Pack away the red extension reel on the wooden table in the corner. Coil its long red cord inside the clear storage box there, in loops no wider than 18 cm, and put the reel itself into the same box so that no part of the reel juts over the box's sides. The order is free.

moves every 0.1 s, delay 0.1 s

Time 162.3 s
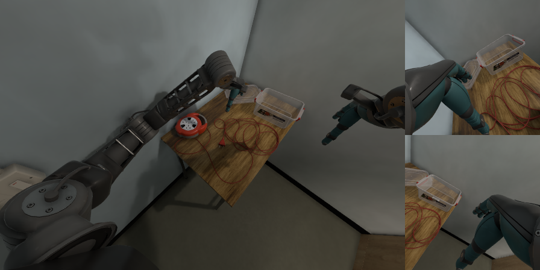C557 R597582308499600504569498572096t515488623i521606624m504606625r487607622e597567204 L537604363508600502441506420096t515512623i521394624m504394625r487393622e444609328

hold
R500498500 L500498500
R500494500e500494500 L500494500e500494500
R500487500e500487500 L500487500e500487500
R500481500e500481500 L500481500e500481500
R500477500e500478500 L500477500e501478500
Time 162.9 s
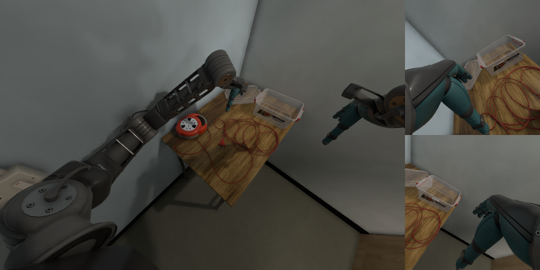C557 R595577310499600504567498574096t515488623i521606624m504606625r487607622e598561206 L534599363508600502443506418096t515512623i521394624m504394625r487393622e442603326

R500472500e499474501 L500472500e502475501
R500473500e499475501 L500473500e502476501
R500478501e500479500 L500478501e500479500
R500481500e500480500 L500481500e499479500
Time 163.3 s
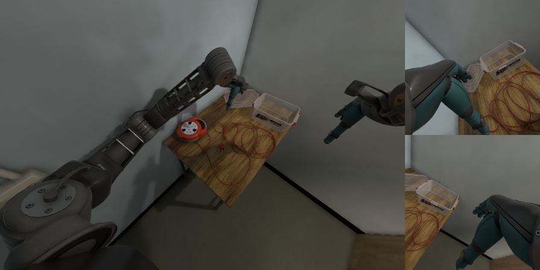C557 R596572309499600504568498574096t515488623i521606624m504606625r487607622e598556205 L535594363508600502443506418096t515512623i521394624m504394625r487393622e443598326

R500480500e500479500 L500480500e500479500
R500480500e500480500 L500479500e500479500
R500479500e500479500 L500479500e500479500
R500478500e500479500 L500479500e500479500
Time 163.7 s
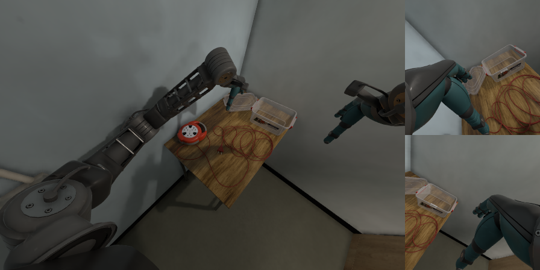C556 R599576305499600504568498574096t515488623i521606624m504606625r487607622e601560201 L537598358508600502443506418096t515512623i521394624m504394625r487393622e445602322

R500479500e500479500 L500480500e500479500
R500480500e500480500 L500480500e500479500
R500480500e500479500 L500479500e500479500
R500480500e500479500 L500480500e500479500
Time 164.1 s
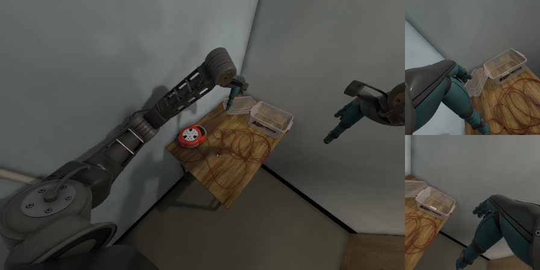C556 R595575308499600504568498573096t515488623i521606624m504606625r487607622e596559205 L534597362508600502442506419096t515512623i521394624m504394625r487393622e442601327

R500479500e500479500 L500479500e500479500
R500479500e500479500 L500480500e500479500
R500480500e500480500 L500480500e500480500
R500485500e501482499 L500484500e499482499
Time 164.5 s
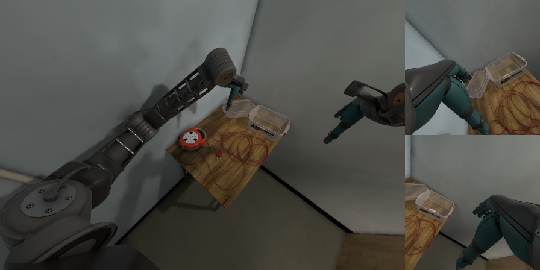C557 R592575308499600504569498572096t515488623i521606624m504606625r487607622e592559204 L532597363508600502441506420096t515512623i521394624m504394625r487393622e439601329

R500491500e501488499 L500490500e498487499
hold
hold
hold
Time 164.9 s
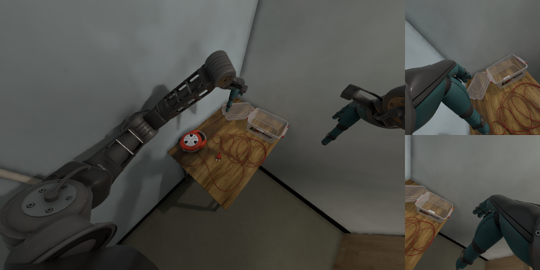C557 R597578308499600504568498574096t515488623i521606624m504606625r487607622e599562204 L535599361508600502443506418096t515512623i521394624m504394625r487393622e443604324

hold
hold
hold
R498502501500500502500
R493506504501500505500
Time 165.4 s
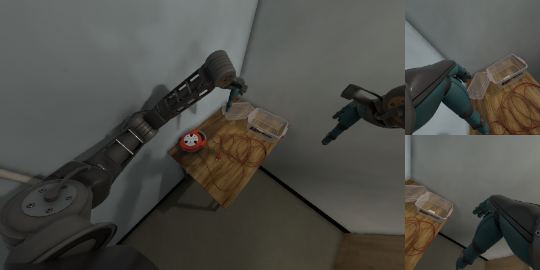C557 R597577308499600504568498574096t515488623i521606624m504606625r487607622e599562204 L535599361508600502443506418096t515512623i521394624m504394625r487393622e443603324

R487512508502499509500
R481518512503499513500
R475522515503500518500e497513506
R469525517503501523500e496515508
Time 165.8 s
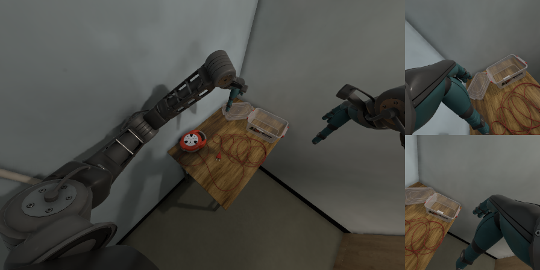C557 R590583311484599507567506574096t515488623i521606624m504606625r487607622e598567206 L535599361508600502443506418096t515512623i521394624m504394625r487393622e443603324

R462527519504501527500e495520509
R456529520504502532500e494527508
R452526521503504537500e492529508
R450523522502507542500e490532509
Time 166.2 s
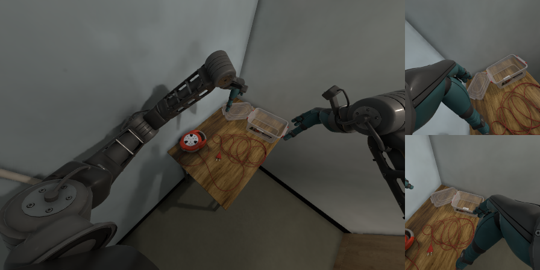C557 R572593319447584512561529574096t515488623i521606624m504606625r487607622e595576210 L535599361508600502443506418096t515512623i521394624m504394625r487393622e443603324

R449520522501509546500e488536509
R450515522499512550500e486538507
R455509523497514553500e483540506
R463503525495516556500e481540505
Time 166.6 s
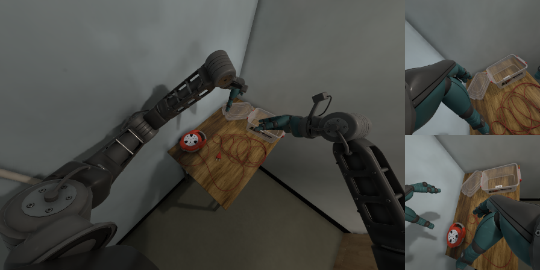C557 R550598329408534522539564566096t515488623i521606624m504606625r487607622e590591213 L535599361508600502443506418096t515512623i521394624m504394625r487393622e443603324

R472499525494517557500e480539503
R483494525493518558500e480536501
R495492525492519558500e480533499
R506493524491520557500e480530498
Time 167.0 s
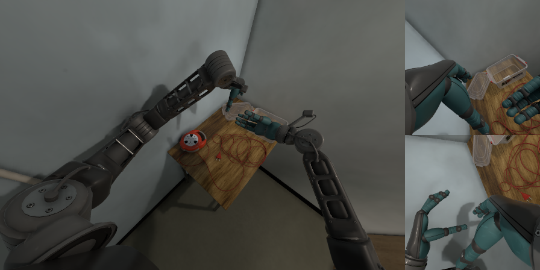C557 R541595340418462544491583555096t515488623i521606624m504606625r487607622e581606214 L535599361508600502443506418096t515512623i521394624m504394625r487393622e443603324

R514497523489521555500e481527497
R520503520488521553500e483524497
R524511517486521551500e485521496
R525521513483520549500e486518496
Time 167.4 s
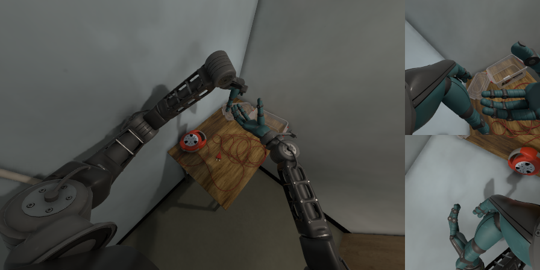C557 R550593350480430569446567552096t515488623i521606624m504606625r487607622e574616213 L535599361508600502443506418096t515512623i521394624m504394625r487393622e443603324

R520532509481519548500e487516496
R514543505478518545500e487514496
R505554500475516543500e488513496
R496561493473514541500e488512496
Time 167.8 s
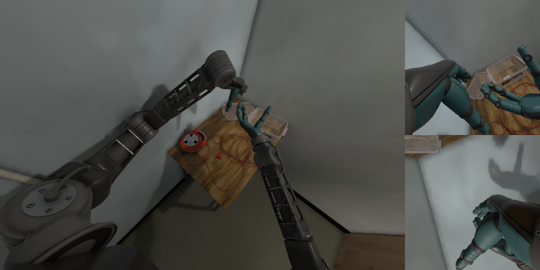C557 R560609354539460583425538554096t515488623i521606624m504606625r487607622e569621212 L535599361508600502443506418096t515512623i521394624m504394625r487393622e443603324

R486565487471511539500e489512496
R475565481470508536500e489511496
R466563475469506533500e489510497
R459558469469504531500
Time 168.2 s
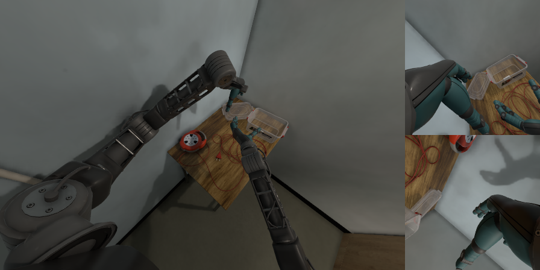C557 R553638348557521580418517554096t515488623i521606624m504606625r487607622e564626210 L535599361508600502443506418096t515512623i521394624m504394625r487393622e443603324

R455551465469502528500
R453543462471500525500
R453535460472499522500
R454528460474497519500
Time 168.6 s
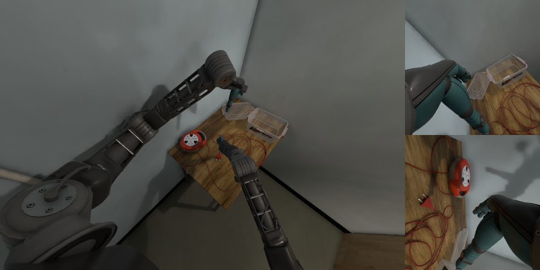C557 R534660333540570558414507550096t515488623i521606624m504606625r487607622e560630208 L535599361508600502443506418096t515512623i521394624m504394625r487393622e443603324

R458520462476496517500
R462514464479496515500
R468509468482496512500
R473506472485496510500
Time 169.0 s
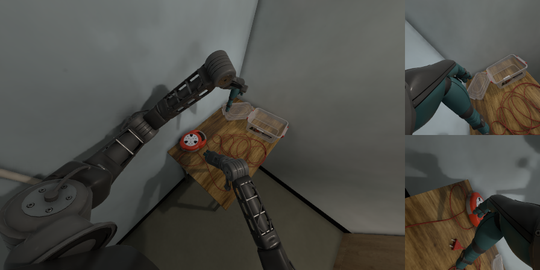C557 R516669316519592533410503544096t515488623i521606624m504606625r487607622e558632207 L535599361508600502443506418096t515512623i521394624m504394625r487393622e443603324

R479503477488496508500
R485502483491497506500
R491501489494498503500
R496500495
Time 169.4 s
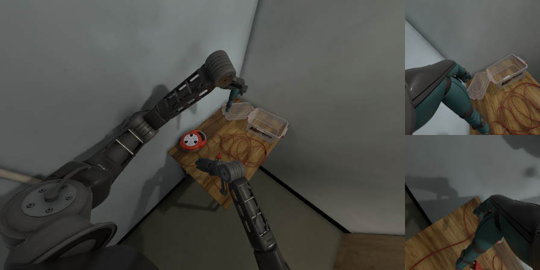C557 R508670306508598519408500539096t515488623i521606624m504606625r487607622e556633207 L535599361508600502443506418096t515512623i521394624m504394625r487393622e443603324

hold
hold
hold
Le505506496
Le515516490
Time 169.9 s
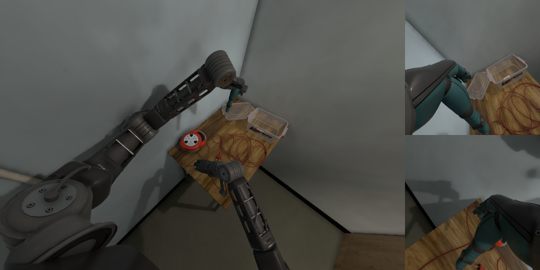C557 R507670305508598518408500539096t515488623i521606624m504606625r487607622e556633207 L535599361508600502443506418096t515512623i521394624m504394625r487393622e443604324

L501500499e523523484
Le527524481
R500500500 Le528521479
Le529519478
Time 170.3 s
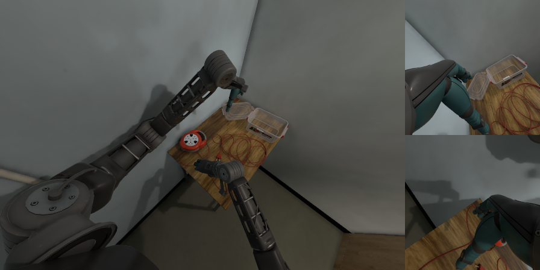C557 R507670306508598518408500539096t515488623i521606624m504606625r487607622e556633207 L535599361508600501443506418096t515512623i521394624m504394625r487393622e454613317

L501499500501500500500e530516477
Le530514476
Le531511476
Le527508478
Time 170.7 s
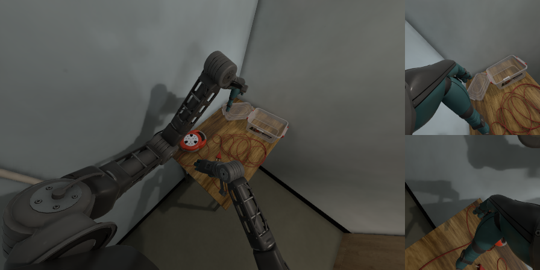C557 R507670306508598518408500539096t515488623i521606624m504606625r487607622e556633207 L535599361509600502443506418096t515512623i521394624m504394625r487393622e466619307

L500500500
hold
hold
hold
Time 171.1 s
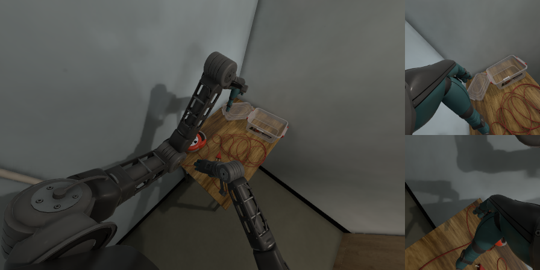C557 R507670306508598518408500539096t515488623i521606624m504606625r487607622e556633207 L535599361508600502443506418096t515512623i521394624m504394625r487393622e470620304

hold
L505501492498503498500e498501500
L510502482495507496500e494502502
L519503466491513492500e488503504
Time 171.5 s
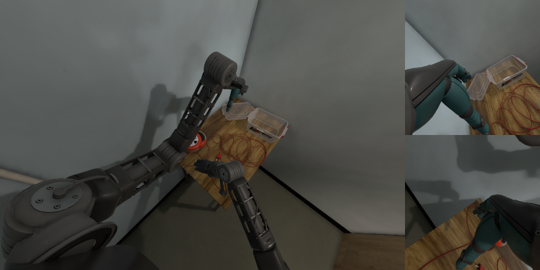C557 R507670306508598518408500539096t515488623i521606624m504606625r487607622e556633207 L537599359510599500441506420096t515512623i521394624m504394625r487393622e469620304

L525502453487517488500e483504506
L527499442483520485500e482505505
L525494437481521483500e486507501
L521488435480521481500e493511493
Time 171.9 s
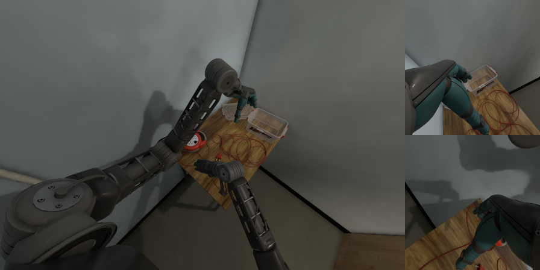C557 R507670306508598518408500539096t515488623i521606624m504606625r487607622e556633207 L547599339524595478424504435096t515512623i521394624m504394625r487393622e462622306

L516483436479521481500e495512490
L509477439478519480500e492511492
L503472443478518481500e494511490
L497468448478517481500e494511490
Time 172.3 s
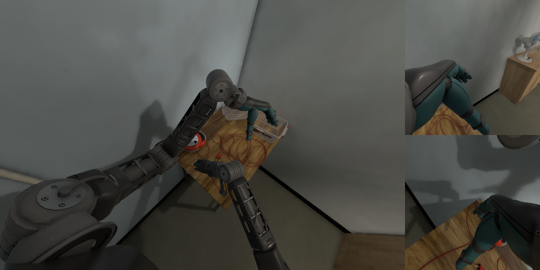C557 R507670306508598518408500539096t515488623i521606624m504606625r487607622e556633207 L553591312536576446411512457096t515512623i521394624m504394625r487393622e460627302

L494465453478515481500e492510491
L489463458477514481500e492511490
L484460462476514481500e492511489
L479458469475513482500e491511490
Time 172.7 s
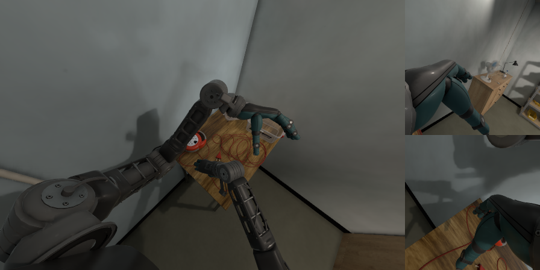C557 R507670306508598518408500539096t515488623i521606624m504606625r487607622e556633207 L550576292538545419408525471096t515512623i521394624m504394625r487393622e457631299

L475457475475513482500e491511489
L471457482475512482500e490511489
L469458488474511483500e489511488
L468462495475509484500e489510488
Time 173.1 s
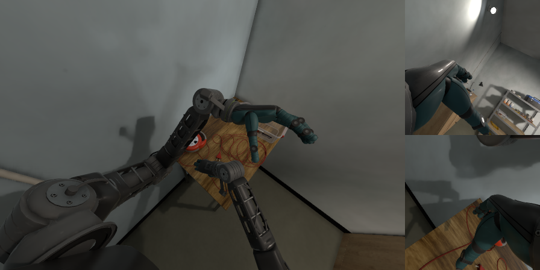C557 R507670305508598518408500539096t515488623i521606624m504606625r487607622e556633207 L540557282529507404411540476096t515512623i521394624m504394625r487393622e452635295

L469466500478508486500e489508490
L476475502483506490500e494507491
L484484502489504493500e500506491
L492492501494503496500e502504493
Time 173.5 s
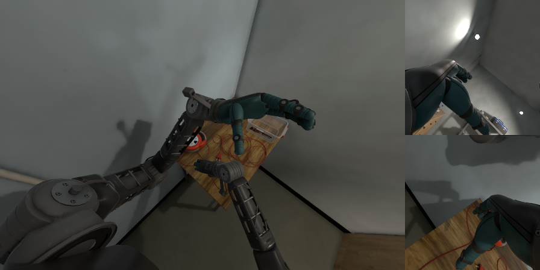C557 R507670306508598518408500539096t515488623i521606624m504606625r487607622e556633207 L528544281518476404416548473096t515512623i521394624m504394625r487393622e450638291

hold
hold
hold
B501500500
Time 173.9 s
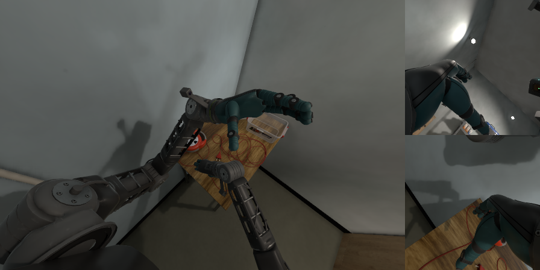C557 R507670306508598518408500539096t515488623i521606624m504606625r487607622e556633207 L527542281515473405417549473096t515512623i521394624m504394625r487393622e450638290

B507500503
B520500507
B535500512
B548499516
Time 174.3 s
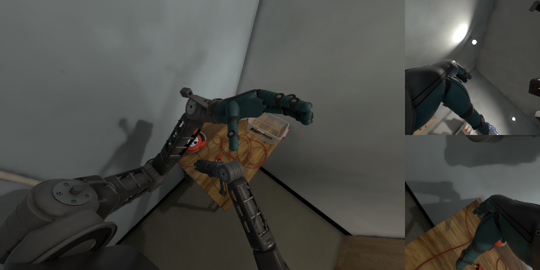C557 R504676307508598518408500539096t515488623i521606624m504606625r487607622e554638209 L524548283515473405417549473096t515512623i521394624m504394625r487393622e448644292

B557498520
B563498522
B565497523
B563496522
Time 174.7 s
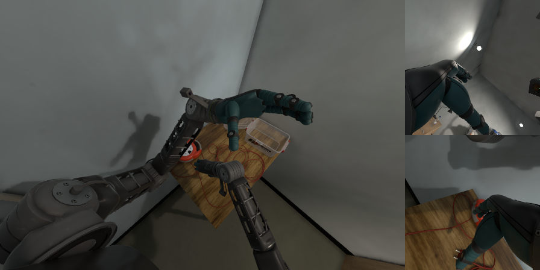C556 R510671315508598518408500538096t515488623i521606624m504606625r487607622e560634217 L530543291516473405417549472096t515512623i521394624m504394625r487393622e453639299

B558495520
B549495517
B536496513
B522498508
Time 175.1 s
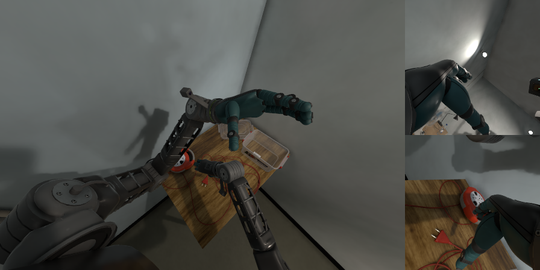C557 R509673308508598518408501539096t515488623i521606624m504606625r487607622e558635209 L529545284515473405417549473096t515512623i521394624m504394625r487393622e452641292

hold
hold
hold
hold
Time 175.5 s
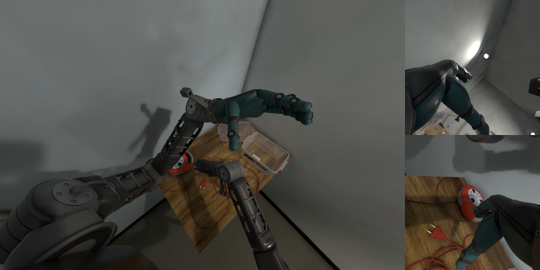C557 R508673306508598518408500538096t515488623i521606624m504606625r487607622e557635208 L527545282515473405417549473096t515512623i521394624m504394625r487393622e451641291

hold
hold
hold
hold
Lt509495502i500496498m500499500
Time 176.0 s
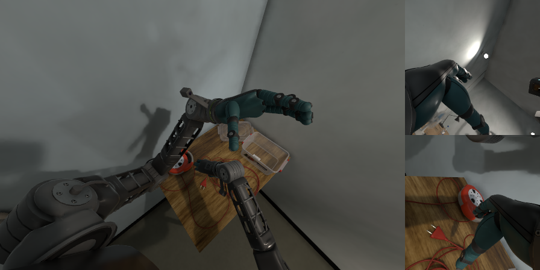C556 R506672307508598517409500542096t515488623i521606624m504606625r487607622e551635207 L524544283512473404416549476096t515512623i521394624m504394625r487393622e448640294

Lt540471500i502488494m500489498r500496499
Lt559440485i504472483m500473493r498485494
Lt549415465i505464474m500465486r497476489
Lt508411452i504470476m500469483r496473484
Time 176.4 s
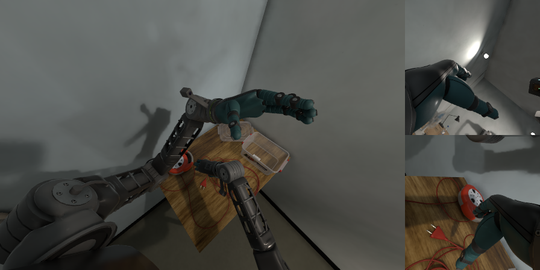C556 R506672307508598517409500542096t515488623i521606624m504606625r487607622e551634207 L524544283512473404416549476083t565475619i523378617m504375622r487384619e448640294

Lt483437463i502486486r497482487
Li501496495m501490491r498489491
Li501499498m501494493r499493492
Rt500502501i500498501m500498500r500498500 Lt494497499r499494493
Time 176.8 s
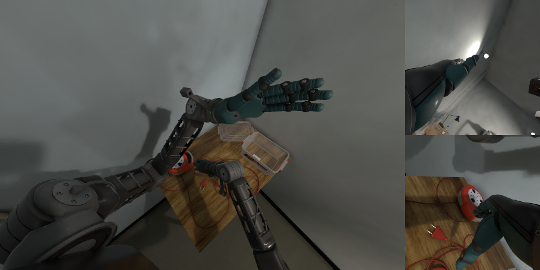C556 R506672307508598517409500542096t515488623i521606624m504606625r487607622e551634207 L524544283512473404416549476029t560398575i526357598m504350606r483360603e448640294

R500503500t500512501i500488501m500488500r500488500
R501508500t500511501
R501512500500499500500t500513500i500488500m500488500r500488500
R501512500t500511500i500489500m500488500r500488500
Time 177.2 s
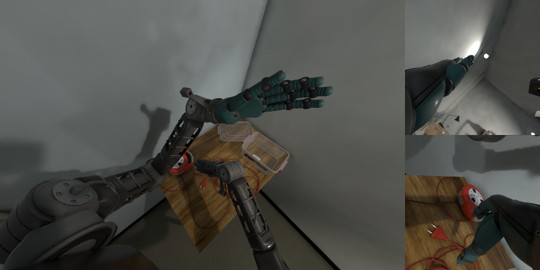C556 R506674308508598517409500542081t515499624i521594625m504596625r488596622e551635207 L524544283512473404416549476030t556396574i527356596m505347602r482355597e448640294

R501512500500499500500t500513500i500488500m500488500r500488500
R501512500500499500500t500514500i500488500m500488500r500488500
R501512500t500512500i500489500m500488500r500488500
R501512501500499500500t500510500i500488500m500488500r500488500
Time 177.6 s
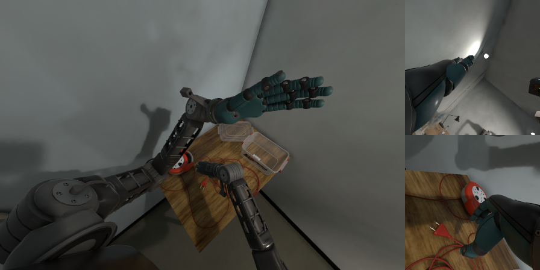C556 R506679308508598517409500541052t515514624i521580625m504582625r488582622e550635207 L524544283512473404416549476030t556396574i527356596m505347602r482355597e448640294

R501512501t500509500i500488500m500488500r500488500
R501511501500499500500t500509500i500492500m500489500r500490500
R501511500t500508500i500494500m500495500r500495500
R501512500500499500500t500503500m500496500r500496500
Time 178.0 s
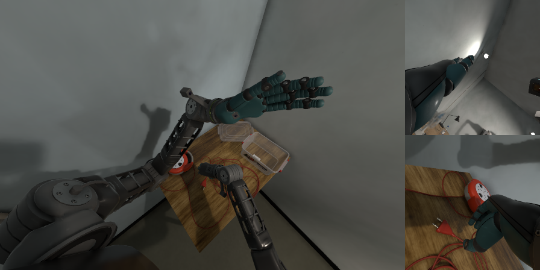C556 R507684308508598518408500539028t515525624i521567626m504567626r488568622e549636207 L524544283512473404416549476030t556396574i527356596m505347602r482355597e448640294

R501512500i500499500m500499500
R501511500500499501500t500506498i500495499m500496499r500499500
R501508500t500502500i500498500m500499500
R500504500500499500500t500507498i500495499m500498499
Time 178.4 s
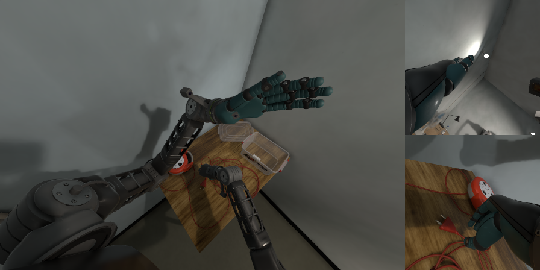C556 R507689308507598517408500538019t515529624i521563625m504564625r488565622e548636207 L524544283512473404416549476030t556396574i527356596m505347602r482355597e448640294

Rt500499501i500502500m500501500
hold
hold
R500506501
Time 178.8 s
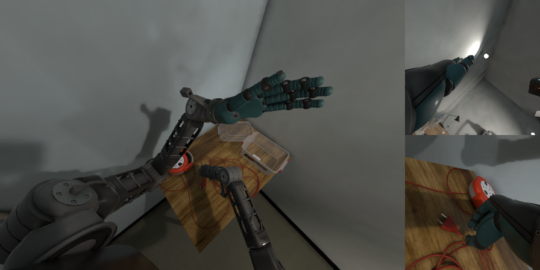C556 R507689308507598518407500538019t515530624i521564625m504564625r488566622e548636207 L524544283512473404416549476030t556396574i527356596m505347602r482355597e448640294

R500511502
R499513502
R499511501e501498502
R499509501e504497503
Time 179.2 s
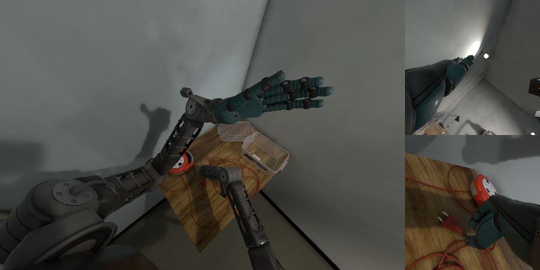C556 R507693309507598517407500538020t515529624i521565625m504564625r488566622e547636208 L524544283512473404416549476030t556396574i527356596m505347602r482355597e448640294

R501508501e505496502
Re503498501
hold
hold
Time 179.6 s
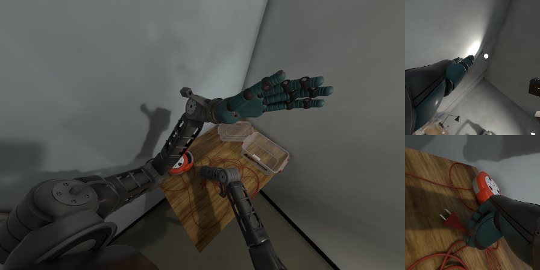C556 R507696309507598518407500538020t515529624i521565625m504564625r488566622e548635209 L524544283512473404416549476030t556396574i527356596m505347602r482355597e448640294

hold
R500501500
R500502500
R500503500
R500503500
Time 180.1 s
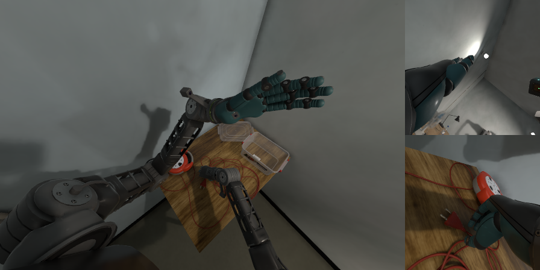C556 R507696309507598518407500538020t515529624i521565625m504564625r488566622e548635209 L524544283512473404416549476030t556396574i527356596m505347602r482355597e448640294

R500503500
R499503500
R499503500
R500502500
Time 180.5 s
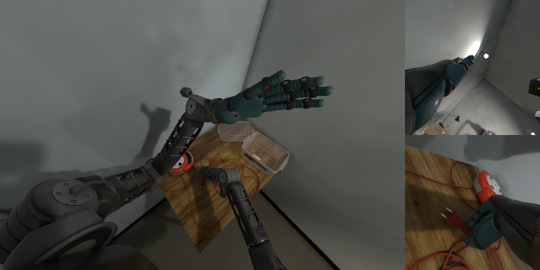C556 R507697309507598518407500538020t515529624i521565625m504564625r488566622e548635209 L524544283512473404416549476030t556396574i527356596m505347602r482355597e448640294

hold
hold
R500501500
R500502500
R500503500
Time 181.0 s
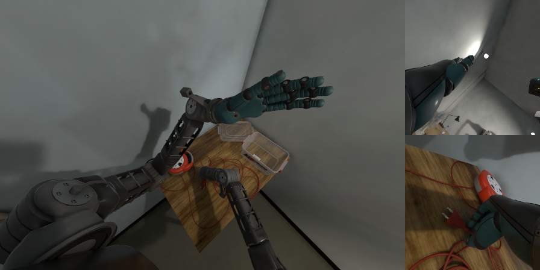C556 R507698309507598518407500538020t515529624i521565625m504564625r488566622e548635209 L524544283512473404416549476030t556396574i527356596m505347602r482355597e448640294

R500503500
R500503500
hold
hold
R499498500t500503499i500499500r500494500
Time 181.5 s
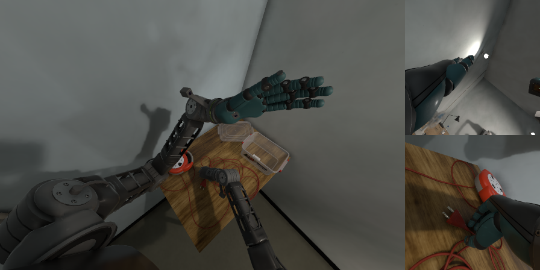C556 R507699309507598518408500538020t515529624i521565625m504564625r488566622e547635209 L524544283512473404416549476030t556396574i527356596m505347602r482355597e448640294

R498496500t500508498i500496499m500498500
R496495501t500504499i500499500m500499500
R496496501t500507498i500497499m500498499e504497503
R496499501t500496501i500502501m500501500r500502500e505495504
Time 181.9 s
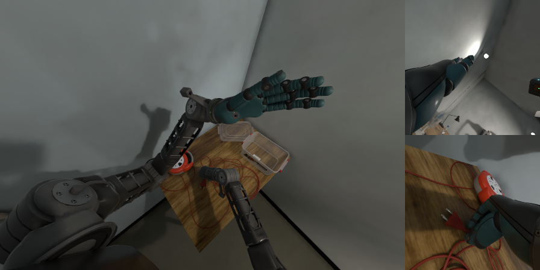C556 R506697309507598517407500538013t515535623i521562625m504563625r488560622e548635209 L524544283512473404416549476030t556396574i527356596m505347602r482355597e448640294

R498503501t500501500i500499500m500499500r500499500e505495504
R498505501t501504499i500497499m500498500e503496503
R499505500t500497501i500500501m500500501r500503500e503497502
Ri500502501e502498501
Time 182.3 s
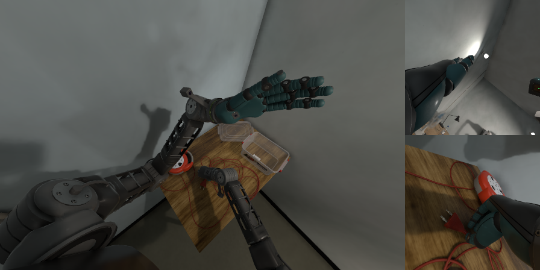C556 R505698309507598518407500538009t516537623i521560624m504562625r488560622e549633211 L524544283512473404416549476030t556396574i527356596m505347602r482355597e448640294

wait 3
R500501500
R500502500
hold
R500503500i500501500
hold
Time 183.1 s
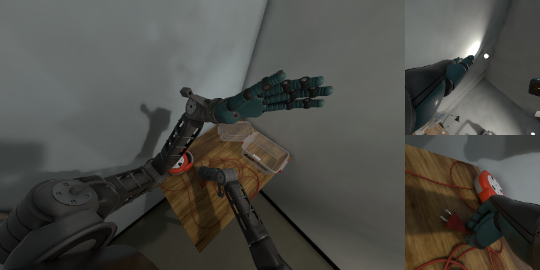C556 R505699309507598518407500538017t515531624i521562625m504563626r488564622e550633211 L524544283512473404416549476030t556396574i527356596m505347602r482355597e448640294

hold
Ri500502500
hold
Ri500503501
Rt500505500i500498501m500494500r500494500
hold
Ri500497500r500494500
Rt500504500i500495500m500494499r500494500
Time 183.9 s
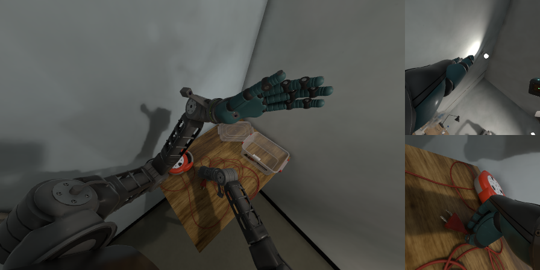C556 R505699310507598518407499538010t515535624i521561625m504558626r487559622e549633211 L524544283512473404416549476030t556396574i527356596m505347602r482355597e448640294

Rt500504500i500495500m500494500r500494500
Rt500504500i500495500r500494500
Rt500505500i500493500m500495500r500494499
Rt500505500i500493500m500494500r500494500
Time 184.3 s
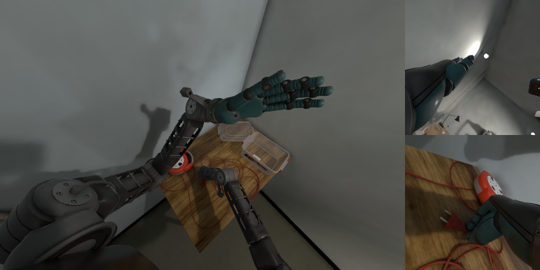C556 R505699310507598518407499538002t515538625i521557626m504553626r487552622e549633211 L524544283512473404416549476030t556396574i527356596m505347602r482355597e448640294

Rt500506500i500498499m500494499
Rt500508499r500498500
Rt500509499
Rt501511496i500490498m501495498
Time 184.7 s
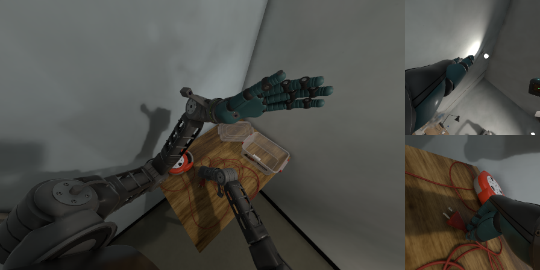C556 R505699310507598518407499538000t515539626i521557626m504550627r487547622e549633211 L524544283512473404416549476030t556396574i527356596m505347602r482355597e448640294

Rt503524489i499482494m501491495
Rt503530486i498477492m501489494
R502503498t502526490i498482493m501491495
Rt502520493i498487495m501493496
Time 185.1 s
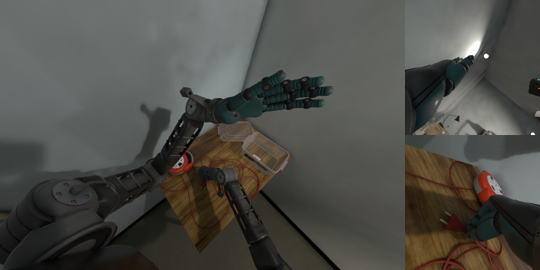C556 R505699310507598518407499538000t515543625i522551626m504547626r487547622e549633211 L524544283512473404416549476030t556396574i527356596m505347602r482355597e448640294

Rt501512496i498492497m501497498
Rt500509497i498494498m500498499
Rt501509497
R500500500
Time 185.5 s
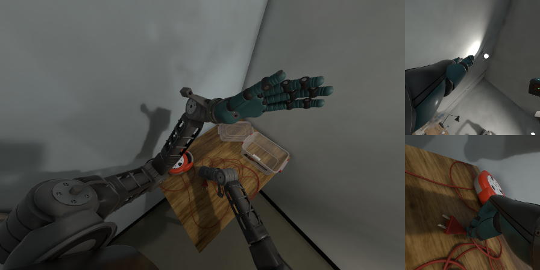C556 R505698310507598518407500538000t515543625i521551626m504546625r487547622e550633211 L524544283512473404416549476030t556396574i527356596m505347602r482355597e448640294

R500499499
R500498499
R501494499
R501489500
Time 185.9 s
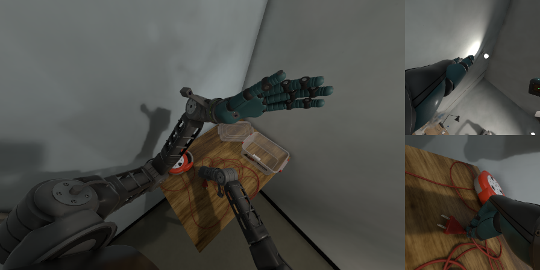C556 R505698309507598517407500538000t515543625i521551626m504546625r487547622e550633211 L524544283512473404416549476030t556396574i527356596m505347602r482355597e448640294

R501484500
R500480500500501500500
R500478500t502510497i499492498
R500477500t502511496i499492497m500497498
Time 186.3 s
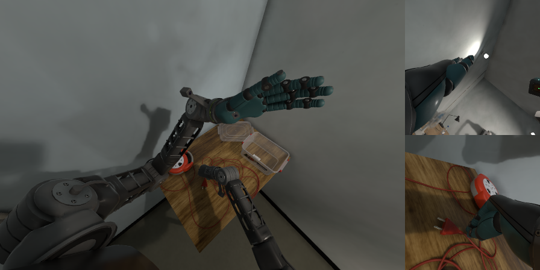C556 R505691309507598518408500539000t514543625i521551626m505547625r487547622e553632210 L524544283512473404416549476030t556396574i527356596m505347602r482355597e448640294

R500478501t501512496i499491497
R500480501t500500499i500499500m500504500r500504500
R500487500t500499500
Rm500503500
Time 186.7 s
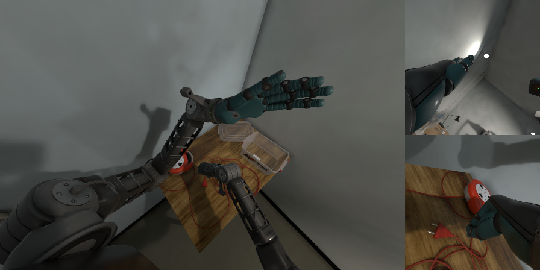C556 R505682309507598518408500539000t515543625i521552626m504548625r487549622e555630211 L524544283512473404416549476030t556396574i527356596m505347602r482355597e448640294

Rt501502499i500498499m500501500
Rt501503499
Ri500498499
hold
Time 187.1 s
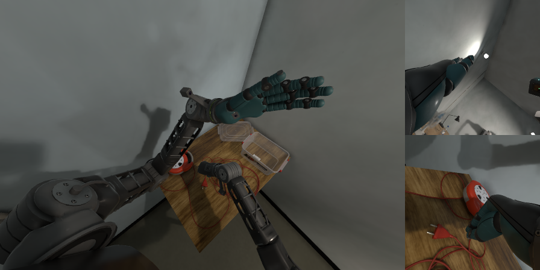C556 R505682309507598518408500539000t514541625i521549625m504550625r487551622e555630211 L524544283512473404416549476030t556396574i527356596m505347602r482355597e448640294

hold
Ri500501500
Rt501503499
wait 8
Rt500503498i501502500
hold
hold
Rt501505499i500501500m500499500
Rt501505499
R500503501500501500500t501504499i501504501r500501500
R500510502499504501500t501498500i501507501m500505500r500505500
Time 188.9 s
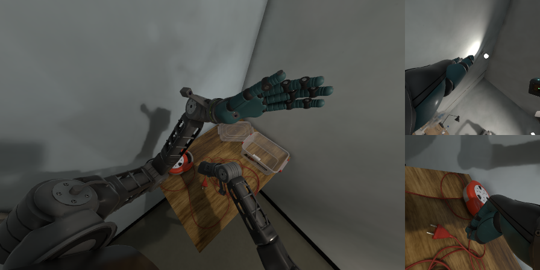C556 R505682309507598518408500539000t514541624i522549625m504550625r487551622e555630211 L524544283512473404416549476030t556396574i527356596m505347602r482355597e448640294

R500516503498506501500t500491500i501513502m500509501r500510500
R501518503497507501500t500488500i501510500m500512500r500511500
R501518503498506501500t500490500i500511500m500509500r500508500
R501517502498506501500i499508498
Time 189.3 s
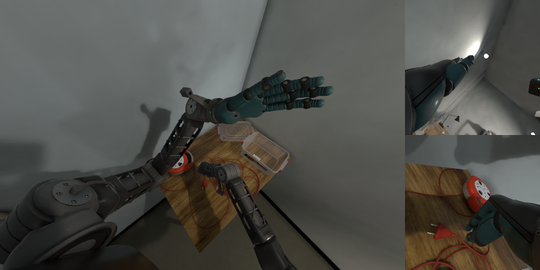C556 R505688310507599514411500546011t514532624i522557627m504560626r487561622e552632211 L524544283512473404416549476030t556396574i527356596m505347602r482355597e448640294

R500515501499504501500t501499500i499506499
R499513501
R500512500
R500512500e500498503
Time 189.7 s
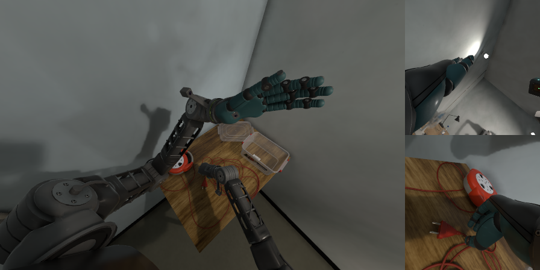C556 R505694311507599512413500550019t514529624i521564625m504563625r487563622e550633211 L524544283512473404416549476030t556396574i527356596m505347602r482355597e448640294

R500509500t501501500i500499500e502497503
R501505501
hold
hold
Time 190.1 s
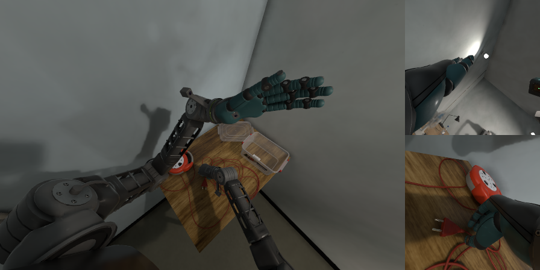C556 R506697311507599513413500550018t515530624i521563625m504563626r487563622e550632212 L524544283512473404416549476030t556396574i527356596m505347602r482355597e448640294

hold
hold
R500502500
R500503500
R499504500
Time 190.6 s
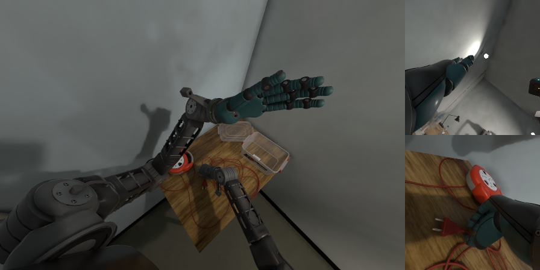C556 R506698311507599513413500550018t515530624i521563625m504563626r487563622e550632212 L524544283512473404416549476030t556396574i527356596m505347602r482355597e448640294

hold
hold
hold
R501501500
R501502500
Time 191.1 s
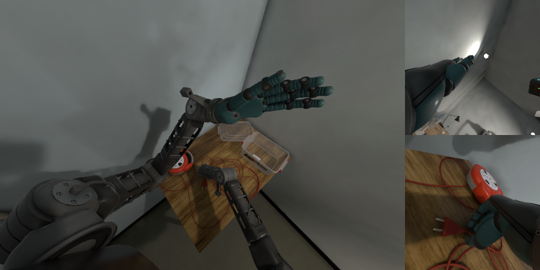C556 R505699311507599513413500550018t515530624i521563625m504563626r487563622e549632212 L524544283512473404416549476030t556396574i527356596m505347602r482355597e448640294

R500503499
R500504499
hold
R501504499
Ri499501501
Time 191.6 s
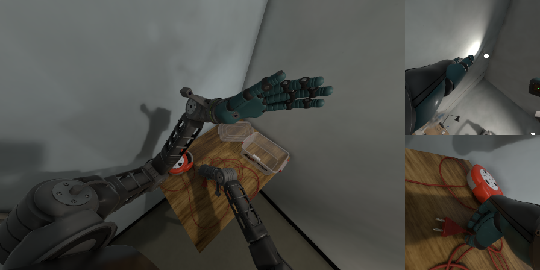C556 R505699311506599513413499550017t515530624i521562625m504563626r487563622e549633212 L524544283512473404416549476030t556396574i527356596m505347602r482355597e448640294

hold
Ri499502501
Ri500501501m500498500r500499500
Rt500504500i500496500m500495500r500495500
Rm500495500
Rt500504500i500495500m500494500r500495500
Rt500504500i500494500m500494500r500495500
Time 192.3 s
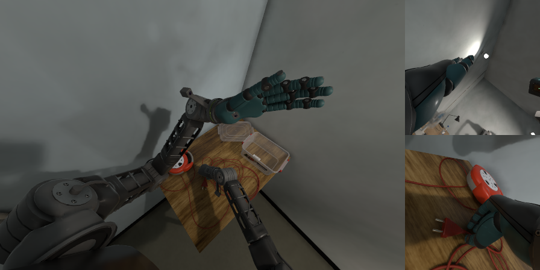C556 R505699311506599513413499550010t515534624i521559626m504558626r487559622e549632212 L524544283512473404416549476030t556396574i527356596m505347602r482355597e448640294

Rt500504500i500494500m500494500r500495500
Rt500504500i500493499m500494499r500495500
Rt499504500i500491499m500494500r500495500
Rt499504500i500491498m500495499r500495500
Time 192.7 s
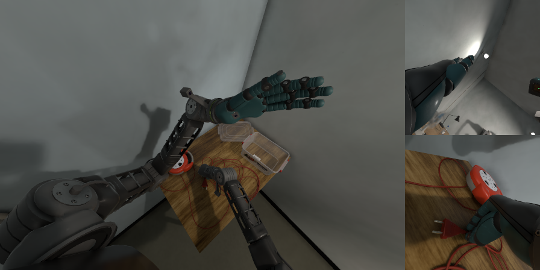C556 R505699311506599513413498550001t515537624i521555626m504551626r487553622e549632212 L524544283512473404416549476030t556396574i527356596m505347602r482355597e448640294

R503504498t500505500m500495500r500494500
Rt500507500i500494498
Rt500505499i500496499m500497499
Rt502519493i499487496m501493496
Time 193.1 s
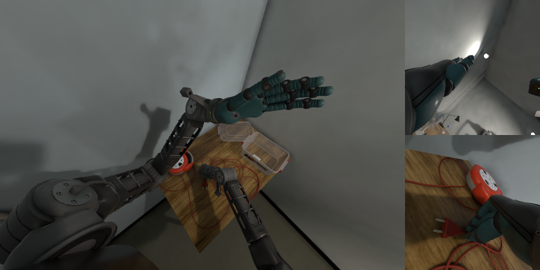C556 R505699311506599513413499550000t515538626i521552626m504550627r487547622e549632212 L524544283512473404416549476030t556396574i527356596m505347602r482355597e448640294

Rt504532485i497480491m501488493
Rt505539478i497476488m501486491
hold
Rt505538479m502487492
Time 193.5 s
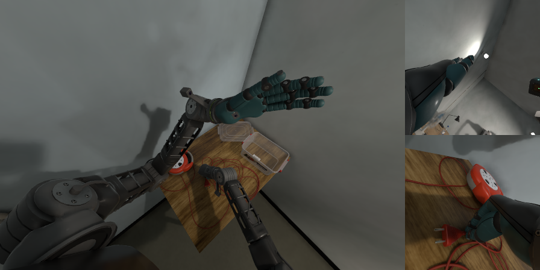C556 R505699311507599513413499550000t515541625i522549625m504549627r487547622e549632212 L524544283512473404416549476030t556396574i527356596m505347602r482355597e448640294

R500499500t505534481
R500498500e504497501
R500495500e507495502
R501491499t504528486i497482492m501490495e510494502
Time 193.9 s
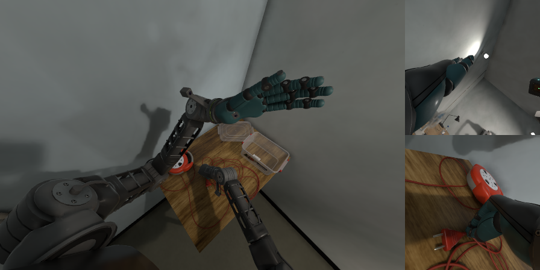C556 R505698311507599512413500550000t514544624i521549625m504548626r487547622e551631212 L524544283512473404416549476030t556396574i527356596m505347602r482355597e448640294

R500485500t503520491i498486494m500492496e511493502
R500481500t502516494i498489495m500493497
R500479500
R500477500m501494497
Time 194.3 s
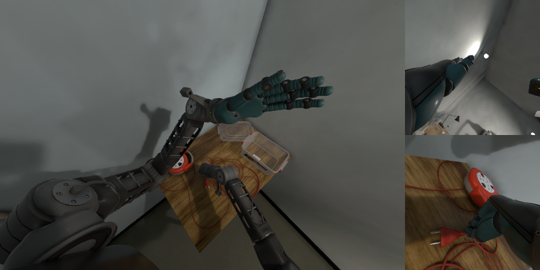C556 R505692311507599513413500550000t513543624i522548625m504547626r487547622e555629213 L524544283512473404416549476030t556396574i527356596m505347602r482355597e448640294

R500477500
R500479501
R500485500i499488495
R500493500
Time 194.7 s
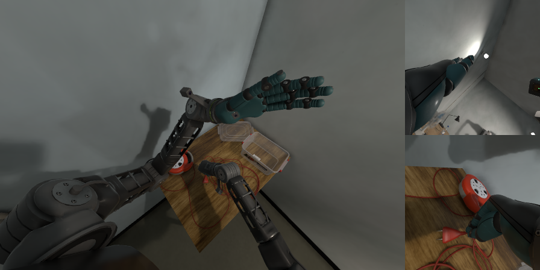C556 R505683311507599513413500550000t513544624i521549625m504547626r487547622e557627213 L524544283512473404416549476030t556396574i527356596m505347602r482355597e448640294

hold
hold
hold
hold
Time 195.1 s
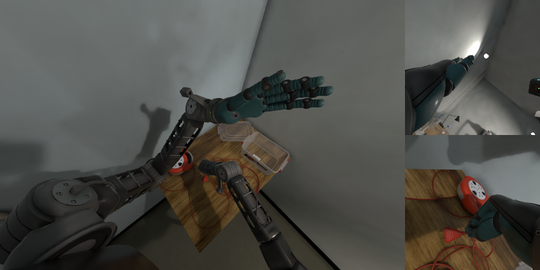C556 R505682311507599513413500550000t513545624i522549625m504547626r487547622e557627213 L524544283512473404416549476030t556396574i527356596m505347602r482355597e448640294

hold
R506498498
R513496495500500501500
R527492489500500502500
R538487485501499503500
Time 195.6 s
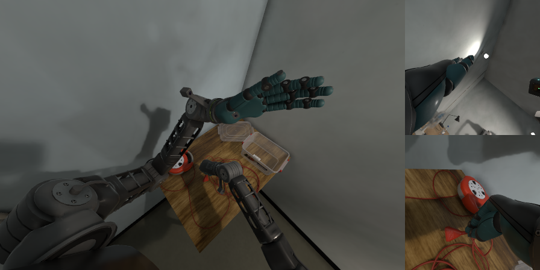C556 R509681310506599513413499550000t513545624i522549625m504547626r487547622e561627210 L524544283512473404416549476030t556396574i527356596m505347602r482355597e448640294

R551478480501498504500
R559468477501498505500t504517493i497488495
R564456475501498506500t504520491i497486494m501492496
R564447475501498507500t505524489i497483493m501491495
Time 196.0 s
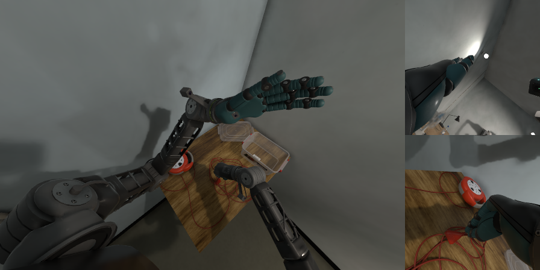C556 R529671301500599515413493548000t513545624i521550625m504547626r487547622e575624196 L524544283512473404416549476030t556396574i527356596m505347602r482355597e448640294

R560438477501497507500t506527486i498481491m501490494
R554432480502497508500t506529484i497480490m502489493
R548425483502497509500t507532481i496480489e525473486
R543421484502496509500t501496501i499502500m498502498r500504500e522471492
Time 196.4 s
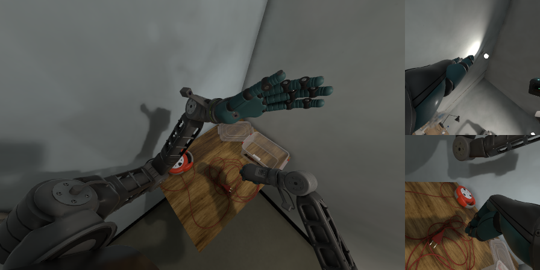C556 R552645291489598518412482544000t513547623i522547625m505548626r487547622e586615186 L524544283512473404416549476030t556396574i527356596m505347602r482355597e448640294

R538417487502496509500i499503501m500503499e518470499
R532415489502496509500t502497501i499501500m501502499e514471506
R526414492501496510500t504520491i498486494m501494496e511470513
R521413494502496510500t504517493i498487495m501494497e509468517
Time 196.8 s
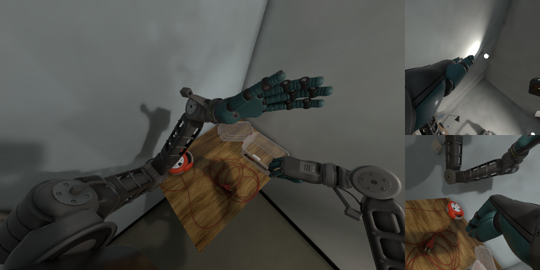C556 R566611285476595521413470538000t513546623i522551626m504551625r487550622e593603187 L524544283512473404416549476030t556396574i527356596m505347602r482355597e448640294

R516413496502497510500t503510496i499492497m500496498e507466520
R511414497502497509500t501499500i499498499m500499500e504465523
R505417499502496509500t501495501i500499500m500499500e501463526
R501419501502496509500t501496500m501500500e498461526
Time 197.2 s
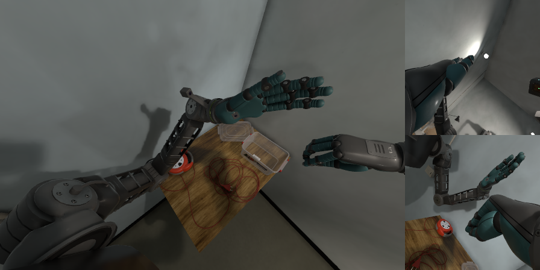C556 R571575283463590523416457533000t513547623i523551626m503551626r487551622e595588196 L524544283512473404416549476030t556396574i527356596m505347602r482355597e448640294

R497423503502497509500t501498500m500500499e495461527
R493427504502497508500e492461525
R489434506502497507500e490462523
R486440507502498507500
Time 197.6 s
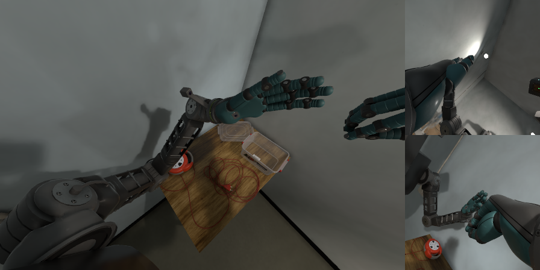C556 R569544284451584523420446527000t513545622i522551626m503551625r487551622e592572207 L524544283512473404416549476030t556396574i527356596m505347602r482355597e448640294

R483450508502498506500t500499500i500499500
R481459508502498506500
R483471507502499505500
R486481506501499504500m500500501
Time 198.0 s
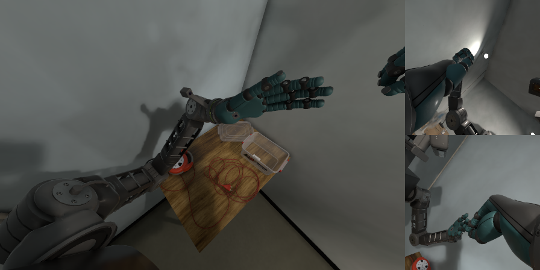C556 R562524287443579524424439523000t513545622i522551626m503551625r487551622e587562214 L524544283512473404416549476030t556396574i527356596m505347602r482355597e448640294

R490489504
R493493503501499502500
hold
Ri501500500
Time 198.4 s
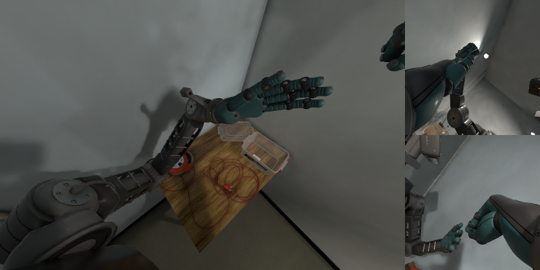C556 R558519289440577524426436521000t513545622i522550626m503551626r487551622e586561216 L524544283512473404416549476030t556396574i527356596m505347602r482355597e448640294

hold
Rm500500499
Ri500501500
R502502499500500499500t500494500i501506501m500504500r500504500
R505505498t500485501i500513502m499511501r500508500
R509510497501499498500t500480501i501519502m499512501r500512500
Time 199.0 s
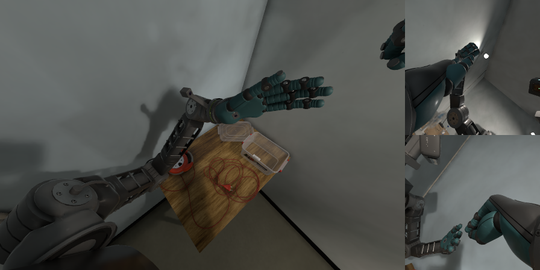C556 R558520289441577524426436521000t512542622i523550626m503553626r487552622e586561216 L524544283512473404416549476030t556396574i527356596m505347602r482355597e448640294

R512515496502498497500i500514500m501513500r501509499
R513523496503497496500t501492501i500511499r500509500
R514531496503496495500i499505499r500507500e507513492
R512541497503495494500
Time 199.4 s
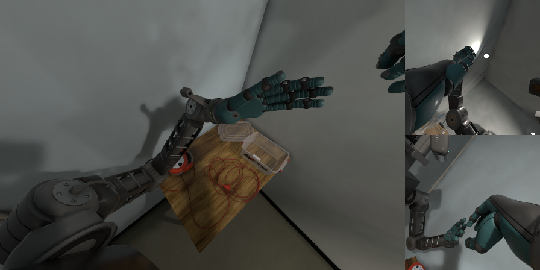C556 R563528287444579525422439517027t513524624i523567627m503567626r488564621e588565213 L524544283512473404416549476030t556396574i527356596m505347602r482355597e448640294

R508548498504495494500t501501500i499500499r500502500
R503555500505495493500t501501500
R499559502505495492500i499500499
R493563504505494492500e501534492
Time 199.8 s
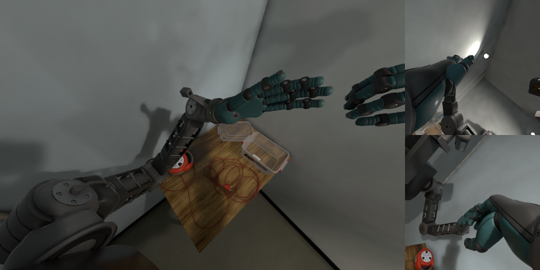C556 R566548287450582526416446508028t514525624i522568626m504568626r488568622e590578210 L524544283512473404416549476030t556396574i527356596m505347602r482355597e448640294

R489567505505493492500t501501501i499500500e500534490
R485571507506493491500
R481573509506493491500i500499500
R477575510506493491500
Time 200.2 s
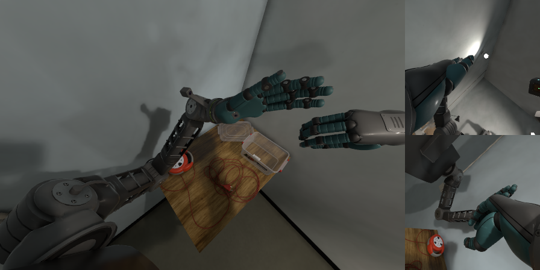C556 R562576289458586528410457496027t515526625i521568626m504568626r488568622e589592207 L524544283512473404416549476030t556396574i527356596m505347602r482355597e448640294

R475577511506493491500e490532494
R473578512506494490500
R471579513506494490500
R468579514506493491500
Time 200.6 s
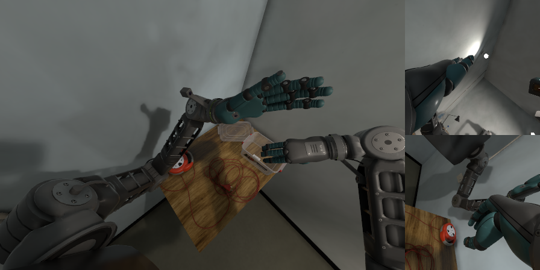C556 R552608295467589532406470485026t515526625i521567625m504568626r488568621e583606205 L524544283512473404416549476030t556396574i527356596m505347602r482355597e448640294

R466579515506493492500
R466578516506494492500e480523506
R465578516505495492500
R466576516505495492500
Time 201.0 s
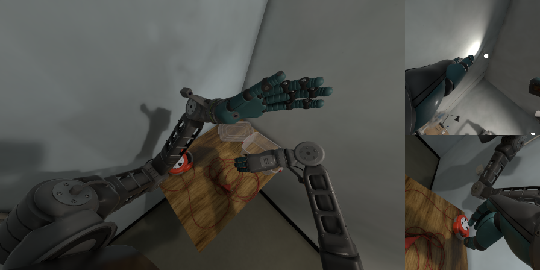C556 R539641302474590536405483474026t515526625i521567625m504568626r488568621e575616208 L524544283512473404416549476030t556396574i527356596m505347602r482355597e448640294

R465573517505495493500
R467567516505496494500
R471559515504496494500
R477547512503497495500
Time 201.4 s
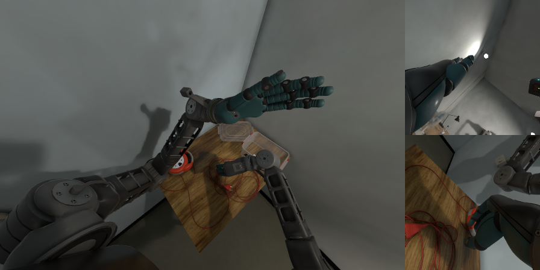C556 R525670309480590540406493467026t515526625i521567625m504568626r488568621e562622215 L524544283512473404416549476030t556396574i527356596m505347602r482355597e448640294

R482535510503498496500
R488524506502499497500e489499509
R493514504501499498500e496496507
R498505502e500496504
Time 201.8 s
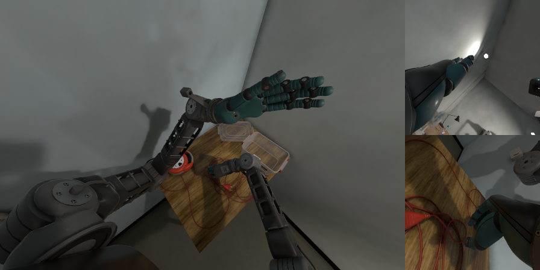C556 R519683313483589542407499464026t515526625i521567625m504568626r488568621e556622219 L524544283512473404416549476030t556396574i527356596m505347602r482355597e448640294

hold
hold
hold
R502507503500503500500t500502500i500499500m500499500r500497500e501499501
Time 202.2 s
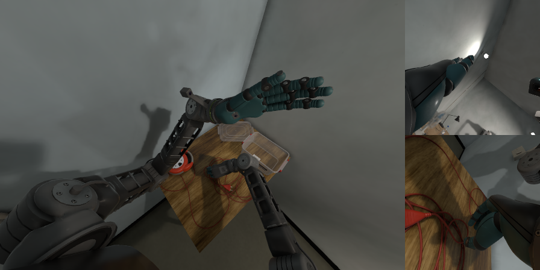C556 R519684313484589542407500464026t515526625i521567625m504568626r488568621e556622219 L524544283512473404416549476030t556396574i527356596m505347602r482355597e448640294

R504513505501505500500t500507498i500497499m500497499e502498502
R505516505501507500500t500502500i500499500m500499500r500498500e502497502
R504515504500506500500t500507498i500497499m500497499e501497502
R503515503500504500500t501510498i499495499m500497499e499497503
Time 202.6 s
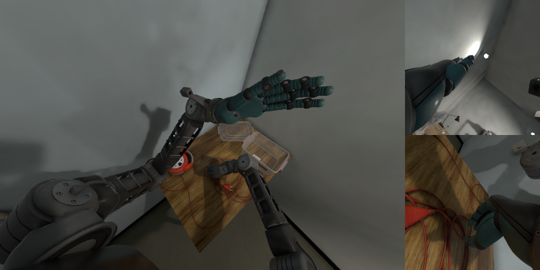C556 R520689315487589544404500471021t515530624i521565625m504566625r488565621e557621220 L524544283512473404416549476030t556396574i527356596m505347602r482355597e448640294

R501513502t500499500i500501500m500499500e498498504
R500511501t500495501i500501501e497498503
R500511500e496499503
R499511499e495499504
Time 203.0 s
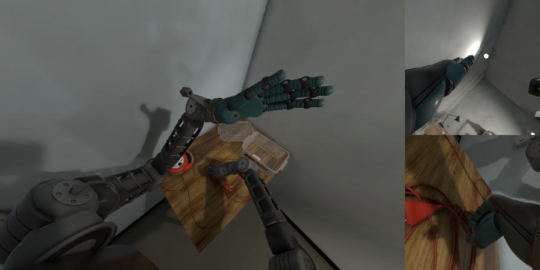C556 R521694316488589544404500473019t515531624i521565625m504565625r488565621e556620222 L524544283512473404416549476030t556396574i527356596m505347602r482355597e448640294

R500510500e495498504
R500506500
hold
hold
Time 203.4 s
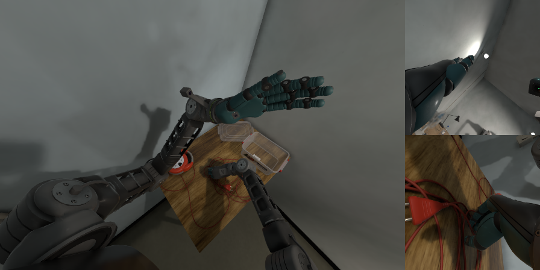C556 R521697316488589544404500473020t515529624i521565625m504565625r488565621e554620223 L524544283512473404416549476030t556396574i527356596m505347602r482355597e448640294

Rt500504500i500495500m500495500r500495500
R500501500
Rt500504500i500494500m500495500r500495500
R500500500t500504500i500494500m500495500r500495500
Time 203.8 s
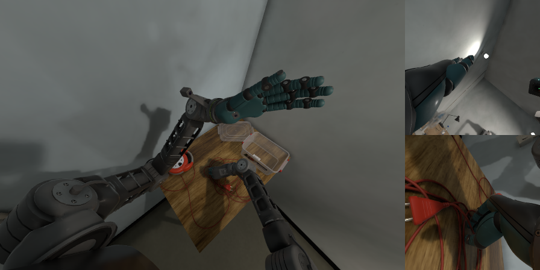C556 R521698316488589544404500473012t515533624i521560626m504560625r488561622e554620223 L524544283512473404416549476030t556396574i527356596m505347602r482355597e448640294

Ri500494500m500495500r500495500
Rt500503500i500494500m500495500r500495500
Rt500504501i500494500m500494500r500495500
Rt499504500i500494499m500494500r500495500
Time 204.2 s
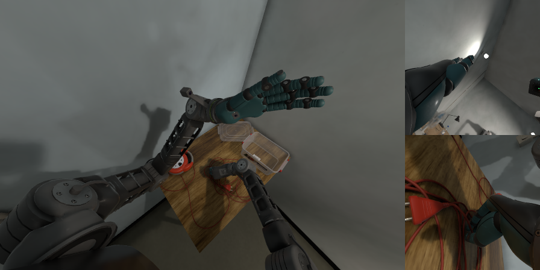C556 R521698316488589544404500473002t516536624i521553626m504554626r488555622e554620223 L524544283512473404416549476030t556396574i527356596m505347602r482355597e448640294

Rt499505500i500493498m500494499r500495500
Rt499506499m500493499r500495500
Rt500507500i500497499r500495500
Ri500499500m501497499
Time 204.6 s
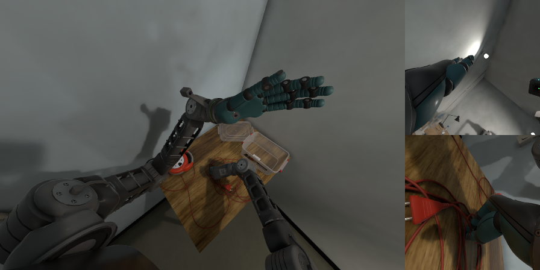C556 R521698316488589544404500473000t514538626i522549625m503550627r487549622e554620223 L524544283512473404416549476030t556396574i527356596m505347602r482355597e448640294

Rt502515495i499494498m501494497
Rt503526489i498486494m502490495
Rt504534483i497481491m502486493
hold
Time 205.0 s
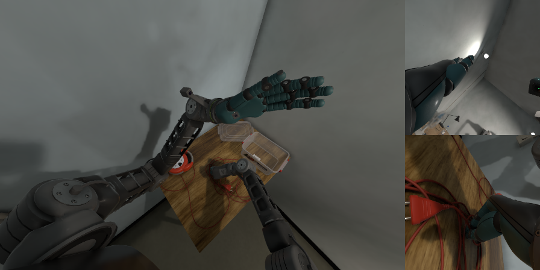C556 R521698316488589544404500473000t514541625i521547625m504551627r487547622e554620223 L524544283512473404416549476030t556396574i527356596m505347602r482355597e448640294

hold
R501498499
R502494498
R504487496e517495493
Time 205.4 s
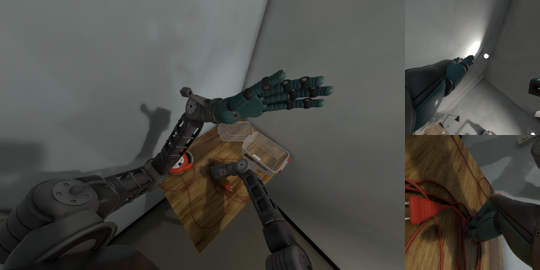C556 R521697315488589544404500473000t513541625i521547625m503550627r487547622e556620222 L524544283512473404416549476030t556396574i527356596m505347602r482355597e448640294

R506479493e524493490
R509470490
R511463487
R513458485
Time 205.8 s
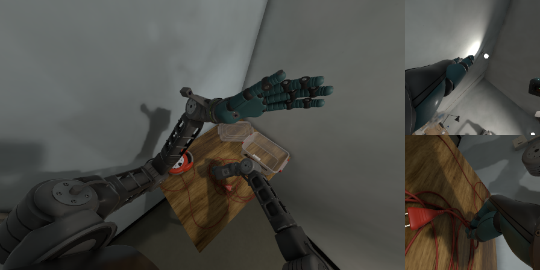C556 R524685311488589544404501473000t513541625i521547625m503550627r487547622e567617216 L524544283512473404416549476030t556396574i527356596m505347602r482355597e448640294

R514454484
R513455485e530482483
R512459486
R509467489
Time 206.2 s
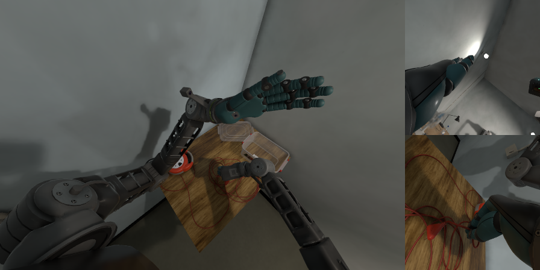C556 R529667305488589544404501473000t513541625i521547625m503550627r487547622e579610209 L524544283512473404416549476030t556396574i527356596m505347602r482355597e448640294

R507475492
R504485495
R502493498
hold
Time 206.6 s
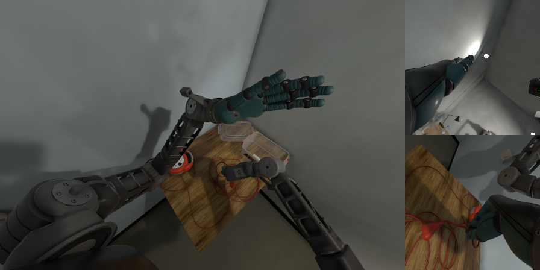C556 R531660302488589544404500473000t513541625i521547625m503550627r487547622e582608206 L524544283512473404416549476030t556396574i527356596m505347602r482355597e448640294

hold
hold
hold
hold
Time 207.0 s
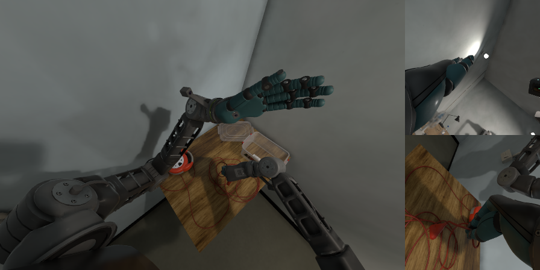C556 R531660302488589544404500473000t513541625i521547625m503550627r487547622e582608206 L524544283512473404416549476030t556396574i527356596m505347602r482355597e448640294

hold
hold
hold
hold
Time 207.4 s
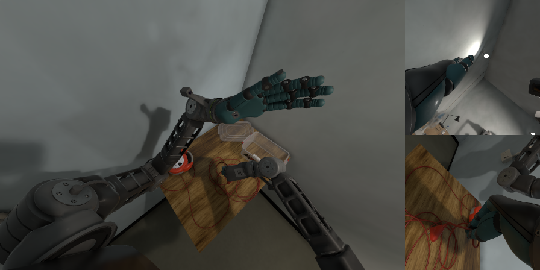C556 R531660302488589544404500473000t513541625i521547625m503550627r487547622e582608206 L524544283512473404416549476030t556396574i527356596m505347602r482355597e448640294

hold
hold
hold
hold
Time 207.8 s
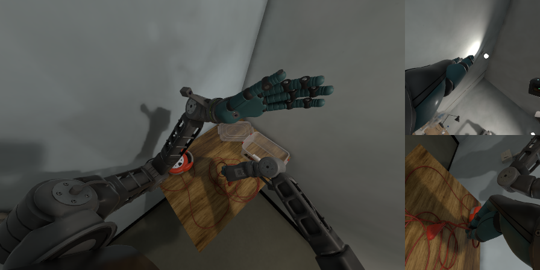C556 R531660302488589544404500473000t513541625i521547625m503550627r487547622e582608206 L524544283512473404416549476030t556396574i527356596m505347602r482355597e448640294

R506497497499501501500
R514494494
R526487489498502503500
R536478484497503505500e517490479
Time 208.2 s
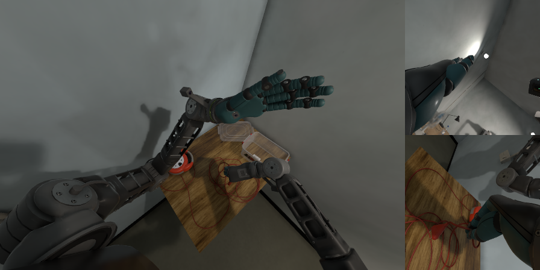C556 R536657300486589543403498474000t513541625i521547625m503550627r487547622e584607203 L524544283512473404416549476030t556396574i527356596m505347602r482355597e448640294

R546463480496504507500e521484474
R551450478496504507500e522480473
R550438479495505508500e520477477
R545430482494505510500e517474482
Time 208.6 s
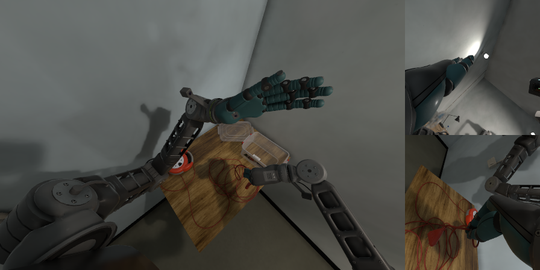C556 R555639290480590539403487481000t513541625i521547625m503550627r487547622e593600192 L524544283512473404416549476030t556396574i527356596m505347602r482355597e448640294

R539421485493506511500e514471489
R534416487493506511500e511470494
R527412490493506511500e508469501
R522410493492506512500e505468506
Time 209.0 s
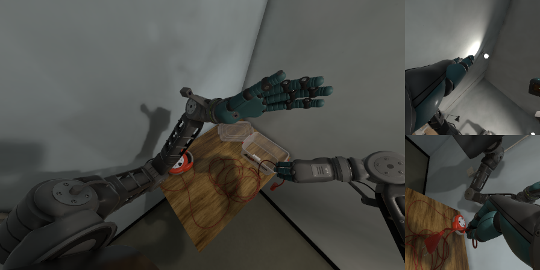C556 R568605284469589534405470491000t513541625i521547625m503550627r487547622e597588188 L524544283512473404416549476030t556396574i527356596m505347602r482355597e448640294

R515409496492507512500e503466510
R510409498493507512500e501464513
R504411500493507512500e498464516
R499413502493506512500e494464519
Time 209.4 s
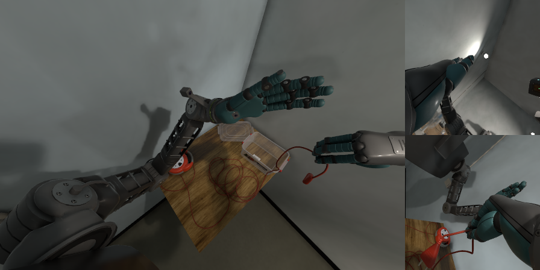C556 R573568282457586529411454503000t513541625i521547625m503550627r487547622e598573193 L524544283512473404416549476030t556396574i527356596m505347602r482355597e448640294

R492417505494506511500e492463519
R487424507494506510500e489468520
R482432508495506509500e487476524
R479440509496505508500
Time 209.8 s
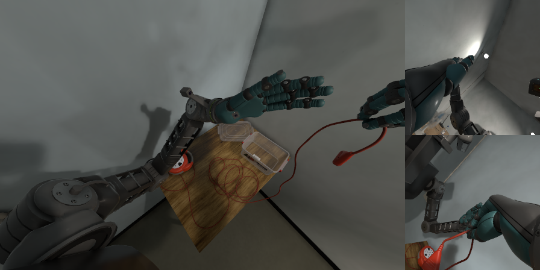C556 R567535284447581525419442514000t513542625i521547624m503550627r487547622e594560202 L524544283512473404416549476030t556396574i527356596m505347602r482355597e448640294

R478455510496504507500e487486519
R480468509497503506500e490490514
R484481507498502504500e493496509
R490489504499502503500
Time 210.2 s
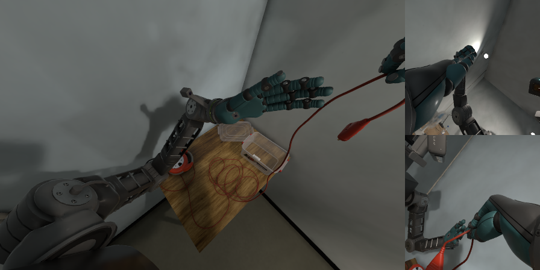C556 R559521288441577524425437520000t513542625i521547624m503550627r487547622e590555208 L524544283512473404416549476030t556396574i527356596m505347602r482355597e448640294

R496496502
hold
R500500500
hold
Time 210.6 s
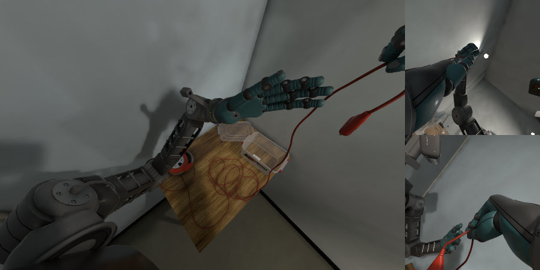C556 R558520289440577525426436521000t513542625i521547624m503550627r487547622e589555209 L524544283512473404416549476030t556396574i527356596m505347602r482355597e448640294

hold
hold
hold
hold
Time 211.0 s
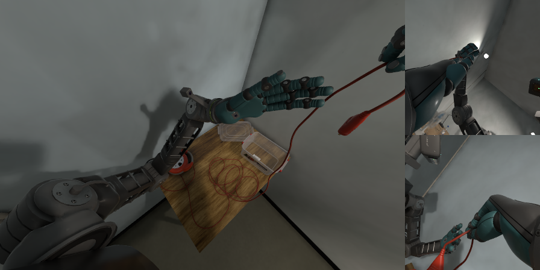C556 R558520289440576525426436521000t513542625i521547624m503550627r487547622e589555209 L524544283512473404416549476030t556396574i527356596m505347602r482355597e448640294

hold
hold
hold
hold
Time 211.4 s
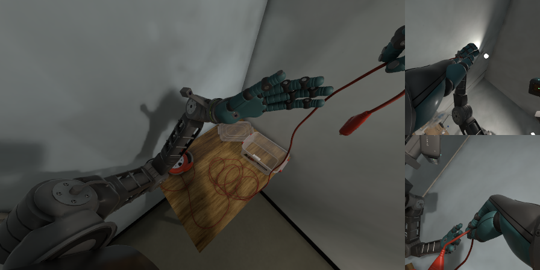C556 R558520289440576525426436521000t513542625i521547624m503550627r487547622e589555209 L524544283512473404416549476030t556396574i527356596m505347602r482355597e448640294

hold
hold
hold
hold
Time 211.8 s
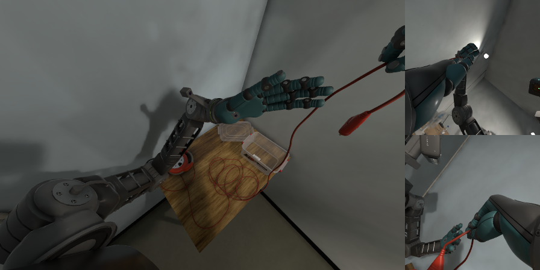C556 R558520289440576525426436521000t513542625i521547624m503550627r487547622e589555209 L524544283512473404416549476030t556396574i527356596m505347602r482355597e448640294

hold
hold
hold
R484501505
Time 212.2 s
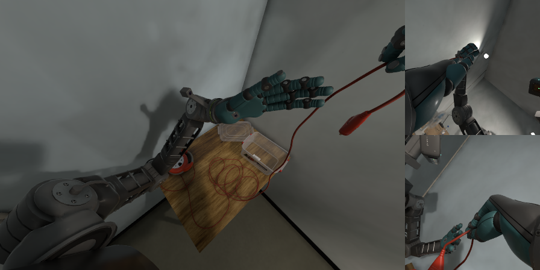C556 R558520289440576525426436521000t513542625i521547624m503550627r487547622e589555209 L524544283512473404416549476030t556396574i527356596m505347602r482355597e448640294

R469501510
R459501512
R460500512
R461500511e494499509
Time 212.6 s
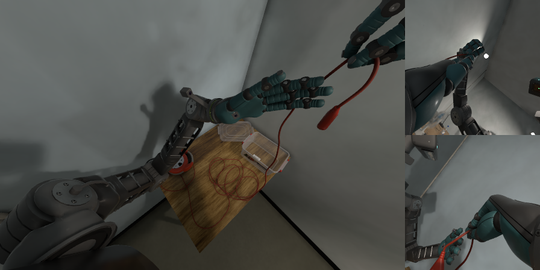C556 R544520293441577524426436521000t513542625i521547624m503550627r487547622e588557212 L524544283512473404416549476030t556396574i527356596m505347602r482355597e448640294

R462501511501500500500e494498508
R466502504503499499500
R471505496506498498500
R480508483512498497500
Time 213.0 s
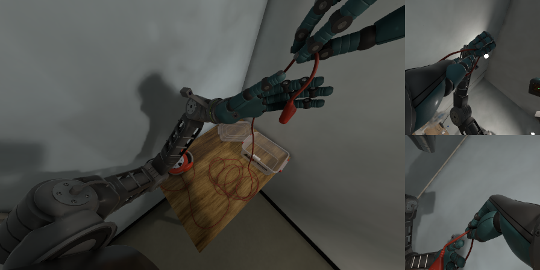C556 R530521296442577527425437518000t513542625i521547624m503550627r487547622e586557215 L524544283512473404416549476030t556396574i527356596m505347602r482355597e448640294

R487511474516497495500
R492514471518496494500
R494516474518495494500e513520482
R497519482518495494500e511520483
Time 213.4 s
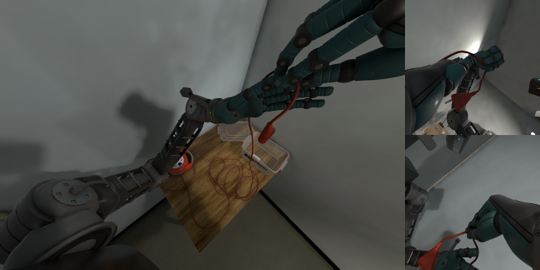C556 R526527286446573542419441499000t513542625i521547625m503550627r487547622e592566207 L524544283512473404416549476030t556396575i527356596m505347602r482355597e448640294

R499521488518495494500
R500523492518495494500 Lt500499499
R500522494517496494500
R500515496511497496500
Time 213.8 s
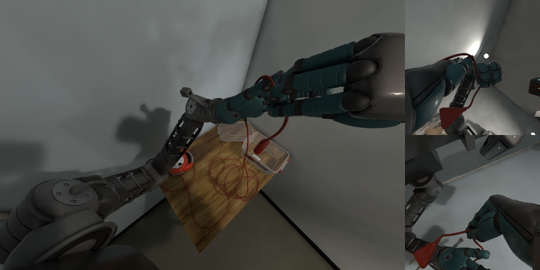C556 R525535282450565557415451480000t513542625i521547625m503550627r487547622e594575203 L524544283512473404416549476029t555396574i527356596m505347602r482355597e448640294

hold
Lt501500500
hold
Lt502501500
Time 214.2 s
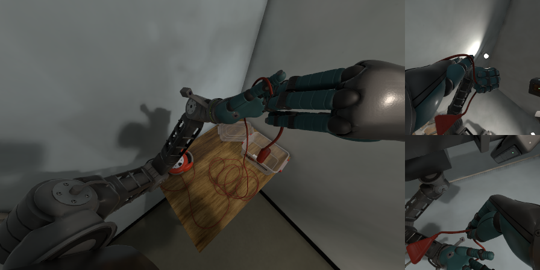C556 R525537282450564558414454478000t513542625i521547625m503550627r487547622e594576202 L524544283512473404416549476029t556396574i527356596m505347602r482355597e448640294

Lt498499500
hold
Lt501500500
Lt501501500
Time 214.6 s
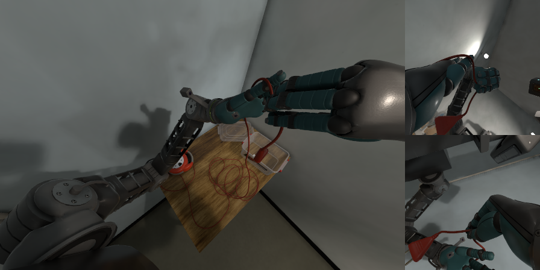C556 R525537282450564558414453478000t513542625i521547625m503550627r487547622e594576202 L524544283512473404416549476029t555396574i527356596m505347602r482355597e448640294

hold
hold
hold
hold
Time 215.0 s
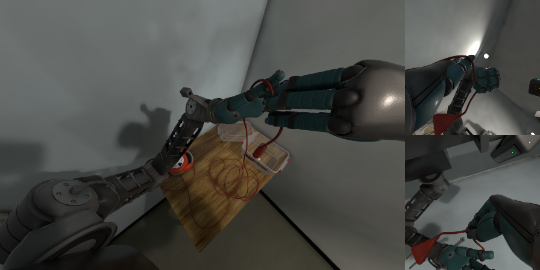C556 R525537282450564558414453478000t513542625i521547625m503550627r487547622e594576202 L524544283512473404416549476030t557397574i527356596m505347602r482355597e448640294

Lt498499501
hold
Lt500500501
Lt501500500
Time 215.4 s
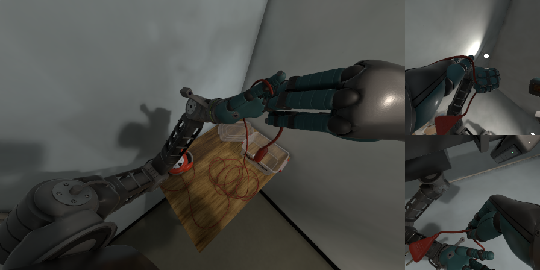C556 R525537282450564558414453478000t513542625i521547625m503550627r487547622e594576202 L524544283512473404416549476029t555396575i527356596m505347602r482355597e448640294

hold
Lt502500499
hold
Lt501500499
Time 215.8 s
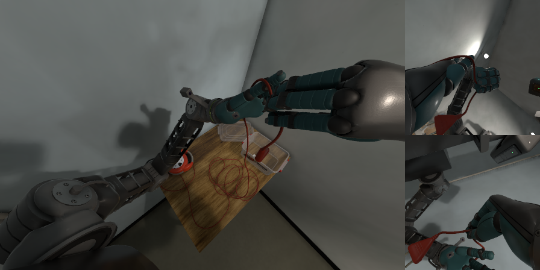C556 R525537282450564558414453478000t513542625i521547625m503550627r487547622e594576202 L524544283512473404416549476030t557396574i527356596m505347602r482355597e448640294

Lt501501500
Lt499500500
hold
hold
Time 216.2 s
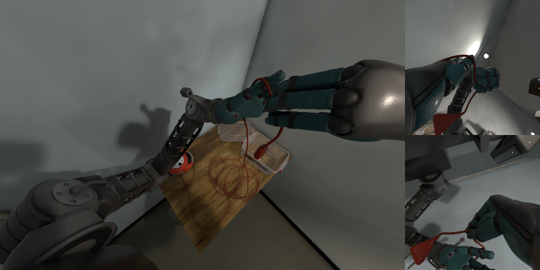C556 R525537282450564558414453478000t513542625i521547625m503550627r487547622e594576202 L524544283512473404416549476030t556396574i527356596m505347602r482355597e448640294

hold
hold
hold
hold
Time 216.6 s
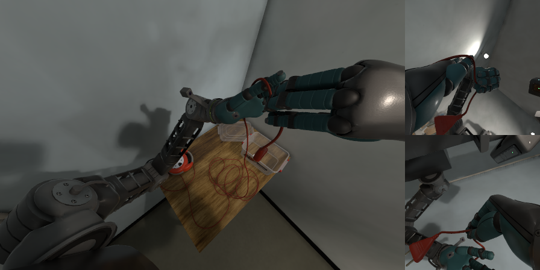C556 R525537282450564558414453478000t513542625i521547625m503550627r487547622e594576202 L524544283512473404416549476030t555396574i527356596m505347602r482355597e448640294

hold
hold
hold
hold
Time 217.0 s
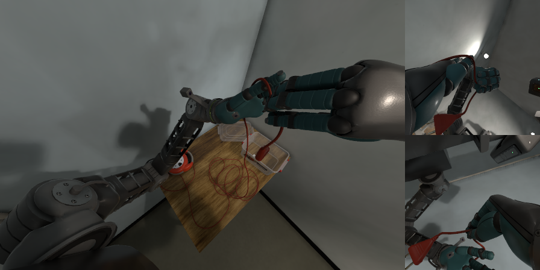C556 R525537282450564558414453478000t513542625i521547625m503550627r487547622e594576202 L524544283512473404416549476030t555396574i527356596m505347602r482355597e448640294

hold
hold
hold
hold
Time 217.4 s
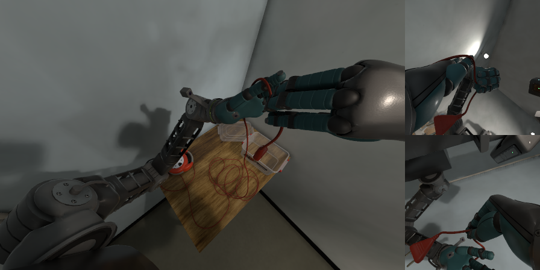C556 R525537282450564558414453478000t513542625i521547625m503550627r487547622e594576202 L524544283512473404416549476030t555396574i527356596m505347602r482355597e448640294

hold
hold
hold
hold
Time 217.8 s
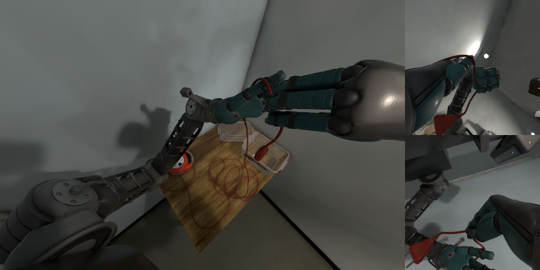C556 R525537282450564558414453478000t513542625i521547625m503550627r487547622e594576202 L524544283512473404416549476030t555396574i527356596m505347602r482355597e448640294

hold
hold
hold
hold
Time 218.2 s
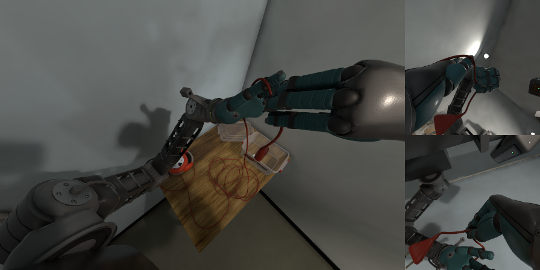C556 R525537282450564558414453478000t513542625i521547625m503550627r487547622e594576202 L524544283512473404416549476030t555396574i527356596m505347602r482355597e448640294

hold
hold
hold
Lt499500500
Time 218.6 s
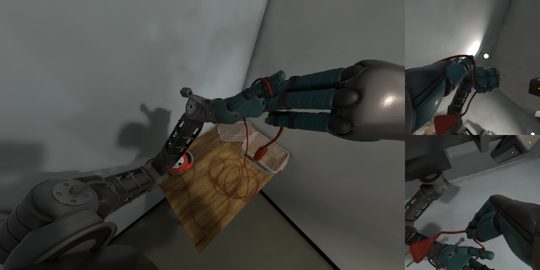C556 R525537282450564558414453478000t513542625i521547625m503550627r487547622e594576202 L524544283512473404416549476030t555396574i527356596m505347602r482355597e448640294

Lt498499500
hold
Lt498499500
Lt500499500
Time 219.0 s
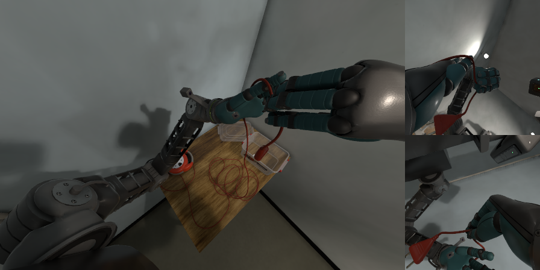C556 R525537282450564558414453478000t513542625i521547625m503550627r487547622e594576202 L524544283512473404416549476029t553395574i527356596m505347602r482355597e448640294

Rt505527488i498488494m502491495r499504501 Lt502500500
Rt502501499i501511503m501513501r498517504
Rt501466502i501539504m500535501r496543502
Rt501454501i500548502m501546499r498543500 Lt502501500
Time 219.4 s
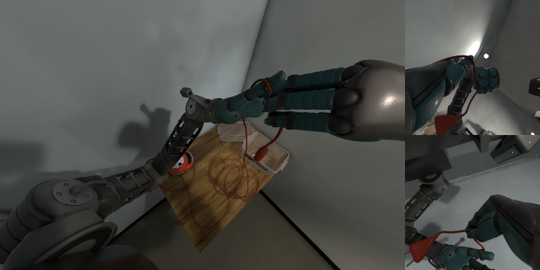C556 R525537282450564558414453478006t515539625i523558628m503562628r485564626e594576202 L524544283512473404416549476029t555396574i527356596m505347602r482355597e448640294

Rt500453499r501535497 Lt501501500
Rt500475497i498522496m501517497r504516497
Rm500507499r503508498
Rm500503499
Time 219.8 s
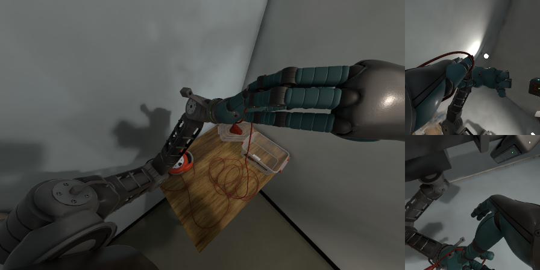C556 R525537282450564558414453478089t515494625i521599626m504597626r487598622e594576202 L524544283512473404416549476030t555396574i527356596m505347602r482355597e448640294

Rr500502499
hold
Rm500501500 Lt501500500
hold
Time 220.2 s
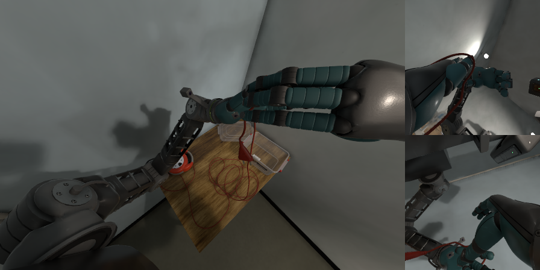C556 R525537282450564558414453478092t514493624i521600625m504600625r487600621e594576202 L524544283512473404416549476030t555396574i527356596m505347602r482355597e448640294

R501500500
R501499499
R502497498
R503496496
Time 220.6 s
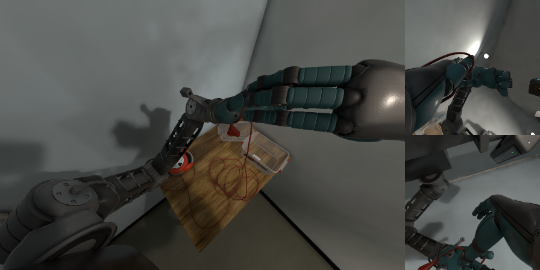C556 R526536282450564558414453478092t514493624i521600625m504600625r487600621e594576202 L524544283512473404416549476030t556396574i527356596m505347602r482355597e448640294

R506493494
R508490492
R511487489 Lt499500500
R513485486
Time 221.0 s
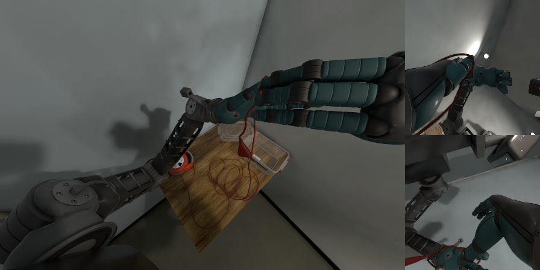C556 R529533278450564558414453478092t514493624i521600625m504600625r487600621e595575201 L524544283512473404416549476030t556396574i527356596m505347602r482355597e448640294

R514483485e505491490
R514482485e505491489
R511486488e503492494 Lt499500500
Re501496498 Lt498499500
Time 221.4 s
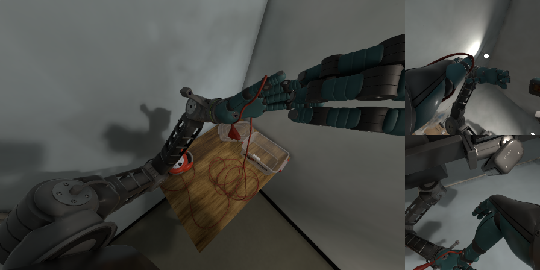C556 R534526272450564558414453478092t514493624i521600625m504600625r487600621e597571197 L524544283512473404416549476029t554396574i527356596m505347602r482355597e448640294

R501499499 Lt497499500
Lt497499500
hold
hold
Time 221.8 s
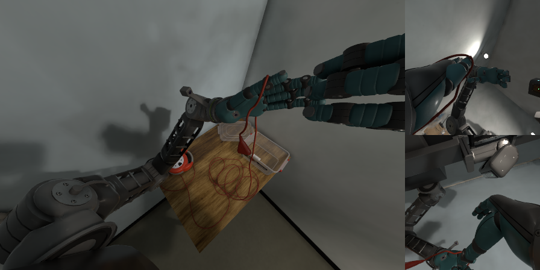C556 R534525272450564558414453478092t514493624i521600625m504600625r487600621e597571197 L524543283512473404416549476028t551395574i527356596m505347602r482355597e448640295

Lt499500500
hold
hold
Lt499499500
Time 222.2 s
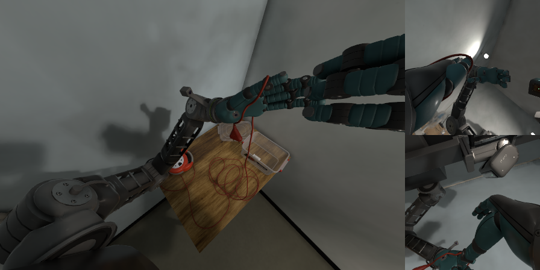C556 R534525272450564558414453478092t514493624i521600625m504600625r487600621e597571197 L524543283512473404416549476028t550395574i527356596m505347602r482355597e448640295

hold
hold
Lt502501500
hold
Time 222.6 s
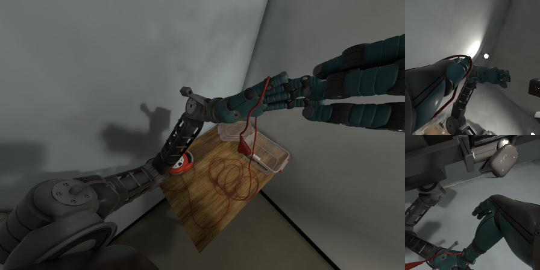C556 R534525272450564558414453478092t514493624i521600625m504600625r487600621e597571197 L524543283512473404416549476027t549394574i527356596m505347602r482355597e448640295

Lt503501500
Lt501501500
Lt499500500
Lt499500500
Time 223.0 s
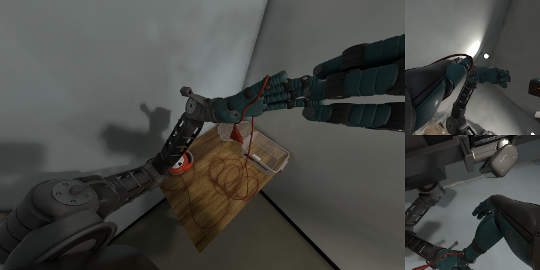C556 R534525272450564558414453478092t514493624i521600625m504600625r487600621e597571197 L524543283512473404416549476028t551395574i527356596m505347602r482355597e448640295

Lt498499500
hold
hold
Lt501500500
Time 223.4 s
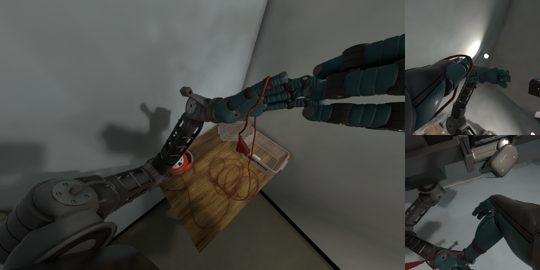C556 R534525272450564558414453478092t514493624i521600625m504600625r487600621e597571197 L524543283512473404416549476028t549394574i527356596m505347602r482355597e448640295

hold
Lt502501500
Lt502501500
hold
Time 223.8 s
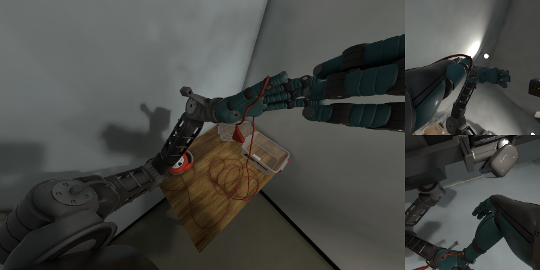C556 R534525272450564558414453478092t514493624i521600625m504600625r487600621e597571197 L524543283512473404416549476028t550395574i527356596m505347602r482355597e448640295

Lt500500501
Lt499500500
Lt499500500
Lt501500500
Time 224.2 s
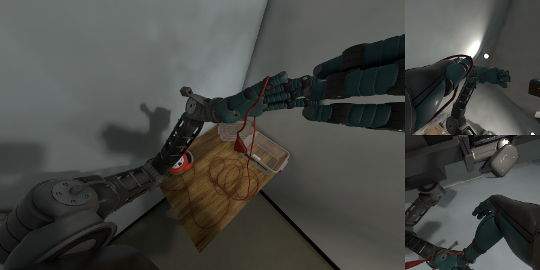C556 R534525272450564558414453478092t514493624i521600625m504600625r487600621e597571197 L524543283512473404416549476028t550395574i527356596m505347602r482355597e448640295

hold
hold
hold
Lt500500499
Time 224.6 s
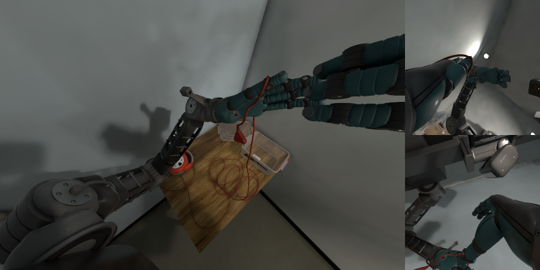C556 R534525272450564558414453478092t514493624i521600625m504600625r487600621e597571197 L524543283512473404416549476028t551395575i527356596m505347602r482355597e448640295

hold
Lt501500499
Lt501500500
Lt499500500
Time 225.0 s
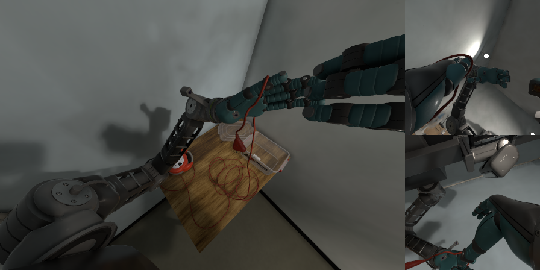C556 R534525272450564558414453478092t514493624i521600625m504600625r487600621e597571197 L524543283512473404416549476028t552395574i527356596m505347602r482355597e448640295

Lt499500500
hold
hold
Lt501500500
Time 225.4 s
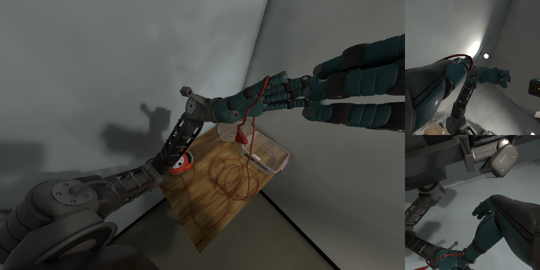C556 R534525272450564558414453478092t514493624i521600625m504600625r487600621e597571197 L524543283512473404416549476028t550395574i527356596m505347602r482355597e448640295

hold
Lt499500501
Lt500500501
hold
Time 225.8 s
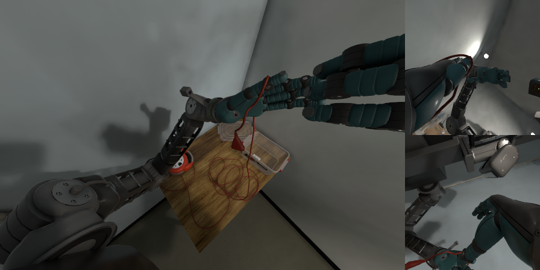C556 R534525272450564558414453478092t514493624i521600625m504600625r487600621e597571197 L524543283512473404416549476028t550395575i527356596m505347602r482355597e448640295

hold
hold
Lt501501499
Lt502501499
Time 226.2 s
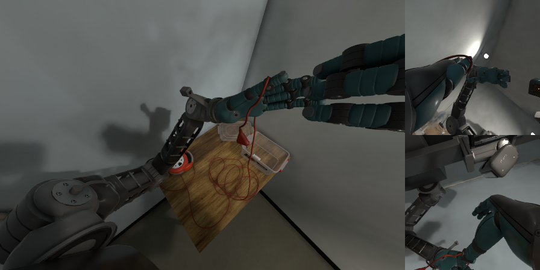C556 R534525272450564558414453478092t514493624i521600625m504600625r487600621e597571197 L524543283512473404416549476028t551395575i527356596m505347602r482355597e448640295

hold
Lt501500500
Lt498499500
hold
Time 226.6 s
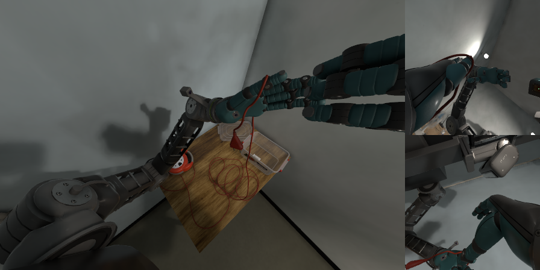C556 R534525272450564558414453478092t514493624i521600625m504600625r487600621e597571197 L524543283512473404416549476028t552395574i527356596m505347602r482355597e448640295

Lt499500500
hold
hold
Lt499500500
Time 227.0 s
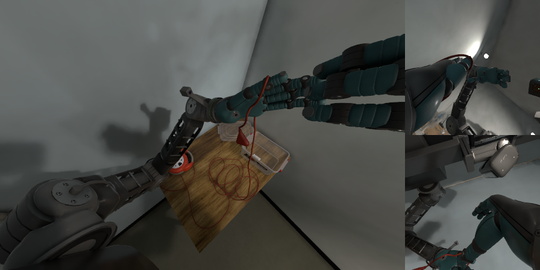C556 R534525272450564558414453478092t514493624i521600625m504600625r487600621e597571197 L524543283512473404416549476028t550395574i527356596m505347602r482355597e448640295

Lt501500500
hold
hold
Lt499500500
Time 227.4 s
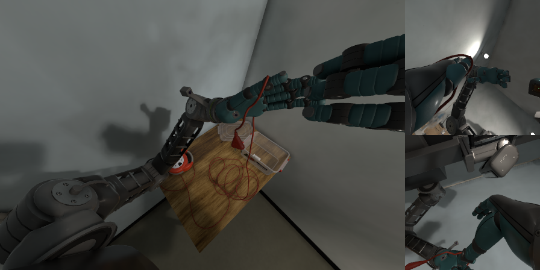C556 R534525272450564558414453478092t514493624i521600625m504600625r487600621e597571197 L524543283512473404416549476028t551395574i527356596m505347602r482355597e448640295

Lt499500500
Re501500498 Le498498497
Re501499497 L500501500t501500500e497496495
R500501500e501499496 Le496495493
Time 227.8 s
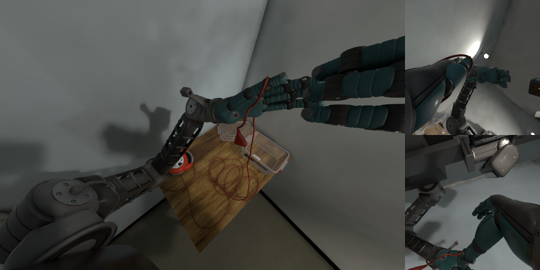C556 R534525272450564558414453478092t514493624i521600625m504600625r487600621e597571197 L524544283512473404416549476028t550395574i527356596m505347602r482355597e448639294

Re501499496 Le496494493
Re501497495 Le495493492
Re501496494 Le494491491
Re501495494 Le494489489
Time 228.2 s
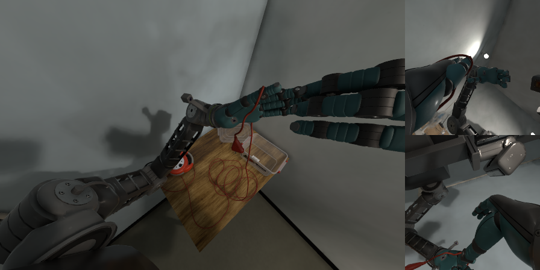C557 R540532273448564557415453475092t514493624i521600625m504600625r487600621e605576197 L530550283514473405417549473028t551395574i527356596m505347602r482355597e451643289

Re501495493 Le493488488
Re501494492 Le493487488
R501501499500500500500e501494492 Le492486488
Re501493492 Le492484487
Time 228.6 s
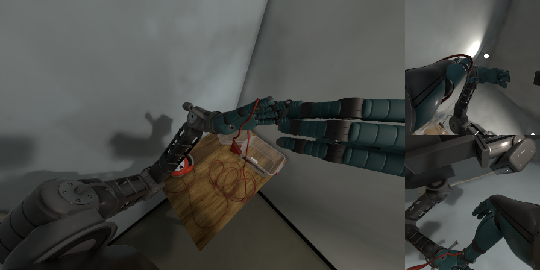C556 R535535273451564559414453479092t514493624i521600625m504600625r487600621e597576192 L525554284511473404416549477028t551395574i527356596m505347602r482355597e444641288

R500500500e500492491 Le492483487
Re500491491 Le492483487
Re500492492 Le493483488
Re499492492 Le493483489
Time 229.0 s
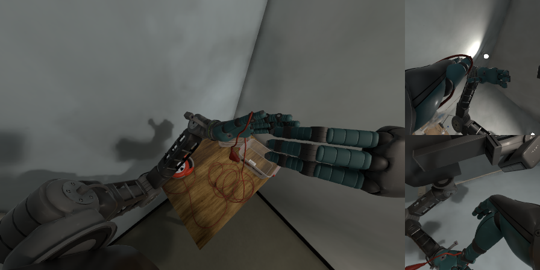C557 R537547271448564557415453475092t514493624i521600625m504600625r487600621e602585189 L527566281514473405417549474028t551395574i527356596m505347602r482355597e442646277

Re499492492 L500500500e493482489
Re499491491 Le494481489
Re499490491 Le494481490
Re499490491 Le494481491
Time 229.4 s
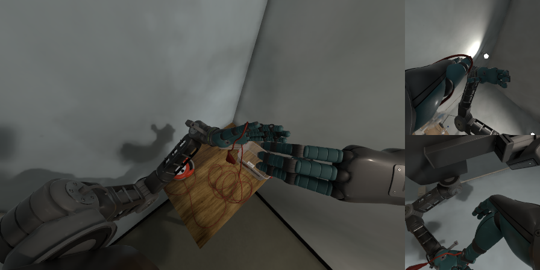C556 R533556272448564557415453475092t514493624i521600625m504600625r487600621e598590187 L523574282514473405417549474028t551395574i527356596m505347602r482355597e436647273

Re499491492 L500500500e495482492
Re499492493 Le496484493
R500500499e499493494 Le496487495
Re499494496 L500499500e497489496
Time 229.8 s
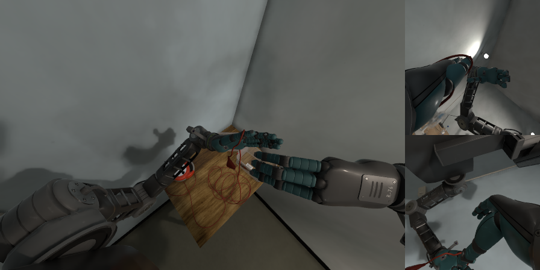C556 R536567270449564557415453476092t514493624i521600625m504600625r487600621e600598182 L526586280514473405417549474028t551395574i527356596m505347602r482355597e437651269

R500499500 Le498491497
hold
R500499500
hold
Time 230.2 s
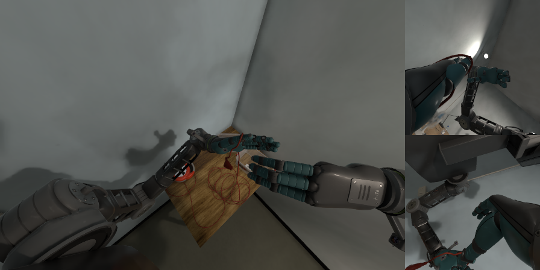C557 R539568274448564557415453475092t514493624i521600625m504600625r487600621e604598186 L529587285515473405417549473028t551395574i527356596m505347602r482355597e439650271

hold
hold
hold
hold
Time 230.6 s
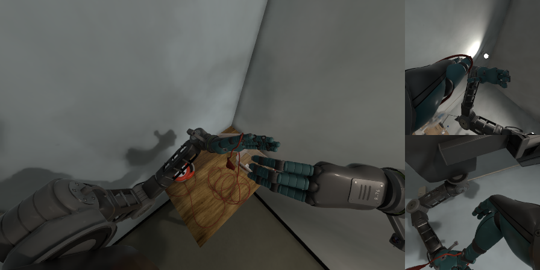C557 R539568274448564557415453475092t514493624i521600625m504600625r487600621e604598186 L529587285515473405417549473028t551395574i527356596m505347602r482355597e439650272

L501503502500498502500e494497501
L502507504499496504500e487497503
L504514507498494506500e479497505
L506520511497491509500e478499502
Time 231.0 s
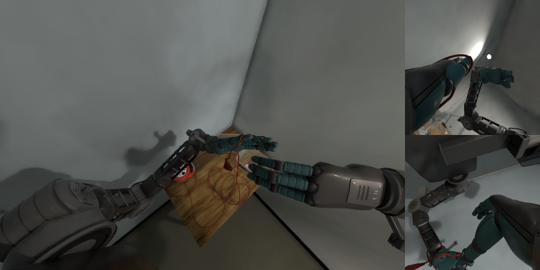C557 R539569274448564557415453475092t514493624i521600625m504600625r487600621e604598186 L530590286520472406416544469028t551395574i527356596m505347602r482355597e435650273

L508526514497488512500e479499497
L510530516496487513500e480500493
L511532516496486514500e480499492
L511532517496485515500
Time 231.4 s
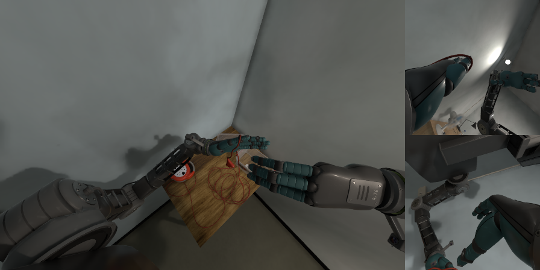C557 R539569274448564557415453475092t514493624i521600625m504600625r487600621e604598186 L535602293541473413417527452028t551395574i527356596m505347602r482355597e427650271

L510532517496485515500
L510531516496486514500
L509528514497488513500
L508523512498489511500
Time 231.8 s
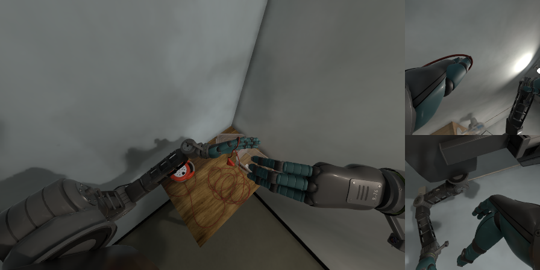C557 R539569274448564557415453475092t514493624i521600625m504600625r487600621e604598186 L540614300562478425424508435028t551395574i527356596m505347602r482355597e420649269

L506516508498492508500
L504510505499495505500
L502504502500497503500
hold
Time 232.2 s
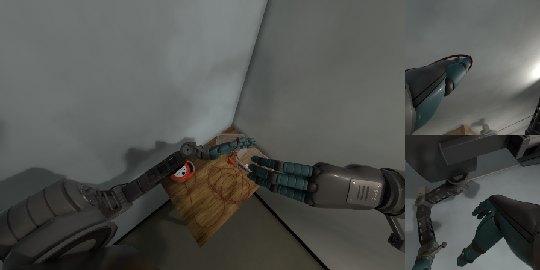C557 R539569274448564557415453475092t514493624i521600625m504600625r487600621e604598186 L542619303570482431430501429028t550395574i527356596m505347602r482355597e417648269

L500500500
hold
hold
hold
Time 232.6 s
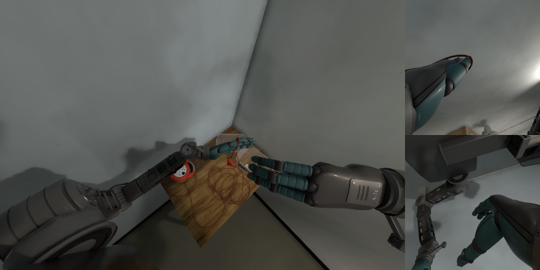C557 R539569274448564557415453475092t514493624i521600625m504600625r487600621e604598186 L542620303570483431430500429028t551395574i527356596m505347602r482355597e417648269

hold
hold
hold
hold
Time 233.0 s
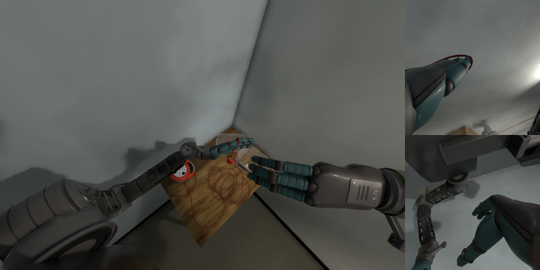C557 R539569274448564557415453475092t514493624i521600625m504600625r487600621e604598186 L542619303570483431430500429028t551395574i527356596m505347602r482355597e417648269

hold
hold
hold
hold
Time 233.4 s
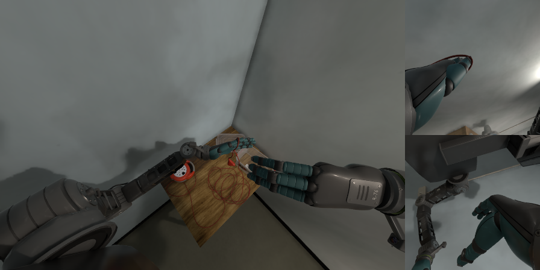C557 R539569274448564557415453475092t514493624i521600625m504600625r487600621e604598186 L542619303570483431430500429028t551395574i527356596m505347602r482355597e417648269

Lt509503501i499501501m500500501
Lt528522509i498504504m500503503r501501501
Lt534555525i496508507m499509505r502504503
Lt512587538i495511509m499514506r503506504
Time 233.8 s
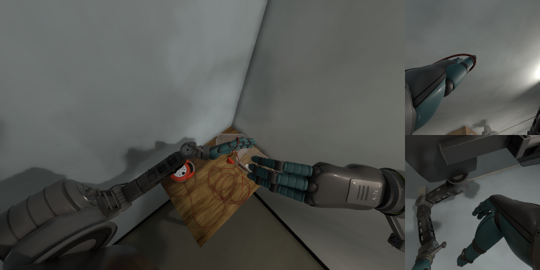C557 R539569274448564557415453475092t514493624i521600625m504600625r487600621e604598186 L542619303570483431430500429043t575414584i525360600m505351605r483357598e417648269

Lt468604532i496510506m499518503r504511506
Lt436590513i498506504r503507503
Lt438563491
Lt459538479i500501501m500502500r501503501
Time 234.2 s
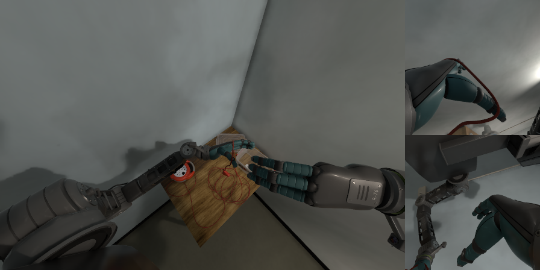C557 R539569274448564557415453475092t514493624i521600625m504600625r487600621e604598186 L542619303570483431430501429096t527525614i521370607m504369608r487366603e417648269

Lt484524477
Lt500516482
Lt499508490
Lt501502499
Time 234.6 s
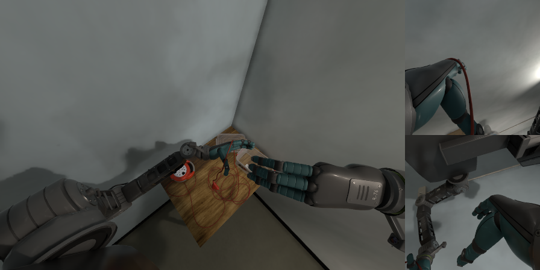C557 R539569274448564557415453475092t514493624i521600625m504600625r487600621e604598186 L542619303570483431430500429096t513537604i521371607m504369608r487369605e417648269

Lt502501500
hold
Lt503501500
hold
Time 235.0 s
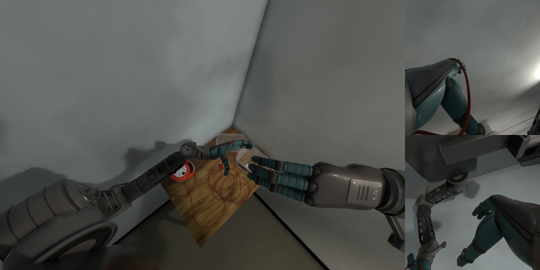C557 R539569274448564557415453475092t514493624i521600625m504600625r487600621e604598186 L542619303570483431430500429096t515537605i521371607m504369608r487369605e417648269

Lt501500500
hold
Lt500499501
Lt499499501
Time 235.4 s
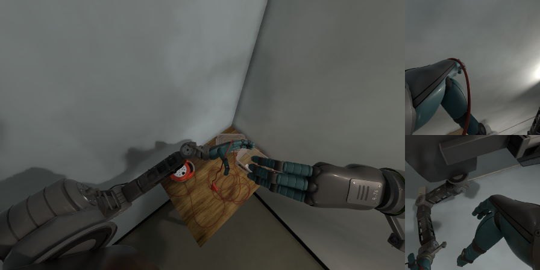C557 R539569274448564557415453475092t514493624i521600625m504600625r487600621e604598186 L542619303570483431430500429096t516537605i521371607m504369608r487369605e417648269

hold
hold
hold
hold
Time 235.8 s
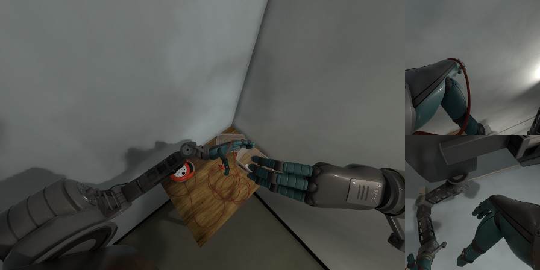C557 R539569274448564557415453475092t514493624i521600625m504600625r487600621e604598186 L542619303570483431430500429096t515536606i521371607m504369608r487369605e417648269

hold
hold
hold
hold
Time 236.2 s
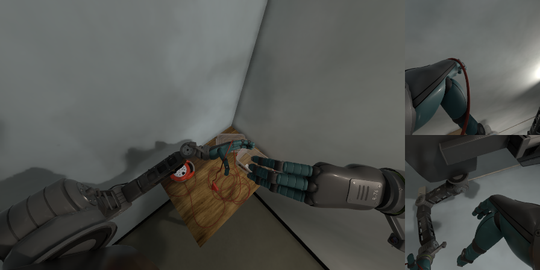C557 R539569274448564557415453475092t514493624i521600625m504600625r487600621e604598186 L542619303570483431430500429096t515536606i521371607m504369608r487369605e417648269

hold
hold
hold
hold
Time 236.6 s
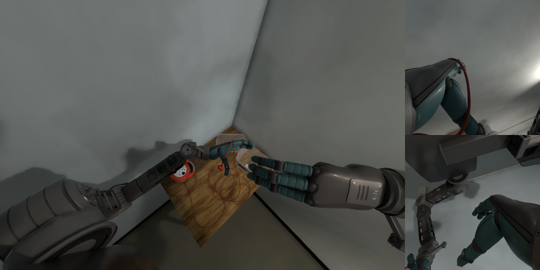C557 R539569274448564557415453475092t514493624i521600625m504600625r487600621e604598186 L542619303570483431430500429096t515536606i521371607m504369608r487369605e417648269

hold
hold
hold
hold
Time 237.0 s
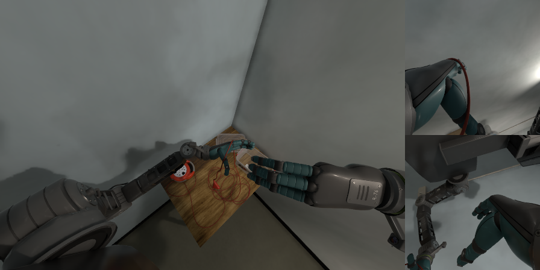C557 R539569274448564557415453475092t514493624i521600625m504600625r487600621e604598186 L542619303570483431430500429096t515536606i521371607m504369608r487369605e417648269

hold
hold
hold
hold
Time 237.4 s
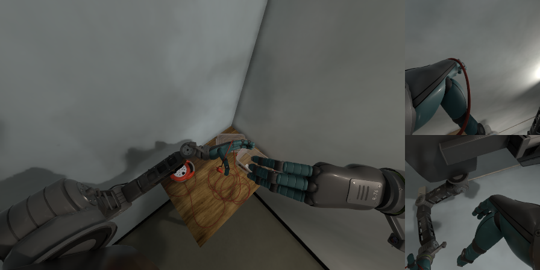C557 R539569274448564557415453475092t514493624i521600625m504600625r487600621e604598186 L542619303570483431430500429096t515536606i521371607m504369608r487369605e417648269

hold
hold
hold
hold
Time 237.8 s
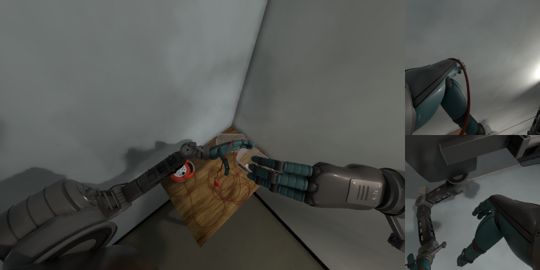C557 R539569274448564557415453475092t514493624i521600625m504600625r487600621e604598186 L542619303570483431430500429096t515536606i521371607m504369608r487369605e417648269

hold
hold
hold
hold
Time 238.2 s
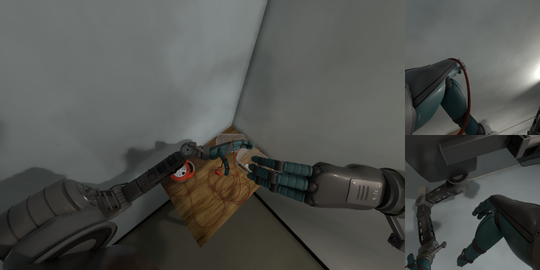C557 R539569274448564557415453475092t514493624i521600625m504600625r487600621e604598186 L542619303570483431430500429096t515536606i521371607m504369608r487369605e417648269

hold
hold
hold
hold
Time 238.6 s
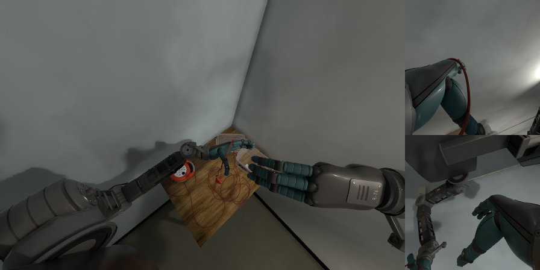C557 R539569274448564557415453475092t514493624i521600625m504600625r487600621e604598186 L542619303570483431430500429096t515536606i521371607m504369608r487369605e417648269

hold
hold
hold
hold
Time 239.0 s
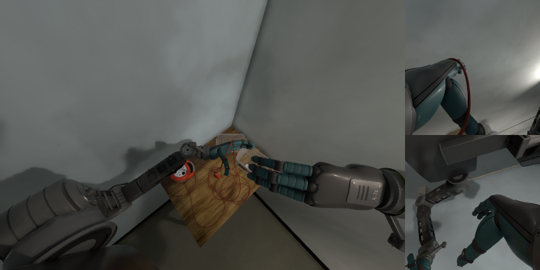C557 R539569274448564557415453475092t514493624i521600625m504600625r487600621e604598186 L542619303570483431430500429096t515536606i521371607m504369608r487369605e417648269

hold
hold
hold
Lt501499500
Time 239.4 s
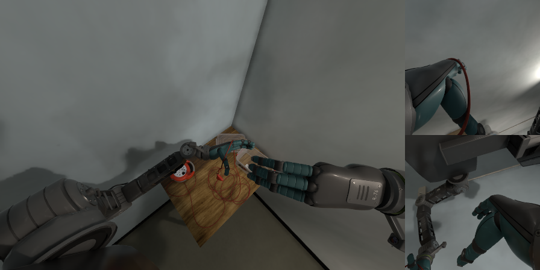C557 R539569274448564557415453475092t514493624i521600625m504600625r487600621e604598186 L542619303570483431430500429096t515536606i521371607m504369608r487369605e417648269

hold
hold
hold
hold
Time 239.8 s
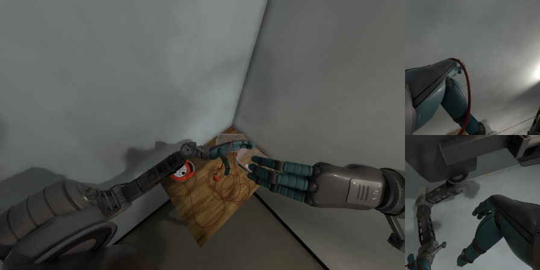C557 R539569274448564557415453475092t514493624i521600625m504600625r487600621e604598186 L542619303570483431430500429096t516536606i521371607m504369608r487369605e417648269

Lt500501500
hold
hold
hold
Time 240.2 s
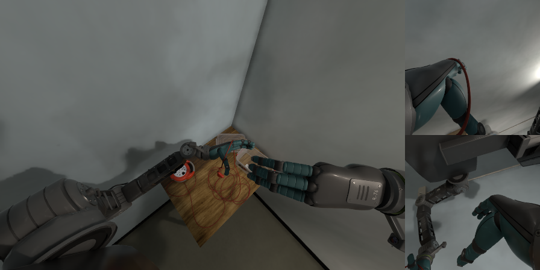C557 R539569274448564557415453475092t514493624i521600625m504600625r487600621e604598186 L542619303570483431430500429096t515536606i521371607m504369608r487369605e417648269

hold
hold
Lt499500500
hold
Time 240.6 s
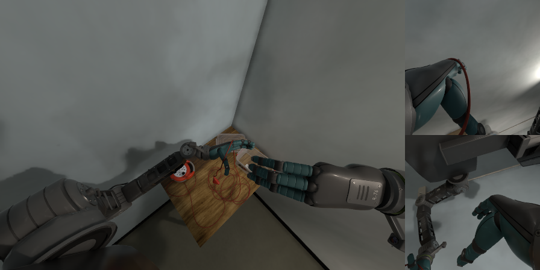C557 R539569274448564557415453475092t514493624i521600625m504600625r487600621e604598186 L542619303570483431430500429096t515536606i521371607m504369608r487369605e417648269

hold
hold
hold
hold
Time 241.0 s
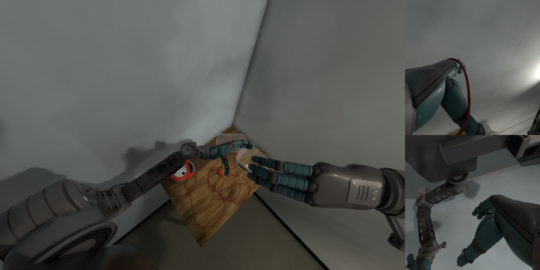C557 R539569274448564557415453475092t514493624i521600625m504600625r487600621e604598186 L542619303570483431430500429096t515536606i521371607m504369608r487369605e417648269

hold
Lt501500500
hold
hold
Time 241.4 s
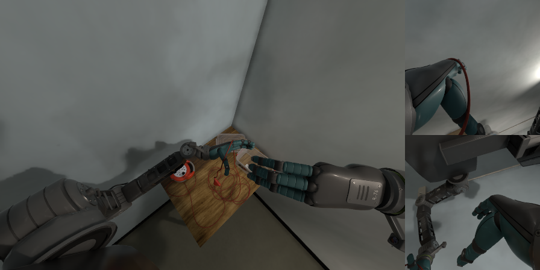C557 R539569274448564557415453475092t514493624i521600625m504600625r487600621e604598186 L542619303570483431430500429096t515536606i521371607m504369608r487369605e417648269

hold
hold
hold
hold
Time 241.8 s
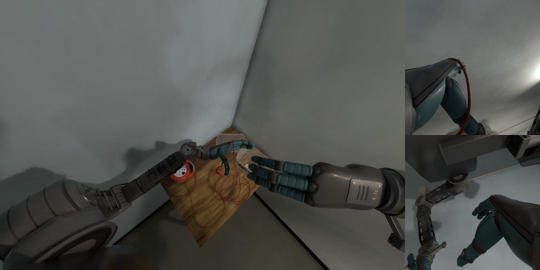C557 R539569274448564557415453475092t514493624i521600625m504600625r487600621e604598186 L542619303570483431430500429096t515536606i521371607m504369608r487369605e417648269

hold
hold
hold
hold
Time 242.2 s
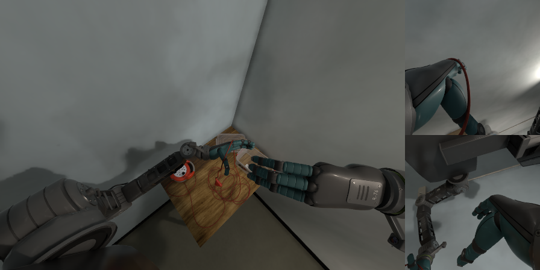C557 R539569274448564557415453475092t514493624i521600625m504600625r487600621e604598186 L542619303570483431430500429096t515536606i521371607m504369608r487369605e417648269

Lt500501500
hold
hold
Lt500500499
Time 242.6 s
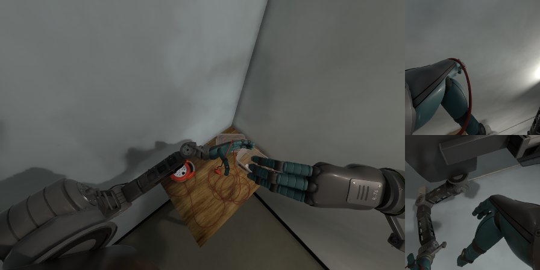C557 R539569274448564557415453475092t514493624i521600625m504600625r487600621e604598186 L542619303570483431430500429096t515537606i521371607m504369608r487369605e417648269

hold
hold
hold
Lt500499500
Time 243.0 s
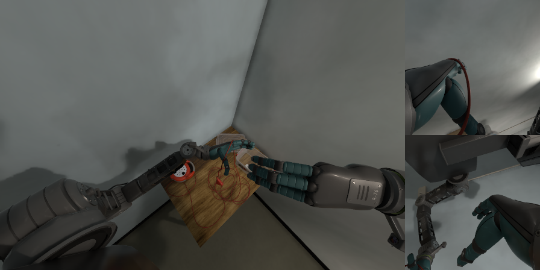C557 R539569274448564557415453475092t514493624i521600625m504600625r487600621e604598186 L542619303570483431430500429096t515537605i521371607m504369608r487369605e417648269

hold
hold
hold
hold
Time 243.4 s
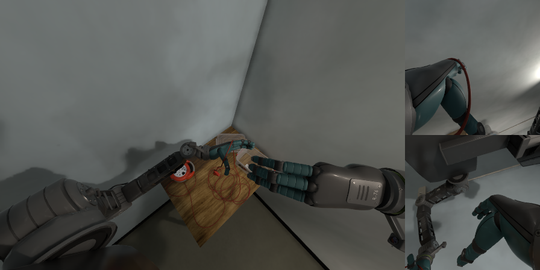C557 R539569274448564557415453475092t514493624i521600625m504600625r487600621e604598186 L542619303570483431430500429096t515536606i521371607m504369608r487369605e417648269

Lt501501499
hold
Lt501502499
hold
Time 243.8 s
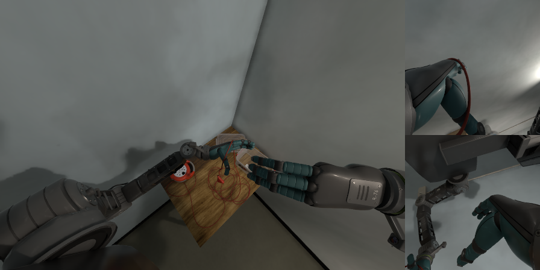C557 R539569274448564557415453475092t514493624i521600625m504600625r487600621e604598186 L542619303570483431430500429096t515536606i521371607m504369608r487369605e417648269

Lt500502499
Lt500501499
hold
hold
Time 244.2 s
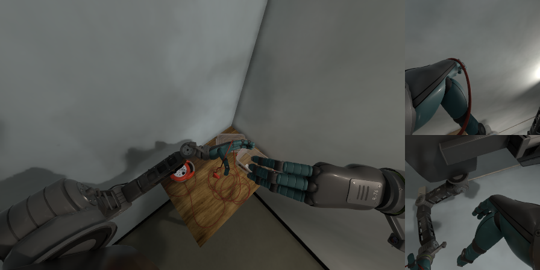C557 R539569274448564557415453475092t514493624i521600625m504600625r487600621e604598186 L542619303570483431430500429096t515537605i521371607m504369608r487369605e417648269

Lt499501499
hold
hold
hold
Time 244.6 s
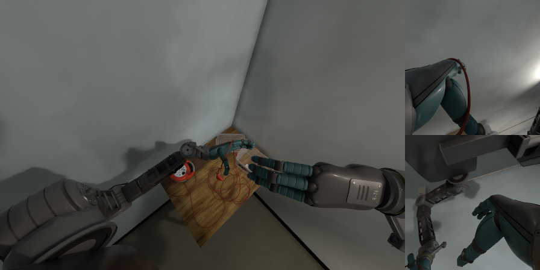C557 R539569274448564557415453475092t514493624i521600625m504600625r487600621e604598186 L542619303570483431430500429096t515537605i521371607m504369608r487369605e417648269

hold
hold
hold
hold
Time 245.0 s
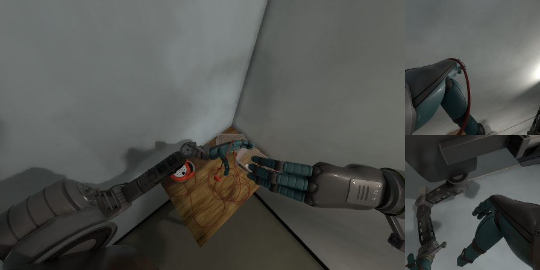C557 R539569274448564557415453475092t514493624i521600625m504600625r487600621e604598186 L542619303570483431430500429096t515537605i521371607m504369608r487369605e417648269

hold
hold
hold
hold
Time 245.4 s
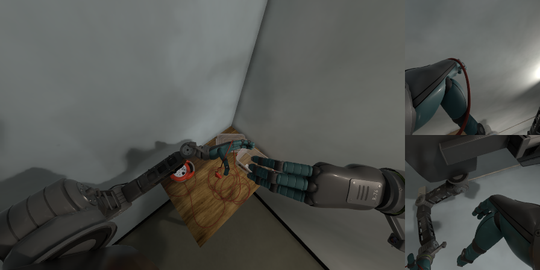C557 R539569274448564557415453475092t514493624i521600625m504600625r487600621e604598186 L542619303570483431430500429096t515537605i521371607m504369608r487369605e417648269

hold
hold
hold
R502502499498503502500t501503500i500496500m500496500r500496500 Lt501501499
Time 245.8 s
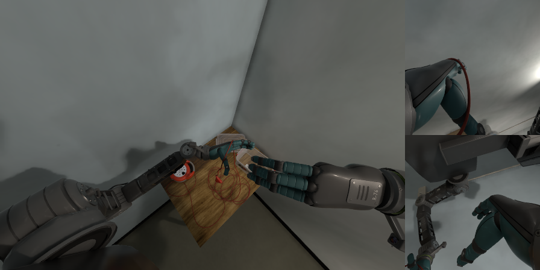C557 R539569274448564557415453475092t514493624i521600625m504600625r487600621e604598186 L542619303570483431430500429096t515537605i521371607m504369608r487369605e417648269

R505504498495507503500t501512500i500487500m500488500r500488500
R511509496489512506500m500488500r500487500
R516513494484518509500t500510500i500488500m500488500r500488500
R523521493478527515500t499510500i500495500m500490500r500495500e504496447
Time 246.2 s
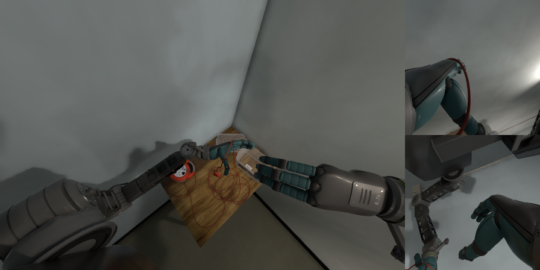C557 R543572273452568556417444496068t516505625i521587625m504588625r487587621e605599177 L542619303570483431430500429096t515537605i521371607m504369608r487369605e417648269

R527528493473534519500t499505500i500494500m500495500r500495500e502491436
R529536494472536523500t500503500i500495500m500496500r500496500e498486433
R528540495475536523500t500503500i500496500m500498500r500496500 Lt500501499
R527546496480533522500t500502500i500499500
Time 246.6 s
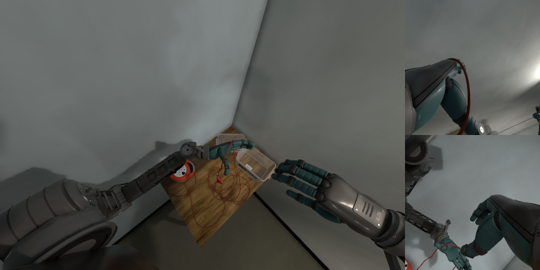C557 R555586271457575551449433554055t515510625i521581625m504581625r487582621e604593151 L542619303570483431430500429096t515537605i521371607m504369608r487369605e417648269

R525549498484529521500t501512499i500494500m500496500
R523553501487528521500t500502500i500498500m500499500
R521552503490527520500i500501500 L500500500
R514538502494520514500i500503500m500502500
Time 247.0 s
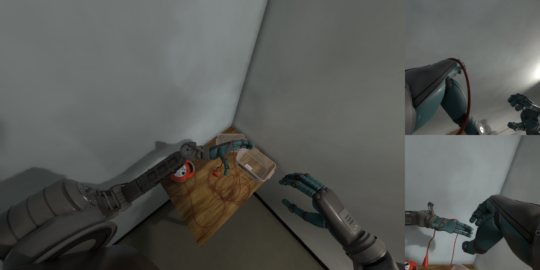C557 R565607271456572554496439579048t515516625i521578625m504579625r487581621e601590138 L542619303570483431430500429096t515537605i521371607m504369608r487369605e417648269

R507522501497511508500m500501500 Lt499500499
R504513502499506505500t500499500e501496500
R505514502499505504500e502495501
R505513502499505504500
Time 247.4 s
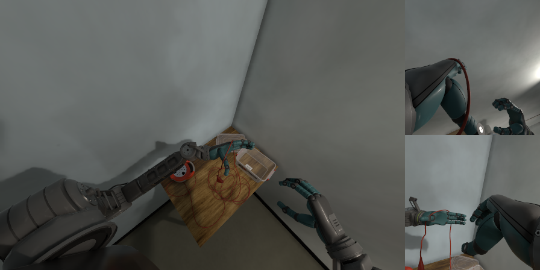C557 R567614272456569557512441580051t515514625i521580625m504580625r487581621e601588137 L542620303570483431430500429096t513536605i521371607m504369608r487369605e417648269

R503512501499504504500e499504500
R501512501500504504500e494518498 Lt502502498
R502514501499505504500e491525496
R504514501499506505500e490524496
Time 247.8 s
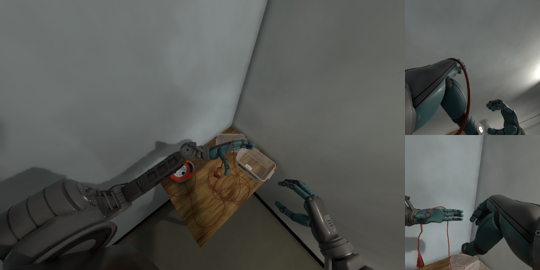C557 R568620272455567559521443580051t515514625i521580625m504580625r487581621e599594136 L542620303570483431430500429096t514537605i521371607m504369608r487369605e417648269

R507521503500508507500e487529497 Lt502502498
R507534506501510511500e479544499
R507546509502512514500e470556500
R506554511503511516500
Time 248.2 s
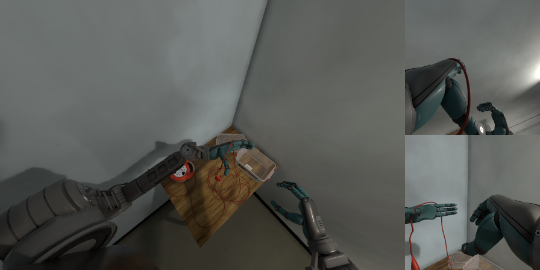C557 R570632275454560566539447575051t515514625i521580625m504580625r487581621e591610136 L542620303570483431430500429096t515537605i521371607m504369608r487369605e417648269

R505559514504509516500
R501561517506506518500
R497560520507503519500
R494557522507499520500
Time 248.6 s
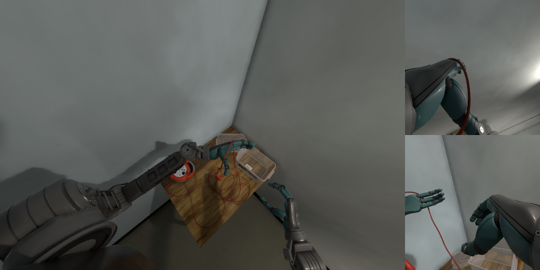C557 R571655282447542574558454567051t515514625i521580625m504580625r487581621e586623145 L542619303570483431430500429096t515537605i521371607m504369608r487369605e417648269

R491553523507495520500
R489544520505493518500
R490534517503493513500
R493522512501494509500
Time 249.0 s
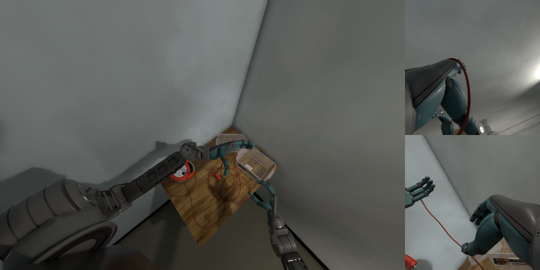C557 R567673290433521572563463569051t515514625i521580625m504580625r487581621e586628164 L542619303570483431430500429096t515537605i521371607m504369608r487369605e417648269

R495513508500496505500
R498506504
hold
R500500500500500500500
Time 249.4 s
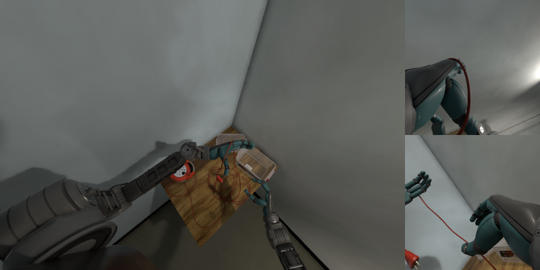C557 R565676292430517569562466571051t515514625i521580625m504580625r487581621e586629169 L542619303570483431430500429096t515537605i521371607m504369608r487369605e417648269

R500500499 Lt500501499
hold
hold
hold
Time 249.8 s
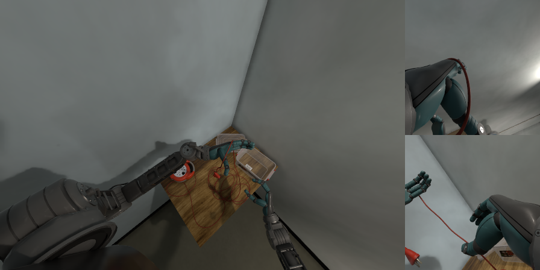C557 R565676292430517569562466571051t515514625i521580625m504580625r487581621e586629169 L542619303570483431430500429096t515537605i521371607m504369608r487369605e417648269

hold
hold
hold
hold
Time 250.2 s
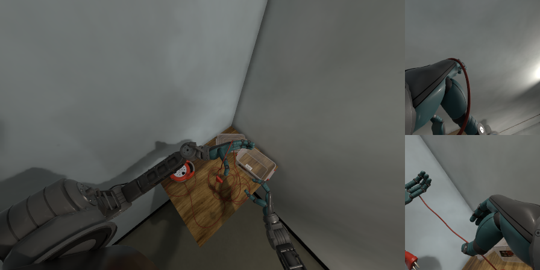C557 R565676292430517569562466571051t515514625i521580625m504580625r487581621e586629169 L542619303570483431430500429096t515537605i521371607m504369608r487369605e417648269

hold
hold
hold
R491497514496501498500t500503500i500499500m500499500r500497500
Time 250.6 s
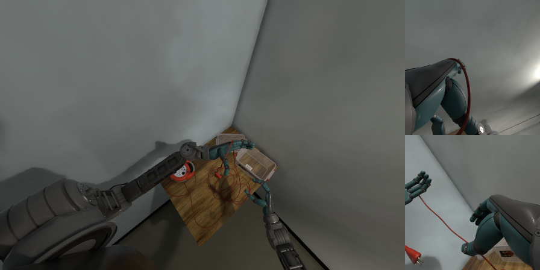C557 R565676292430517569562466571051t515514625i521580625m504580625r487581621e586629169 L542619303570483431430500429096t515537605i521371607m504369608r487369605e417648269

R482494527493503496500t501509499i500495500m500497500
R475491535491503494500t500505500i500497500m500498500 Lt499501499
R476493533491503494500t501511498i500493499m500496499r500498500
R478497530493502495500t500498500i500499500m500498500
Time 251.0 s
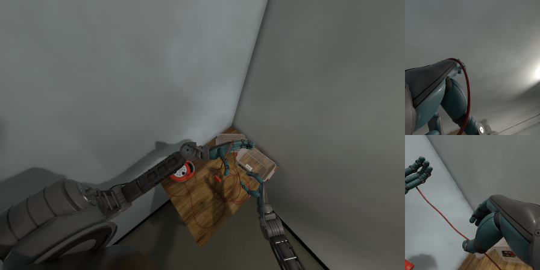C557 R557674304434530569562470572041t515521624i521576625m504578625r487578622e582632173 L542619303570483431430500429096t514537605i521371607m504369608r487369605e417648269

R479502526496501497500
R481505522498501499500t499494501
R482507519i500501500
R482509519 Lt501501499
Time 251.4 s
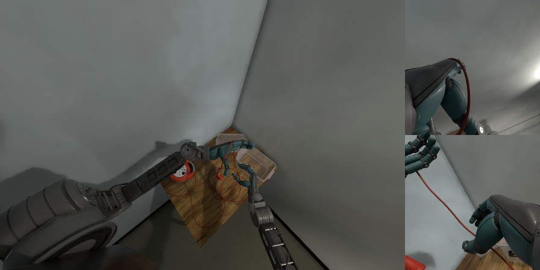C557 R549676314435534568562471573043t515518624i521576625m504576625r487577622e574637180 L542619303570483431430500429096t514537605i521371607m504369608r487369605e417648269

R484508518
R490505511
R496502504
hold
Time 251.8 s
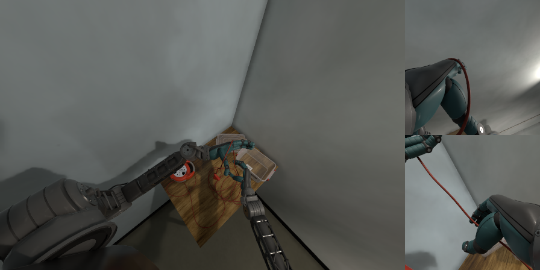C557 R544678318436534569562471573044t515517625i521576625m504576625r487577622e570639185 L542619303570483431430500429096t515537605i521371607m504369608r487369605e417648269

Rt500506500i500495500m500495500r500495500
hold
Rm500495500r500495500
Rt500505500i500495500m500495500r500495500
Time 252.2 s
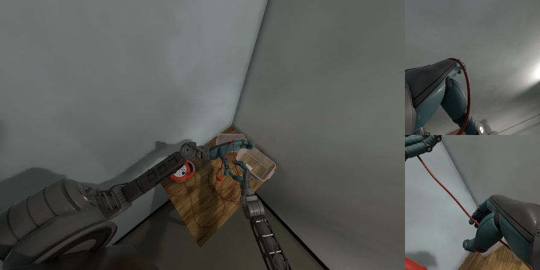C557 R544678319436534569562471573034t515522625i521571625m504571625r487572622e570639185 L542619303570483431430500429096t515537605i521371607m504369608r487369605e417648269

Rt500504500m500495500r500495500
Rt500504500i500495500m500495500r500495500
Rt500505500i500495500m500495500r500495500
Rt500505500i500495500m500495500r500495500
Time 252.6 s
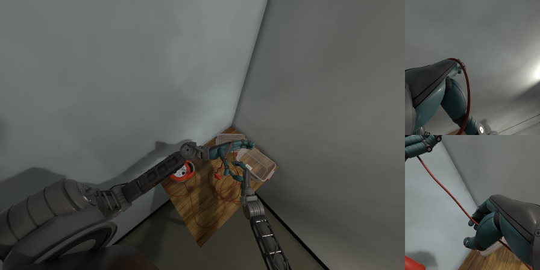C557 R544678318436534569562471573024t515527625i521566625m504566625r487567622e570639185 L542619303570483431430500429096t515537605i521371607m504369608r487369605e417648269

Rt500505500i500495500m500495500r500495500
Rt500505500i500495500m500495500r500495500
Rt500505500i500495500m500495500r500495500 Lt501501499
Rt500505500i500495500m500495500r500495500
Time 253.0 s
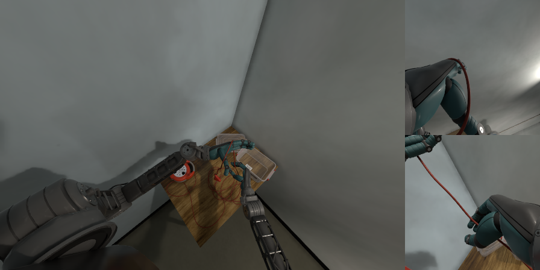C557 R544678318436534569562471573011t515533625i521560625m504559626r487560622e570639185 L542619303570483431430500429096t515537605i521371607m504369608r487369605e417648269

Rt500505500i500495500m500495500r500495500
Rt500505500i500495500m500494500r500495500
Rt500505500i500495500m500494500r500495500
Rt500505500i500494500m500494500r500495500
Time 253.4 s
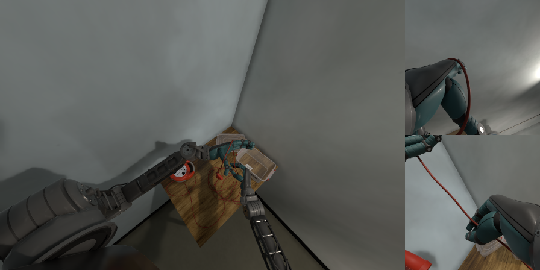C557 R544678318436534569562471573000t515539625i521554626m504553626r487554622e570639185 L542619303570483431430500429096t515537605i521371607m504369608r487369605e417648269

Rt500506500i500494500m500494500r500495500
Rt500506500i500494499r500495500 Lt500501499
Rt500507499r500496500
Rt501510496i499493497m500497498r500497500
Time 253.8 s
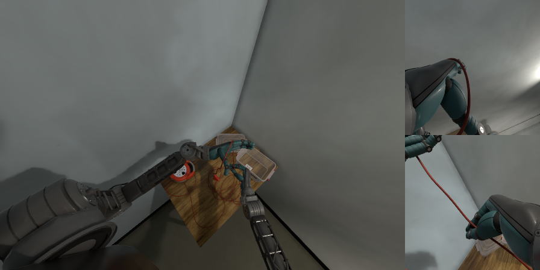C557 R544678318436534569562471573000t515541626i521551626m504548626r487548622e570639185 L542619303570483431430500429096t515537605i521371607m504369608r487369605e417648269

Rt502522492i498486494m501493496
Rt503531486i498480491m501491494
Rt504533485i498479491m501490495
Ri500478490
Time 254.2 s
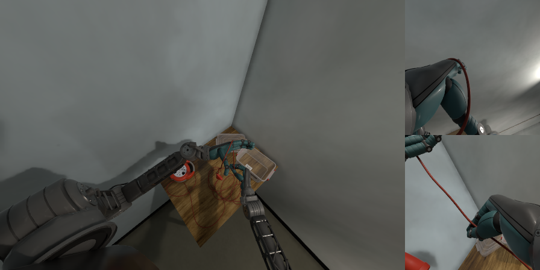C557 R544678318436534569562471573000t514545625i520551626m504547625r487547622e570639185 L542619303570483431430500429096t515537605i521371607m504369608r487369605e417648269

hold
Li500499500
Li500499499
hold
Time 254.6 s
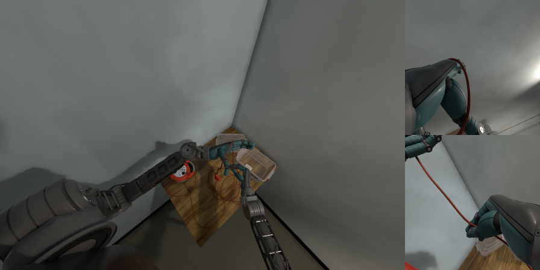C557 R544678318436534569562471573000t515544625i521550625m506547626r487547622e570639185 L542619303570483431430500429096t515537605i521370607m504369608r487369605e417648269

hold
Lt499501499
Li499500500
Rt503526488i498485493m499494495r500502500
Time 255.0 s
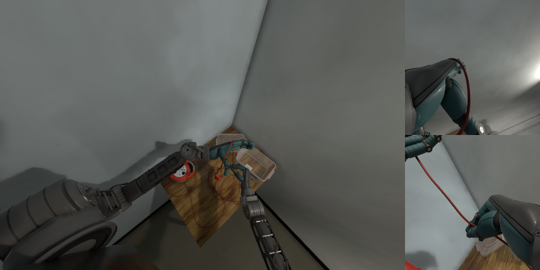C557 R544678318436534569562471573000t515544625i521550625m506547626r487547622e570639185 L542619303570483431430500429096t514537605i521370607m504369608r487369605e417648269

Rt501509495i499497497m498503498r500508500 Lt500501499
Rt500492499i500506500m498513500r500510500
Rt499487500i498506499m500513500r500512500
Ri499509500m499511501
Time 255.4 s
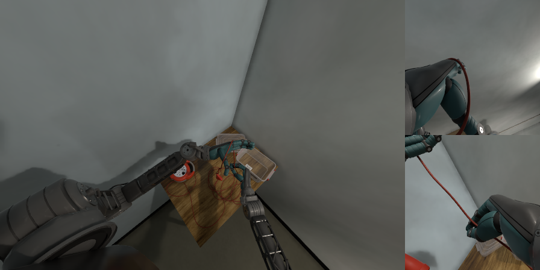C557 R544678318436534569562471573001t515539624i522554625m504557625r487556622e570639185 L542619303570483431430500429096t514537605i520370607m504369608r487369605e417648269

Rr500506500 Lt501501499
Rm499502500
Ri500501500
R499505502
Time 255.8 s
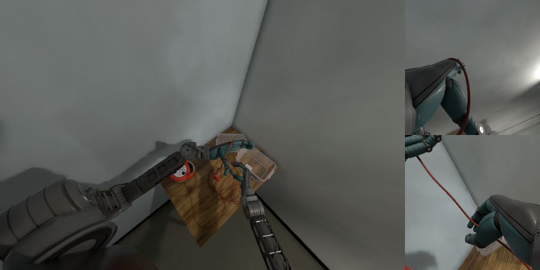C557 R544678318436534569562471573014t515532624i521562625m504562625r487562622e570639185 L542619303570483431430500429096t515537605i520370607m504369608r487369605e417648269

R497511504
R496516504501500500500
R499519501502500500500 Li501500500
R502522497503499501500
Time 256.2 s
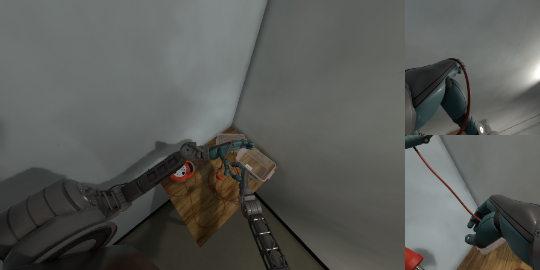C557 R543684320436533569562470572014t515532625i521561625m504562625r487562622e568639189 L542619303570483431430500429096t515537605i521370607m504369608r487369605e417648269

R505524494505499502500
R506524492506499503500
R507524491505499503500
R505517494503500502500
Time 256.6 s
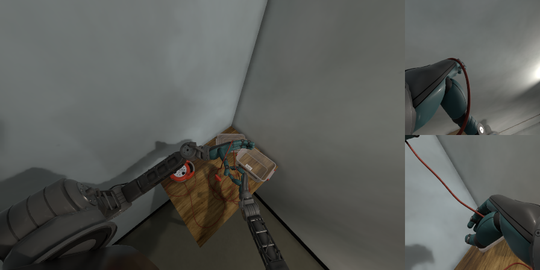C557 R546694317434526570562467571014t515532625i521561625m504562625r487562622e566639195 L542619303570483431430500429096t515537605i521370607m504369608r487369605e417648269

R503507498502500500500
hold
R500500500500500500500t500503500i500498500m500498500r500497500
Rt500506500i500495500m500495500r500495500
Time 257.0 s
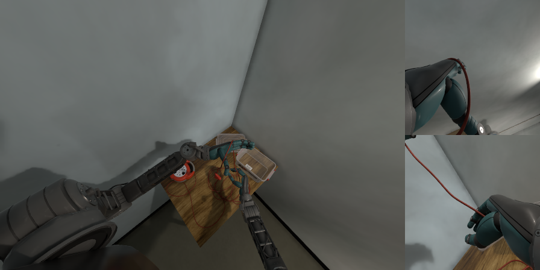C557 R546695316434524571562466570014t515533625i521561625m504561625r487562622e564639197 L542619303570483431430500429096t515537605i521370607m504369608r487369605e417648269

Rr500495500
Rt500505500i500495500m500495500r500494500 Lt501501499
Rt500505500i500495500m500495500r500494500
Rt500505500i500495500m500495500r500494500
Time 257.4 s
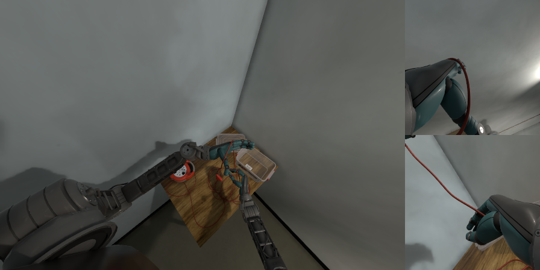C557 R546696316434524571563467570001t515539625i521555626m504555625r487555622e564639197 L542619303570483431430500429096t515537605i521370607m504369608r487369605e417648269

Rt500506500i500494500m500495500r500494500
Rt500506500i500494499m500495500r500494500
Ri500494499m500495500
Rt501506498m500498499 Lt500501499
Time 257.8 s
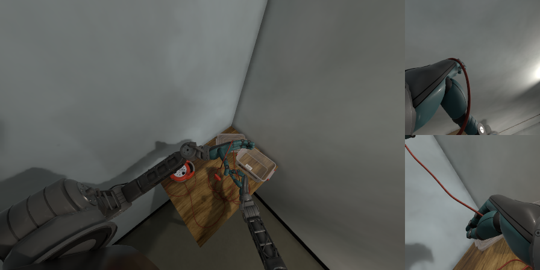C557 R546696316434524571563467570000t514542626i522552626m504550626r487548622e564639197 L542619303570483431430500429096t515537605i521370607m504369608r487369605e417648269

Rt502518493i498488495m501494497
Rt504529488i498483493m501491496
Rt505535484i497480491m501490495
hold
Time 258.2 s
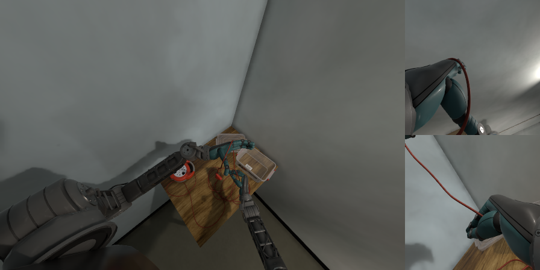C557 R546696316434524571563467570000t512543625i520549625m503548625r487547622e564639197 L542619303570483431430500429096t515537605i521370607m504369608r487369605e417648269

Rm502491495
Rm503491495
Rt506532485m502490495
hold
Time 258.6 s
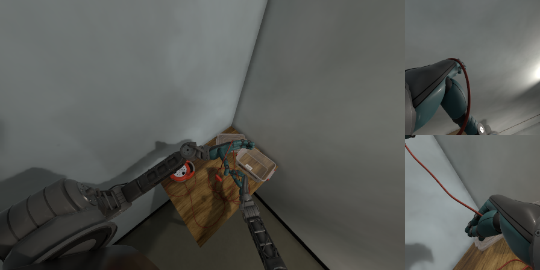C557 R546696316434524571563467570000t514545625i522548625m507549626r487547622e564639197 L542619303570483431430500429096t515537605i521370607m504369608r487369605e417648269

Lt499501499
hold
hold
hold
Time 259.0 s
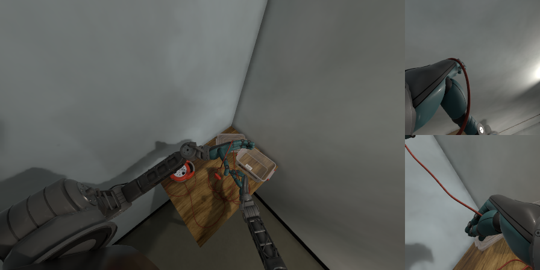C557 R546696316434524571563467570000t513547624i522548625m504549626r487547622e564639197 L542619303570483431430500429096t514537605i521370607m504369608r487369605e417648269

hold
hold
Lt501501499
hold
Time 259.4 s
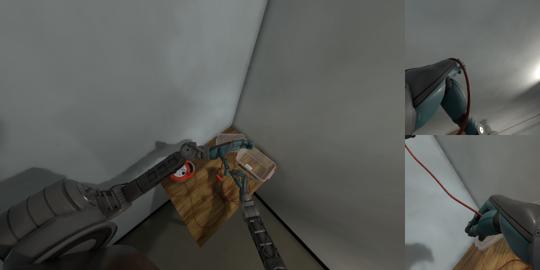C557 R546696316434524571563467570000t513547624i522548625m504549626r487547622e564639197 L542619303570483431430500429096t514537605i521370607m504369608r487369605e417648269

hold
hold
hold
hold
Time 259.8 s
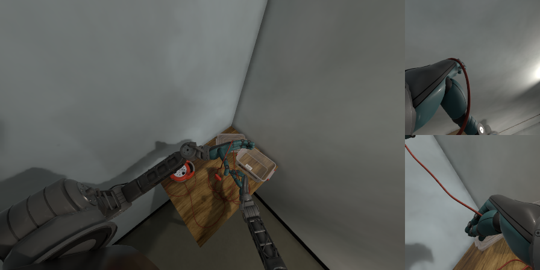C557 R546696316434524571563467570000t513547624i522548625m504549626r487547622e564639197 L542619303570483431430500429096t515537605i521370607m504369608r487369605e417648269

hold
hold
hold
hold
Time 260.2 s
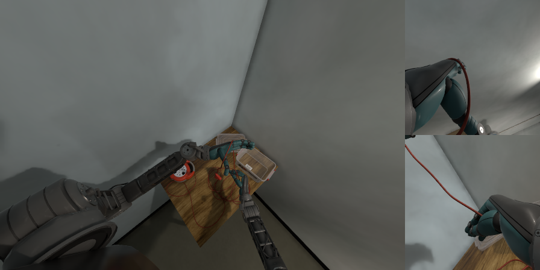C557 R546696316434524571563467570000t513547624i522548625m504549626r487547622e564639197 L542619303570483431430500429096t515537605i521370607m504369608r487369605e417648269

hold
hold
hold
hold
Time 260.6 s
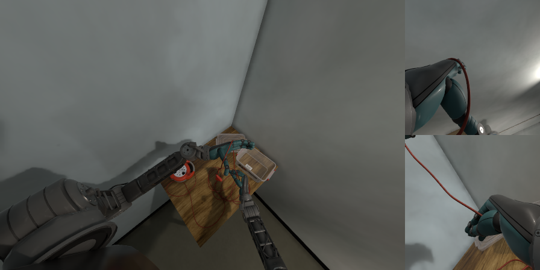C557 R546696316434524571563467570000t513547624i522548625m504549626r487547622e564639197 L542619303570483431430500429096t515537605i521370607m504369608r487369605e417648269

hold
hold
hold
hold
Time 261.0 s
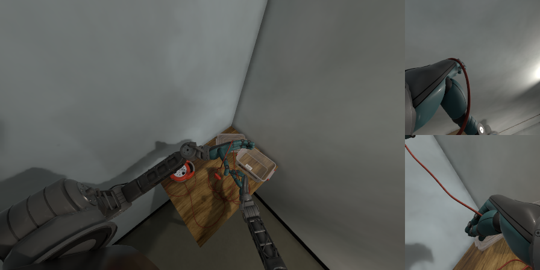C557 R546696316434524571563467570000t513547624i522548625m504549626r487547622e564639197 L542619303570483431430500429096t515537605i521370607m504369608r487369605e417648269

hold
hold
hold
hold
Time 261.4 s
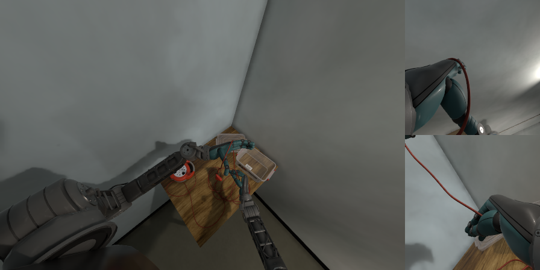C557 R546696316434524571563467570000t513547624i522548625m504549626r487547622e564639197 L542619303570483431430500429096t515537605i521370607m504369608r487369605e417648269

hold
hold
hold
hold
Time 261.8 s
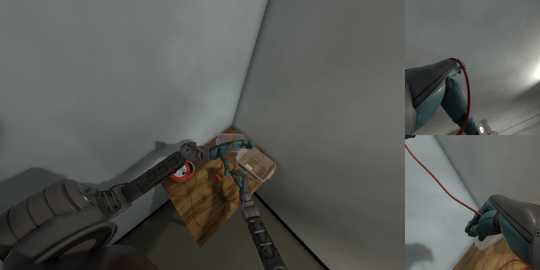C557 R546696316434524571563467570000t513547624i522548625m504549626r487547622e564639197 L542619303570483431430500429096t515537605i521370607m504369608r487369605e417648269

hold
hold
hold
hold
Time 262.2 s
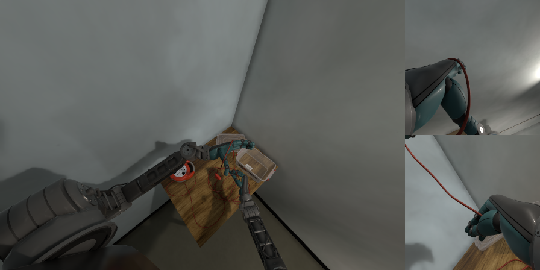C557 R546696316434524571563467570000t513547624i522548625m504549626r487547622e564639197 L542619303570483431430500429096t515537605i521370607m504369608r487369605e417648269

hold
hold
R504496497501501499500 L500499500
R509490493502503498500 L501497501
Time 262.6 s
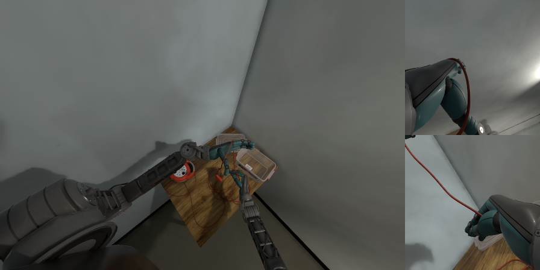C557 R547695316434524571563466570000t513547624i522548625m504549626r487547622e565639196 L542619303570483431430500429096t515537605i521370607m504369608r487369605e417648269

R518482487504507497500 L502495501
R525474481506510496500 L502493501500499501500
R533465475509513493500 L502491502
R538458473511515491500 L503491503501498501500
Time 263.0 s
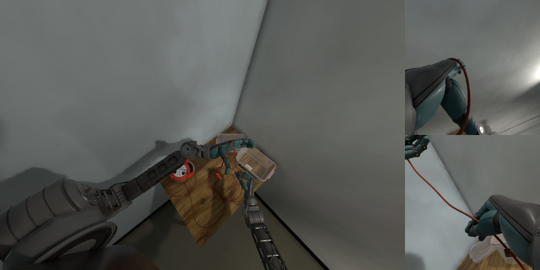C557 R557685309445522581569457559000t513547624i522548625m504549626r487547622e568641181 L542617303571484432431500428096t515537605i521370607m504369608r487369605e417648272

R539454474513517488500 L505494504502498502500
R536453477514518486500 L505498504503497503500
R532455480514519483500 L504503504503497504500
R528456484514519481500 L504508503504498505500
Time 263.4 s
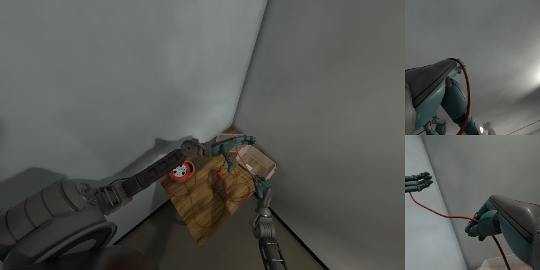C557 R572666300471515594569435532000t513547624i522548625m504549626r487547622e566643165 L544616305574489434433500426096t515537605i521370607m504369608r487369605e417647275

R523459487513518479500e490504490 L505513504505498505500
R518461491512517479500 L505517506505497506500
R514464494510516479500 L505520506505497506500
R509467496508515481500 L504522506505497507500t501500500
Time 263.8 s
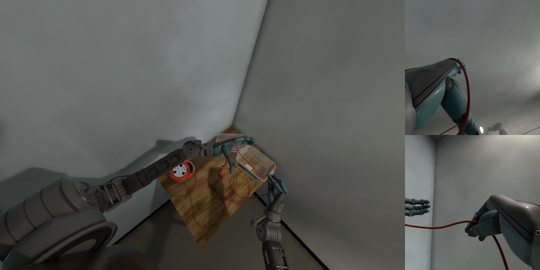C557 R582649296498504600550414504000t513547624i522548625m504549626r487547622e562645163 L546623307577499436436500423096t515537605i521370607m504369608r487369605e416646278

R504470499506512484500 L504524506506497507500
R499472501505509486500 L503526507506496507500
R495474503504506489500 L503527508505496507500
R492475504503505492500 L502528508505497507500
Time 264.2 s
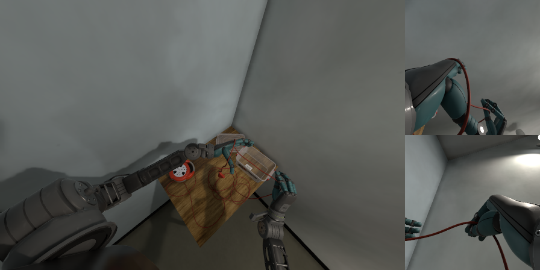C557 R582637296512495599531405492000t513547624i522548625m504549626r487547622e559646164 L548634310579511440440500420096t515537605i521370607m504369608r487369605e416645278

R490477505502503495500 L502529508505497507500
R488477505502501496500 L501528508505497506500
R490480504 L501525507504497505500i500501501
R493483503501500498500 L501520506503498505500
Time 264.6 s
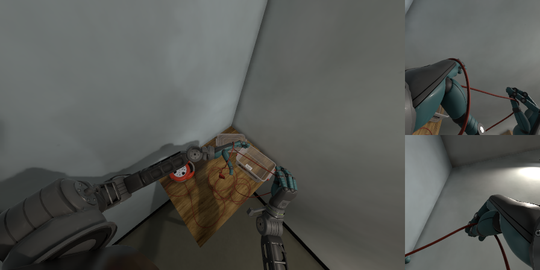C557 R578628298514492599525404489000t513547624i522548625m504549626r487547622e557647165 L549645313580522444443500418096t515537605i521370607m504369608r488369605e416645279

R495488501 L500514504502499504500r500500499
R497493500 L500509503t500501500i499500500
R499497500500499500500 L500505502501499501500
R500499500 L500501501t499501499
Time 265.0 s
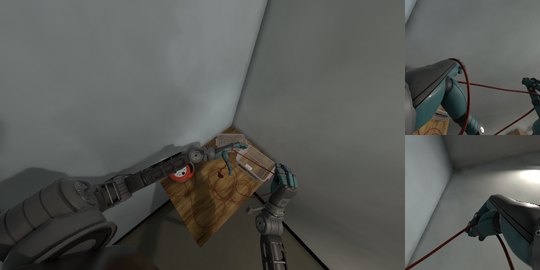C557 R577624298514492599524404488000t513547624i522548625m504549626r487547622e556647165 L549650315580526446444500417096t515537605i521371607m504369608r488370604e416645279

hold
Lt499500498r499500500
Lt499500498i501500499
Lt498500498
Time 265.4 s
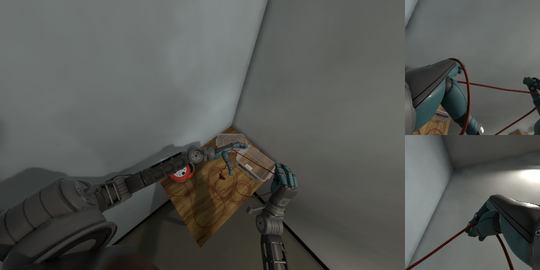C557 R577624298513492599524404489000t513547624i522548625m504549626r487547622e557647165 L549650315580526446444500417096t514537605i520371607m504369608r488370604e416646279

Lr499499500
Lt500502498i500499500
Lt502502498i500499500
Lt503503498
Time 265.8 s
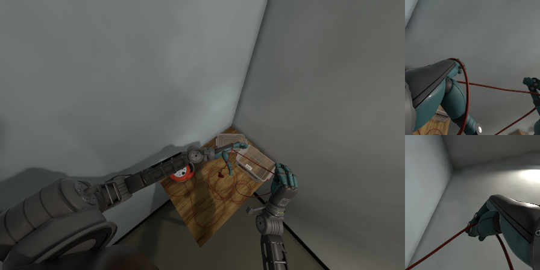C557 R577624298513492599524404489000t513547624i522548625m504549626r487547622e557647165 L549650315580526446444500417096t512536605i521370607m504369608r487369604e416646279

hold
Lt502502498
hold
R498500499 Li500500501
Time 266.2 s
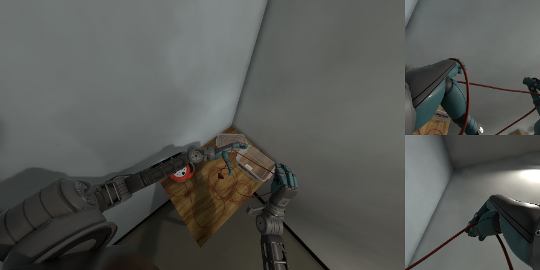C557 R577624298513492599524404489000t513547624i522548625m504549626r487547622e557647165 L549650315580526446444500417096t514537605i521370606m504369608r487369604e416646279

R495500499501500501500 L500501501t501502499
R489500499501499502500 L500503503500499501500
R482499498501498503500 L501505505501498502500i500501500r500501500
R475499497501497505500 L502506507501497502500
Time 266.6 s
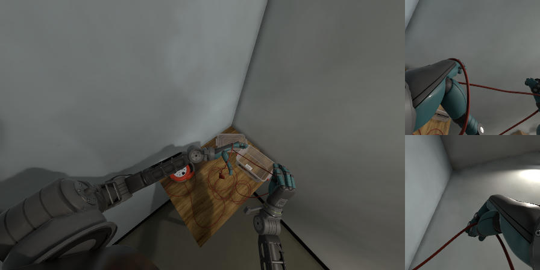C557 R572624297512491599527404488000t513547624i522548625m504549626r487547622e554648165 L549651316581527447445500416096t515537605i521370607m504369608r487369604e417646279

R467500496501496507500 L502507508501497502500r501500500
R460503496501494509500e482505494 L501507510501496501500
R454505496501492513500e480504493 L502506511501496501500t500501498
R451508498500489517500 L503503511500495500500
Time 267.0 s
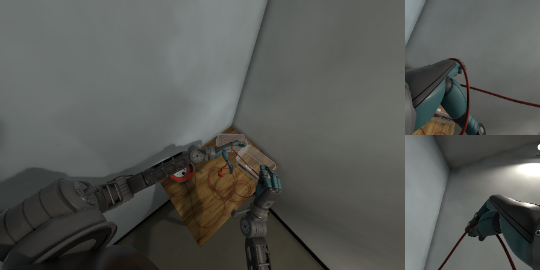C557 R557625296506491599540409489000t513547624i522548625m504549626r487547622e547650162 L550653320583529452450500414096t515537605i521371607m504369608r488369605e419646278

R449513502498486520500 L503498511499495499500t499501498
R449520506496482523500 L502493510498495497500
R450527508493480525500 L503487509497496495500
R454532508491478525500 L503482508497496493500
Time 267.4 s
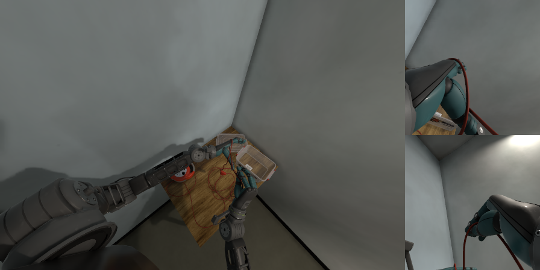C557 R535633298485495599567426506000t513547624i522548625m504549626r487547622e538651161 L551651324587525457456499410096t514537605i521371607m504369608r488369604e421647276

R458535507489476524500 L503478506497497492500
R466537504488475520500 L503474503496498492500t502502499
R472537502488474515500 L502470502496500492500r499500500
R478537498489474510500 L503467500496501492500
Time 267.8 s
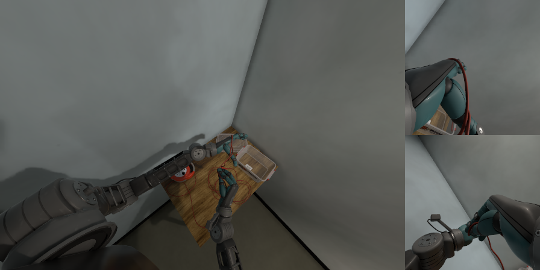C557 R521647300454499589577451540000t514553622i523549625m504553628r487547622e544650163 L552641325590513458458500409096t511537605i521371607m504369608r488370605e422648275

R482539495490474506500t505524487 L503463501496502491500
R489540493491475503500t504519489 L504460498495504492500t507502499r499499499
R495542492492477501500t503510494 L504458497495505493500
R501543493493481499500 L503458495496506494500t511502499
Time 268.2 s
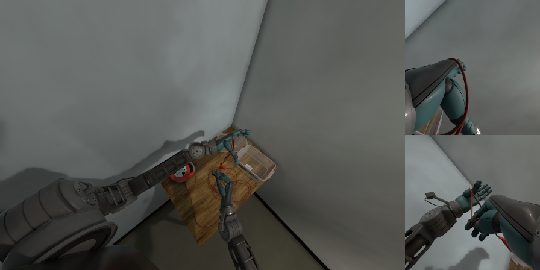C557 R517658300429502570564460566000t515567616i526558628m504546625r487547622e566643171 L552629323589500455455501411096t506536604i521371607m504369608r487369605e422648276

R505545492493485497500 L501459494496506495500t514503499
R508547494494490496500 L498460492496507497500t517503499i500499500m501500499
R510550495494494496500 L498460491496508498500t520503499
R520530507499499497500 L494477486496509500500t510503498r500499499e499499505
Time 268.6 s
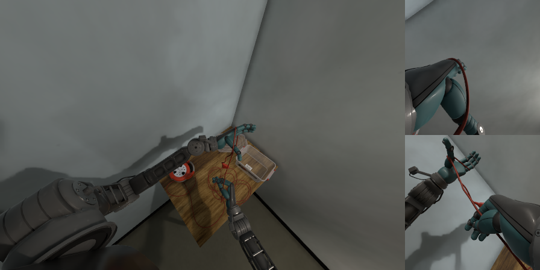C557 R521675298419509558552464578000t515566617i524554627m505541622r487547622e574638179 L551614318585490448448501414096t517536606i521370607m504370608r487370605e423647278

R523530507498502496500m500498499 L493479485497508499500e497499503
R523530506498504496500 L493483483498507498500t504504497i500501500
R522528506498505497500 L493485484498506498500t502504496m499500500r500498498
R519524505498505498500 L494488487498505498500t501504496
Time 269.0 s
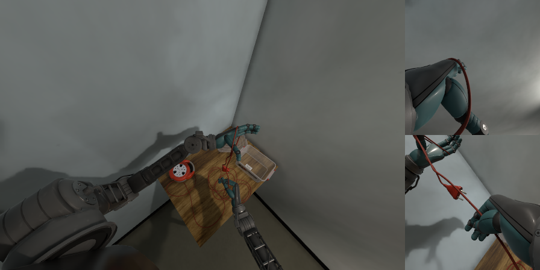C557 R530687301422514561553463576000t513566617i524552626m504540622r487547622e571638185 L548607312580486441440500420096t520536606i521370607m504369608r488370605e422647278

R517519503499505498500 L495490490499505499500t499505496
R513514502499504498500 L496493492t499505496
R508509502 L497495496500502500500t499505496
R505504501 L499498497t500504496r499498499
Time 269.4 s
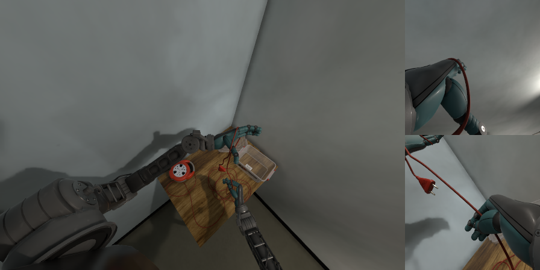C557 R536693302426517565556463574000t513566617i524552626m504540622r487547622e569639187 L546603308577485437437500423096t517537605i521371607m504369608r488369604e420647279

R502501500500501500500 Lt500504496
hold
Li500499500
Lt501504497
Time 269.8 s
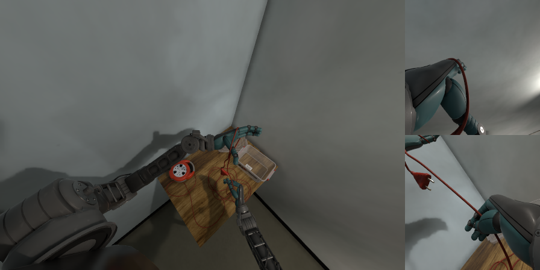C557 R537693302426517566557463573000t513566617i524552626m504540622r487547622e569639187 L546603308576485437436500423096t515537605i521370607m504369608r487368604e420647279

Lr499500499
hold
hold
Lt501504497i500501500
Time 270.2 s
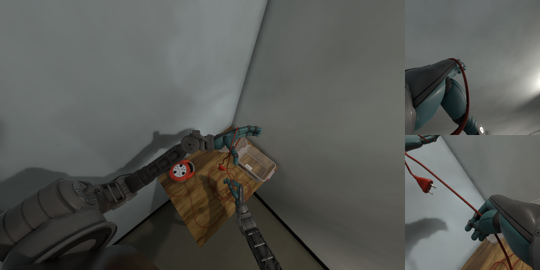C557 R537693302426517566557463573000t513566617i524552626m504540622r487547622e569639187 L546603308576485437436500423096t515537605i521370607m504369608r487369604e420647279

Lt501504496
Lr500499500
Li500500499
hold
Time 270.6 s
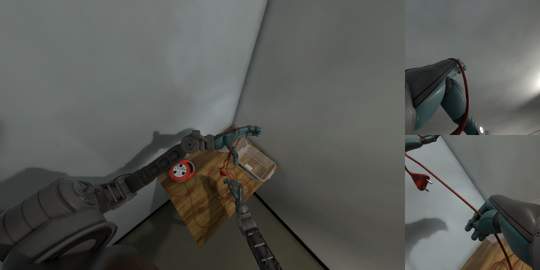C557 R537693302426517566557463573000t513566617i524552626m504540622r487547622e569639187 L546603308576485437436500423096t515537605i521371607m504369608r487369604e420647279

R501501501t505507496i495479490m501499499 L499500500
R504502502500501499500t504504498i496481492m501500500 L498499497499501499500r500501500
R509502504500502499500t503502499i496483492m500501500 L496498494499503499500
R517502508501505498500t502500500i496484493 L493498487500505499500
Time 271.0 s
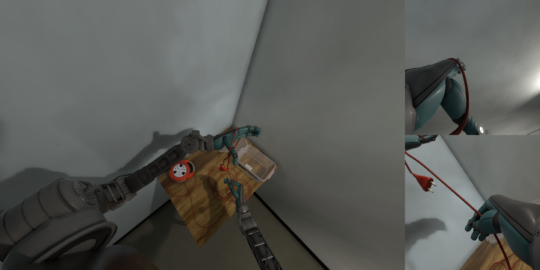C557 R538694303427517567558463573000t514565617i522554627m505540621r487547622e568639187 L545603307575484436435499424096t515537605i521371606m504369608r487370605e420647278

R526500513502506496500t503499501m500502501 L490500481500507500500i500500501
R534495517504508495500t503499501i497483493m500503502 L486504474500510500500t501504497
R542488519506509494500t502498501i495486494 L483508469500512500500r500499499
R544480520507509494500i494487495 L481513467500513500500
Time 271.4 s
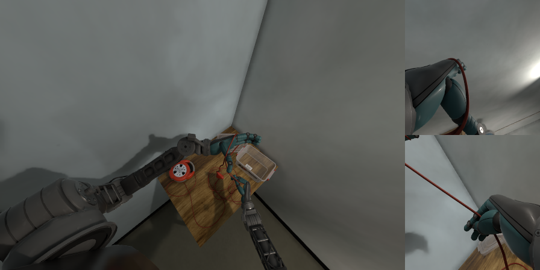C557 R552692309436518575562455564000t515564617i525551626m505540621r487547622e567639192 L540604296566484427426500433096t514537605i521370607m504369608r487370605e415646275

R546473518508509493500t502498502e509490513 L480517467501513501500
R545468516509508493500e511489511 L480521468502512501500i500499500
R544465513510508493500t502497502 L480524469502512501500r500499500
R540463510511508492500 L481528471503511502500
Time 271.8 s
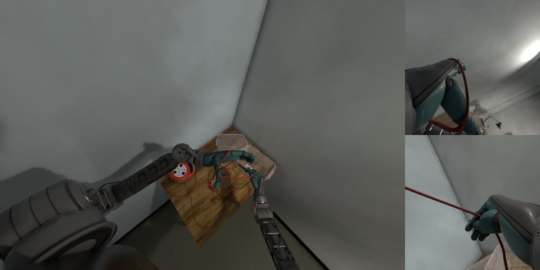C557 R570679316447514583564442550000t514564618i523553626m505540621r487547622e571635196 L531613283553486416416500446096t514537605i521370607m504369608r488370604e408645269

R538461508512508492500 L482530474504510502500r500499500
R534459507512507491500 L484531478505509502500i500501500
R529456506512507490500 L486533480505508503500r500499499
R523454505512508488500 L490534484506506503500
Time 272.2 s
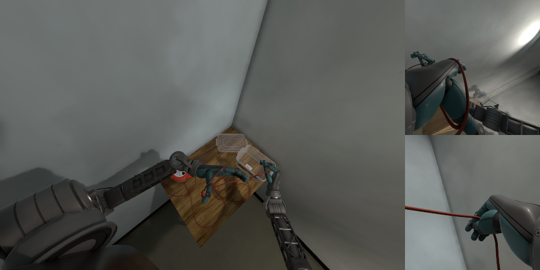C557 R585662319457506590559427533000t514564617i523552626m505540621r487547622e575632197 L524626273542492410409501457096t514537605i521370607m504369608r488369605e402643264

R517451504512508487500 L492535489508504504500
R510448503512509486500e513493492 L496535494509502504500i500500499
R505446502511509485500 L500536499510500505500
R498445500510510483500 L504536503510498505500t502504497r499500500
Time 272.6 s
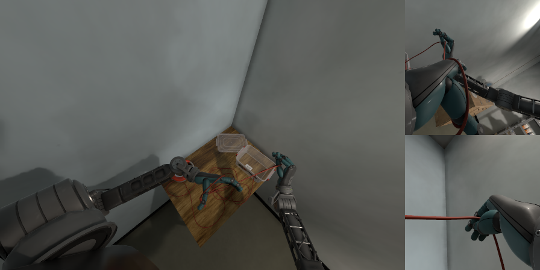C557 R590641321469498595546412513000t514564617i523552626m505540621r487547622e580629194 L522641270539505408408500461096t514537605i521371607m504369608r488369604e400643264

R494445497509511483500 L507535509511496505500
R489447494508511484500 L510533514510495505500
R486450491507511485500 L513532519510493505500
R483453488506511486500 L516531523509492505500
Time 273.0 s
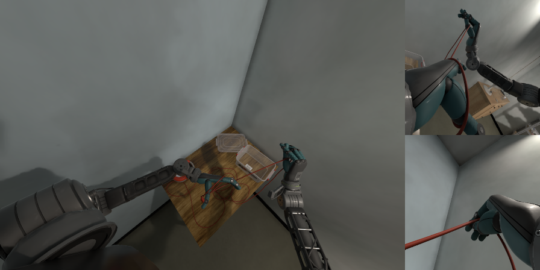C557 R586619319484493598525403497000t514564617i523552626m505540621r487547622e582629187 L526655275544521413411501455096t514537605i521371606m504369608r488369604e403643265

R481457486505511488500 L518529527508490505500i500499501
R480463484504511491500e493509482 L519526530507489505500r498500500
R480470483504511494500e490511483 L519523532506489505500
R481480483503509496500e487513485 L518517529504490504500r497499499
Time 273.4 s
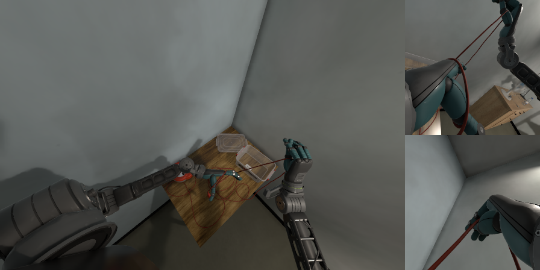C557 R579604312499488599511401489000t514564617i523552626m505540621r487547622e579633179 L534666287554532422418501443096t515537605i521369607m504369608r489369605e409646268

R484487486502507498500 L514512525503491503500m500500501r497499499
R489493490501504499500 L509508518502492502500i501501500
R493496494 L505506512500495502500t501504497i500501500r496499499
L502504505499497502500
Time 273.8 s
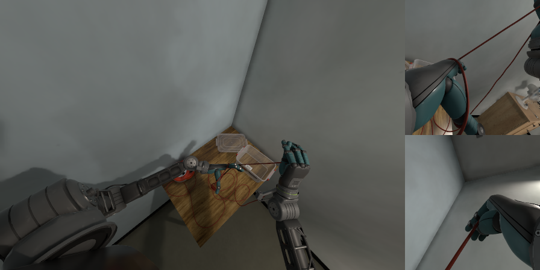C557 R574601308506486599507401486000t514564617i523552626m505539621r487547622e575637175 L539669295560536429423502436096t515537605i521370607m505370609r489370605e413647269

R500497499500500500500 L500502502r495499499
Lt501504496
Lm497499499r494499499
Lr494498499
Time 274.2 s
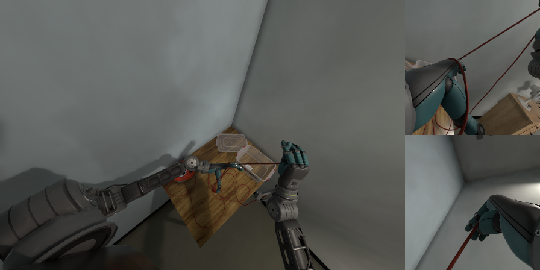C557 R574600308506485599507401485000t514564617i523552626m505539621r487547622e574638175 L540669296560537429423502436096t514537605i521371607m505370609r489370604e413647270

R500499500
Lr494498499
hold
hold
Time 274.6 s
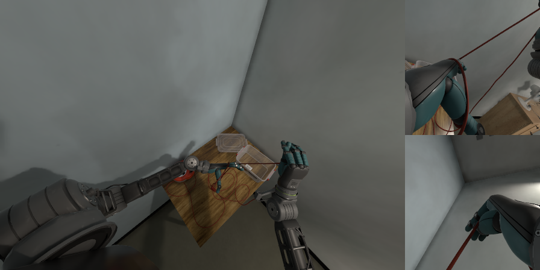C557 R574600308506485599507401485000t514564617i523552626m505539621r487547622e574638175 L540669296560537429423502436096t514537605i521371607m504370608r488368604e413647270

Li500499499
Lm498500499r494500500
hold
hold
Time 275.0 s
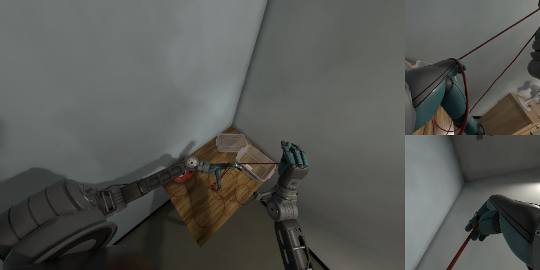C557 R574600308506485599507401485000t514564617i523552626m505539621r487547622e574638175 L540669296560537429423502436096t514537605i521370606m504370608r487369604e413647270

R499498498 L500503503498498501500m498499499
R497498496498500501500 L502504507498497502500
R492500492498502501500 L504505513498494502500i500501500m498498499
R487502488499503502500 L506505519497492502500m497498499
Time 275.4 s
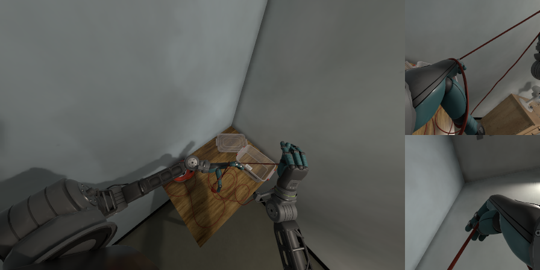C557 R572601306508486599507401485000t514564617i523552626m505539621r487547622e572639174 L541669298562538431425503434096t514537605i521370606m505371608r487369604e415647270

R480508484499502503500 L508504525497489503500r495500499
R475513482498501505500 L510502530496487503500i500500501
R471520482498500508500 L510498532496486502500m496497499
R468526483498498511500 L509494531495486501500
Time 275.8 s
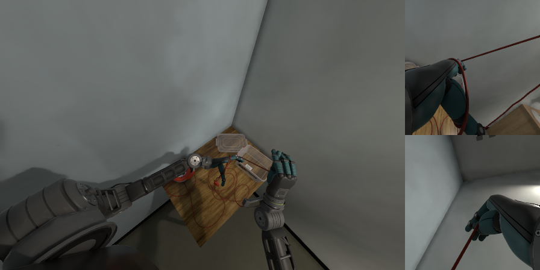C557 R563607300512487598512402485000t514564617i523552626m505539621r487547622e563644168 L546668308571538441435502424096t514537605i521371608m505372609r488370605e419648271

R465530486497494515500e477508483 L507490530494486500500t502504497m495496498
R462532488497491519500e478507485 L507486528494487498500r494498499
R459534492496487524500 L506482525494488497500i501498498m494495497
R456537497495483529500 L505479523494490496500i502497498
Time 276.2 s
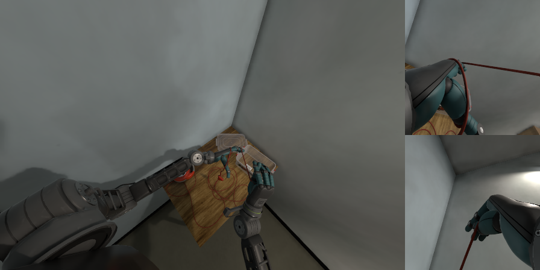C557 R548621296505491599537408490000t514564617i523552626m505539621r487547622e554648164 L549663319581533452449500414096t514537605i519371608m504371609r486370605e423649270

R454539502492479532500 L505474518493491494500i504498498m496496497r495498499
R453541505490477534500 L504471516494493493500r496498499
R455542505488474532500 L504467511494495492500i505499500r497498499
R458542505487472529500 L503464509495496491500i506499500m498497498e502499506
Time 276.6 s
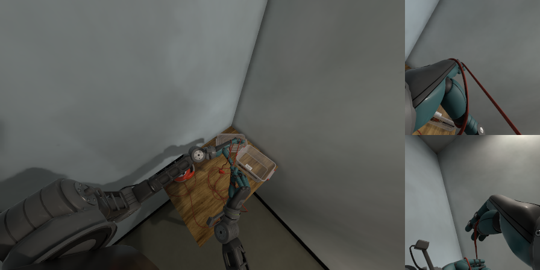C557 R529637298477498597572433516000t514564617i523552626m505540622r487547622e547650163 L551651325588522458457498410096t514537605i518371607m502369608r485368604e427650268

R465543502487470523500 L504461505495498490500r498499499e499498509
R471543499487468517500r501496498 L503458503495500490500t502503497i507498499
R481546495487468511500 L503455500494503489500m499497497r499500499
R488551491487469506500 L503450499494504489500i508496497
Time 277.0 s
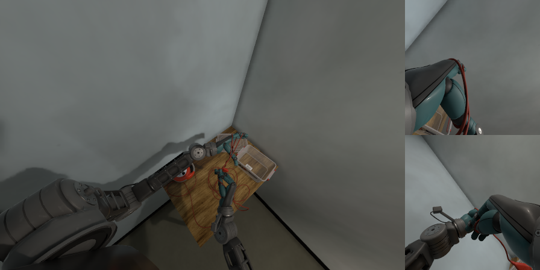C557 R519650300440501580571455554000t515566616i523553626m505542622r487546621e562645168 L552638324590508458458499409096t507536604i518374609m504370609r486368604e426650269

R493560487488474502500 L502446498494506490500t511504498i509494496
R499567486488479500500t501494503 L502443496494508492500t517505498i509493495
R506573486488486499500 L500442494494509493500t521506498i510491494
R501484503504503502500t502490506 L499516499502500504500t519505498m497495497r499501500
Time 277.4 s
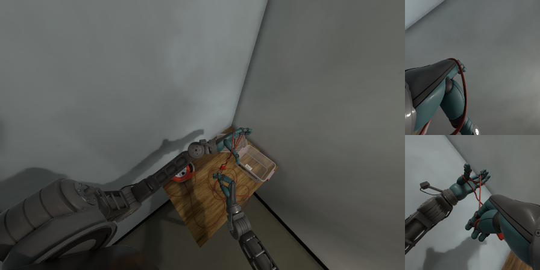C557 R519662298423506564557460572000t514570614i523554627m505542623r488546621e575637176 L552619320587491452452499412096t515537605i526369606m497372609r485369604e428650270

Lt510503497m502494497r501500500
Lt507503497i499500499m504496498r501500500
L501496501501501501500t504503497i497501500m504499500
Lt501503497i496502501m505500501
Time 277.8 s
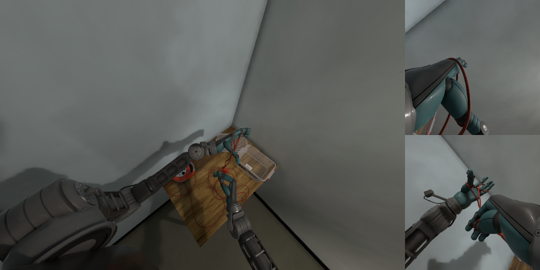C557 R520657300425503566558457569000t514568615i523553627m505541622r488546621e575638176 L551629322590497456456500410096t521537605i527367604m502366606r487371605e426650269

Lt500503497i496502502m504502502r500499499
R500501500 Lt499503497i496502502r500498499
Lt498503497i496502502m502503502
Lt498503497i497502502
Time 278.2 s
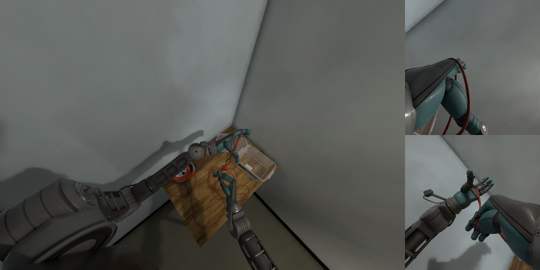C557 R520657300425503566558458569000t514568615i523553627m505541622r488546621e574638176 L551629322589497455455500411096t519537605i523370607m504368608r488369605e426650269

Lt498503497i497502501m502502501
Lt498503498i498501501m502502501
hold
Lt498502497
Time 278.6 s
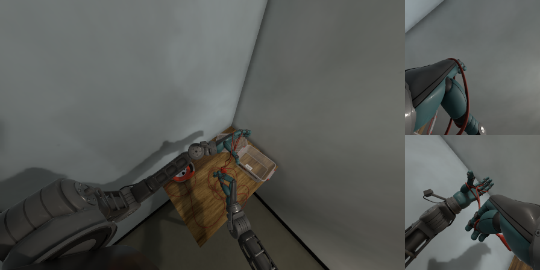C557 R520658300425503566558458569000t514568615i523553627m505541622r488546621e574638176 L551629322589497455455500411096t516537605i521371608m505371609r488369605e426650269

Lt499503497m501500500
Lt499503497r499500500
hold
Lt500502498
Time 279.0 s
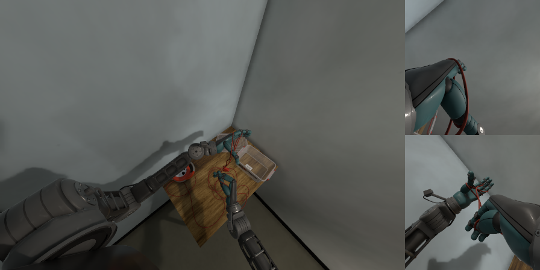C557 R520658300425503566558458569000t514568615i523553627m505541622r488546621e574638176 L551629322589497455455500411096t514537605i521371608m505371609r487369604e426650269

Lr500501501
Li500500499m500499499
hold
hold
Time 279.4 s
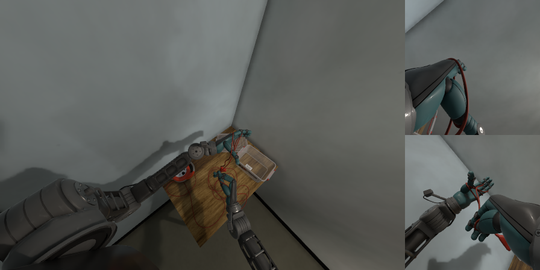C557 R520658300425503566558458569000t514568615i523553627m505541622r488546621e574638176 L551629322589497455455500411096t514537605i521371608m504370609r488370605e426650269

hold
Lt501502498
Lr500500499
hold
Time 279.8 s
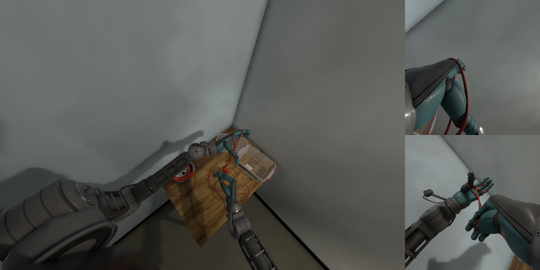C557 R520658300425503566558458569000t514568615i523553627m505541622r488546621e574638176 L551629322589497455455500411096t514537605i521371607m504370608r488370605e426650269

hold
hold
Lt501502498
hold
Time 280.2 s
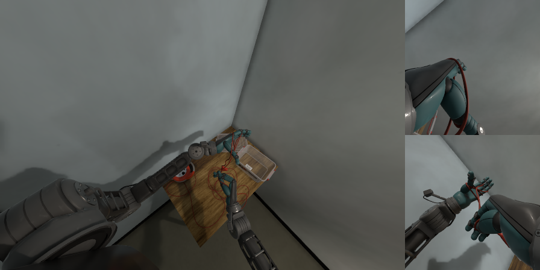C557 R520658300425503566558458569000t514568615i523553627m505541622r488546621e574638176 L551629322589497455455500411096t514537605i521371607m504370608r488370605e426650269

Lm500501500r499499500
Li500499500m500501500
Lt502502498m500501501
hold
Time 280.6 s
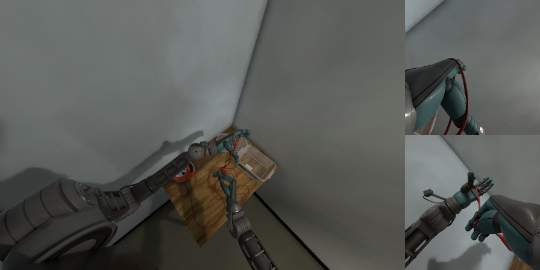C557 R520658300425503566558458569000t514568615i523553627m505541622r488546621e574638176 L551629322589497455455500411096t514537605i521370607m504371608r487369605e426650269

Lt502501499
hold
hold
Li500501500m501500500
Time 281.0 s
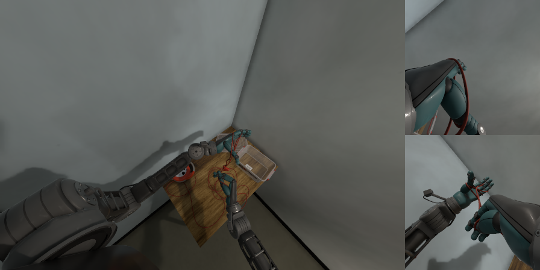C557 R520658300425503566558458569000t513568615i523553627m505541622r488546621e574638176 L551629322589497455455500411096t515537605i521370607m504371609r487369605e426650269

Lt500501499r500501500
hold
hold
hold
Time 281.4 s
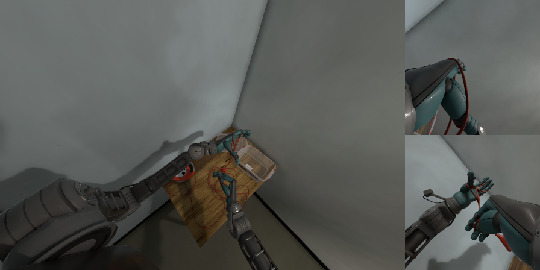C557 R520658300425503566558458569000t514568615i523553627m505541622r488546621e574638176 L551629322589497455455500411096t515537605i521371608m504371609r487371605e426650269

Li500499500m501499500r500499500
hold
hold
hold
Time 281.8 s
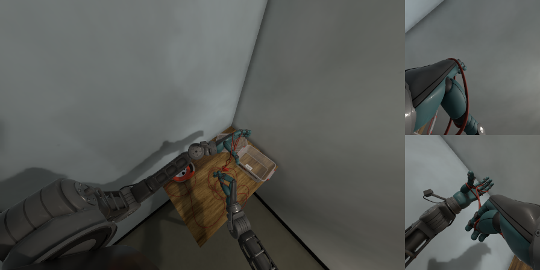C557 R520658300425503566558458569000t514568615i523553627m505541622r488546621e574638176 L551629322589497455455500411096t515537605i521370607m504370609r487370605e426650269

hold
hold
hold
hold
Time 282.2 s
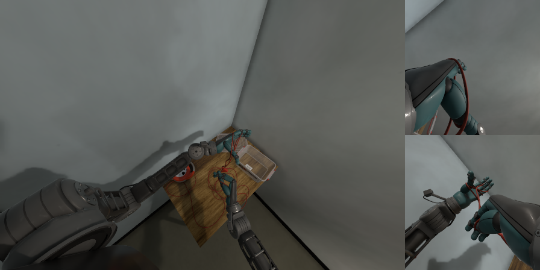C557 R520658300425503566558458569000t514568615i523553627m505541622r488546621e574638176 L551629322589497455455500411096t515537605i521370607m504370609r488370605e426650269

Lm501501499
Lt500500499
hold
Li499501500
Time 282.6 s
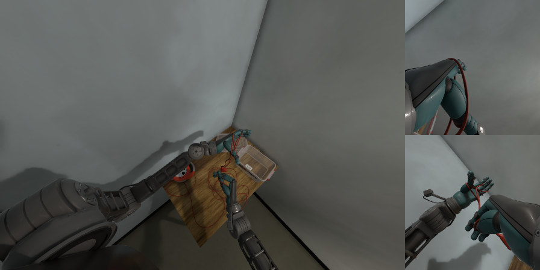C557 R520658300425503566558458569000t514568615i523553627m505541622r488546621e574638176 L551629322589497455455500411096t514536605i521370607m504371608r488370605e426650269

hold
Lm500499500
hold
Lt502502498m500499501
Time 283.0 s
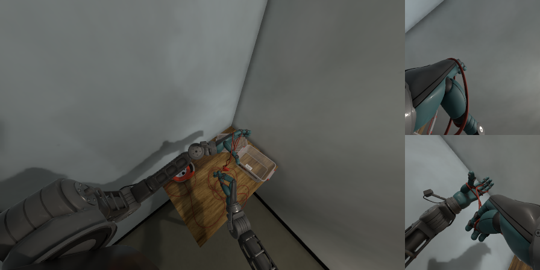C557 R520658300425503566558458569000t514568615i523553627m505541622r488546621e574638176 L551629322589497455455500411096t514536606i521371607m504370608r488370605e426650269

hold
hold
Lt502502498
Li500499500m500501500
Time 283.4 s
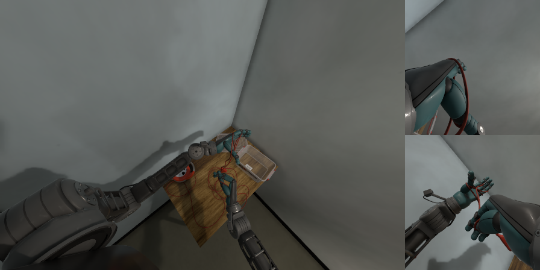C557 R520658300425503566558458569000t514568615i523553627m505541622r488546621e574638176 L551629322589497455455500411096t515536605i521371607m504370609r488370605e426650269

Lt501502498
hold
hold
Lt501502498
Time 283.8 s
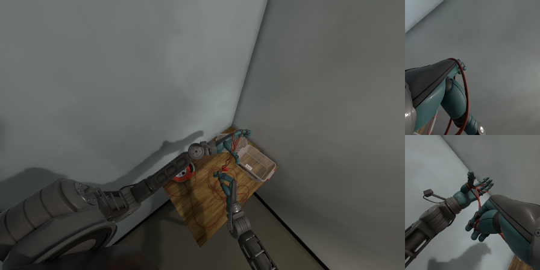C557 R520658300425503566558458569000t514568615i523553627m505541622r488546621e574638176 L551629322589497455455500411096t515537605i521370607m504371609r488370605e426650269

Lm501500500
hold
hold
Li499501500
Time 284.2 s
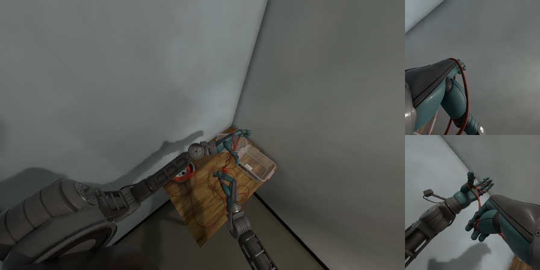C557 R520658300425503566558458569000t514568615i523553627m505541622r488546621e574638176 L551629322589497455455500411096t515537605i521370607m504371609r488370605e426650269

hold
Lt500502498
Lm501499499
Lt500501499
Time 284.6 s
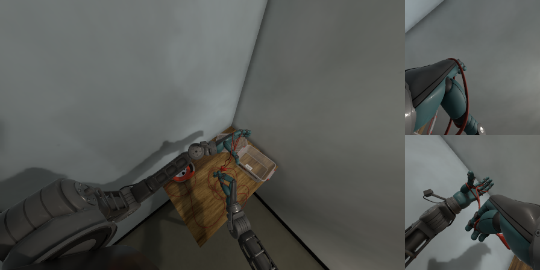C557 R520658300425503566558458569000t514568615i523553627m505541622r488546621e574638176 L551629322589497455455500411096t515537605i521371608m504370609r488370605e426650269

Li500499500
hold
hold
Lt501501499
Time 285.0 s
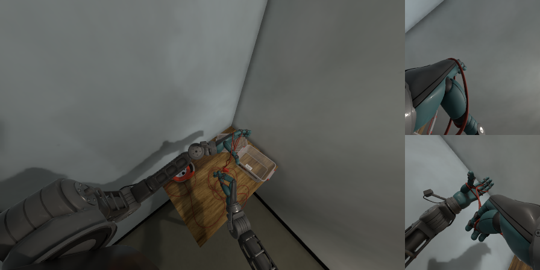C557 R520658300425503566558458569000t514568615i523553627m505541622r488546621e574638176 L551629322589497455455500411096t514537605i521370607m504370608r488370605e426650269

hold
Li500501500r500500499
hold
Lm500500501
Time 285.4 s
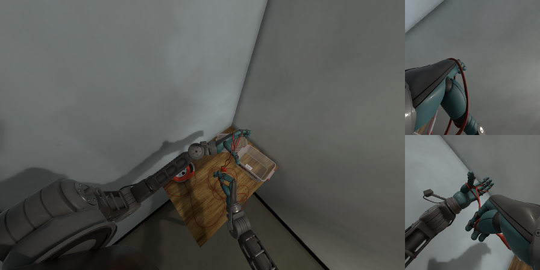C557 R520658300425503566558458569000t514568615i523553627m505541622r488546621e574638176 L551629322589497455455500411096t514537605i521371607m504370608r488370605e426650269

hold
hold
Lm500501500
hold
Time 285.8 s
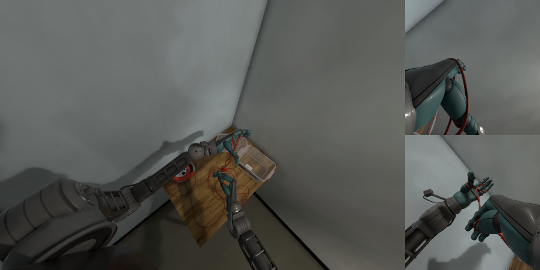C557 R520658300425503566558458569000t514568615i523553627m505541622r488546621e574638176 L551629322589497455455500411096t514537605i521371607m504370609r488370604e426650269

Lr500499500
hold
hold
hold
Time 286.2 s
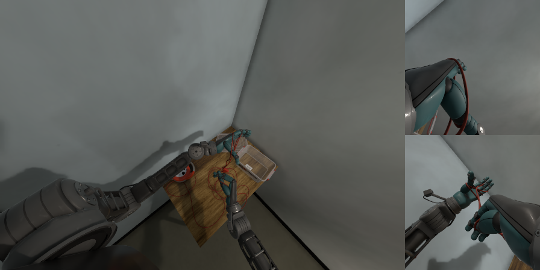C557 R520658300425503566558458569000t514568615i523553627m505541622r488546621e574638176 L551629322589497455455500411096t514537605i521371607m504371609r488369605e426650269

Lr499500501
Lt501500499
Li499499500m501500500
hold
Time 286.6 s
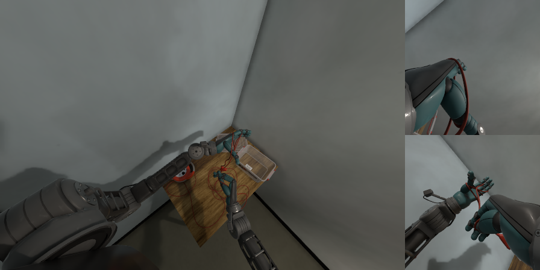C557 R520658300425503566558458569000t514568615i523553627m505541622r488546621e574638176 L551629322589497455455500411096t514536605i521371607m504371609r487369605e426650269

hold
hold
Lt502502498r500500499
Lm501499500
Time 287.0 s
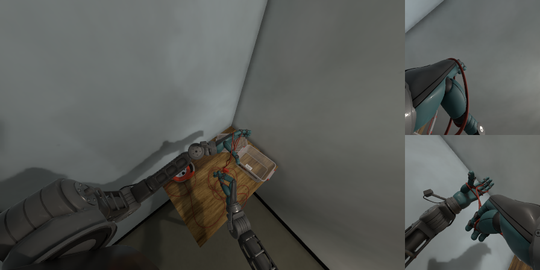C557 R520658300425503566558458569000t514568615i523553627m505541622r488546621e574638176 L551629322589497455455500411096t514536606i521370607m504371609r487369605e426650269

hold
Lt501502498i500501501
hold
Lt501503498
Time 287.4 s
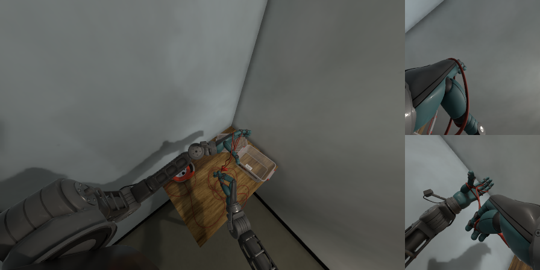C557 R520658300425503566558458569000t514568615i523553627m505541622r488546621e574638176 L551629322589497455455500411096t515536605i521370608m504370609r487370605e426650269

Li500501500r500501500
hold
Lt500502497
Lt499503497m500501500r500499500
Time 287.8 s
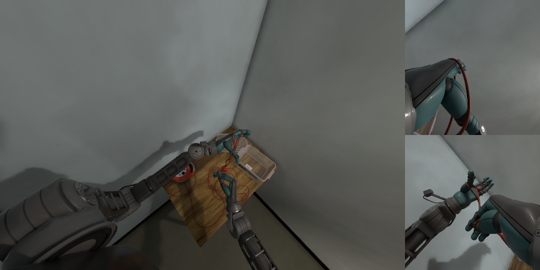C557 R520658300425503566558458569000t514568615i523553627m505541622r488546621e574638176 L551629322589497455455500411096t516536606i521372608m504370609r487371605e426650269

Lt498503496
Lt498502497
Lt499502498i500499499m500500499
hold
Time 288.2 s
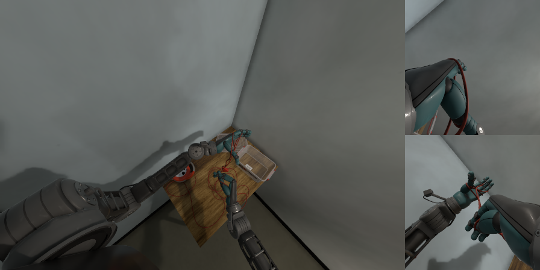C557 R520658300425503566558458569000t514568615i523553627m505541622r488546621e574638176 L551629322589497455455500411096t512537605i521371608m504371609r487370605e426650269

hold
Lt501502498
Lt502502498
Lm501500501
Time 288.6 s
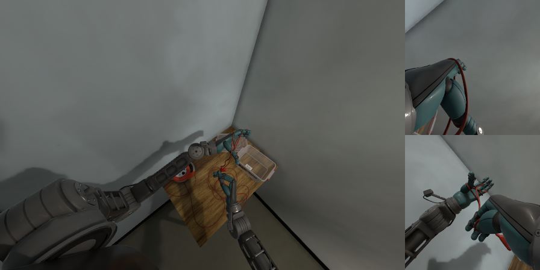C557 R520658300425503566558458569000t514568615i523553627m505541622r488546621e574638176 L551629322589497455455500411096t512537605i521371607m504370608r487370605e426650269

Lt502502498r500500499
Lt502502498i499500500
hold
Lt502502498r500499500
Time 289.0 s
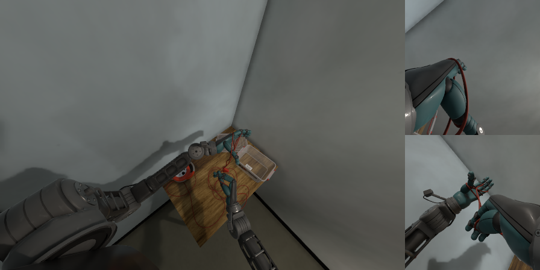C557 R520658300425503566558458569000t514568615i523553627m505541622r488546621e574638176 L551629322589497455455500411096t513537605i521371607m504370609r488370604e426650269

hold
Lt503502498
Lt502501499
Lt502501499
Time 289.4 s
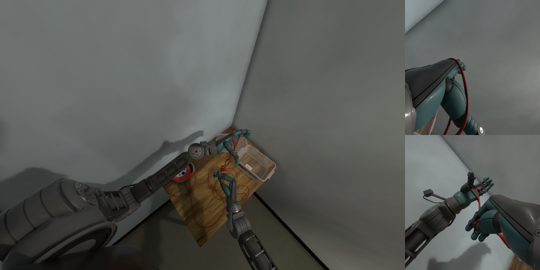C557 R520658300425503566558458569000t514568615i523553627m505541622r488546621e574638176 L551629322589497455455500411096t515537605i521371607m504370609r488369605e426650269

hold
hold
hold
hold
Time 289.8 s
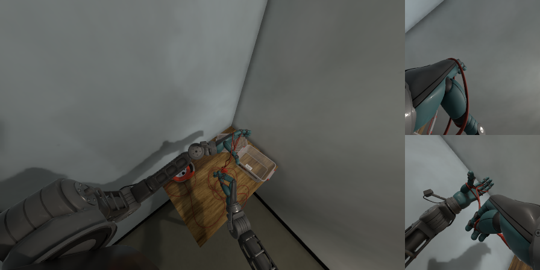C557 R520658300425503566558458569000t514568615i523553627m505541622r488546621e574638176 L551629322589497455455500411096t515537605i521371607m504370609r488369605e426650269

hold
Li500500501
hold
Lr500501500
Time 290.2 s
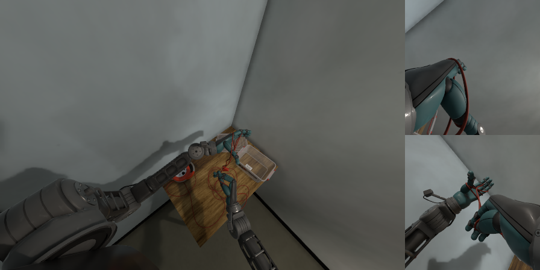C557 R520658300425503566558458569000t514568615i523553627m505541622r488546621e574638176 L551629322589497455455500411096t515537605i521370608m504370609r488369605e426650269

hold
Lm500499500
hold
hold
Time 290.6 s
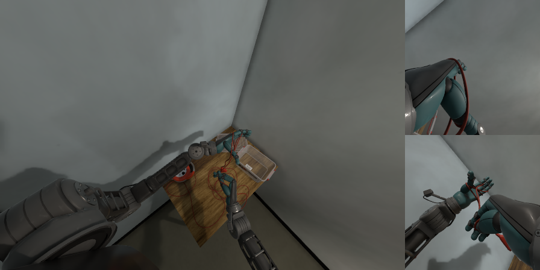C557 R520658300425503566558458569000t514568615i523553627m505541622r488546621e574638176 L551629322589497455455500411096t515537605i521371608m504370609r488371605e426650269

Li500500499r499499500
Lt501501499
hold
Lm500501499r500499500
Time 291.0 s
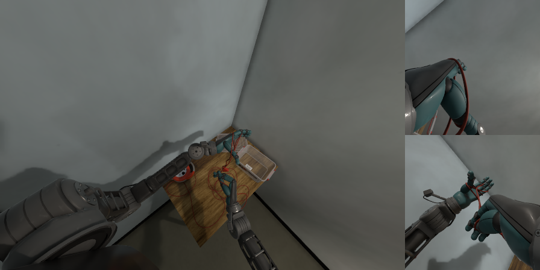C557 R520658300425503566558458569000t514568615i523553627m505541622r488546621e574638176 L551629322589497455455500411096t515537605i521371607m504370609r487370605e426650269

hold
hold
hold
hold
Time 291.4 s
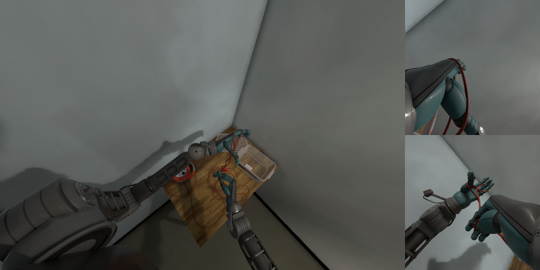C557 R520658300425503566558458569000t514568615i523553627m505541622r488546621e574638176 L551629322589497455455500411096t515537605i521371607m504371608r487369605e426650269

hold
Lr500501500
Lt500500499m501500500
R501498498 L500500499498500501500m501499501
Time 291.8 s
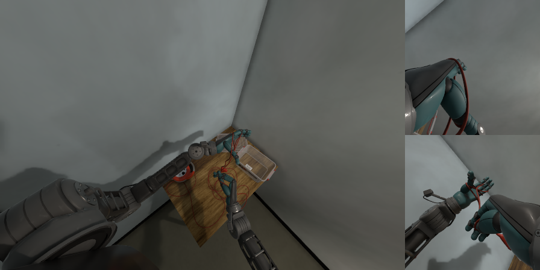C557 R520658300425503566558458569000t514568615i523553627m505541622r488546621e574638176 L551629322589497455455500411096t515537605i521371607m504371608r487370605e426650269

R501494494 L499500499496501503500
R504489488500501500500 L497499498493501506500t501501499i500500501r500500499
R507483482501502500500 L496499497490502509500
R514477476501503500500 L494499496485502513500
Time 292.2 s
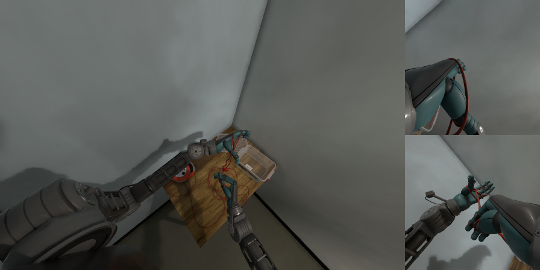C557 R521653295426503567559458568000t514568615i523553627m505541622r488546621e576637170 L550629321589500454454488412096t514536605i521370608m504370609r488370605e426650268

R522474473501504500500 L493499496482503516500t502502498i499501500m500501500r500499500
R533473474501504500500 L492499496480503517500
R542476477502503500500 L493500496480503518500
R551482484502503500500e526471480 L493500497479502519500
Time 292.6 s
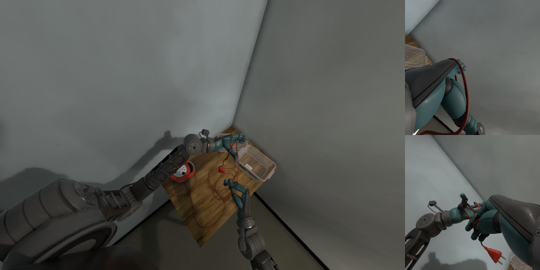C557 R534643285429503570563457565000t513568615i523553627m505541622r488546621e582630156 L547630319586507450458455421096t515536605i521371608m504370609r488369605e428650271

R557489492501504500500e524472489 L493500497479503519500m501500500
R558500502501504500500 L492500497479503518500
R554511508501504500500 L492501496480503518500i500499500
R543522511502504500500 L492501496480503518500t501502498
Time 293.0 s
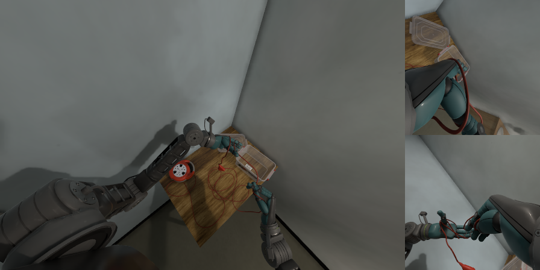C557 R557642284433502574566455561000t513568615i523553627m505541622r488546621e590622155 L544630317582513444472424441096t515536605i521371608m504370609r488370605e432648280

R532529512502504500500 L492501496479504518500
R518533510501503500500 L492502496479504518500
R508534506500503500500 L493502497480503518500i500500499
R500530500500504500500 L494502497483503515500t501502498e510491520
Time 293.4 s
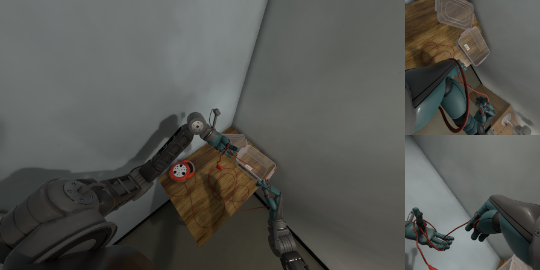C557 R566655289436500577569454557000t513568615i523553627m505541622r488546621e588625162 L540631315576515437491406467096t515537605i521371608m504370609r488370605e437645289

R495524497 L495501497486503512500m500500499e502490521
R494516496501502500500 L496501498491502509500e497491519
R496510497 L498501499494501506500e496493514
R498505498500501500500 L499501499t501502498
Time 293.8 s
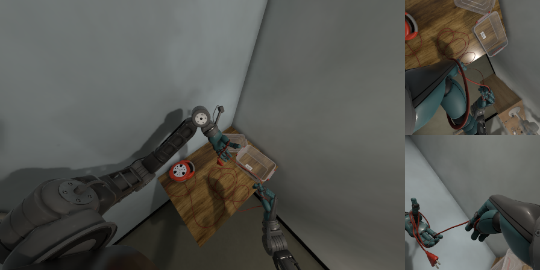C557 R565662287439499579570454554000t513568615i523553627m505541622r488546621e585629163 L539631314573515433503402482096t515537605i521371607m504370608r488370605e437641296

hold
hold
Lm499499501r499500500
hold
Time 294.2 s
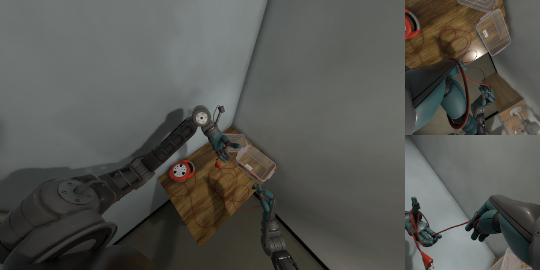C557 R564662287439500579571454554000t513568615i523553627m505541622r488546621e584629162 L538631314572515433504402483096t515537605i521371607m504370608r488370605e437641296

hold
hold
Li500500501
Lm501501500
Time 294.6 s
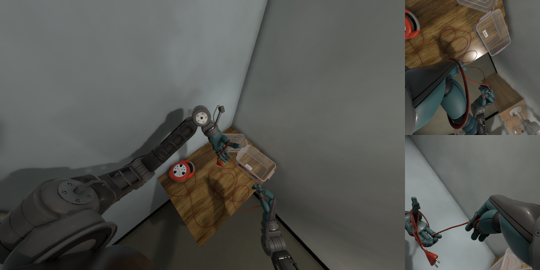C557 R564662287439500579571454554000t513568615i523553627m505541622r488546621e584629162 L538631314572515433504402483096t515537605i521371607m503369609r487370605e437641296

hold
hold
hold
R502501499
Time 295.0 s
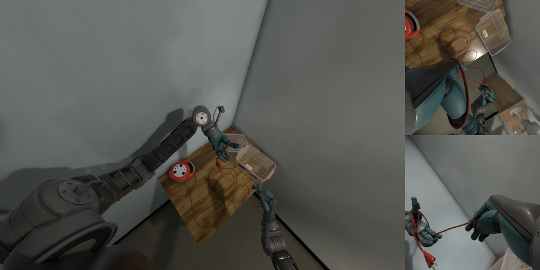C557 R564662287439500579571454554000t513568615i523553627m505541622r488546621e584629162 L538631314572515433504402483096t515537605i521371608m504370609r487370605e437641296

R503502497 Lr500501500
R504503496
R504503496 Lr501500500
R504503497
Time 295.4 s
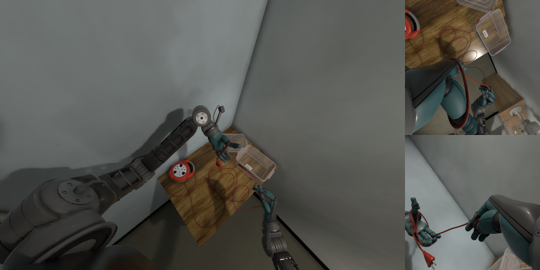C557 R566663286439499579571454554000t513568615i523553627m505541622r488546621e585629162 L538631314572515433504402483096t515537605i521371608m504370609r487371605e437641296

R504503497 Li500500499
R504503496
R505503496 Li500500499
R505503496
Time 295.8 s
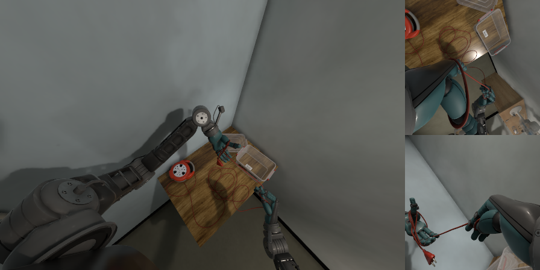C557 R567664285439500579571454554000t513568615i523553627m505541622r488546621e585629162 L539631314572514432504402483096t515537605i521371607m504370609r488370605e437641296

R505503496 Lm500499499r499499500
R504502496
R505502496
R505503496
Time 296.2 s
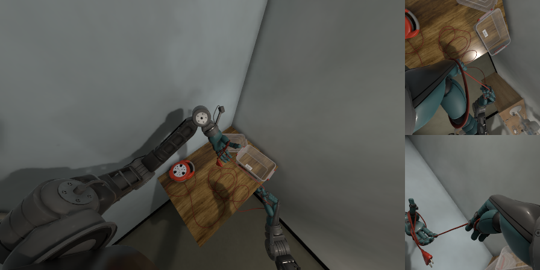C557 R569665283439500579570454554000t513567616i523553627m505541622r488546621e585628161 L539631314572514432503402483096t515537605i522371607m504371609r488369605e437641296

R505503496 Li499499500
R504503496
R505503496 Lr499501500
R505503496 Li499500500
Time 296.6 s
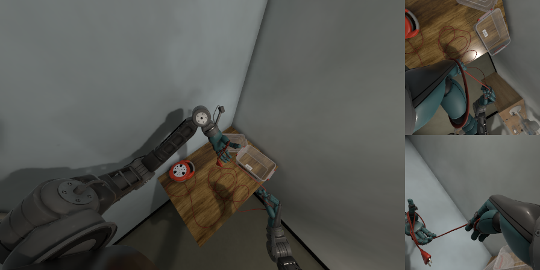C557 R571666282439500579570454554000t513567616i523553627m505541622r488546621e586628161 L539631314572514432503401483096t515537605i521370607m504371609r488369605e437641296

R504502496
R504502496 Lm501498499
R505503496 Lr499499499
R505503496
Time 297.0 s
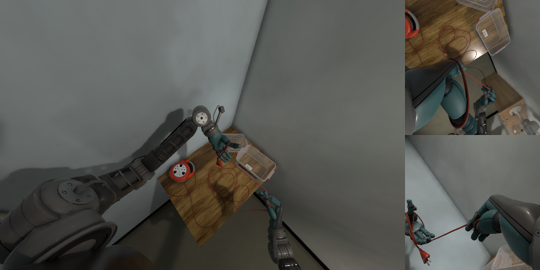C557 R572668280439500579570454554000t513567616i523553627m505541622r488546621e586628160 L539631314572514432503401483096t515537605i520370607m504370609r487371605e437641296

R505502496 Li501501500
R504502496 Lm500501500
R504503496 Lr500499499
R504503497
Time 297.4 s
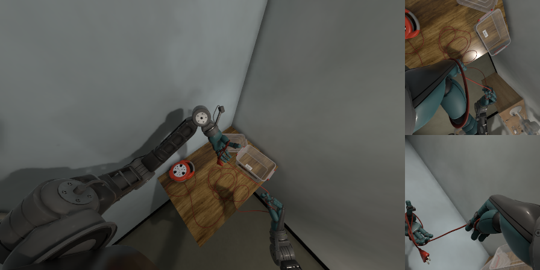C557 R574669278439500579571454554000t513567616i523553627m505541622r488546621e586627160 L538631314572514433504402483096t515537605i521371607m504370608r487371605e437641296

R504503497 Lr500498499
R505502496 Li500500501
R505503496
R505503496
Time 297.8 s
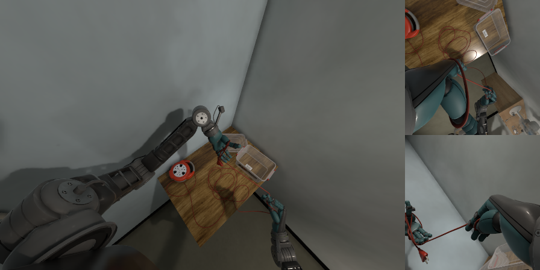C557 R576670277439500579571454554000t513567616i523553627m505541622r488546621e586627159 L539631314572514433504402483096t515537605i521371608m504370608r487369605e437641296

R503502497
hold
Li500499500
Li500499499
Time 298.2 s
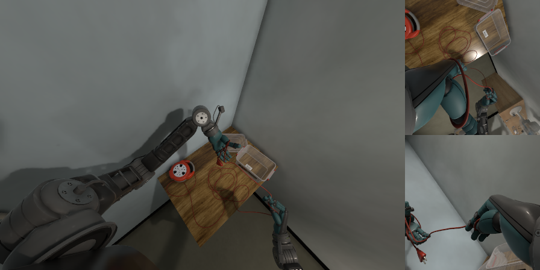C557 R577670276439500579571454554000t513567616i523553627m505541622r488546621e586627159 L538631314572515433504402483096t515537605i521371608m504370608r487369604e437641296

hold
hold
hold
Lt501501499
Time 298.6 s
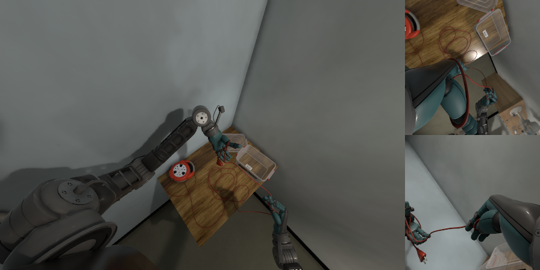C557 R577670276439500579571454554000t513567616i523553627m505541622r488546621e586627159 L538631314572515433504402483096t515537605i521370607m504370608r487369604e437641296

Lr500501500
hold
Li500501500
hold
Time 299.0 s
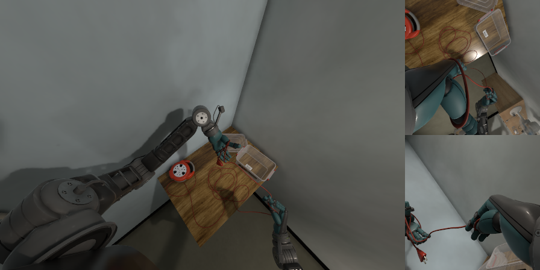C557 R577670276439500579571454554000t513567616i523553627m505541622r488546621e586627159 L538631314572515433504402483096t515537605i521371607m504370608r487370605e437641296

R500500499500501500500t503492504i497486495m500503501r500501500
R501500497500503500500t502482508i498494498m499509502r500507501 L501502501500498500500r500499500
R502499493500506500500t500469509i499506499m499519503r499517502e499499492 L503505503499497500500
R503498488501511500500t501467508i499506498m499523504r499518501 L505509505499494500500
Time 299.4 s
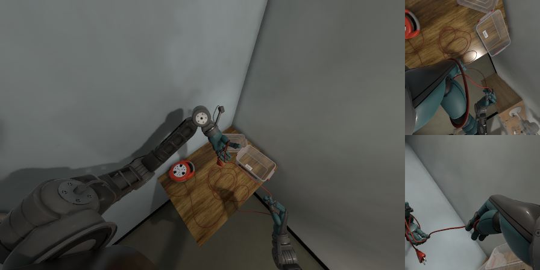C557 R577670275443499582573454551000t513568615i523554627m505540620r487552622e586627157 L539632315574514434504402483096t515537605i521371607m504370608r488369605e437641296

R503495483502516499500t502463509i500510499m498526506r500513500 L508513507499492500500i501499500
R502493478502521500500t502457512m499529508 L509517508499489500500r500500501
R501490475502523500500t502451513m499531509r501502499 L511519510498488500500
R501487475503524500500t504446513m500527507 L511519511498487500500
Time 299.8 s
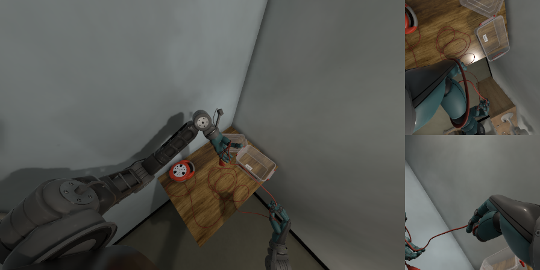C557 R579667267466498594583453529000t513550617i522553623m503562624r487565622e580629146 L543638318582513444506401486096t515537605i522370607m504370608r488369605e437643292

R499484477503525500500t508456507i500512503m502517502 L511520511499487500500t500502498i499500500r500501500
R497482479503525500500t502492501i498503500m500499500e480508482 L511520511499487500500
R494481481503525500500t498512500m500491499e479509487 L511520511498487500500
R494479484503525499500t496518500m499489499 L511520511498487500500
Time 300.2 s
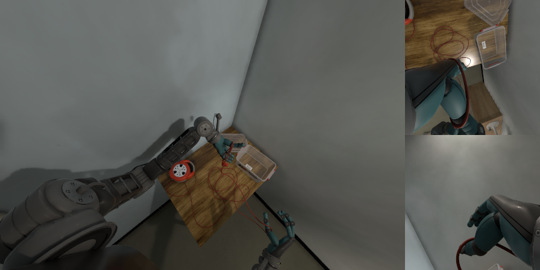C557 R580660258501494600588452497037t518516625i521564625m504571626r488565621e572631138 L548646324591511460508401490096t515537605i521370607m504370608r488370606e438645287

R492479487502525500500 L510519511499487500500i500501501r499500499
R491479489502525500500t499506500m500497500 L510520511499487500500r499499499
R491480492503524500500 L510519510499488500500
R492483495503521500500 L509516509499489500500r500499499
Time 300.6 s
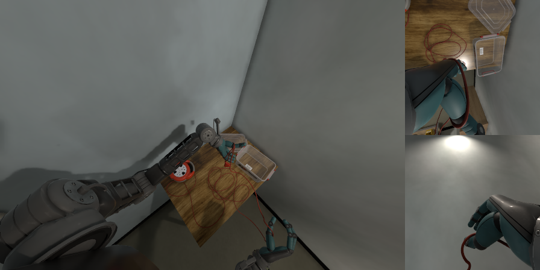C557 R577652253535491593581452466022t515528625i521565625m504565625r488565621e561638137 L552654329596510476509401493096t514537605i521371608m504370608r487370605e440647282

R494486498502516500500 L506512508499491501500t501501499
R496490499501511499500 L504508505499494501500e499500501
R498495500501506499500 L503505503499497500500e496499505
Li500500499
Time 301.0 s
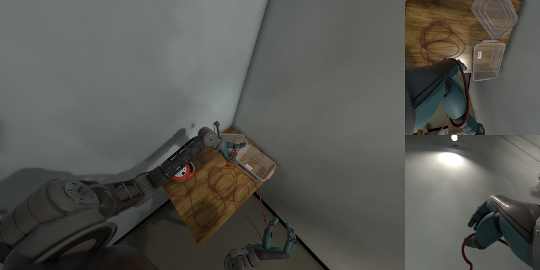C557 R576648252550490586573453451021t515528625i521565625m504565626r488565621e554642141 L554658331598511484510401495096t514537605i521371608m504370608r487370604e440647282

hold
R500499500500500500500 Li500499499
hold
Lr500500501
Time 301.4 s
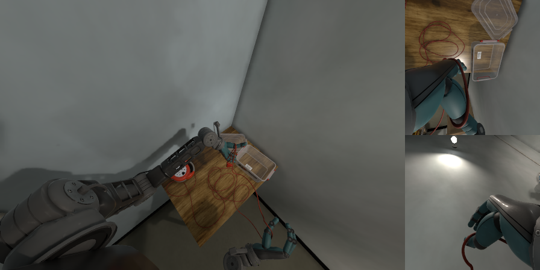C557 R576647252551489586573453451021t515528625i521565625m504565626r488565621e553642141 L555658332598510485510401496096t514537605i521371607m504370608r487370604e440647282

L500500500
hold
hold
hold
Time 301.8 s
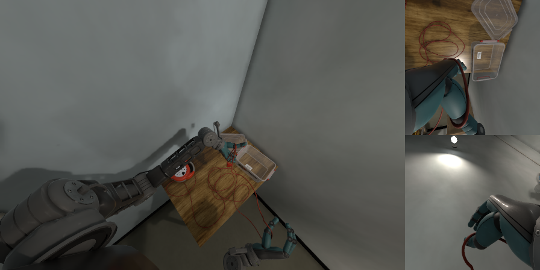C557 R576647252551489586573453451021t515528625i521565625m504565626r488565621e553642141 L555658332598510485510401496096t515537605i521370607m504370608r487370605e440647282

hold
Li500500501
Lr500500499
Li500501501
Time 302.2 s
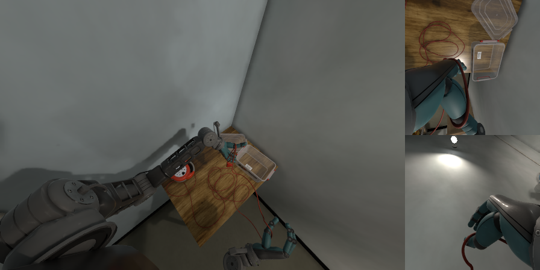C557 R576647252551489586573453451021t515528625i521565625m504565626r488565621e553642141 L555658332598510485510401496096t515537605i521370608m504370608r487370605e440647282

hold
hold
Lr500499500
Li501500499
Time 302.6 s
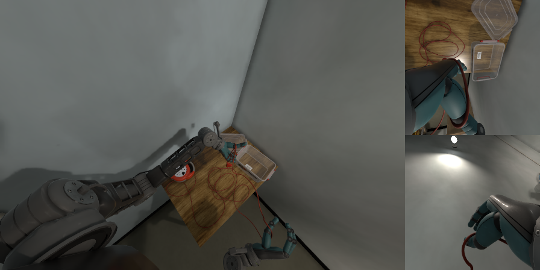C557 R576647252551489586573453451021t515528625i521565625m504565626r488565621e553642141 L555658332598510485510401496096t515537605i521371608m504370608r488370605e440647282

hold
hold
R498503500t500506500i500495500m500494500r500496500e503499501 L499495499
R496507500499499500500 L498488498
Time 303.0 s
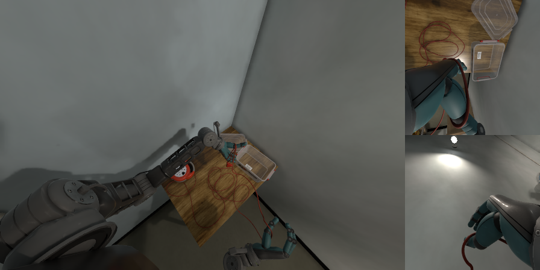C557 R576648252551489586573453451020t515529625i521564625m504564626r488565621e554642141 L554658331598510485510401496096t515537605i522371607m504370608r488369605e440647282

R492513500499498500500t500506500i500495500m500494500r500496500 L497477497500500499500
R488519501498497501500t500506500i500495500m500494500r500496500 L496468495500501498500i499499500
R484525503498496501500t499506500i500495500m500494500r500496500 L495457493500502497500
R481528506497495501500t500506500i500495500m500494500r500496500 L494450492500502496500
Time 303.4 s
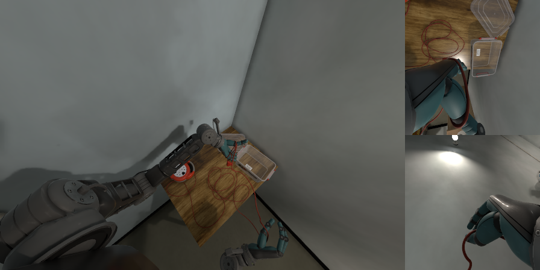C557 R571655253547492588575452455004t515537625i521557626m504555626r488559621e552643142 L553645329598508484507400496096t515537605i521370607m504370608r488369605e440647283

R480530510497494501500t500506500i500494500m500494500r500495500 L493447492500502496500r500501500
R480529513497494501500t500507500i500495500m500494500r500496500 L493448491499502496500
R481528517497494500500t500506499i500494499m500494499r500495500 L493449492499503495500
R482526520496494500500t500506499i500494499m500498499r500494500 L494451491499503495500
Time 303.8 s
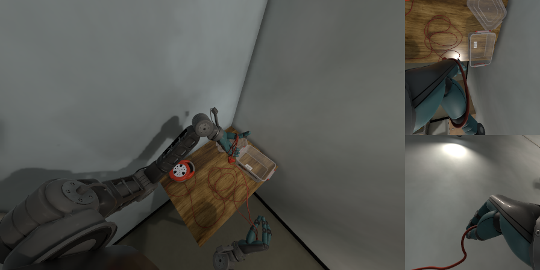C557 R563667258540496591579451463000t515542626i521553626m504549626r488554621e548646147 L550624326598502481501400496096t515537605i521370607m504370608r488370605e442645287

R483524523496494500500t501509497i500493498m500496498r500493500e494507521 L493454491500503496500
R484522525496494501500t501514496i499491497m501495498e495507523 L493456491500502496500
R486521529497494501500t501517495i499490497m501494498e494507526 L493458491499502496500r499499500
R487519531496495500500e492506527 L493461491499502496500i500501501
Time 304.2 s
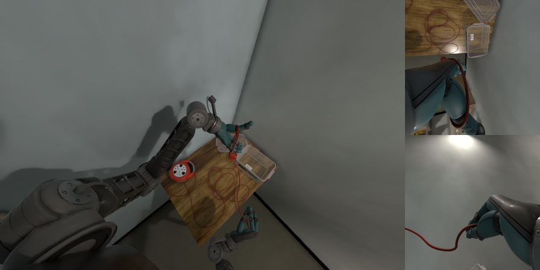C557 R556677268533500595582450472000t515543626i521551626m504548626r488547622e545649157 L547605322598496478496400497096t515537605i521370607m504370608r488370605e446643291

R488517533496495500500t502516494e493505529 L493464491499503496500
R489514536496494500500 L493467491500503495500
R491512538496494500500 L492470491499502495500
R492510540496494500500 L492472492499502496500
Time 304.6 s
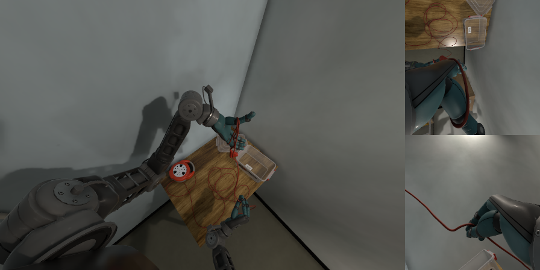C557 R551683283525505597583448481000t515544625i521551626m504548626r488547621e542651169 L544591318596490475489401498096t515537605i521371608m504370608r487370605e450641294

R494508542497494500500 L493476492499502496500
R497506542497494500500 L493480492500502496500i501500499r500500499
R499504538497495500500 L494486492499502497500
R500502531497496500500 L495491493499502497500
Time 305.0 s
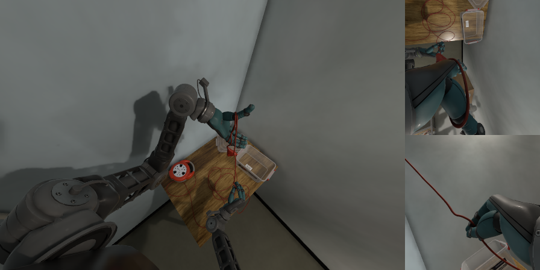C557 R549686300518508598584448489000t515544625i521551626m504548626r488547621e540650183 L541583314595485473484401499096t515537605i521371608m504370608r487370605e452640296

R500500522 L497495496
R501500513498498500500t501515495 L498498498t501502498i500499500r500499500
R500501506 L498499499
hold
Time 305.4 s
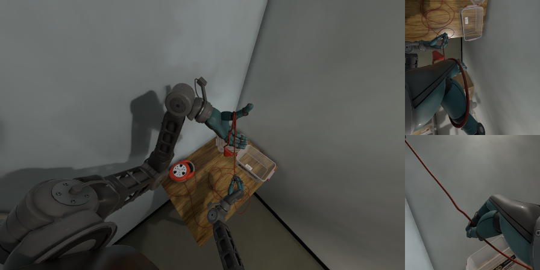C557 R550686306515510598585447493000t515543625i521551626m504548626r488547621e540649188 L540581313595483472482402500096t515537605i522370607m504370608r487369604e452640295

hold
R500500500 L500500500500500500500i499500500r500501501
hold
hold
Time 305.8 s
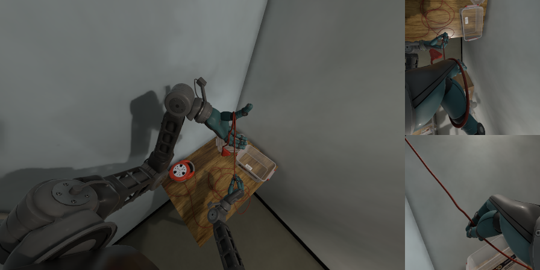C557 R549686307515511598585447493000t515544625i521551626m504548626r488547621e540649188 L540582313595483472482402500096t515537605i521370607m504370608r488370605e452640295

hold
hold
Li500501501
hold
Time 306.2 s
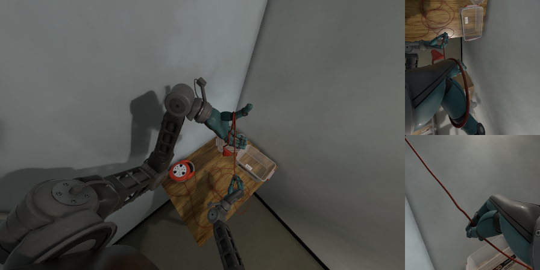C557 R549686307515511598585447493000t515544625i521551626m504548626r488547621e540649188 L540582313595483472482402500096t515537605i521370607m504370608r488370605e452640295

Lt501503497
hold
hold
hold
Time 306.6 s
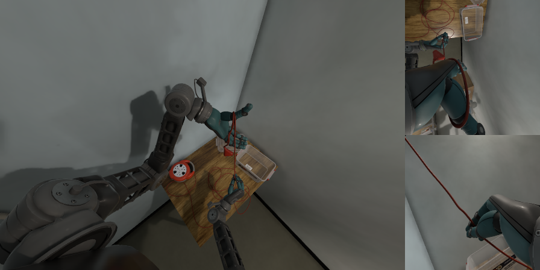C557 R549686307515511598585447493000t515544625i521551626m504548626r488547621e540649188 L540581313595483472482402500096t515537605i521371608m504370608r488370605e452640295

Lr500500499
Li501500499
Lt501502498
hold
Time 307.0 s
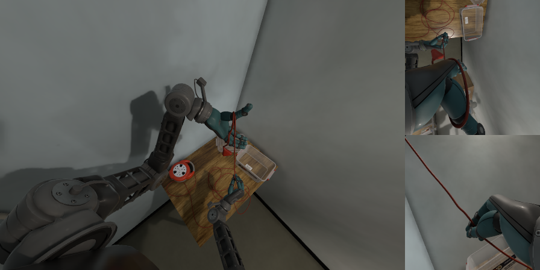C557 R549686307515511598585447493000t515544625i521551626m504548626r488547621e540649188 L540581313595483472482402500096t515537605i521372608m504370608r488370605e452640295

hold
Li500499500
hold
hold
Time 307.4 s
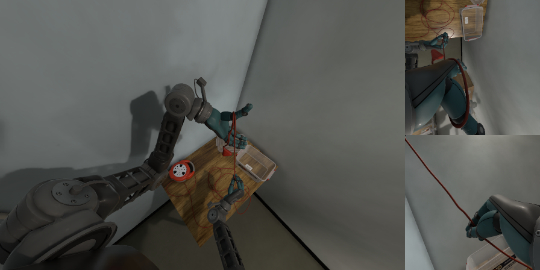C557 R549686307515511598585447493000t515544625i521551626m504548626r488547621e540649188 L540581313595483472482402500096t515537605i522370607m504370608r488370605e452640295

Lr499499500
hold
hold
R501498506501498502500 L499497498500502500500
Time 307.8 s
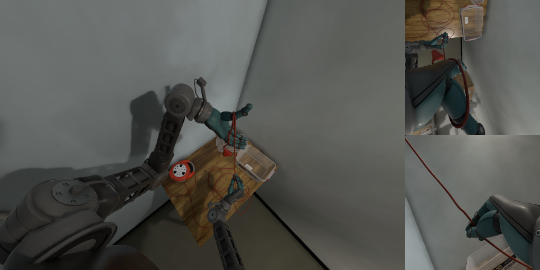C557 R549686307515511598585447493000t515544625i521551626m504548626r488547621e540649188 L540581313595483472482402500096t515537605i522370607m504370608r487369605e452640295

R504497515501495504500 L497495494499505499500
R511498534502489506500 L494497489499509498500i499500500e496500501
R519499550502485508500e518482543 L490502484498512498500e486501502
R527493561501481510500e527472555 L487509479498515499500e477503501
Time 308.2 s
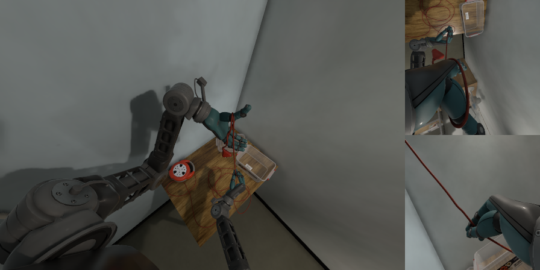C557 R553685319501509600589454503000t515544625i521551626m504548626r488547621e543645198 L537581309590480462480402503096t515537605i521370607m504370608r487369605e450640296

R534485563500480511500e528464556 L485516476498516499500i500501500e478506494
R539475555498481509500e529464544 L485523473498517499500e476509488
R539468546497483507500e530468530 L484528473499516499500e469508489
R534464533496485504500e534476512 L484533474499514500500e467507487
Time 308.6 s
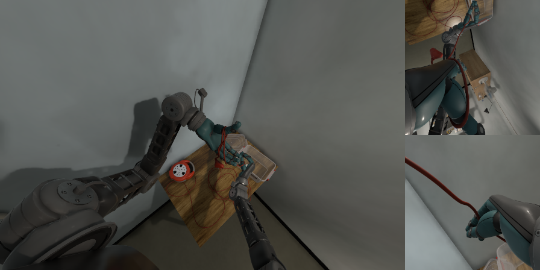C557 R566676341473507596590466528000t515544625i521551626m504548626r488547621e555632217 L531589297579478443480403510096t515537605i521371607m504370608r487370605e439643292

R529463522495488502500e537480500 L485537475500513501500e471509480
R523465510495491499500e538485490 L486540475500512501500r501500500e475509474
R518468503496493496500 L487543476501511501500e475508473
R511474498498495494500 L488547478502509502500e475506475
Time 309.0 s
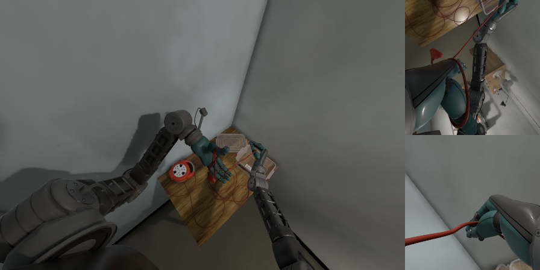C557 R575662347460514591585468542000t515544625i521551626m504548626r488547621e569625215 L524606287569479431482402513096t515537605i521371607m504370608r488370605e427647282

R508479494499497492500 L490549480503508503500i501499500r499500500e476503477
R506485491500498490500 L493550482504507504500
R504490491502499488500 L495551485505506505500i501499501
R503493492504499486500 L497552488507505506500i500500501
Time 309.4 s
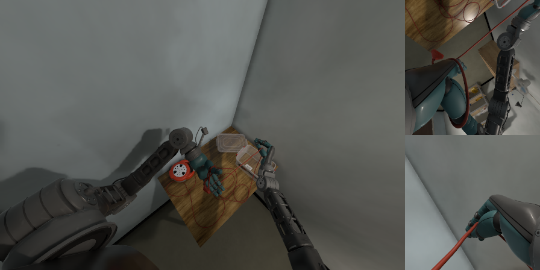C557 R578655344460519589578457545000t515544625i521551626m504548626r488547621e577623209 L521626279562485423488401509096t515537605i522370607m504370608r488370605e418647274

R501494493505498485500 L499552491508504507500
R501493493506497483500 L502551495510503508500r498499499
R500491494507497482500 L504550499511502509500
R497487495508496481500 L507547504512500510500m500500501e502500504
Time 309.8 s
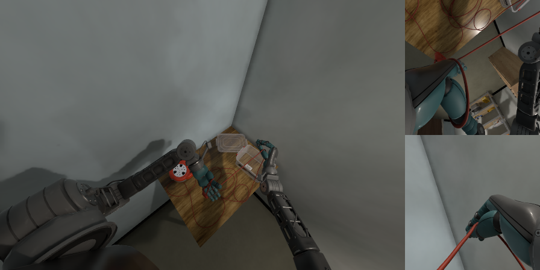C557 R578652341462521590564436542000t515543625i521551626m504548626r488547621e579622208 L522648277559502419498400496096t515537605i521370608m504371608r488370605e414646274

R495484494508496481500 L509544508512498510500
R494482493508496482500 L510537511512496510500t502501498r498499500
R494482493508497485500 L509530512511495510500i499501500m500499500r498499500
R494485496506498489500 L508520510508495508500i499501499
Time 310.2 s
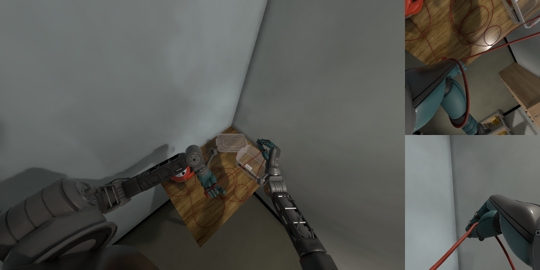C557 R576645339463521591544418537000t515544625i521551626m504548626r488547621e582619207 L525664281560523424512403481096t515536606i521371608m504371609r488369605e417646276

R496490497504499493500 L506511507505497505500r498500500
R498494498 L503505504502498502500t502503497m500499499
hold
Lt501503497
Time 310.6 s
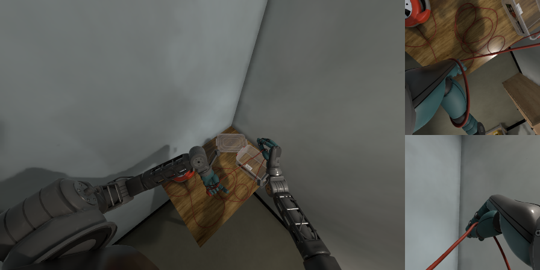C557 R575643338464520591538414534000t515543625i521551626m504548626r488547621e583619206 L527668283562528427516404477096t515536606i520372607m504370609r487369605e418647277

Lt501503497i501499500m500500499r498500500
hold
hold
hold
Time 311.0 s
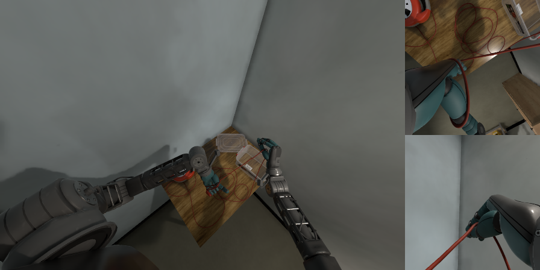C557 R575643338464520591538414534000t515544625i521551626m504548626r488547621e583619206 L527668283562528427516404477096t515537605i521371607m504371608r487369605e418647277

Lr498501499
Lt501503497
hold
Lm501499499r498499500
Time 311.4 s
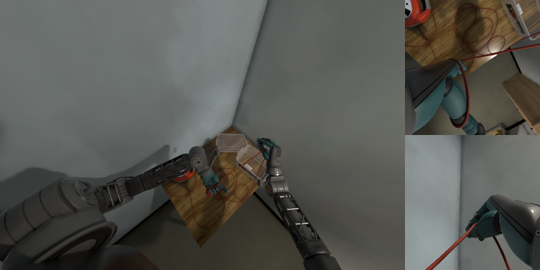C557 R575643338464520591538414534000t515543625i521551626m504548626r488547621e583619206 L527667283562528427516404477096t515537605i521371607m503371608r487371605e418647277

Lt501503497m501499500
Li500500501
Lr498499500
Lm501499500
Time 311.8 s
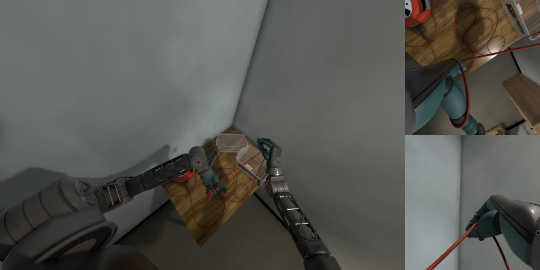C557 R575643338464520591538414534000t515544625i521551626m504548626r488547621e583619206 L527668283562528427516404477096t515537605i521370608m504370609r487370605e418647277

Li500501500
hold
hold
R499497499501500498500 L501503502501499502500
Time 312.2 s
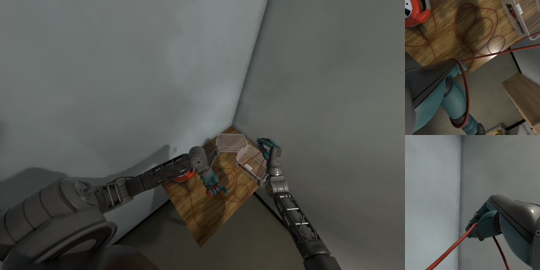C557 R575643338464520591538414534000t515544625i521551626m504548626r488547621e583619206 L527668283562528427516404477096t515537605i521371608m504370609r487370605e418647277

R496493496502500496500 L503506505503498503500m502499499
R493486492504501492500 L508511511505495505500
R489481487506503488500e510499485 L512516518507491507500
R485477481508507485500 L516519526508487510500
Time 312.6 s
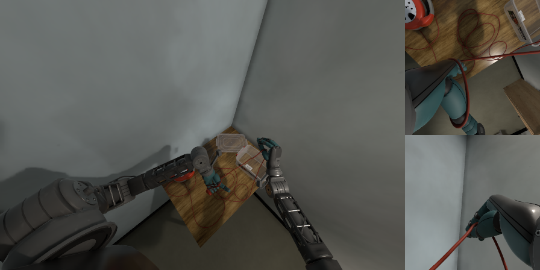C557 R572638335468518593530409528000t515544625i521551626m504548626r488547621e585619202 L530672287564537433524407472096t515537605i521371608m504369608r487370605e421647278

R483475477509511484500 L519520531507484511500m501500500r499499499
R483478473509516485500 L521517535506481509500i500499499
R484481470508521486500 L521513537505479508500
R486487468507527488500e478532466 L519506537503477506500
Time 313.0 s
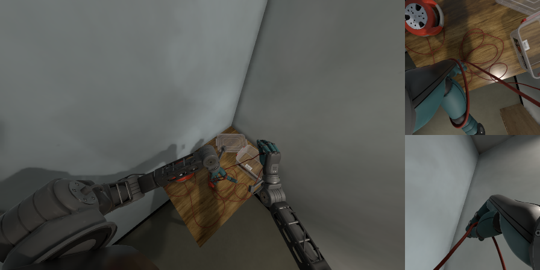C557 R566628325492512599514402513000t515544625i521551626m504548626r488547621e584627189 L538680302573551454543414473096t515537605i521371607m505370608r487370605e432648281

R489491468506531490500e470534472 L518501536501476503500m500501500
R491497469504533493500 L516496534500477500500
R493503469503534495500 L514492532499478497500t501502498m499501500
R495510471503534498500 L511486528499480494500m499500500r500500499
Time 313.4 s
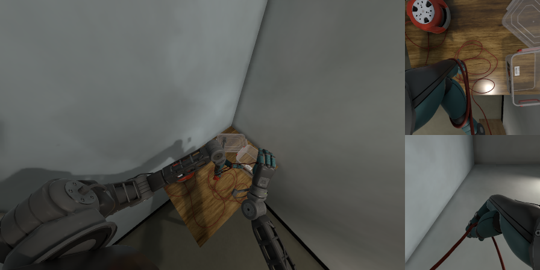C557 R564626311537505593506400503000t515544625i521551626m504548626r488547621e570640179 L545678317583551479550414489096t515537605i521370607m505371608r487370605e440648281

R496514473503532500500 L509482525499482492500
R495519477504527503500e459516505 L508477521500484490500
R495523481504523505500e464511509 L508473518501487488500i501500501
R495528486505518506500 L506469513502490486500r500498500
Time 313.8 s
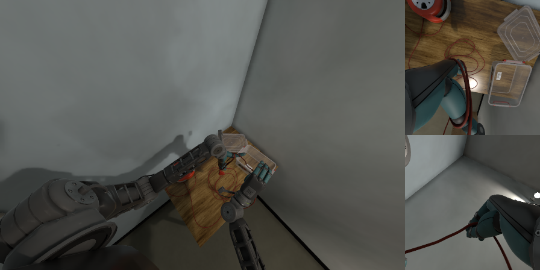C557 R564634300570503572510401495000t515544625i521551626m504548626r488547621e553648180 L549669327592539499539408500096t514537605i521370607m504370608r487370605e442648278

R494530489505512508500 L504468510503492486500e494503493
R495528493506506508500 L503470506503495487500
R496524497505503508500 L503473503502498488500
R497517500504501506500 L502480501501500491500i500501500
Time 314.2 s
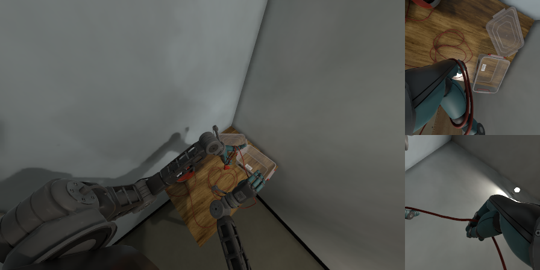C557 R563645297577506563519403486000t515544625i521551626m504548626r488547621e543650183 L551656330597522507522402499096t514537605i521370608m504371608r488369605e440649275

R498511500503499504500 L501487500501500494500t502503498
R499506500 Lr499500499
Lm500499500
Li500499499r499500499
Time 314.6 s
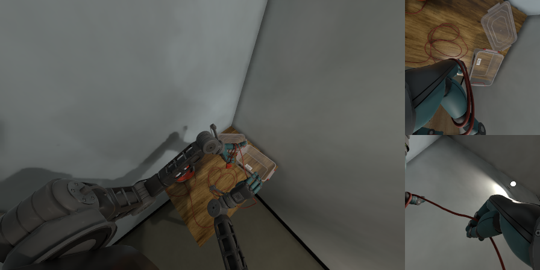C557 R562648297576507564523404483000t515544625i521551626m504548626r488547621e542650184 L551653330598516507516401498096t515537606i521372608m504370609r488370605e440650274

Lt500503496
L500500500
Lt499503497
Li501500500
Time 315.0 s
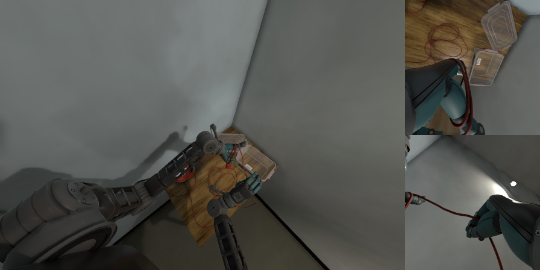C557 R562648297576507564523404483000t515544625i521551626m504548626r488547621e542650184 L551653330598516507516401498096t514537605i521371607m504370609r487370605e440650274

hold
hold
Lt501503497m500501500r500499500
Lt502503497
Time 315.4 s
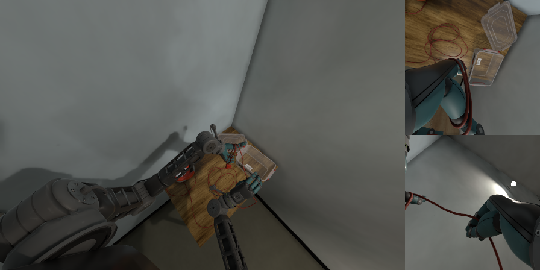C557 R562648297576507564523404483000t515544625i521551626m504548626r488547621e542650184 L551653330598516507516401498096t513537605i521371607m504370609r487370605e440650274

hold
hold
hold
Lt502502498
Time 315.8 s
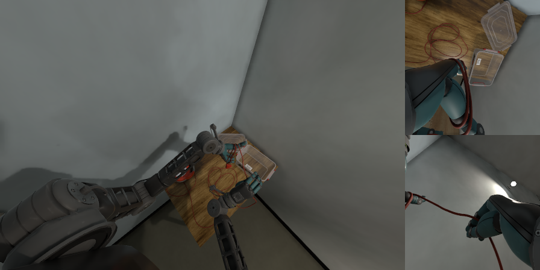C557 R562648297576507564523404483000t515544625i521551626m504548626r488547621e542650184 L551653330598516507516401498096t514537605i521371607m504371609r488369605e440650274

hold
Li500500501m500499501
Lt502502498
hold
Lt502502498
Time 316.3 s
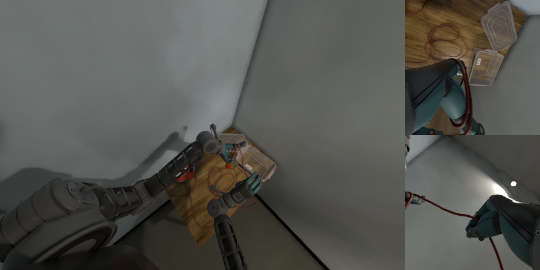C557 R562648297576507564523404483000t515544625i521551626m504548626r488547621e542650184 L551653330598516507516401498096t515537605i521371608m504370610r488370605e440650274

Li500500499m499500499
hold
Lt502502498r499500499
hold
Li500499500
Lm500501500
Lm501501500
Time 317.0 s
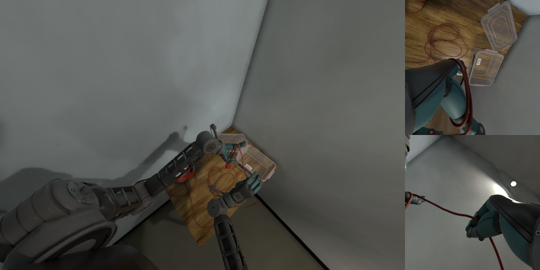C557 R562648297576507564523404483000t515544625i521551626m504548626r488547621e542650184 L551653330598516507516401498096t515537605i521370607m503370609r487370605e440650274

Lr500499499
hold
Li500501500m500499500r500498499
hold
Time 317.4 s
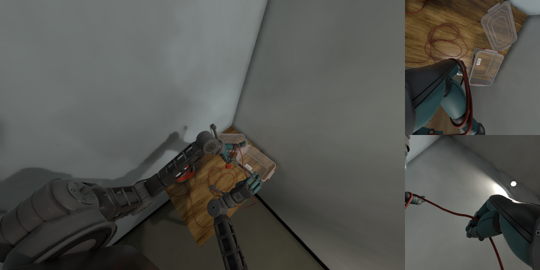C557 R562648297576507564523404483000t515544625i521551626m504548626r488547621e542650184 L551653330598516507516401498096t515537605i521370607m504371609r488370605e440650274

hold
Lr499499500
hold
hold
hold
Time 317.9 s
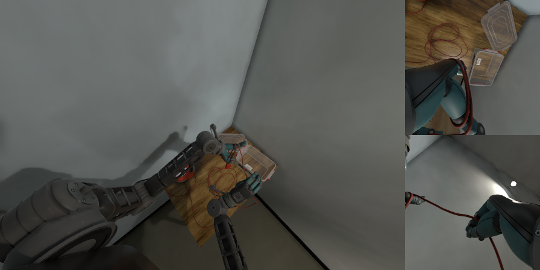C557 R562648297576507564523404483000t515544625i521551626m504548626r488547621e542650184 L551653330598516507516401498096t515537605i521371607m504370609r487369605e440650274

Lt501502498
hold
R500500500500500501500 L500499500500500499500i500499500
R500503500501500502500 L500496500500500498500r500501500e495499504
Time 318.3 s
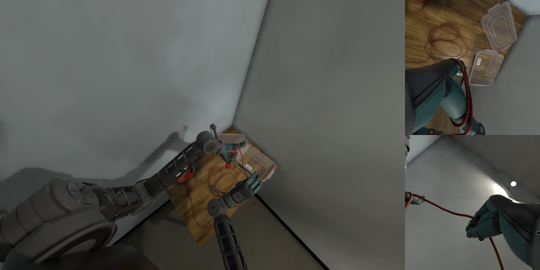C557 R562648297576507564523404483000t515544625i521551626m504548626r488547621e542650184 L551653330598516507516401498096t515537605i521371607m504370609r487369605e440650274

R499508501502499503500 L500491499501501496500e491498508
R497516502504496505500 L500484499502502493500i501500500e487497510
R495522504507493507500 L501477497501503489500e489498505
R493529507510489511500 L501469493501506486500r500499499
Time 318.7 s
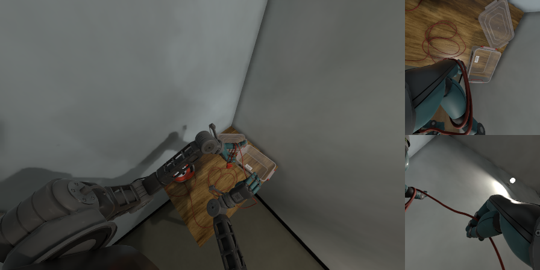C557 R561653298574508567529406480000t515544625i521551626m504548626r488547621e540650186 L551648329599509506509400496096t515537605i521370607m504370609r488371605e435649277

R493534512511485513500 L500465490501509484500
R493535516512481514500 L498464487500513484500
R494532520514478515500 L496467484499515485500r499499500
R496528523514475517500 L493472481498518486500
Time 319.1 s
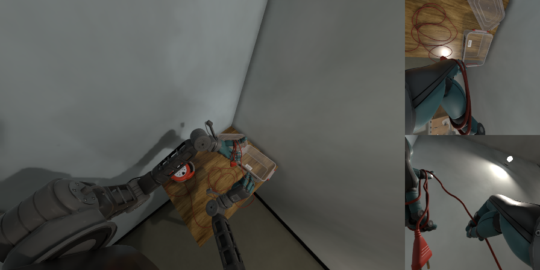C557 R558666303555507583550417474000t515544625i521551626m504548626r488547621e539649191 L551633324599487492487401496096t515537605i521370607m504370609r488370605e432649277

R498525525512473518500 L490477478497520488500i500501500r499499500
R501520526510471518500e517492516 L488483475497521491500
R503515527508471518500e522490516 L485488474497522494500
R508509526505471517500 L483494472497522496500
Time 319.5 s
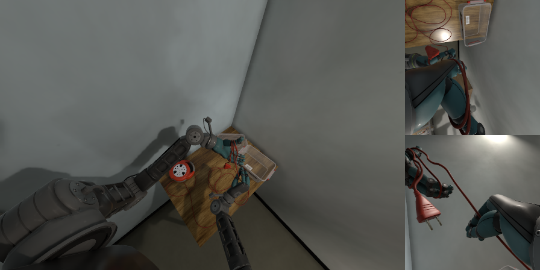C557 R556675315519501598576436486000t515544625i521551626m504548626r488547621e545645199 L546624314590472466472404505096t515537605i521371608m504370609r487370605e429648280

R510506526501472516500 L481499470497522498500m500501500r500499499
R514501524498474513500 L478505469498520500500i500499500
R518497523496477511500 L477509468500518501500
R522493522494481507500 L477513468501516501500m500499500
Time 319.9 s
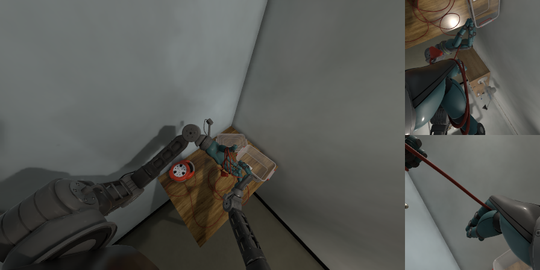C557 R559677325481499598587453517000t515544625i521551626m504548626r488547621e556640203 L538624301576469443473405517096t515537605i521371607m504371609r488369605e424647281

R524491521492484504500 L477516468501515502500t500503497m500499500
R526488519492489500500 L478519470502513503500r498500500
R526485518493492496500 L480522472504511504500
R526483516495495493500 L482525474505509505500
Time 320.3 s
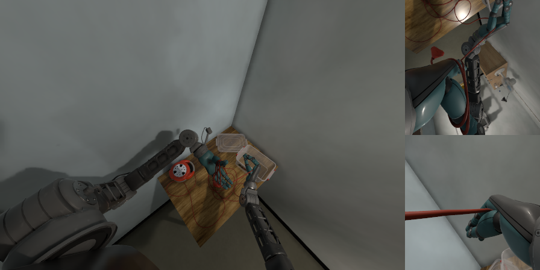C557 R567673333462508592583460538000t515544625i521551626m504548626r488547621e567633206 L528631288564472429479404518096t514537605i521371608m504370609r491369605e417646278

R525480515497497490500 L484527476506507506500r495500500
R522476514499498487500 L487530480508505508500t502503498r493500500
R519473512501498484500e516482508 L490533484510504511500m497500499r492500500e490496500
R515469509503497482500e517481507 L494535490511503513500m495499499r490500500e495497504
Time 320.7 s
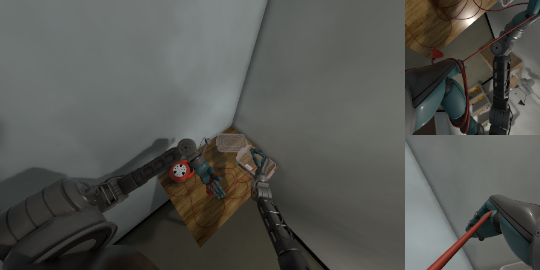C557 R575665339461517591575449542000t515544625i521551626m504548626r488547621e572627209 L523643279559485421486401508096t515537606i521371608m508372610r492370605e411644277

R510467506505495481500 L497535494511502514500t500503496m495498498r489499500
R505469503506494483500 L499532499510500514500m495496498
R502472501505494486500 L500528501509498513500t498504496r488499499
R502478500504495490500 L500521501505497512500m493494497r487499499
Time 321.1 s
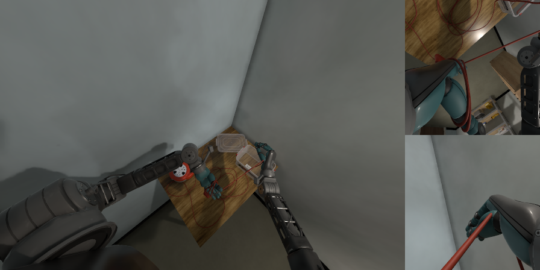C557 R577655341464521591559429539000t515544625i521551626m504548626r488547621e576624209 L523655278558506419497401490096t514536605i522371608m510374610r492370605e411644280

R503484500502495494500 L498515500502497510500m492493497r486499499
L497510500m491492496r486498499
R505493501 Lt501503497m491491496r486498499
R505494501499496500500 Li500499499m490491495r485498499
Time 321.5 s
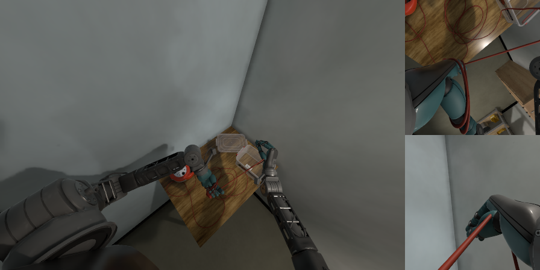C557 R576651340465520591552423537000t515544625i521551626m504548626r488547621e577623209 L525659279559515421502401483096t512537605i521371608m508374611r490370605e412643281

Lt502503498m489491495
Lt502503497m489491494r485499499
Lt503503498m488491494
Li502499499m488491493r486500498
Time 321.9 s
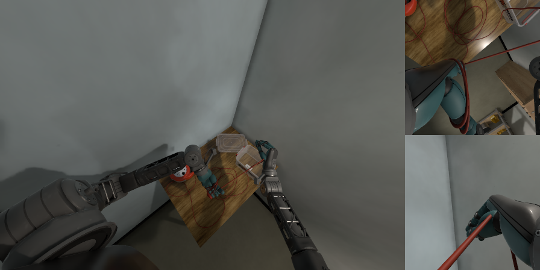C557 R576651340465520592552423537000t515544625i521551626m504548626r488547621e577623209 L525659279559515421502401483096t513537605i519371608m506372610r488369605e412643281

Lm488491493
R506494501 Lt501504496i503499499m488491493
Lm488490493
Lt500504495i504499500
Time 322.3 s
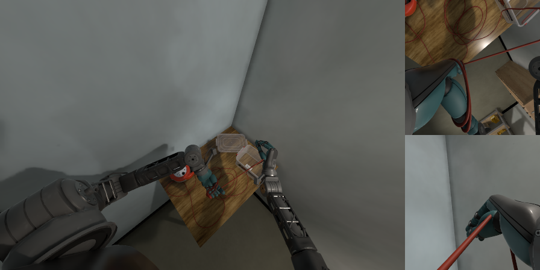C557 R576651340465520592552423536000t515544625i521551626m504548626r488547621e577623209 L525659279559515420502401483096t514536606i519371607m505372610r487370605e412643281

Lt500504496m488490493
Li505500500
Lm487491493
Lr488499500
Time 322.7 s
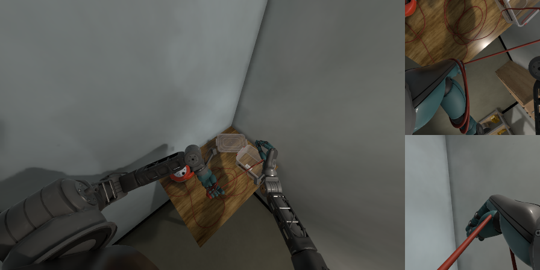C557 R576651340465520592552423536000t515544625i521551626m504548626r488547621e577623209 L525659279559515420502401483096t513537605i520370607m505371609r487370604e412643281

Lt502504497i505500501
Lm487491492
Lt503503497
Lr488500499
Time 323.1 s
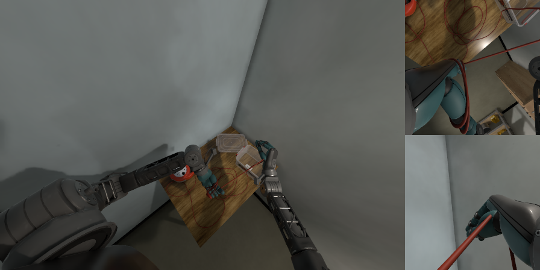C557 R576651340465520592552423536000t515544625i521551626m504548626r488547621e577623209 L525659279559515420502401483096t513537605i520370607m505371609r487369605e412643281

Lt503503497m486490492r488501499
Li505501501r489501499
hold
Lr489500500
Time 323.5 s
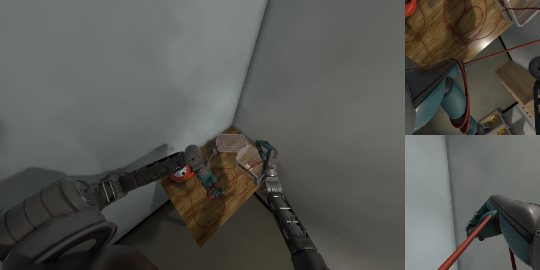C557 R576651340465520592552423536000t515544625i521551626m504548626r488547621e577623209 L525659279559515420502401483096t514537605i521370607m505371609r487370605e412643281

Lt503504497
hold
hold
Lm485490492
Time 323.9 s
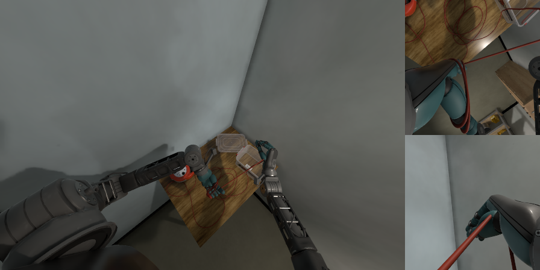C557 R576651340465520592552423536000t515544625i521551626m504548626r488547621e577623209 L525659279559515420502401483096t515537605i521371608m505371609r487370605e412643281

Lt502503497
hold
hold
Lr490500499
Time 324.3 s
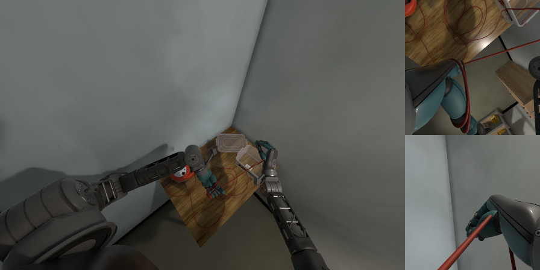C557 R576651340465520592552423536000t515544625i521551626m504548626r488547621e577623209 L525659279559515420502401483096t515537605i521371608m504370609r487370605e412643281

hold
hold
Lt501504497m485490492
Li504501500
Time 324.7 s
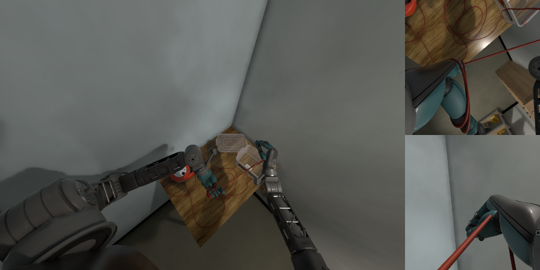C557 R576651340465520592552423536000t515544625i521551626m504548626r488547621e577623209 L525659279559515420502402483096t515537605i521371608m504370609r487370605e412643281

hold
Li504501500m484490492
hold
Lm484491492
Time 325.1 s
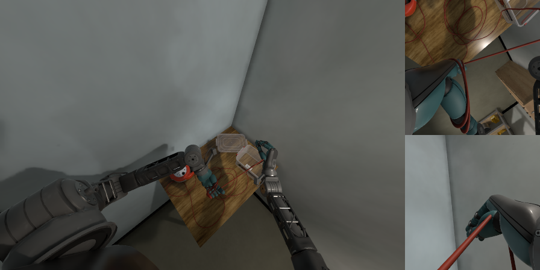C557 R576651340465520592552423536000t515544625i521551626m504548626r488547621e577623209 L525659279559515420502402483096t514537605i522372607m504369609r487370605e412643281

hold
Lr491500500
Lm485492492
Li503499501
Lm485493492
Lt501503497i503499500
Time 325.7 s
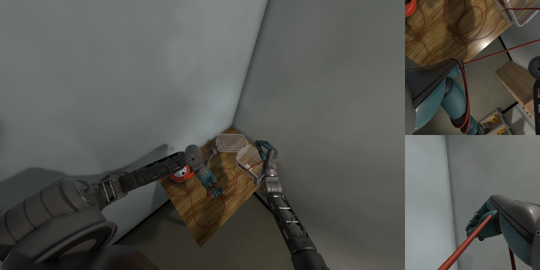C557 R576651340465520592552423536000t515544625i521551626m504548626r488547621e577623209 L525659279559515420502402483096t514537605i522371608m504370609r487370605e412643281

Li503500500
hold
Lr491499499
hold
Lt502503497i502500499
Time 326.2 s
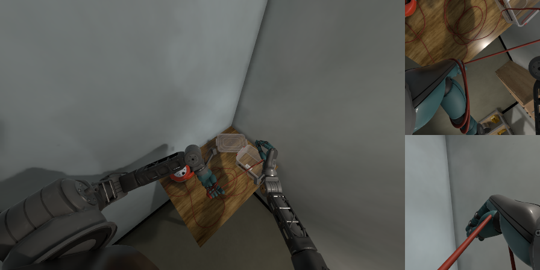C557 R576651340465520592552423536000t515544625i521551626m504548626r488547621e577623209 L525659279559515420502401483096t514537605i522371608m503371608r487370605e412643281

hold
Lm486491492r492500500
Lt502503497m486491493
hold
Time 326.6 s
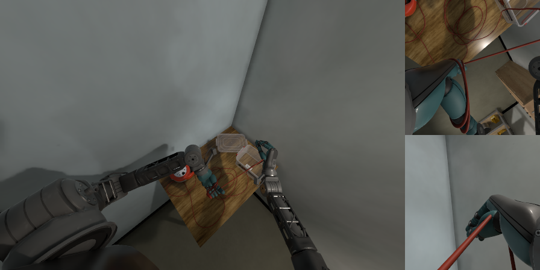C557 R576651340465520592552423536000t515544625i521551626m504548626r488547621e577623209 L525659279559515420502402483096t514537605i522372607m503370608r487369605e412643281

Li502499499
Lt502503497
Li501498500m487492494
Lt503504497
hold
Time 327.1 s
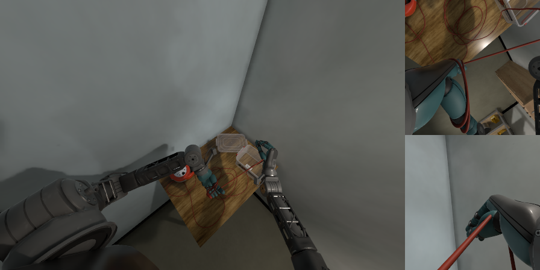C557 R576651340465520592552423536000t515544625i521551626m504548626r488547621e577623209 L525659279559515420502402483096t515537605i522370607m503369608r487369605e412643281

hold
hold
Lm488493494
hold
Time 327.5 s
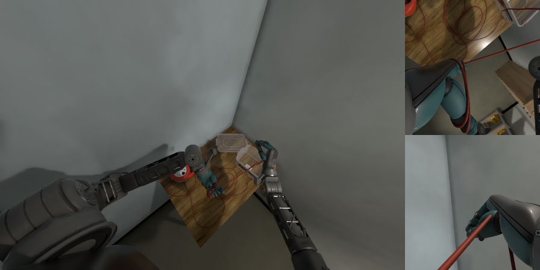C557 R576651340465520592552423536000t515544625i521551626m504548626r488547621e577623209 L525659279559515420502402483096t515537605i522370608m503369609r487370605e412643281

Lt501503497i501500499
Lr493501500
hold
Lt501504497
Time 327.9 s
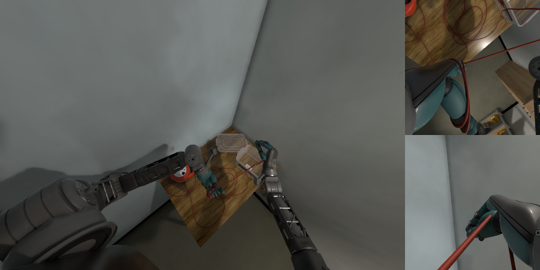C557 R576651340465520592552423536000t515544625i521551626m504548626r488547621e577623209 L525659279559515420502402483096t515537605i522371608m503370609r487370605e412643281

Li500499499m489493494
hold
Lr492500500
Lt502503497i500498499m489493494r492499500
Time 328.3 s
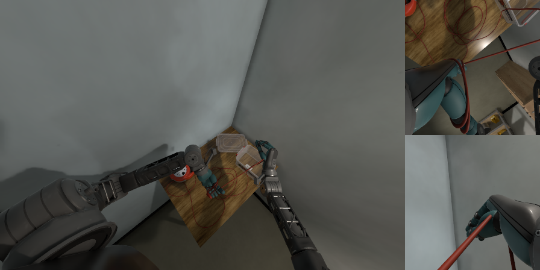C557 R576651340465520592552423536000t515544625i521551626m504548626r488547621e577623209 L525659279559515420502401483096t514537605i522372608m503370609r487370605e412643281

hold
hold
Li500498499r493500499
hold
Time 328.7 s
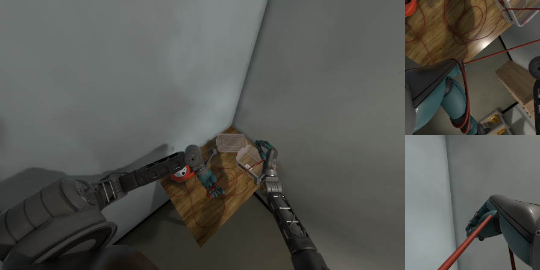C557 R576651340465520592552423536000t515544625i521551626m504548626r488547621e577623209 L525659279559515420502401483096t514537605i522371608m503370609r487370605e412643281

hold
Li499498499m490493495
hold
hold
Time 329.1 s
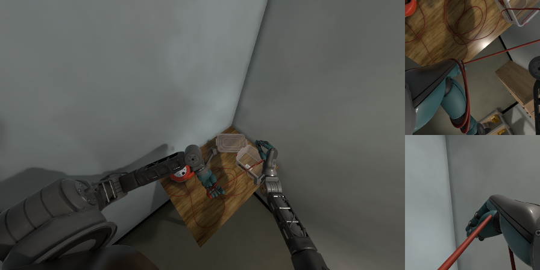C557 R576651340465520592552423536000t515544625i521551626m504548626r488547621e577623209 L525659279559515420502401483096t514537605i521370608m503370609r487370605e412643281

hold
Li500499499
hold
Lr493499500
hold
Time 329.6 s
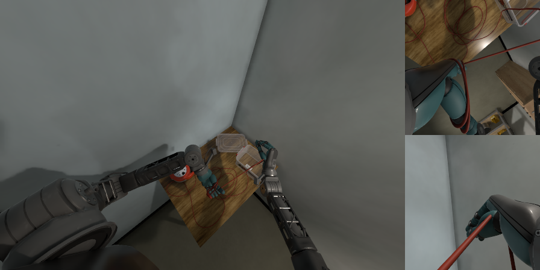C557 R576651340465520592552423536000t515544625i521551626m504548626r488547621e577623209 L525659279559515420502401483096t514537605i521371608m504370609r487370605e412643281

hold
hold
hold
Li500499498m491493495
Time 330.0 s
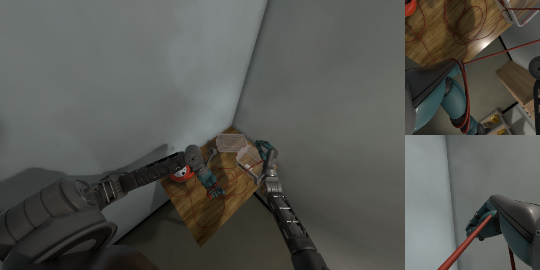C557 R576651340465520592552423536000t515544625i521551626m504548626r488547621e577623209 L525659279559515420502401483096t514537605i521371608m504370609r487370605e412643281

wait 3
Lt502503497
Li499498499
Lr492500499
hold
Li499498499
hold
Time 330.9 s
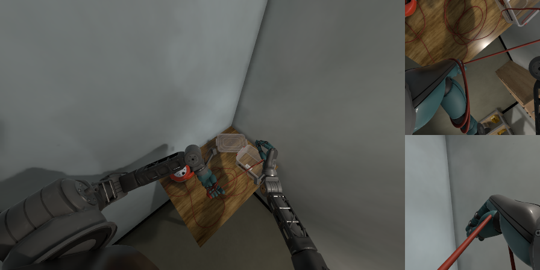C557 R576651340465520592552423536000t515544625i521551626m504548626r488547621e577623209 L525659279559515420502401483096t515537605i521371607m504370609r488370605e412643281

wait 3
Lt502504497r492499500
Li500498499
hold
hold
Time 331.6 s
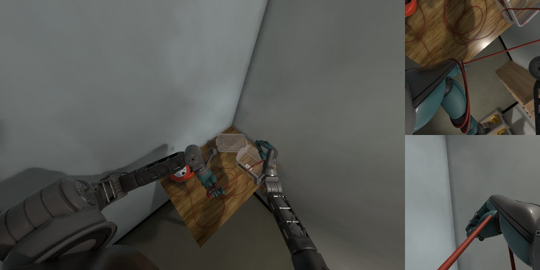C557 R576651340465520592552423536000t515544625i521551626m504548626r488547621e577623209 L525659279559515420502401483096t515537605i521370608m504370609r488370605e412643281

hold
Li500499499
hold
hold
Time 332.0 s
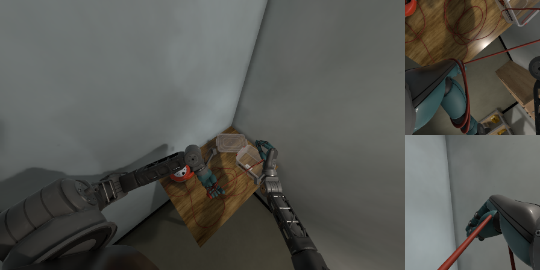C557 R576651340465520592552423536000t515544625i521551626m504548626r488547621e577623209 L525659279559515420502401483096t515537605i521371608m504370609r488370605e412643281

Lr491500499
Rt501514495m500496497 L495504498i500499498
R504494501498494501500t501507497i499496498m500501498r499505501 L494501497t501503497
R501495501497490502500t501496499i500507501m499512502r500508500 L493497496495499505500m491493495
R497497499496486503500t500489499i500505498m500510500r500512500 L492490494493499504500
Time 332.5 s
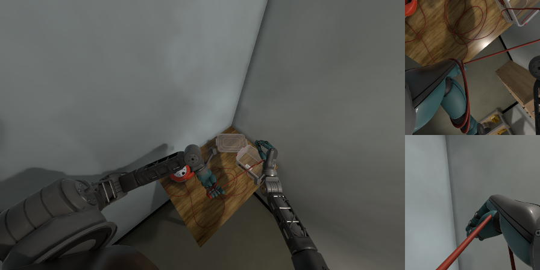C557 R575651340462520590552424539000t515543625i521553626m504551626r487551622e578622209 L524658279558514420502401484096t514537605i521371607m504370609r487370605e412643281

R494498497496482503500t500488499i500508499m500509500r501508500 L491483493492500504500
R490501495495480503500t500489500m500505499r500507500 L491477493492500503500r493499500
R489502494495479504500t501493500r500504500 L491474493493500502500i502499500m495495496
R489504492494479504500t501496500m500502500 L492474493493500501500m496496496r495499500
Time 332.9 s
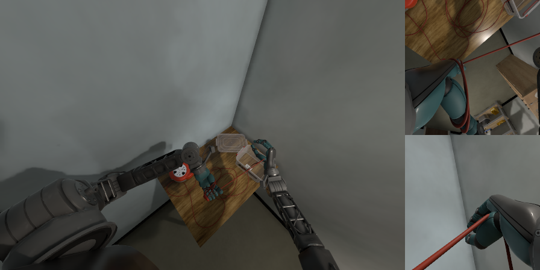C557 R571652338442522579545428553015t514530624i521561625m504560626r488561622e580617213 L521649276557509418502400491096t514537605i520370606m500368608r485369605e411643281

R490506489494479503500 L492473493493501501500t502504497m497497497r496500500
R490507487494480503500t501500500 L492473493493502501500i503500501m498497497
R489507485495480503500t501501500 L492473494493502500500m499497498r497500500
R488507483495481503500t501502500 L493474494494501500500m499497498e503502500
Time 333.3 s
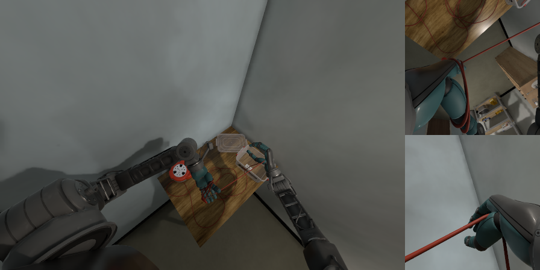C557 R565656332423524560533434568017t515528624i521561625m504561626r488562622e579614217 L518638273554501416500400499096t514537605i520370607m501369607r485369605e411642282

R489506483495483502500t501503500 L494477495495501500500i503501501m500497498r497500500e504502500
R492505487497488501500t500503500 L496483496496501500500r498500499
R495502491499492501500t500503500 L498490498m501498499
Li503501501m501499499
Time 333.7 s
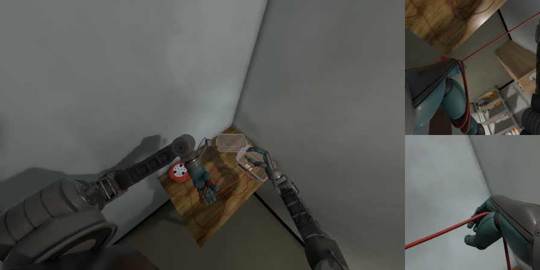C557 R562657327414525545522438575014t516532624i521561625m504561626r488562622e578613219 L516630271553497415499400503096t514537605i521370607m502368607r486370605e412643282

R497500498t500502500 L500499500499500501500m501499500r498499499
R499500500500499500500 Lm501499500
R499500500 Lt502503497i502501501m502499500
Rt499500501 Lr499498499
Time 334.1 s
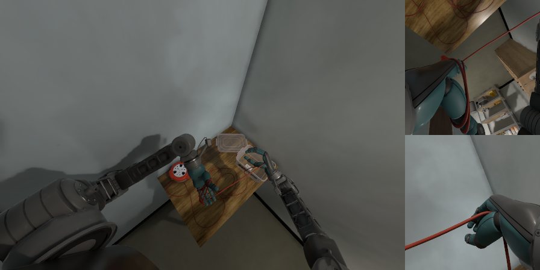C557 R562657326413524544521438576013t516533624i521561625m504561626r488562622e578613219 L516630271553496415500400504096t514537605i522371608m503369608r487371605e412643283

Lm501500499
Li501501500m501500500
Lm501500500r498498499
Lm501500500
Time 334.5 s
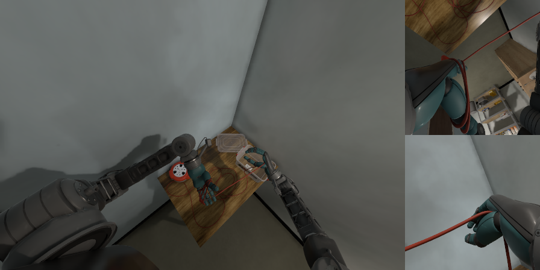C557 R562657326413524544521438576013t515533625i521561625m504561626r488562622e578613219 L516630271553496415500400504096t515537605i522372608m504370608r487370605e412643283

Rt500500499 Li500500499
L499498499
L499496499i500499499m501500500
L498495498i500499500
L498494498i499498500
L498494498
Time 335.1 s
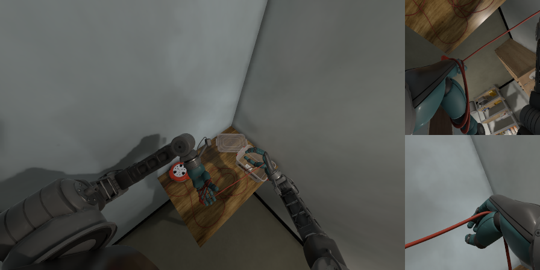C557 R561657326413524544521438576013t515533624i521561625m504561626r488562622e578613219 L515628271553496415500400504096t515537605i522371607m504370609r487370605e412643283

L498494498
L498495498
L498495497
L498495498
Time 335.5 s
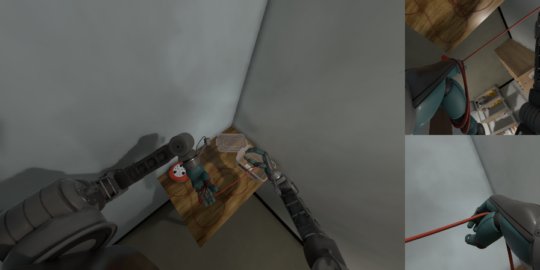C557 R561658326414524544521438576013t515533624i521561625m504561626r488562622e578613219 L514626270553497415500400504096t515537605i521370607m505370609r488370605e412642283

L498494498i500501500
L497494498m499500500
L497494497
L498495497
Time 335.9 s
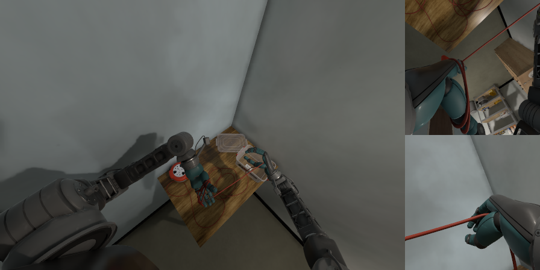C557 R561658326414524544521438576013t515533624i521561625m504561626r488562622e578613219 L514624269553497415500400504096t515537605i521371608m505370609r488370605e412642284

Rt500500501 L498495498r497498498
L498494498m499500500
L498494498
L498495497i500499499e497497504
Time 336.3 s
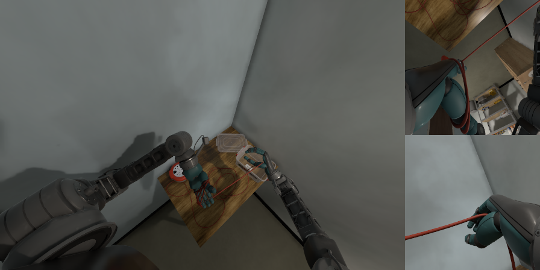C557 R561657326414524544521438576014t515532625i521561625m504561626r488562622e578613219 L513622268553496415500400504096t515537605i521371608m504370609r487370605e412642284

L498495498r498498499e495495506
Rt500500499 L498495498e495495507
L498494498e497496507
L498494497e497496506
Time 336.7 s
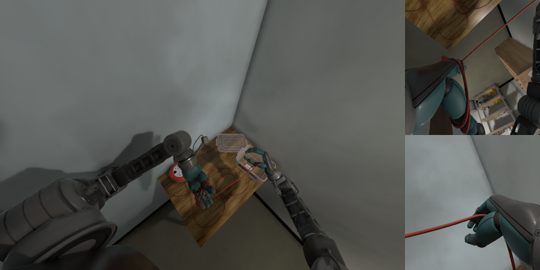C557 R561658326413524544521438576014t515532625i521561625m504561626r488562622e577613220 L512620267553497415500400504096t515537605i521371607m504370609r487370605e410640287

L498494498r499499499e497497505
L498495498i501499500
L498495498
L498495498
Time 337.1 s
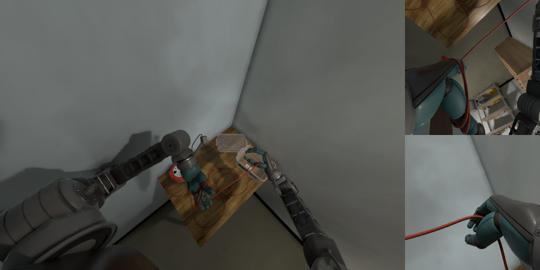C557 R561658326413524544521438576014t515532624i521561625m504561626r488562622e577613220 L511617266553497415500400504096t515537605i521370607m504370609r487370605e409639288

Rt501501500 L499496499m501500500
Li501501501
hold
hold
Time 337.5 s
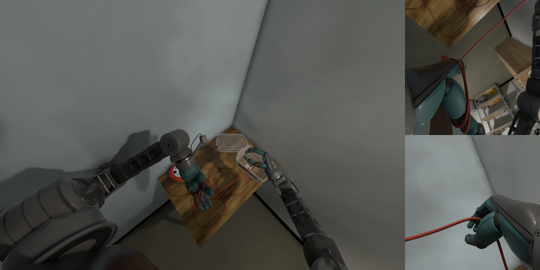C557 R562658326413524544521438576013t516533624i521561625m504561626r488562622e577613220 L511616266553497415500400504096t515537605i521370608m504370609r487370605e410639288

Lr500498498
Rt499500500
hold
Lm499499500r499498499
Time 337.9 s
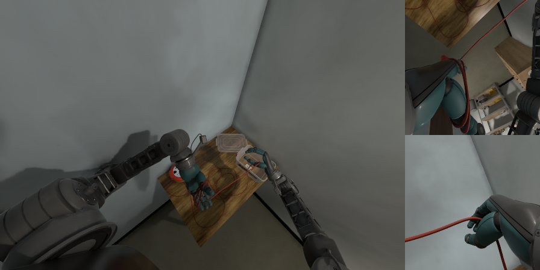C557 R562658326413524544521438576013t515533624i521561625m504561626r488562622e577613220 L511616266553496415500400504096t515537605i522371608m505370609r488370605e410639288

Li500500499
Rt500499501
R502499501t500504501i500496501m500494500r500495500 L502501501
R509495505t500505500i500496500 L507505505501501500500
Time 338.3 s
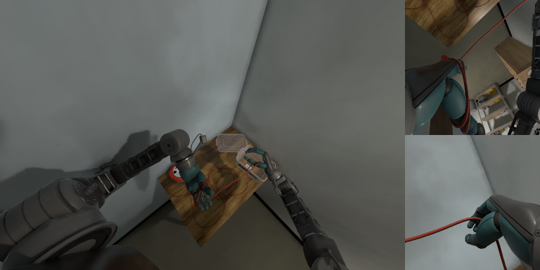C557 R562658326413524544521438576013t515532625i521561625m504561626r488562622e577613220 L511616266553496415500400504096t515537605i521371607m504369609r488369605e410639288

R515489508502499500500t500507500i500495500m500494500r500495500 L511511507502501501500i500499500m500501500
R519481507504499499500t500507499i500494499m500494499r500495500 L512520507504502501500
R517476503506500499500i500495500m500494500r500495500 L511529505506503501500i499500500
R517471498509502499500t500506500i500495500m500494500r500495500 L511541503508504502500
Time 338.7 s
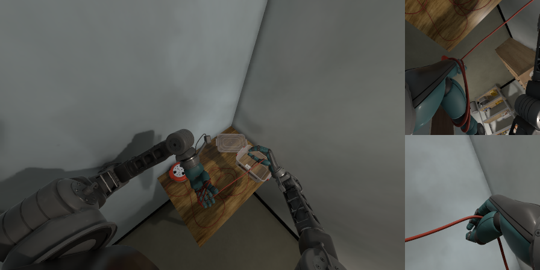C557 R567652329413523544520435574000t515540625i521555625m504553625r488555622e573612224 L515622268551500414501400500096t515537605i521370607m504370609r488370605e412639290

R513470495512504498500t500505500i500495500m500495500r500495500 L513550504510503504500
R509472494515507497500t500505500i500494499r500495500e528488481 L515557508512500506500r498499499
R505477495517509495500i500496499m500498499r500496500 L518559514513498507500
R501484499517512492500t501508497i499495498m500497498 L521557521513494508500i501499500
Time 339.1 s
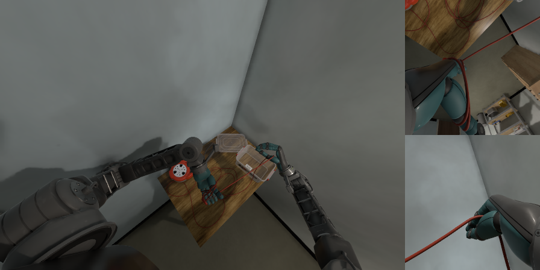C557 R572640327418518554522422559000t515541626i522551626m504549626r488549622e584607217 L521643271548515414506401486096t515537605i520371607m504371609r488370605e415640291

R498488502517515489500t501514496i499492497m501495498 L524554527513491509500t501504497
R496490504516519487500t502517495i499491497m501495498 L527549532512487510500
R494490503514524486500t502517495i499492497m501495498 L528544537512483510500m501499500r499498499
R491490500510529485500 L527538540510480510500m501499499
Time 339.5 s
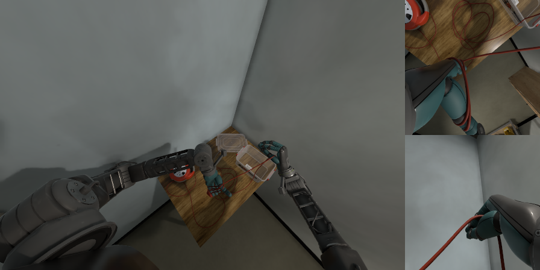C557 R572635329436515575519408535000t514542626i522549625m504548626r488547622e588610209 L531666283555535424521406472096t514537605i521370608m503371609r487370605e423641293

R489490494507532484500e509522457 L525531540509479509500
R489490489504534486500e499530456 L523523540507479507500
R489490486503534488500 L521516539506479505500t502503497
R490492481502534490500 L519509539504479503500m501499500
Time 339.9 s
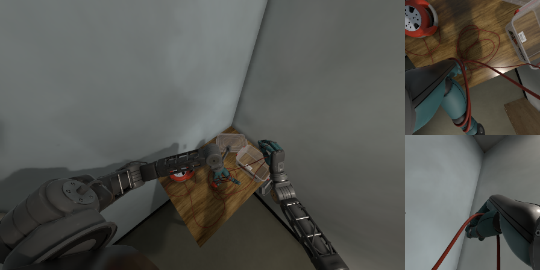C557 R570631327479516596512403519000t514543626i522550626m504548626r488547622e588622192 L542678300569549447539413471096t514537605i521370608m504371608r488370605e432642293

R492494478502535491500e463545469 L518504538503479503500
R495497475502536492500e456542476 L517498539503479501500
R496501474502538493500e451538486 L517492539502479499500
R496507473503537495500e449532494 L515485538501480496500
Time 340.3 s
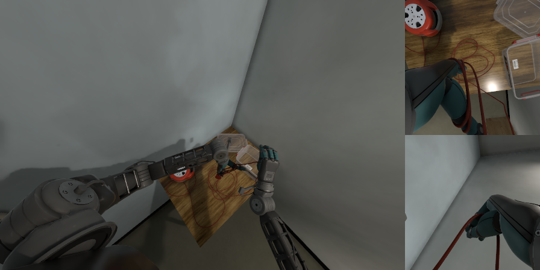C557 R569629318528514595509401512000t514543626i522550626m504548626r488547622e571639181 L549679317580552470549415480096t515537605i521370608m504370609r488370605e440642294

R496511475504535497500e451525503 L514479534501481494500i500501500
R496514479505531499500e455517511 L511475529501483491500
R495517484506526501500e461512516 L509471524500485489500
R493520490506519503500 L507468519500487487500i501499499
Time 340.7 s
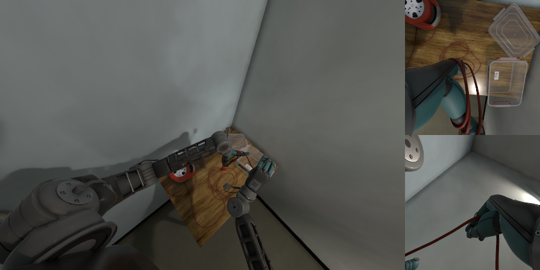C557 R569634307568509572510401502000t514543626i522550626m504548626r488547622e553647184 L555670331589544492543410492096t514537605i521372608m504370609r488370605e442642294

R494522495506513506500 L505466513501489485500
R494523499507508508500 L503467507502492484500
R494522502507503510500 L502468503503495484500t502503498
R495520505506500511500 L501472500503497485500
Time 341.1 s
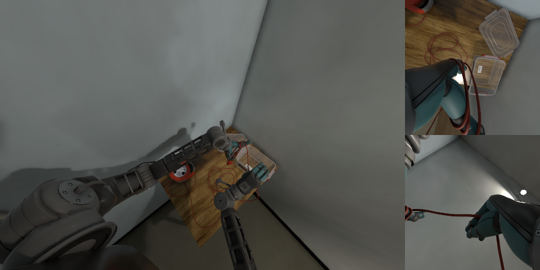C557 R567643305579509561518402491000t514543626i522550626m504548626r488547622e543648190 L557656336597524506525403495096t514537605i521371607m504370609r488370605e440644290

R498517505504498510500 L500477497503499488500r498499498
R498513504503498508500 L500483496502500491500t500504496i500499500
R499508503502498505500 L500489497502500494500
R499504502501498503500 L500494499t499505495
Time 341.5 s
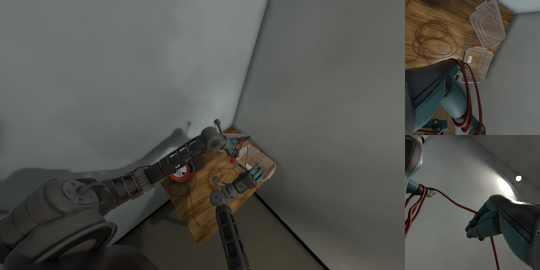C557 R566650307576515563531406485000t514543626i522550626m504548626r488547622e539648193 L557646335599509508509401492096t514536606i521371607m504370609r488370604e437646287

Lr498498499
hold
hold
hold
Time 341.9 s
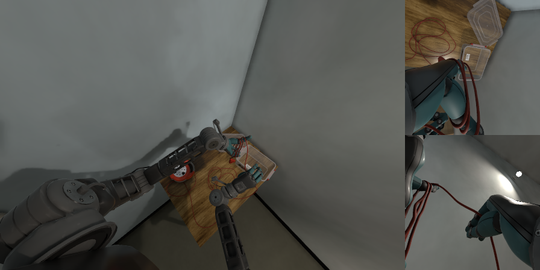C557 R566650307575516564532407486000t514543626i522550626m504548626r488547622e539648192 L557645335599507508508401491096t512537605i521370607m504370609r487370604e437646286

hold
Lt502503497r498498500
Lm500500499
Lt503503497
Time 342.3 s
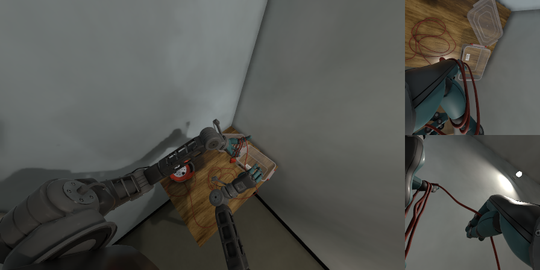C557 R566650307575516564532406486000t514543626i522550626m504548626r488547622e539648192 L557645335599507508508401491096t513537605i521370607m504370609r487369605e437646286

Li501500500
Lm500499500r499499499
Lr499500499
Lt502503497
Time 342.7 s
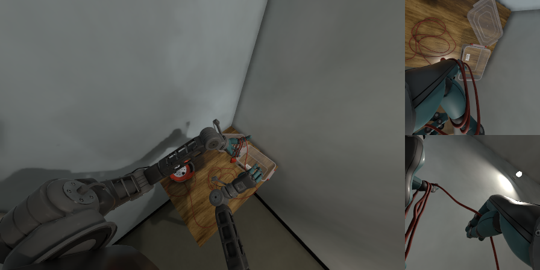C557 R566650307575516564532406486000t514543626i522550626m504548626r488547622e539648192 L557645335599507508508401491096t514537605i521371607m504370608r487369605e437646286

hold
hold
Lt503503497
Lm501499500
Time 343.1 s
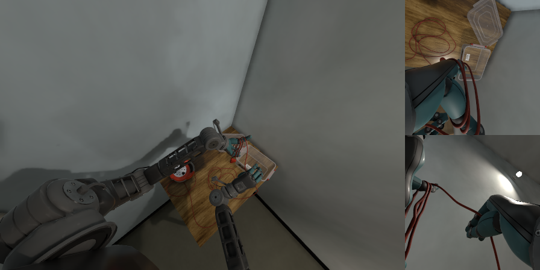C557 R566650307575516564532406486000t514543626i522550626m504548626r488547622e539648192 L557645335599507508508401491096t514537605i521371607m504370609r487370605e437646286

R499501501500500501500 L500499499500500499500i501501500
R499503501501500502500 L500496498501501498500
R499506502502498504500 L499492497501501496500
R498511503502497507500 L498487496502502493500t502504497
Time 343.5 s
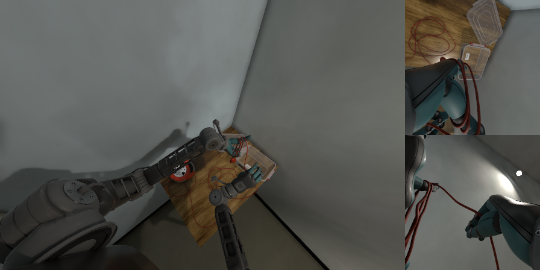C557 R566651307575517564534407485000t514543626i522550626m504548626r488547622e539648193 L557644334600505508506401490096t515537605i521372608m504370609r488370605e436646286

R497516504503495511500 L498481492503503490500i501499500r499498499e488501496
R495522505504492514500 L497474488505505488500e485500496
R495527506505490516500 L495469485505507487500m500500499e484500497
R495531504505488517500 L494466483503510486500e484498501
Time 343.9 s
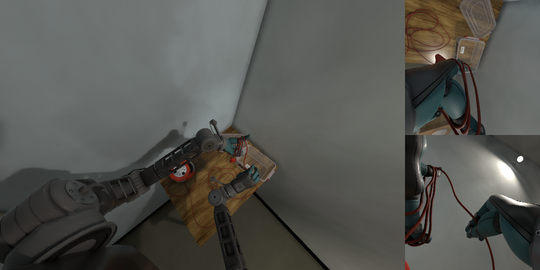C557 R564659310565525572550415484000t514543626i522550626m504548626r488547622e537648192 L556635331600491502491402485096t515537605i521371608m504370609r488370605e431646284

R495534503505486516500 L492464482501513488500
R497536502505483514500e514501490 L491461481500515490500i500499499r498499498
R499535503505481512500e521499491 L490460480498517492500t501504497
R502534504504479511500 L489461479496519494500
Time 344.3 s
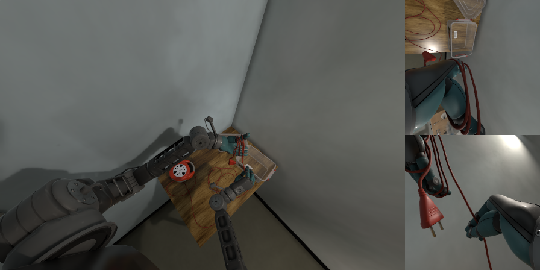C557 R561673312542531585570429491000t514543625i522550626m504548626r488547622e542649189 L552620322596475484473405487096t515537605i521371607m504370608r488370605e426644288

R503533505503477510500 L487462479494520496500
R506531505501475509500 L484465478493521499500
R510527506500475508500 L483469476492522501500r499497499
R514522508498476507500 L482476474493522502500i501500500
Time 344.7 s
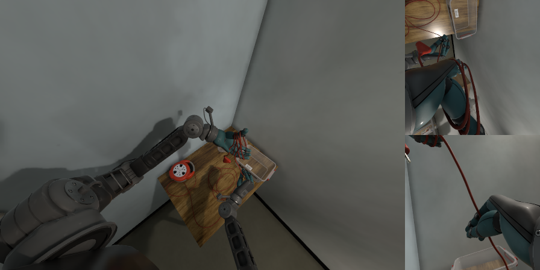C557 R562686314508531595578439513000t514543625i522550626m504548626r488547622e554646188 L546605312587469461468405503096t514537605i521370607m504370608r487371605e426640296

R517517511497478506500 L480484472493521502500
R521511513496481505500 L479494470495520503500
R524504515495484504500 L478504469496519503500
R526496517495487502500 L478516468498517503500
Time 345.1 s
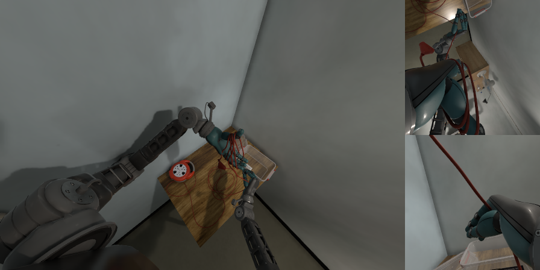C557 R568692319478534591575446538000t514543625i522550626m504548626r488547622e565639194 L538599299574467441474405520096t514537605i521371607m504370608r488369605e425638299

R526488518496490500500 L479527468501515503500m500499500
R525480520498493499500 L480536468503514502500e484505485
R522472521500495498500 L482543469505513502500r498498498e483505483
R518465521503495496500 L485550472508511503500e483503485
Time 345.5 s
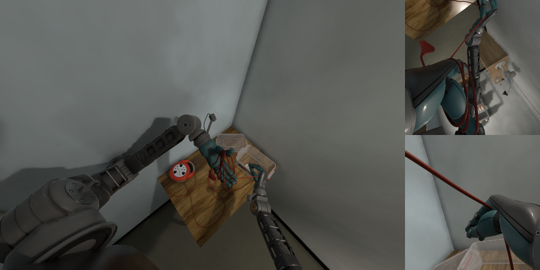C557 R578687326467538586569448550000t514543625i522550626m504548626r488547622e573631201 L529611286561470426481404523096t514537605i521371607m504370609r488370605e418640293

R513461519506495494500 L489555476510509504500t501503497
R508457518509494492500 L493559482512507505500r498498498
R503455516511492490500e512481514 L497559487514505507500i500500501
R497453513513491488500e511481514 L501557494516502509500t502503497i500500501
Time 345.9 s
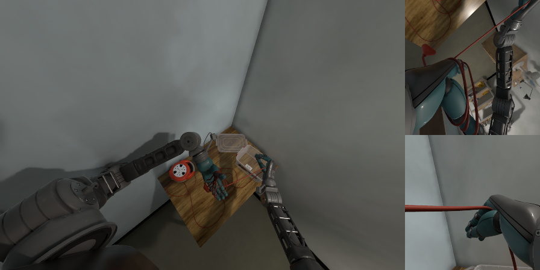C557 R582670334463533587560437549000t514543625i522550626m504548626r488547622e578624206 L525634276553485416489401511096t514537605i521371607m504370609r488370605e412640289

R493456510513491488500e509484511 L505552501515500510500
R491464505512493489500e506487506 L507542505513498510500i500500499
R491473502509495491500 L507532506510497508500i500500499r498498499
R493481500506497494500 L505520506507497506500t502504497
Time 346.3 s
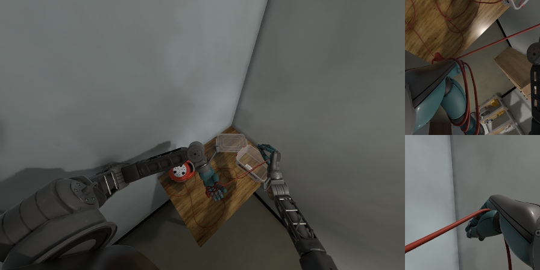C557 R579653337459525588543420542000t514543625i522550626m504548626r488547622e581619209 L527655277553508416501400491096t514537605i521371608m504370609r488370604e414640291

R496489500504498497500 L503512504504498504500
R499495500 Lt503504497
L501501501501499501500
hold
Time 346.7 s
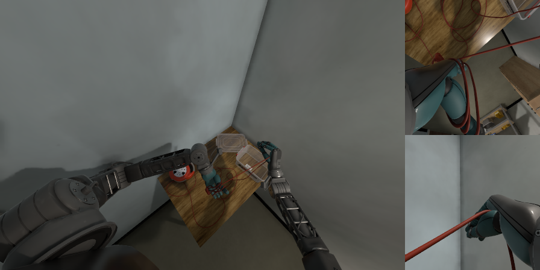C557 R577649337458522588539416539000t514543625i522550626m504548626r488547622e581618209 L528659278554514417505401486096t514537605i521371608m504370609r488370605e415640291

L500500500500499501500
hold
Lt502504497
Li501499499
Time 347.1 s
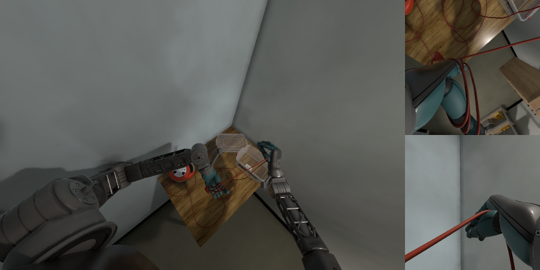C557 R578649337458522588539417539000t514543625i522550626m504548626r488547622e581619209 L528659278554515417505401486096t515537605i521371608m504370609r488370605e415640291

Lr497498499
Lt501504497
Lm499500500
Lm500500499
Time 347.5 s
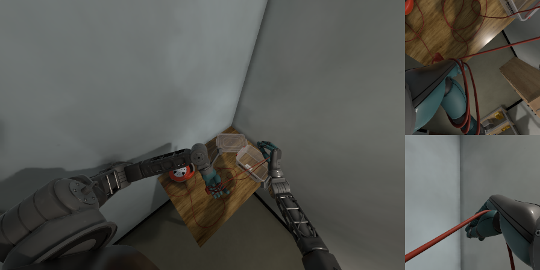C557 R578649337458522588539417539000t514543625i522550626m504548626r488547622e581619209 L528659278554515417505401486096t515537605i521371607m504370609r488370605e415640291

Lm500500499
Lt501503497m500499500r498499498
Li500499500m500499500
hold
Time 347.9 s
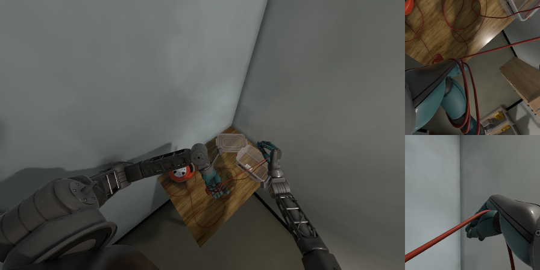C557 R578649337458522588539417539000t514543625i522550626m504548626r488547622e581619209 L528659278554515417505401486096t514537605i521371607m504371609r487370605e415640291

hold
Lr498498498
Lt502503497m500499499
Lr498497499
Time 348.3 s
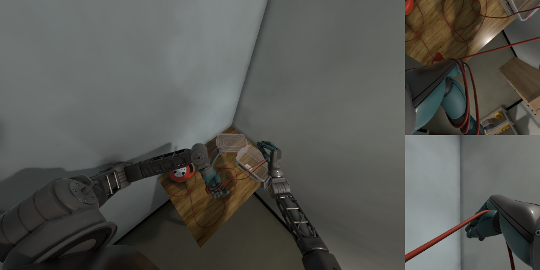C557 R578649337458522588539417539000t514543625i522550626m504548626r488547622e581619209 L528659278554515417505401486096t514537605i521370608m504371609r487370605e415640291

Lr498497499
Lt502504497
hold
Lt502504497i501500500
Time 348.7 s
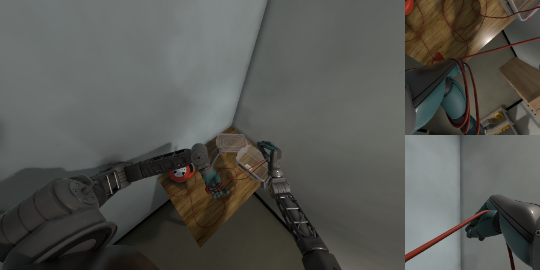C557 R578649337458522588539417539000t514543625i522550626m504548626r488547622e581619209 L528659278554515417505401486096t514537605i521370607m504370609r487369605e415640291

hold
hold
hold
hold
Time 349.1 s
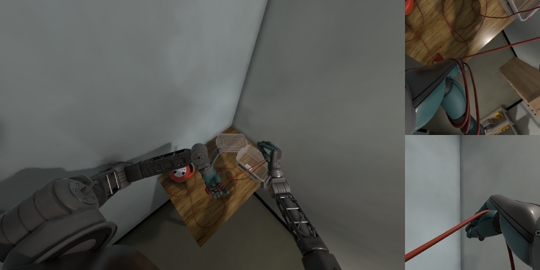C557 R578649337458522588539417539000t514543625i522550626m504548626r488547622e581619209 L528659278554515417505401486096t514537605i521371608m504370609r487369605e415640291

hold
Lr498499499
hold
hold
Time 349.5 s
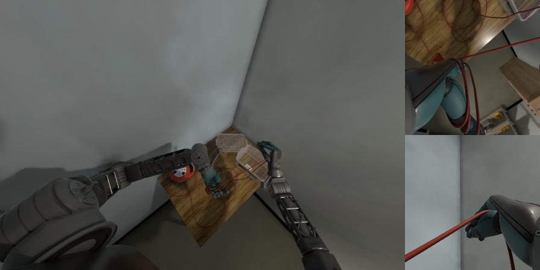C557 R578649337458522588539417539000t514543625i522550626m504548626r488547622e581619209 L528659278554515417505401486096t514537605i521371608m504370609r487370605e415640291

hold
hold
Lm500498499
hold
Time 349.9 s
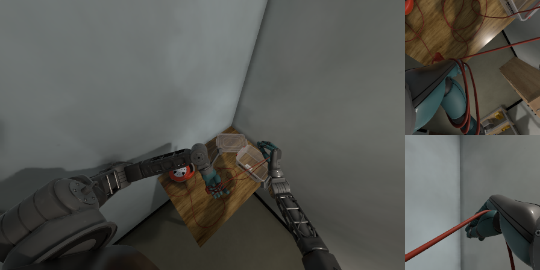C557 R578649337458522588539417539000t514543625i522550626m504548626r488547622e581619209 L528659278554515417505401486096t514537605i521371608m504370609r487370605e415640291

Lr498498498
hold
hold
Li500500499
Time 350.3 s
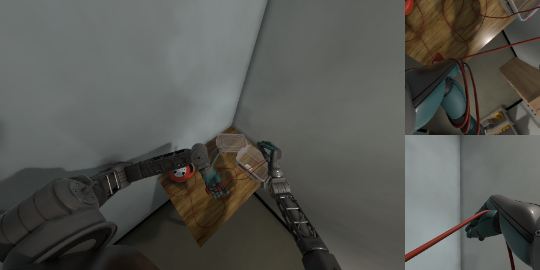C557 R578649337458522588539417539000t514543625i522550626m504548626r488547622e581619209 L528659278554515417505401486096t514537605i521371608m504370609r488370605e415640291

hold
R499498500500499499500 L500501501500499501500
R498495499501499497500 L502505502502499502500m500499500
R495489498503499495500 L505512506504497504500
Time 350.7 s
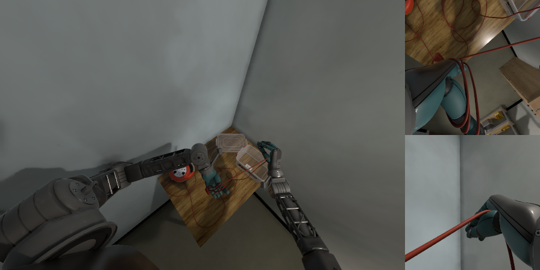C557 R577649337458522588538416539000t514543625i522550626m504548626r488547622e582618209 L528660279555515418506401485096t514537605i521371607m504370608r488370605e415640292

R491483497506499492500 L509519511507494507500
R486478495508501489500 L513526519509490510500i501499500
R483476493508504485500 L518530528511486512500m500500499r498497499
R483476489508510484500 L522530535512482513500
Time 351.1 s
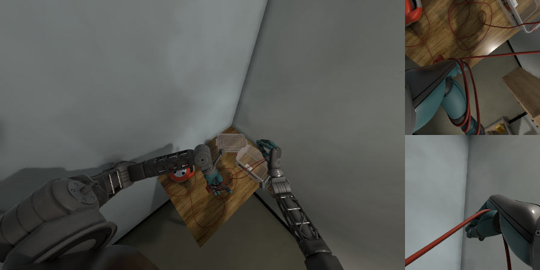C557 R573642336462519591527409531000t514543625i522550626m504548626r488547622e584619205 L533669285560530426518405476096t514537605i521371607m504369609r488370605e421640293

R485477487507516484500 L524525541511479512500
R488481484505523485500e491527467 L524519544509477511500
R492485481503529486500e478536466 L524512546507476508500
R496489477503534489500e463543468 L522505546505476506500
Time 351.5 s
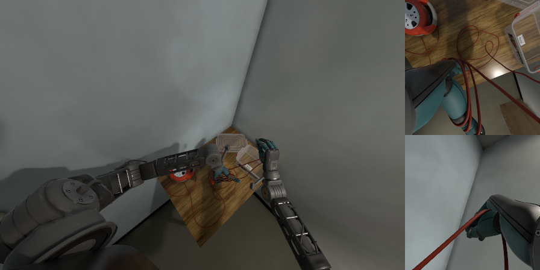C557 R569633330491517598512402518000t514543625i522550626m504548626r488547622e581629192 L543679303572549451541413473096t514537605i521371607m504370608r488369605e432641295

R499494474503537491500e450544475 L519498545503476503500
R501499472503539494500e445538483 L517491542502477499500r497499498
R502505470503538496500e446529491 L516484538501479496500t502503497
R501510471503535498500e451520499 L513479534501481493500
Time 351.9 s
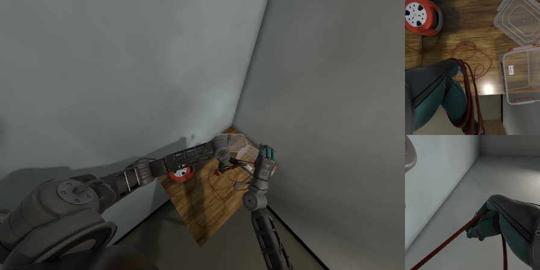C557 R570631319543512590509401509000t514543625i522550626m504548626r488547622e560644184 L551677321583552478549414484096t514537605i521371607m504370608r487370605e440641296

R500514475505530499500 L511473530500483490500r498498498
R498518481506524502500 L508470524500485487500m500499500
R496522487506518504500 L506467518500487486500
R494524493506512507500 L505465512501490484500t503504497i502500500
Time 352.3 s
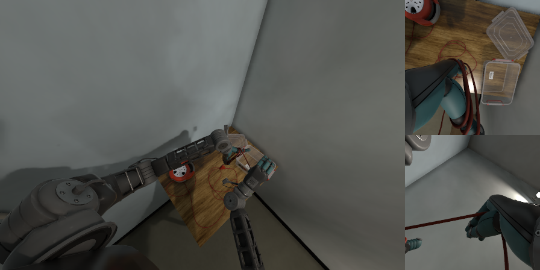C557 R572638309574507567511401498000t514543625i522550626m504548626r488547622e545648188 L555666333592539498539408494096t514536605i521371607m504370609r487370604e441642294

R493526499506506510500 L504464506502493483500e497511480
R494525503506501511500e488499514 L502467502503496483500t503504497m501500500r498498499e496512477
R495523505506498511500e497497512 L501473498503498485500t503504497
R497518505504497510500e503496509 L500479498503499489500r498498500
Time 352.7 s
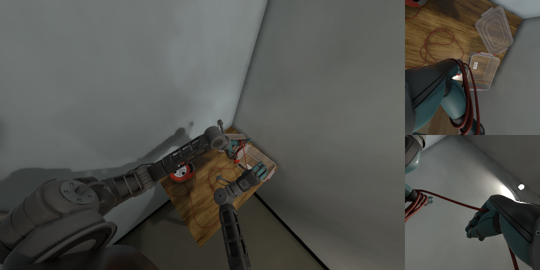C557 R569648308578512561523403489000t514543625i522550626m504548626r488547622e539648194 L557651336598517508518402494096t514536605i521371608m504370609r487370604e439645287

R497512505502498507500e504497506 L500485497502500493500
R499507502501498504500e504499503 L500491497501501495500m500499499r498499499
R499503502501499502500e502500501 Li501499500
hold
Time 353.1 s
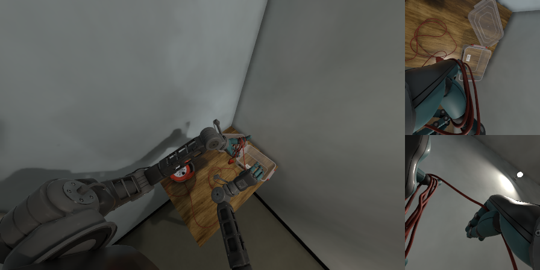C557 R568653310575516564532406486000t514543625i522550626m504548626r488547622e540647196 L557646335599507508508401491096t515537605i521371608m504371609r487370605e437646286

Lt502504496
hold
Lt501504496
hold
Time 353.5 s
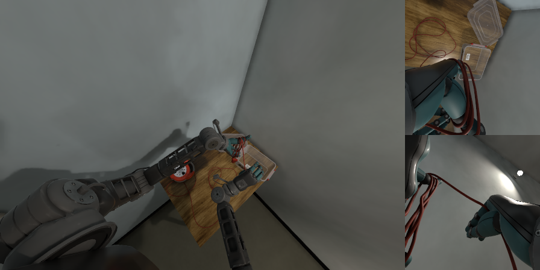C557 R568653310575516564533407486000t514543625i522550626m504548626r488547622e540647196 L557645335599507508508401491096t515537605i521370608m504370609r487370605e437646286

hold
Lt501505496i501501500
hold
hold
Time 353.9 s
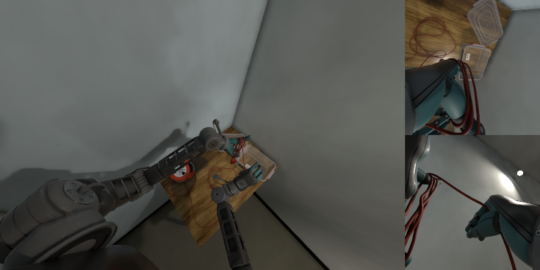C557 R568653310575516564533407486000t514543625i522550626m504548626r488547622e540647196 L557646335599507508508401491096t515537605i521371608m504370609r487370605e437646286

Li502500499m501499499
Lr498498499
Li502499499
hold
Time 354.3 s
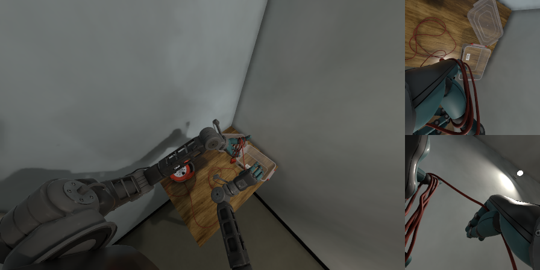C557 R568653310575516564533407486000t514543625i522550626m504548626r488547622e540647196 L557646335599507508508401491096t514537605i521372607m504370609r488370605e437646286

hold
R500502501500499502500 L500497499501500499500i501499500
R499506502501498504500e504498502 L500493498501500497500r498498498
R497512503503497507500e506497504 L499486495502501493500i501499500m500498499
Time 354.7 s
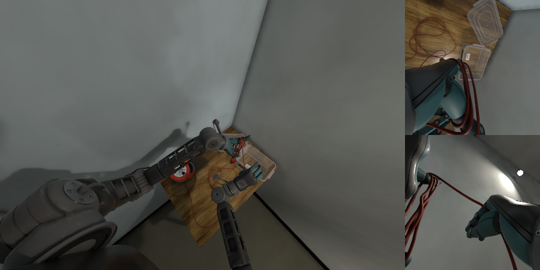C557 R568653310574517565534407486000t514543625i522550626m504548626r488547622e541647196 L557645335600506508507401490096t514537605i521371607m504370609r488370605e436646285

R497518505504495511500e503498504 L499480492503503490500
R497525506504492515500 L499473487505506487500
R496530506505489517500 L498467483505508486500
R498534504505487517500 L497463479503510486500
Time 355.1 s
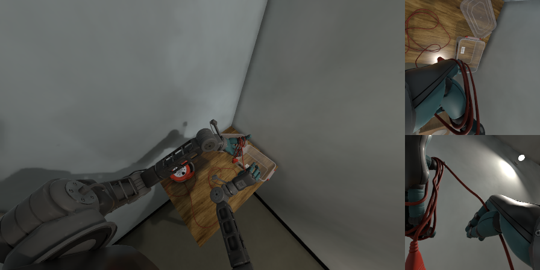C557 R566662313564525572550415485000t514543625i522550626m504548626r488547622e541647196 L556635330600491502491402485096t514537605i521370607m504370608r488370605e432647283

R500536503505485516500 L497461478501513487500
R502537502505482515500 L496459476499516489500i501500500m500499500
R503537502505479513500 L495457476498519492500
R505536502504476511500 L492458476495521495500
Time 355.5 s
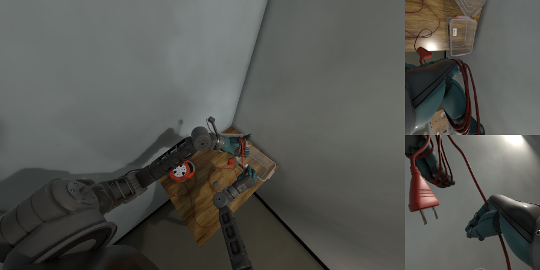C557 R565677315540531586570429493000t514543625i522550626m504548626r488547622e545647193 L555619320595474483472405488096t514537605i521370607m504369608r488370605e430645287

R507534503503474510500e532492496 L490460475493522497500m500500499
R510531503501474509500e534489501 L487465473492522500500
R513528505499474509500 L485470472492523501500
R515522508497476507500 L482480470493523503500
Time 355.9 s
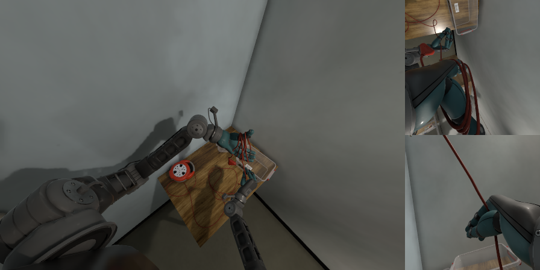C557 R567690316503531595578439517000t514543625i522550626m504548626r488547622e558643193 L550603308586469459468405506096t514537605i521371607m504370608r488370605e432641295

R519516511495478506500 L479490469494522503500
R522507513494482504500 L477502467496520503500m501499500
R526499516494486502500 L477514465497519503500
R526488519496490501500 L478527464500517503500i501500500
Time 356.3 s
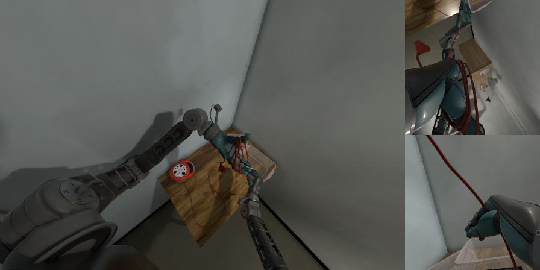C557 R574696321474536590573447542000t514543625i522550626m504548626r488547622e567636201 L541600295572468438476405521096t514537605i521371607m504370608r488370605e430640296

R525478521498492499500 L478537466503515503500i501500500
R522469522500494497500 L481547468506513503500i500499500r497498499
R519462522503495495500 L484554471508511503500i500499500
R513455521507494493500 L489559476511509504500t502504497i500500499
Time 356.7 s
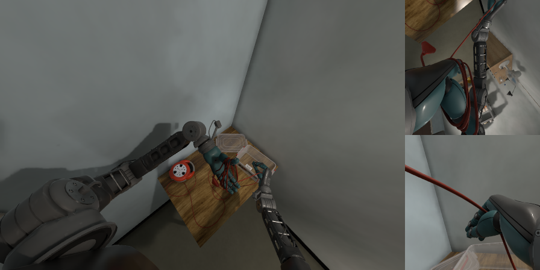C557 R583686329466538586567446551000t514543625i522550626m504548626r488547622e573628207 L532617280559474424484403521096t514537605i521370608m504370609r488370605e421642290

R507451519510493491500 L492562481513508506500i500501500
R499449516513491489500 L498563489515505508500
R492448513515490487500 L503563496517502510500
R486449508516491485500 L509560506519498513500e507500504
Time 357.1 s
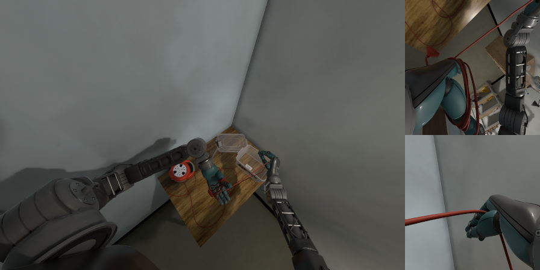C557 R585666336461530587553430548000t514543625i522550626m504548626r488547622e577621212 L530643273553493415493400504096t514537605i521371608m504370609r487370605e417641289

R483450503516492483500 L514555514519494515500
R481454497515496482500e517488492 L519549523518489516500i501499499
R480457493514501481500 L522545530517485516500
R481463487512508481500 L524538538515482516500
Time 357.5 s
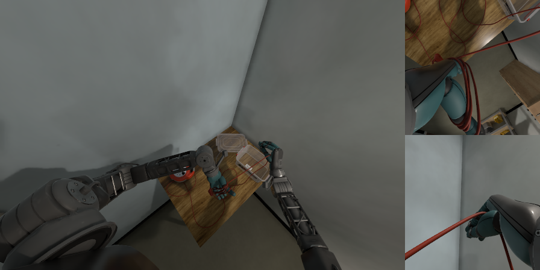C557 R578646337460521589530411534000t514543625i522550626m504548626r488547622e583617209 L536666281559525423514403479096t514537605i521371608m504370609r487370605e424642292

R484469483509515482500 L526531542513478514500r498498498
R489476478506523484500 L526522547510476512500
R492481475504529486500e488534456 L525515549508474510500i500499500
R497487471503534488500e473541460 L523506548505475507500m500500499
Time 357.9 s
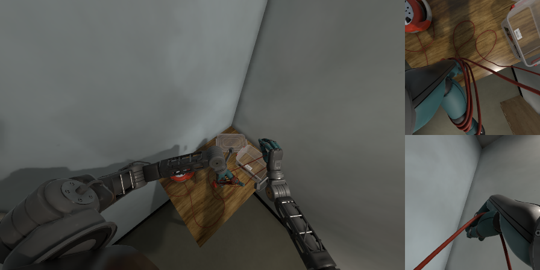C557 R573634330489518598513403519000t514543625i522550626m504548626r488547622e584626192 L547679299571548448539412472096t514537605i521371607m504370609r488370605e436642294

R500492471503536490500e461542469 L521500545504476503500
R502499469503538493500e451540478 L518492544502476499500i501499499
R503505468503539495500e448533488 L517485542501477496500m500499500
R502511470504537498500e451525498 L515477537500479493500t502503497
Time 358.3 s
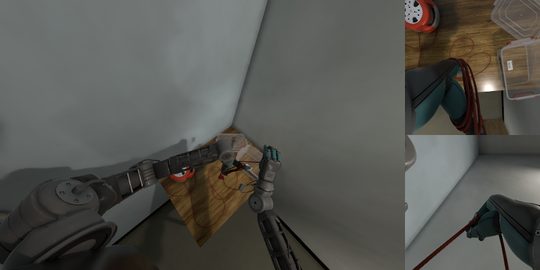C557 R575631317540512591508401510000t514543625i522550626m504548626r488547622e566642182 L555677318582552476549415483096t514537605i521371608m504371608r488370605e444641295

R501515474505533500500e460516508 L512472532500481490500
R498520481506526502500e467510514 L509467525500484487500i501498499m500499500
R496523487506519504500e470506517 L507464518501487484500r498498498e497506490
R494525494507512508500e473504517 L506462511502490482500r498498498e499512478
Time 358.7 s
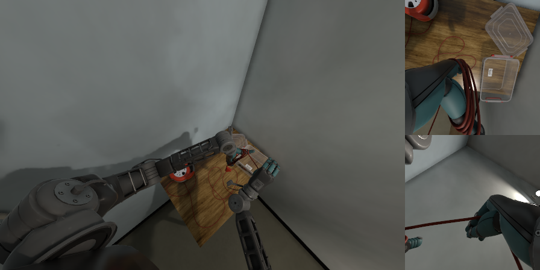C557 R576638307574507566511401498000t514543625i522550626m504548626r488547622e551647187 L560665331592539498539408494096t514536605i521370607m504370609r487370605e445642293

R493526500507506511500e478502517 L503463506502493482500e499513473
R494525504506501512500 L502467501503496483500i501500500
R495522506505498511500 L500472499503498486500
R497516506504497509500 L500481497503499490500t503505496
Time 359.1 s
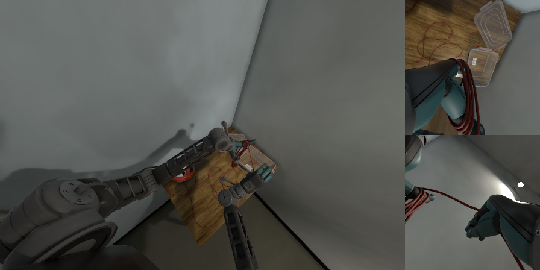C557 R574649307578512561525404488000t514543625i522550626m504548626r488547622e543647193 L562650334598516508516402493096t514536605i521370607m504370609r487370604e444646285

R498510504502498506500 L500488497502500493500i502500500
R499505502501499503500 L500494498r498498499
L500497499
Lt502505496i501500500m500500499
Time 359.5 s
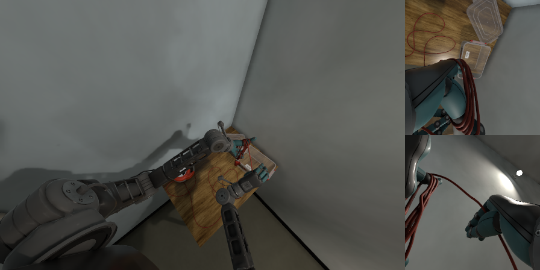C557 R573653308575516564532406485000t514543625i522550626m504548626r488547622e542647194 L561645333599507508508401490096t515536605i521370607m504370609r487370605e442647283

hold
hold
Li502501500
hold
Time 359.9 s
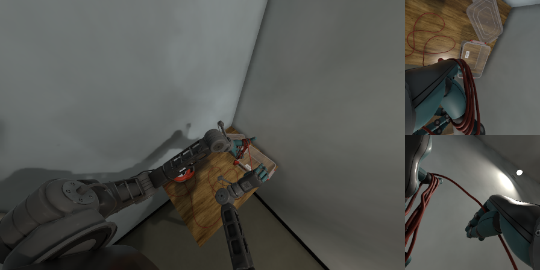C557 R573653308575516564532406485000t514543625i522550626m504548626r488547622e542647194 L562645333599507508508401490096t515537605i521370607m504371608r487370605e442647283

hold
hold
hold
Li501499500
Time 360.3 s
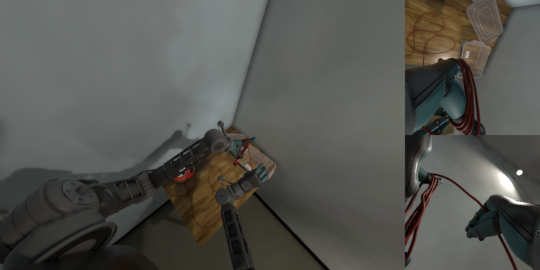C557 R573653308575516564532406485000t514543625i522550626m504548626r488547622e542647194 L562645333599507508508401490096t515537605i521372608m504371609r487370605e442647283

Lt501505495i501499499
Li501499499m500498499
Lt501506495m500498499
Li501499500m500498500
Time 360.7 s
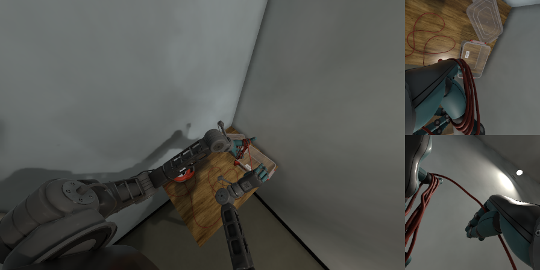C557 R573653308575516564532406485000t514543625i522550626m504548626r488547622e542647194 L562645333599507508508401490096t514536605i521371607m504370608r487370605e442647284

hold
R499502501500499502500 L500498499500500498500i502499500
R499505502501498504500 L499494498501501497500i502499500
R497511504502497507500 L499488495502502494500
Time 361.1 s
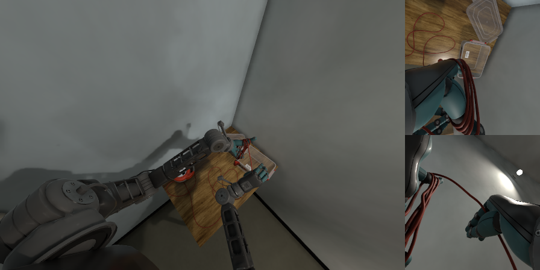C557 R573653308575517564534407486000t514543625i522550626m504548626r488547622e542647194 L562645332600506508506401490096t514537605i521371607m504369609r487370605e442647283

R496516506504495510500 L498481493503502491500
R494523507505492514500 L496474489504504487500t502505496m500500499r499498499
R494529507505490517500 L495468485505507485500
R493534507505487517500 L493465482504511486500
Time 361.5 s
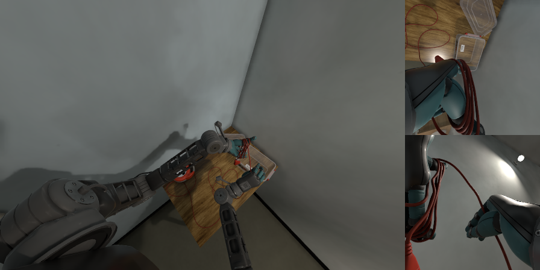C557 R571661311565524572549414484000t514543625i522550626m504548626r488547622e539648194 L561636329600491503492401485096t514537605i521370608m504370609r488370605e437648280

R494535506505485517500 L492462480502513487500e484496509
R496536504505482515500 L490459480499516489500t502505496m499499500r498498498
R497537503505479514500e520499492 L489458479497518491500
R499537504504477512500e526496493 L487458478495520494500
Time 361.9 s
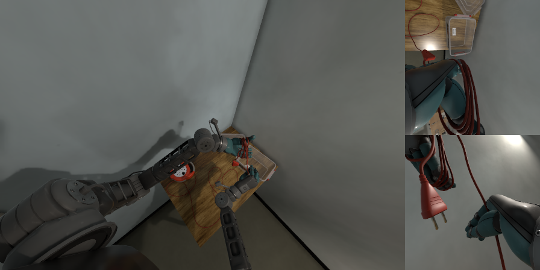C557 R568676314541531586570429492000t514543625i522550626m504548626r488547622e543648191 L557619320595474484472405487096t514537605i521370608m504370609r488370605e432646285

R501535504503475510500 L485460477494522497500i501500499
R504532505501474509500 L483464476493523499500m499499499
R508529505499473508500 L481469474492524501500i501500499
R513523507497475507500 L480478471492523503500t502504496
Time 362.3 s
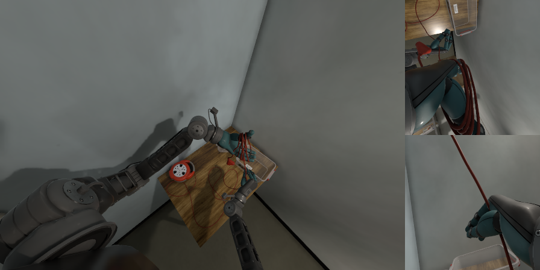C557 R567689317505531595578439516000t514543625i522550626m504548626r488547622e555644192 L550604309586468460467406505096t514537605i521371607m504370609r488370605e432642294

R517517510496478506500 L478487470493522503500
R520508514495481505500 L477499468495521503500
R524501516495485503500 L477511466498520503500t502505496
R527490518495489501500 L477524465500517503500e487505489
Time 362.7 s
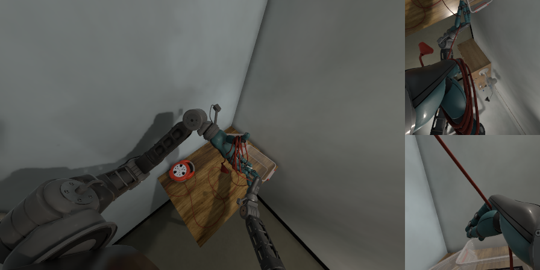C557 R573695321474535590574447542000t514543625i522550626m504548626r488547622e565637200 L541600295572467439475406522096t515537605i521371607m504370609r488370605e430641295

R526481520497492499500 L478535465502515502500
R523471521500494498500 L481545467505513502500r498497498
R519464522503495496500 L484553469508512503500i502498500m500500499
R513457522506494494500 L487559475511510504500
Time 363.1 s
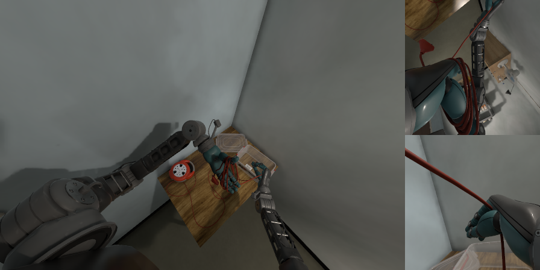C557 R582686329465537586568447551000t514543625i522550626m504548626r488547622e572629207 L532615281559472424483404522096t515537605i521371607m504370608r488370605e422643289

R508453520509493491500e513479515 L492562480513508506500
R501449517512491489500 L498563488515505508500m499500500r497498498
R495447514515490487500 L503563495517502510500i501500500
R489449508516491485500 L507560503518499512500m499499500e505499504
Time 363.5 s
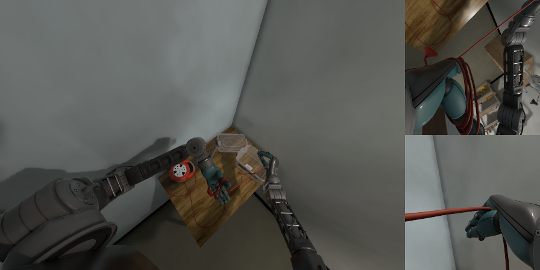C557 R584667337461531587554431549000t514543625i522550626m504548626r488547622e576621212 L529641274552492415492400505096t515537605i521370607m504371608r488370605e417642288

R484451503517492484500 L512556511518495514500i501501500m499499500e512500505
R482453498516495482500 L518551521518490516500
R480456495514499481500 L522546529517486517500
R482461489511506481500 L525539537515482516500t501505495m499498499
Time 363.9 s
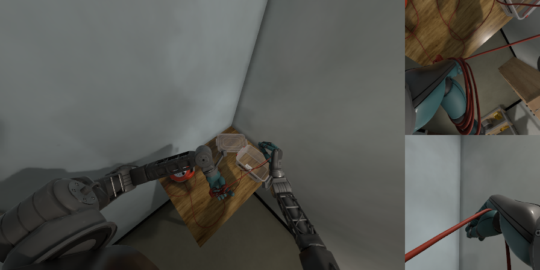C557 R578647338460521589531412535000t514543625i522550626m504548626r488547622e582618209 L535665280558523421512403480096t515537605i521371608m504371609r488370605e423643290

R484467484509513482500 L527533542514478515500
R488473479507522483500e505521457 L527525546511476513500
R491478475505528485500 L526517549508474511500t502506495i501499499
R496485472503533488500 L523508549505474508500
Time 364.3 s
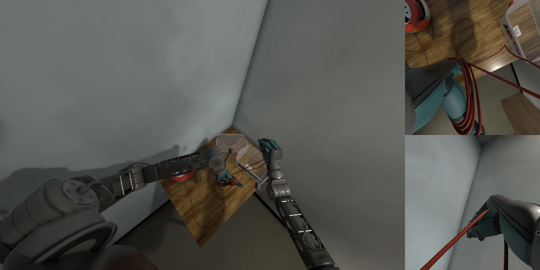C557 R573635331486518597513403519000t514543625i522550626m504548626r488547622e583626193 L546678298570546446537411471096t514537605i521372608m504371609r488370605e436643292

R500491470502536491500 L521501546504475504500
R502497469502538493500e450541475 L519494544502476501500i501497498
R504503468503539495500 L518487543501476497500
R504509470503537497500 L516479539500478493500m500498499
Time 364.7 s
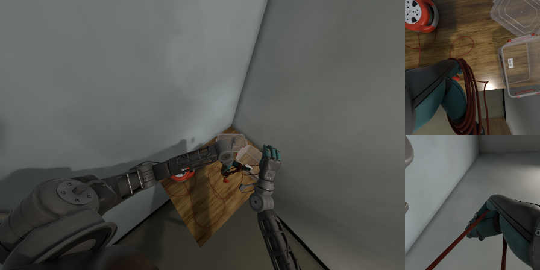C557 R575632318538513592509401510000t514543625i522550626m504548626r488547622e564643182 L555678317581552473549415482096t514537605i520372608m504371609r487370605e445642293

R500514472504534499500 L513473534500480490500t503505496i502497498
R498519478505527502500 L509468528500483488500i502497498e500500499
R496523486506520505500 L508464521500486485500e495502497
R495525494507513508500 L506462514501489483500t504505496i502497498e495507487
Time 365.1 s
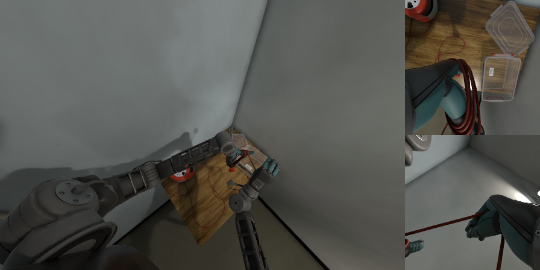C557 R577638307574508567511401499000t514543625i522550626m504548626r488547622e547648186 L560666330592539496539408493096t514537605i520371608m504370609r487370605e445642293

R492527499507506510500 L504462507502492481500e497511477
R493525503506501511500 L502465501503495482500e495510478
R495523505505499511500 L500471498503497485500i503497498
R496517506504498510500 L499479498502499489500
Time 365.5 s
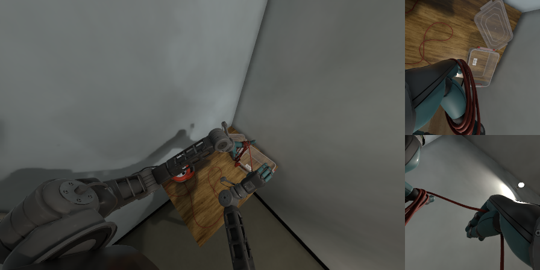C557 R574649307578512562524404488000t514543625i522550626m504548626r488547622e540648192 L562651333599516507516402493096t515537605i521370607m504370609r487370605e443646285

R497511505503498507500 L500486498502500493500
R499506502501498504500 L501493498501501496500t502506495
Li502499499
R500500500 L500499500
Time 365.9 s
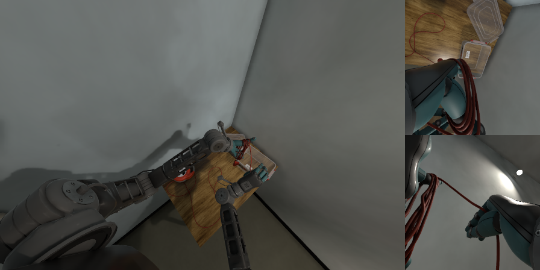C557 R573653308575516564533407486000t514543625i522550626m504548626r488547622e538648193 L562646333600507507507401491096t515537605i521370607m504370609r487370605e442647284

hold
Li502499499r498497499
Lm501499499
Lr498498499
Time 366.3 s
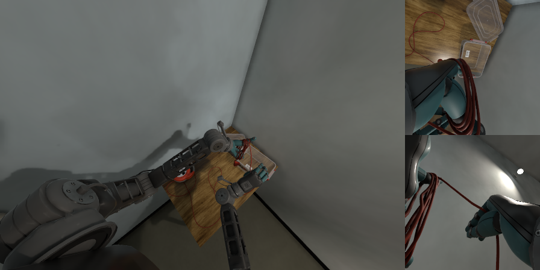C557 R573653308575517564533407486000t514543625i522550626m504548626r488547622e538648193 L562646332600506507507401491096t515537605i521370607m504370609r487369605e442647284

hold
Lt501506495i502499500m500499499
hold
hold
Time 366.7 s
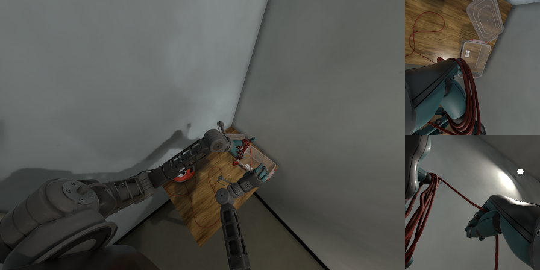C557 R573653308575517564533407486000t514543625i522550626m504548626r488547622e538648193 L562646332600506507507401491096t515537605i521370607m504370609r488370605e442647284

Lt501506495
Lr497498498
hold
Lt501506495
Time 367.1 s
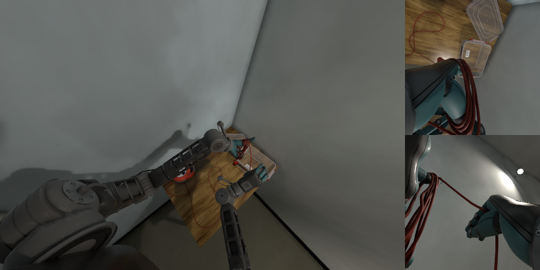C557 R573653308575517564533407486000t514543625i522550626m504548626r488547622e538648193 L562646332600506507507401491096t515537605i521370608m504371609r488370605e442647284

hold
Li501500499r497498497
hold
hold
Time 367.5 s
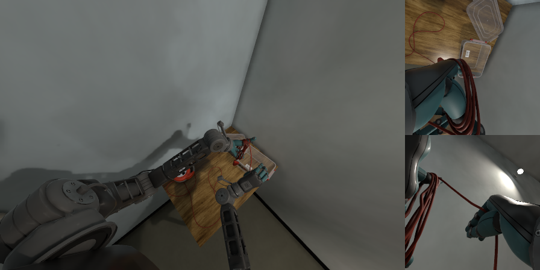C557 R573653308575517564533407486000t514543625i522550626m504548626r488547622e538648193 L562646332600506507507401491096t515537605i521371608m504370609r488370605e442647284

hold
Lr497497498
Li502498499
Lr497496498
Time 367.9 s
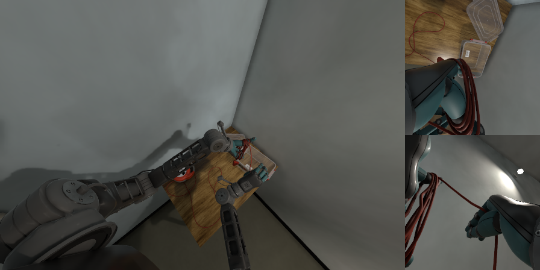C557 R573653308575517564533407486000t514543625i522550626m504548626r488547622e538648193 L562646332600507507507401491096t514537605i521372608m504370608r488370605e442647284

hold
hold
hold
hold
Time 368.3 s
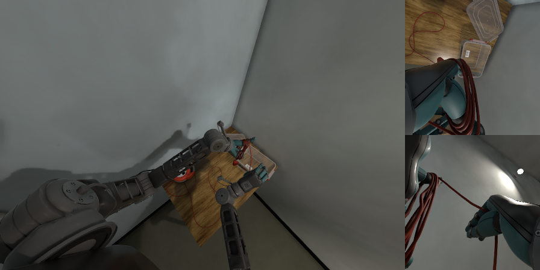C557 R573653308575517564533407486000t514543625i522550626m504548626r488547622e538648193 L562646332600506507507401491096t514537605i521371607m504370608r488369605e442647284

hold
Lr497498499
hold
hold
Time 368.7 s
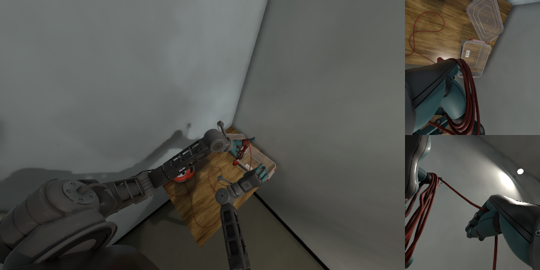C557 R573653308575517564533407486000t514543625i522550626m504548626r488547622e538648193 L562646332600506507507401491096t514537605i521371607m504370608r488370605e442647284

hold
hold
hold
Lt502505496
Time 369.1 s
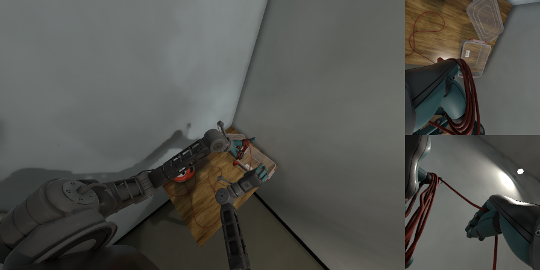C557 R573653308575517564533407486000t514543625i522550626m504548626r488547622e538648193 L562646332600506507507401491096t514537605i521371607m504370609r488369605e442647284

Lm500498500
Lr497498498
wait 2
Li502498500
Lm500500499
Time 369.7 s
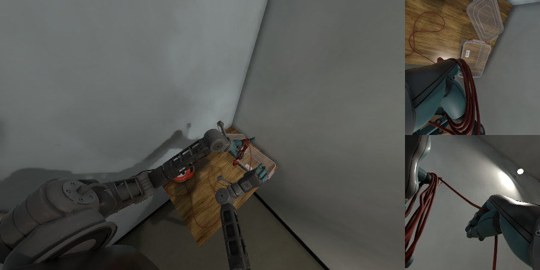C557 R573653308575517564533407486000t514543625i522550626m504548626r488547622e538648193 L562646332600506507507401491096t514537605i521370608m504369609r488370605e442647284

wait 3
Li502500500
Lt503505496
Li502501500
Li502501499
Lt502505496
hold
Lm501498499
Lr497497498
Lm501498498
Li502498499
hold
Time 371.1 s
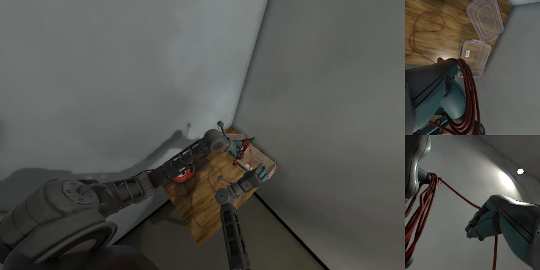C557 R573653308575517564533407486000t514543625i522550626m504548626r488547622e538648193 L562646332600506507507401491096t515537605i521371607m504370608r488369605e442647284

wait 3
Lm500498499
Lt501505495
R500502501 L500498499500500499500m500498500
R499504501501499502500 L501495498501500497500
R498509502503497504500e504499503 L502490495501502495500
R497515502505496507500e508498505 L503485492501505492500t502506495
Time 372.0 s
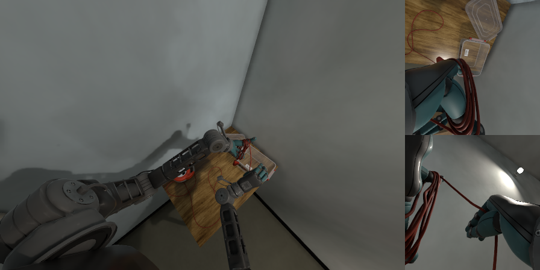C557 R572655309573517566536408485000t514543625i522550626m504548626r488547622e538648193 L562643331600503506503401490096t514537605i521371607m504369609r487369605e441647283

R498521501508495510500e507498504 L505478488500509490500
R497526499510493515500 L508472485500514490500m501500499
R495529495511491518500 L509466482499519491500r497499498
R493531492512489519500 L510463480497522492500i502498500
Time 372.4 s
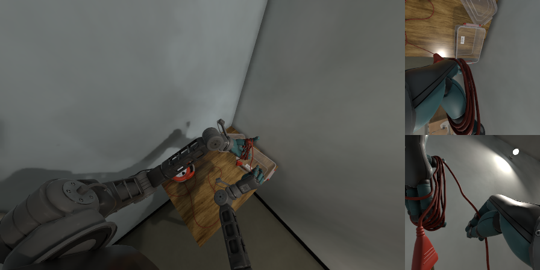C557 R571664309563521575554419478000t514543625i522550626m504548626r488547622e539648194 L565632325599489488488401491096t515537605i521371607m504370609r487370605e441646286

R493533491511488519500 L508460478497523494500
R495535493510486517500 L506458476497523495500
R498536498508483515500 L502457474497522496500i501500500
R503536501506480514500 L497455472496521497500
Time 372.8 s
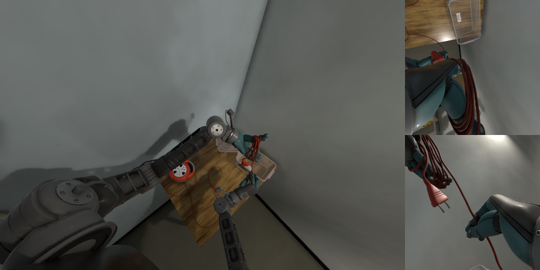C557 R568679307541522589576438480000t514543625i522550626m504548626r488547622e540649188 L567615314589481459479402501096t515537605i521370608m504371609r488371605e448641294

R508534503504478512500e528495494 L492455468497521499500r497497499
R511533504502476511500 L487456466497521501500m500498499
R515529507500476510500 L483462464498521502500t502506495i502500499
R518526509497476509500 L478469462498520504500
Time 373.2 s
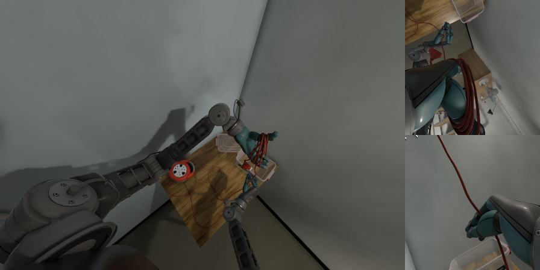C557 R571692309507522597587452505000t514543625i522550626m504548626r488547622e552647188 L561598299574479436481402511096t515537605i521371608m504370609r487370605e454636301

R522519511496478507500 L474480461498519505500
R526512512494479506500 L472491461499517506500
R527503514494482504500 L471506461500515507500
R529495514494484502500 L469520461501514507500m500499500
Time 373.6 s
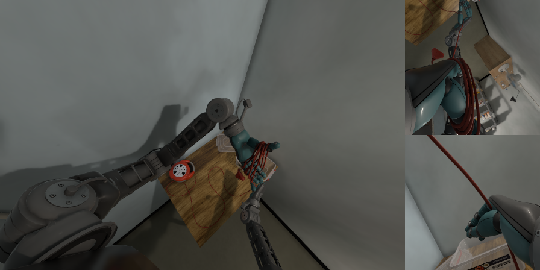C557 R579697314477528593585460533000t514543625i522550626m504548626r488547622e565640193 L550593282558483421492401515096t515537605i521371608m504370609r488370605e454635302

R527487515495487500500 L469534464502512507500e472509494
R527479515496490497500 L470545467504510506500r497497498e461506498
R523472516499492494500 L472555471506508506500e458506496
R520466515502494492500 L473563476508507505500m500499499
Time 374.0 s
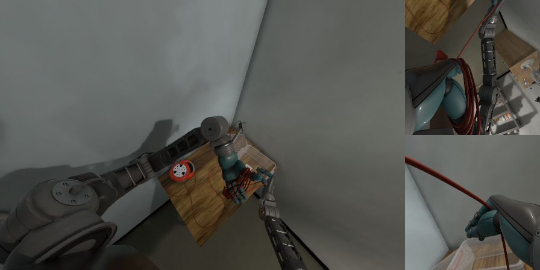C557 R589690320464533587578459548000t514543625i522550626m504548626r488547622e575631198 L537611268547492412503401510096t515537605i521371608m504370609r488369605e439639300

R516461513505496489500 L476567482511506505500
R510457513508498487500 L478569489513505505500i501498499
R504454512510500484500 L481569499516504506500
R500453510510503483500 L484568509518503506500r497498497
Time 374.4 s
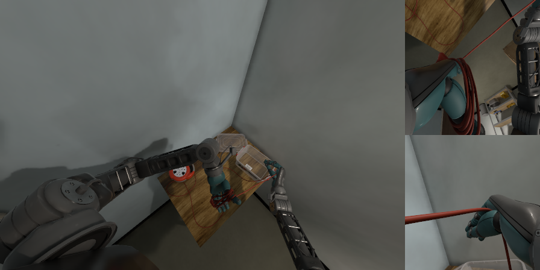C557 R594673326467531589567441545000t514543625i522550626m504548626r488547622e580627198 L528640263541510409509401493096t515537605i521371608m504370609r488370605e425639296

R496452506510508482500 L490563520521501507500
R492452504510512481500e496510484 L494559531522498509500
R487453500509516481500e488517482 L501553543523494511500
R486454496507521482500e478524482 L507547552523490512500
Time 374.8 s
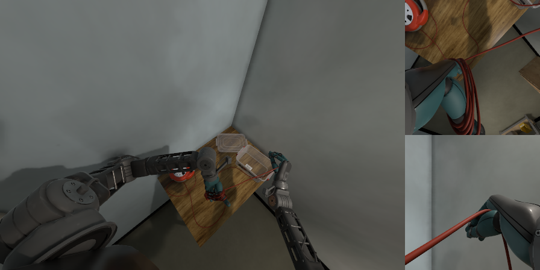C557 R592653328489525596554420527000t514543625i522550626m504548626r488547622e579631192 L526665276539541418521409465096t515537605i521371608m504370609r488371605e421637299

R484458489504526484500e465531482 L514538560521486513500i502499499r497496498
R482462485502529486500 L520530565518481513500
R482468480501531488500e452528492 L526521568514476512500
R481475475500532491500e454521497 L531512568510473511500m500498499
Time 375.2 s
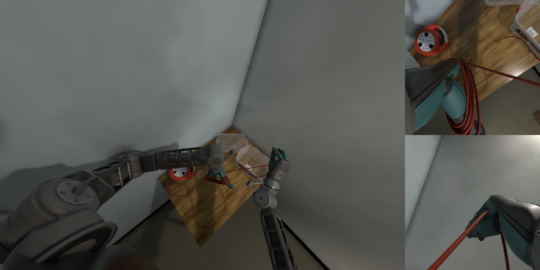C557 R586637321531520593543410505000t514543625i522550626m504548626r488547622e562643186 L533679302547566441546425452096t515537605i521372608m504370609r488370605e432635304

R482485471499531493500e456517498 L534502564506471507500
R483495469499529495500e458513499 L535492558502470503500r497496497
R484505469499525497500e464510499 L534483548499470497500i502497498e534497498
R484512472499520498500e471506499 L533474538497472491500e526499495
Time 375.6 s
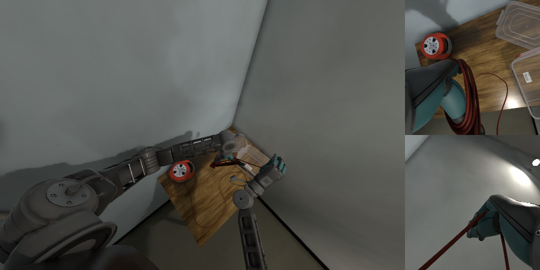C557 R580634308567517572535407489000t514543625i522550626m504548626r488547622e545649185 L547677326562570466565429472096t514537605i521372608m504370609r488370605e448633306

R485519477499515499500 L529468526497476486500t502506495
R485524483499510500500 L524462518498480481500
R486526490500505501500 L520459508499485478500
R488528495501501502500 L516459500499489476500
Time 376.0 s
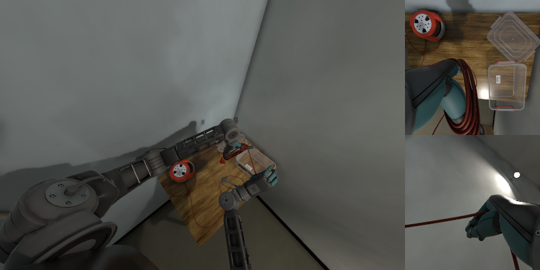C557 R575644300579517559532407485000t514543625i522550626m504548626r488547622e537650185 L558663335584551485551414491096t514537605i521371608m504370609r488369605e451635303

R490526500502498503500 L512462495500493477500t503506495m500499498
R493522502502497503500 L507468493501496480500r496497497
R495516503502497503500 L505477493501499485500
R497510503502498503500 L503486495500500491500
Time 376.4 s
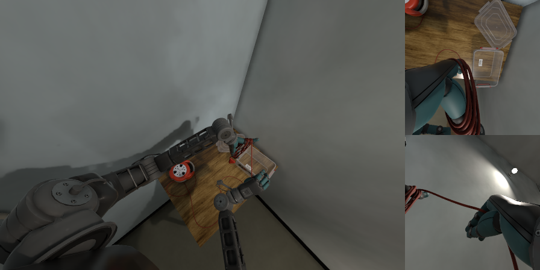C557 R572653301576518562536408483000t514543625i522550626m504548626r488547622e535650186 L562649333596526491526404493096t514537605i521370607m504371608r488370605e446640297

R499505502501498502500 L501492497500500495500t503507495
R500502501 Lm500498500
hold
Lr497497498
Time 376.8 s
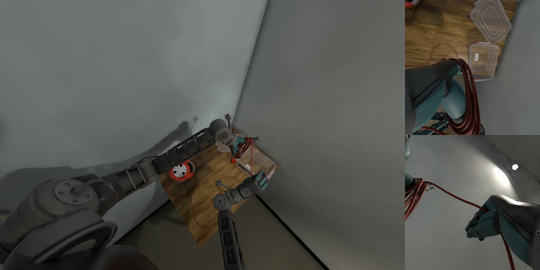C557 R572654301575519563538409483000t514543625i522550626m504548626r488547622e535650186 L563646332597522491521403493096t514536606i521370607m504370608r487370605e445640296

Lt503507494
hold
hold
hold
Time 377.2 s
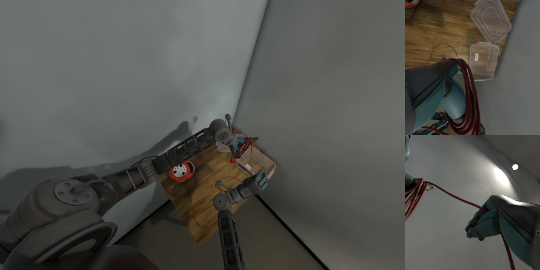C557 R572654301575519563538409483000t514543625i522550626m504548626r488547622e535650186 L563647332597522491521403493096t515537605i521370607m504370609r488370605e445640296

Li502499499
hold
Lt502507494m500499499r496497498
hold
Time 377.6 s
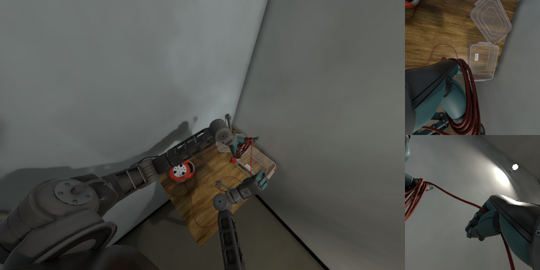C557 R572654301575519563538409483000t514543625i522550626m504548626r488547622e535650186 L563647332597522491521403493096t515537605i521371607m504370609r488370605e445640296

hold
hold
hold
hold
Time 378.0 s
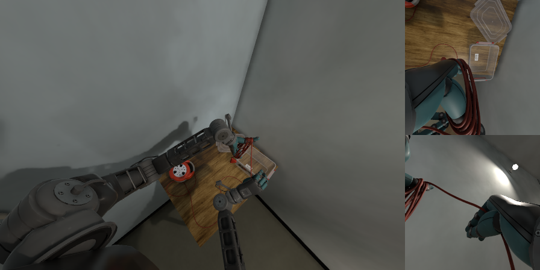C557 R572654301575519563538409483000t514543625i522550626m504548626r488547622e535650186 L563646332597522491521403493096t515537605i521371607m504370609r487370605e445640296

R500502501501500501500 L501497499500501498500
R499505502501499502500 L502493497500501496500
R497510504503497504500 L502487494500501492500m500499500
R496514505504496506500 L503482490501502488500r497497497e492504495
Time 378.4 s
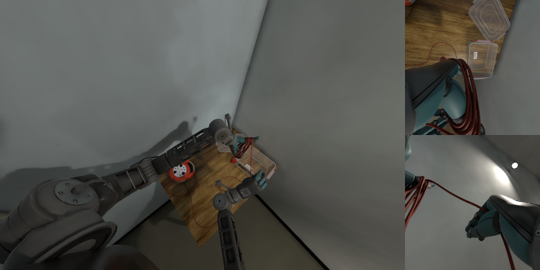C557 R571656302573520565541411481000t514543625i522550626m504548626r488547622e534650187 L563643331598516490515401493096t515537605i521371607m504370609r487370605e444641295

R496519507506494509500e502499506 L504478487500505485500
R495522508509493511500e507498507 L506473485499508484500m500499499
R496525506510491513500e510497506 L507470484498510485500t501508494
R497527505510490515500e507498502 L507469482498512487500
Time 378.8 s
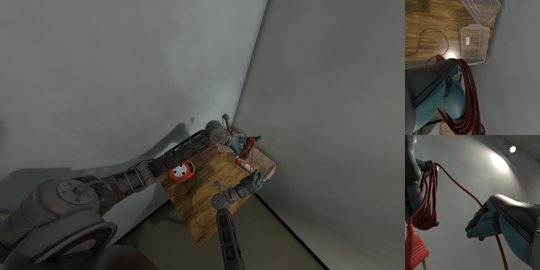C557 R569665305564522574555420476000t514543625i522550626m504548626r488547622e536649190 L566632325598495481494400493096t515537605i521371607m504370609r487370605e442642293

R498529503510488515500e506500498 L506466480497514489500r497496497
R499531502510487515500e507501495 L505462478497516491500i502498499
R501533501508484515500e513500492 L502458475497519494500
R503534502507481514500 L499455472497520496500
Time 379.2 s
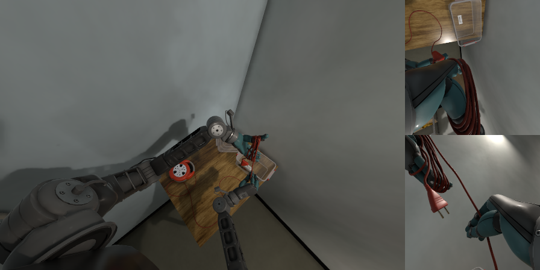C557 R567677307543522587575437479000t514543625i522550626m504548626r488547622e540649189 L567617315590482460480402500096t514537606i521371608m504370609r487370605e446640296

R507534503505478512500 L494454469496521498500
R509533505503476511500 L489455466496521500500r497495497
R514530507500475511500 L483460464497522502500
R517526509498476510500 L479466462498521503500i503498499
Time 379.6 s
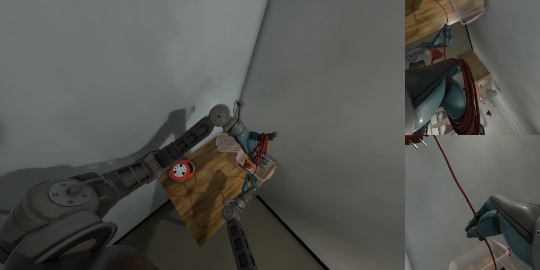C557 R570691309510522597587451503000t514543625i522550626m504548626r488547622e550647187 L562599300575479437481402511096t514537605i521371608m504370609r487369605e452635302

R521520510496477508500 L474477461499520505500
R524513512495478506500 L471488460499518506500
R527505513494481504500 L469504460500516507500m500498499
R529497514494484502500 L469517461501515507500
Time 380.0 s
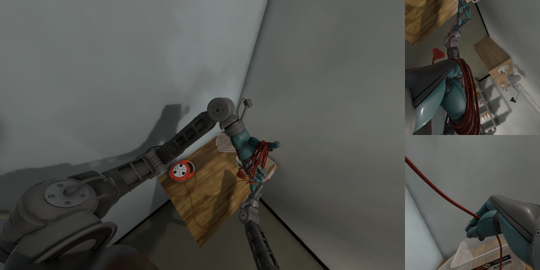C557 R578697314478527594586460532000t514543625i522550626m504548626r488547622e564641192 L550593283558483421492401515096t514537605i521370608m504370609r488369605e453634304

R528488514494486500500 L469533463502513507500r497497497
R528480515496489498500 L469544466504510507500i502499499e472515484
R524472515499491495500 L470556470506508506500
R519468515502493492500 L472563475508507505500t502507493
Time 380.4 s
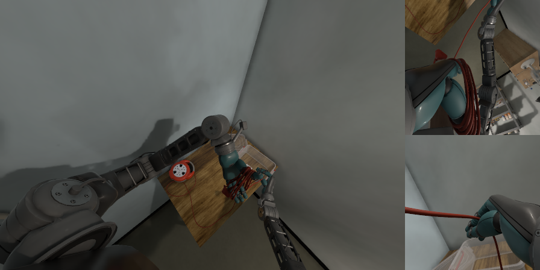C557 R589689320464533587578460547000t514543625i522550626m504548626r488547622e574632197 L537611269547492412503401510096t514537605i521371608m504370609r488370605e441639298

R515462514505496489500 L475569482511507505500
R511458513507498486500 L477570489513506505500r496496497
R506454512509501484500 L480570499516504505500
R501452511511504482500 L484569509519503506500r496496497
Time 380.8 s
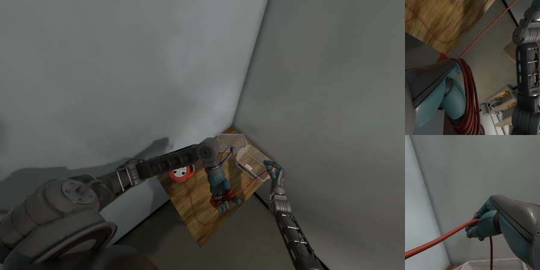C557 R594673325467532589567442545000t514543625i522550626m504548626r488547622e580628197 L528640264540510409509401493096t514537605i521371608m504370609r488370605e426641295

R495452508511508481500 L489565522521501508500t502507494
R493451504510512481500e496510485 L494560532523498509500
R488451500508517481500e487518482 L502553544524494510500m499499499
R486452496507522482500e479523483 L508546553523490512500
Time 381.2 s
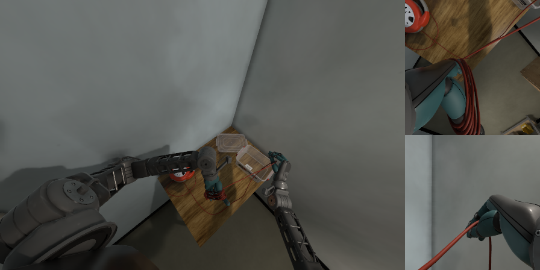C557 R591652327490525596554420526000t514543625i522550626m504548626r488547622e578632191 L525666276539542418521409464096t514537605i521371608m504370609r488370605e422638298

R482456492504526484500e467528486 L515537561521485513500
R480459488502529486500e457529491 L520530564518481513500t503507494
R478466482500532489500e449528495 L527520567514476512500
R478473476500533491500e446524499 L532511568510473510500
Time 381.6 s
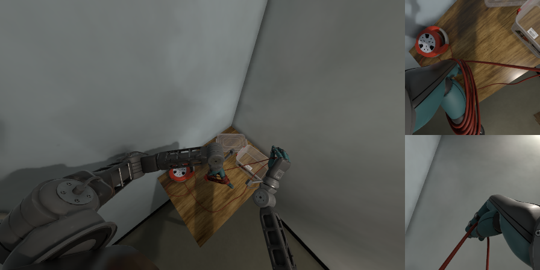C557 R585636322532520592544410504000t514543625i522550626m504548626r488547622e562643187 L533680303546567442547426452096t514537605i521371608m504371609r488370605e433636303

R479484471499532493500e449518499 L536500564506470506500m500498498
R482496467499529495500e456513499 L537491557502469502500r496495496
R484509466499525496500e465509497 L536481546499470496500
R486518469499521497500e472506496 L534472536498473490500i503499498
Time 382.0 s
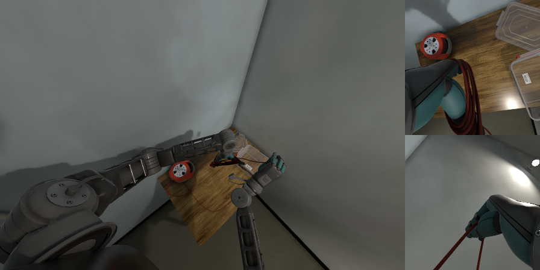C557 R579633308568518571536407489000t514543625i522550626m504548626r488547622e543649186 L548677327563570466565429473096t514537605i521371608m504371608r487370605e449633305

R487525476499515498500 L529465525497477485500m500497499
R488529483500510499500 L525461515498481480500t503507494
R489530490 L520458505499486477500
R489529496501501502500 L515458498500490476500
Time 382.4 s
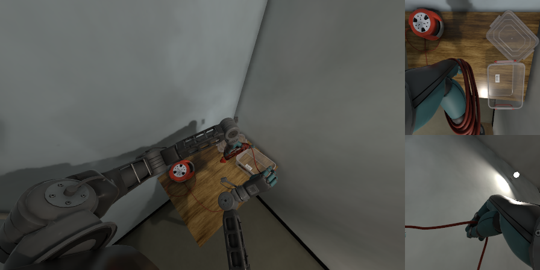C557 R575644300579517559532407484000t514543625i522550626m504548626r488547622e536650185 L559662335585550484549413492096t514537605i521372607m504370608r487369605e451635303

R491526501502498503500 L510463494501494478500t504507494i503497499r496496497
R493522504502497504500 L507471493501496481500
R496514504502497503500 L504480494501498487500
R497509502501498503500 L502487496501500492500m500499500
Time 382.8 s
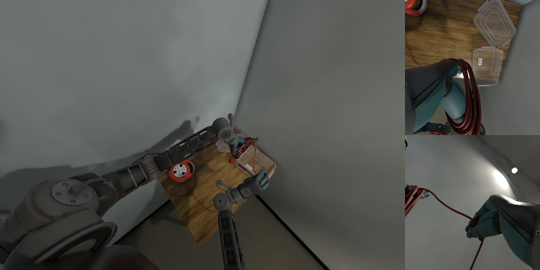C557 R572653301576519562537409483000t514543625i522550626m504548626r488547622e534650186 L563648333596526491526404493096t515536605i521370607m504370608r487369605e446639298

R499504501 L501494498500501496500
Li503499500
hold
Lt502508493m500499499
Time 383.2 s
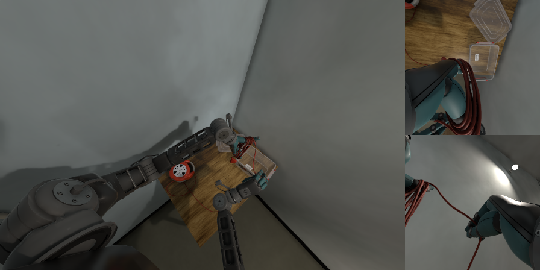C557 R571654301575520563538409483000t514543625i522550626m504548626r488547622e534650186 L563647332597523490522403493096t515536605i521370607m504370609r487369605e445640298

hold
hold
Lm500499499
Li503500500
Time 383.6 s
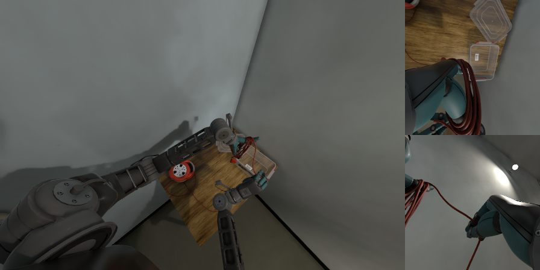C557 R571654301575520563538409483000t514543625i522550626m504548626r488547622e534650186 L563647332597523490522403493096t515536605i521370607m504370609r487370605e445640298

hold
hold
hold
Lr497497497
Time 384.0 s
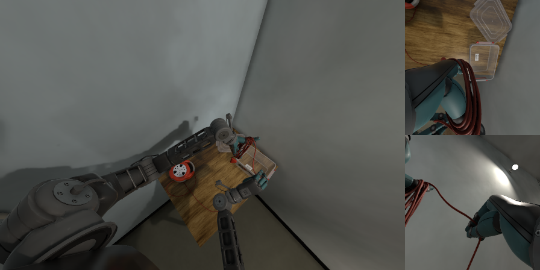C557 R571654301575520563538409483000t514543625i522550626m504548626r488547622e534650186 L563647332597523490522403493096t515537605i521370608m504371609r487370605e445640298

Lt502508493i503500499
hold
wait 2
Lt501508493r497495497
Li502499499m500498498
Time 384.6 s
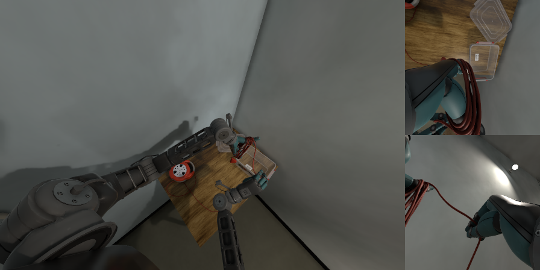C557 R571654301575520563538409483000t514543625i522550626m504548626r488547622e534650186 L563647332597523490522403493096t515537605i521372607m504371609r488370605e445640298

hold
Lt502509493
Li502498499
hold
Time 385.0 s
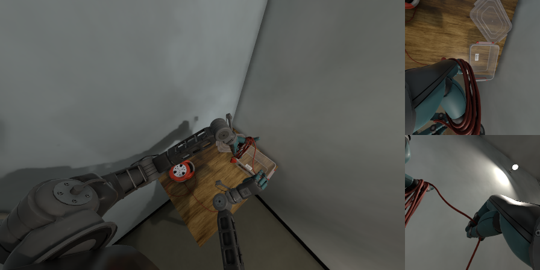C557 R571654301575520563538409483000t514543625i522550626m504548626r488547622e534650186 L563647332597523490522403493096t514537605i521372608m504371608r488369605e445640298

Li502497499m500497499
Lt503508493r496496497
hold
hold
Li503498499
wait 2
Lm500499499
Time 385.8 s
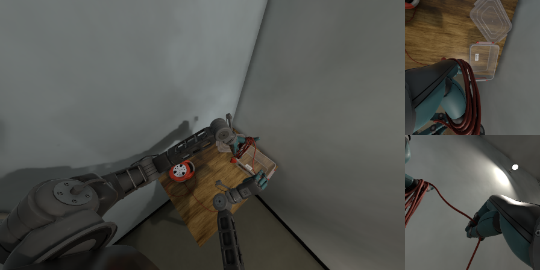C557 R571654301575520563538409483000t514543625i522550626m504548626r488547622e534650186 L563647332597523490522403493096t514537605i521370608m504370609r488370605e445640298

hold
Li503499499r496496496
hold
Lr496496496
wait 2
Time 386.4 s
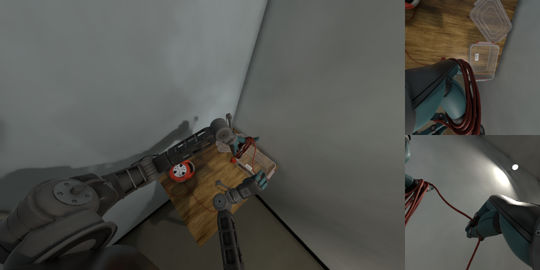C557 R571654301575520563538409483000t514543625i522550626m504548626r488547622e534650186 L563647332597523490522403493096t514537605i521371608m504370609r488370605e445640298

hold
Lm500498500
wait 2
Lr496495496
R500501501501500500500 L500498499500500499500t503507494m500499499
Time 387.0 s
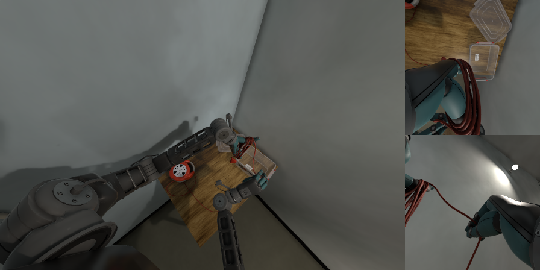C557 R571654301575520563538409483000t514543625i522550626m504548626r488547622e534650186 L563647332597523490522403493096t514537605i521371608m504370609r488370605e445640298

R499503501501499501500 L501495498500500497500
R498507503502498502500 L501491496501500494500
R497512504503497504500 L502485493501501491500
R496516506506495507500e504498506 L503480490500503487500i503499498m500499498r496494496
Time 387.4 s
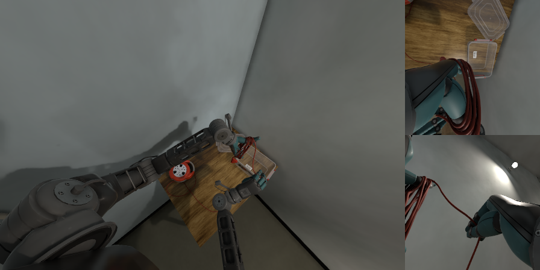C557 R571657302573520565541411481000t514543625i522550626m504548626r488547622e534650187 L564643331598515490514401492096t514537605i521371608m504370609r488370605e443641296

R496520508508493510500e509498507 L505475487499506484500
R497524507509492513500e509498507 L507472484499509484500
R496527506510491514500e505499504 L507469482498511485500
R497528504510489515500e503499501 L506466481497513487500r496496497
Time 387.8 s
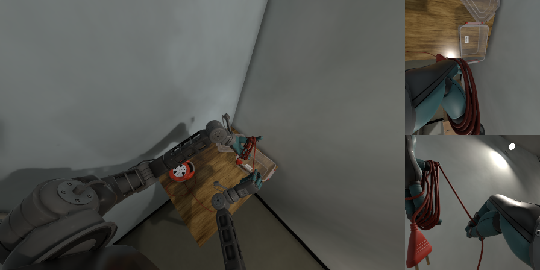C557 R569666306562522575557422476000t514544625i522551626m504548626r488547622e536649190 L566631324597494478492401493096t514536606i521372607m504370608r487368604e442642293

R498531503510487515500e505500497 L505463479497515490500i502498499
R501532501509485515500i498490496 L504459477497517492500t503509493r496497497
R503534502508482514500 L501457474496518495500m500499500r496497498
R505533503506480513500 L496455470496520497500
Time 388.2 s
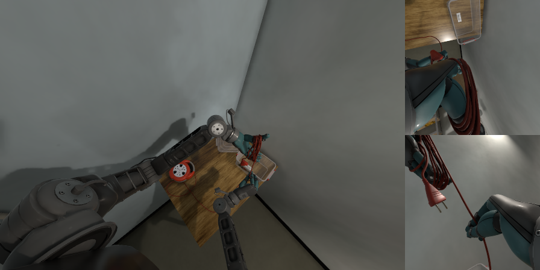C557 R568679307540522589577439481000t514544625i521551626m504548626r488547622e540649188 L567615314589481458480402501096t514536606i521371607m504370608r487369605e447640296

R508533504504478512500 L491454467497521499500i502498499
R511531506502476511500 L486457465497521501500r496497497
R515528507500475510500 L482462462497521503500i502497499m500498499
R519523509497476508500 L477471461498521504500
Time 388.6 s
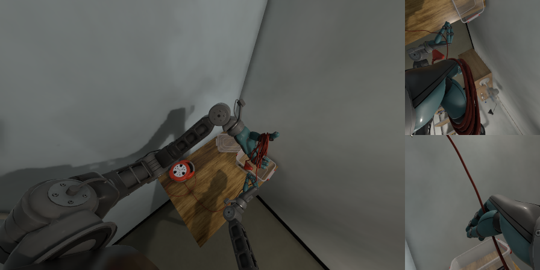C557 R571692310506522597588452505000t514544625i521551626m504548626r488547622e551647188 L561597298574479436482402511096t515537605i521371607m504371609r487370605e453635302

R523516511495477507500 L473481460499520505500
R525509513495479506500 L471495460499518507500
R527501514494482504500 L470509460500515507500t502508492
R528493514494485501500 L469524462501513507500
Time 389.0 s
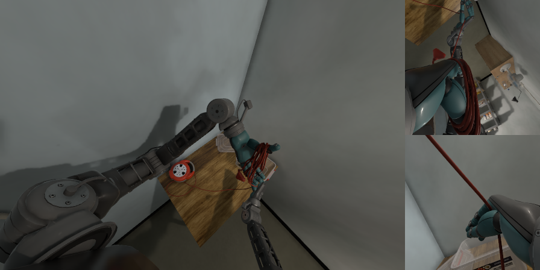C557 R579696315476528593585460534000t514544625i521551626m504548626r488547622e565640192 L549594281557484420493401515096t515537605i521370607m504370609r488370605e452634303

R528485514495487499500 L468538463503512507500t501508493
R527478514497490496500 L469549467505510507500i502499499
R524471514500492493500 L471558471507508507500r494496497
R519466513503494491500 L473565476509507507500
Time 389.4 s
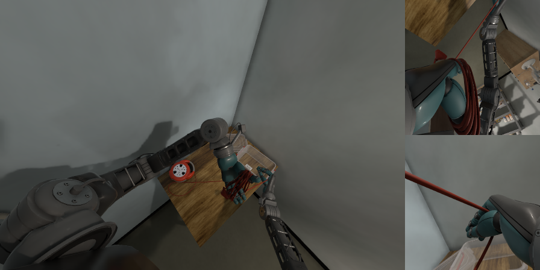C557 R589688321465534587577458548000t514544625i521551626m504548626r488547622e575632196 L537613268547493412502400509096t514537605i522370608m505369608r490370605e439640298

R515461513507496489500 L475569483511506507500t503508493i501499499r493496497e463506487
R509456513509498486500 L477571493514504507500r492496497
R502453512511501484500 L481571503517503507500i501499499m500499500
R498452510511505482500 L486569514520502508500
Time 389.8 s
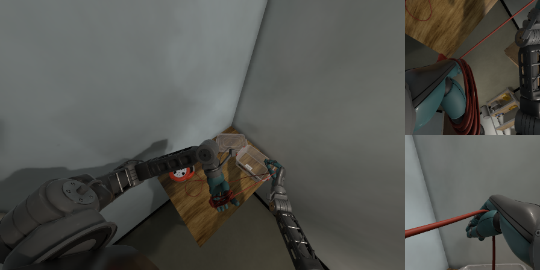C557 R593670326469531590566439544000t514544625i521551626m504548626r488547622e580628197 L528643264541513410510401490096t514537605i521371608m503370609r488370605e425641294

R495451507511509481500e500505489 L491564525522500509500m501499500
R491451503510514481500e494512485 L497558537523496510500r493496497
R488450499508519482500e483520483 L503551549523492511500
R485453494505523483500e473525483 L509544557522488513500t503508493
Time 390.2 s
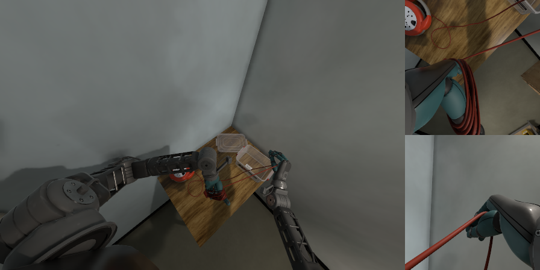C557 R591650327494524597553418523000t514544625i521551626m504548626r488547622e577633191 L526668278540545420523411462096t514537605i521371608m503370609r488370605e422638298

R482456490503527485500e463528487 L516535564520483514500m502499499
R481461486502530487500 L523527567517478514500
R478467480500532490500 L528517569513474512500r493495496
R479476474499532493500 L532508568508471510500t504508493m502499498
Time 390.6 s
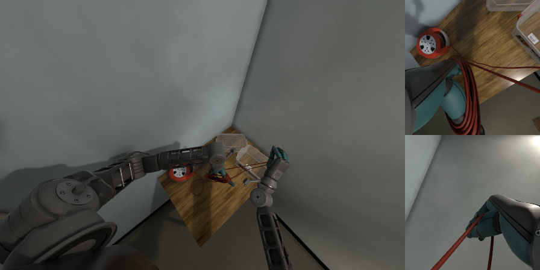C557 R584635321538519591542409501000t514543625i521551626m504548626r488547622e558644187 L535680305548568445549427452096t514537605i521372609m503371609r488370605e435636303

R481488468499530495500 L534498563504469505500i502496497m502498498
R484499466499527496500e462510496 L535488555500469500500i502496497
R486511466499523497500e471507495 L533479545498470493500
R487520471499518499500 L532470534497473488500i503496497
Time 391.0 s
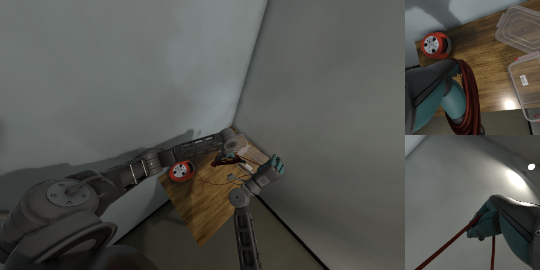C557 R579633307571516569534407487000t514544625i521551626m504548626r488547622e542649186 L549676328565569469565428475096t514537605i520372608m503371609r487370605e450634305

R487527478499512500500 L528463522497478482500t503508494r493494496e505500498
R488529486500507500500 L524459512498482478500i503496497e495504495
R489530493501502501500 L518457503499487476500m503497499
R490529498501499503500 L513460496500491476500t504508493r493495495
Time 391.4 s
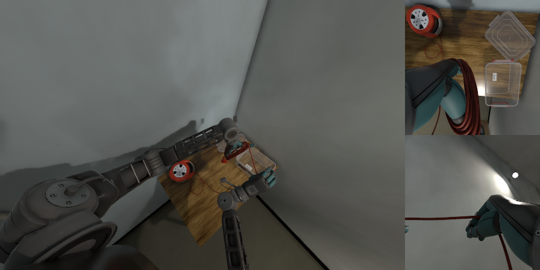C557 R574645300579516560532407483000t514544625i521551626m504548626r488547622e536650185 L560660335587547487546412493096t514537606i521371607m503370608r487369605e450635303

R492525501501497504500 L509466493501495479500
R493519504502497504500 L505474493501498484500
R496512504502498503500 L504482495501500489500m503499499
R498506503 L502490497500500493500r494495496
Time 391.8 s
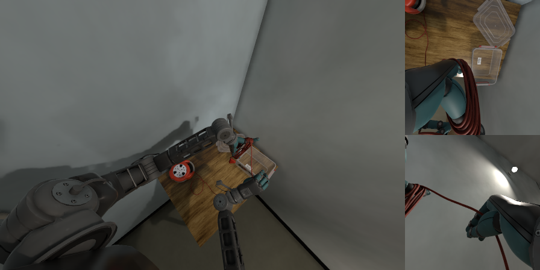C557 R572653301576518563537409482000t514544625i521551626m504548626r488547622e534650187 L563648333596525491525403493096t514536605i521370607m504369608r487370605e445639298

R500503501500499501500 L501496498500500497500
R500501500 Li503497498
hold
hold
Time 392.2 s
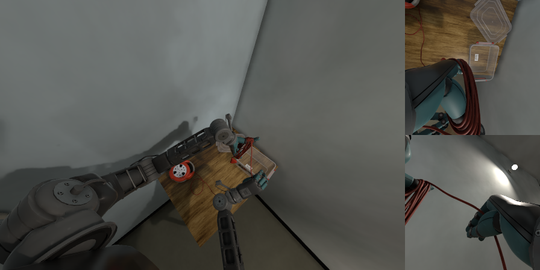C557 R571654301575519563538409482000t514544625i521551626m504548626r488547622e534650186 L563647332597522491522403493096t514536605i521370607m504370608r487370605e444640297

Lm503499500
Li504498499
Lt503509492
Lr494496496
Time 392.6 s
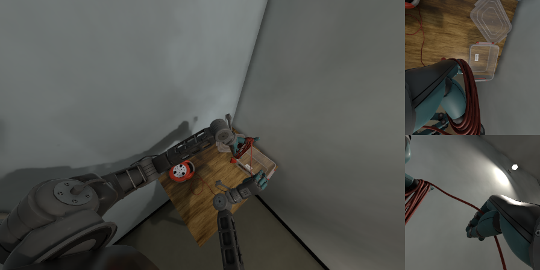C557 R571654301575519563538409482000t514544625i521551626m504548626r488547622e534650186 L563647332597523491522403493096t514537605i521370607m504370609r487370605e444640297

hold
hold
Li503499499
Lm503500499
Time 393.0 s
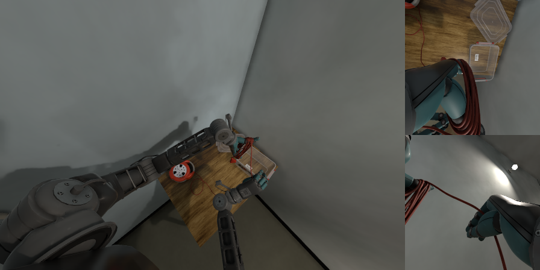C557 R571654301575519563538409482000t514544625i521551626m504548626r488547622e534650186 L563647332597523491522403493096t514537605i521370607m504370609r488370605e444640297

Lr494495496
Lr494494496
hold
hold
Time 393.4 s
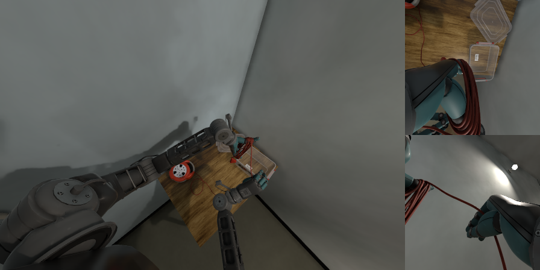C557 R571654301575519563538409482000t514544625i521551626m504548626r488547622e534650186 L563647332597523491522403493096t514537605i521371608m504371609r488370605e444640297

Lm503498500
hold
hold
Lm503499499
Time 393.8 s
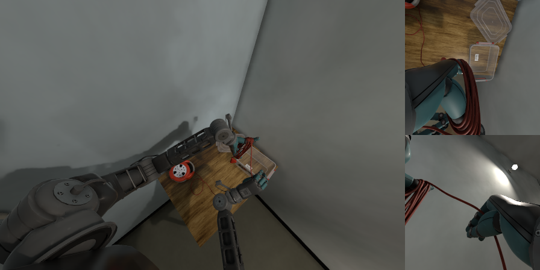C557 R571654301575519563538409482000t514544625i521551626m504548626r488547622e534650186 L563647332597523491522403493096t514537605i521371608m504370609r488370605e444640297

Lr494495497
hold
hold
hold
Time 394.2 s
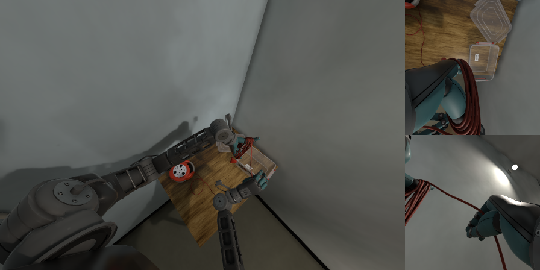C557 R571654301575519563538409482000t514544625i521551626m504548626r488547622e534650186 L563647332597523491522403493096t514537605i521371608m504370609r488369605e444640297

hold
hold
Lr493496496
hold
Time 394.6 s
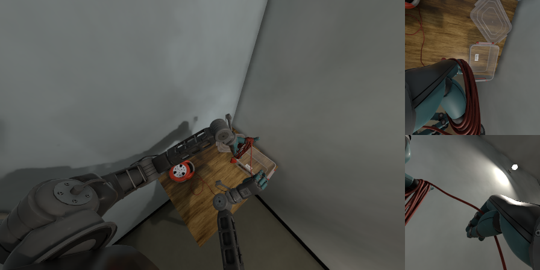C557 R571654301575519563538409482000t514544625i521551626m504548626r488547622e534650186 L563647332597523491522403493096t514537605i521371608m504370609r488369605e444640297

Lt502509493
Li502498499m503498499
hold
hold
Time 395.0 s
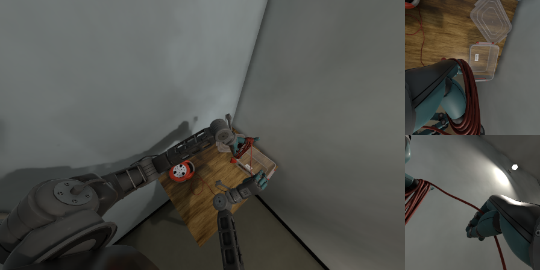C557 R571654301575519563538409482000t514544625i521551626m504548626r488547622e534650186 L563647332597523491522403493096t514537605i521371608m504370609r488370605e444640297

Lr493495495
hold
hold
hold
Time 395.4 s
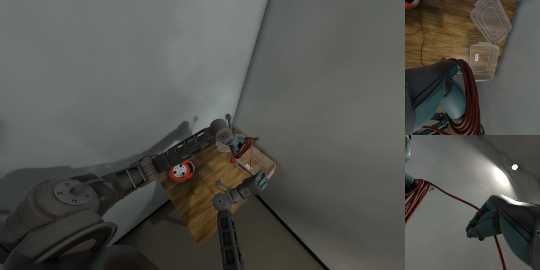C557 R571654301575519563538409482000t514544625i521551626m504548626r488547622e534650186 L563647332597523491522403493096t514537605i521371608m504370609r488370605e444640297

hold
hold
Li503499498
hold
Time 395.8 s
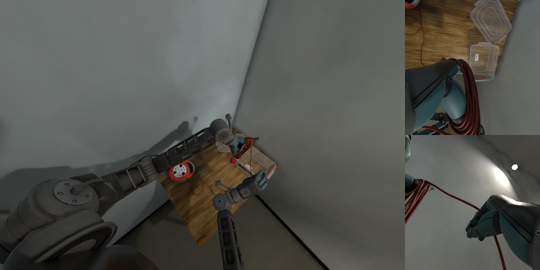C557 R571654301575519563538409482000t514544625i521551626m504548626r488547622e534650186 L563647332597523491522403493096t514537605i521371608m504370609r488370605e444640297

Li503498498
hold
hold
hold
hold
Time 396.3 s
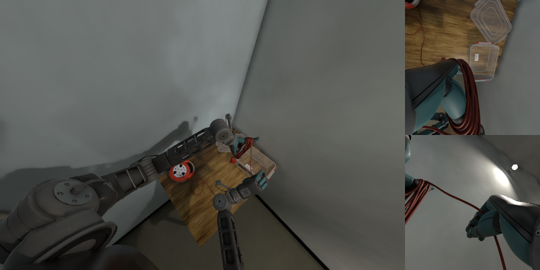C557 R571654301575519563538409482000t514544625i521551626m504548626r488547622e534650186 L563647332597523491522403493096t514537606i521371607m504370609r488370605e444640297

Li503497498r493494496
Lm503499498
hold
hold
Lt502509492m503498499
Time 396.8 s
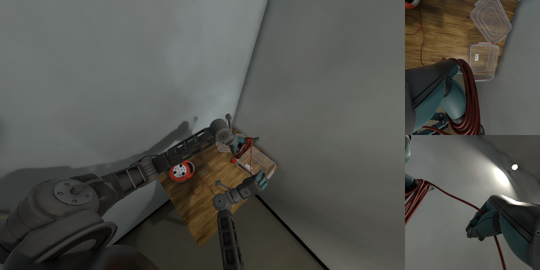C557 R571654301575519563538409482000t514544625i521551626m504548626r488547622e534650186 L563647332597523491522403493096t514537606i521371607m504371608r488369605e444640297

hold
hold
hold
Lm503498500
Li503497499
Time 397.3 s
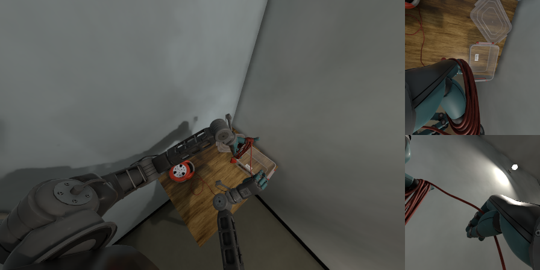C557 R571654301575519563538409482000t514544625i521551626m504548626r488547622e534650186 L563647332597523491522403493096t513537605i521371607m504370608r488369605e444640297

hold
Lt503508492m503498499
hold
Lt503508493
Lr493496496
Lt503508493i502499499
Lm503499499
Lt504508493
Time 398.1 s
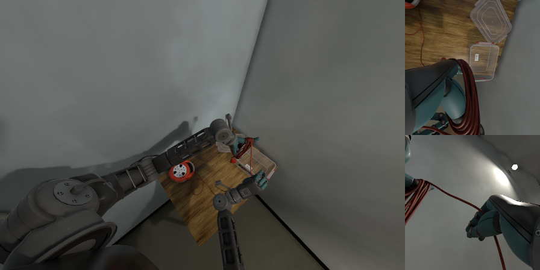C557 R571654301575519563538409482000t514544625i521551626m504548626r488547622e534650186 L563647332597523491522403493096t513537605i521370608m504370609r487370605e444640297

hold
Li503499498
hold
hold
hold
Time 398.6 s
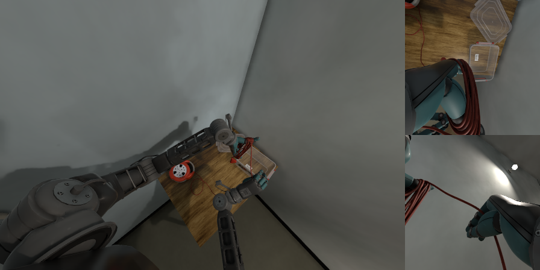C557 R571654301575519563538409482000t514544625i521551626m504548626r488547622e534650186 L563647332597523491522403493096t514537605i521372607m504370609r487370605e444640297

hold
Lt504508493
Li503497499r493495496
hold
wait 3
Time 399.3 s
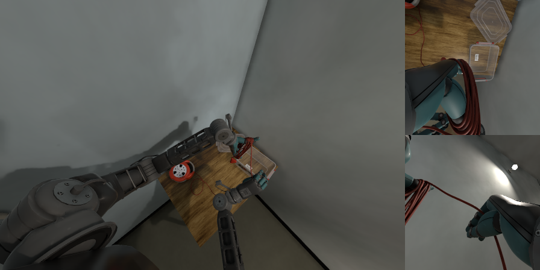C557 R571654301575519563538409482000t514544625i521551626m504548626r488547622e534650186 L563647332597523491522403493096t514537605i521370607m504370609r488370605e444640297

hold
hold
Lr493494496
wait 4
Lm502499499r493495496
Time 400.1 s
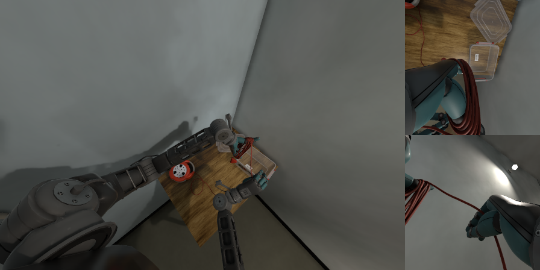C557 R571654301575519563538409482000t514544625i521551626m504548626r488547622e534650186 L563647332597523491522403493096t515537605i521370607m504370609r487369605e444640297

Lt503509493
Lr493496496
Lt503509492i502499499
hold
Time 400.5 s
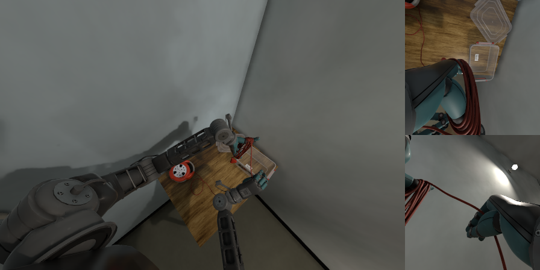C557 R571654301575519563538409482000t514544625i521551626m504548626r488547622e534650186 L563647332597523491522403493096t514537605i521370608m504371609r487370605e444640297

hold
Lr494495495
Li503498498
hold
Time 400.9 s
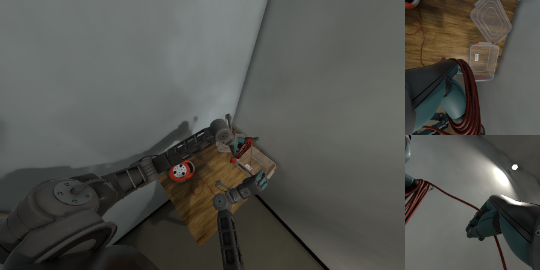C557 R571654301575519563538409482000t514544625i521551626m504548626r488547622e534650186 L563647332597523491522403493096t515537605i521371608m504371609r487370605e444640297

Lm503498498r494494495
Lm503498499
Lt503509492
hold
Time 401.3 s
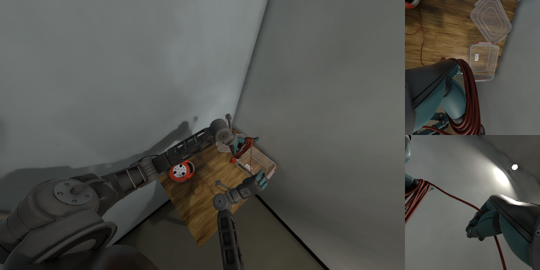C557 R571654301575519563538409482000t514544625i521551626m504548626r488547622e534650186 L563647332597523491522403493096t514537605i521371607m504370608r488370605e444640297

Lm503498499
Lr493494496
Lt503509492
Li503497499
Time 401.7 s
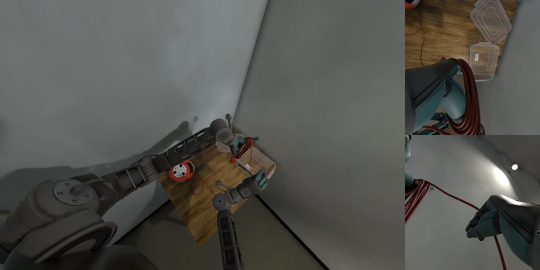C557 R571654301575519563538409482000t514544625i521551626m504548626r488547622e534650186 L563647332597523491522403493096t514537605i521371607m504370608r487370605e444640297

hold
hold
hold
Lm503498500
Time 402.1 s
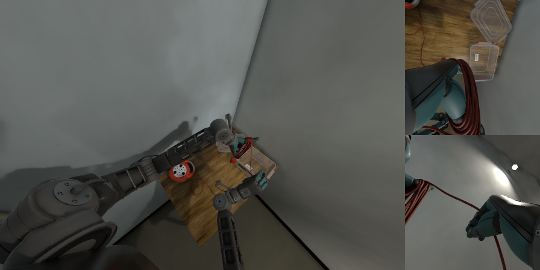C557 R571654301575519563538409482000t514544625i521551626m504548626r488547622e534650186 L563647332597523491522403493096t514537605i521370607m504370608r487370605e444640297

Li503499499
hold
Lm503499499
Lr494494496
Lm503500499
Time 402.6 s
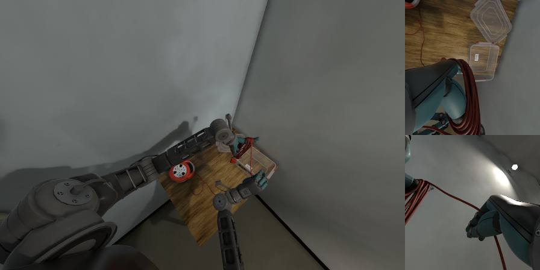C557 R571654301575519563538409482000t514544625i521551626m504548626r488547622e534650186 L563647332597523491522403493096t514537605i521371608m504370609r487370605e444640297

hold
Lm503499499
Lr494495495
hold
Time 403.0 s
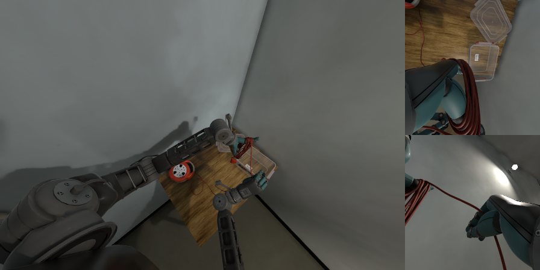C557 R571654301575519563538409482000t514544625i521551626m504548626r488547622e534650186 L563647332597523491522403493096t514537605i521371608m504370609r488369605e444640297

hold
Lr494495495
Li503498498
hold
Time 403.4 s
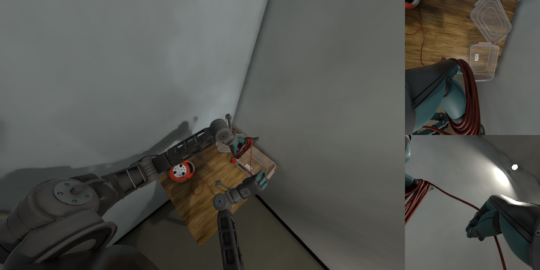C557 R571654301575519563538409482000t514544625i521551626m504548626r488547622e534650186 L563647332597523491522403493096t514537605i521371608m504370609r488370605e444640297

hold
hold
hold
hold
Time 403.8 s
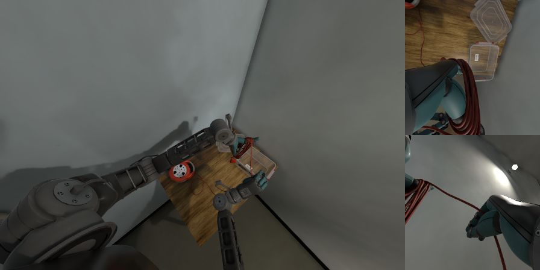C557 R571654301575519563538409482000t514544625i521551626m504548626r488547622e534650186 L563647332597523491522403493096t514537605i521371607m504370609r488370605e444640297

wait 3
Lm503498498
Lr493494496
hold
hold
Lm502498499
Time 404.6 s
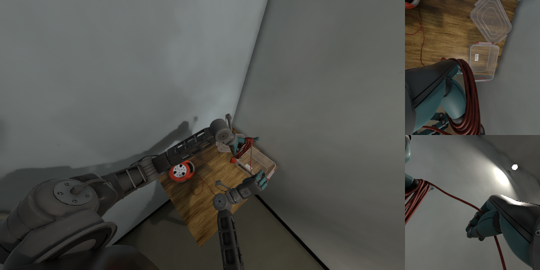C557 R571654301575519563538409482000t514544625i521551626m504548626r488547622e534650186 L563647332597523491522403493096t514537605i521371607m504370608r488369605e444640297

hold
hold
Lm503498500
hold
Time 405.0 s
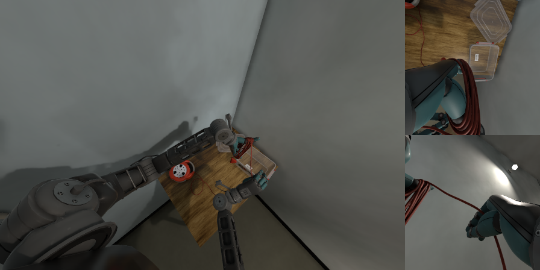C557 R571654301575519563538409482000t514544625i521551626m504548626r488547622e534650186 L563647332597523491522403493096t514537605i521371607m504370608r488369605e444640297

hold
Li503497499
hold
Lm502499499
hold
Li503499499
Lr494495496
Lm502499499
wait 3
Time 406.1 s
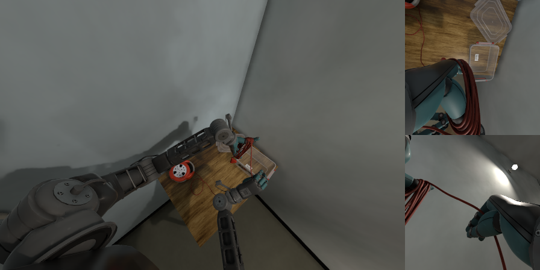C557 R571654301575519563538409482000t514544625i521551626m504548626r488547622e534650186 L563647332597523491522403493096t514537605i521370608m504370609r488369605e444640297

Lr493496496
hold
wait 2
Li503499499
Li503499498
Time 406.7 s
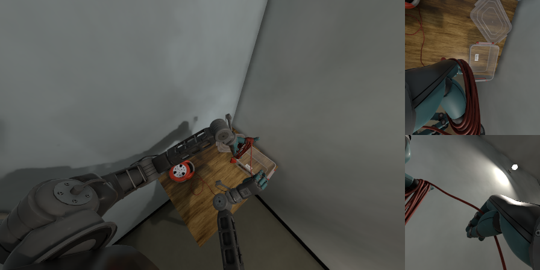C557 R571654301575519563538409482000t514544625i521551626m504548626r488547622e534650186 L563647332597523491522403493096t514537605i521371608m504371609r487370605e444640297

Lr494495496
Lt503508493
hold
Lr493494496
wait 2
Li503497499m503498499
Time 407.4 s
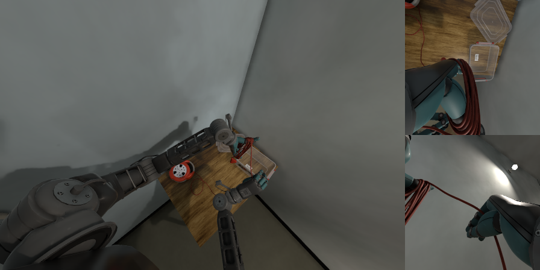C557 R571654301575519563538409482000t514544625i521551626m504548626r488547622e534650186 L563647332597523491522403493096t514537605i521372607m504370609r487369605e444640297

hold
hold
hold
hold
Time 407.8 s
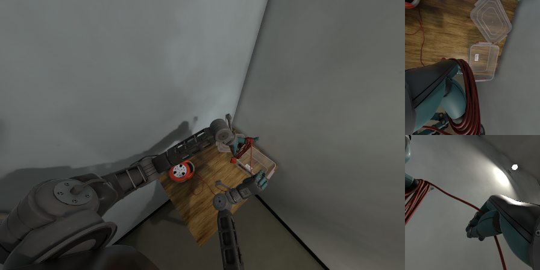C557 R571654301575519563538409482000t514544625i521551626m504548626r488547622e534650186 L563647332597523491522403493096t514537605i521370607m504370609r487369605e444640297

Lr494496496
R500501500501499501500t502510497i500495498m500500499r499504501
R499503501501497503500t501492501i501511502m499511501r499514502
R498505502502494506500t501472501i500527501m499531502r498531501
R498507503503492509500t501472500i500529500m500528500r499531499
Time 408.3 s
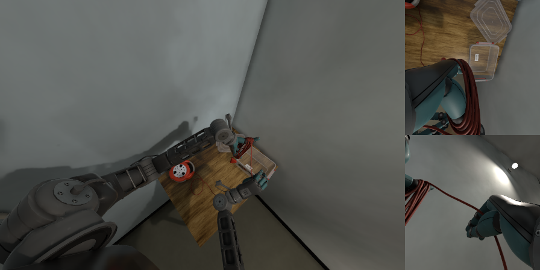C557 R571655302573520565541410483000t515542626i522555627m504554626r487555623e534650185 L563647332597523491522403493096t514537605i521371607m504370609r488370605e444640297

R497509504504490512500t500477499i499521499r501522498
R497510504505488514500t500487497i499510498m501510497r502510498 Lr493495495
R496512504505486516500t500492499m500506499e509502487
R497514505505485517500i500502499
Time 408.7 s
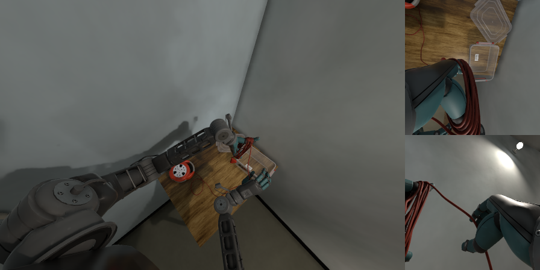C557 R569659304558527577558420485052t515514625i521581626m504580626r487583622e535651181 L563647332597523491522403493096t514537605i521370607m504370609r488370605e444640297

R497514506505485517500t500498500
R497514506505486517500
R496513505505486516500
R497512505505487515500 Lr493494496
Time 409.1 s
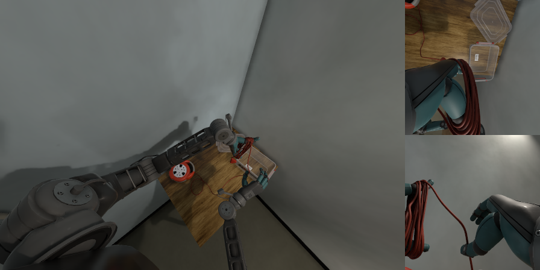C557 R567665306533533589578438494057t515511625i521583625m504583626r488584621e539651176 L563646332597523491522403493096t514537605i521370607m504370609r488370605e444640297

R498511504504488513500
R498510503503490511500 L499499500t503509492
R497508499501491507500 L498497499500501500500
R496506496499492503500 L496496498500502501500i502499498
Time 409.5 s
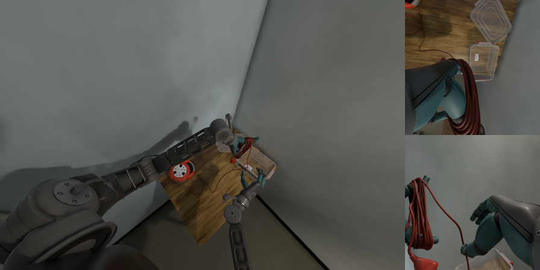C557 R565669308513532594588452504057t515511625i521583625m504583626r488584621e543651173 L563646332597523491522403493096t514537605i521370607m504370609r487370605e444640298

R496505490497491499500 L495495497500502501500
R495505486496491497500 L494493496500502501500
R494506482495489495500 L493492495499502501500m502499499
R493506480494488494500 L492491494499503502500
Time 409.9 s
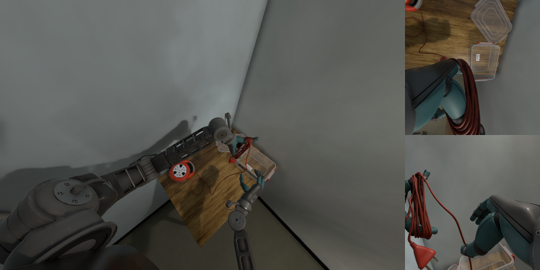C557 R563671304502536593586451517057t515511625i521583625m504583626r488584621e548650166 L560644331596524488523403492096t514537605i521372607m504370609r487370605e443639298

R493506478493487493500e524490473 L492490494500503502500i503497499
R492507476493486493500 L491489494500504502500
R492507476493485493500 L491489494500504501500r494495496
R491507476493485493500 L491489494499504501500
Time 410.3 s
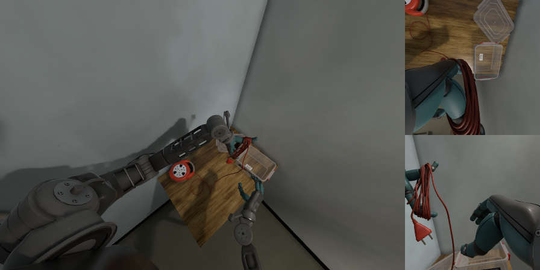C557 R559674294488545589575446538057t515511625i521583625m504583626r488584621e558645155 L557640328595526484525404492096t514537605i521371607m504370609r487370605e441638300

R491507476493485493500 L491490494499503502500
R492506477493485493500 L491490494499503502500
R493506479493486494500 L492491495500503502500
R493505481494488494500 L492492495500503501500r494495497
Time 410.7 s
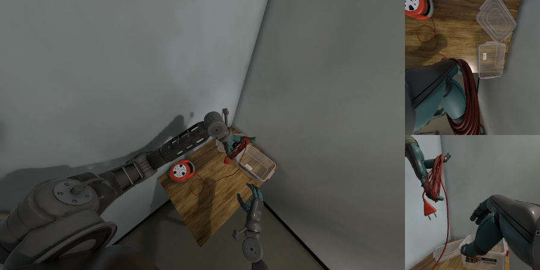C557 R555678284476556579560444557057t515511625i521583625m504583626r488584621e566639146 L553636325594528480526404492096t514537605i521371607m504370609r487370605e440638301

R494505484495489495500 L494492496500503501500
R494504487495491496500 L495494496
R496503490496494497500 L497495498500502501500
R497502493498496498500 L497497499
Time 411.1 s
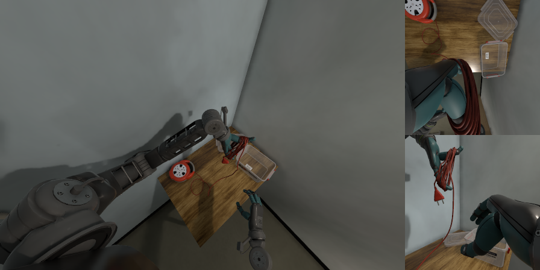C557 R552680278469563571547445569057t515511625i521583625m504583626r488584621e570635143 L551633323593529477527404491096t515537605i521371607m504370609r487369605e439637302

hold
Lr494496496
hold
hold
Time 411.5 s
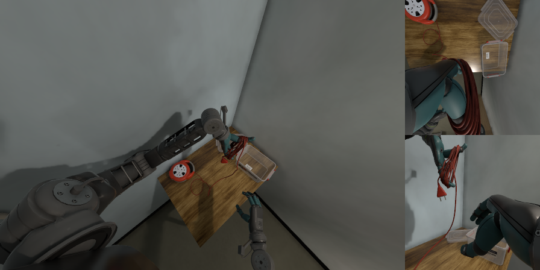C557 R552680276468564570545445571057t515511625i521583625m504583626r488584621e571634142 L550633323593529476528404490096t515537605i521371607m504370609r488370605e439637302

hold
hold
Lm503498499
hold
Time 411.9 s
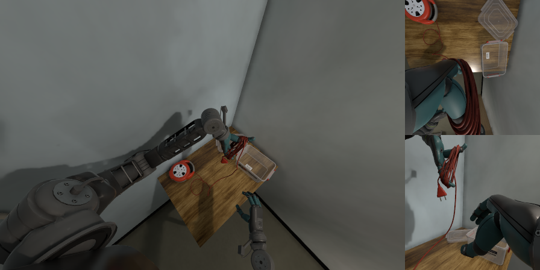C557 R552680277468564570545445571057t515511625i521583625m504583626r488584621e571634142 L550633323593529476528404490096t515537605i521371607m504370609r487370605e439637302

hold
Lr494495495
Lt502509492
hold
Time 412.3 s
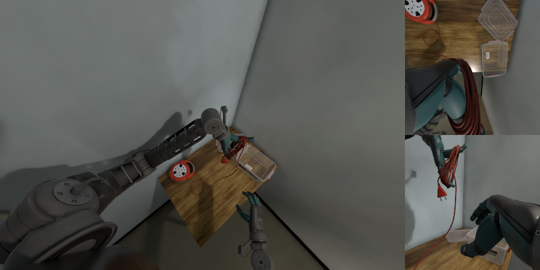C557 R552680277468564570545445571057t515511625i521583625m504583626r488584621e571634142 L550633323593529476528404490096t515537605i521371607m504370609r488370605e439637302

hold
hold
hold
Li503499499
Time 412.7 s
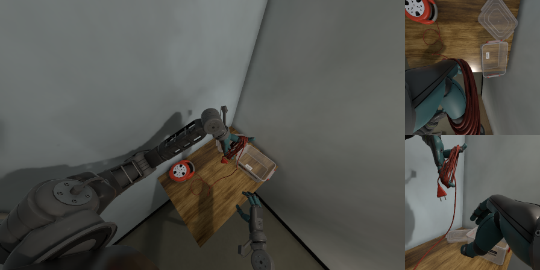C557 R552680277468564570545445571057t515511625i521583625m504583626r488584621e571634142 L550633323593529476528404490096t514537605i521371607m504370609r488370605e439637302

L500500500
R500503500e502502501 L500503500e499502503
R500509500e502508501 L500509500i503498499r493495496e499508503
R500517500e501516500 L500516500e500516502
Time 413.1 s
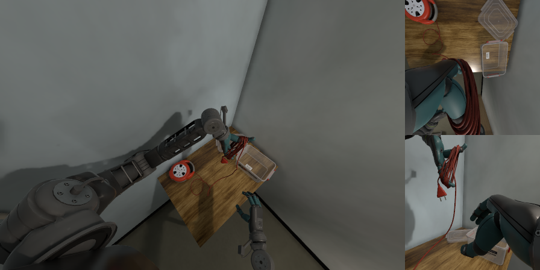C557 R552681276468564570545445571057t515511625i521583625m504583626r488584621e572636142 L550634323593529476528404490096t514537605i521371608m504370609r488370605e438638303

R500523500e500521500 L500522499r493494496e500521500
R500527500e500523502 L500528500t503509492e499524498
R500526500e500523501 L500527500m502498500e499523498
R500524500e499523500 L500524500e500522500
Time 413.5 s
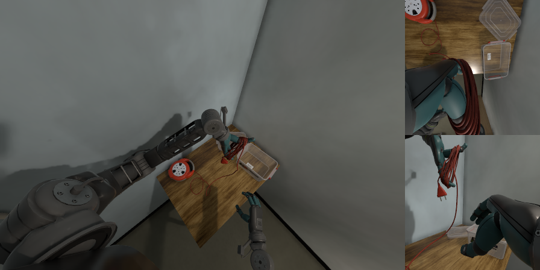C556 R546683274469564570545445570057t515511625i521583625m504583626r488584621e564637140 L545636321592529475528404490096t514537605i521371608m504370609r487369605e432640301

R500522500e500522500 L500521500e500522501
R500522500e500522500 L500521500m502499499e501522501
R501521500e500522500 L500521500e501522501
R501523500e500523500 L500522500e501522500
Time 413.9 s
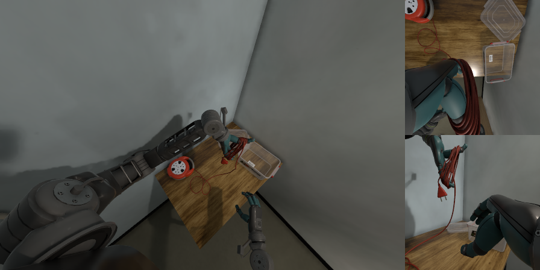C556 R549682274468564570545445571057t515511625i521583625m504583626r488584621e569636141 L548635321593529476528404490096t514537605i521371608m504370609r487369605e435639300

R500522500e500522500 L500522500m502499499r494495496e501522500
R500522500e500522500 L500521500e501521500
R500521500e500521500 L500521500e500521501
R500521500e500522500 L500521500e500521501
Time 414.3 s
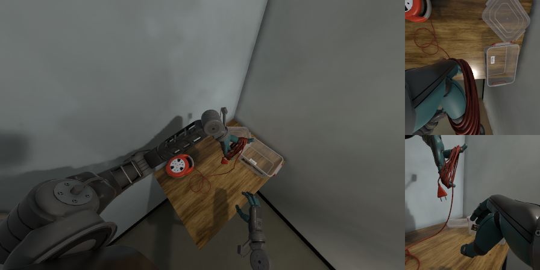C557 R547682274468564570545445571057t515511625i521583625m504583626r488584621e567635140 L546635321592529475528404490096t514537605i521371608m504370609r488369605e434638300

R500519500e500521499 L500519500e501521501
R500515500e501520498 L500514500e503519503
Re501512498 L500507500r494496496e502512502
L500502501m502499498
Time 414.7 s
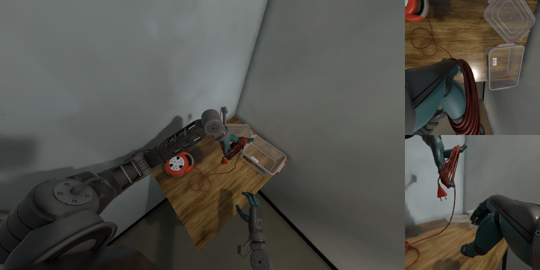C556 R552682277468564570545445571057t515511625i521583625m504583626r488584621e573636143 L551634324593529476528404491096t514537605i521371608m504370609r488369605e439638303

hold
hold
R500501500 Lm502498499
hold
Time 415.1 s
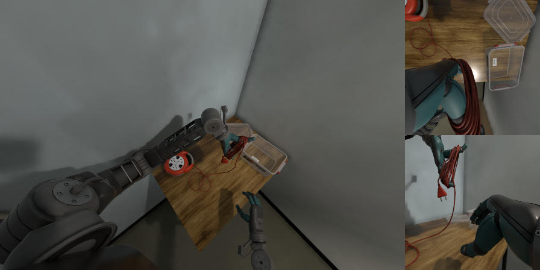C557 R549681273468564570545445571057t515511625i521583625m504583626r488584621e569635139 L548634320592529475528404490096t514537605i521371608m504371608r488370605e436638300

Li503498498r494495496
Lm502498499 B507499492
Lr494494496 B520497478
B536495461
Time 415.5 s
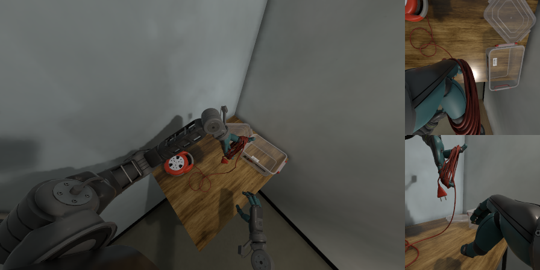C557 R550682272469564570546446570057t515511625i521583625m504583626r488584621e569635138 L550635319592529474528404490096t514537605i521371607m504371608r488370605e441638302

L504498502500500500500 B549494447
Lm502498500 B558495438
B561498435
B558500438
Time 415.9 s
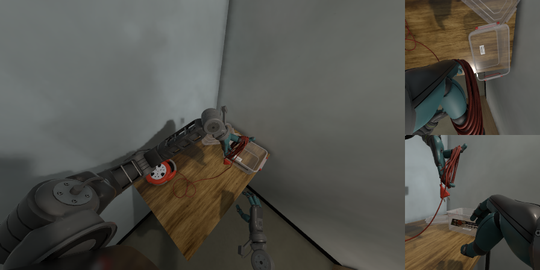C556 R553677274471564571548445569057t515511625i521583625m504583626r488584621e567631139 L553630321591529472527404489096t514537605i521371607m504370609r488369605e445634309

Lm502498499 B549502446
B537503459
B521503476
Lt503509492r493495496
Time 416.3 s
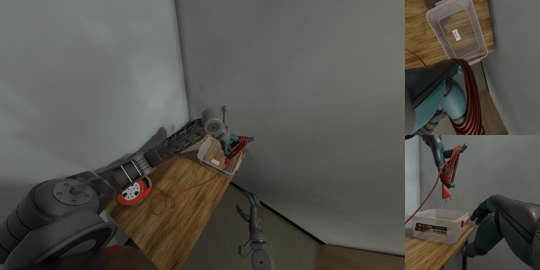C556 R557676275469564570546445570057t515511625i521583625m504583626r488584621e574630140 L556628322592529474528404490096t514537605i521371607m504370609r488369605e445632304

Li503497499m502499499
hold
Lr494496496
hold
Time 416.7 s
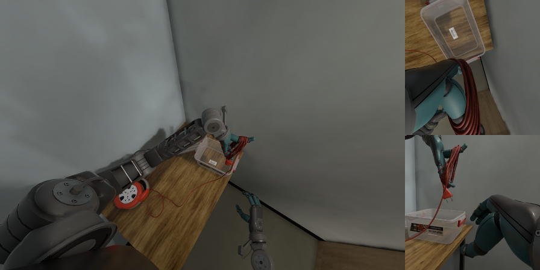C556 R548678279468564570545446571057t515511625i521583625m504583626r488584621e568632145 L547631326592529476528404491096t514537605i521370607m504370609r487369605e435634305

hold
hold
Li503499499
hold
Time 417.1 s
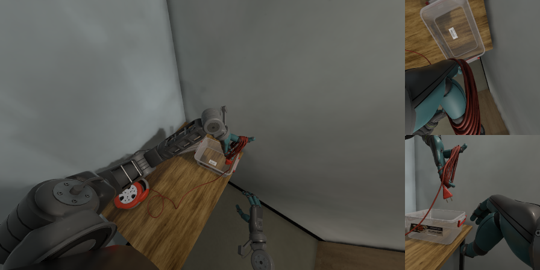C556 R548678279468564570545445571057t515511625i521583625m504583626r488584621e568632145 L547631326593529476528404491096t514537605i521370608m504370609r488370605e435634305

hold
Lr493494496
hold
hold
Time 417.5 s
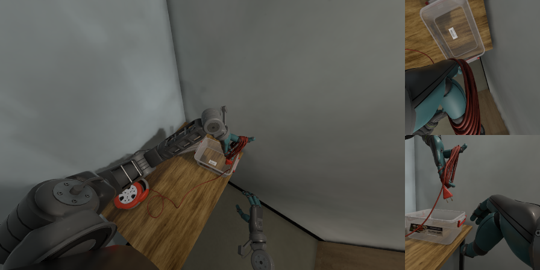C556 R548678279468564570545445571057t515511625i521583625m504583626r488584621e568632145 L547631326593529476528404491096t514537605i521371608m504370609r487370605e435634305

Li504499498
Lm502498498
hold
hold
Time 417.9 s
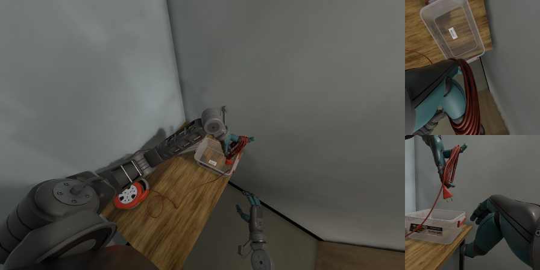C556 R548678279468564570545445571057t515511625i521583625m504583626r488584621e568632145 L547631326593529476528404491096t514537605i521372607m504370609r487369605e435634305

hold
Lr494496496
Li503497499
hold
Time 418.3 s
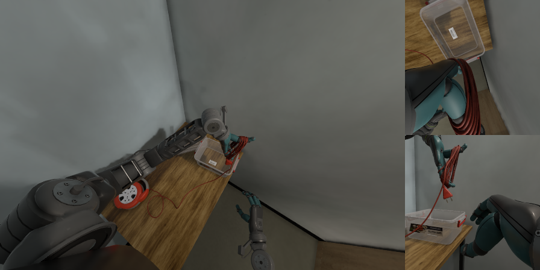C556 R548678279468564570545445571057t515511625i521583625m504583626r488584621e568632145 L547631326593529476528404491096t514537605i521372607m504370608r488370605e435634305

Lt503509492m502498499
hold
hold
hold
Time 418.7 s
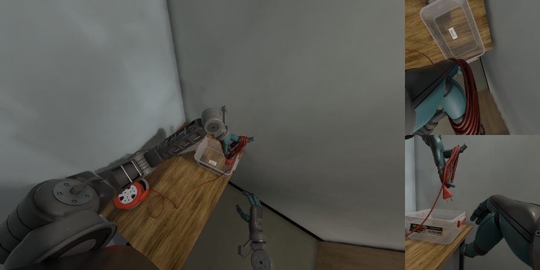C556 R548678279468564570545445571057t515511625i521583625m504583626r488584621e568632145 L547631326593529476528404491096t514537605i521370607m504370608r488370605e435634305

L491509508501504504500
L483518516502508507500
L478523520503511509500
L479523519503511510500r493495496
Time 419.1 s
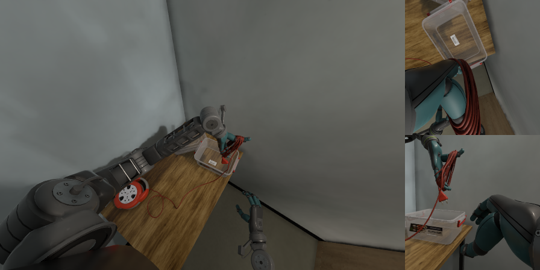C556 R548678279468564570545445571057t515511625i521583625m504583626r488584621e568632145 L541637331587537468534407485096t514537605i521370607m504370608r488370605e432632308

L482524517503510510500
L485525515503508510500
L488525511503505510500m501497500r493494496
L492525508504502510500i503499499
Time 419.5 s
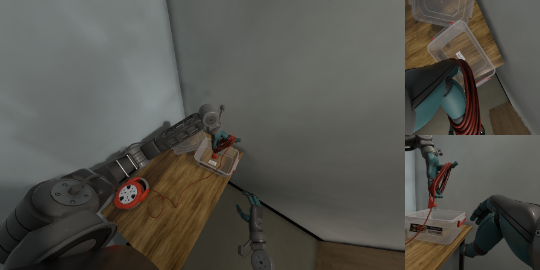C556 R548678279468564570545445571057t515511625i521583625m504583626r488584621e568632145 L534647336577550460544413477096t514537605i521371607m504370609r487370605e430629312

L494526507505500510500
L496527506505500510500
L496527505505500509500m502499499
L497527504505500509500
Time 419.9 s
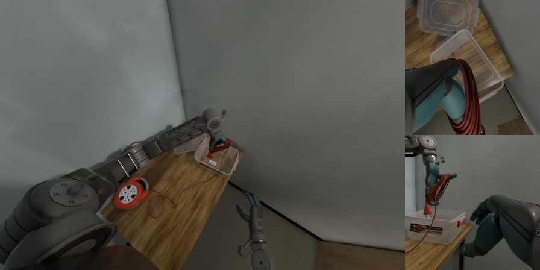C556 R548678279468564570545445571057t515511625i521583625m504583626r488584621e568632145 L532659339570562464555421472096t515537605i521371608m504369609r487369605e432629312

L497527504505500509500m502499498r494495495
L498527505505500510500
L497527505505500510500m502499498r494495495
L497525504505500509500i503497498
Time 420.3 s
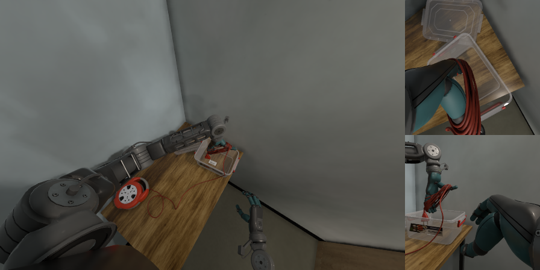C556 R548678279468564570545445571057t515511625i521583625m504583626r488584621e568632145 L531670341561573468565431467096t515537605i521371608m504370609r488370605e435629312

L498515502
L500505501502500502500t502509492
L500500501
hold
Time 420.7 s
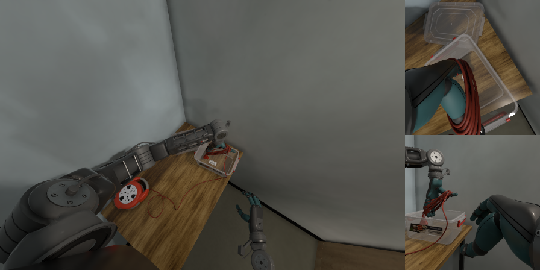C556 R548678279468564570545445571057t515511625i521583625m504583626r488584621e568632145 L530675342557576471568436464096t514537605i521371607m504371608r488370605e436629312

hold
hold
L497506500502500505500
L495513500504500509500
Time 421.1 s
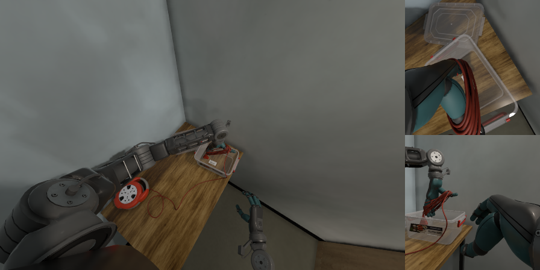C556 R548678279468564570545445571057t515511625i521583625m504583626r488584621e568632145 L530675342556578471569437464096t514537605i521371607m504371608r488370605e436629312

L494516500506500512500m502498499
L494516500506500512500e510497503
L494515500506500512500m502497499
L494515500506500511500
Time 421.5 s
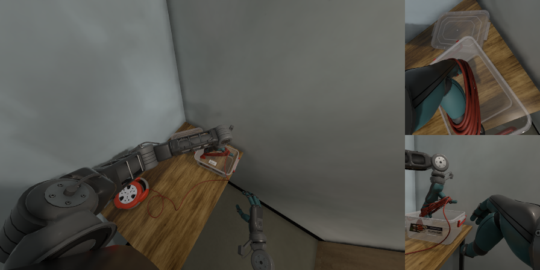C556 R548678279468564570545445571057t515511625i521583625m504583626r488584621e568632145 L527682342542588478578452460096t514537605i521371607m504370609r488370605e440628313

L496514500505500511500
L496515500505500510500
L497514501505500509500
L497514501505500508500
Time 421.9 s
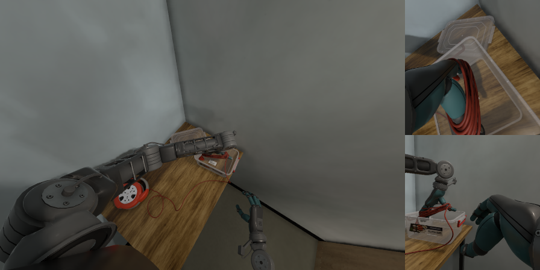C556 R548678279468564570545445571057t515511625i521583625m504583626r488584621e568632145 L525689342529594484584467457096t514537605i521371607m504370609r488370605e445628312

L498513501504500508500
L497512501504500508500m502499499
L498512500504500508500r493494496
L498512501504500508500
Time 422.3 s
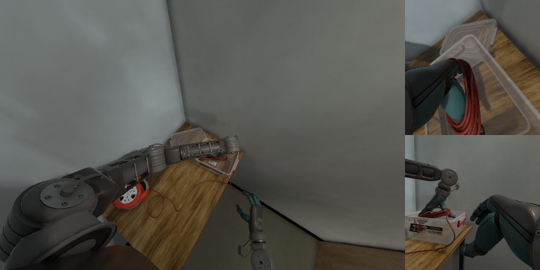C556 R548678279468564570545445571057t515511625i521583625m504583626r488584621e568632145 L523694343519598490587479455096t514537605i521371608m504370609r487370605e450628310

L499513501504500508500
L498511501504500507500
L499507500503500505500
Lr494495496
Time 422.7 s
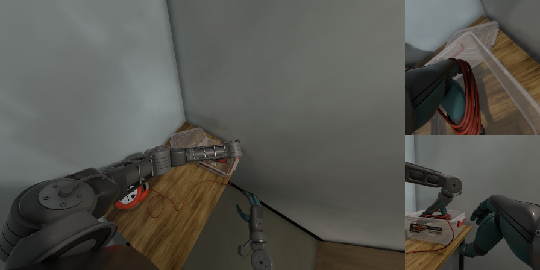C556 R548678279468564570545445571057t515511625i521583625m504583626r488584621e568632145 L522699343509599495588489454096t514537605i521371608m504370609r487369605e455628309

hold
Lr494496496
Lt502501501i502505505m501505505r497504504
Lt501489510i500512510m500512510r499512510
L500501500t501488510i500512509m500512509r500512510
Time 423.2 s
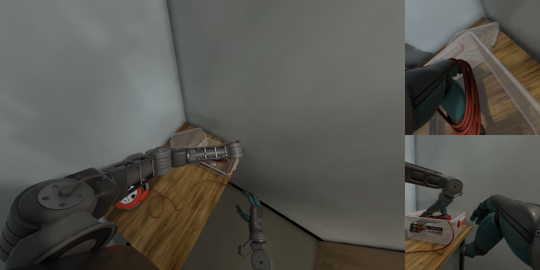C556 R548678279468564570545445571057t515511625i521583625m504583626r488584621e568632145 L522699343509599495588490454096t515536606i521373610m504373611r488372607e456628309

Li500514510m500513509r500514509
L501501500t500493505i500513508m500512508r500514508
L501501500t500495503i500512507m500512506r500513506
L501502499t500495503i500515505m500513504r500512504
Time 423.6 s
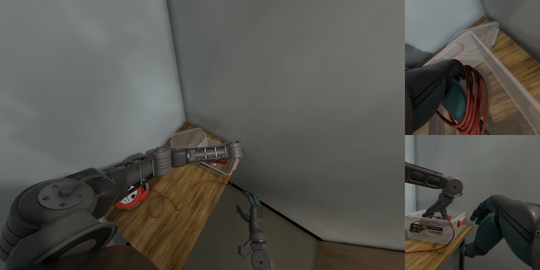C556 R548678279468564570545445571057t515511625i521583625m504583626r488584621e568632145 L522699343509599495588490454096t515523617i521390622m504389623r487389619e456628308

L501503499t500495502i500513502m500513501r500511501
L501503499t500493504i500512501m500513500r500513500
L501502500t500492504i500507499m500512500r500511500
L501502500t500492504i500508499m500512500r500512500
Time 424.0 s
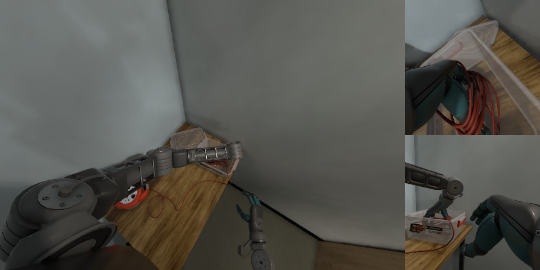C556 R548678279468564570545445571057t515511625i521583625m504583626r488584621e568632145 L523700343509599495588490454095t515516621i521407626m504405625r488405622e457628308

L501503499t500490503i500510500m500512500r500512500
L501503499t500490502i500511500m500512500r500512500
L501502499t500489501i500511500m500507500r500511500
L501502499t500489500i500505500m500505500r500505500
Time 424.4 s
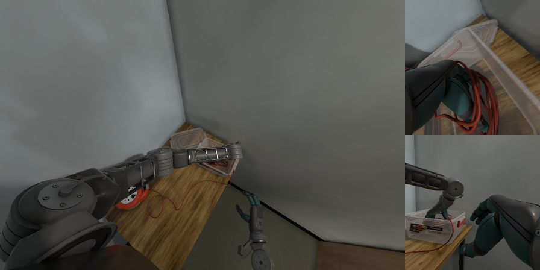C556 R548678279468564570545445571057t515511625i521583625m504583626r488584621e568632145 L523701343509599495588490454070t515504625i521418626m504420625r488418622e458628307

L501501499501500501500t499490500i500505500m500503500r500504500
Lt499490500m500503500
L500501500500500500500t500490500
L500501500t500490500
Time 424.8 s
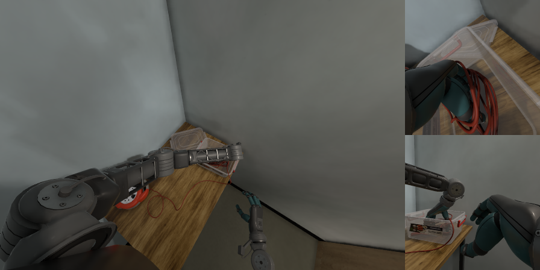C556 R548678279468564570545445571057t515511625i521583625m504583626r488584621e568632145 L524702342508600496588491454053t515492625i521424626m504424625r488422622e458628307

Lt500496500i500505500m500502500r500506500
Lt501482497i500514497m500508498r500510500
Lt502471493i499522495m500513497r500511500
Lt502476495i500516496r500509500
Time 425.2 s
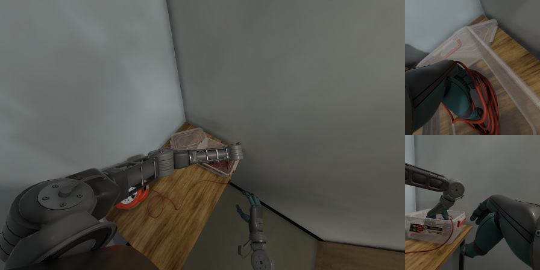C556 R548678279468564570545445571057t515511625i521583625m504583626r488584621e568632145 L524702342508600496588491454033t516479624i521434624m504429624r488429622e458628307

Lt500491498i500507499m500508500r500509500
Lt498518505i501482504m500490503r500497500
Lt498521505i500479504m500487503r500488499
Lt499517503r500483499
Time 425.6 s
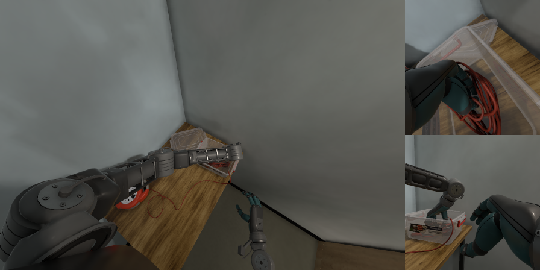C556 R548678279468564570545445571057t515511625i521583625m504583626r488584621e568632145 L524702342508600495588491454021t516471623i521436624m504433625r488435622e458628307

Lm500495500r500485499
hold
Li500498500r500501500
L500500500r500505501
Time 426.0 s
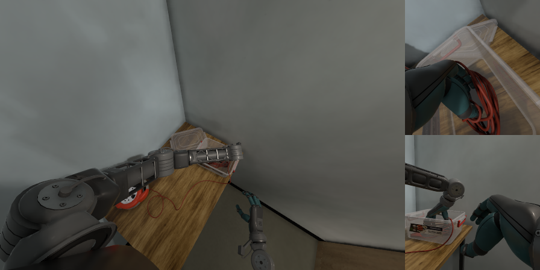C556 R548678279468564570545445571057t515511625i521583625m504583626r488584621e568632145 L524702342508600496588491454042t515482624i521425625m504425625r488418621e458628307

Lt500494500i500504500m500505500r500506501
L500500500499500499500t500494500r500512500
L501500499499500497500m500505500
L501500499498500496500t500496500i500505500m500505500r500506500
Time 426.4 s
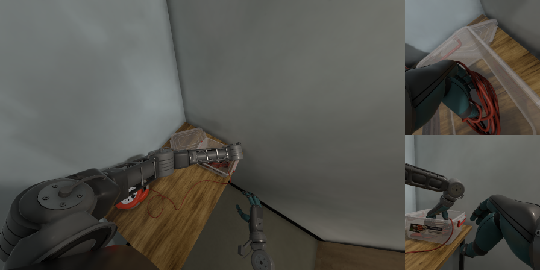C556 R548678279468564570545445571057t515511625i521583625m504583626r488584621e568632145 L524702342509599495588490454034t515477624i521428625m504429625r488427622e458629307

L501499499497500494500t500496500i500505500m500504500r500503500
L502497499496500493500t501487497i500508499m500504499r500504500
L501495499496500492500t502473491i500515496m500508497r500506500
L502493498495500491500t503472489i500516495m500509497r500506500
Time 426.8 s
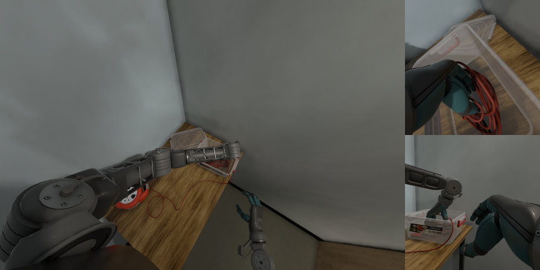C556 R548678279468564570545445571057t515511625i521583625m504583626r488584621e568632145 L525701342517598491587480455020t516469623i521435625m504434625r488433622e453630308

L502492499495500491500t501486495i500509497m500506498r500505500
L502492498495500491500t500502502i500501501m500502501r500504500
L502491498496500492500t499507504i500499501m500499502r500504500
L502490498497500493500t499508504i500499501r500504500
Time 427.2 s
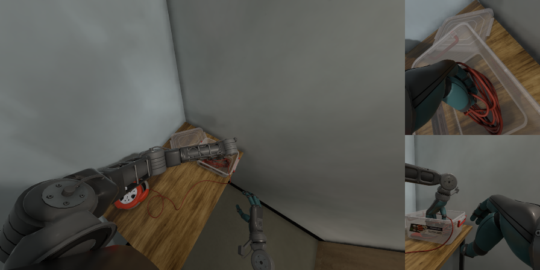C556 R548678279468564570545445571057t515511625i521583625m504583626r488584621e568632145 L526698341530594484584466457000t517454619i521443623m504441623r488439622e447630309

L502490499497500495500m500500501r500504500
L502490499498500497500t499505502i500498501r500503500
L502490499499500498500t500504501
L502490499t500504501r500502499
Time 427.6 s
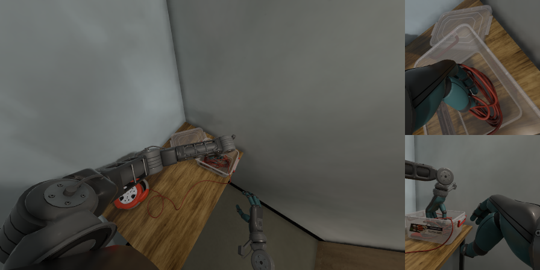C556 R548678279468564570545445571057t515511625i521583625m504583626r488584621e568632145 L527693340536592481581460458006t515462623i521441624m504440625r488443622e444630309

L501491500t500503501
L501490500i500499500
L500491500t500502501i500499501
L500492500
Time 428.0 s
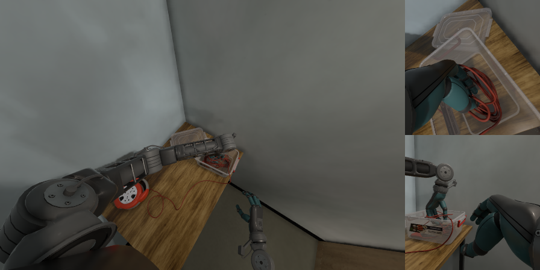C556 R548678279468564570545445571057t515511625i521583625m504583626r488584621e568632145 L527689340536591481581459458010t515465624i521440625m504440625r488444621e444630310

L500493500
L501493500r500501500
L500494500
hold
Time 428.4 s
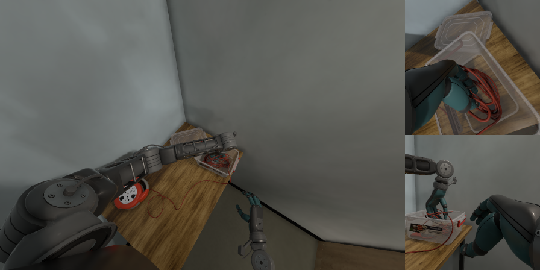C556 R548678279468564570545445571057t515511625i521583625m504583626r488584621e568632145 L527687340536591481581459458011t515466624i521440626m504440625r488445621e444630310

hold
L500500500
hold
L500500500500500502500
L498500501503500508500t500506500i500494500m500494501r499493501
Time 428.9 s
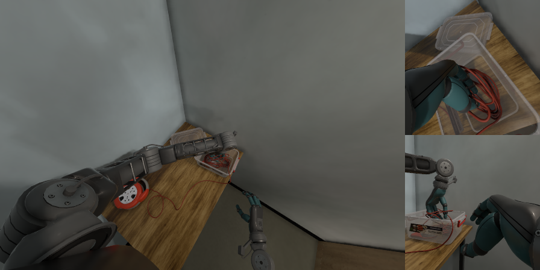C556 R548678279468564570545445571057t515511625i521583625m504583626r488584621e568632145 L527686340535592481581460458011t515466624i521440626m504440625r488445621e444629310

L497500502507500513500t500516500i500485500m500484501r499483501e517493504
L496500502509500516500t500521500i500480500m500480500r500479500
L495500502509500517500i500484500
L496499501508500516500m500491500r501489499
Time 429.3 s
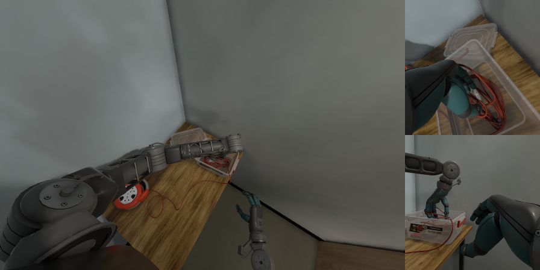C556 R548678279468564570545445571057t515511625i521583625m504583626r488584621e568632145 L525686341516598492587482455048t515485624i521421626m504422625r487425622e452627311

L497496501507500514500r500492500e518492502
L497493501504500508500r500495500e509488509
L496490502502500503500e499485515
L495489502e495484517
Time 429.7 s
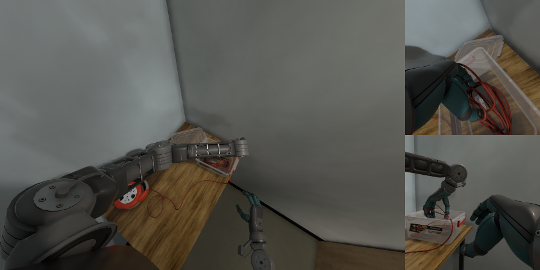C556 R548678279468564570545445571057t515511625i521583625m504583626r488584621e568631145 L523684342503600498589496454055t515488624i521419626m504418626r488418622e456623314

L495489501e495484516
L496488501e496485514
L496488501e496485513
L496488501e496486512
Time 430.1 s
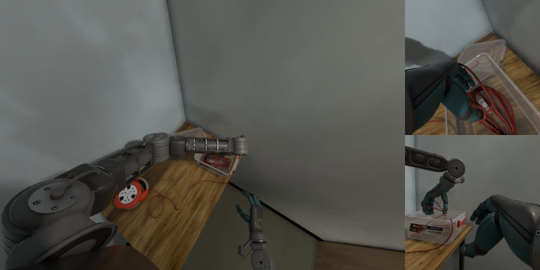C556 R548678279468564570545445571057t515511625i521583625m504583626r488584621e568632145 L521679342503600499589497454055t515488624i521419626m504418626r488418622e454617320

L497489501e497487511
L498493501
hold
hold
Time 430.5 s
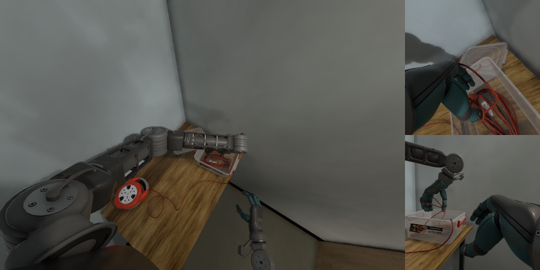C556 R548678279468564570545445571057t515511625i521583625m504583626r488584621e568632145 L520676342503600498589497454055t515488624i521419626m504418626r488418622e453613323

hold
L500497500t500497500i500502500m500503500r500502500
L500494500499499499500t500494500i500505500m500506500r500505500
L500493500e498494504
L499493501499500499500t500496500i500505500m500506500r500505500e498493505
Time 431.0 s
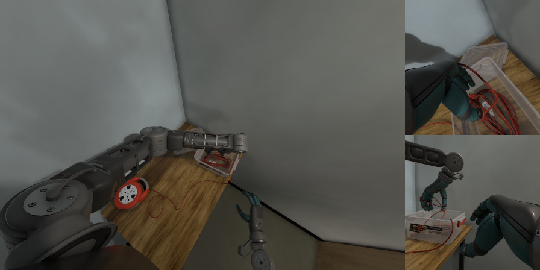C556 R548678279468564570545445571057t515511625i521583625m504583626r488584621e568632145 L520675342504600498589495455048t515484624i521421626m504422626r488421622e452612324

L499493501t500496500i500505500m500504500r500505500e497494505
L499493500499500499500e497496504
L500493500t501488499i500507499m500504499r500507500e498495504
L500494501t502476494i500514497m500508498r500506500e498495503
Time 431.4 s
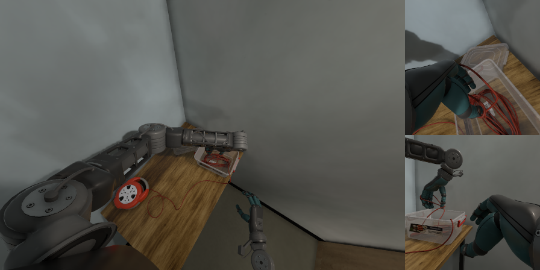C556 R548678279468564570545445571057t515511625i521583625m504583626r488584621e568632145 L520672342505600497589494454038t515480624i521427626m504427626r488427622e451610326

L500496501500500499500t500501500i500499500m500500499r500499500
Li500495501m500498501r500497500
hold
Lt499506501
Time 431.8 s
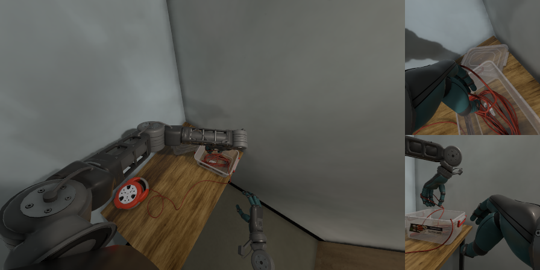C556 R548678279468564570545445571057t515511625i521583625m504583626r488584621e568632145 L520670343506600497589493454032t516476624i521429625m504428625r488428622e451609326

Lm500499500
L500501500t500503501i500497500m500497500r500497500
L500502500499500499500t500503500
L501504499498500497500
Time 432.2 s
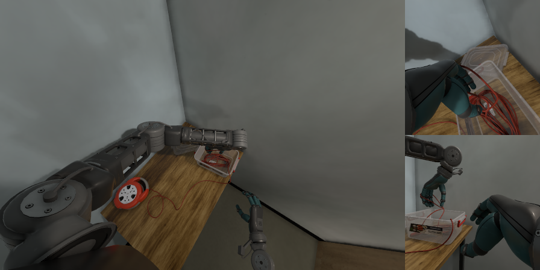C556 R548678279468564570545445571057t515511625i521583625m504583626r488584621e568632145 L520671343507600496589492454040t515481625i521425626m504426626r488425622e451609326

L503507499496500493500
L505510498495500490500
L506512498494499488500
L506515498493500487500
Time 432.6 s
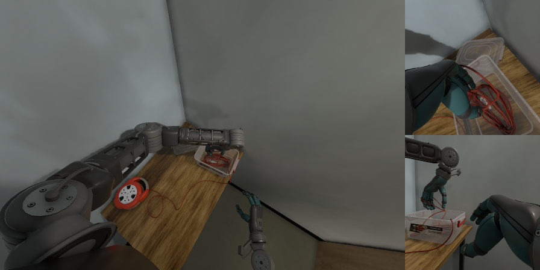C556 R548678279468564570545445571057t515511625i521583625m504583626r488584621e568632145 L522674342519598490587479456042t515482624i521425626m504425626r488424622e447611326

L507517497492500485500
L507518497492500484500
L507517497492500484500
L507516498493500485500
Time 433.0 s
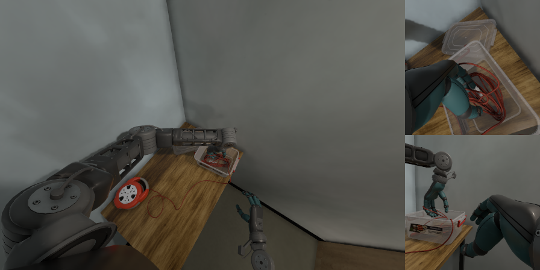C556 R548678279468564570545445571057t515511625i521583625m504583626r488584621e568632145 L526681340539590479580456459042t515482624i521425626m504425626r488424622e440614324

L506514498493500487500
L505512498494500489500
L503509499496500492500e491501499
L502506499498500494500
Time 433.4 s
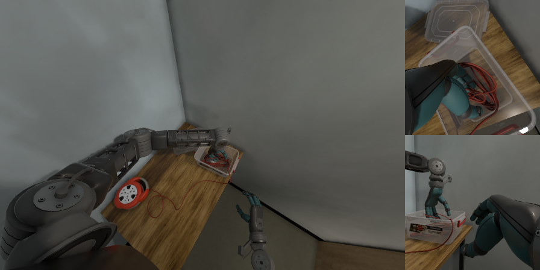C556 R548678279468564570545445571057t515511625i521583625m504583626r488584621e568632145 L529686339552581472572441463042t515482624i521425626m504425626r488424622e435617323

L502503499
L501501499499500499500
L500500500
hold
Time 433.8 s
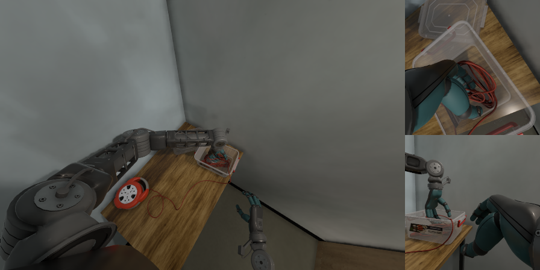C556 R548678279468564570545445571057t515511625i521583625m504583626r488584621e568632145 L530687339554579471570438464042t515482624i521425626m504425626r488424622e434617323

hold
hold
L502495499499500499500
L504490499499500497500
L504487499499500496500
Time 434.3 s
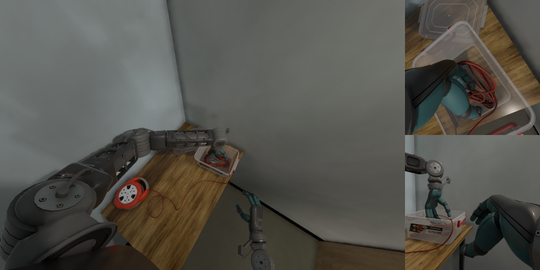C556 R548678279468564570545445571057t515511625i521583625m504583626r488584621e568632145 L530686339555578470569437464042t515482624i521425626m504425626r488424622e434616323

L504488499498499496500
L504488498498499496500
L505488498498500496500
L505487499498500496500
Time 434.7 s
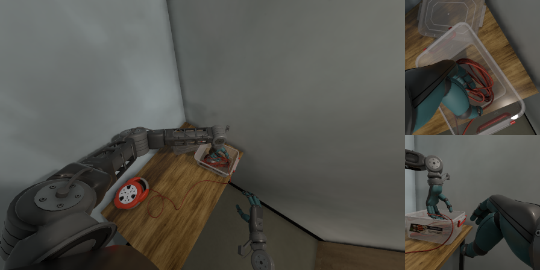C556 R548678279468564570545445571057t515511625i521583625m504583626r488584621e568632145 L532680338560574469566433466042t515482624i521425626m504425626r488424622e432616324

L504488499498500496500
L502492500
hold
hold
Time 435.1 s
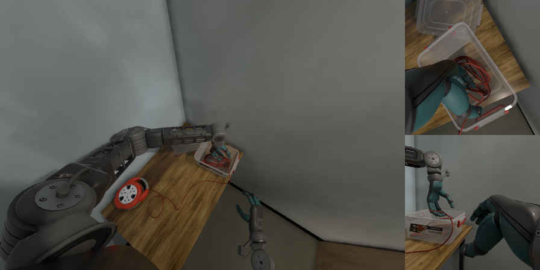C556 R548678279468564570545445571057t515511625i521583625m504583626r488584621e568632145 L533676338563571468563429468043t515482624i521425626m504425626r488424622e431615324

hold
Lt505498501i500496500m500499500
Lt528485499i501478498m500488502r500495501
Lt548463486i503458491m500466502r498476500
Lt549443469i505444478m500437487r497456494
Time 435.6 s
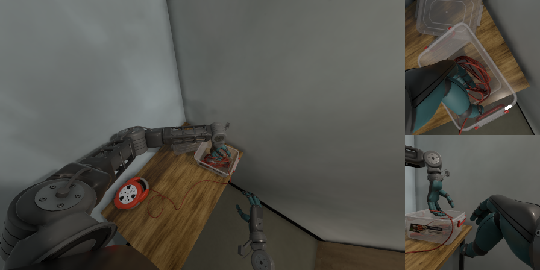C556 R548678279468564570545445571057t515511625i521583625m504583626r488584621e568632145 L533676338563571468563429468045t531476625i522412625m504418627r487422622e431615324

Lt523434456i504457477m500438477r496443480
Lt496446461i503477484m500463481r497456477
Lt484467476i501491492r498475481
Lt490489493i501494494m500492492r499490491
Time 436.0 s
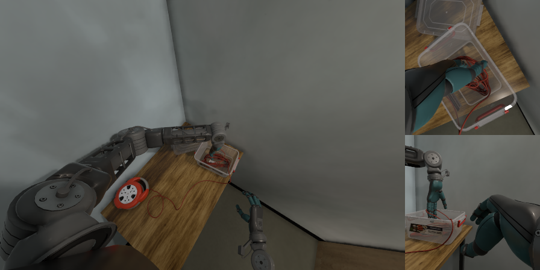C556 R548678279468564570545445571057t515511625i521583625m504583626r488584621e568632145 L533676338563571468563429468031t566404579i526362602m504353609r483361604e431615324

Lt493496499r499496496
Lt496498500
hold
hold
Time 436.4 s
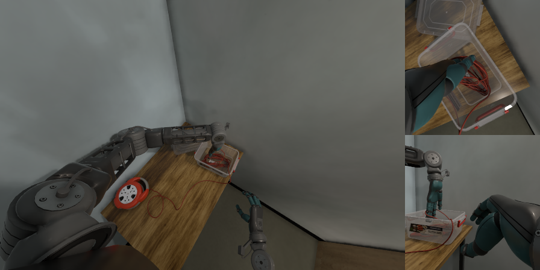C556 R548678279468564570545445571057t515511625i521583625m504583626r488584621e568632145 L533676338563571468563429468030t557397575i527357597m504347602r483357600e431615324

Lr500501500
L501500499t501500500r500497496e501508494
Le503519486
Lm501500500r499495493e504526479
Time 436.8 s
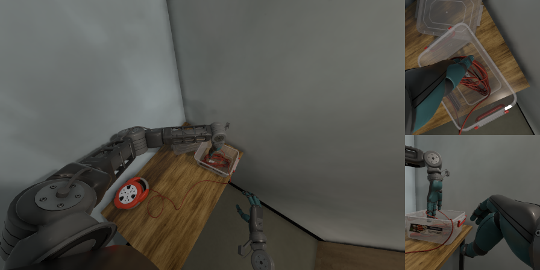C556 R548678279468564570545445571057t515511625i521583625m504583626r488584621e568632145 L533676338563571468563429468030t556396574i527357597m504347602r483359603e431619322

L501501499e506527476
L501500500r500497496e508527475
Lr500501500e510526473
Lt499500500e512525472
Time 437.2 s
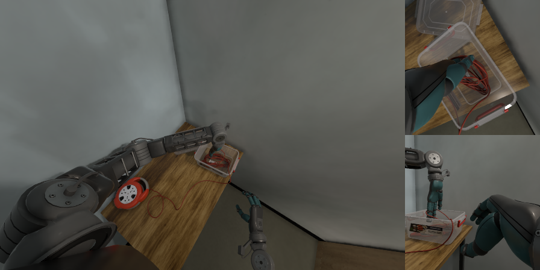C556 R548678279468564570545445571057t515511625i521583625m504583626r488584621e568632145 L533676338563571468563429468030t557396574i527357597m505347602r483358601e435630312

L501500500501501500500r499497496e514522470
L501500500e517521470
Le519518469
Lr500496495e520516469
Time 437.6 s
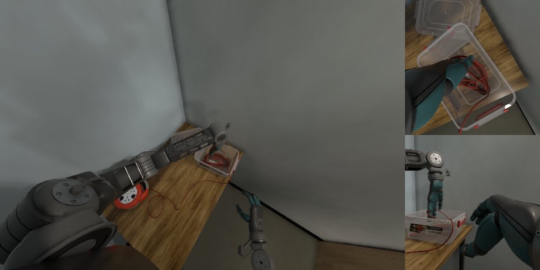C556 R548678279468564570545445571057t515511625i521583625m504583626r488584621e568632145 L533676338562571467563430467030t555396574i527357597m505347602r482359602e441638299

Le520513471
hold
hold
L500499501
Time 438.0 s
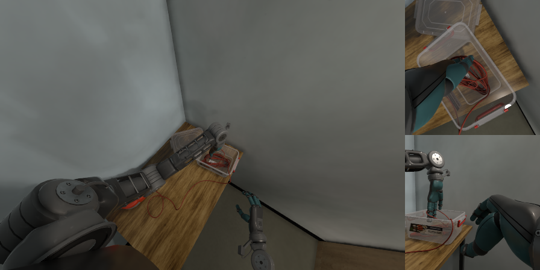C556 R548678279468564570545445571057t515511625i521583625m504583626r488584621e568632145 L533677337563571467563429467030t555396574i527357597m505347602r483358601e446641292

hold
hold
L501496500496500493500e493501500
L501492501493500486500e486501501
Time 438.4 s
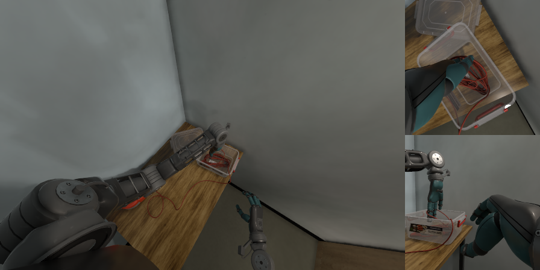C556 R548678279468564570545445571057t515511625i521583625m504583626r488584621e568632145 L533676337563571467563429467030t555396574i527357597m505347602r483358601e446641292

L500490501491500483500e485502498
L500490501491500483500e489504494
L501490500490500482500e493505491
L501490501491499483500
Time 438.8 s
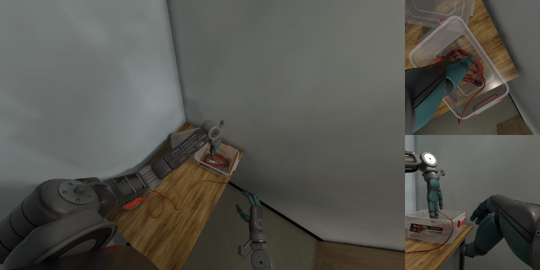C556 R548678279468564570545445571057t515511625i521583625m504583626r488584621e568632145 L534672338577549460544413477030t555396574i527357597m505347602r483358601e441643290

L499488502493499486500
L498487502495500491500r499497495
L496485502497500495500r500500499
L495483503499500498500r499496494
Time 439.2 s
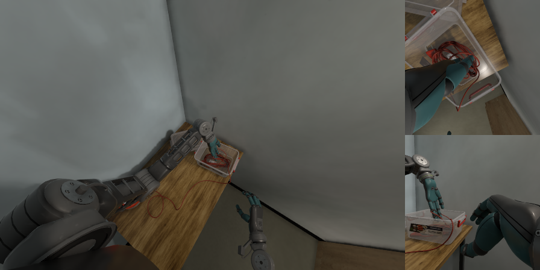C556 R548678279468564570545445571057t515511625i521583625m504583626r488584621e568632145 L534666338584531456528405486030t555396574i527357597m505347602r483358601e440644289

L493483504r500499497
L493483504r499494490
L493483504r500498495
L493483504r500497494
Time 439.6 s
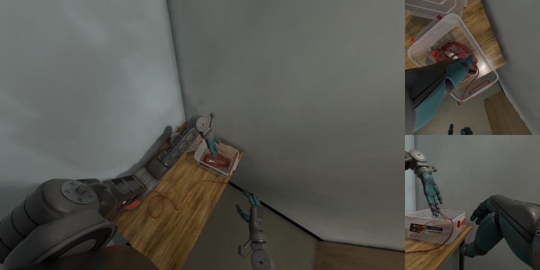C556 R548678279468564570545445571057t515511625i521583625m504583626r488584621e568632145 L531659339585530457527405486030t555396574i527357597m505347602r482356598e439643290

L493483504r500498496
L493484504
L495489502r499498498
Lr499498498
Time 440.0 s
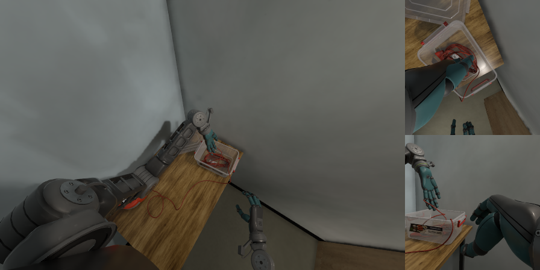C556 R548678279468564570545445571057t515511625i521583625m504583626r488584621e568632145 L528652341585531457527405486030t555396574i527357597m505347602r482353593e438642292

Lr500499500
Lr500501503
Lr501502504
Lr501503505
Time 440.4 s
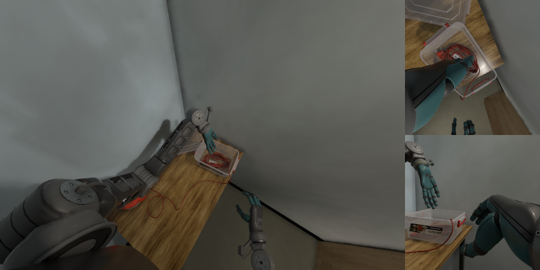C556 R548678279468564570545445571057t515511625i521583625m504583626r488584621e568632145 L528652341585530456527405486030t555396574i527357597m505347602r482352593e438642292

hold
hold
Lt507505502i499503503m500501501r500501501
Lt522527517i497513513m499510509r500504504
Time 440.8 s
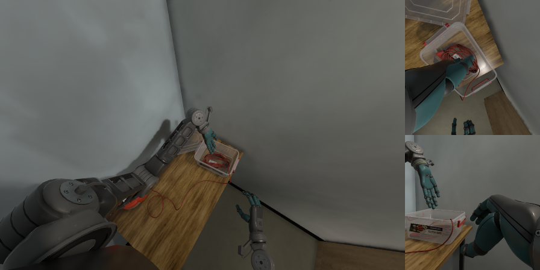C556 R548678279468564570545445571057t515511625i521583625m504583626r488584621e568632145 L528652341585530456527405486030t556396574i527357597m505347602r483355597e438642292

Lt518557536i496524521m499524518r502515513
Lt489583546i495532522m499534518r503521517
Lt443592535m500535514r504532519
Lt447563517i498515507m500522507r503524512
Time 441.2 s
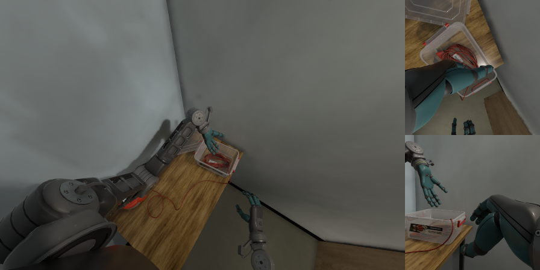C556 R548678279468564570545445571057t515511625i521583625m504583626r488584621e568632145 L528652341585530456527405486066t568461616i522386621m504375621r485372612e438642292

Lt461535501m500513503
Lt486514497r501506502
Lt492500499i500502500m500506500r500506501
L496499497t496486500i500511500m500513500r500513500
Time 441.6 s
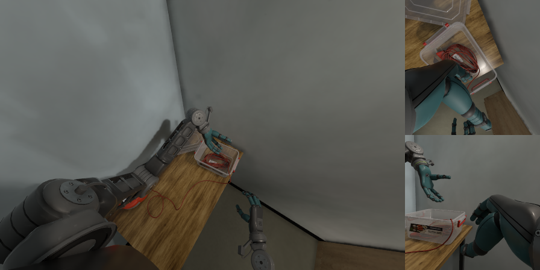C556 R548678279468564570545445571057t515511625i521583625m504583626r488584621e568632145 L528652341585530456527405486096t518511624i521397625m504393625r487392621e438642292

L492497493t498487501r500512500
L488495491t500489501i500507499m500512500r500511500e485501498
L488495491t500496499i500508499m500512500r500512500e479499502
L491497494t500498498i500512500m500512500r500512500e482498503
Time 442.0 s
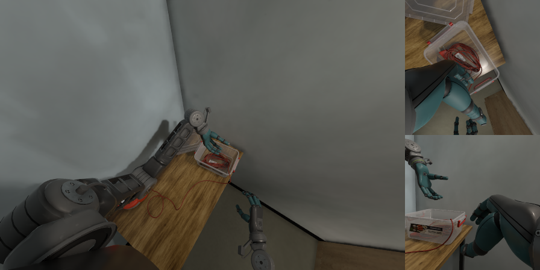C556 R548678279468564570545445571057t515511625i521583625m504583626r488584621e568632145 L525651338585531457527405486074t516496626i521408625m504407625r487407622e433643291

Lt500493499i500512500m500512500r500512500
Lt500490500i500512500m500512500r500512500
Lt500489500i500512500m500512500r500512500
L500499500t500489500i500510500m500511500r500511500
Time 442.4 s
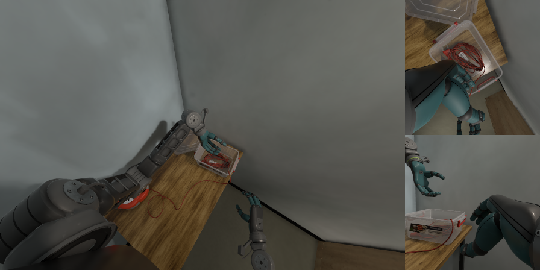C556 R549678279468564570545445571057t515511625i521583625m504583626r488584621e568632145 L523650337585531457527405486051t515489625i521423625m504423625r487422622e431642291

Lt500490500i500505500m500505500r500505500
Lt500494500i501500500m500501500r500503500 B493499500
Lt500494499i500506499m500503499 B479496500
Lt500499500i500501500m500501500 B463493500
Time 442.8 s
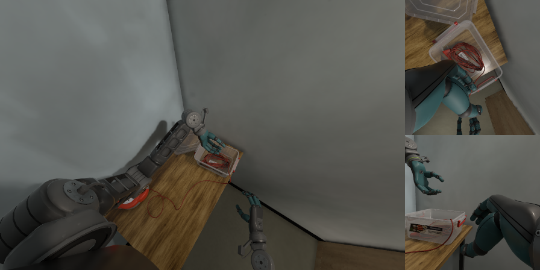C556 R548677279468564570545445571057t515511625i521583625m504583626r488584621e567632142 L523650336585530457527405486034t515478625i521430625m504430625r487430622e429642289

Lt500493499i500504500m500502500 B451492501
Lt501483496i500508498m500505499 B446491501
Lt500498500i500501500m500501500 B449491501
Li500497500m500499500 B460493500
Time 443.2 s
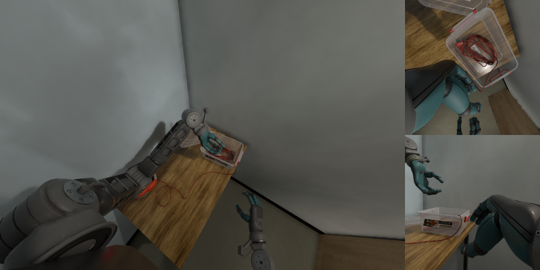C556 R549682270467564569544446571057t515511625i521583625m504583626r488584621e569636134 L523654327585531457528405486017t516467622i521437624m504434625r487431622e430647279

Lt499509502 B476496500
hold
hold
L502499502
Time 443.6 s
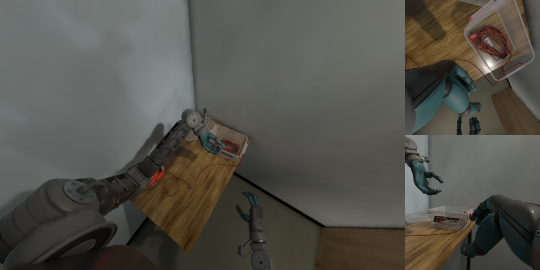C557 R547679273469564570546445570057t515511625i521583625m504583626r488584621e567633139 L523651332584531456527405486028t515475624i521432625m504432625r487431622e430643287

hold
hold
hold
hold
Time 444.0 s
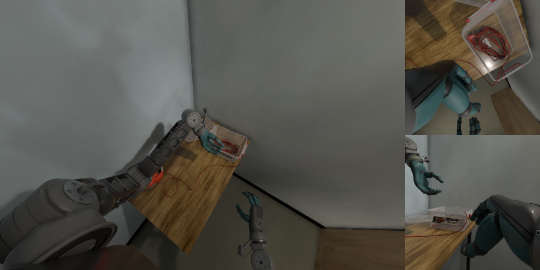C556 R547679273469564570545445570057t515511625i521583625m504583626r488584621e566633139 L523651331584531456527405486028t515475624i521432625m504432625r487431622e430644286

hold
L499501500501501500500
L498501499502502499500
L496502499504504498500e497502495
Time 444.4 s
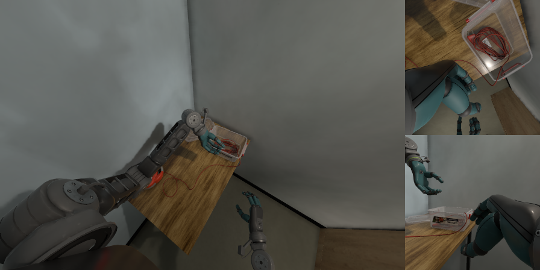C556 R547679273469564570545445570057t515511625i521583625m504583626r488584621e566633139 L523651331584531455527405485028t515475624i521432625m504432625r487431622e429644286

L494504498507506497500e497504492
L493505497509508496500e496504490
L491506497510510496500e494504488
L488507497512511495500e493504487
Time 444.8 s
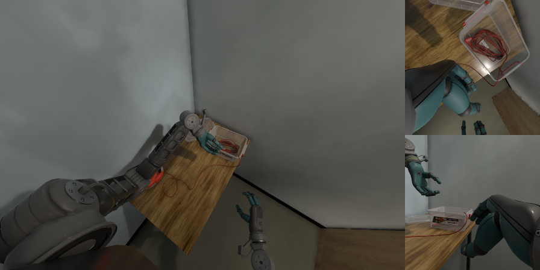C556 R547679273469564570545445570057t515511625i521583625m504583626r488584621e566633139 L520653330581532451520406473028t515475624i521432625m504432625r487431622e428645283

L485509497514513495500e491505484
L483510495516514496500e490505483
L481511495518516496500e489505481
L478512496520517497500e488505479
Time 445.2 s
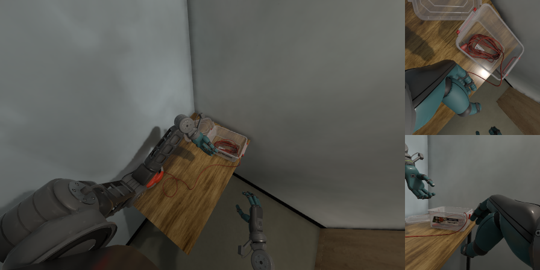C556 R547679273469564570545445570057t515511625i521583625m504583626r488584621e566633139 L513657328573538443508413452028t515475624i521432625m504432625r487431622e424647276

L475513496521518498500e487504478
L472514496521519499500e486503477
L470515495522520500500e486502476
L467515496523520501500e485501475
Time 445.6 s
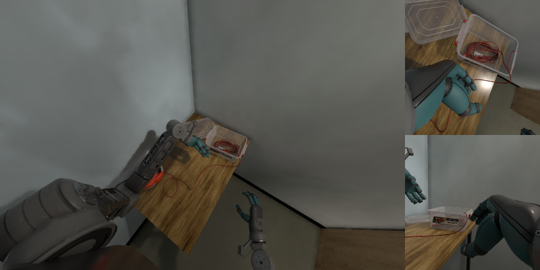C556 R547679273469564570545445570057t515511625i521583625m504583626r488584621e566633139 L502663327559554439490431429028t515475624i521432625m504432625r487431622e418648267

L465515497523521503500e485500475
L463515497523522505500e486499475
L462514497523522507500e486498475
L460513497522522508500e485498475
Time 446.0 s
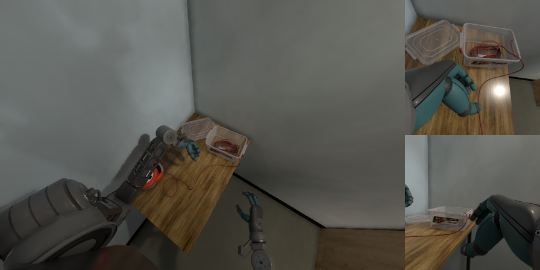C556 R547679273469564570545445570057t515511625i521583625m504583626r488584621e566633139 L487670326538575446469456416028t515475624i521432625m504432625r487431622e412648256

L460511498521521509500e486497476
L460510499520521511500e487495477
L461508499519520512500e487494479
L462507499517520512500e488494480
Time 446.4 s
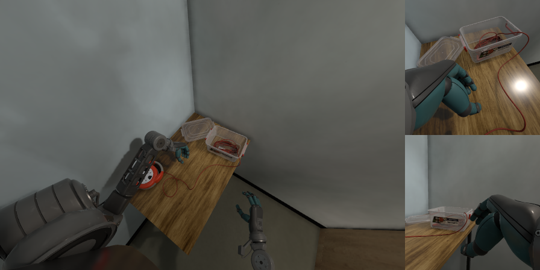C556 R547679273469564570545445570057t515511625i521583625m504583626r488584621e566633139 L469675326512592463448474418028t515475624i521432625m504432625r487431622e406646247

L464505499514518512500e489494482
L467503500513517512500e491494484
L470501500511515511500e492494485
L473501500509513510500e493495487
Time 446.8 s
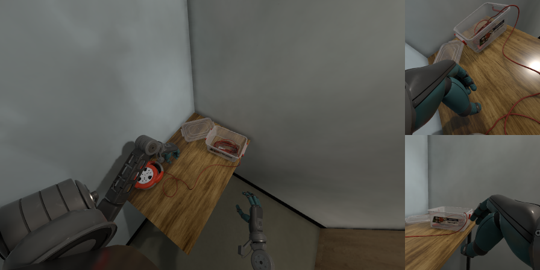C556 R547679273469564570545445570057t515511625i521583625m504583626r488584621e566633139 L454677326490598483433480429028t515475624i521432625m504432625r487431622e402644240

L477500500508511509500e493495489
L482500500506509508500e494497491
L487499499504507506500e496497494
L491499500503505504500e498498496
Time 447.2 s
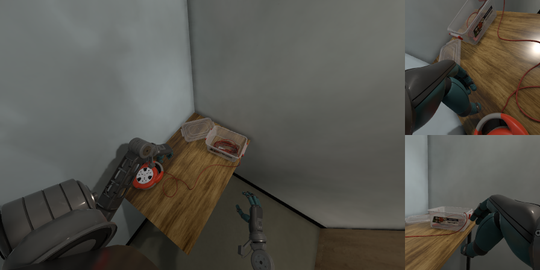C556 R547679273469564570545445570057t515511625i521583625m504583626r488584621e566633139 L445677327476597495425478437028t515475624i521432625m504432625r487431622e400642236

hold
hold
hold
hold
hold
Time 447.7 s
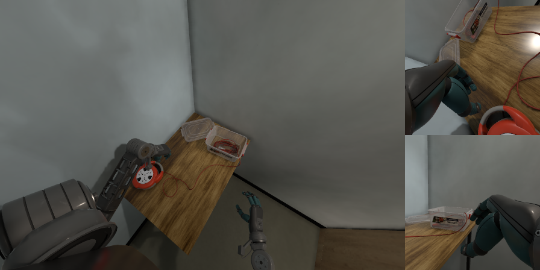C556 R547679273469564570545445570057t515511625i521583625m504583626r488584621e566633139 L443677327474596498424478439028t515475624i521432625m504432625r487431622e400642235

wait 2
L496512499500499500500t500497500r500501500e486493500
L491523498500498500500t501492499i500503500m500502500e473486500
L487530497499497500500t500497500i500501500m500501500e467482501
L487529497t500501500r500501500e471482502
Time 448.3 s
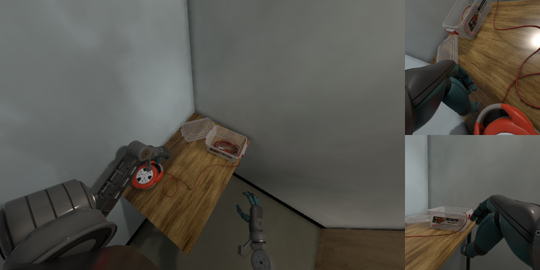C556 R547679273469564570545445570057t515511625i521583625m504583626r488584621e566633139 L440684326474596497425477438022t516470624i521434625m504433625r487432622e391637236

L488529497500498500500e482488498
L488527497500497500500
L493518497
hold
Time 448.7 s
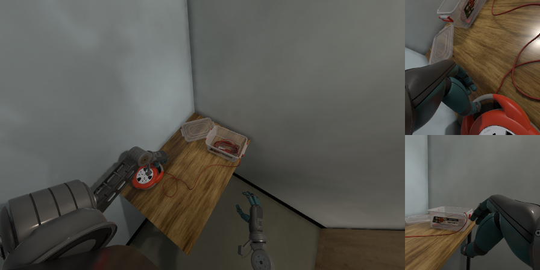C556 R547679273469564570545445570057t515511625i521583625m504583626r488584621e566633139 L436695325474596495427477435025t515473624i521433625m504433625r487432622e387634235

hold
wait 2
L500500500
L499502501
L499504500
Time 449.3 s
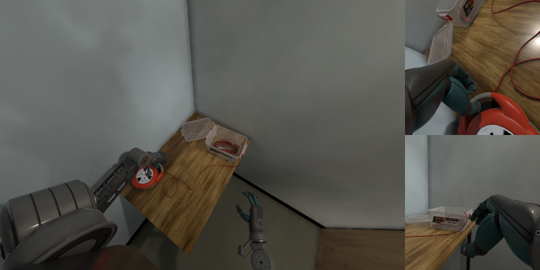C556 R547679273469564570545445570057t515511625i521583625m504583626r488584621e566633139 L436695325474596496427477435025t515473624i521433625m504433625r487432622e387634235

L499506500
L498506499
L498506500
L498506500
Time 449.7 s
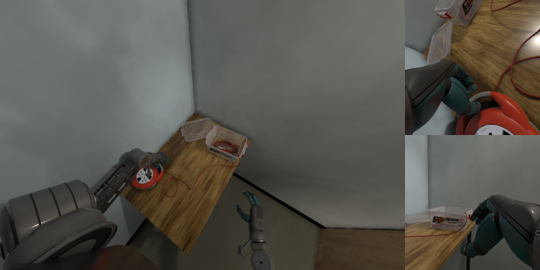C556 R547679273469564570545445570057t515511625i521583625m504583626r488584621e566633139 L435697325474596496427477435025t515473624i521433625m504433625r487432622e387634234

L499506500501500500500
L499506500
L498506499t500501500
L498506500
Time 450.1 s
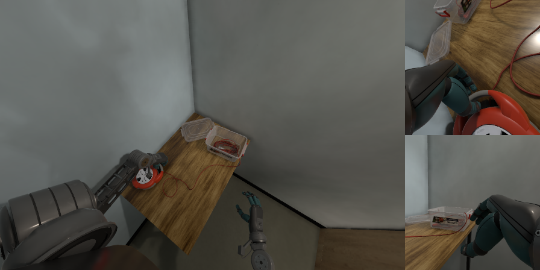C556 R547679273469564570545445570057t515511625i521583625m504583626r488584621e566633139 L434700325474596496427478435025t515473624i521433625m504433625r487432622e388635234

L498506500
L497506500
Lt500502501
hold
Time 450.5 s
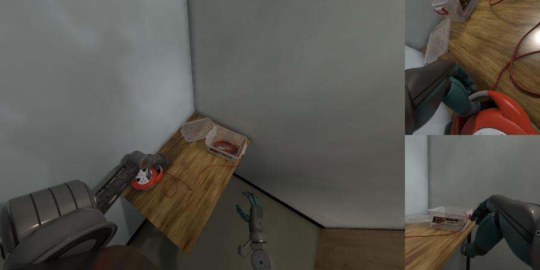C556 R547679273469564570545445570057t515511625i521583625m504583626r488584621e566633139 L434702325474596496427478435025t515473624i521433625m504433625r487432622e388635234

L500500500t500502501
hold
hold
Lt500494499i500504500m500505500r500505500
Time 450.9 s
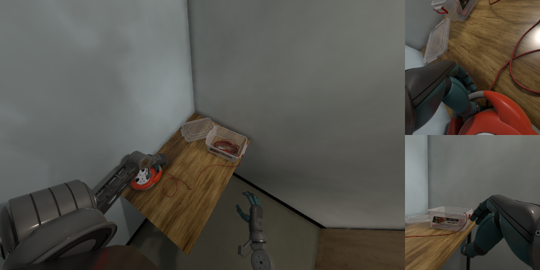C556 R547679273469564570545445570057t515511625i521583625m504583626r488584621e566633139 L434702325474596496427478435027t515475625i521433625m504433625r487432622e388635234

Lt500493499
Lr500505500
Lt500501500i500504500m500505500r500505500
Li500504500m500505500r500505500
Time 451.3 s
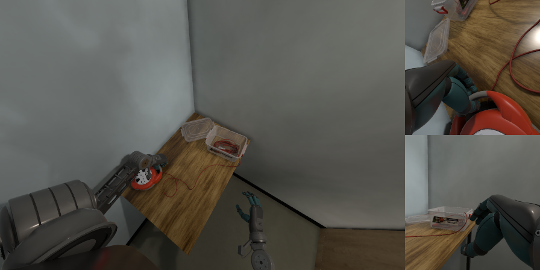C556 R547679273469564570545445570057t515511625i521583625m504583626r488584621e566633139 L433702325474596496427478435018t515470624i521437625m504438625r487437622e388634234

Lm500505500r500505500
Li500504500m500505500r500505500
Li500504500m500505500r500505500
Li500504500m500505500r500505500
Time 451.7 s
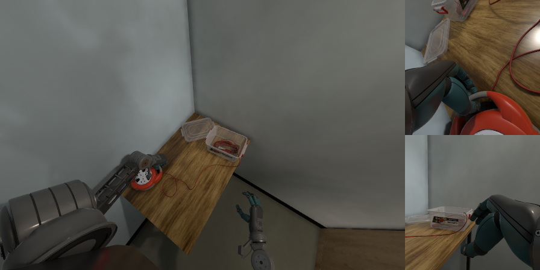C556 R547679273469564570545445570057t515511625i521583625m504583626r488584621e566633139 L434702325474596496427478435014t515472624i521442625m504444625r487444622e388635234

Li500504500m500500499r500505500
Li500504500m500499499
Li500504500m500499500
Lt500497500i500501500r500502500
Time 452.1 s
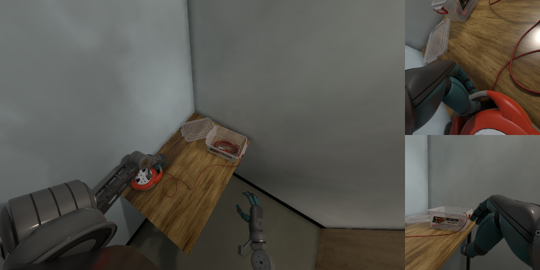C556 R547679273469564570545445570057t515511625i521583625m504583626r488584621e566633139 L434702325474596496427478435012t515472624i521446626m504445625r487449622e388635234

Lt501488497i499505498m500503499
Lt502476492i499511494m500507497
Lt504466485i499519491m501510495r501504498
Lt504467485i499519490m501510495
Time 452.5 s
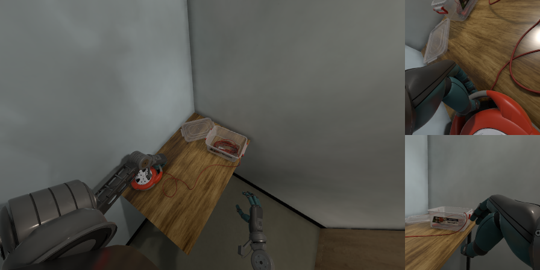C556 R547679273469564570545445570057t515511625i521583625m504583626r488584621e566633139 L434702325474596496427478435005t515467623i521447625m504446625r487449622e388634234

Li499520490m501511495r501507496
Li501521490r501506497
hold
Lr501503499
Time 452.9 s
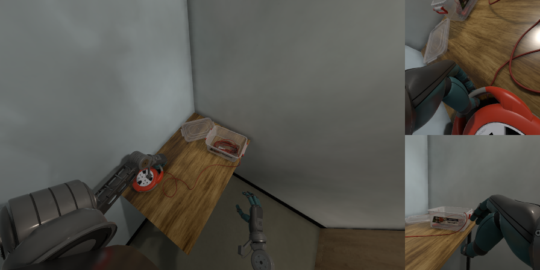C556 R547679273469564570545445570057t515511625i521583625m504583626r488584621e566633139 L434702325474596496427478435004t516465623i521447625m504447625r487453621e388634234

hold
hold
hold
Le513507493
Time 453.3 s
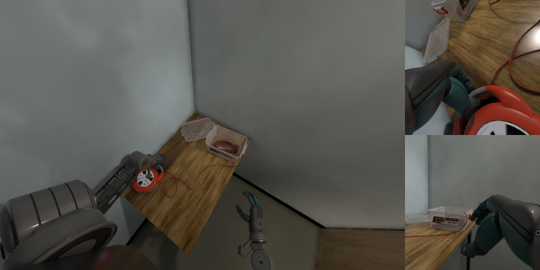C556 R547679273469564570545445570057t515511625i521583625m504583626r488584621e566633139 L434702325474597496427478435003t516465623i520447625m504447625r488453621e388634234

Le528513487
L501500500t501469486i499522490m501511495r501503498e536516485
Le538515487
L500499501e539514488
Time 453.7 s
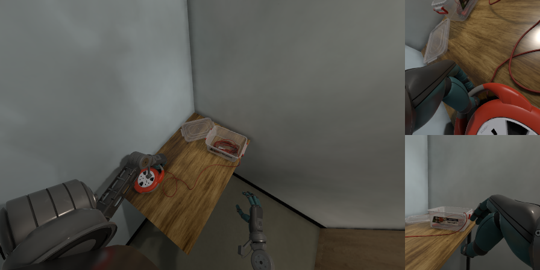C556 R547679273469564570545445570057t515511625i521583625m504583626r488584621e566633139 L434702325474597496427478435000t517464623i521448625m505449625r488454620e400640229

L500499501i498522489r500501500e539512490
Le529508494
hold
hold
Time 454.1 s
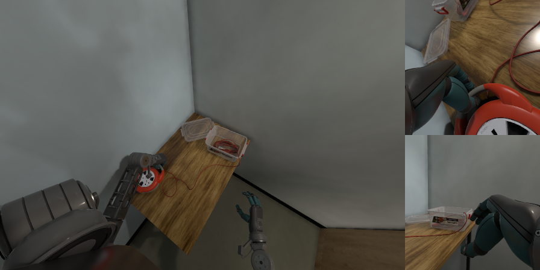C556 R548679273469564570545445570057t515511625i521583625m504583626r488584621e566633139 L434702325474597496427478435000t517464623i521448625m505449625r488453621e412643226

hold
hold
L501498500
L502487500e486496502
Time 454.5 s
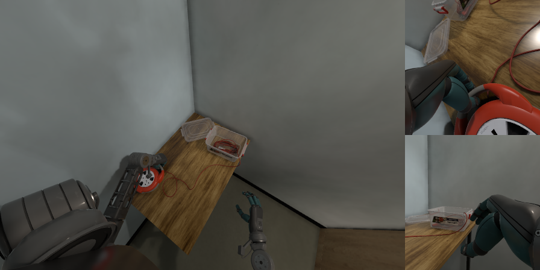C556 R547679273469564570545445570057t515511625i521583625m504583626r488584621e566633139 L434702325474596496427478435000t517464623i521448625m505449625r488453621e412643226

L503474501e471492506
L503467501t500475488i498520489m500506497r501505498e462489510
L504466501e461488513
L507466501t501476489e463487518
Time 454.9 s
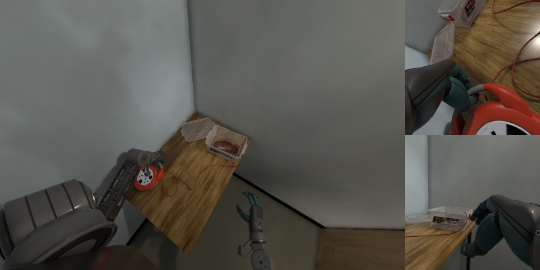C556 R547679273469564570545445570057t515511625i521583625m504583626r488584621e566633139 L435690325474596497427478435000t515459622i521451624m504455622r488453621e399640229

L510466503499501500500i498521490e465487523
L514466504500501499500t502475488e473490526
L519467506500502499500i498522489e487498525
L525467508500502498500m501505497e500505526
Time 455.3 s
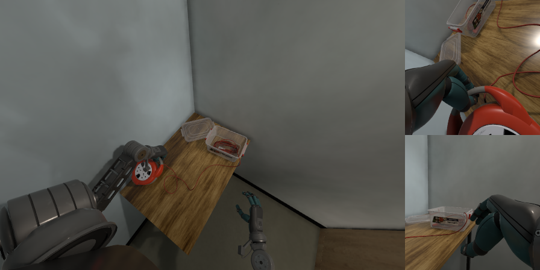C556 R547679273469564570546445570057t515511625i521583625m504583626r488584621e566633139 L441677327475597498426479436000t515459622i521450625m504455622r488454621e388636238

L530467510501503497500e507509529
L533466512501504496500
L536467512501504496500
L538466513501503496500
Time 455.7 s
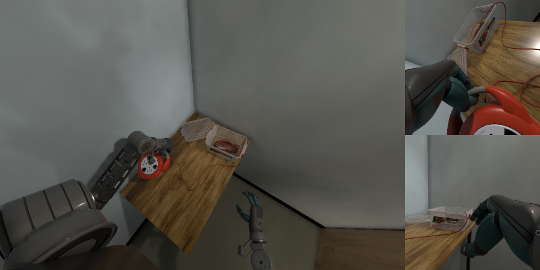C556 R547679273469564570546445570057t515511625i521583625m504583626r488584621e566633139 L454663331480598501422485439000t516459622i521451625m506455622r488454621e392640251

L539467513501503497500
L539467513501504497500
L539466512501504495500
L540466512501504493500
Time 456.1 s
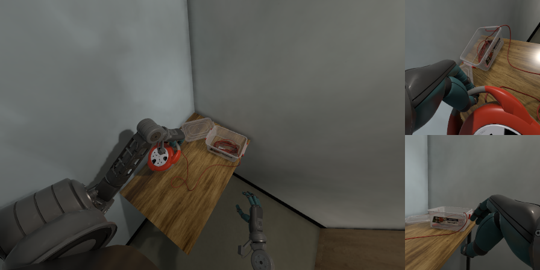C556 R547679273469564570546445570057t515511625i521583625m504583626r488584621e566633139 L470650337486599504418491443000t516459622i521451625m506455622r488454621e400642268

L540466512501504491500
L541466512502504490500e532502529
L541465512502504490500e533501527
L542465511502504489500e533499527
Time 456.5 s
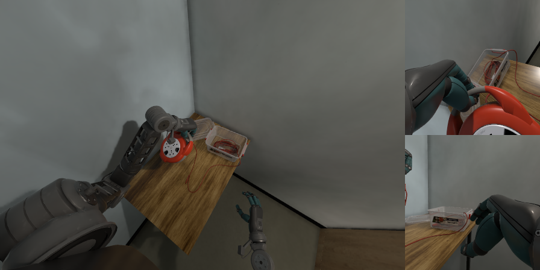C556 R547679273469564570545445570057t515511625i521583625m504583626r488584621e566633139 L488636341500600507415504448000t516459622i521451625m506455622r488454621e413643280

L541465511502504489500t500476489i497523488e532497527
L538463510502503490500e531495525
L534461509503503490500e530493523
L529458507504503489500
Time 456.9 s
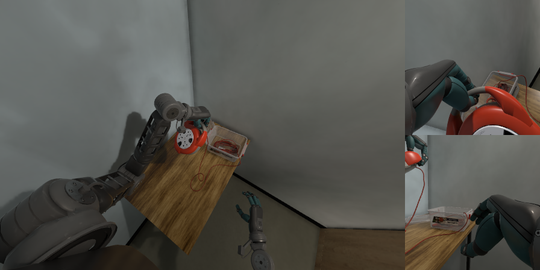C556 R547679273469564570545445570057t515511625i521583625m504583626r488584621e566633139 L504621346515598510414518452000t515459622i521451625m506455622r488454621e426641291

L524457505505503488500
L518454503506502488500
L515452502506502488500
L513450501506502488500
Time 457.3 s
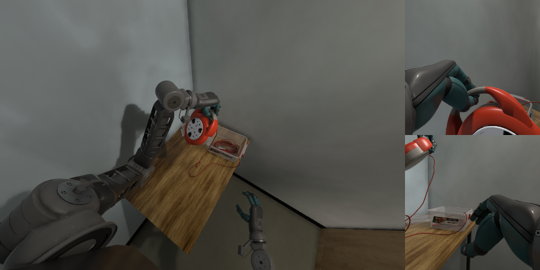C556 R547679273469564570546445570057t515511625i521583625m504583626r488584621e566633139 L513602347532593517417536458000t515459622i521451625m506455622r488455621e434638297

L511453501505501489500
L506470500503501493500e514494508
L502488500t501475489e508498502
L500498500500500500500
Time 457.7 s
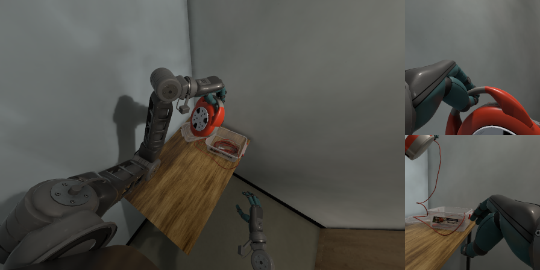C556 R547679273469564570545445570057t515511625i521583625m504583626r488584621e566633139 L516589347543588521421547461000t515460622i521451625m506455622r488455621e440635301

L500500500
L500500500
hold
hold
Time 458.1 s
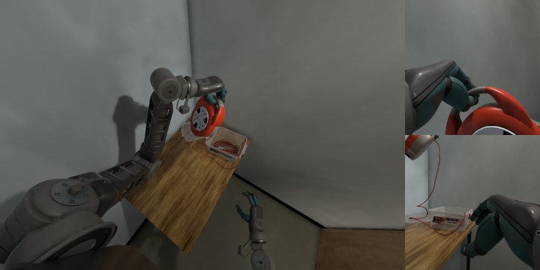C556 R547679273469564570545445570057t515511625i521583625m504583626r488584621e566633139 L516590347542588521421547461000t515460622i521451625m506455622r488455621e440635300

hold
hold
hold
hold
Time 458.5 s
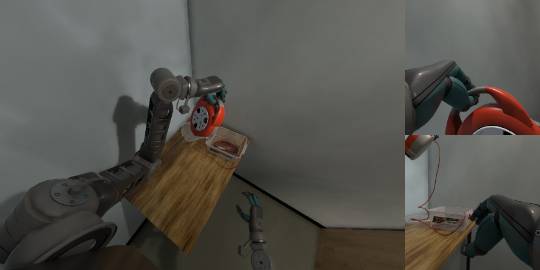C556 R547679273469564570545445570057t515511625i521583625m504583626r488584621e566633139 L516590347542588521421547461000t515460622i521451625m506455622r488455621e440635300

hold
hold
hold
Lr500502499
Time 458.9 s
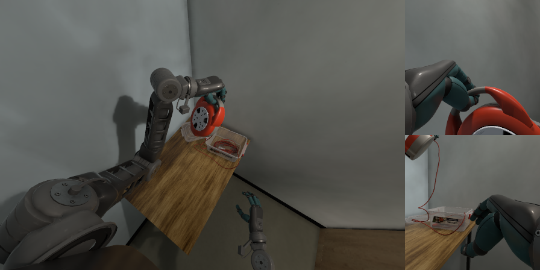C556 R547679273469564570545445570057t515511625i521583625m504583626r488584621e566633139 L516590347542588521421547461000t515460622i521451625m506455622r488455621e440635300

hold
hold
hold
L502475501502500497500i497523487
L504451502504500493500
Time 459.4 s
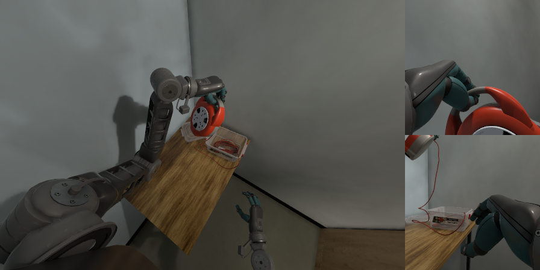C556 R547679273469564570545446570057t515511625i521583625m504583626r488584621e566633139 L517587348544587521422549461000t515460622i521451625m506455622r488455621e441634302

L505436504505500490500
L505438504505500490500t501475489
L505438503505499489500e524472521
L505438503506499489500e525471519
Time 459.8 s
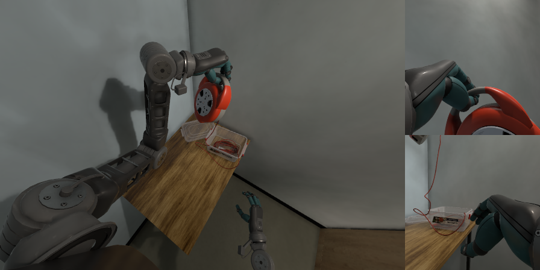C556 R547679273469564570545445570057t515511625i521583625m504583626r488584621e566633139 L519561349556578528430562465000t515460623i521452625m506455622r488455620e450623312

L506437503505500490500
L506437503505500491500
L505436504504499492500
L505435505504498493500
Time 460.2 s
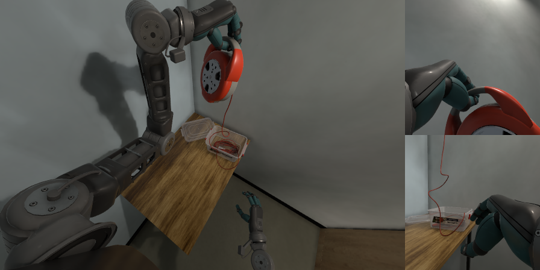C556 R547679273469564570546445570057t515511625i521583625m504583626r488584621e566633139 L522535351565568533439573469000t515460623i521452625m506455622r488455620e459608320

L506434505504499494500
L507434504504499494500e519450511
L506434504503499493500e519450507
L506434504503498493500e516451504
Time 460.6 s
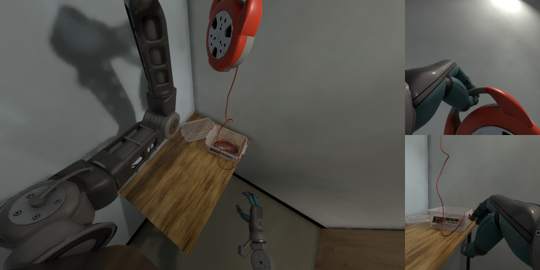C556 R547679273469564570546445570057t515511625i521583625m504583626r488584621e566633139 L525508352570560537446580472000t515460623i521452625m506455622r488455620e466587325

L506437505503498494500
L507439505504499494500
L506444506503499494500
L506448506503498495500
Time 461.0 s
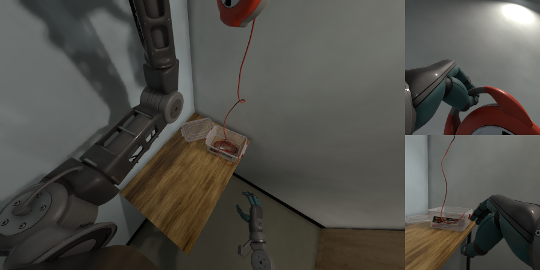C556 R547679273469564570545445570057t515511625i521583625m504583626r488584621e566633139 L528483355574553541453585475000t515460623i521452625m506455622r488455620e470567325

L506452505503498495500
L507454505503498495500
L506456506503499495500r500501500
L506456506502499496500
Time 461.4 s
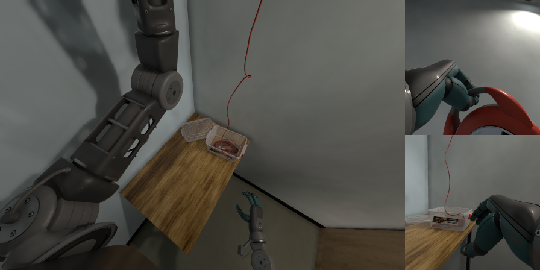C556 R547679273469564570546445570057t515511625i521583625m504583626r488584621e566633139 L530464357577547544459588477000t515460623i521452625m506455622r488455620e472551322

L506456506502498496500
L506458505503498496500
L503473504502499497500
L501489501
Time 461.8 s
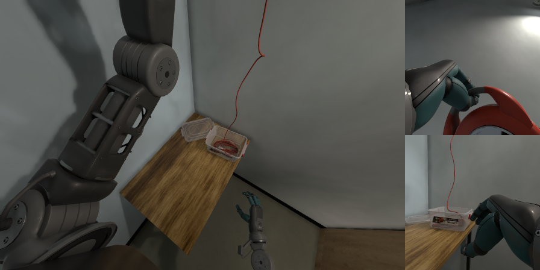C556 R547679273469564570545445570057t515511625i521583625m504583626r488584621e566633139 L533448359578542547464591479000t515460623i521452625m506455622r488455621e471537317

L501499500500500499500
hold
hold
hold
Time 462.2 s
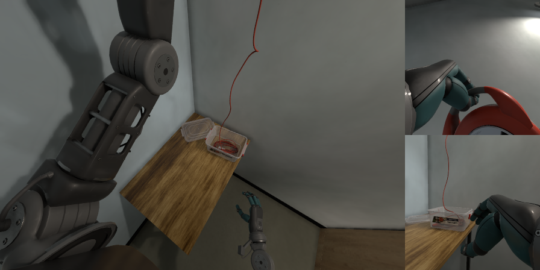C556 R547679273469564570545445570057t515511625i521583625m504583626r488584621e566633139 L533448359578541547464591479000t515460623i521452624m506455622r488456621e471537317

hold
hold
hold
hold
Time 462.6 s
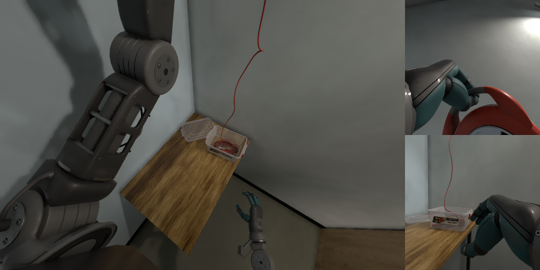C556 R547679273469564570545445570057t515511625i521583625m504583626r488584621e566633139 L533448359578541547464591479000t515460623i521452624m506455622r488456621e471537317

hold
hold
hold
hold
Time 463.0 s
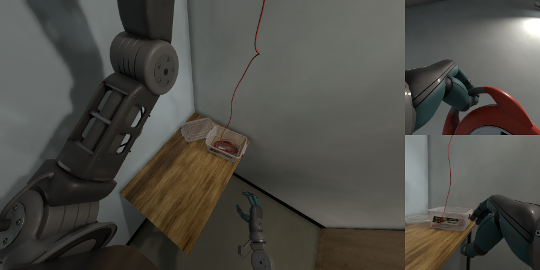C556 R547679273469564570545445570057t515511625i521583625m504583626r488584621e566633139 L533448359578541547464591479000t515460623i521452624m506455622r488456621e471537317

hold
hold
hold
hold
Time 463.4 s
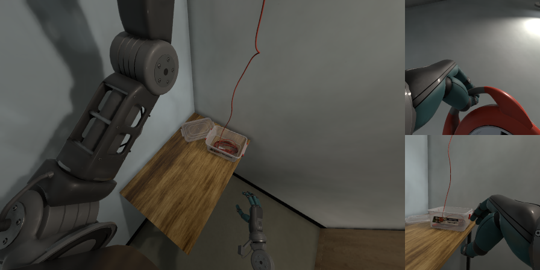C556 R547679273469564570545445570057t515511625i521583625m504583626r488584621e566633139 L533448359578541547464591479000t515460623i521452624m506455622r488456621e471537317

hold
hold
hold
hold
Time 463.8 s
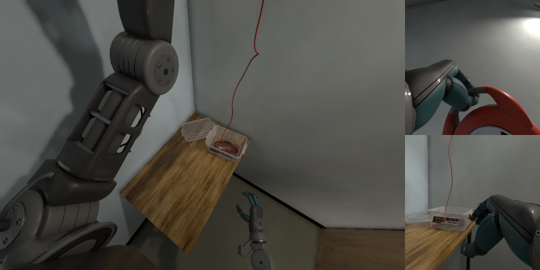C556 R547679273469564570545445570057t515511625i521583625m504583626r488584621e566633139 L533448359578541547464591479000t515460623i521452624m506455622r488456621e471537317

hold
Lt502476489
hold
hold
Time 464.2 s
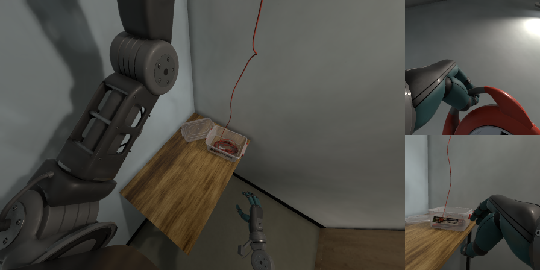C556 R547679273469564570545445570057t515511625i521583625m504583626r488584621e566633139 L533448359578541547464591479000t515460623i521452624m506455622r488456621e471537317

hold
hold
hold
hold
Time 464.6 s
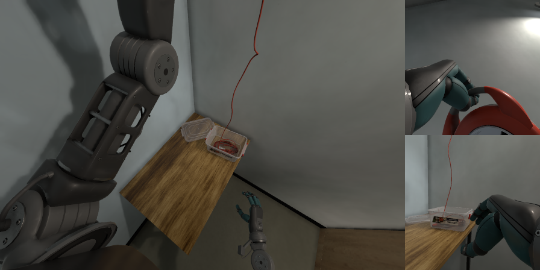C556 R547679273469564570545445570057t515511625i521583625m504583626r488584621e566633139 L533448359578541547464591479000t515460623i521452624m506455622r488456621e471537317

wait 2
L500502500
L500507500
L500514499499501501500
L500520498499502502500
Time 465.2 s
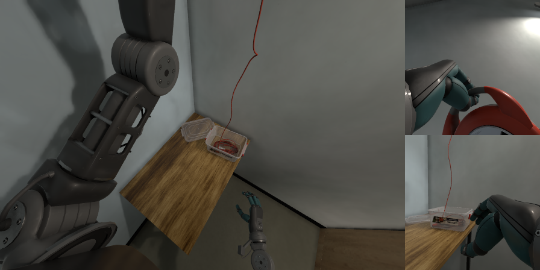C556 R547679273469564570545445570057t515511625i521583625m504583626r488584621e566633139 L533450359578541547464591479000t515460623i521452624m506455622r488456621e472540318

L502526497499502503500
L504528496499502503500
L507530494499503503500
L510530493499503503500
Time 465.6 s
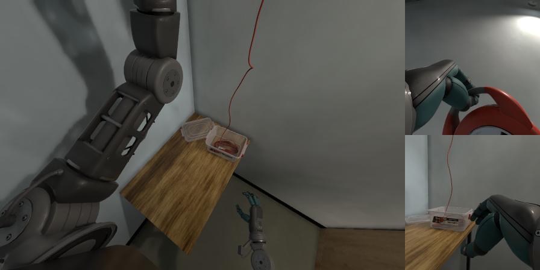C556 R547679273469564570545445570057t515511625i521583625m504583626r488584621e566633139 L534460358578544544461590479000t515460623i521452624m506455622r488456621e473550321

L512530492498502503500i497523487
L513529491498502503500
L511529491499503503500
L508530492499503503500i497522487
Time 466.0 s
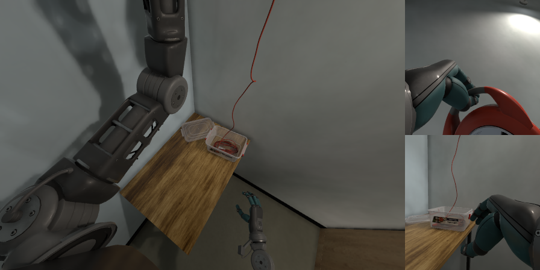C556 R547679273469564570545445570057t515511625i521583625m504583626r488584621e566633139 L539473354578548541457588479000t515460623i521452624m506455622r488456621e475561322

L505530493499502503500
L502530493498502503500
L500529493498503503500
L498529494499503503500e500525499
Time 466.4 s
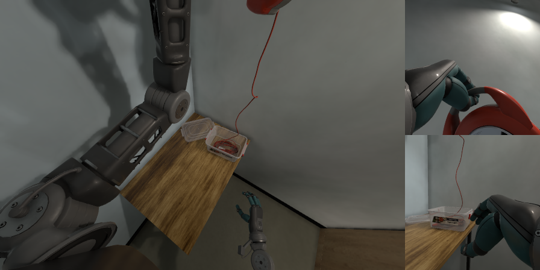C556 R547679273469564570545445570057t515511625i521583625m504583626r488584621e566633139 L540486351577551537453586479000t515460623i521453624m506455622r488456621e475571323

L496530496499503503500
L495530497499502503500
L492530499498502503500
L491529500498502503500
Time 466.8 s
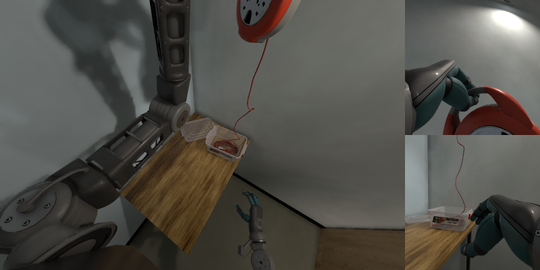C556 R547679273469564570545445570057t515511625i521583625m504583626r488584621e566633139 L539498349577554534450584480000t515460623i521453624m506455622r488456621e473582323

L491530502499503504500
L491530504499503504500
L491530505499503503500
L491529506498502503500
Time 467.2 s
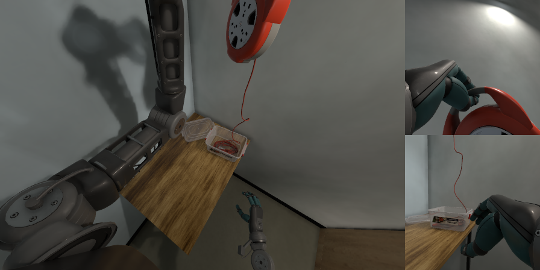C556 R547679273469564570545445570057t515511625i521583625m504583626r488584621e566633139 L535511350576558530446582480000t515460623i521453624m506455622r488456621e469592322

L493529507498502503500
L494529508498502503500
L497530508499503503500
L498530508499502503500
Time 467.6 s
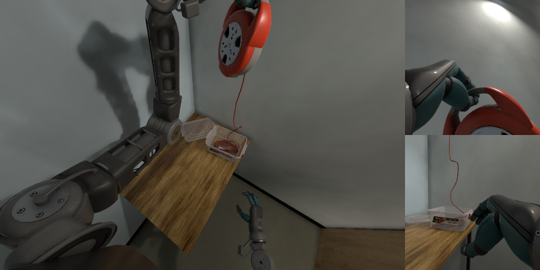C556 R547679273469564570545445570057t515511625i521583625m504583626r488584621e566633139 L532523353574561527442579480000t515460623i521453624m506455622r488456621e464601321

L501530508499502503500e495520493
L503530507499502503500
L505530505498503503500
L506529503498502503500
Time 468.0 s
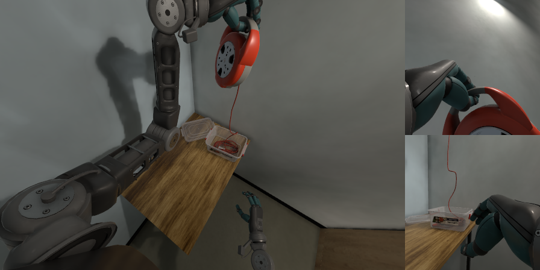C556 R547679273469564570545445570057t515511625i521583625m504583626r488584621e566633139 L533536356573564524439577481000t515460623i521453624m506455622r488456621e462609318

L508529502499502503500i497522488
L510529500499502503500
L510528499499502503500r500500499
L508524498499502503500
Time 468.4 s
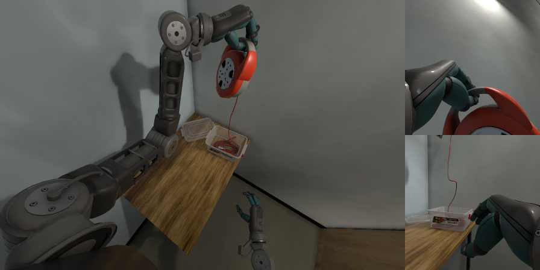C556 R547679273469564570545445570057t515511625i521583625m504583626r488584621e566633139 L536548356571567521435574482000t515460623i521452625m506455622r488456621e460615315

L506517498r500499500
L503510499
L502504500500501501500
L500501500t500476489r501502499
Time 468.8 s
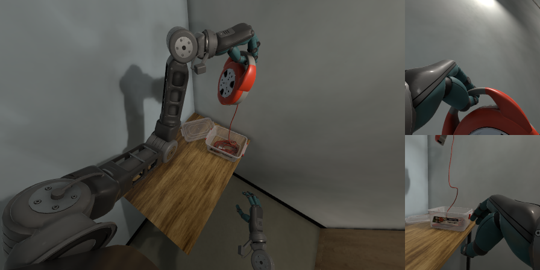C556 R547679273469564570545445570057t515511625i521583625m504583626r488584621e566633139 L538555355570568519434573482000t515460623i521452625m506455622r488455620e459618313

hold
hold
L500499500t501476489i497523487
hold
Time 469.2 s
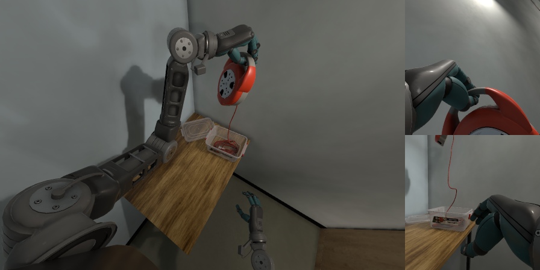C556 R547679273469564570545445570057t515511625i521583625m504583626r488584621e566633139 L538555355570569519433573483000t515460623i521452625m506455622r489456620e459618313

hold
hold
L500504503500501502500
L501509507500503504500
L504516515500505506500
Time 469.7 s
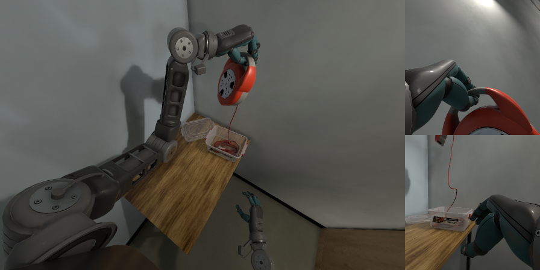C556 R547679273469564570545445570057t515511625i521583625m504583626r488584621e566633139 L538556356569570518432572483000t515460623i521452625m506455622r489456620e458618314

L508521522500506508500e501491506
L511524520501507509500
L512523513501507509500
L510523504501507510500
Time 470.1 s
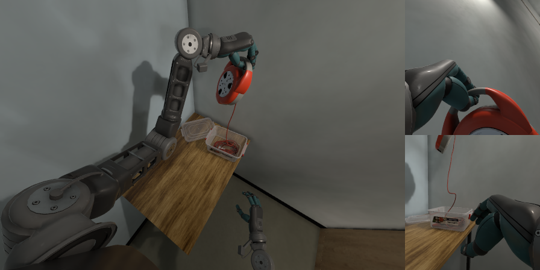C556 R547679273469564570545445570057t515511625i521583625m504583626r488584621e566633139 L542565363563577512424564491000t515460623i521452625m506455622r489456620e459614316

L508524498501507510500
L507524495501507509500
L506524494501507509500
L505523494501507510500
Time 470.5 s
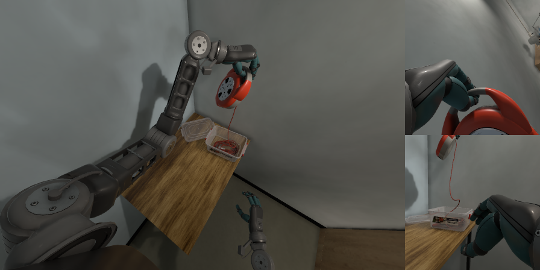C556 R547679273469564570545445570057t515511625i521583625m504583626r488584621e566633139 L545575362554584508416554500000t515460623i521452625m506455622r489456620e458614316

L504523494501507510500
L502523494501507509500
L500524494500507509500
L499524495500507510500
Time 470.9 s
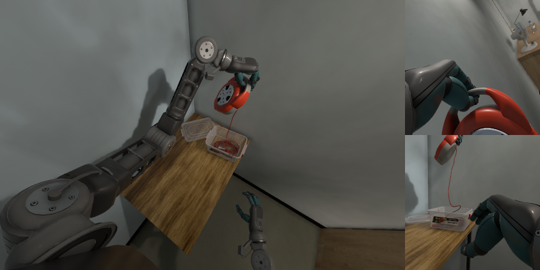C556 R547679273469564570545445570057t515511625i521583625m504583626r488584621e566633139 L546585359543590504410543509000t515460623i521452625m506455622r489456620e457613317

L498523495501507510500
L496523496501507509500
L495523497501507509500
L495519499501506508500t502476490
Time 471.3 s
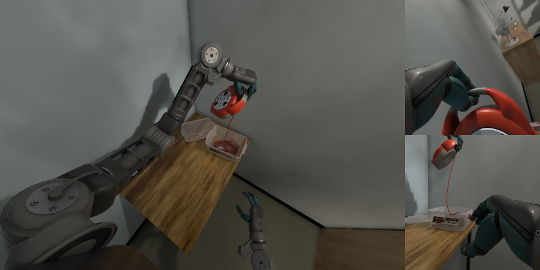C556 R547679273469564570545445570057t515511625i521583625m504583626r488584621e566633139 L544596357532595501407531519000t515460623i521452625m506455622r489456620e456613317

L497513499501504506500
L498506500500502503500
hold
L500500500500500501500t502475489r500502499
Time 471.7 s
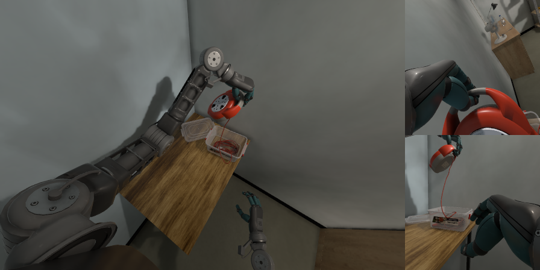C556 R547679273469564570545445570057t515511625i521583625m504583626r488584621e566633139 L543601357526597500406525524000t515460623i521452625m506455622r489456620e456613318

L500499500
hold
hold
R500504500e501504500 L500503500e502504499
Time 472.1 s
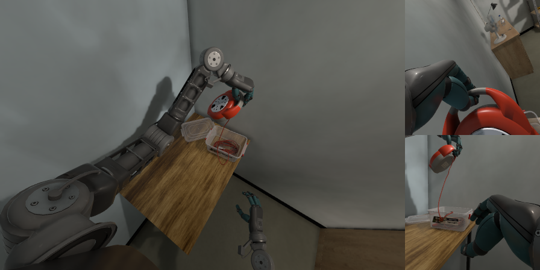C556 R547679273469564570545445570057t515511625i521583625m504583626r488584621e566633139 L543601357525597500406524524000t515460623i521452625m506455622r488456620e456613318

R500511500e501511500 L500510500e502511499
R500520500e500519500 L500519500e501519499
R500525500e499523501 L500525500e500523499
R500527501e499524501 L500526500e499524499
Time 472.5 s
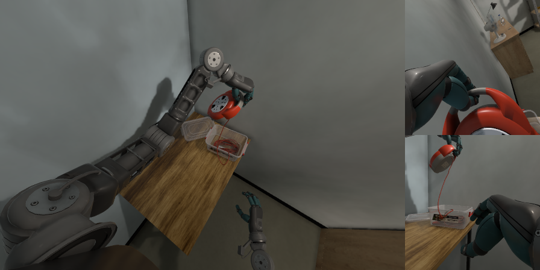C556 R546682275469564570545446570057t515511625i521583625m504583626r488584621e565637141 L541604359525597500406525523000t515460623i521452625m506455622r488456620e455617319

R500525500e500523501 L500524500e499523500
R501523500e500522501 L500523501e499523500
R501522500e500522500 L500521501e500521500
R501521500e500522500 L500520500e501521500
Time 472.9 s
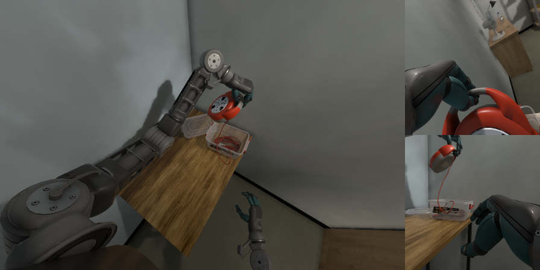C556 R550685278468564570545445571057t515511625i521583625m504583626r488584621e570639144 L545607362525597501406525523000t515460623i521452625m506455622r488456620e458619321

R500518500e501521499 L500517500e501520501
R500512500e501518498 L500512500e502515502
hold
R500501501
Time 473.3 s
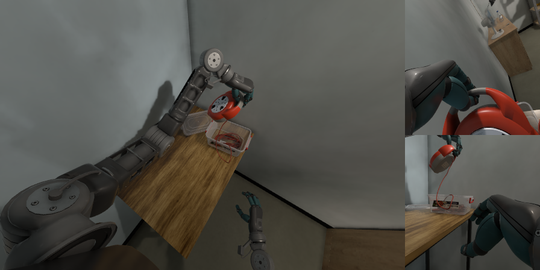C557 R547679273469564570546445570057t515511625i521583625m504583626r488584621e566634139 L543601357525597500406525524000t515460623i521452625m506455622r488456620e457614318

hold
hold
hold
R500500500
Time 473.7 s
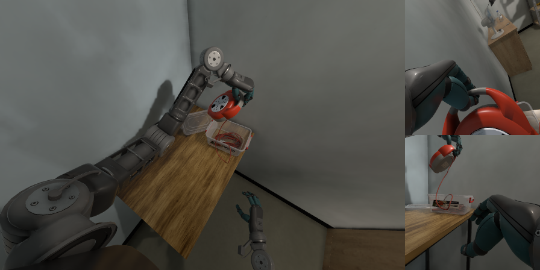C557 R547678273469564570546445570057t515511625i521583625m504583626r488584621e565632139 L543600357525597500406524524000t515460623i521452625m506455622r488456620e457612318

hold
hold
hold
hold
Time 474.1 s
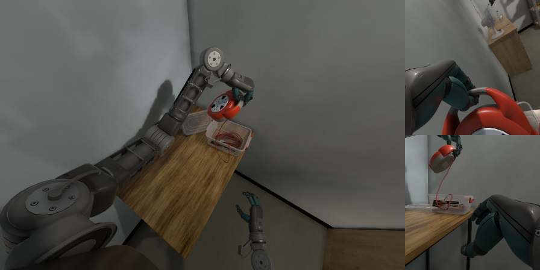C557 R547678273469564570546445570057t515511625i521583625m504583626r488584621e565632139 L543600357525597500406524524000t515460623i521452625m506455622r488456620e457612318

L500498500
L500493501500499500500
L499484501500499499500
L499470502500498498500
L498458504499497496500
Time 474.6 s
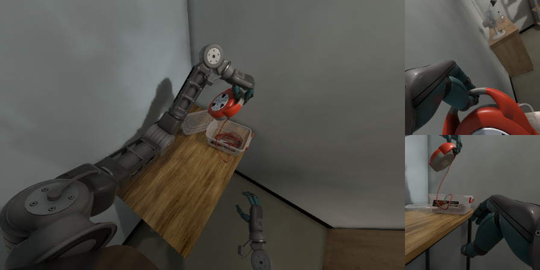C557 R547678273469564570546445570057t515511625i521583625m504583626r488584621e565632139 L543594357527596500406526522000t515460623i521452625m506455622r488456620e457610319

L497448507498495495500r500502499
L495444510498495494500
L495443513498494493500
L495445516498494493500r501502499
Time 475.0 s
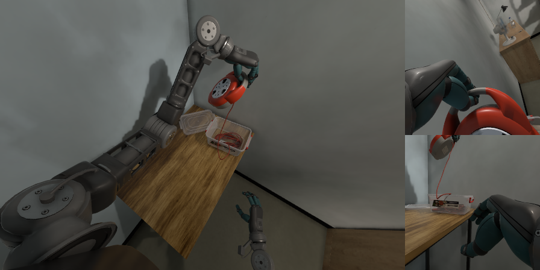C557 R547678273469564570546445570057t515511625i521583625m504583626r488584621e565632139 L542572361536593500408535515000t515460623i521452625m506455622r488457619e461600323

L495449517498493493500
L496452519498493493500
L498456520498494493500
L500458519499495493500
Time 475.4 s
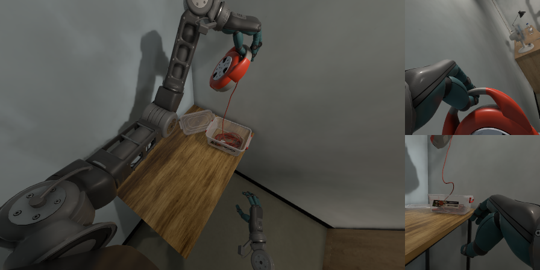C557 R547678273469564570546445570057t515511625i521583625m504583626r488584621e565632139 L541552368545589500411545505000t515460623i521452625m506455622r489457619e463588327

L502465517499495494500
L503472515499495495500
L504481511499496497500
L503488507500498498500
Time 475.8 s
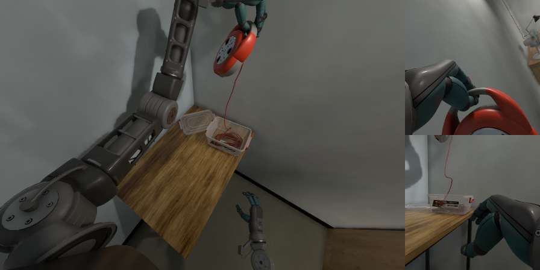C557 R547678273469564570546445570057t515511625i521583625m504583626r488584621e565632139 L542540375552586501414552499000t515460623i521452625m506455622r489457619e465579328

L502494503500499499500
hold
hold
hold
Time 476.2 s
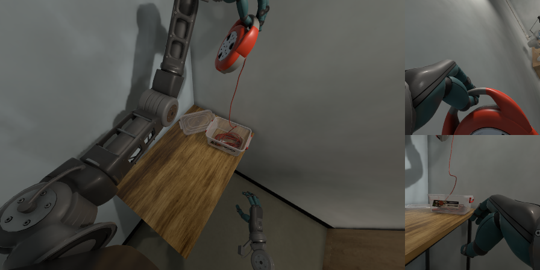C557 R547678273469564570546445570057t515511625i521583625m504583626r488584621e565632139 L543539375553585502415553498000t515460623i521452625m506455622r489457619e465578328

hold
hold
hold
hold
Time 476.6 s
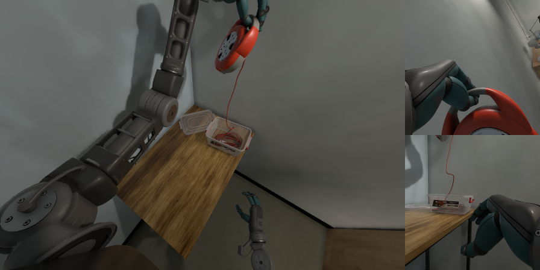C557 R547678273469564570546445570057t515511625i521583625m504583626r488584621e565632139 L543539375553585502415553498000t515460623i521452625m506455622r489457619e465578328

hold
hold
hold
hold
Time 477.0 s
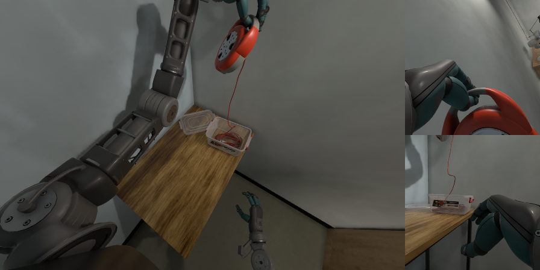C557 R547678273469564570546445570057t515511625i521583625m504583626r488584621e565632139 L543539375553585502415553498000t515460623i521452625m506455622r489457619e465578328

hold
hold
L498502501
L496505502500501501500
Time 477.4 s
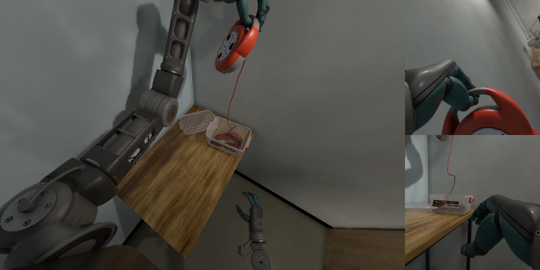C557 R547678273469564570546445570057t515511625i521583625m504583626r488584621e565632139 L542539375553585502415553498000t515460623i521452625m506455622r489457619e465578328

L494511503500501502500
L492516505500502502500
L492522505500502503500i497522487
L492526505500502503500
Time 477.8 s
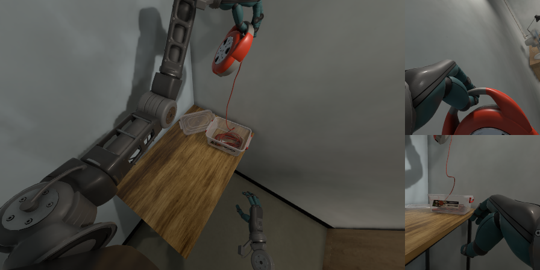C557 R547678273469564570546445570057t515511625i521583625m504583626r488584621e565632139 L539546377551586500414551500000t515460623i521453625m506455622r489457619e463581328

L494529504500502504500
L496531503499503504500i497522488
L499532501500503504500
L500531500500502503500
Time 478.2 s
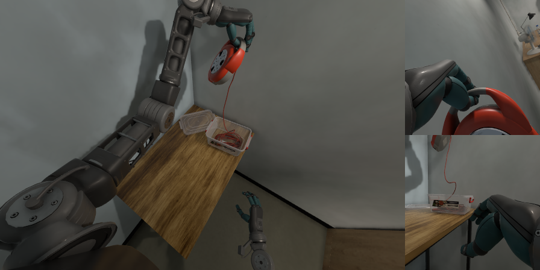C557 R547678273469564570546445570057t515511625i521583625m504583626r488584621e565632139 L538558378547588498412547503000t515460623i521452625m506455622r489457619e460588328

L502529499500502503500
L503525498500502503500
L504518498500502502500
L503510498
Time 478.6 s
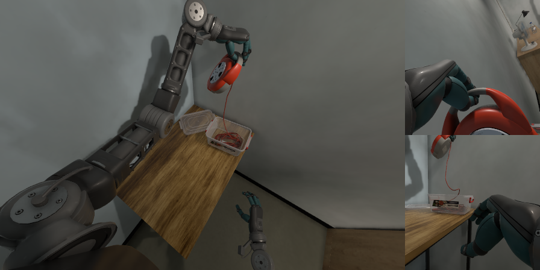C557 R547678273469564570546445570057t515511625i521583625m504583626r488584621e565632139 L539569378544590497411544506000t515460623i521452625m506455622r489457619e459594326

L501504499
L500500500500500501500
hold
hold
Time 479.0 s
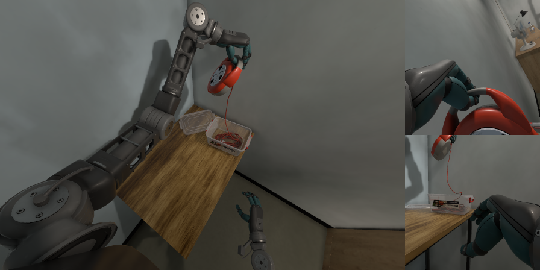C557 R547678273469564570546445570057t515511625i521583625m504583626r488584621e565632139 L539570377544590497410544506000t515460623i521452625m506455622r489457619e459594326

hold
hold
hold
hold
hold
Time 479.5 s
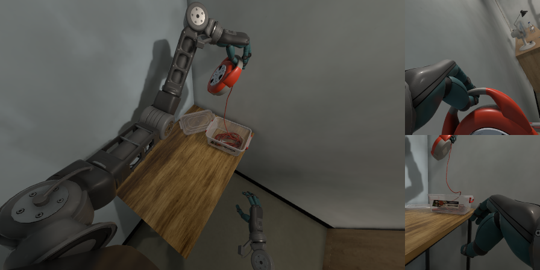C557 R547678273469564570546445570057t515511625i521583625m504583626r488584621e565632139 L539570377544590497410544506000t515460623i521452625m506455622r489457619e459594326

hold
L501502500500500501500
L502505500501501502500t503476489
L504511500501502504500
L505516499502502506500
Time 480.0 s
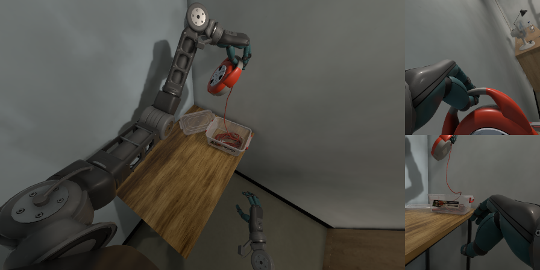C557 R547678273469564570546445570057t515511625i521583625m504583626r488584621e565632139 L539572377543590497410543507000t515460623i521452625m506455622r489457619e459595326

L506521498502503507500
L507525498503503508500
L507527498503504508500
L507528497503504509500
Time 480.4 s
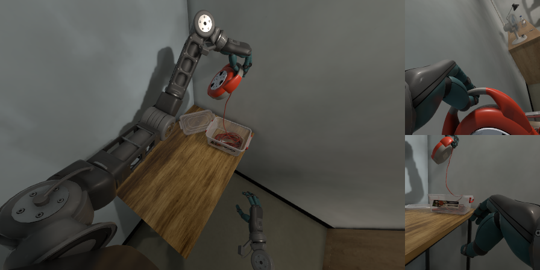C557 R547678273469564570546445570057t515511625i521583625m504583626r488584621e565632139 L542581377534594499407534512000t515460623i521452625m506455622r489457619e460596325

L506528497503504509500
L505529497503504509500
L504529497503504509500
L503529496503504509500
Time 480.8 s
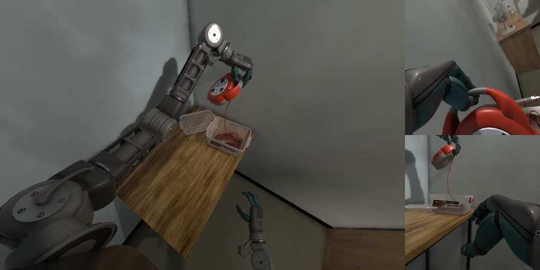C557 R547678273469564570546445570057t515511625i521583625m504583626r488584621e565632139 L544593375522597501404522518000t515460623i521452625m506455622r489457619e461597324

L501526496503503507500
L499523497502503506500
L499517498502502505500
L499509499
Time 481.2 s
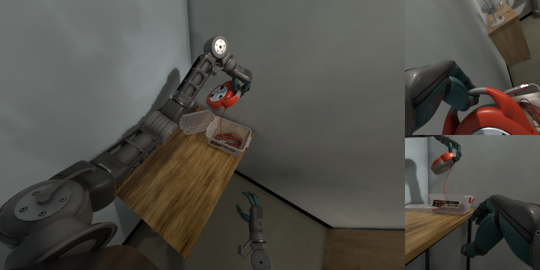C557 R547678273469564570546445570057t515511625i521583625m504583626r488584621e565632139 L543604374513599503404512523000t515460623i521452625m506455622r489457619e461600323

L500503500
L500501501500500501500
hold
L500499500
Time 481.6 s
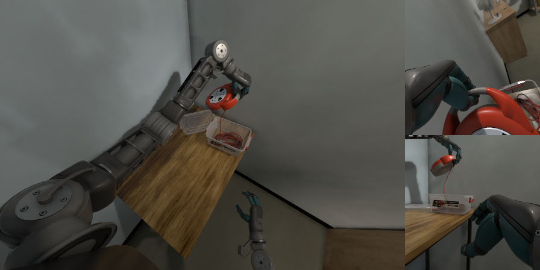C557 R547678273469564570546445570057t515511625i521583625m504583626r488584621e565632139 L543606374512599504403510524000t515460623i521452625m506455622r489457619e461600323

hold
Lt502476489
hold
hold
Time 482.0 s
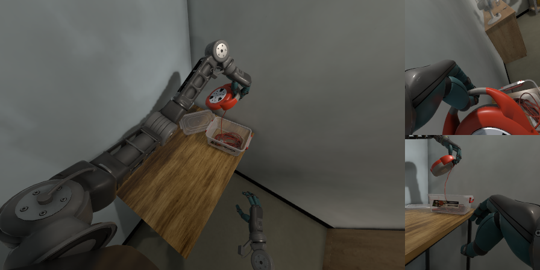C557 R547678273469564570546445570057t515511625i521583625m504583626r488584621e565632139 L543606374512599504403510524000t515460623i521452625m506455622r489457619e461600323

hold
L501502500500501501500
L502507500
L505514499500502501500
L507520498500503502500
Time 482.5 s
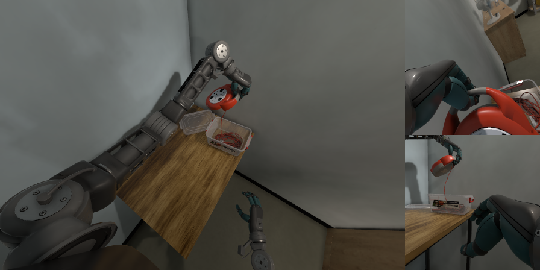C557 R547678273469564570546445570057t515511625i521583625m504583626r488584621e565632139 L544608374512599504404510525000t515460623i521452625m506455622r489457619e461601323

L511526495499504502500
L513529493499504502500
L515529491499505502500
L516527489499506502500
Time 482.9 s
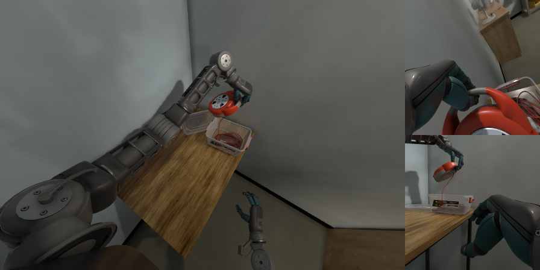C557 R547678273469564570546445570057t515511625i521583625m504583626r488584621e565632139 L548619372510600502405509530000t515460623i521452625m506455622r489457619e464602321

L515525486499506502500
L515523484499506502500
L512521482499505502500
L511518480499505502500
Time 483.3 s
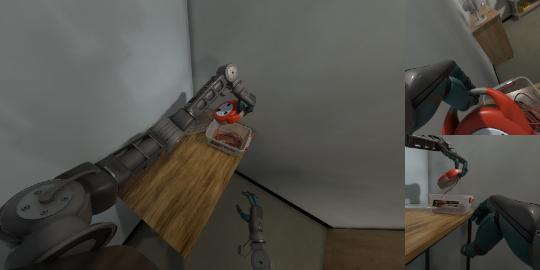C557 R547678273469564570546445570057t515511625i521583625m504583626r488584621e565632139 L554629366508600499408507538000t515460623i521452625m506455622r489457619e468604318

L507517479500505502500
L504514478500505502500
L500511479499505502500
L498507481499504502500
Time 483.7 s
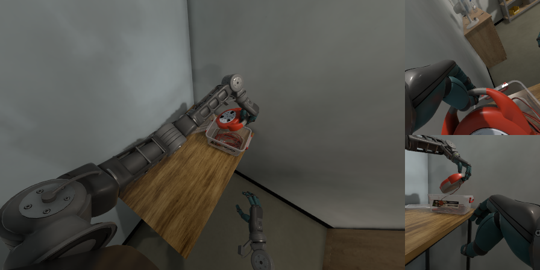C557 R547678273469564570546445570057t515511625i521583625m504583626r488584621e565632139 L557636357505600498411506544000t515460623i521452625m506455622r489457619e468609315

L497504487
L498502492500501501500
L498501497
hold
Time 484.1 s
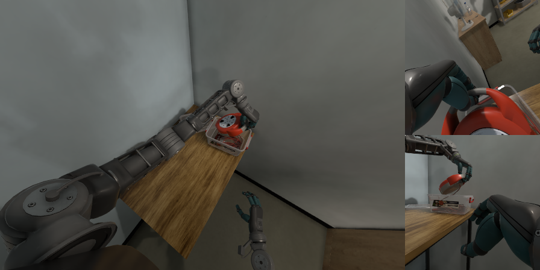C557 R547678273469564570546445570057t515511625i521583625m504583626r488584621e565632139 L556638352504600497412505547000t515460623i521452625m506455622r489457619e467612314

hold
hold
L499505499501501502500
L498512498501501503500
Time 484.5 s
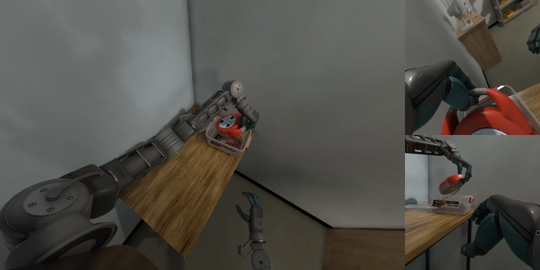C557 R547678273469564570546445570057t515511625i521583625m504583626r488584621e565632139 L556638352504600497412505547000t515460623i521452625m506455622r489457619e467612313

L498517498502500504500
L499518498
L499519499501500502500
L499520500
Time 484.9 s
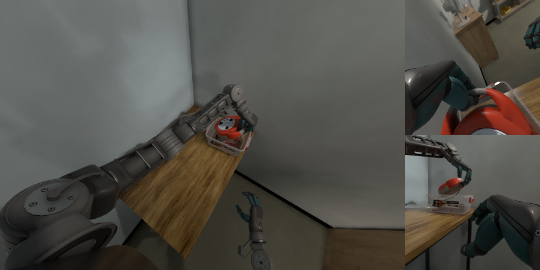C557 R547678273469564570546445570057t515511625i521583625m504583626r488584621e565632139 L555645351500600499412501547000t515460623i521452625m506455622r489457619e466614312

L500520500
L500519500
L500512500
hold
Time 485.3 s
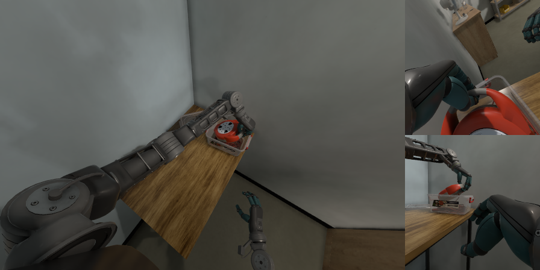C557 R547678273469564570546445570057t515511625i521583625m504583626r488584621e565632139 L555653351500600499412501548000t515460623i521452625m506455622r489457619e466616311

L500499501
hold
L500500500
L500502500
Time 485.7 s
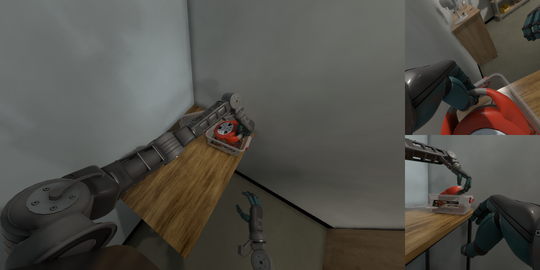C557 R547678273469564570546445570057t515511625i521583625m504583626r488584621e565632139 L555654351500600499412501548000t515460623i521452625m506455622r489458619e466616311

L500504500i497523487
L499505501
L499505501
L499505501
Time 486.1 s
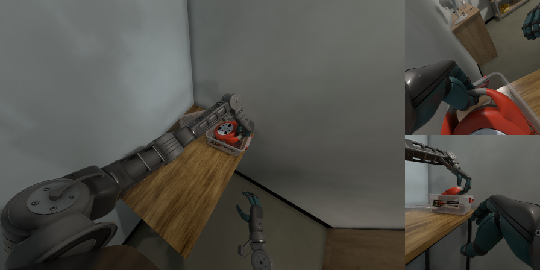C557 R547678273469564570546445570057t515511625i521583625m504583626r488584621e565632139 L554656351500600499412501548000t515460623i521452625m506455622r489458619e466616311

L500505500500500500500
L500505500
L500505500
L499505501501500499500
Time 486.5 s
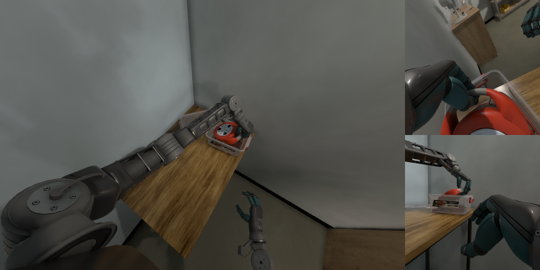C557 R547678273469564570546445570057t515511625i521583625m504583626r488584621e565632139 L554658351500600498412501548000t515460623i521452625m506455622r489457619e466616310

L499506500
L499506500
L500506500
L500506501
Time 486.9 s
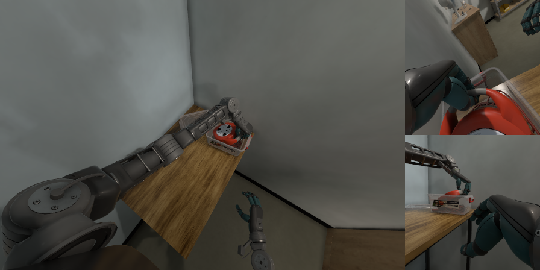C557 R547678273469564570546445570057t515511625i521583625m504583626r488584621e565632139 L554660351501600499412502548000t515460623i521452625m506455622r489458619e465618310

L499506501499500500500
L499506501
L499506500
L500506500500499499500
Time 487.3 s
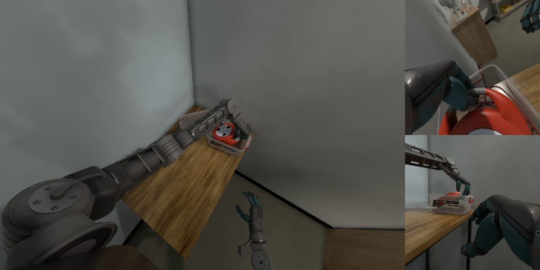C557 R547678273469564570546445570057t515511625i521583625m504583626r488584621e565632139 L554663351502600498412502548000t515460623i521453625m506455622r489458619e466618310

L499506500
L499505501
L499505501
L500504501
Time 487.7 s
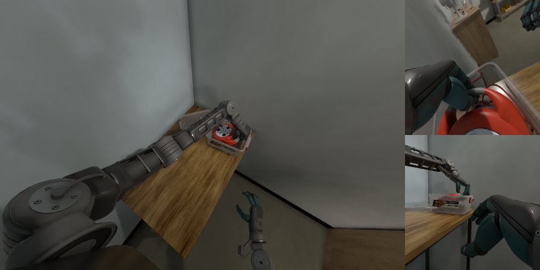C557 R547678273469564570546445570057t515511625i521583625m504583626r488584621e565632139 L554665351502600498412503547000t515460623i521453624m506455622r489458619e465618309

L500502500t503476489
Lm499506497
hold
Lt502480492i497518491
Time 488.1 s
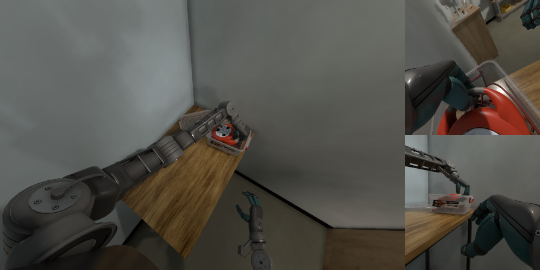C557 R547678273469564570546445570057t515511625i521583625m504583626r488584621e565632139 L554666351502600498412503547000t515460623i521453624m507455622r489458619e465618309

L498500500t500492498i499507497m499502499r500501500
L497499501t500501500i500499500m500499500r500499500
L497498502t500503500i500494501m500496500r500496500
L498497502t499504499i500493501m501494500r499493501
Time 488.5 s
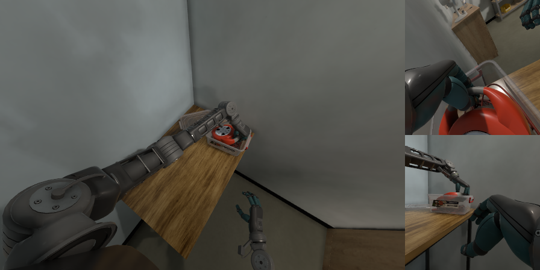C557 R547678273469564570546445570057t515511625i521583625m504583626r488584621e565632139 L553666352502600498412503547000t516461624i521451625m507455623r489457619e465619309

L498496502t499513500i500484500m503481503r499480501
L498495501t499510501m500487502r498473502
L498495501t499511502i500488500m499490501r500481500
L498496501t499512502m498488501r500492501
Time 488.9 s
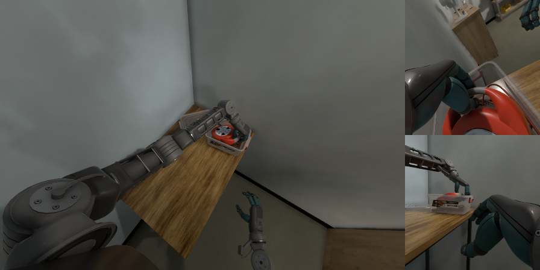C557 R547678273469564570546445570057t515511625i521583625m504583626r488584621e565632139 L552664352503600498412503547011t516466622i522437625m507443624r487435621e464619310

L499495501t499513502m496488501
L499494501t499514502m496487502
L499493501500501500500t498515502m496488502
L500492500t498514502m497489503r500501500
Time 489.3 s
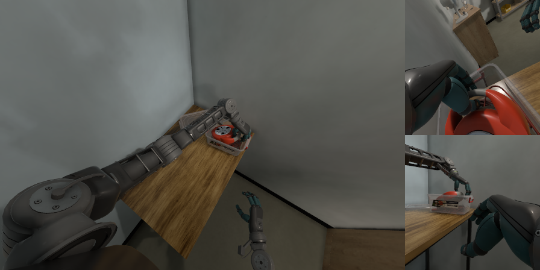C557 R547678273469564570546445570057t515511625i521583625m504583626r488584621e565632139 L552662352503600498412503547021t516470624i522433625m504435624r487431622e464618310

L501491500t498513501m498491502
L501490500t498511501
hold
L500497500t499504500m502504500
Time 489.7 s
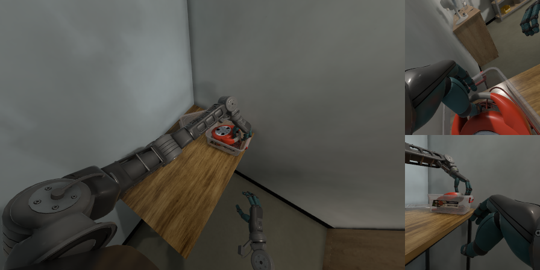C557 R547678273469564570546445570057t515511625i521583625m504583626r488584621e565632139 L553658352503600498412503547036t515480625i522433625m501426626r487432622e464618311

Lt499502500m503506500
Lt499500500m502506499
Lt500499500m501504499
Lt500498500
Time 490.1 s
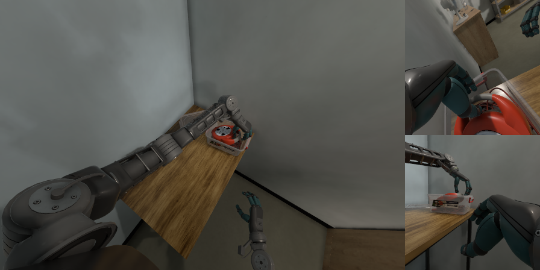C557 R547678273469564570546445570057t515511625i521583625m504583626r488584621e565632139 L553658352503600498412503547033t514480625i522433625m504431626r487432622e464618311

Lt501495500
Lt501494500
hold
hold
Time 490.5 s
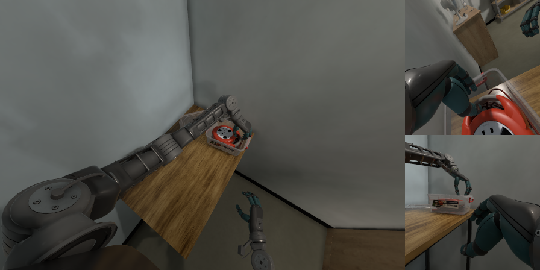C557 R547678273469564570546445570057t515511625i521583625m504583626r488584621e565632139 L553658352503600498412503547028t515475625i522433625m504433625r487432622e464618311

L500497500
L500492500
L498481499500498499500
L495471498500497498500t500502499i499498500m500498500r500498500
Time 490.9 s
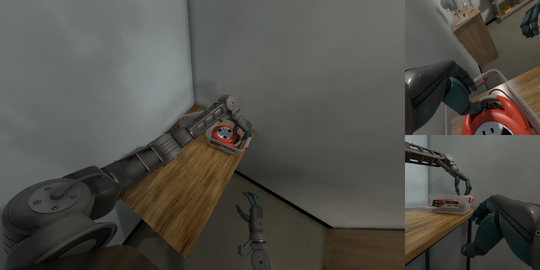C557 R547678273469564570546445570057t515511625i521583625m504583626r488584621e565632139 L552656352503600498412503547026t515474625i522433625m504433625r487432622e463618311

L488462497500493496500t500513499i499486500m500486500r500488500
L482456496499488494500t500518500i500482500m500483500r500487501
L475455493499482492500m500485500r500487500e469522491
L470456491499479490500r500491500
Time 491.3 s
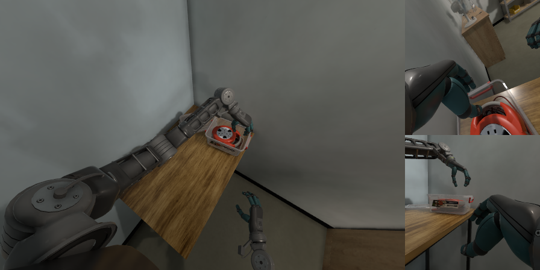C557 R547678273469564570546445570057t515511625i521583625m504583626r488584621e565632139 L547639351510600499407510535053t515487625i521419626m504419625r487421622e453623310

L465460489499477488500
L461463489499475488500
L457467489499474488500
L455471488499475488500e466525469
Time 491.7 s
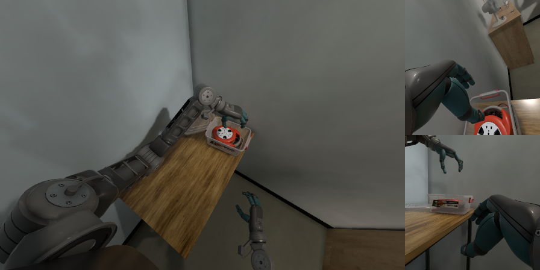C557 R547678273469564570546445570057t515511625i521583625m504583626r488584621e565632139 L533623347525597504403525502063t515492625i521415626m504415625r487414622e437634302

L456478488499478489500
L460485489499481490500
L469491492500485493500
L479496495500489495500
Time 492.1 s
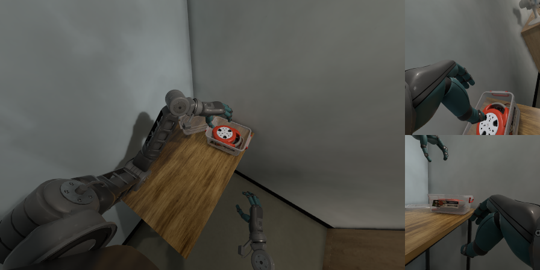C557 R547678273469564570546445570057t515511625i521583625m504583626r488584621e566632139 L516614343538592513412540473063t515492625i521415626m504415625r487414622e426642288

L490498498
L497499500500498499500
hold
hold
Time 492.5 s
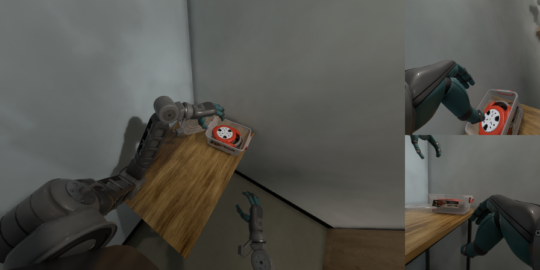C557 R547678273469564570546445570057t515511625i521583625m504583626r488584621e565632139 L512614342540590516416543467063t515492625i521415626m504415625r487414622e424643285

hold
hold
hold
hold
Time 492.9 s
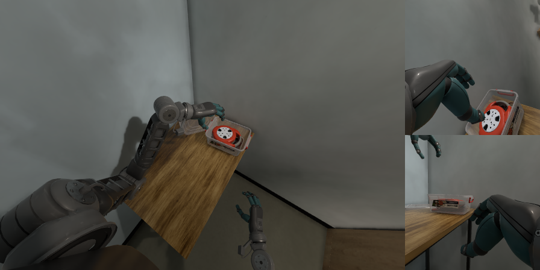C557 R547678273469564570546445570057t515511625i521583625m504583626r488584621e565632139 L512614342540590516416543467063t515492625i521415626m504415625r487414622e425643285

hold
hold
hold
hold
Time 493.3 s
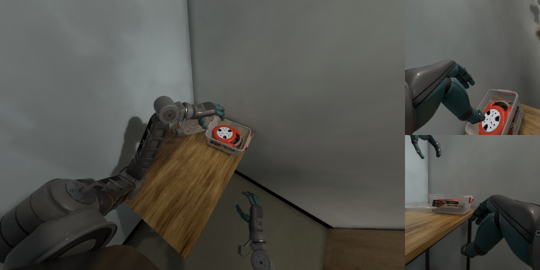C557 R547678273469564570546445570057t515511625i521583625m504583626r488584621e565632139 L512614342540590516416543467063t515492625i521415626m504415625r487414622e425643285

done
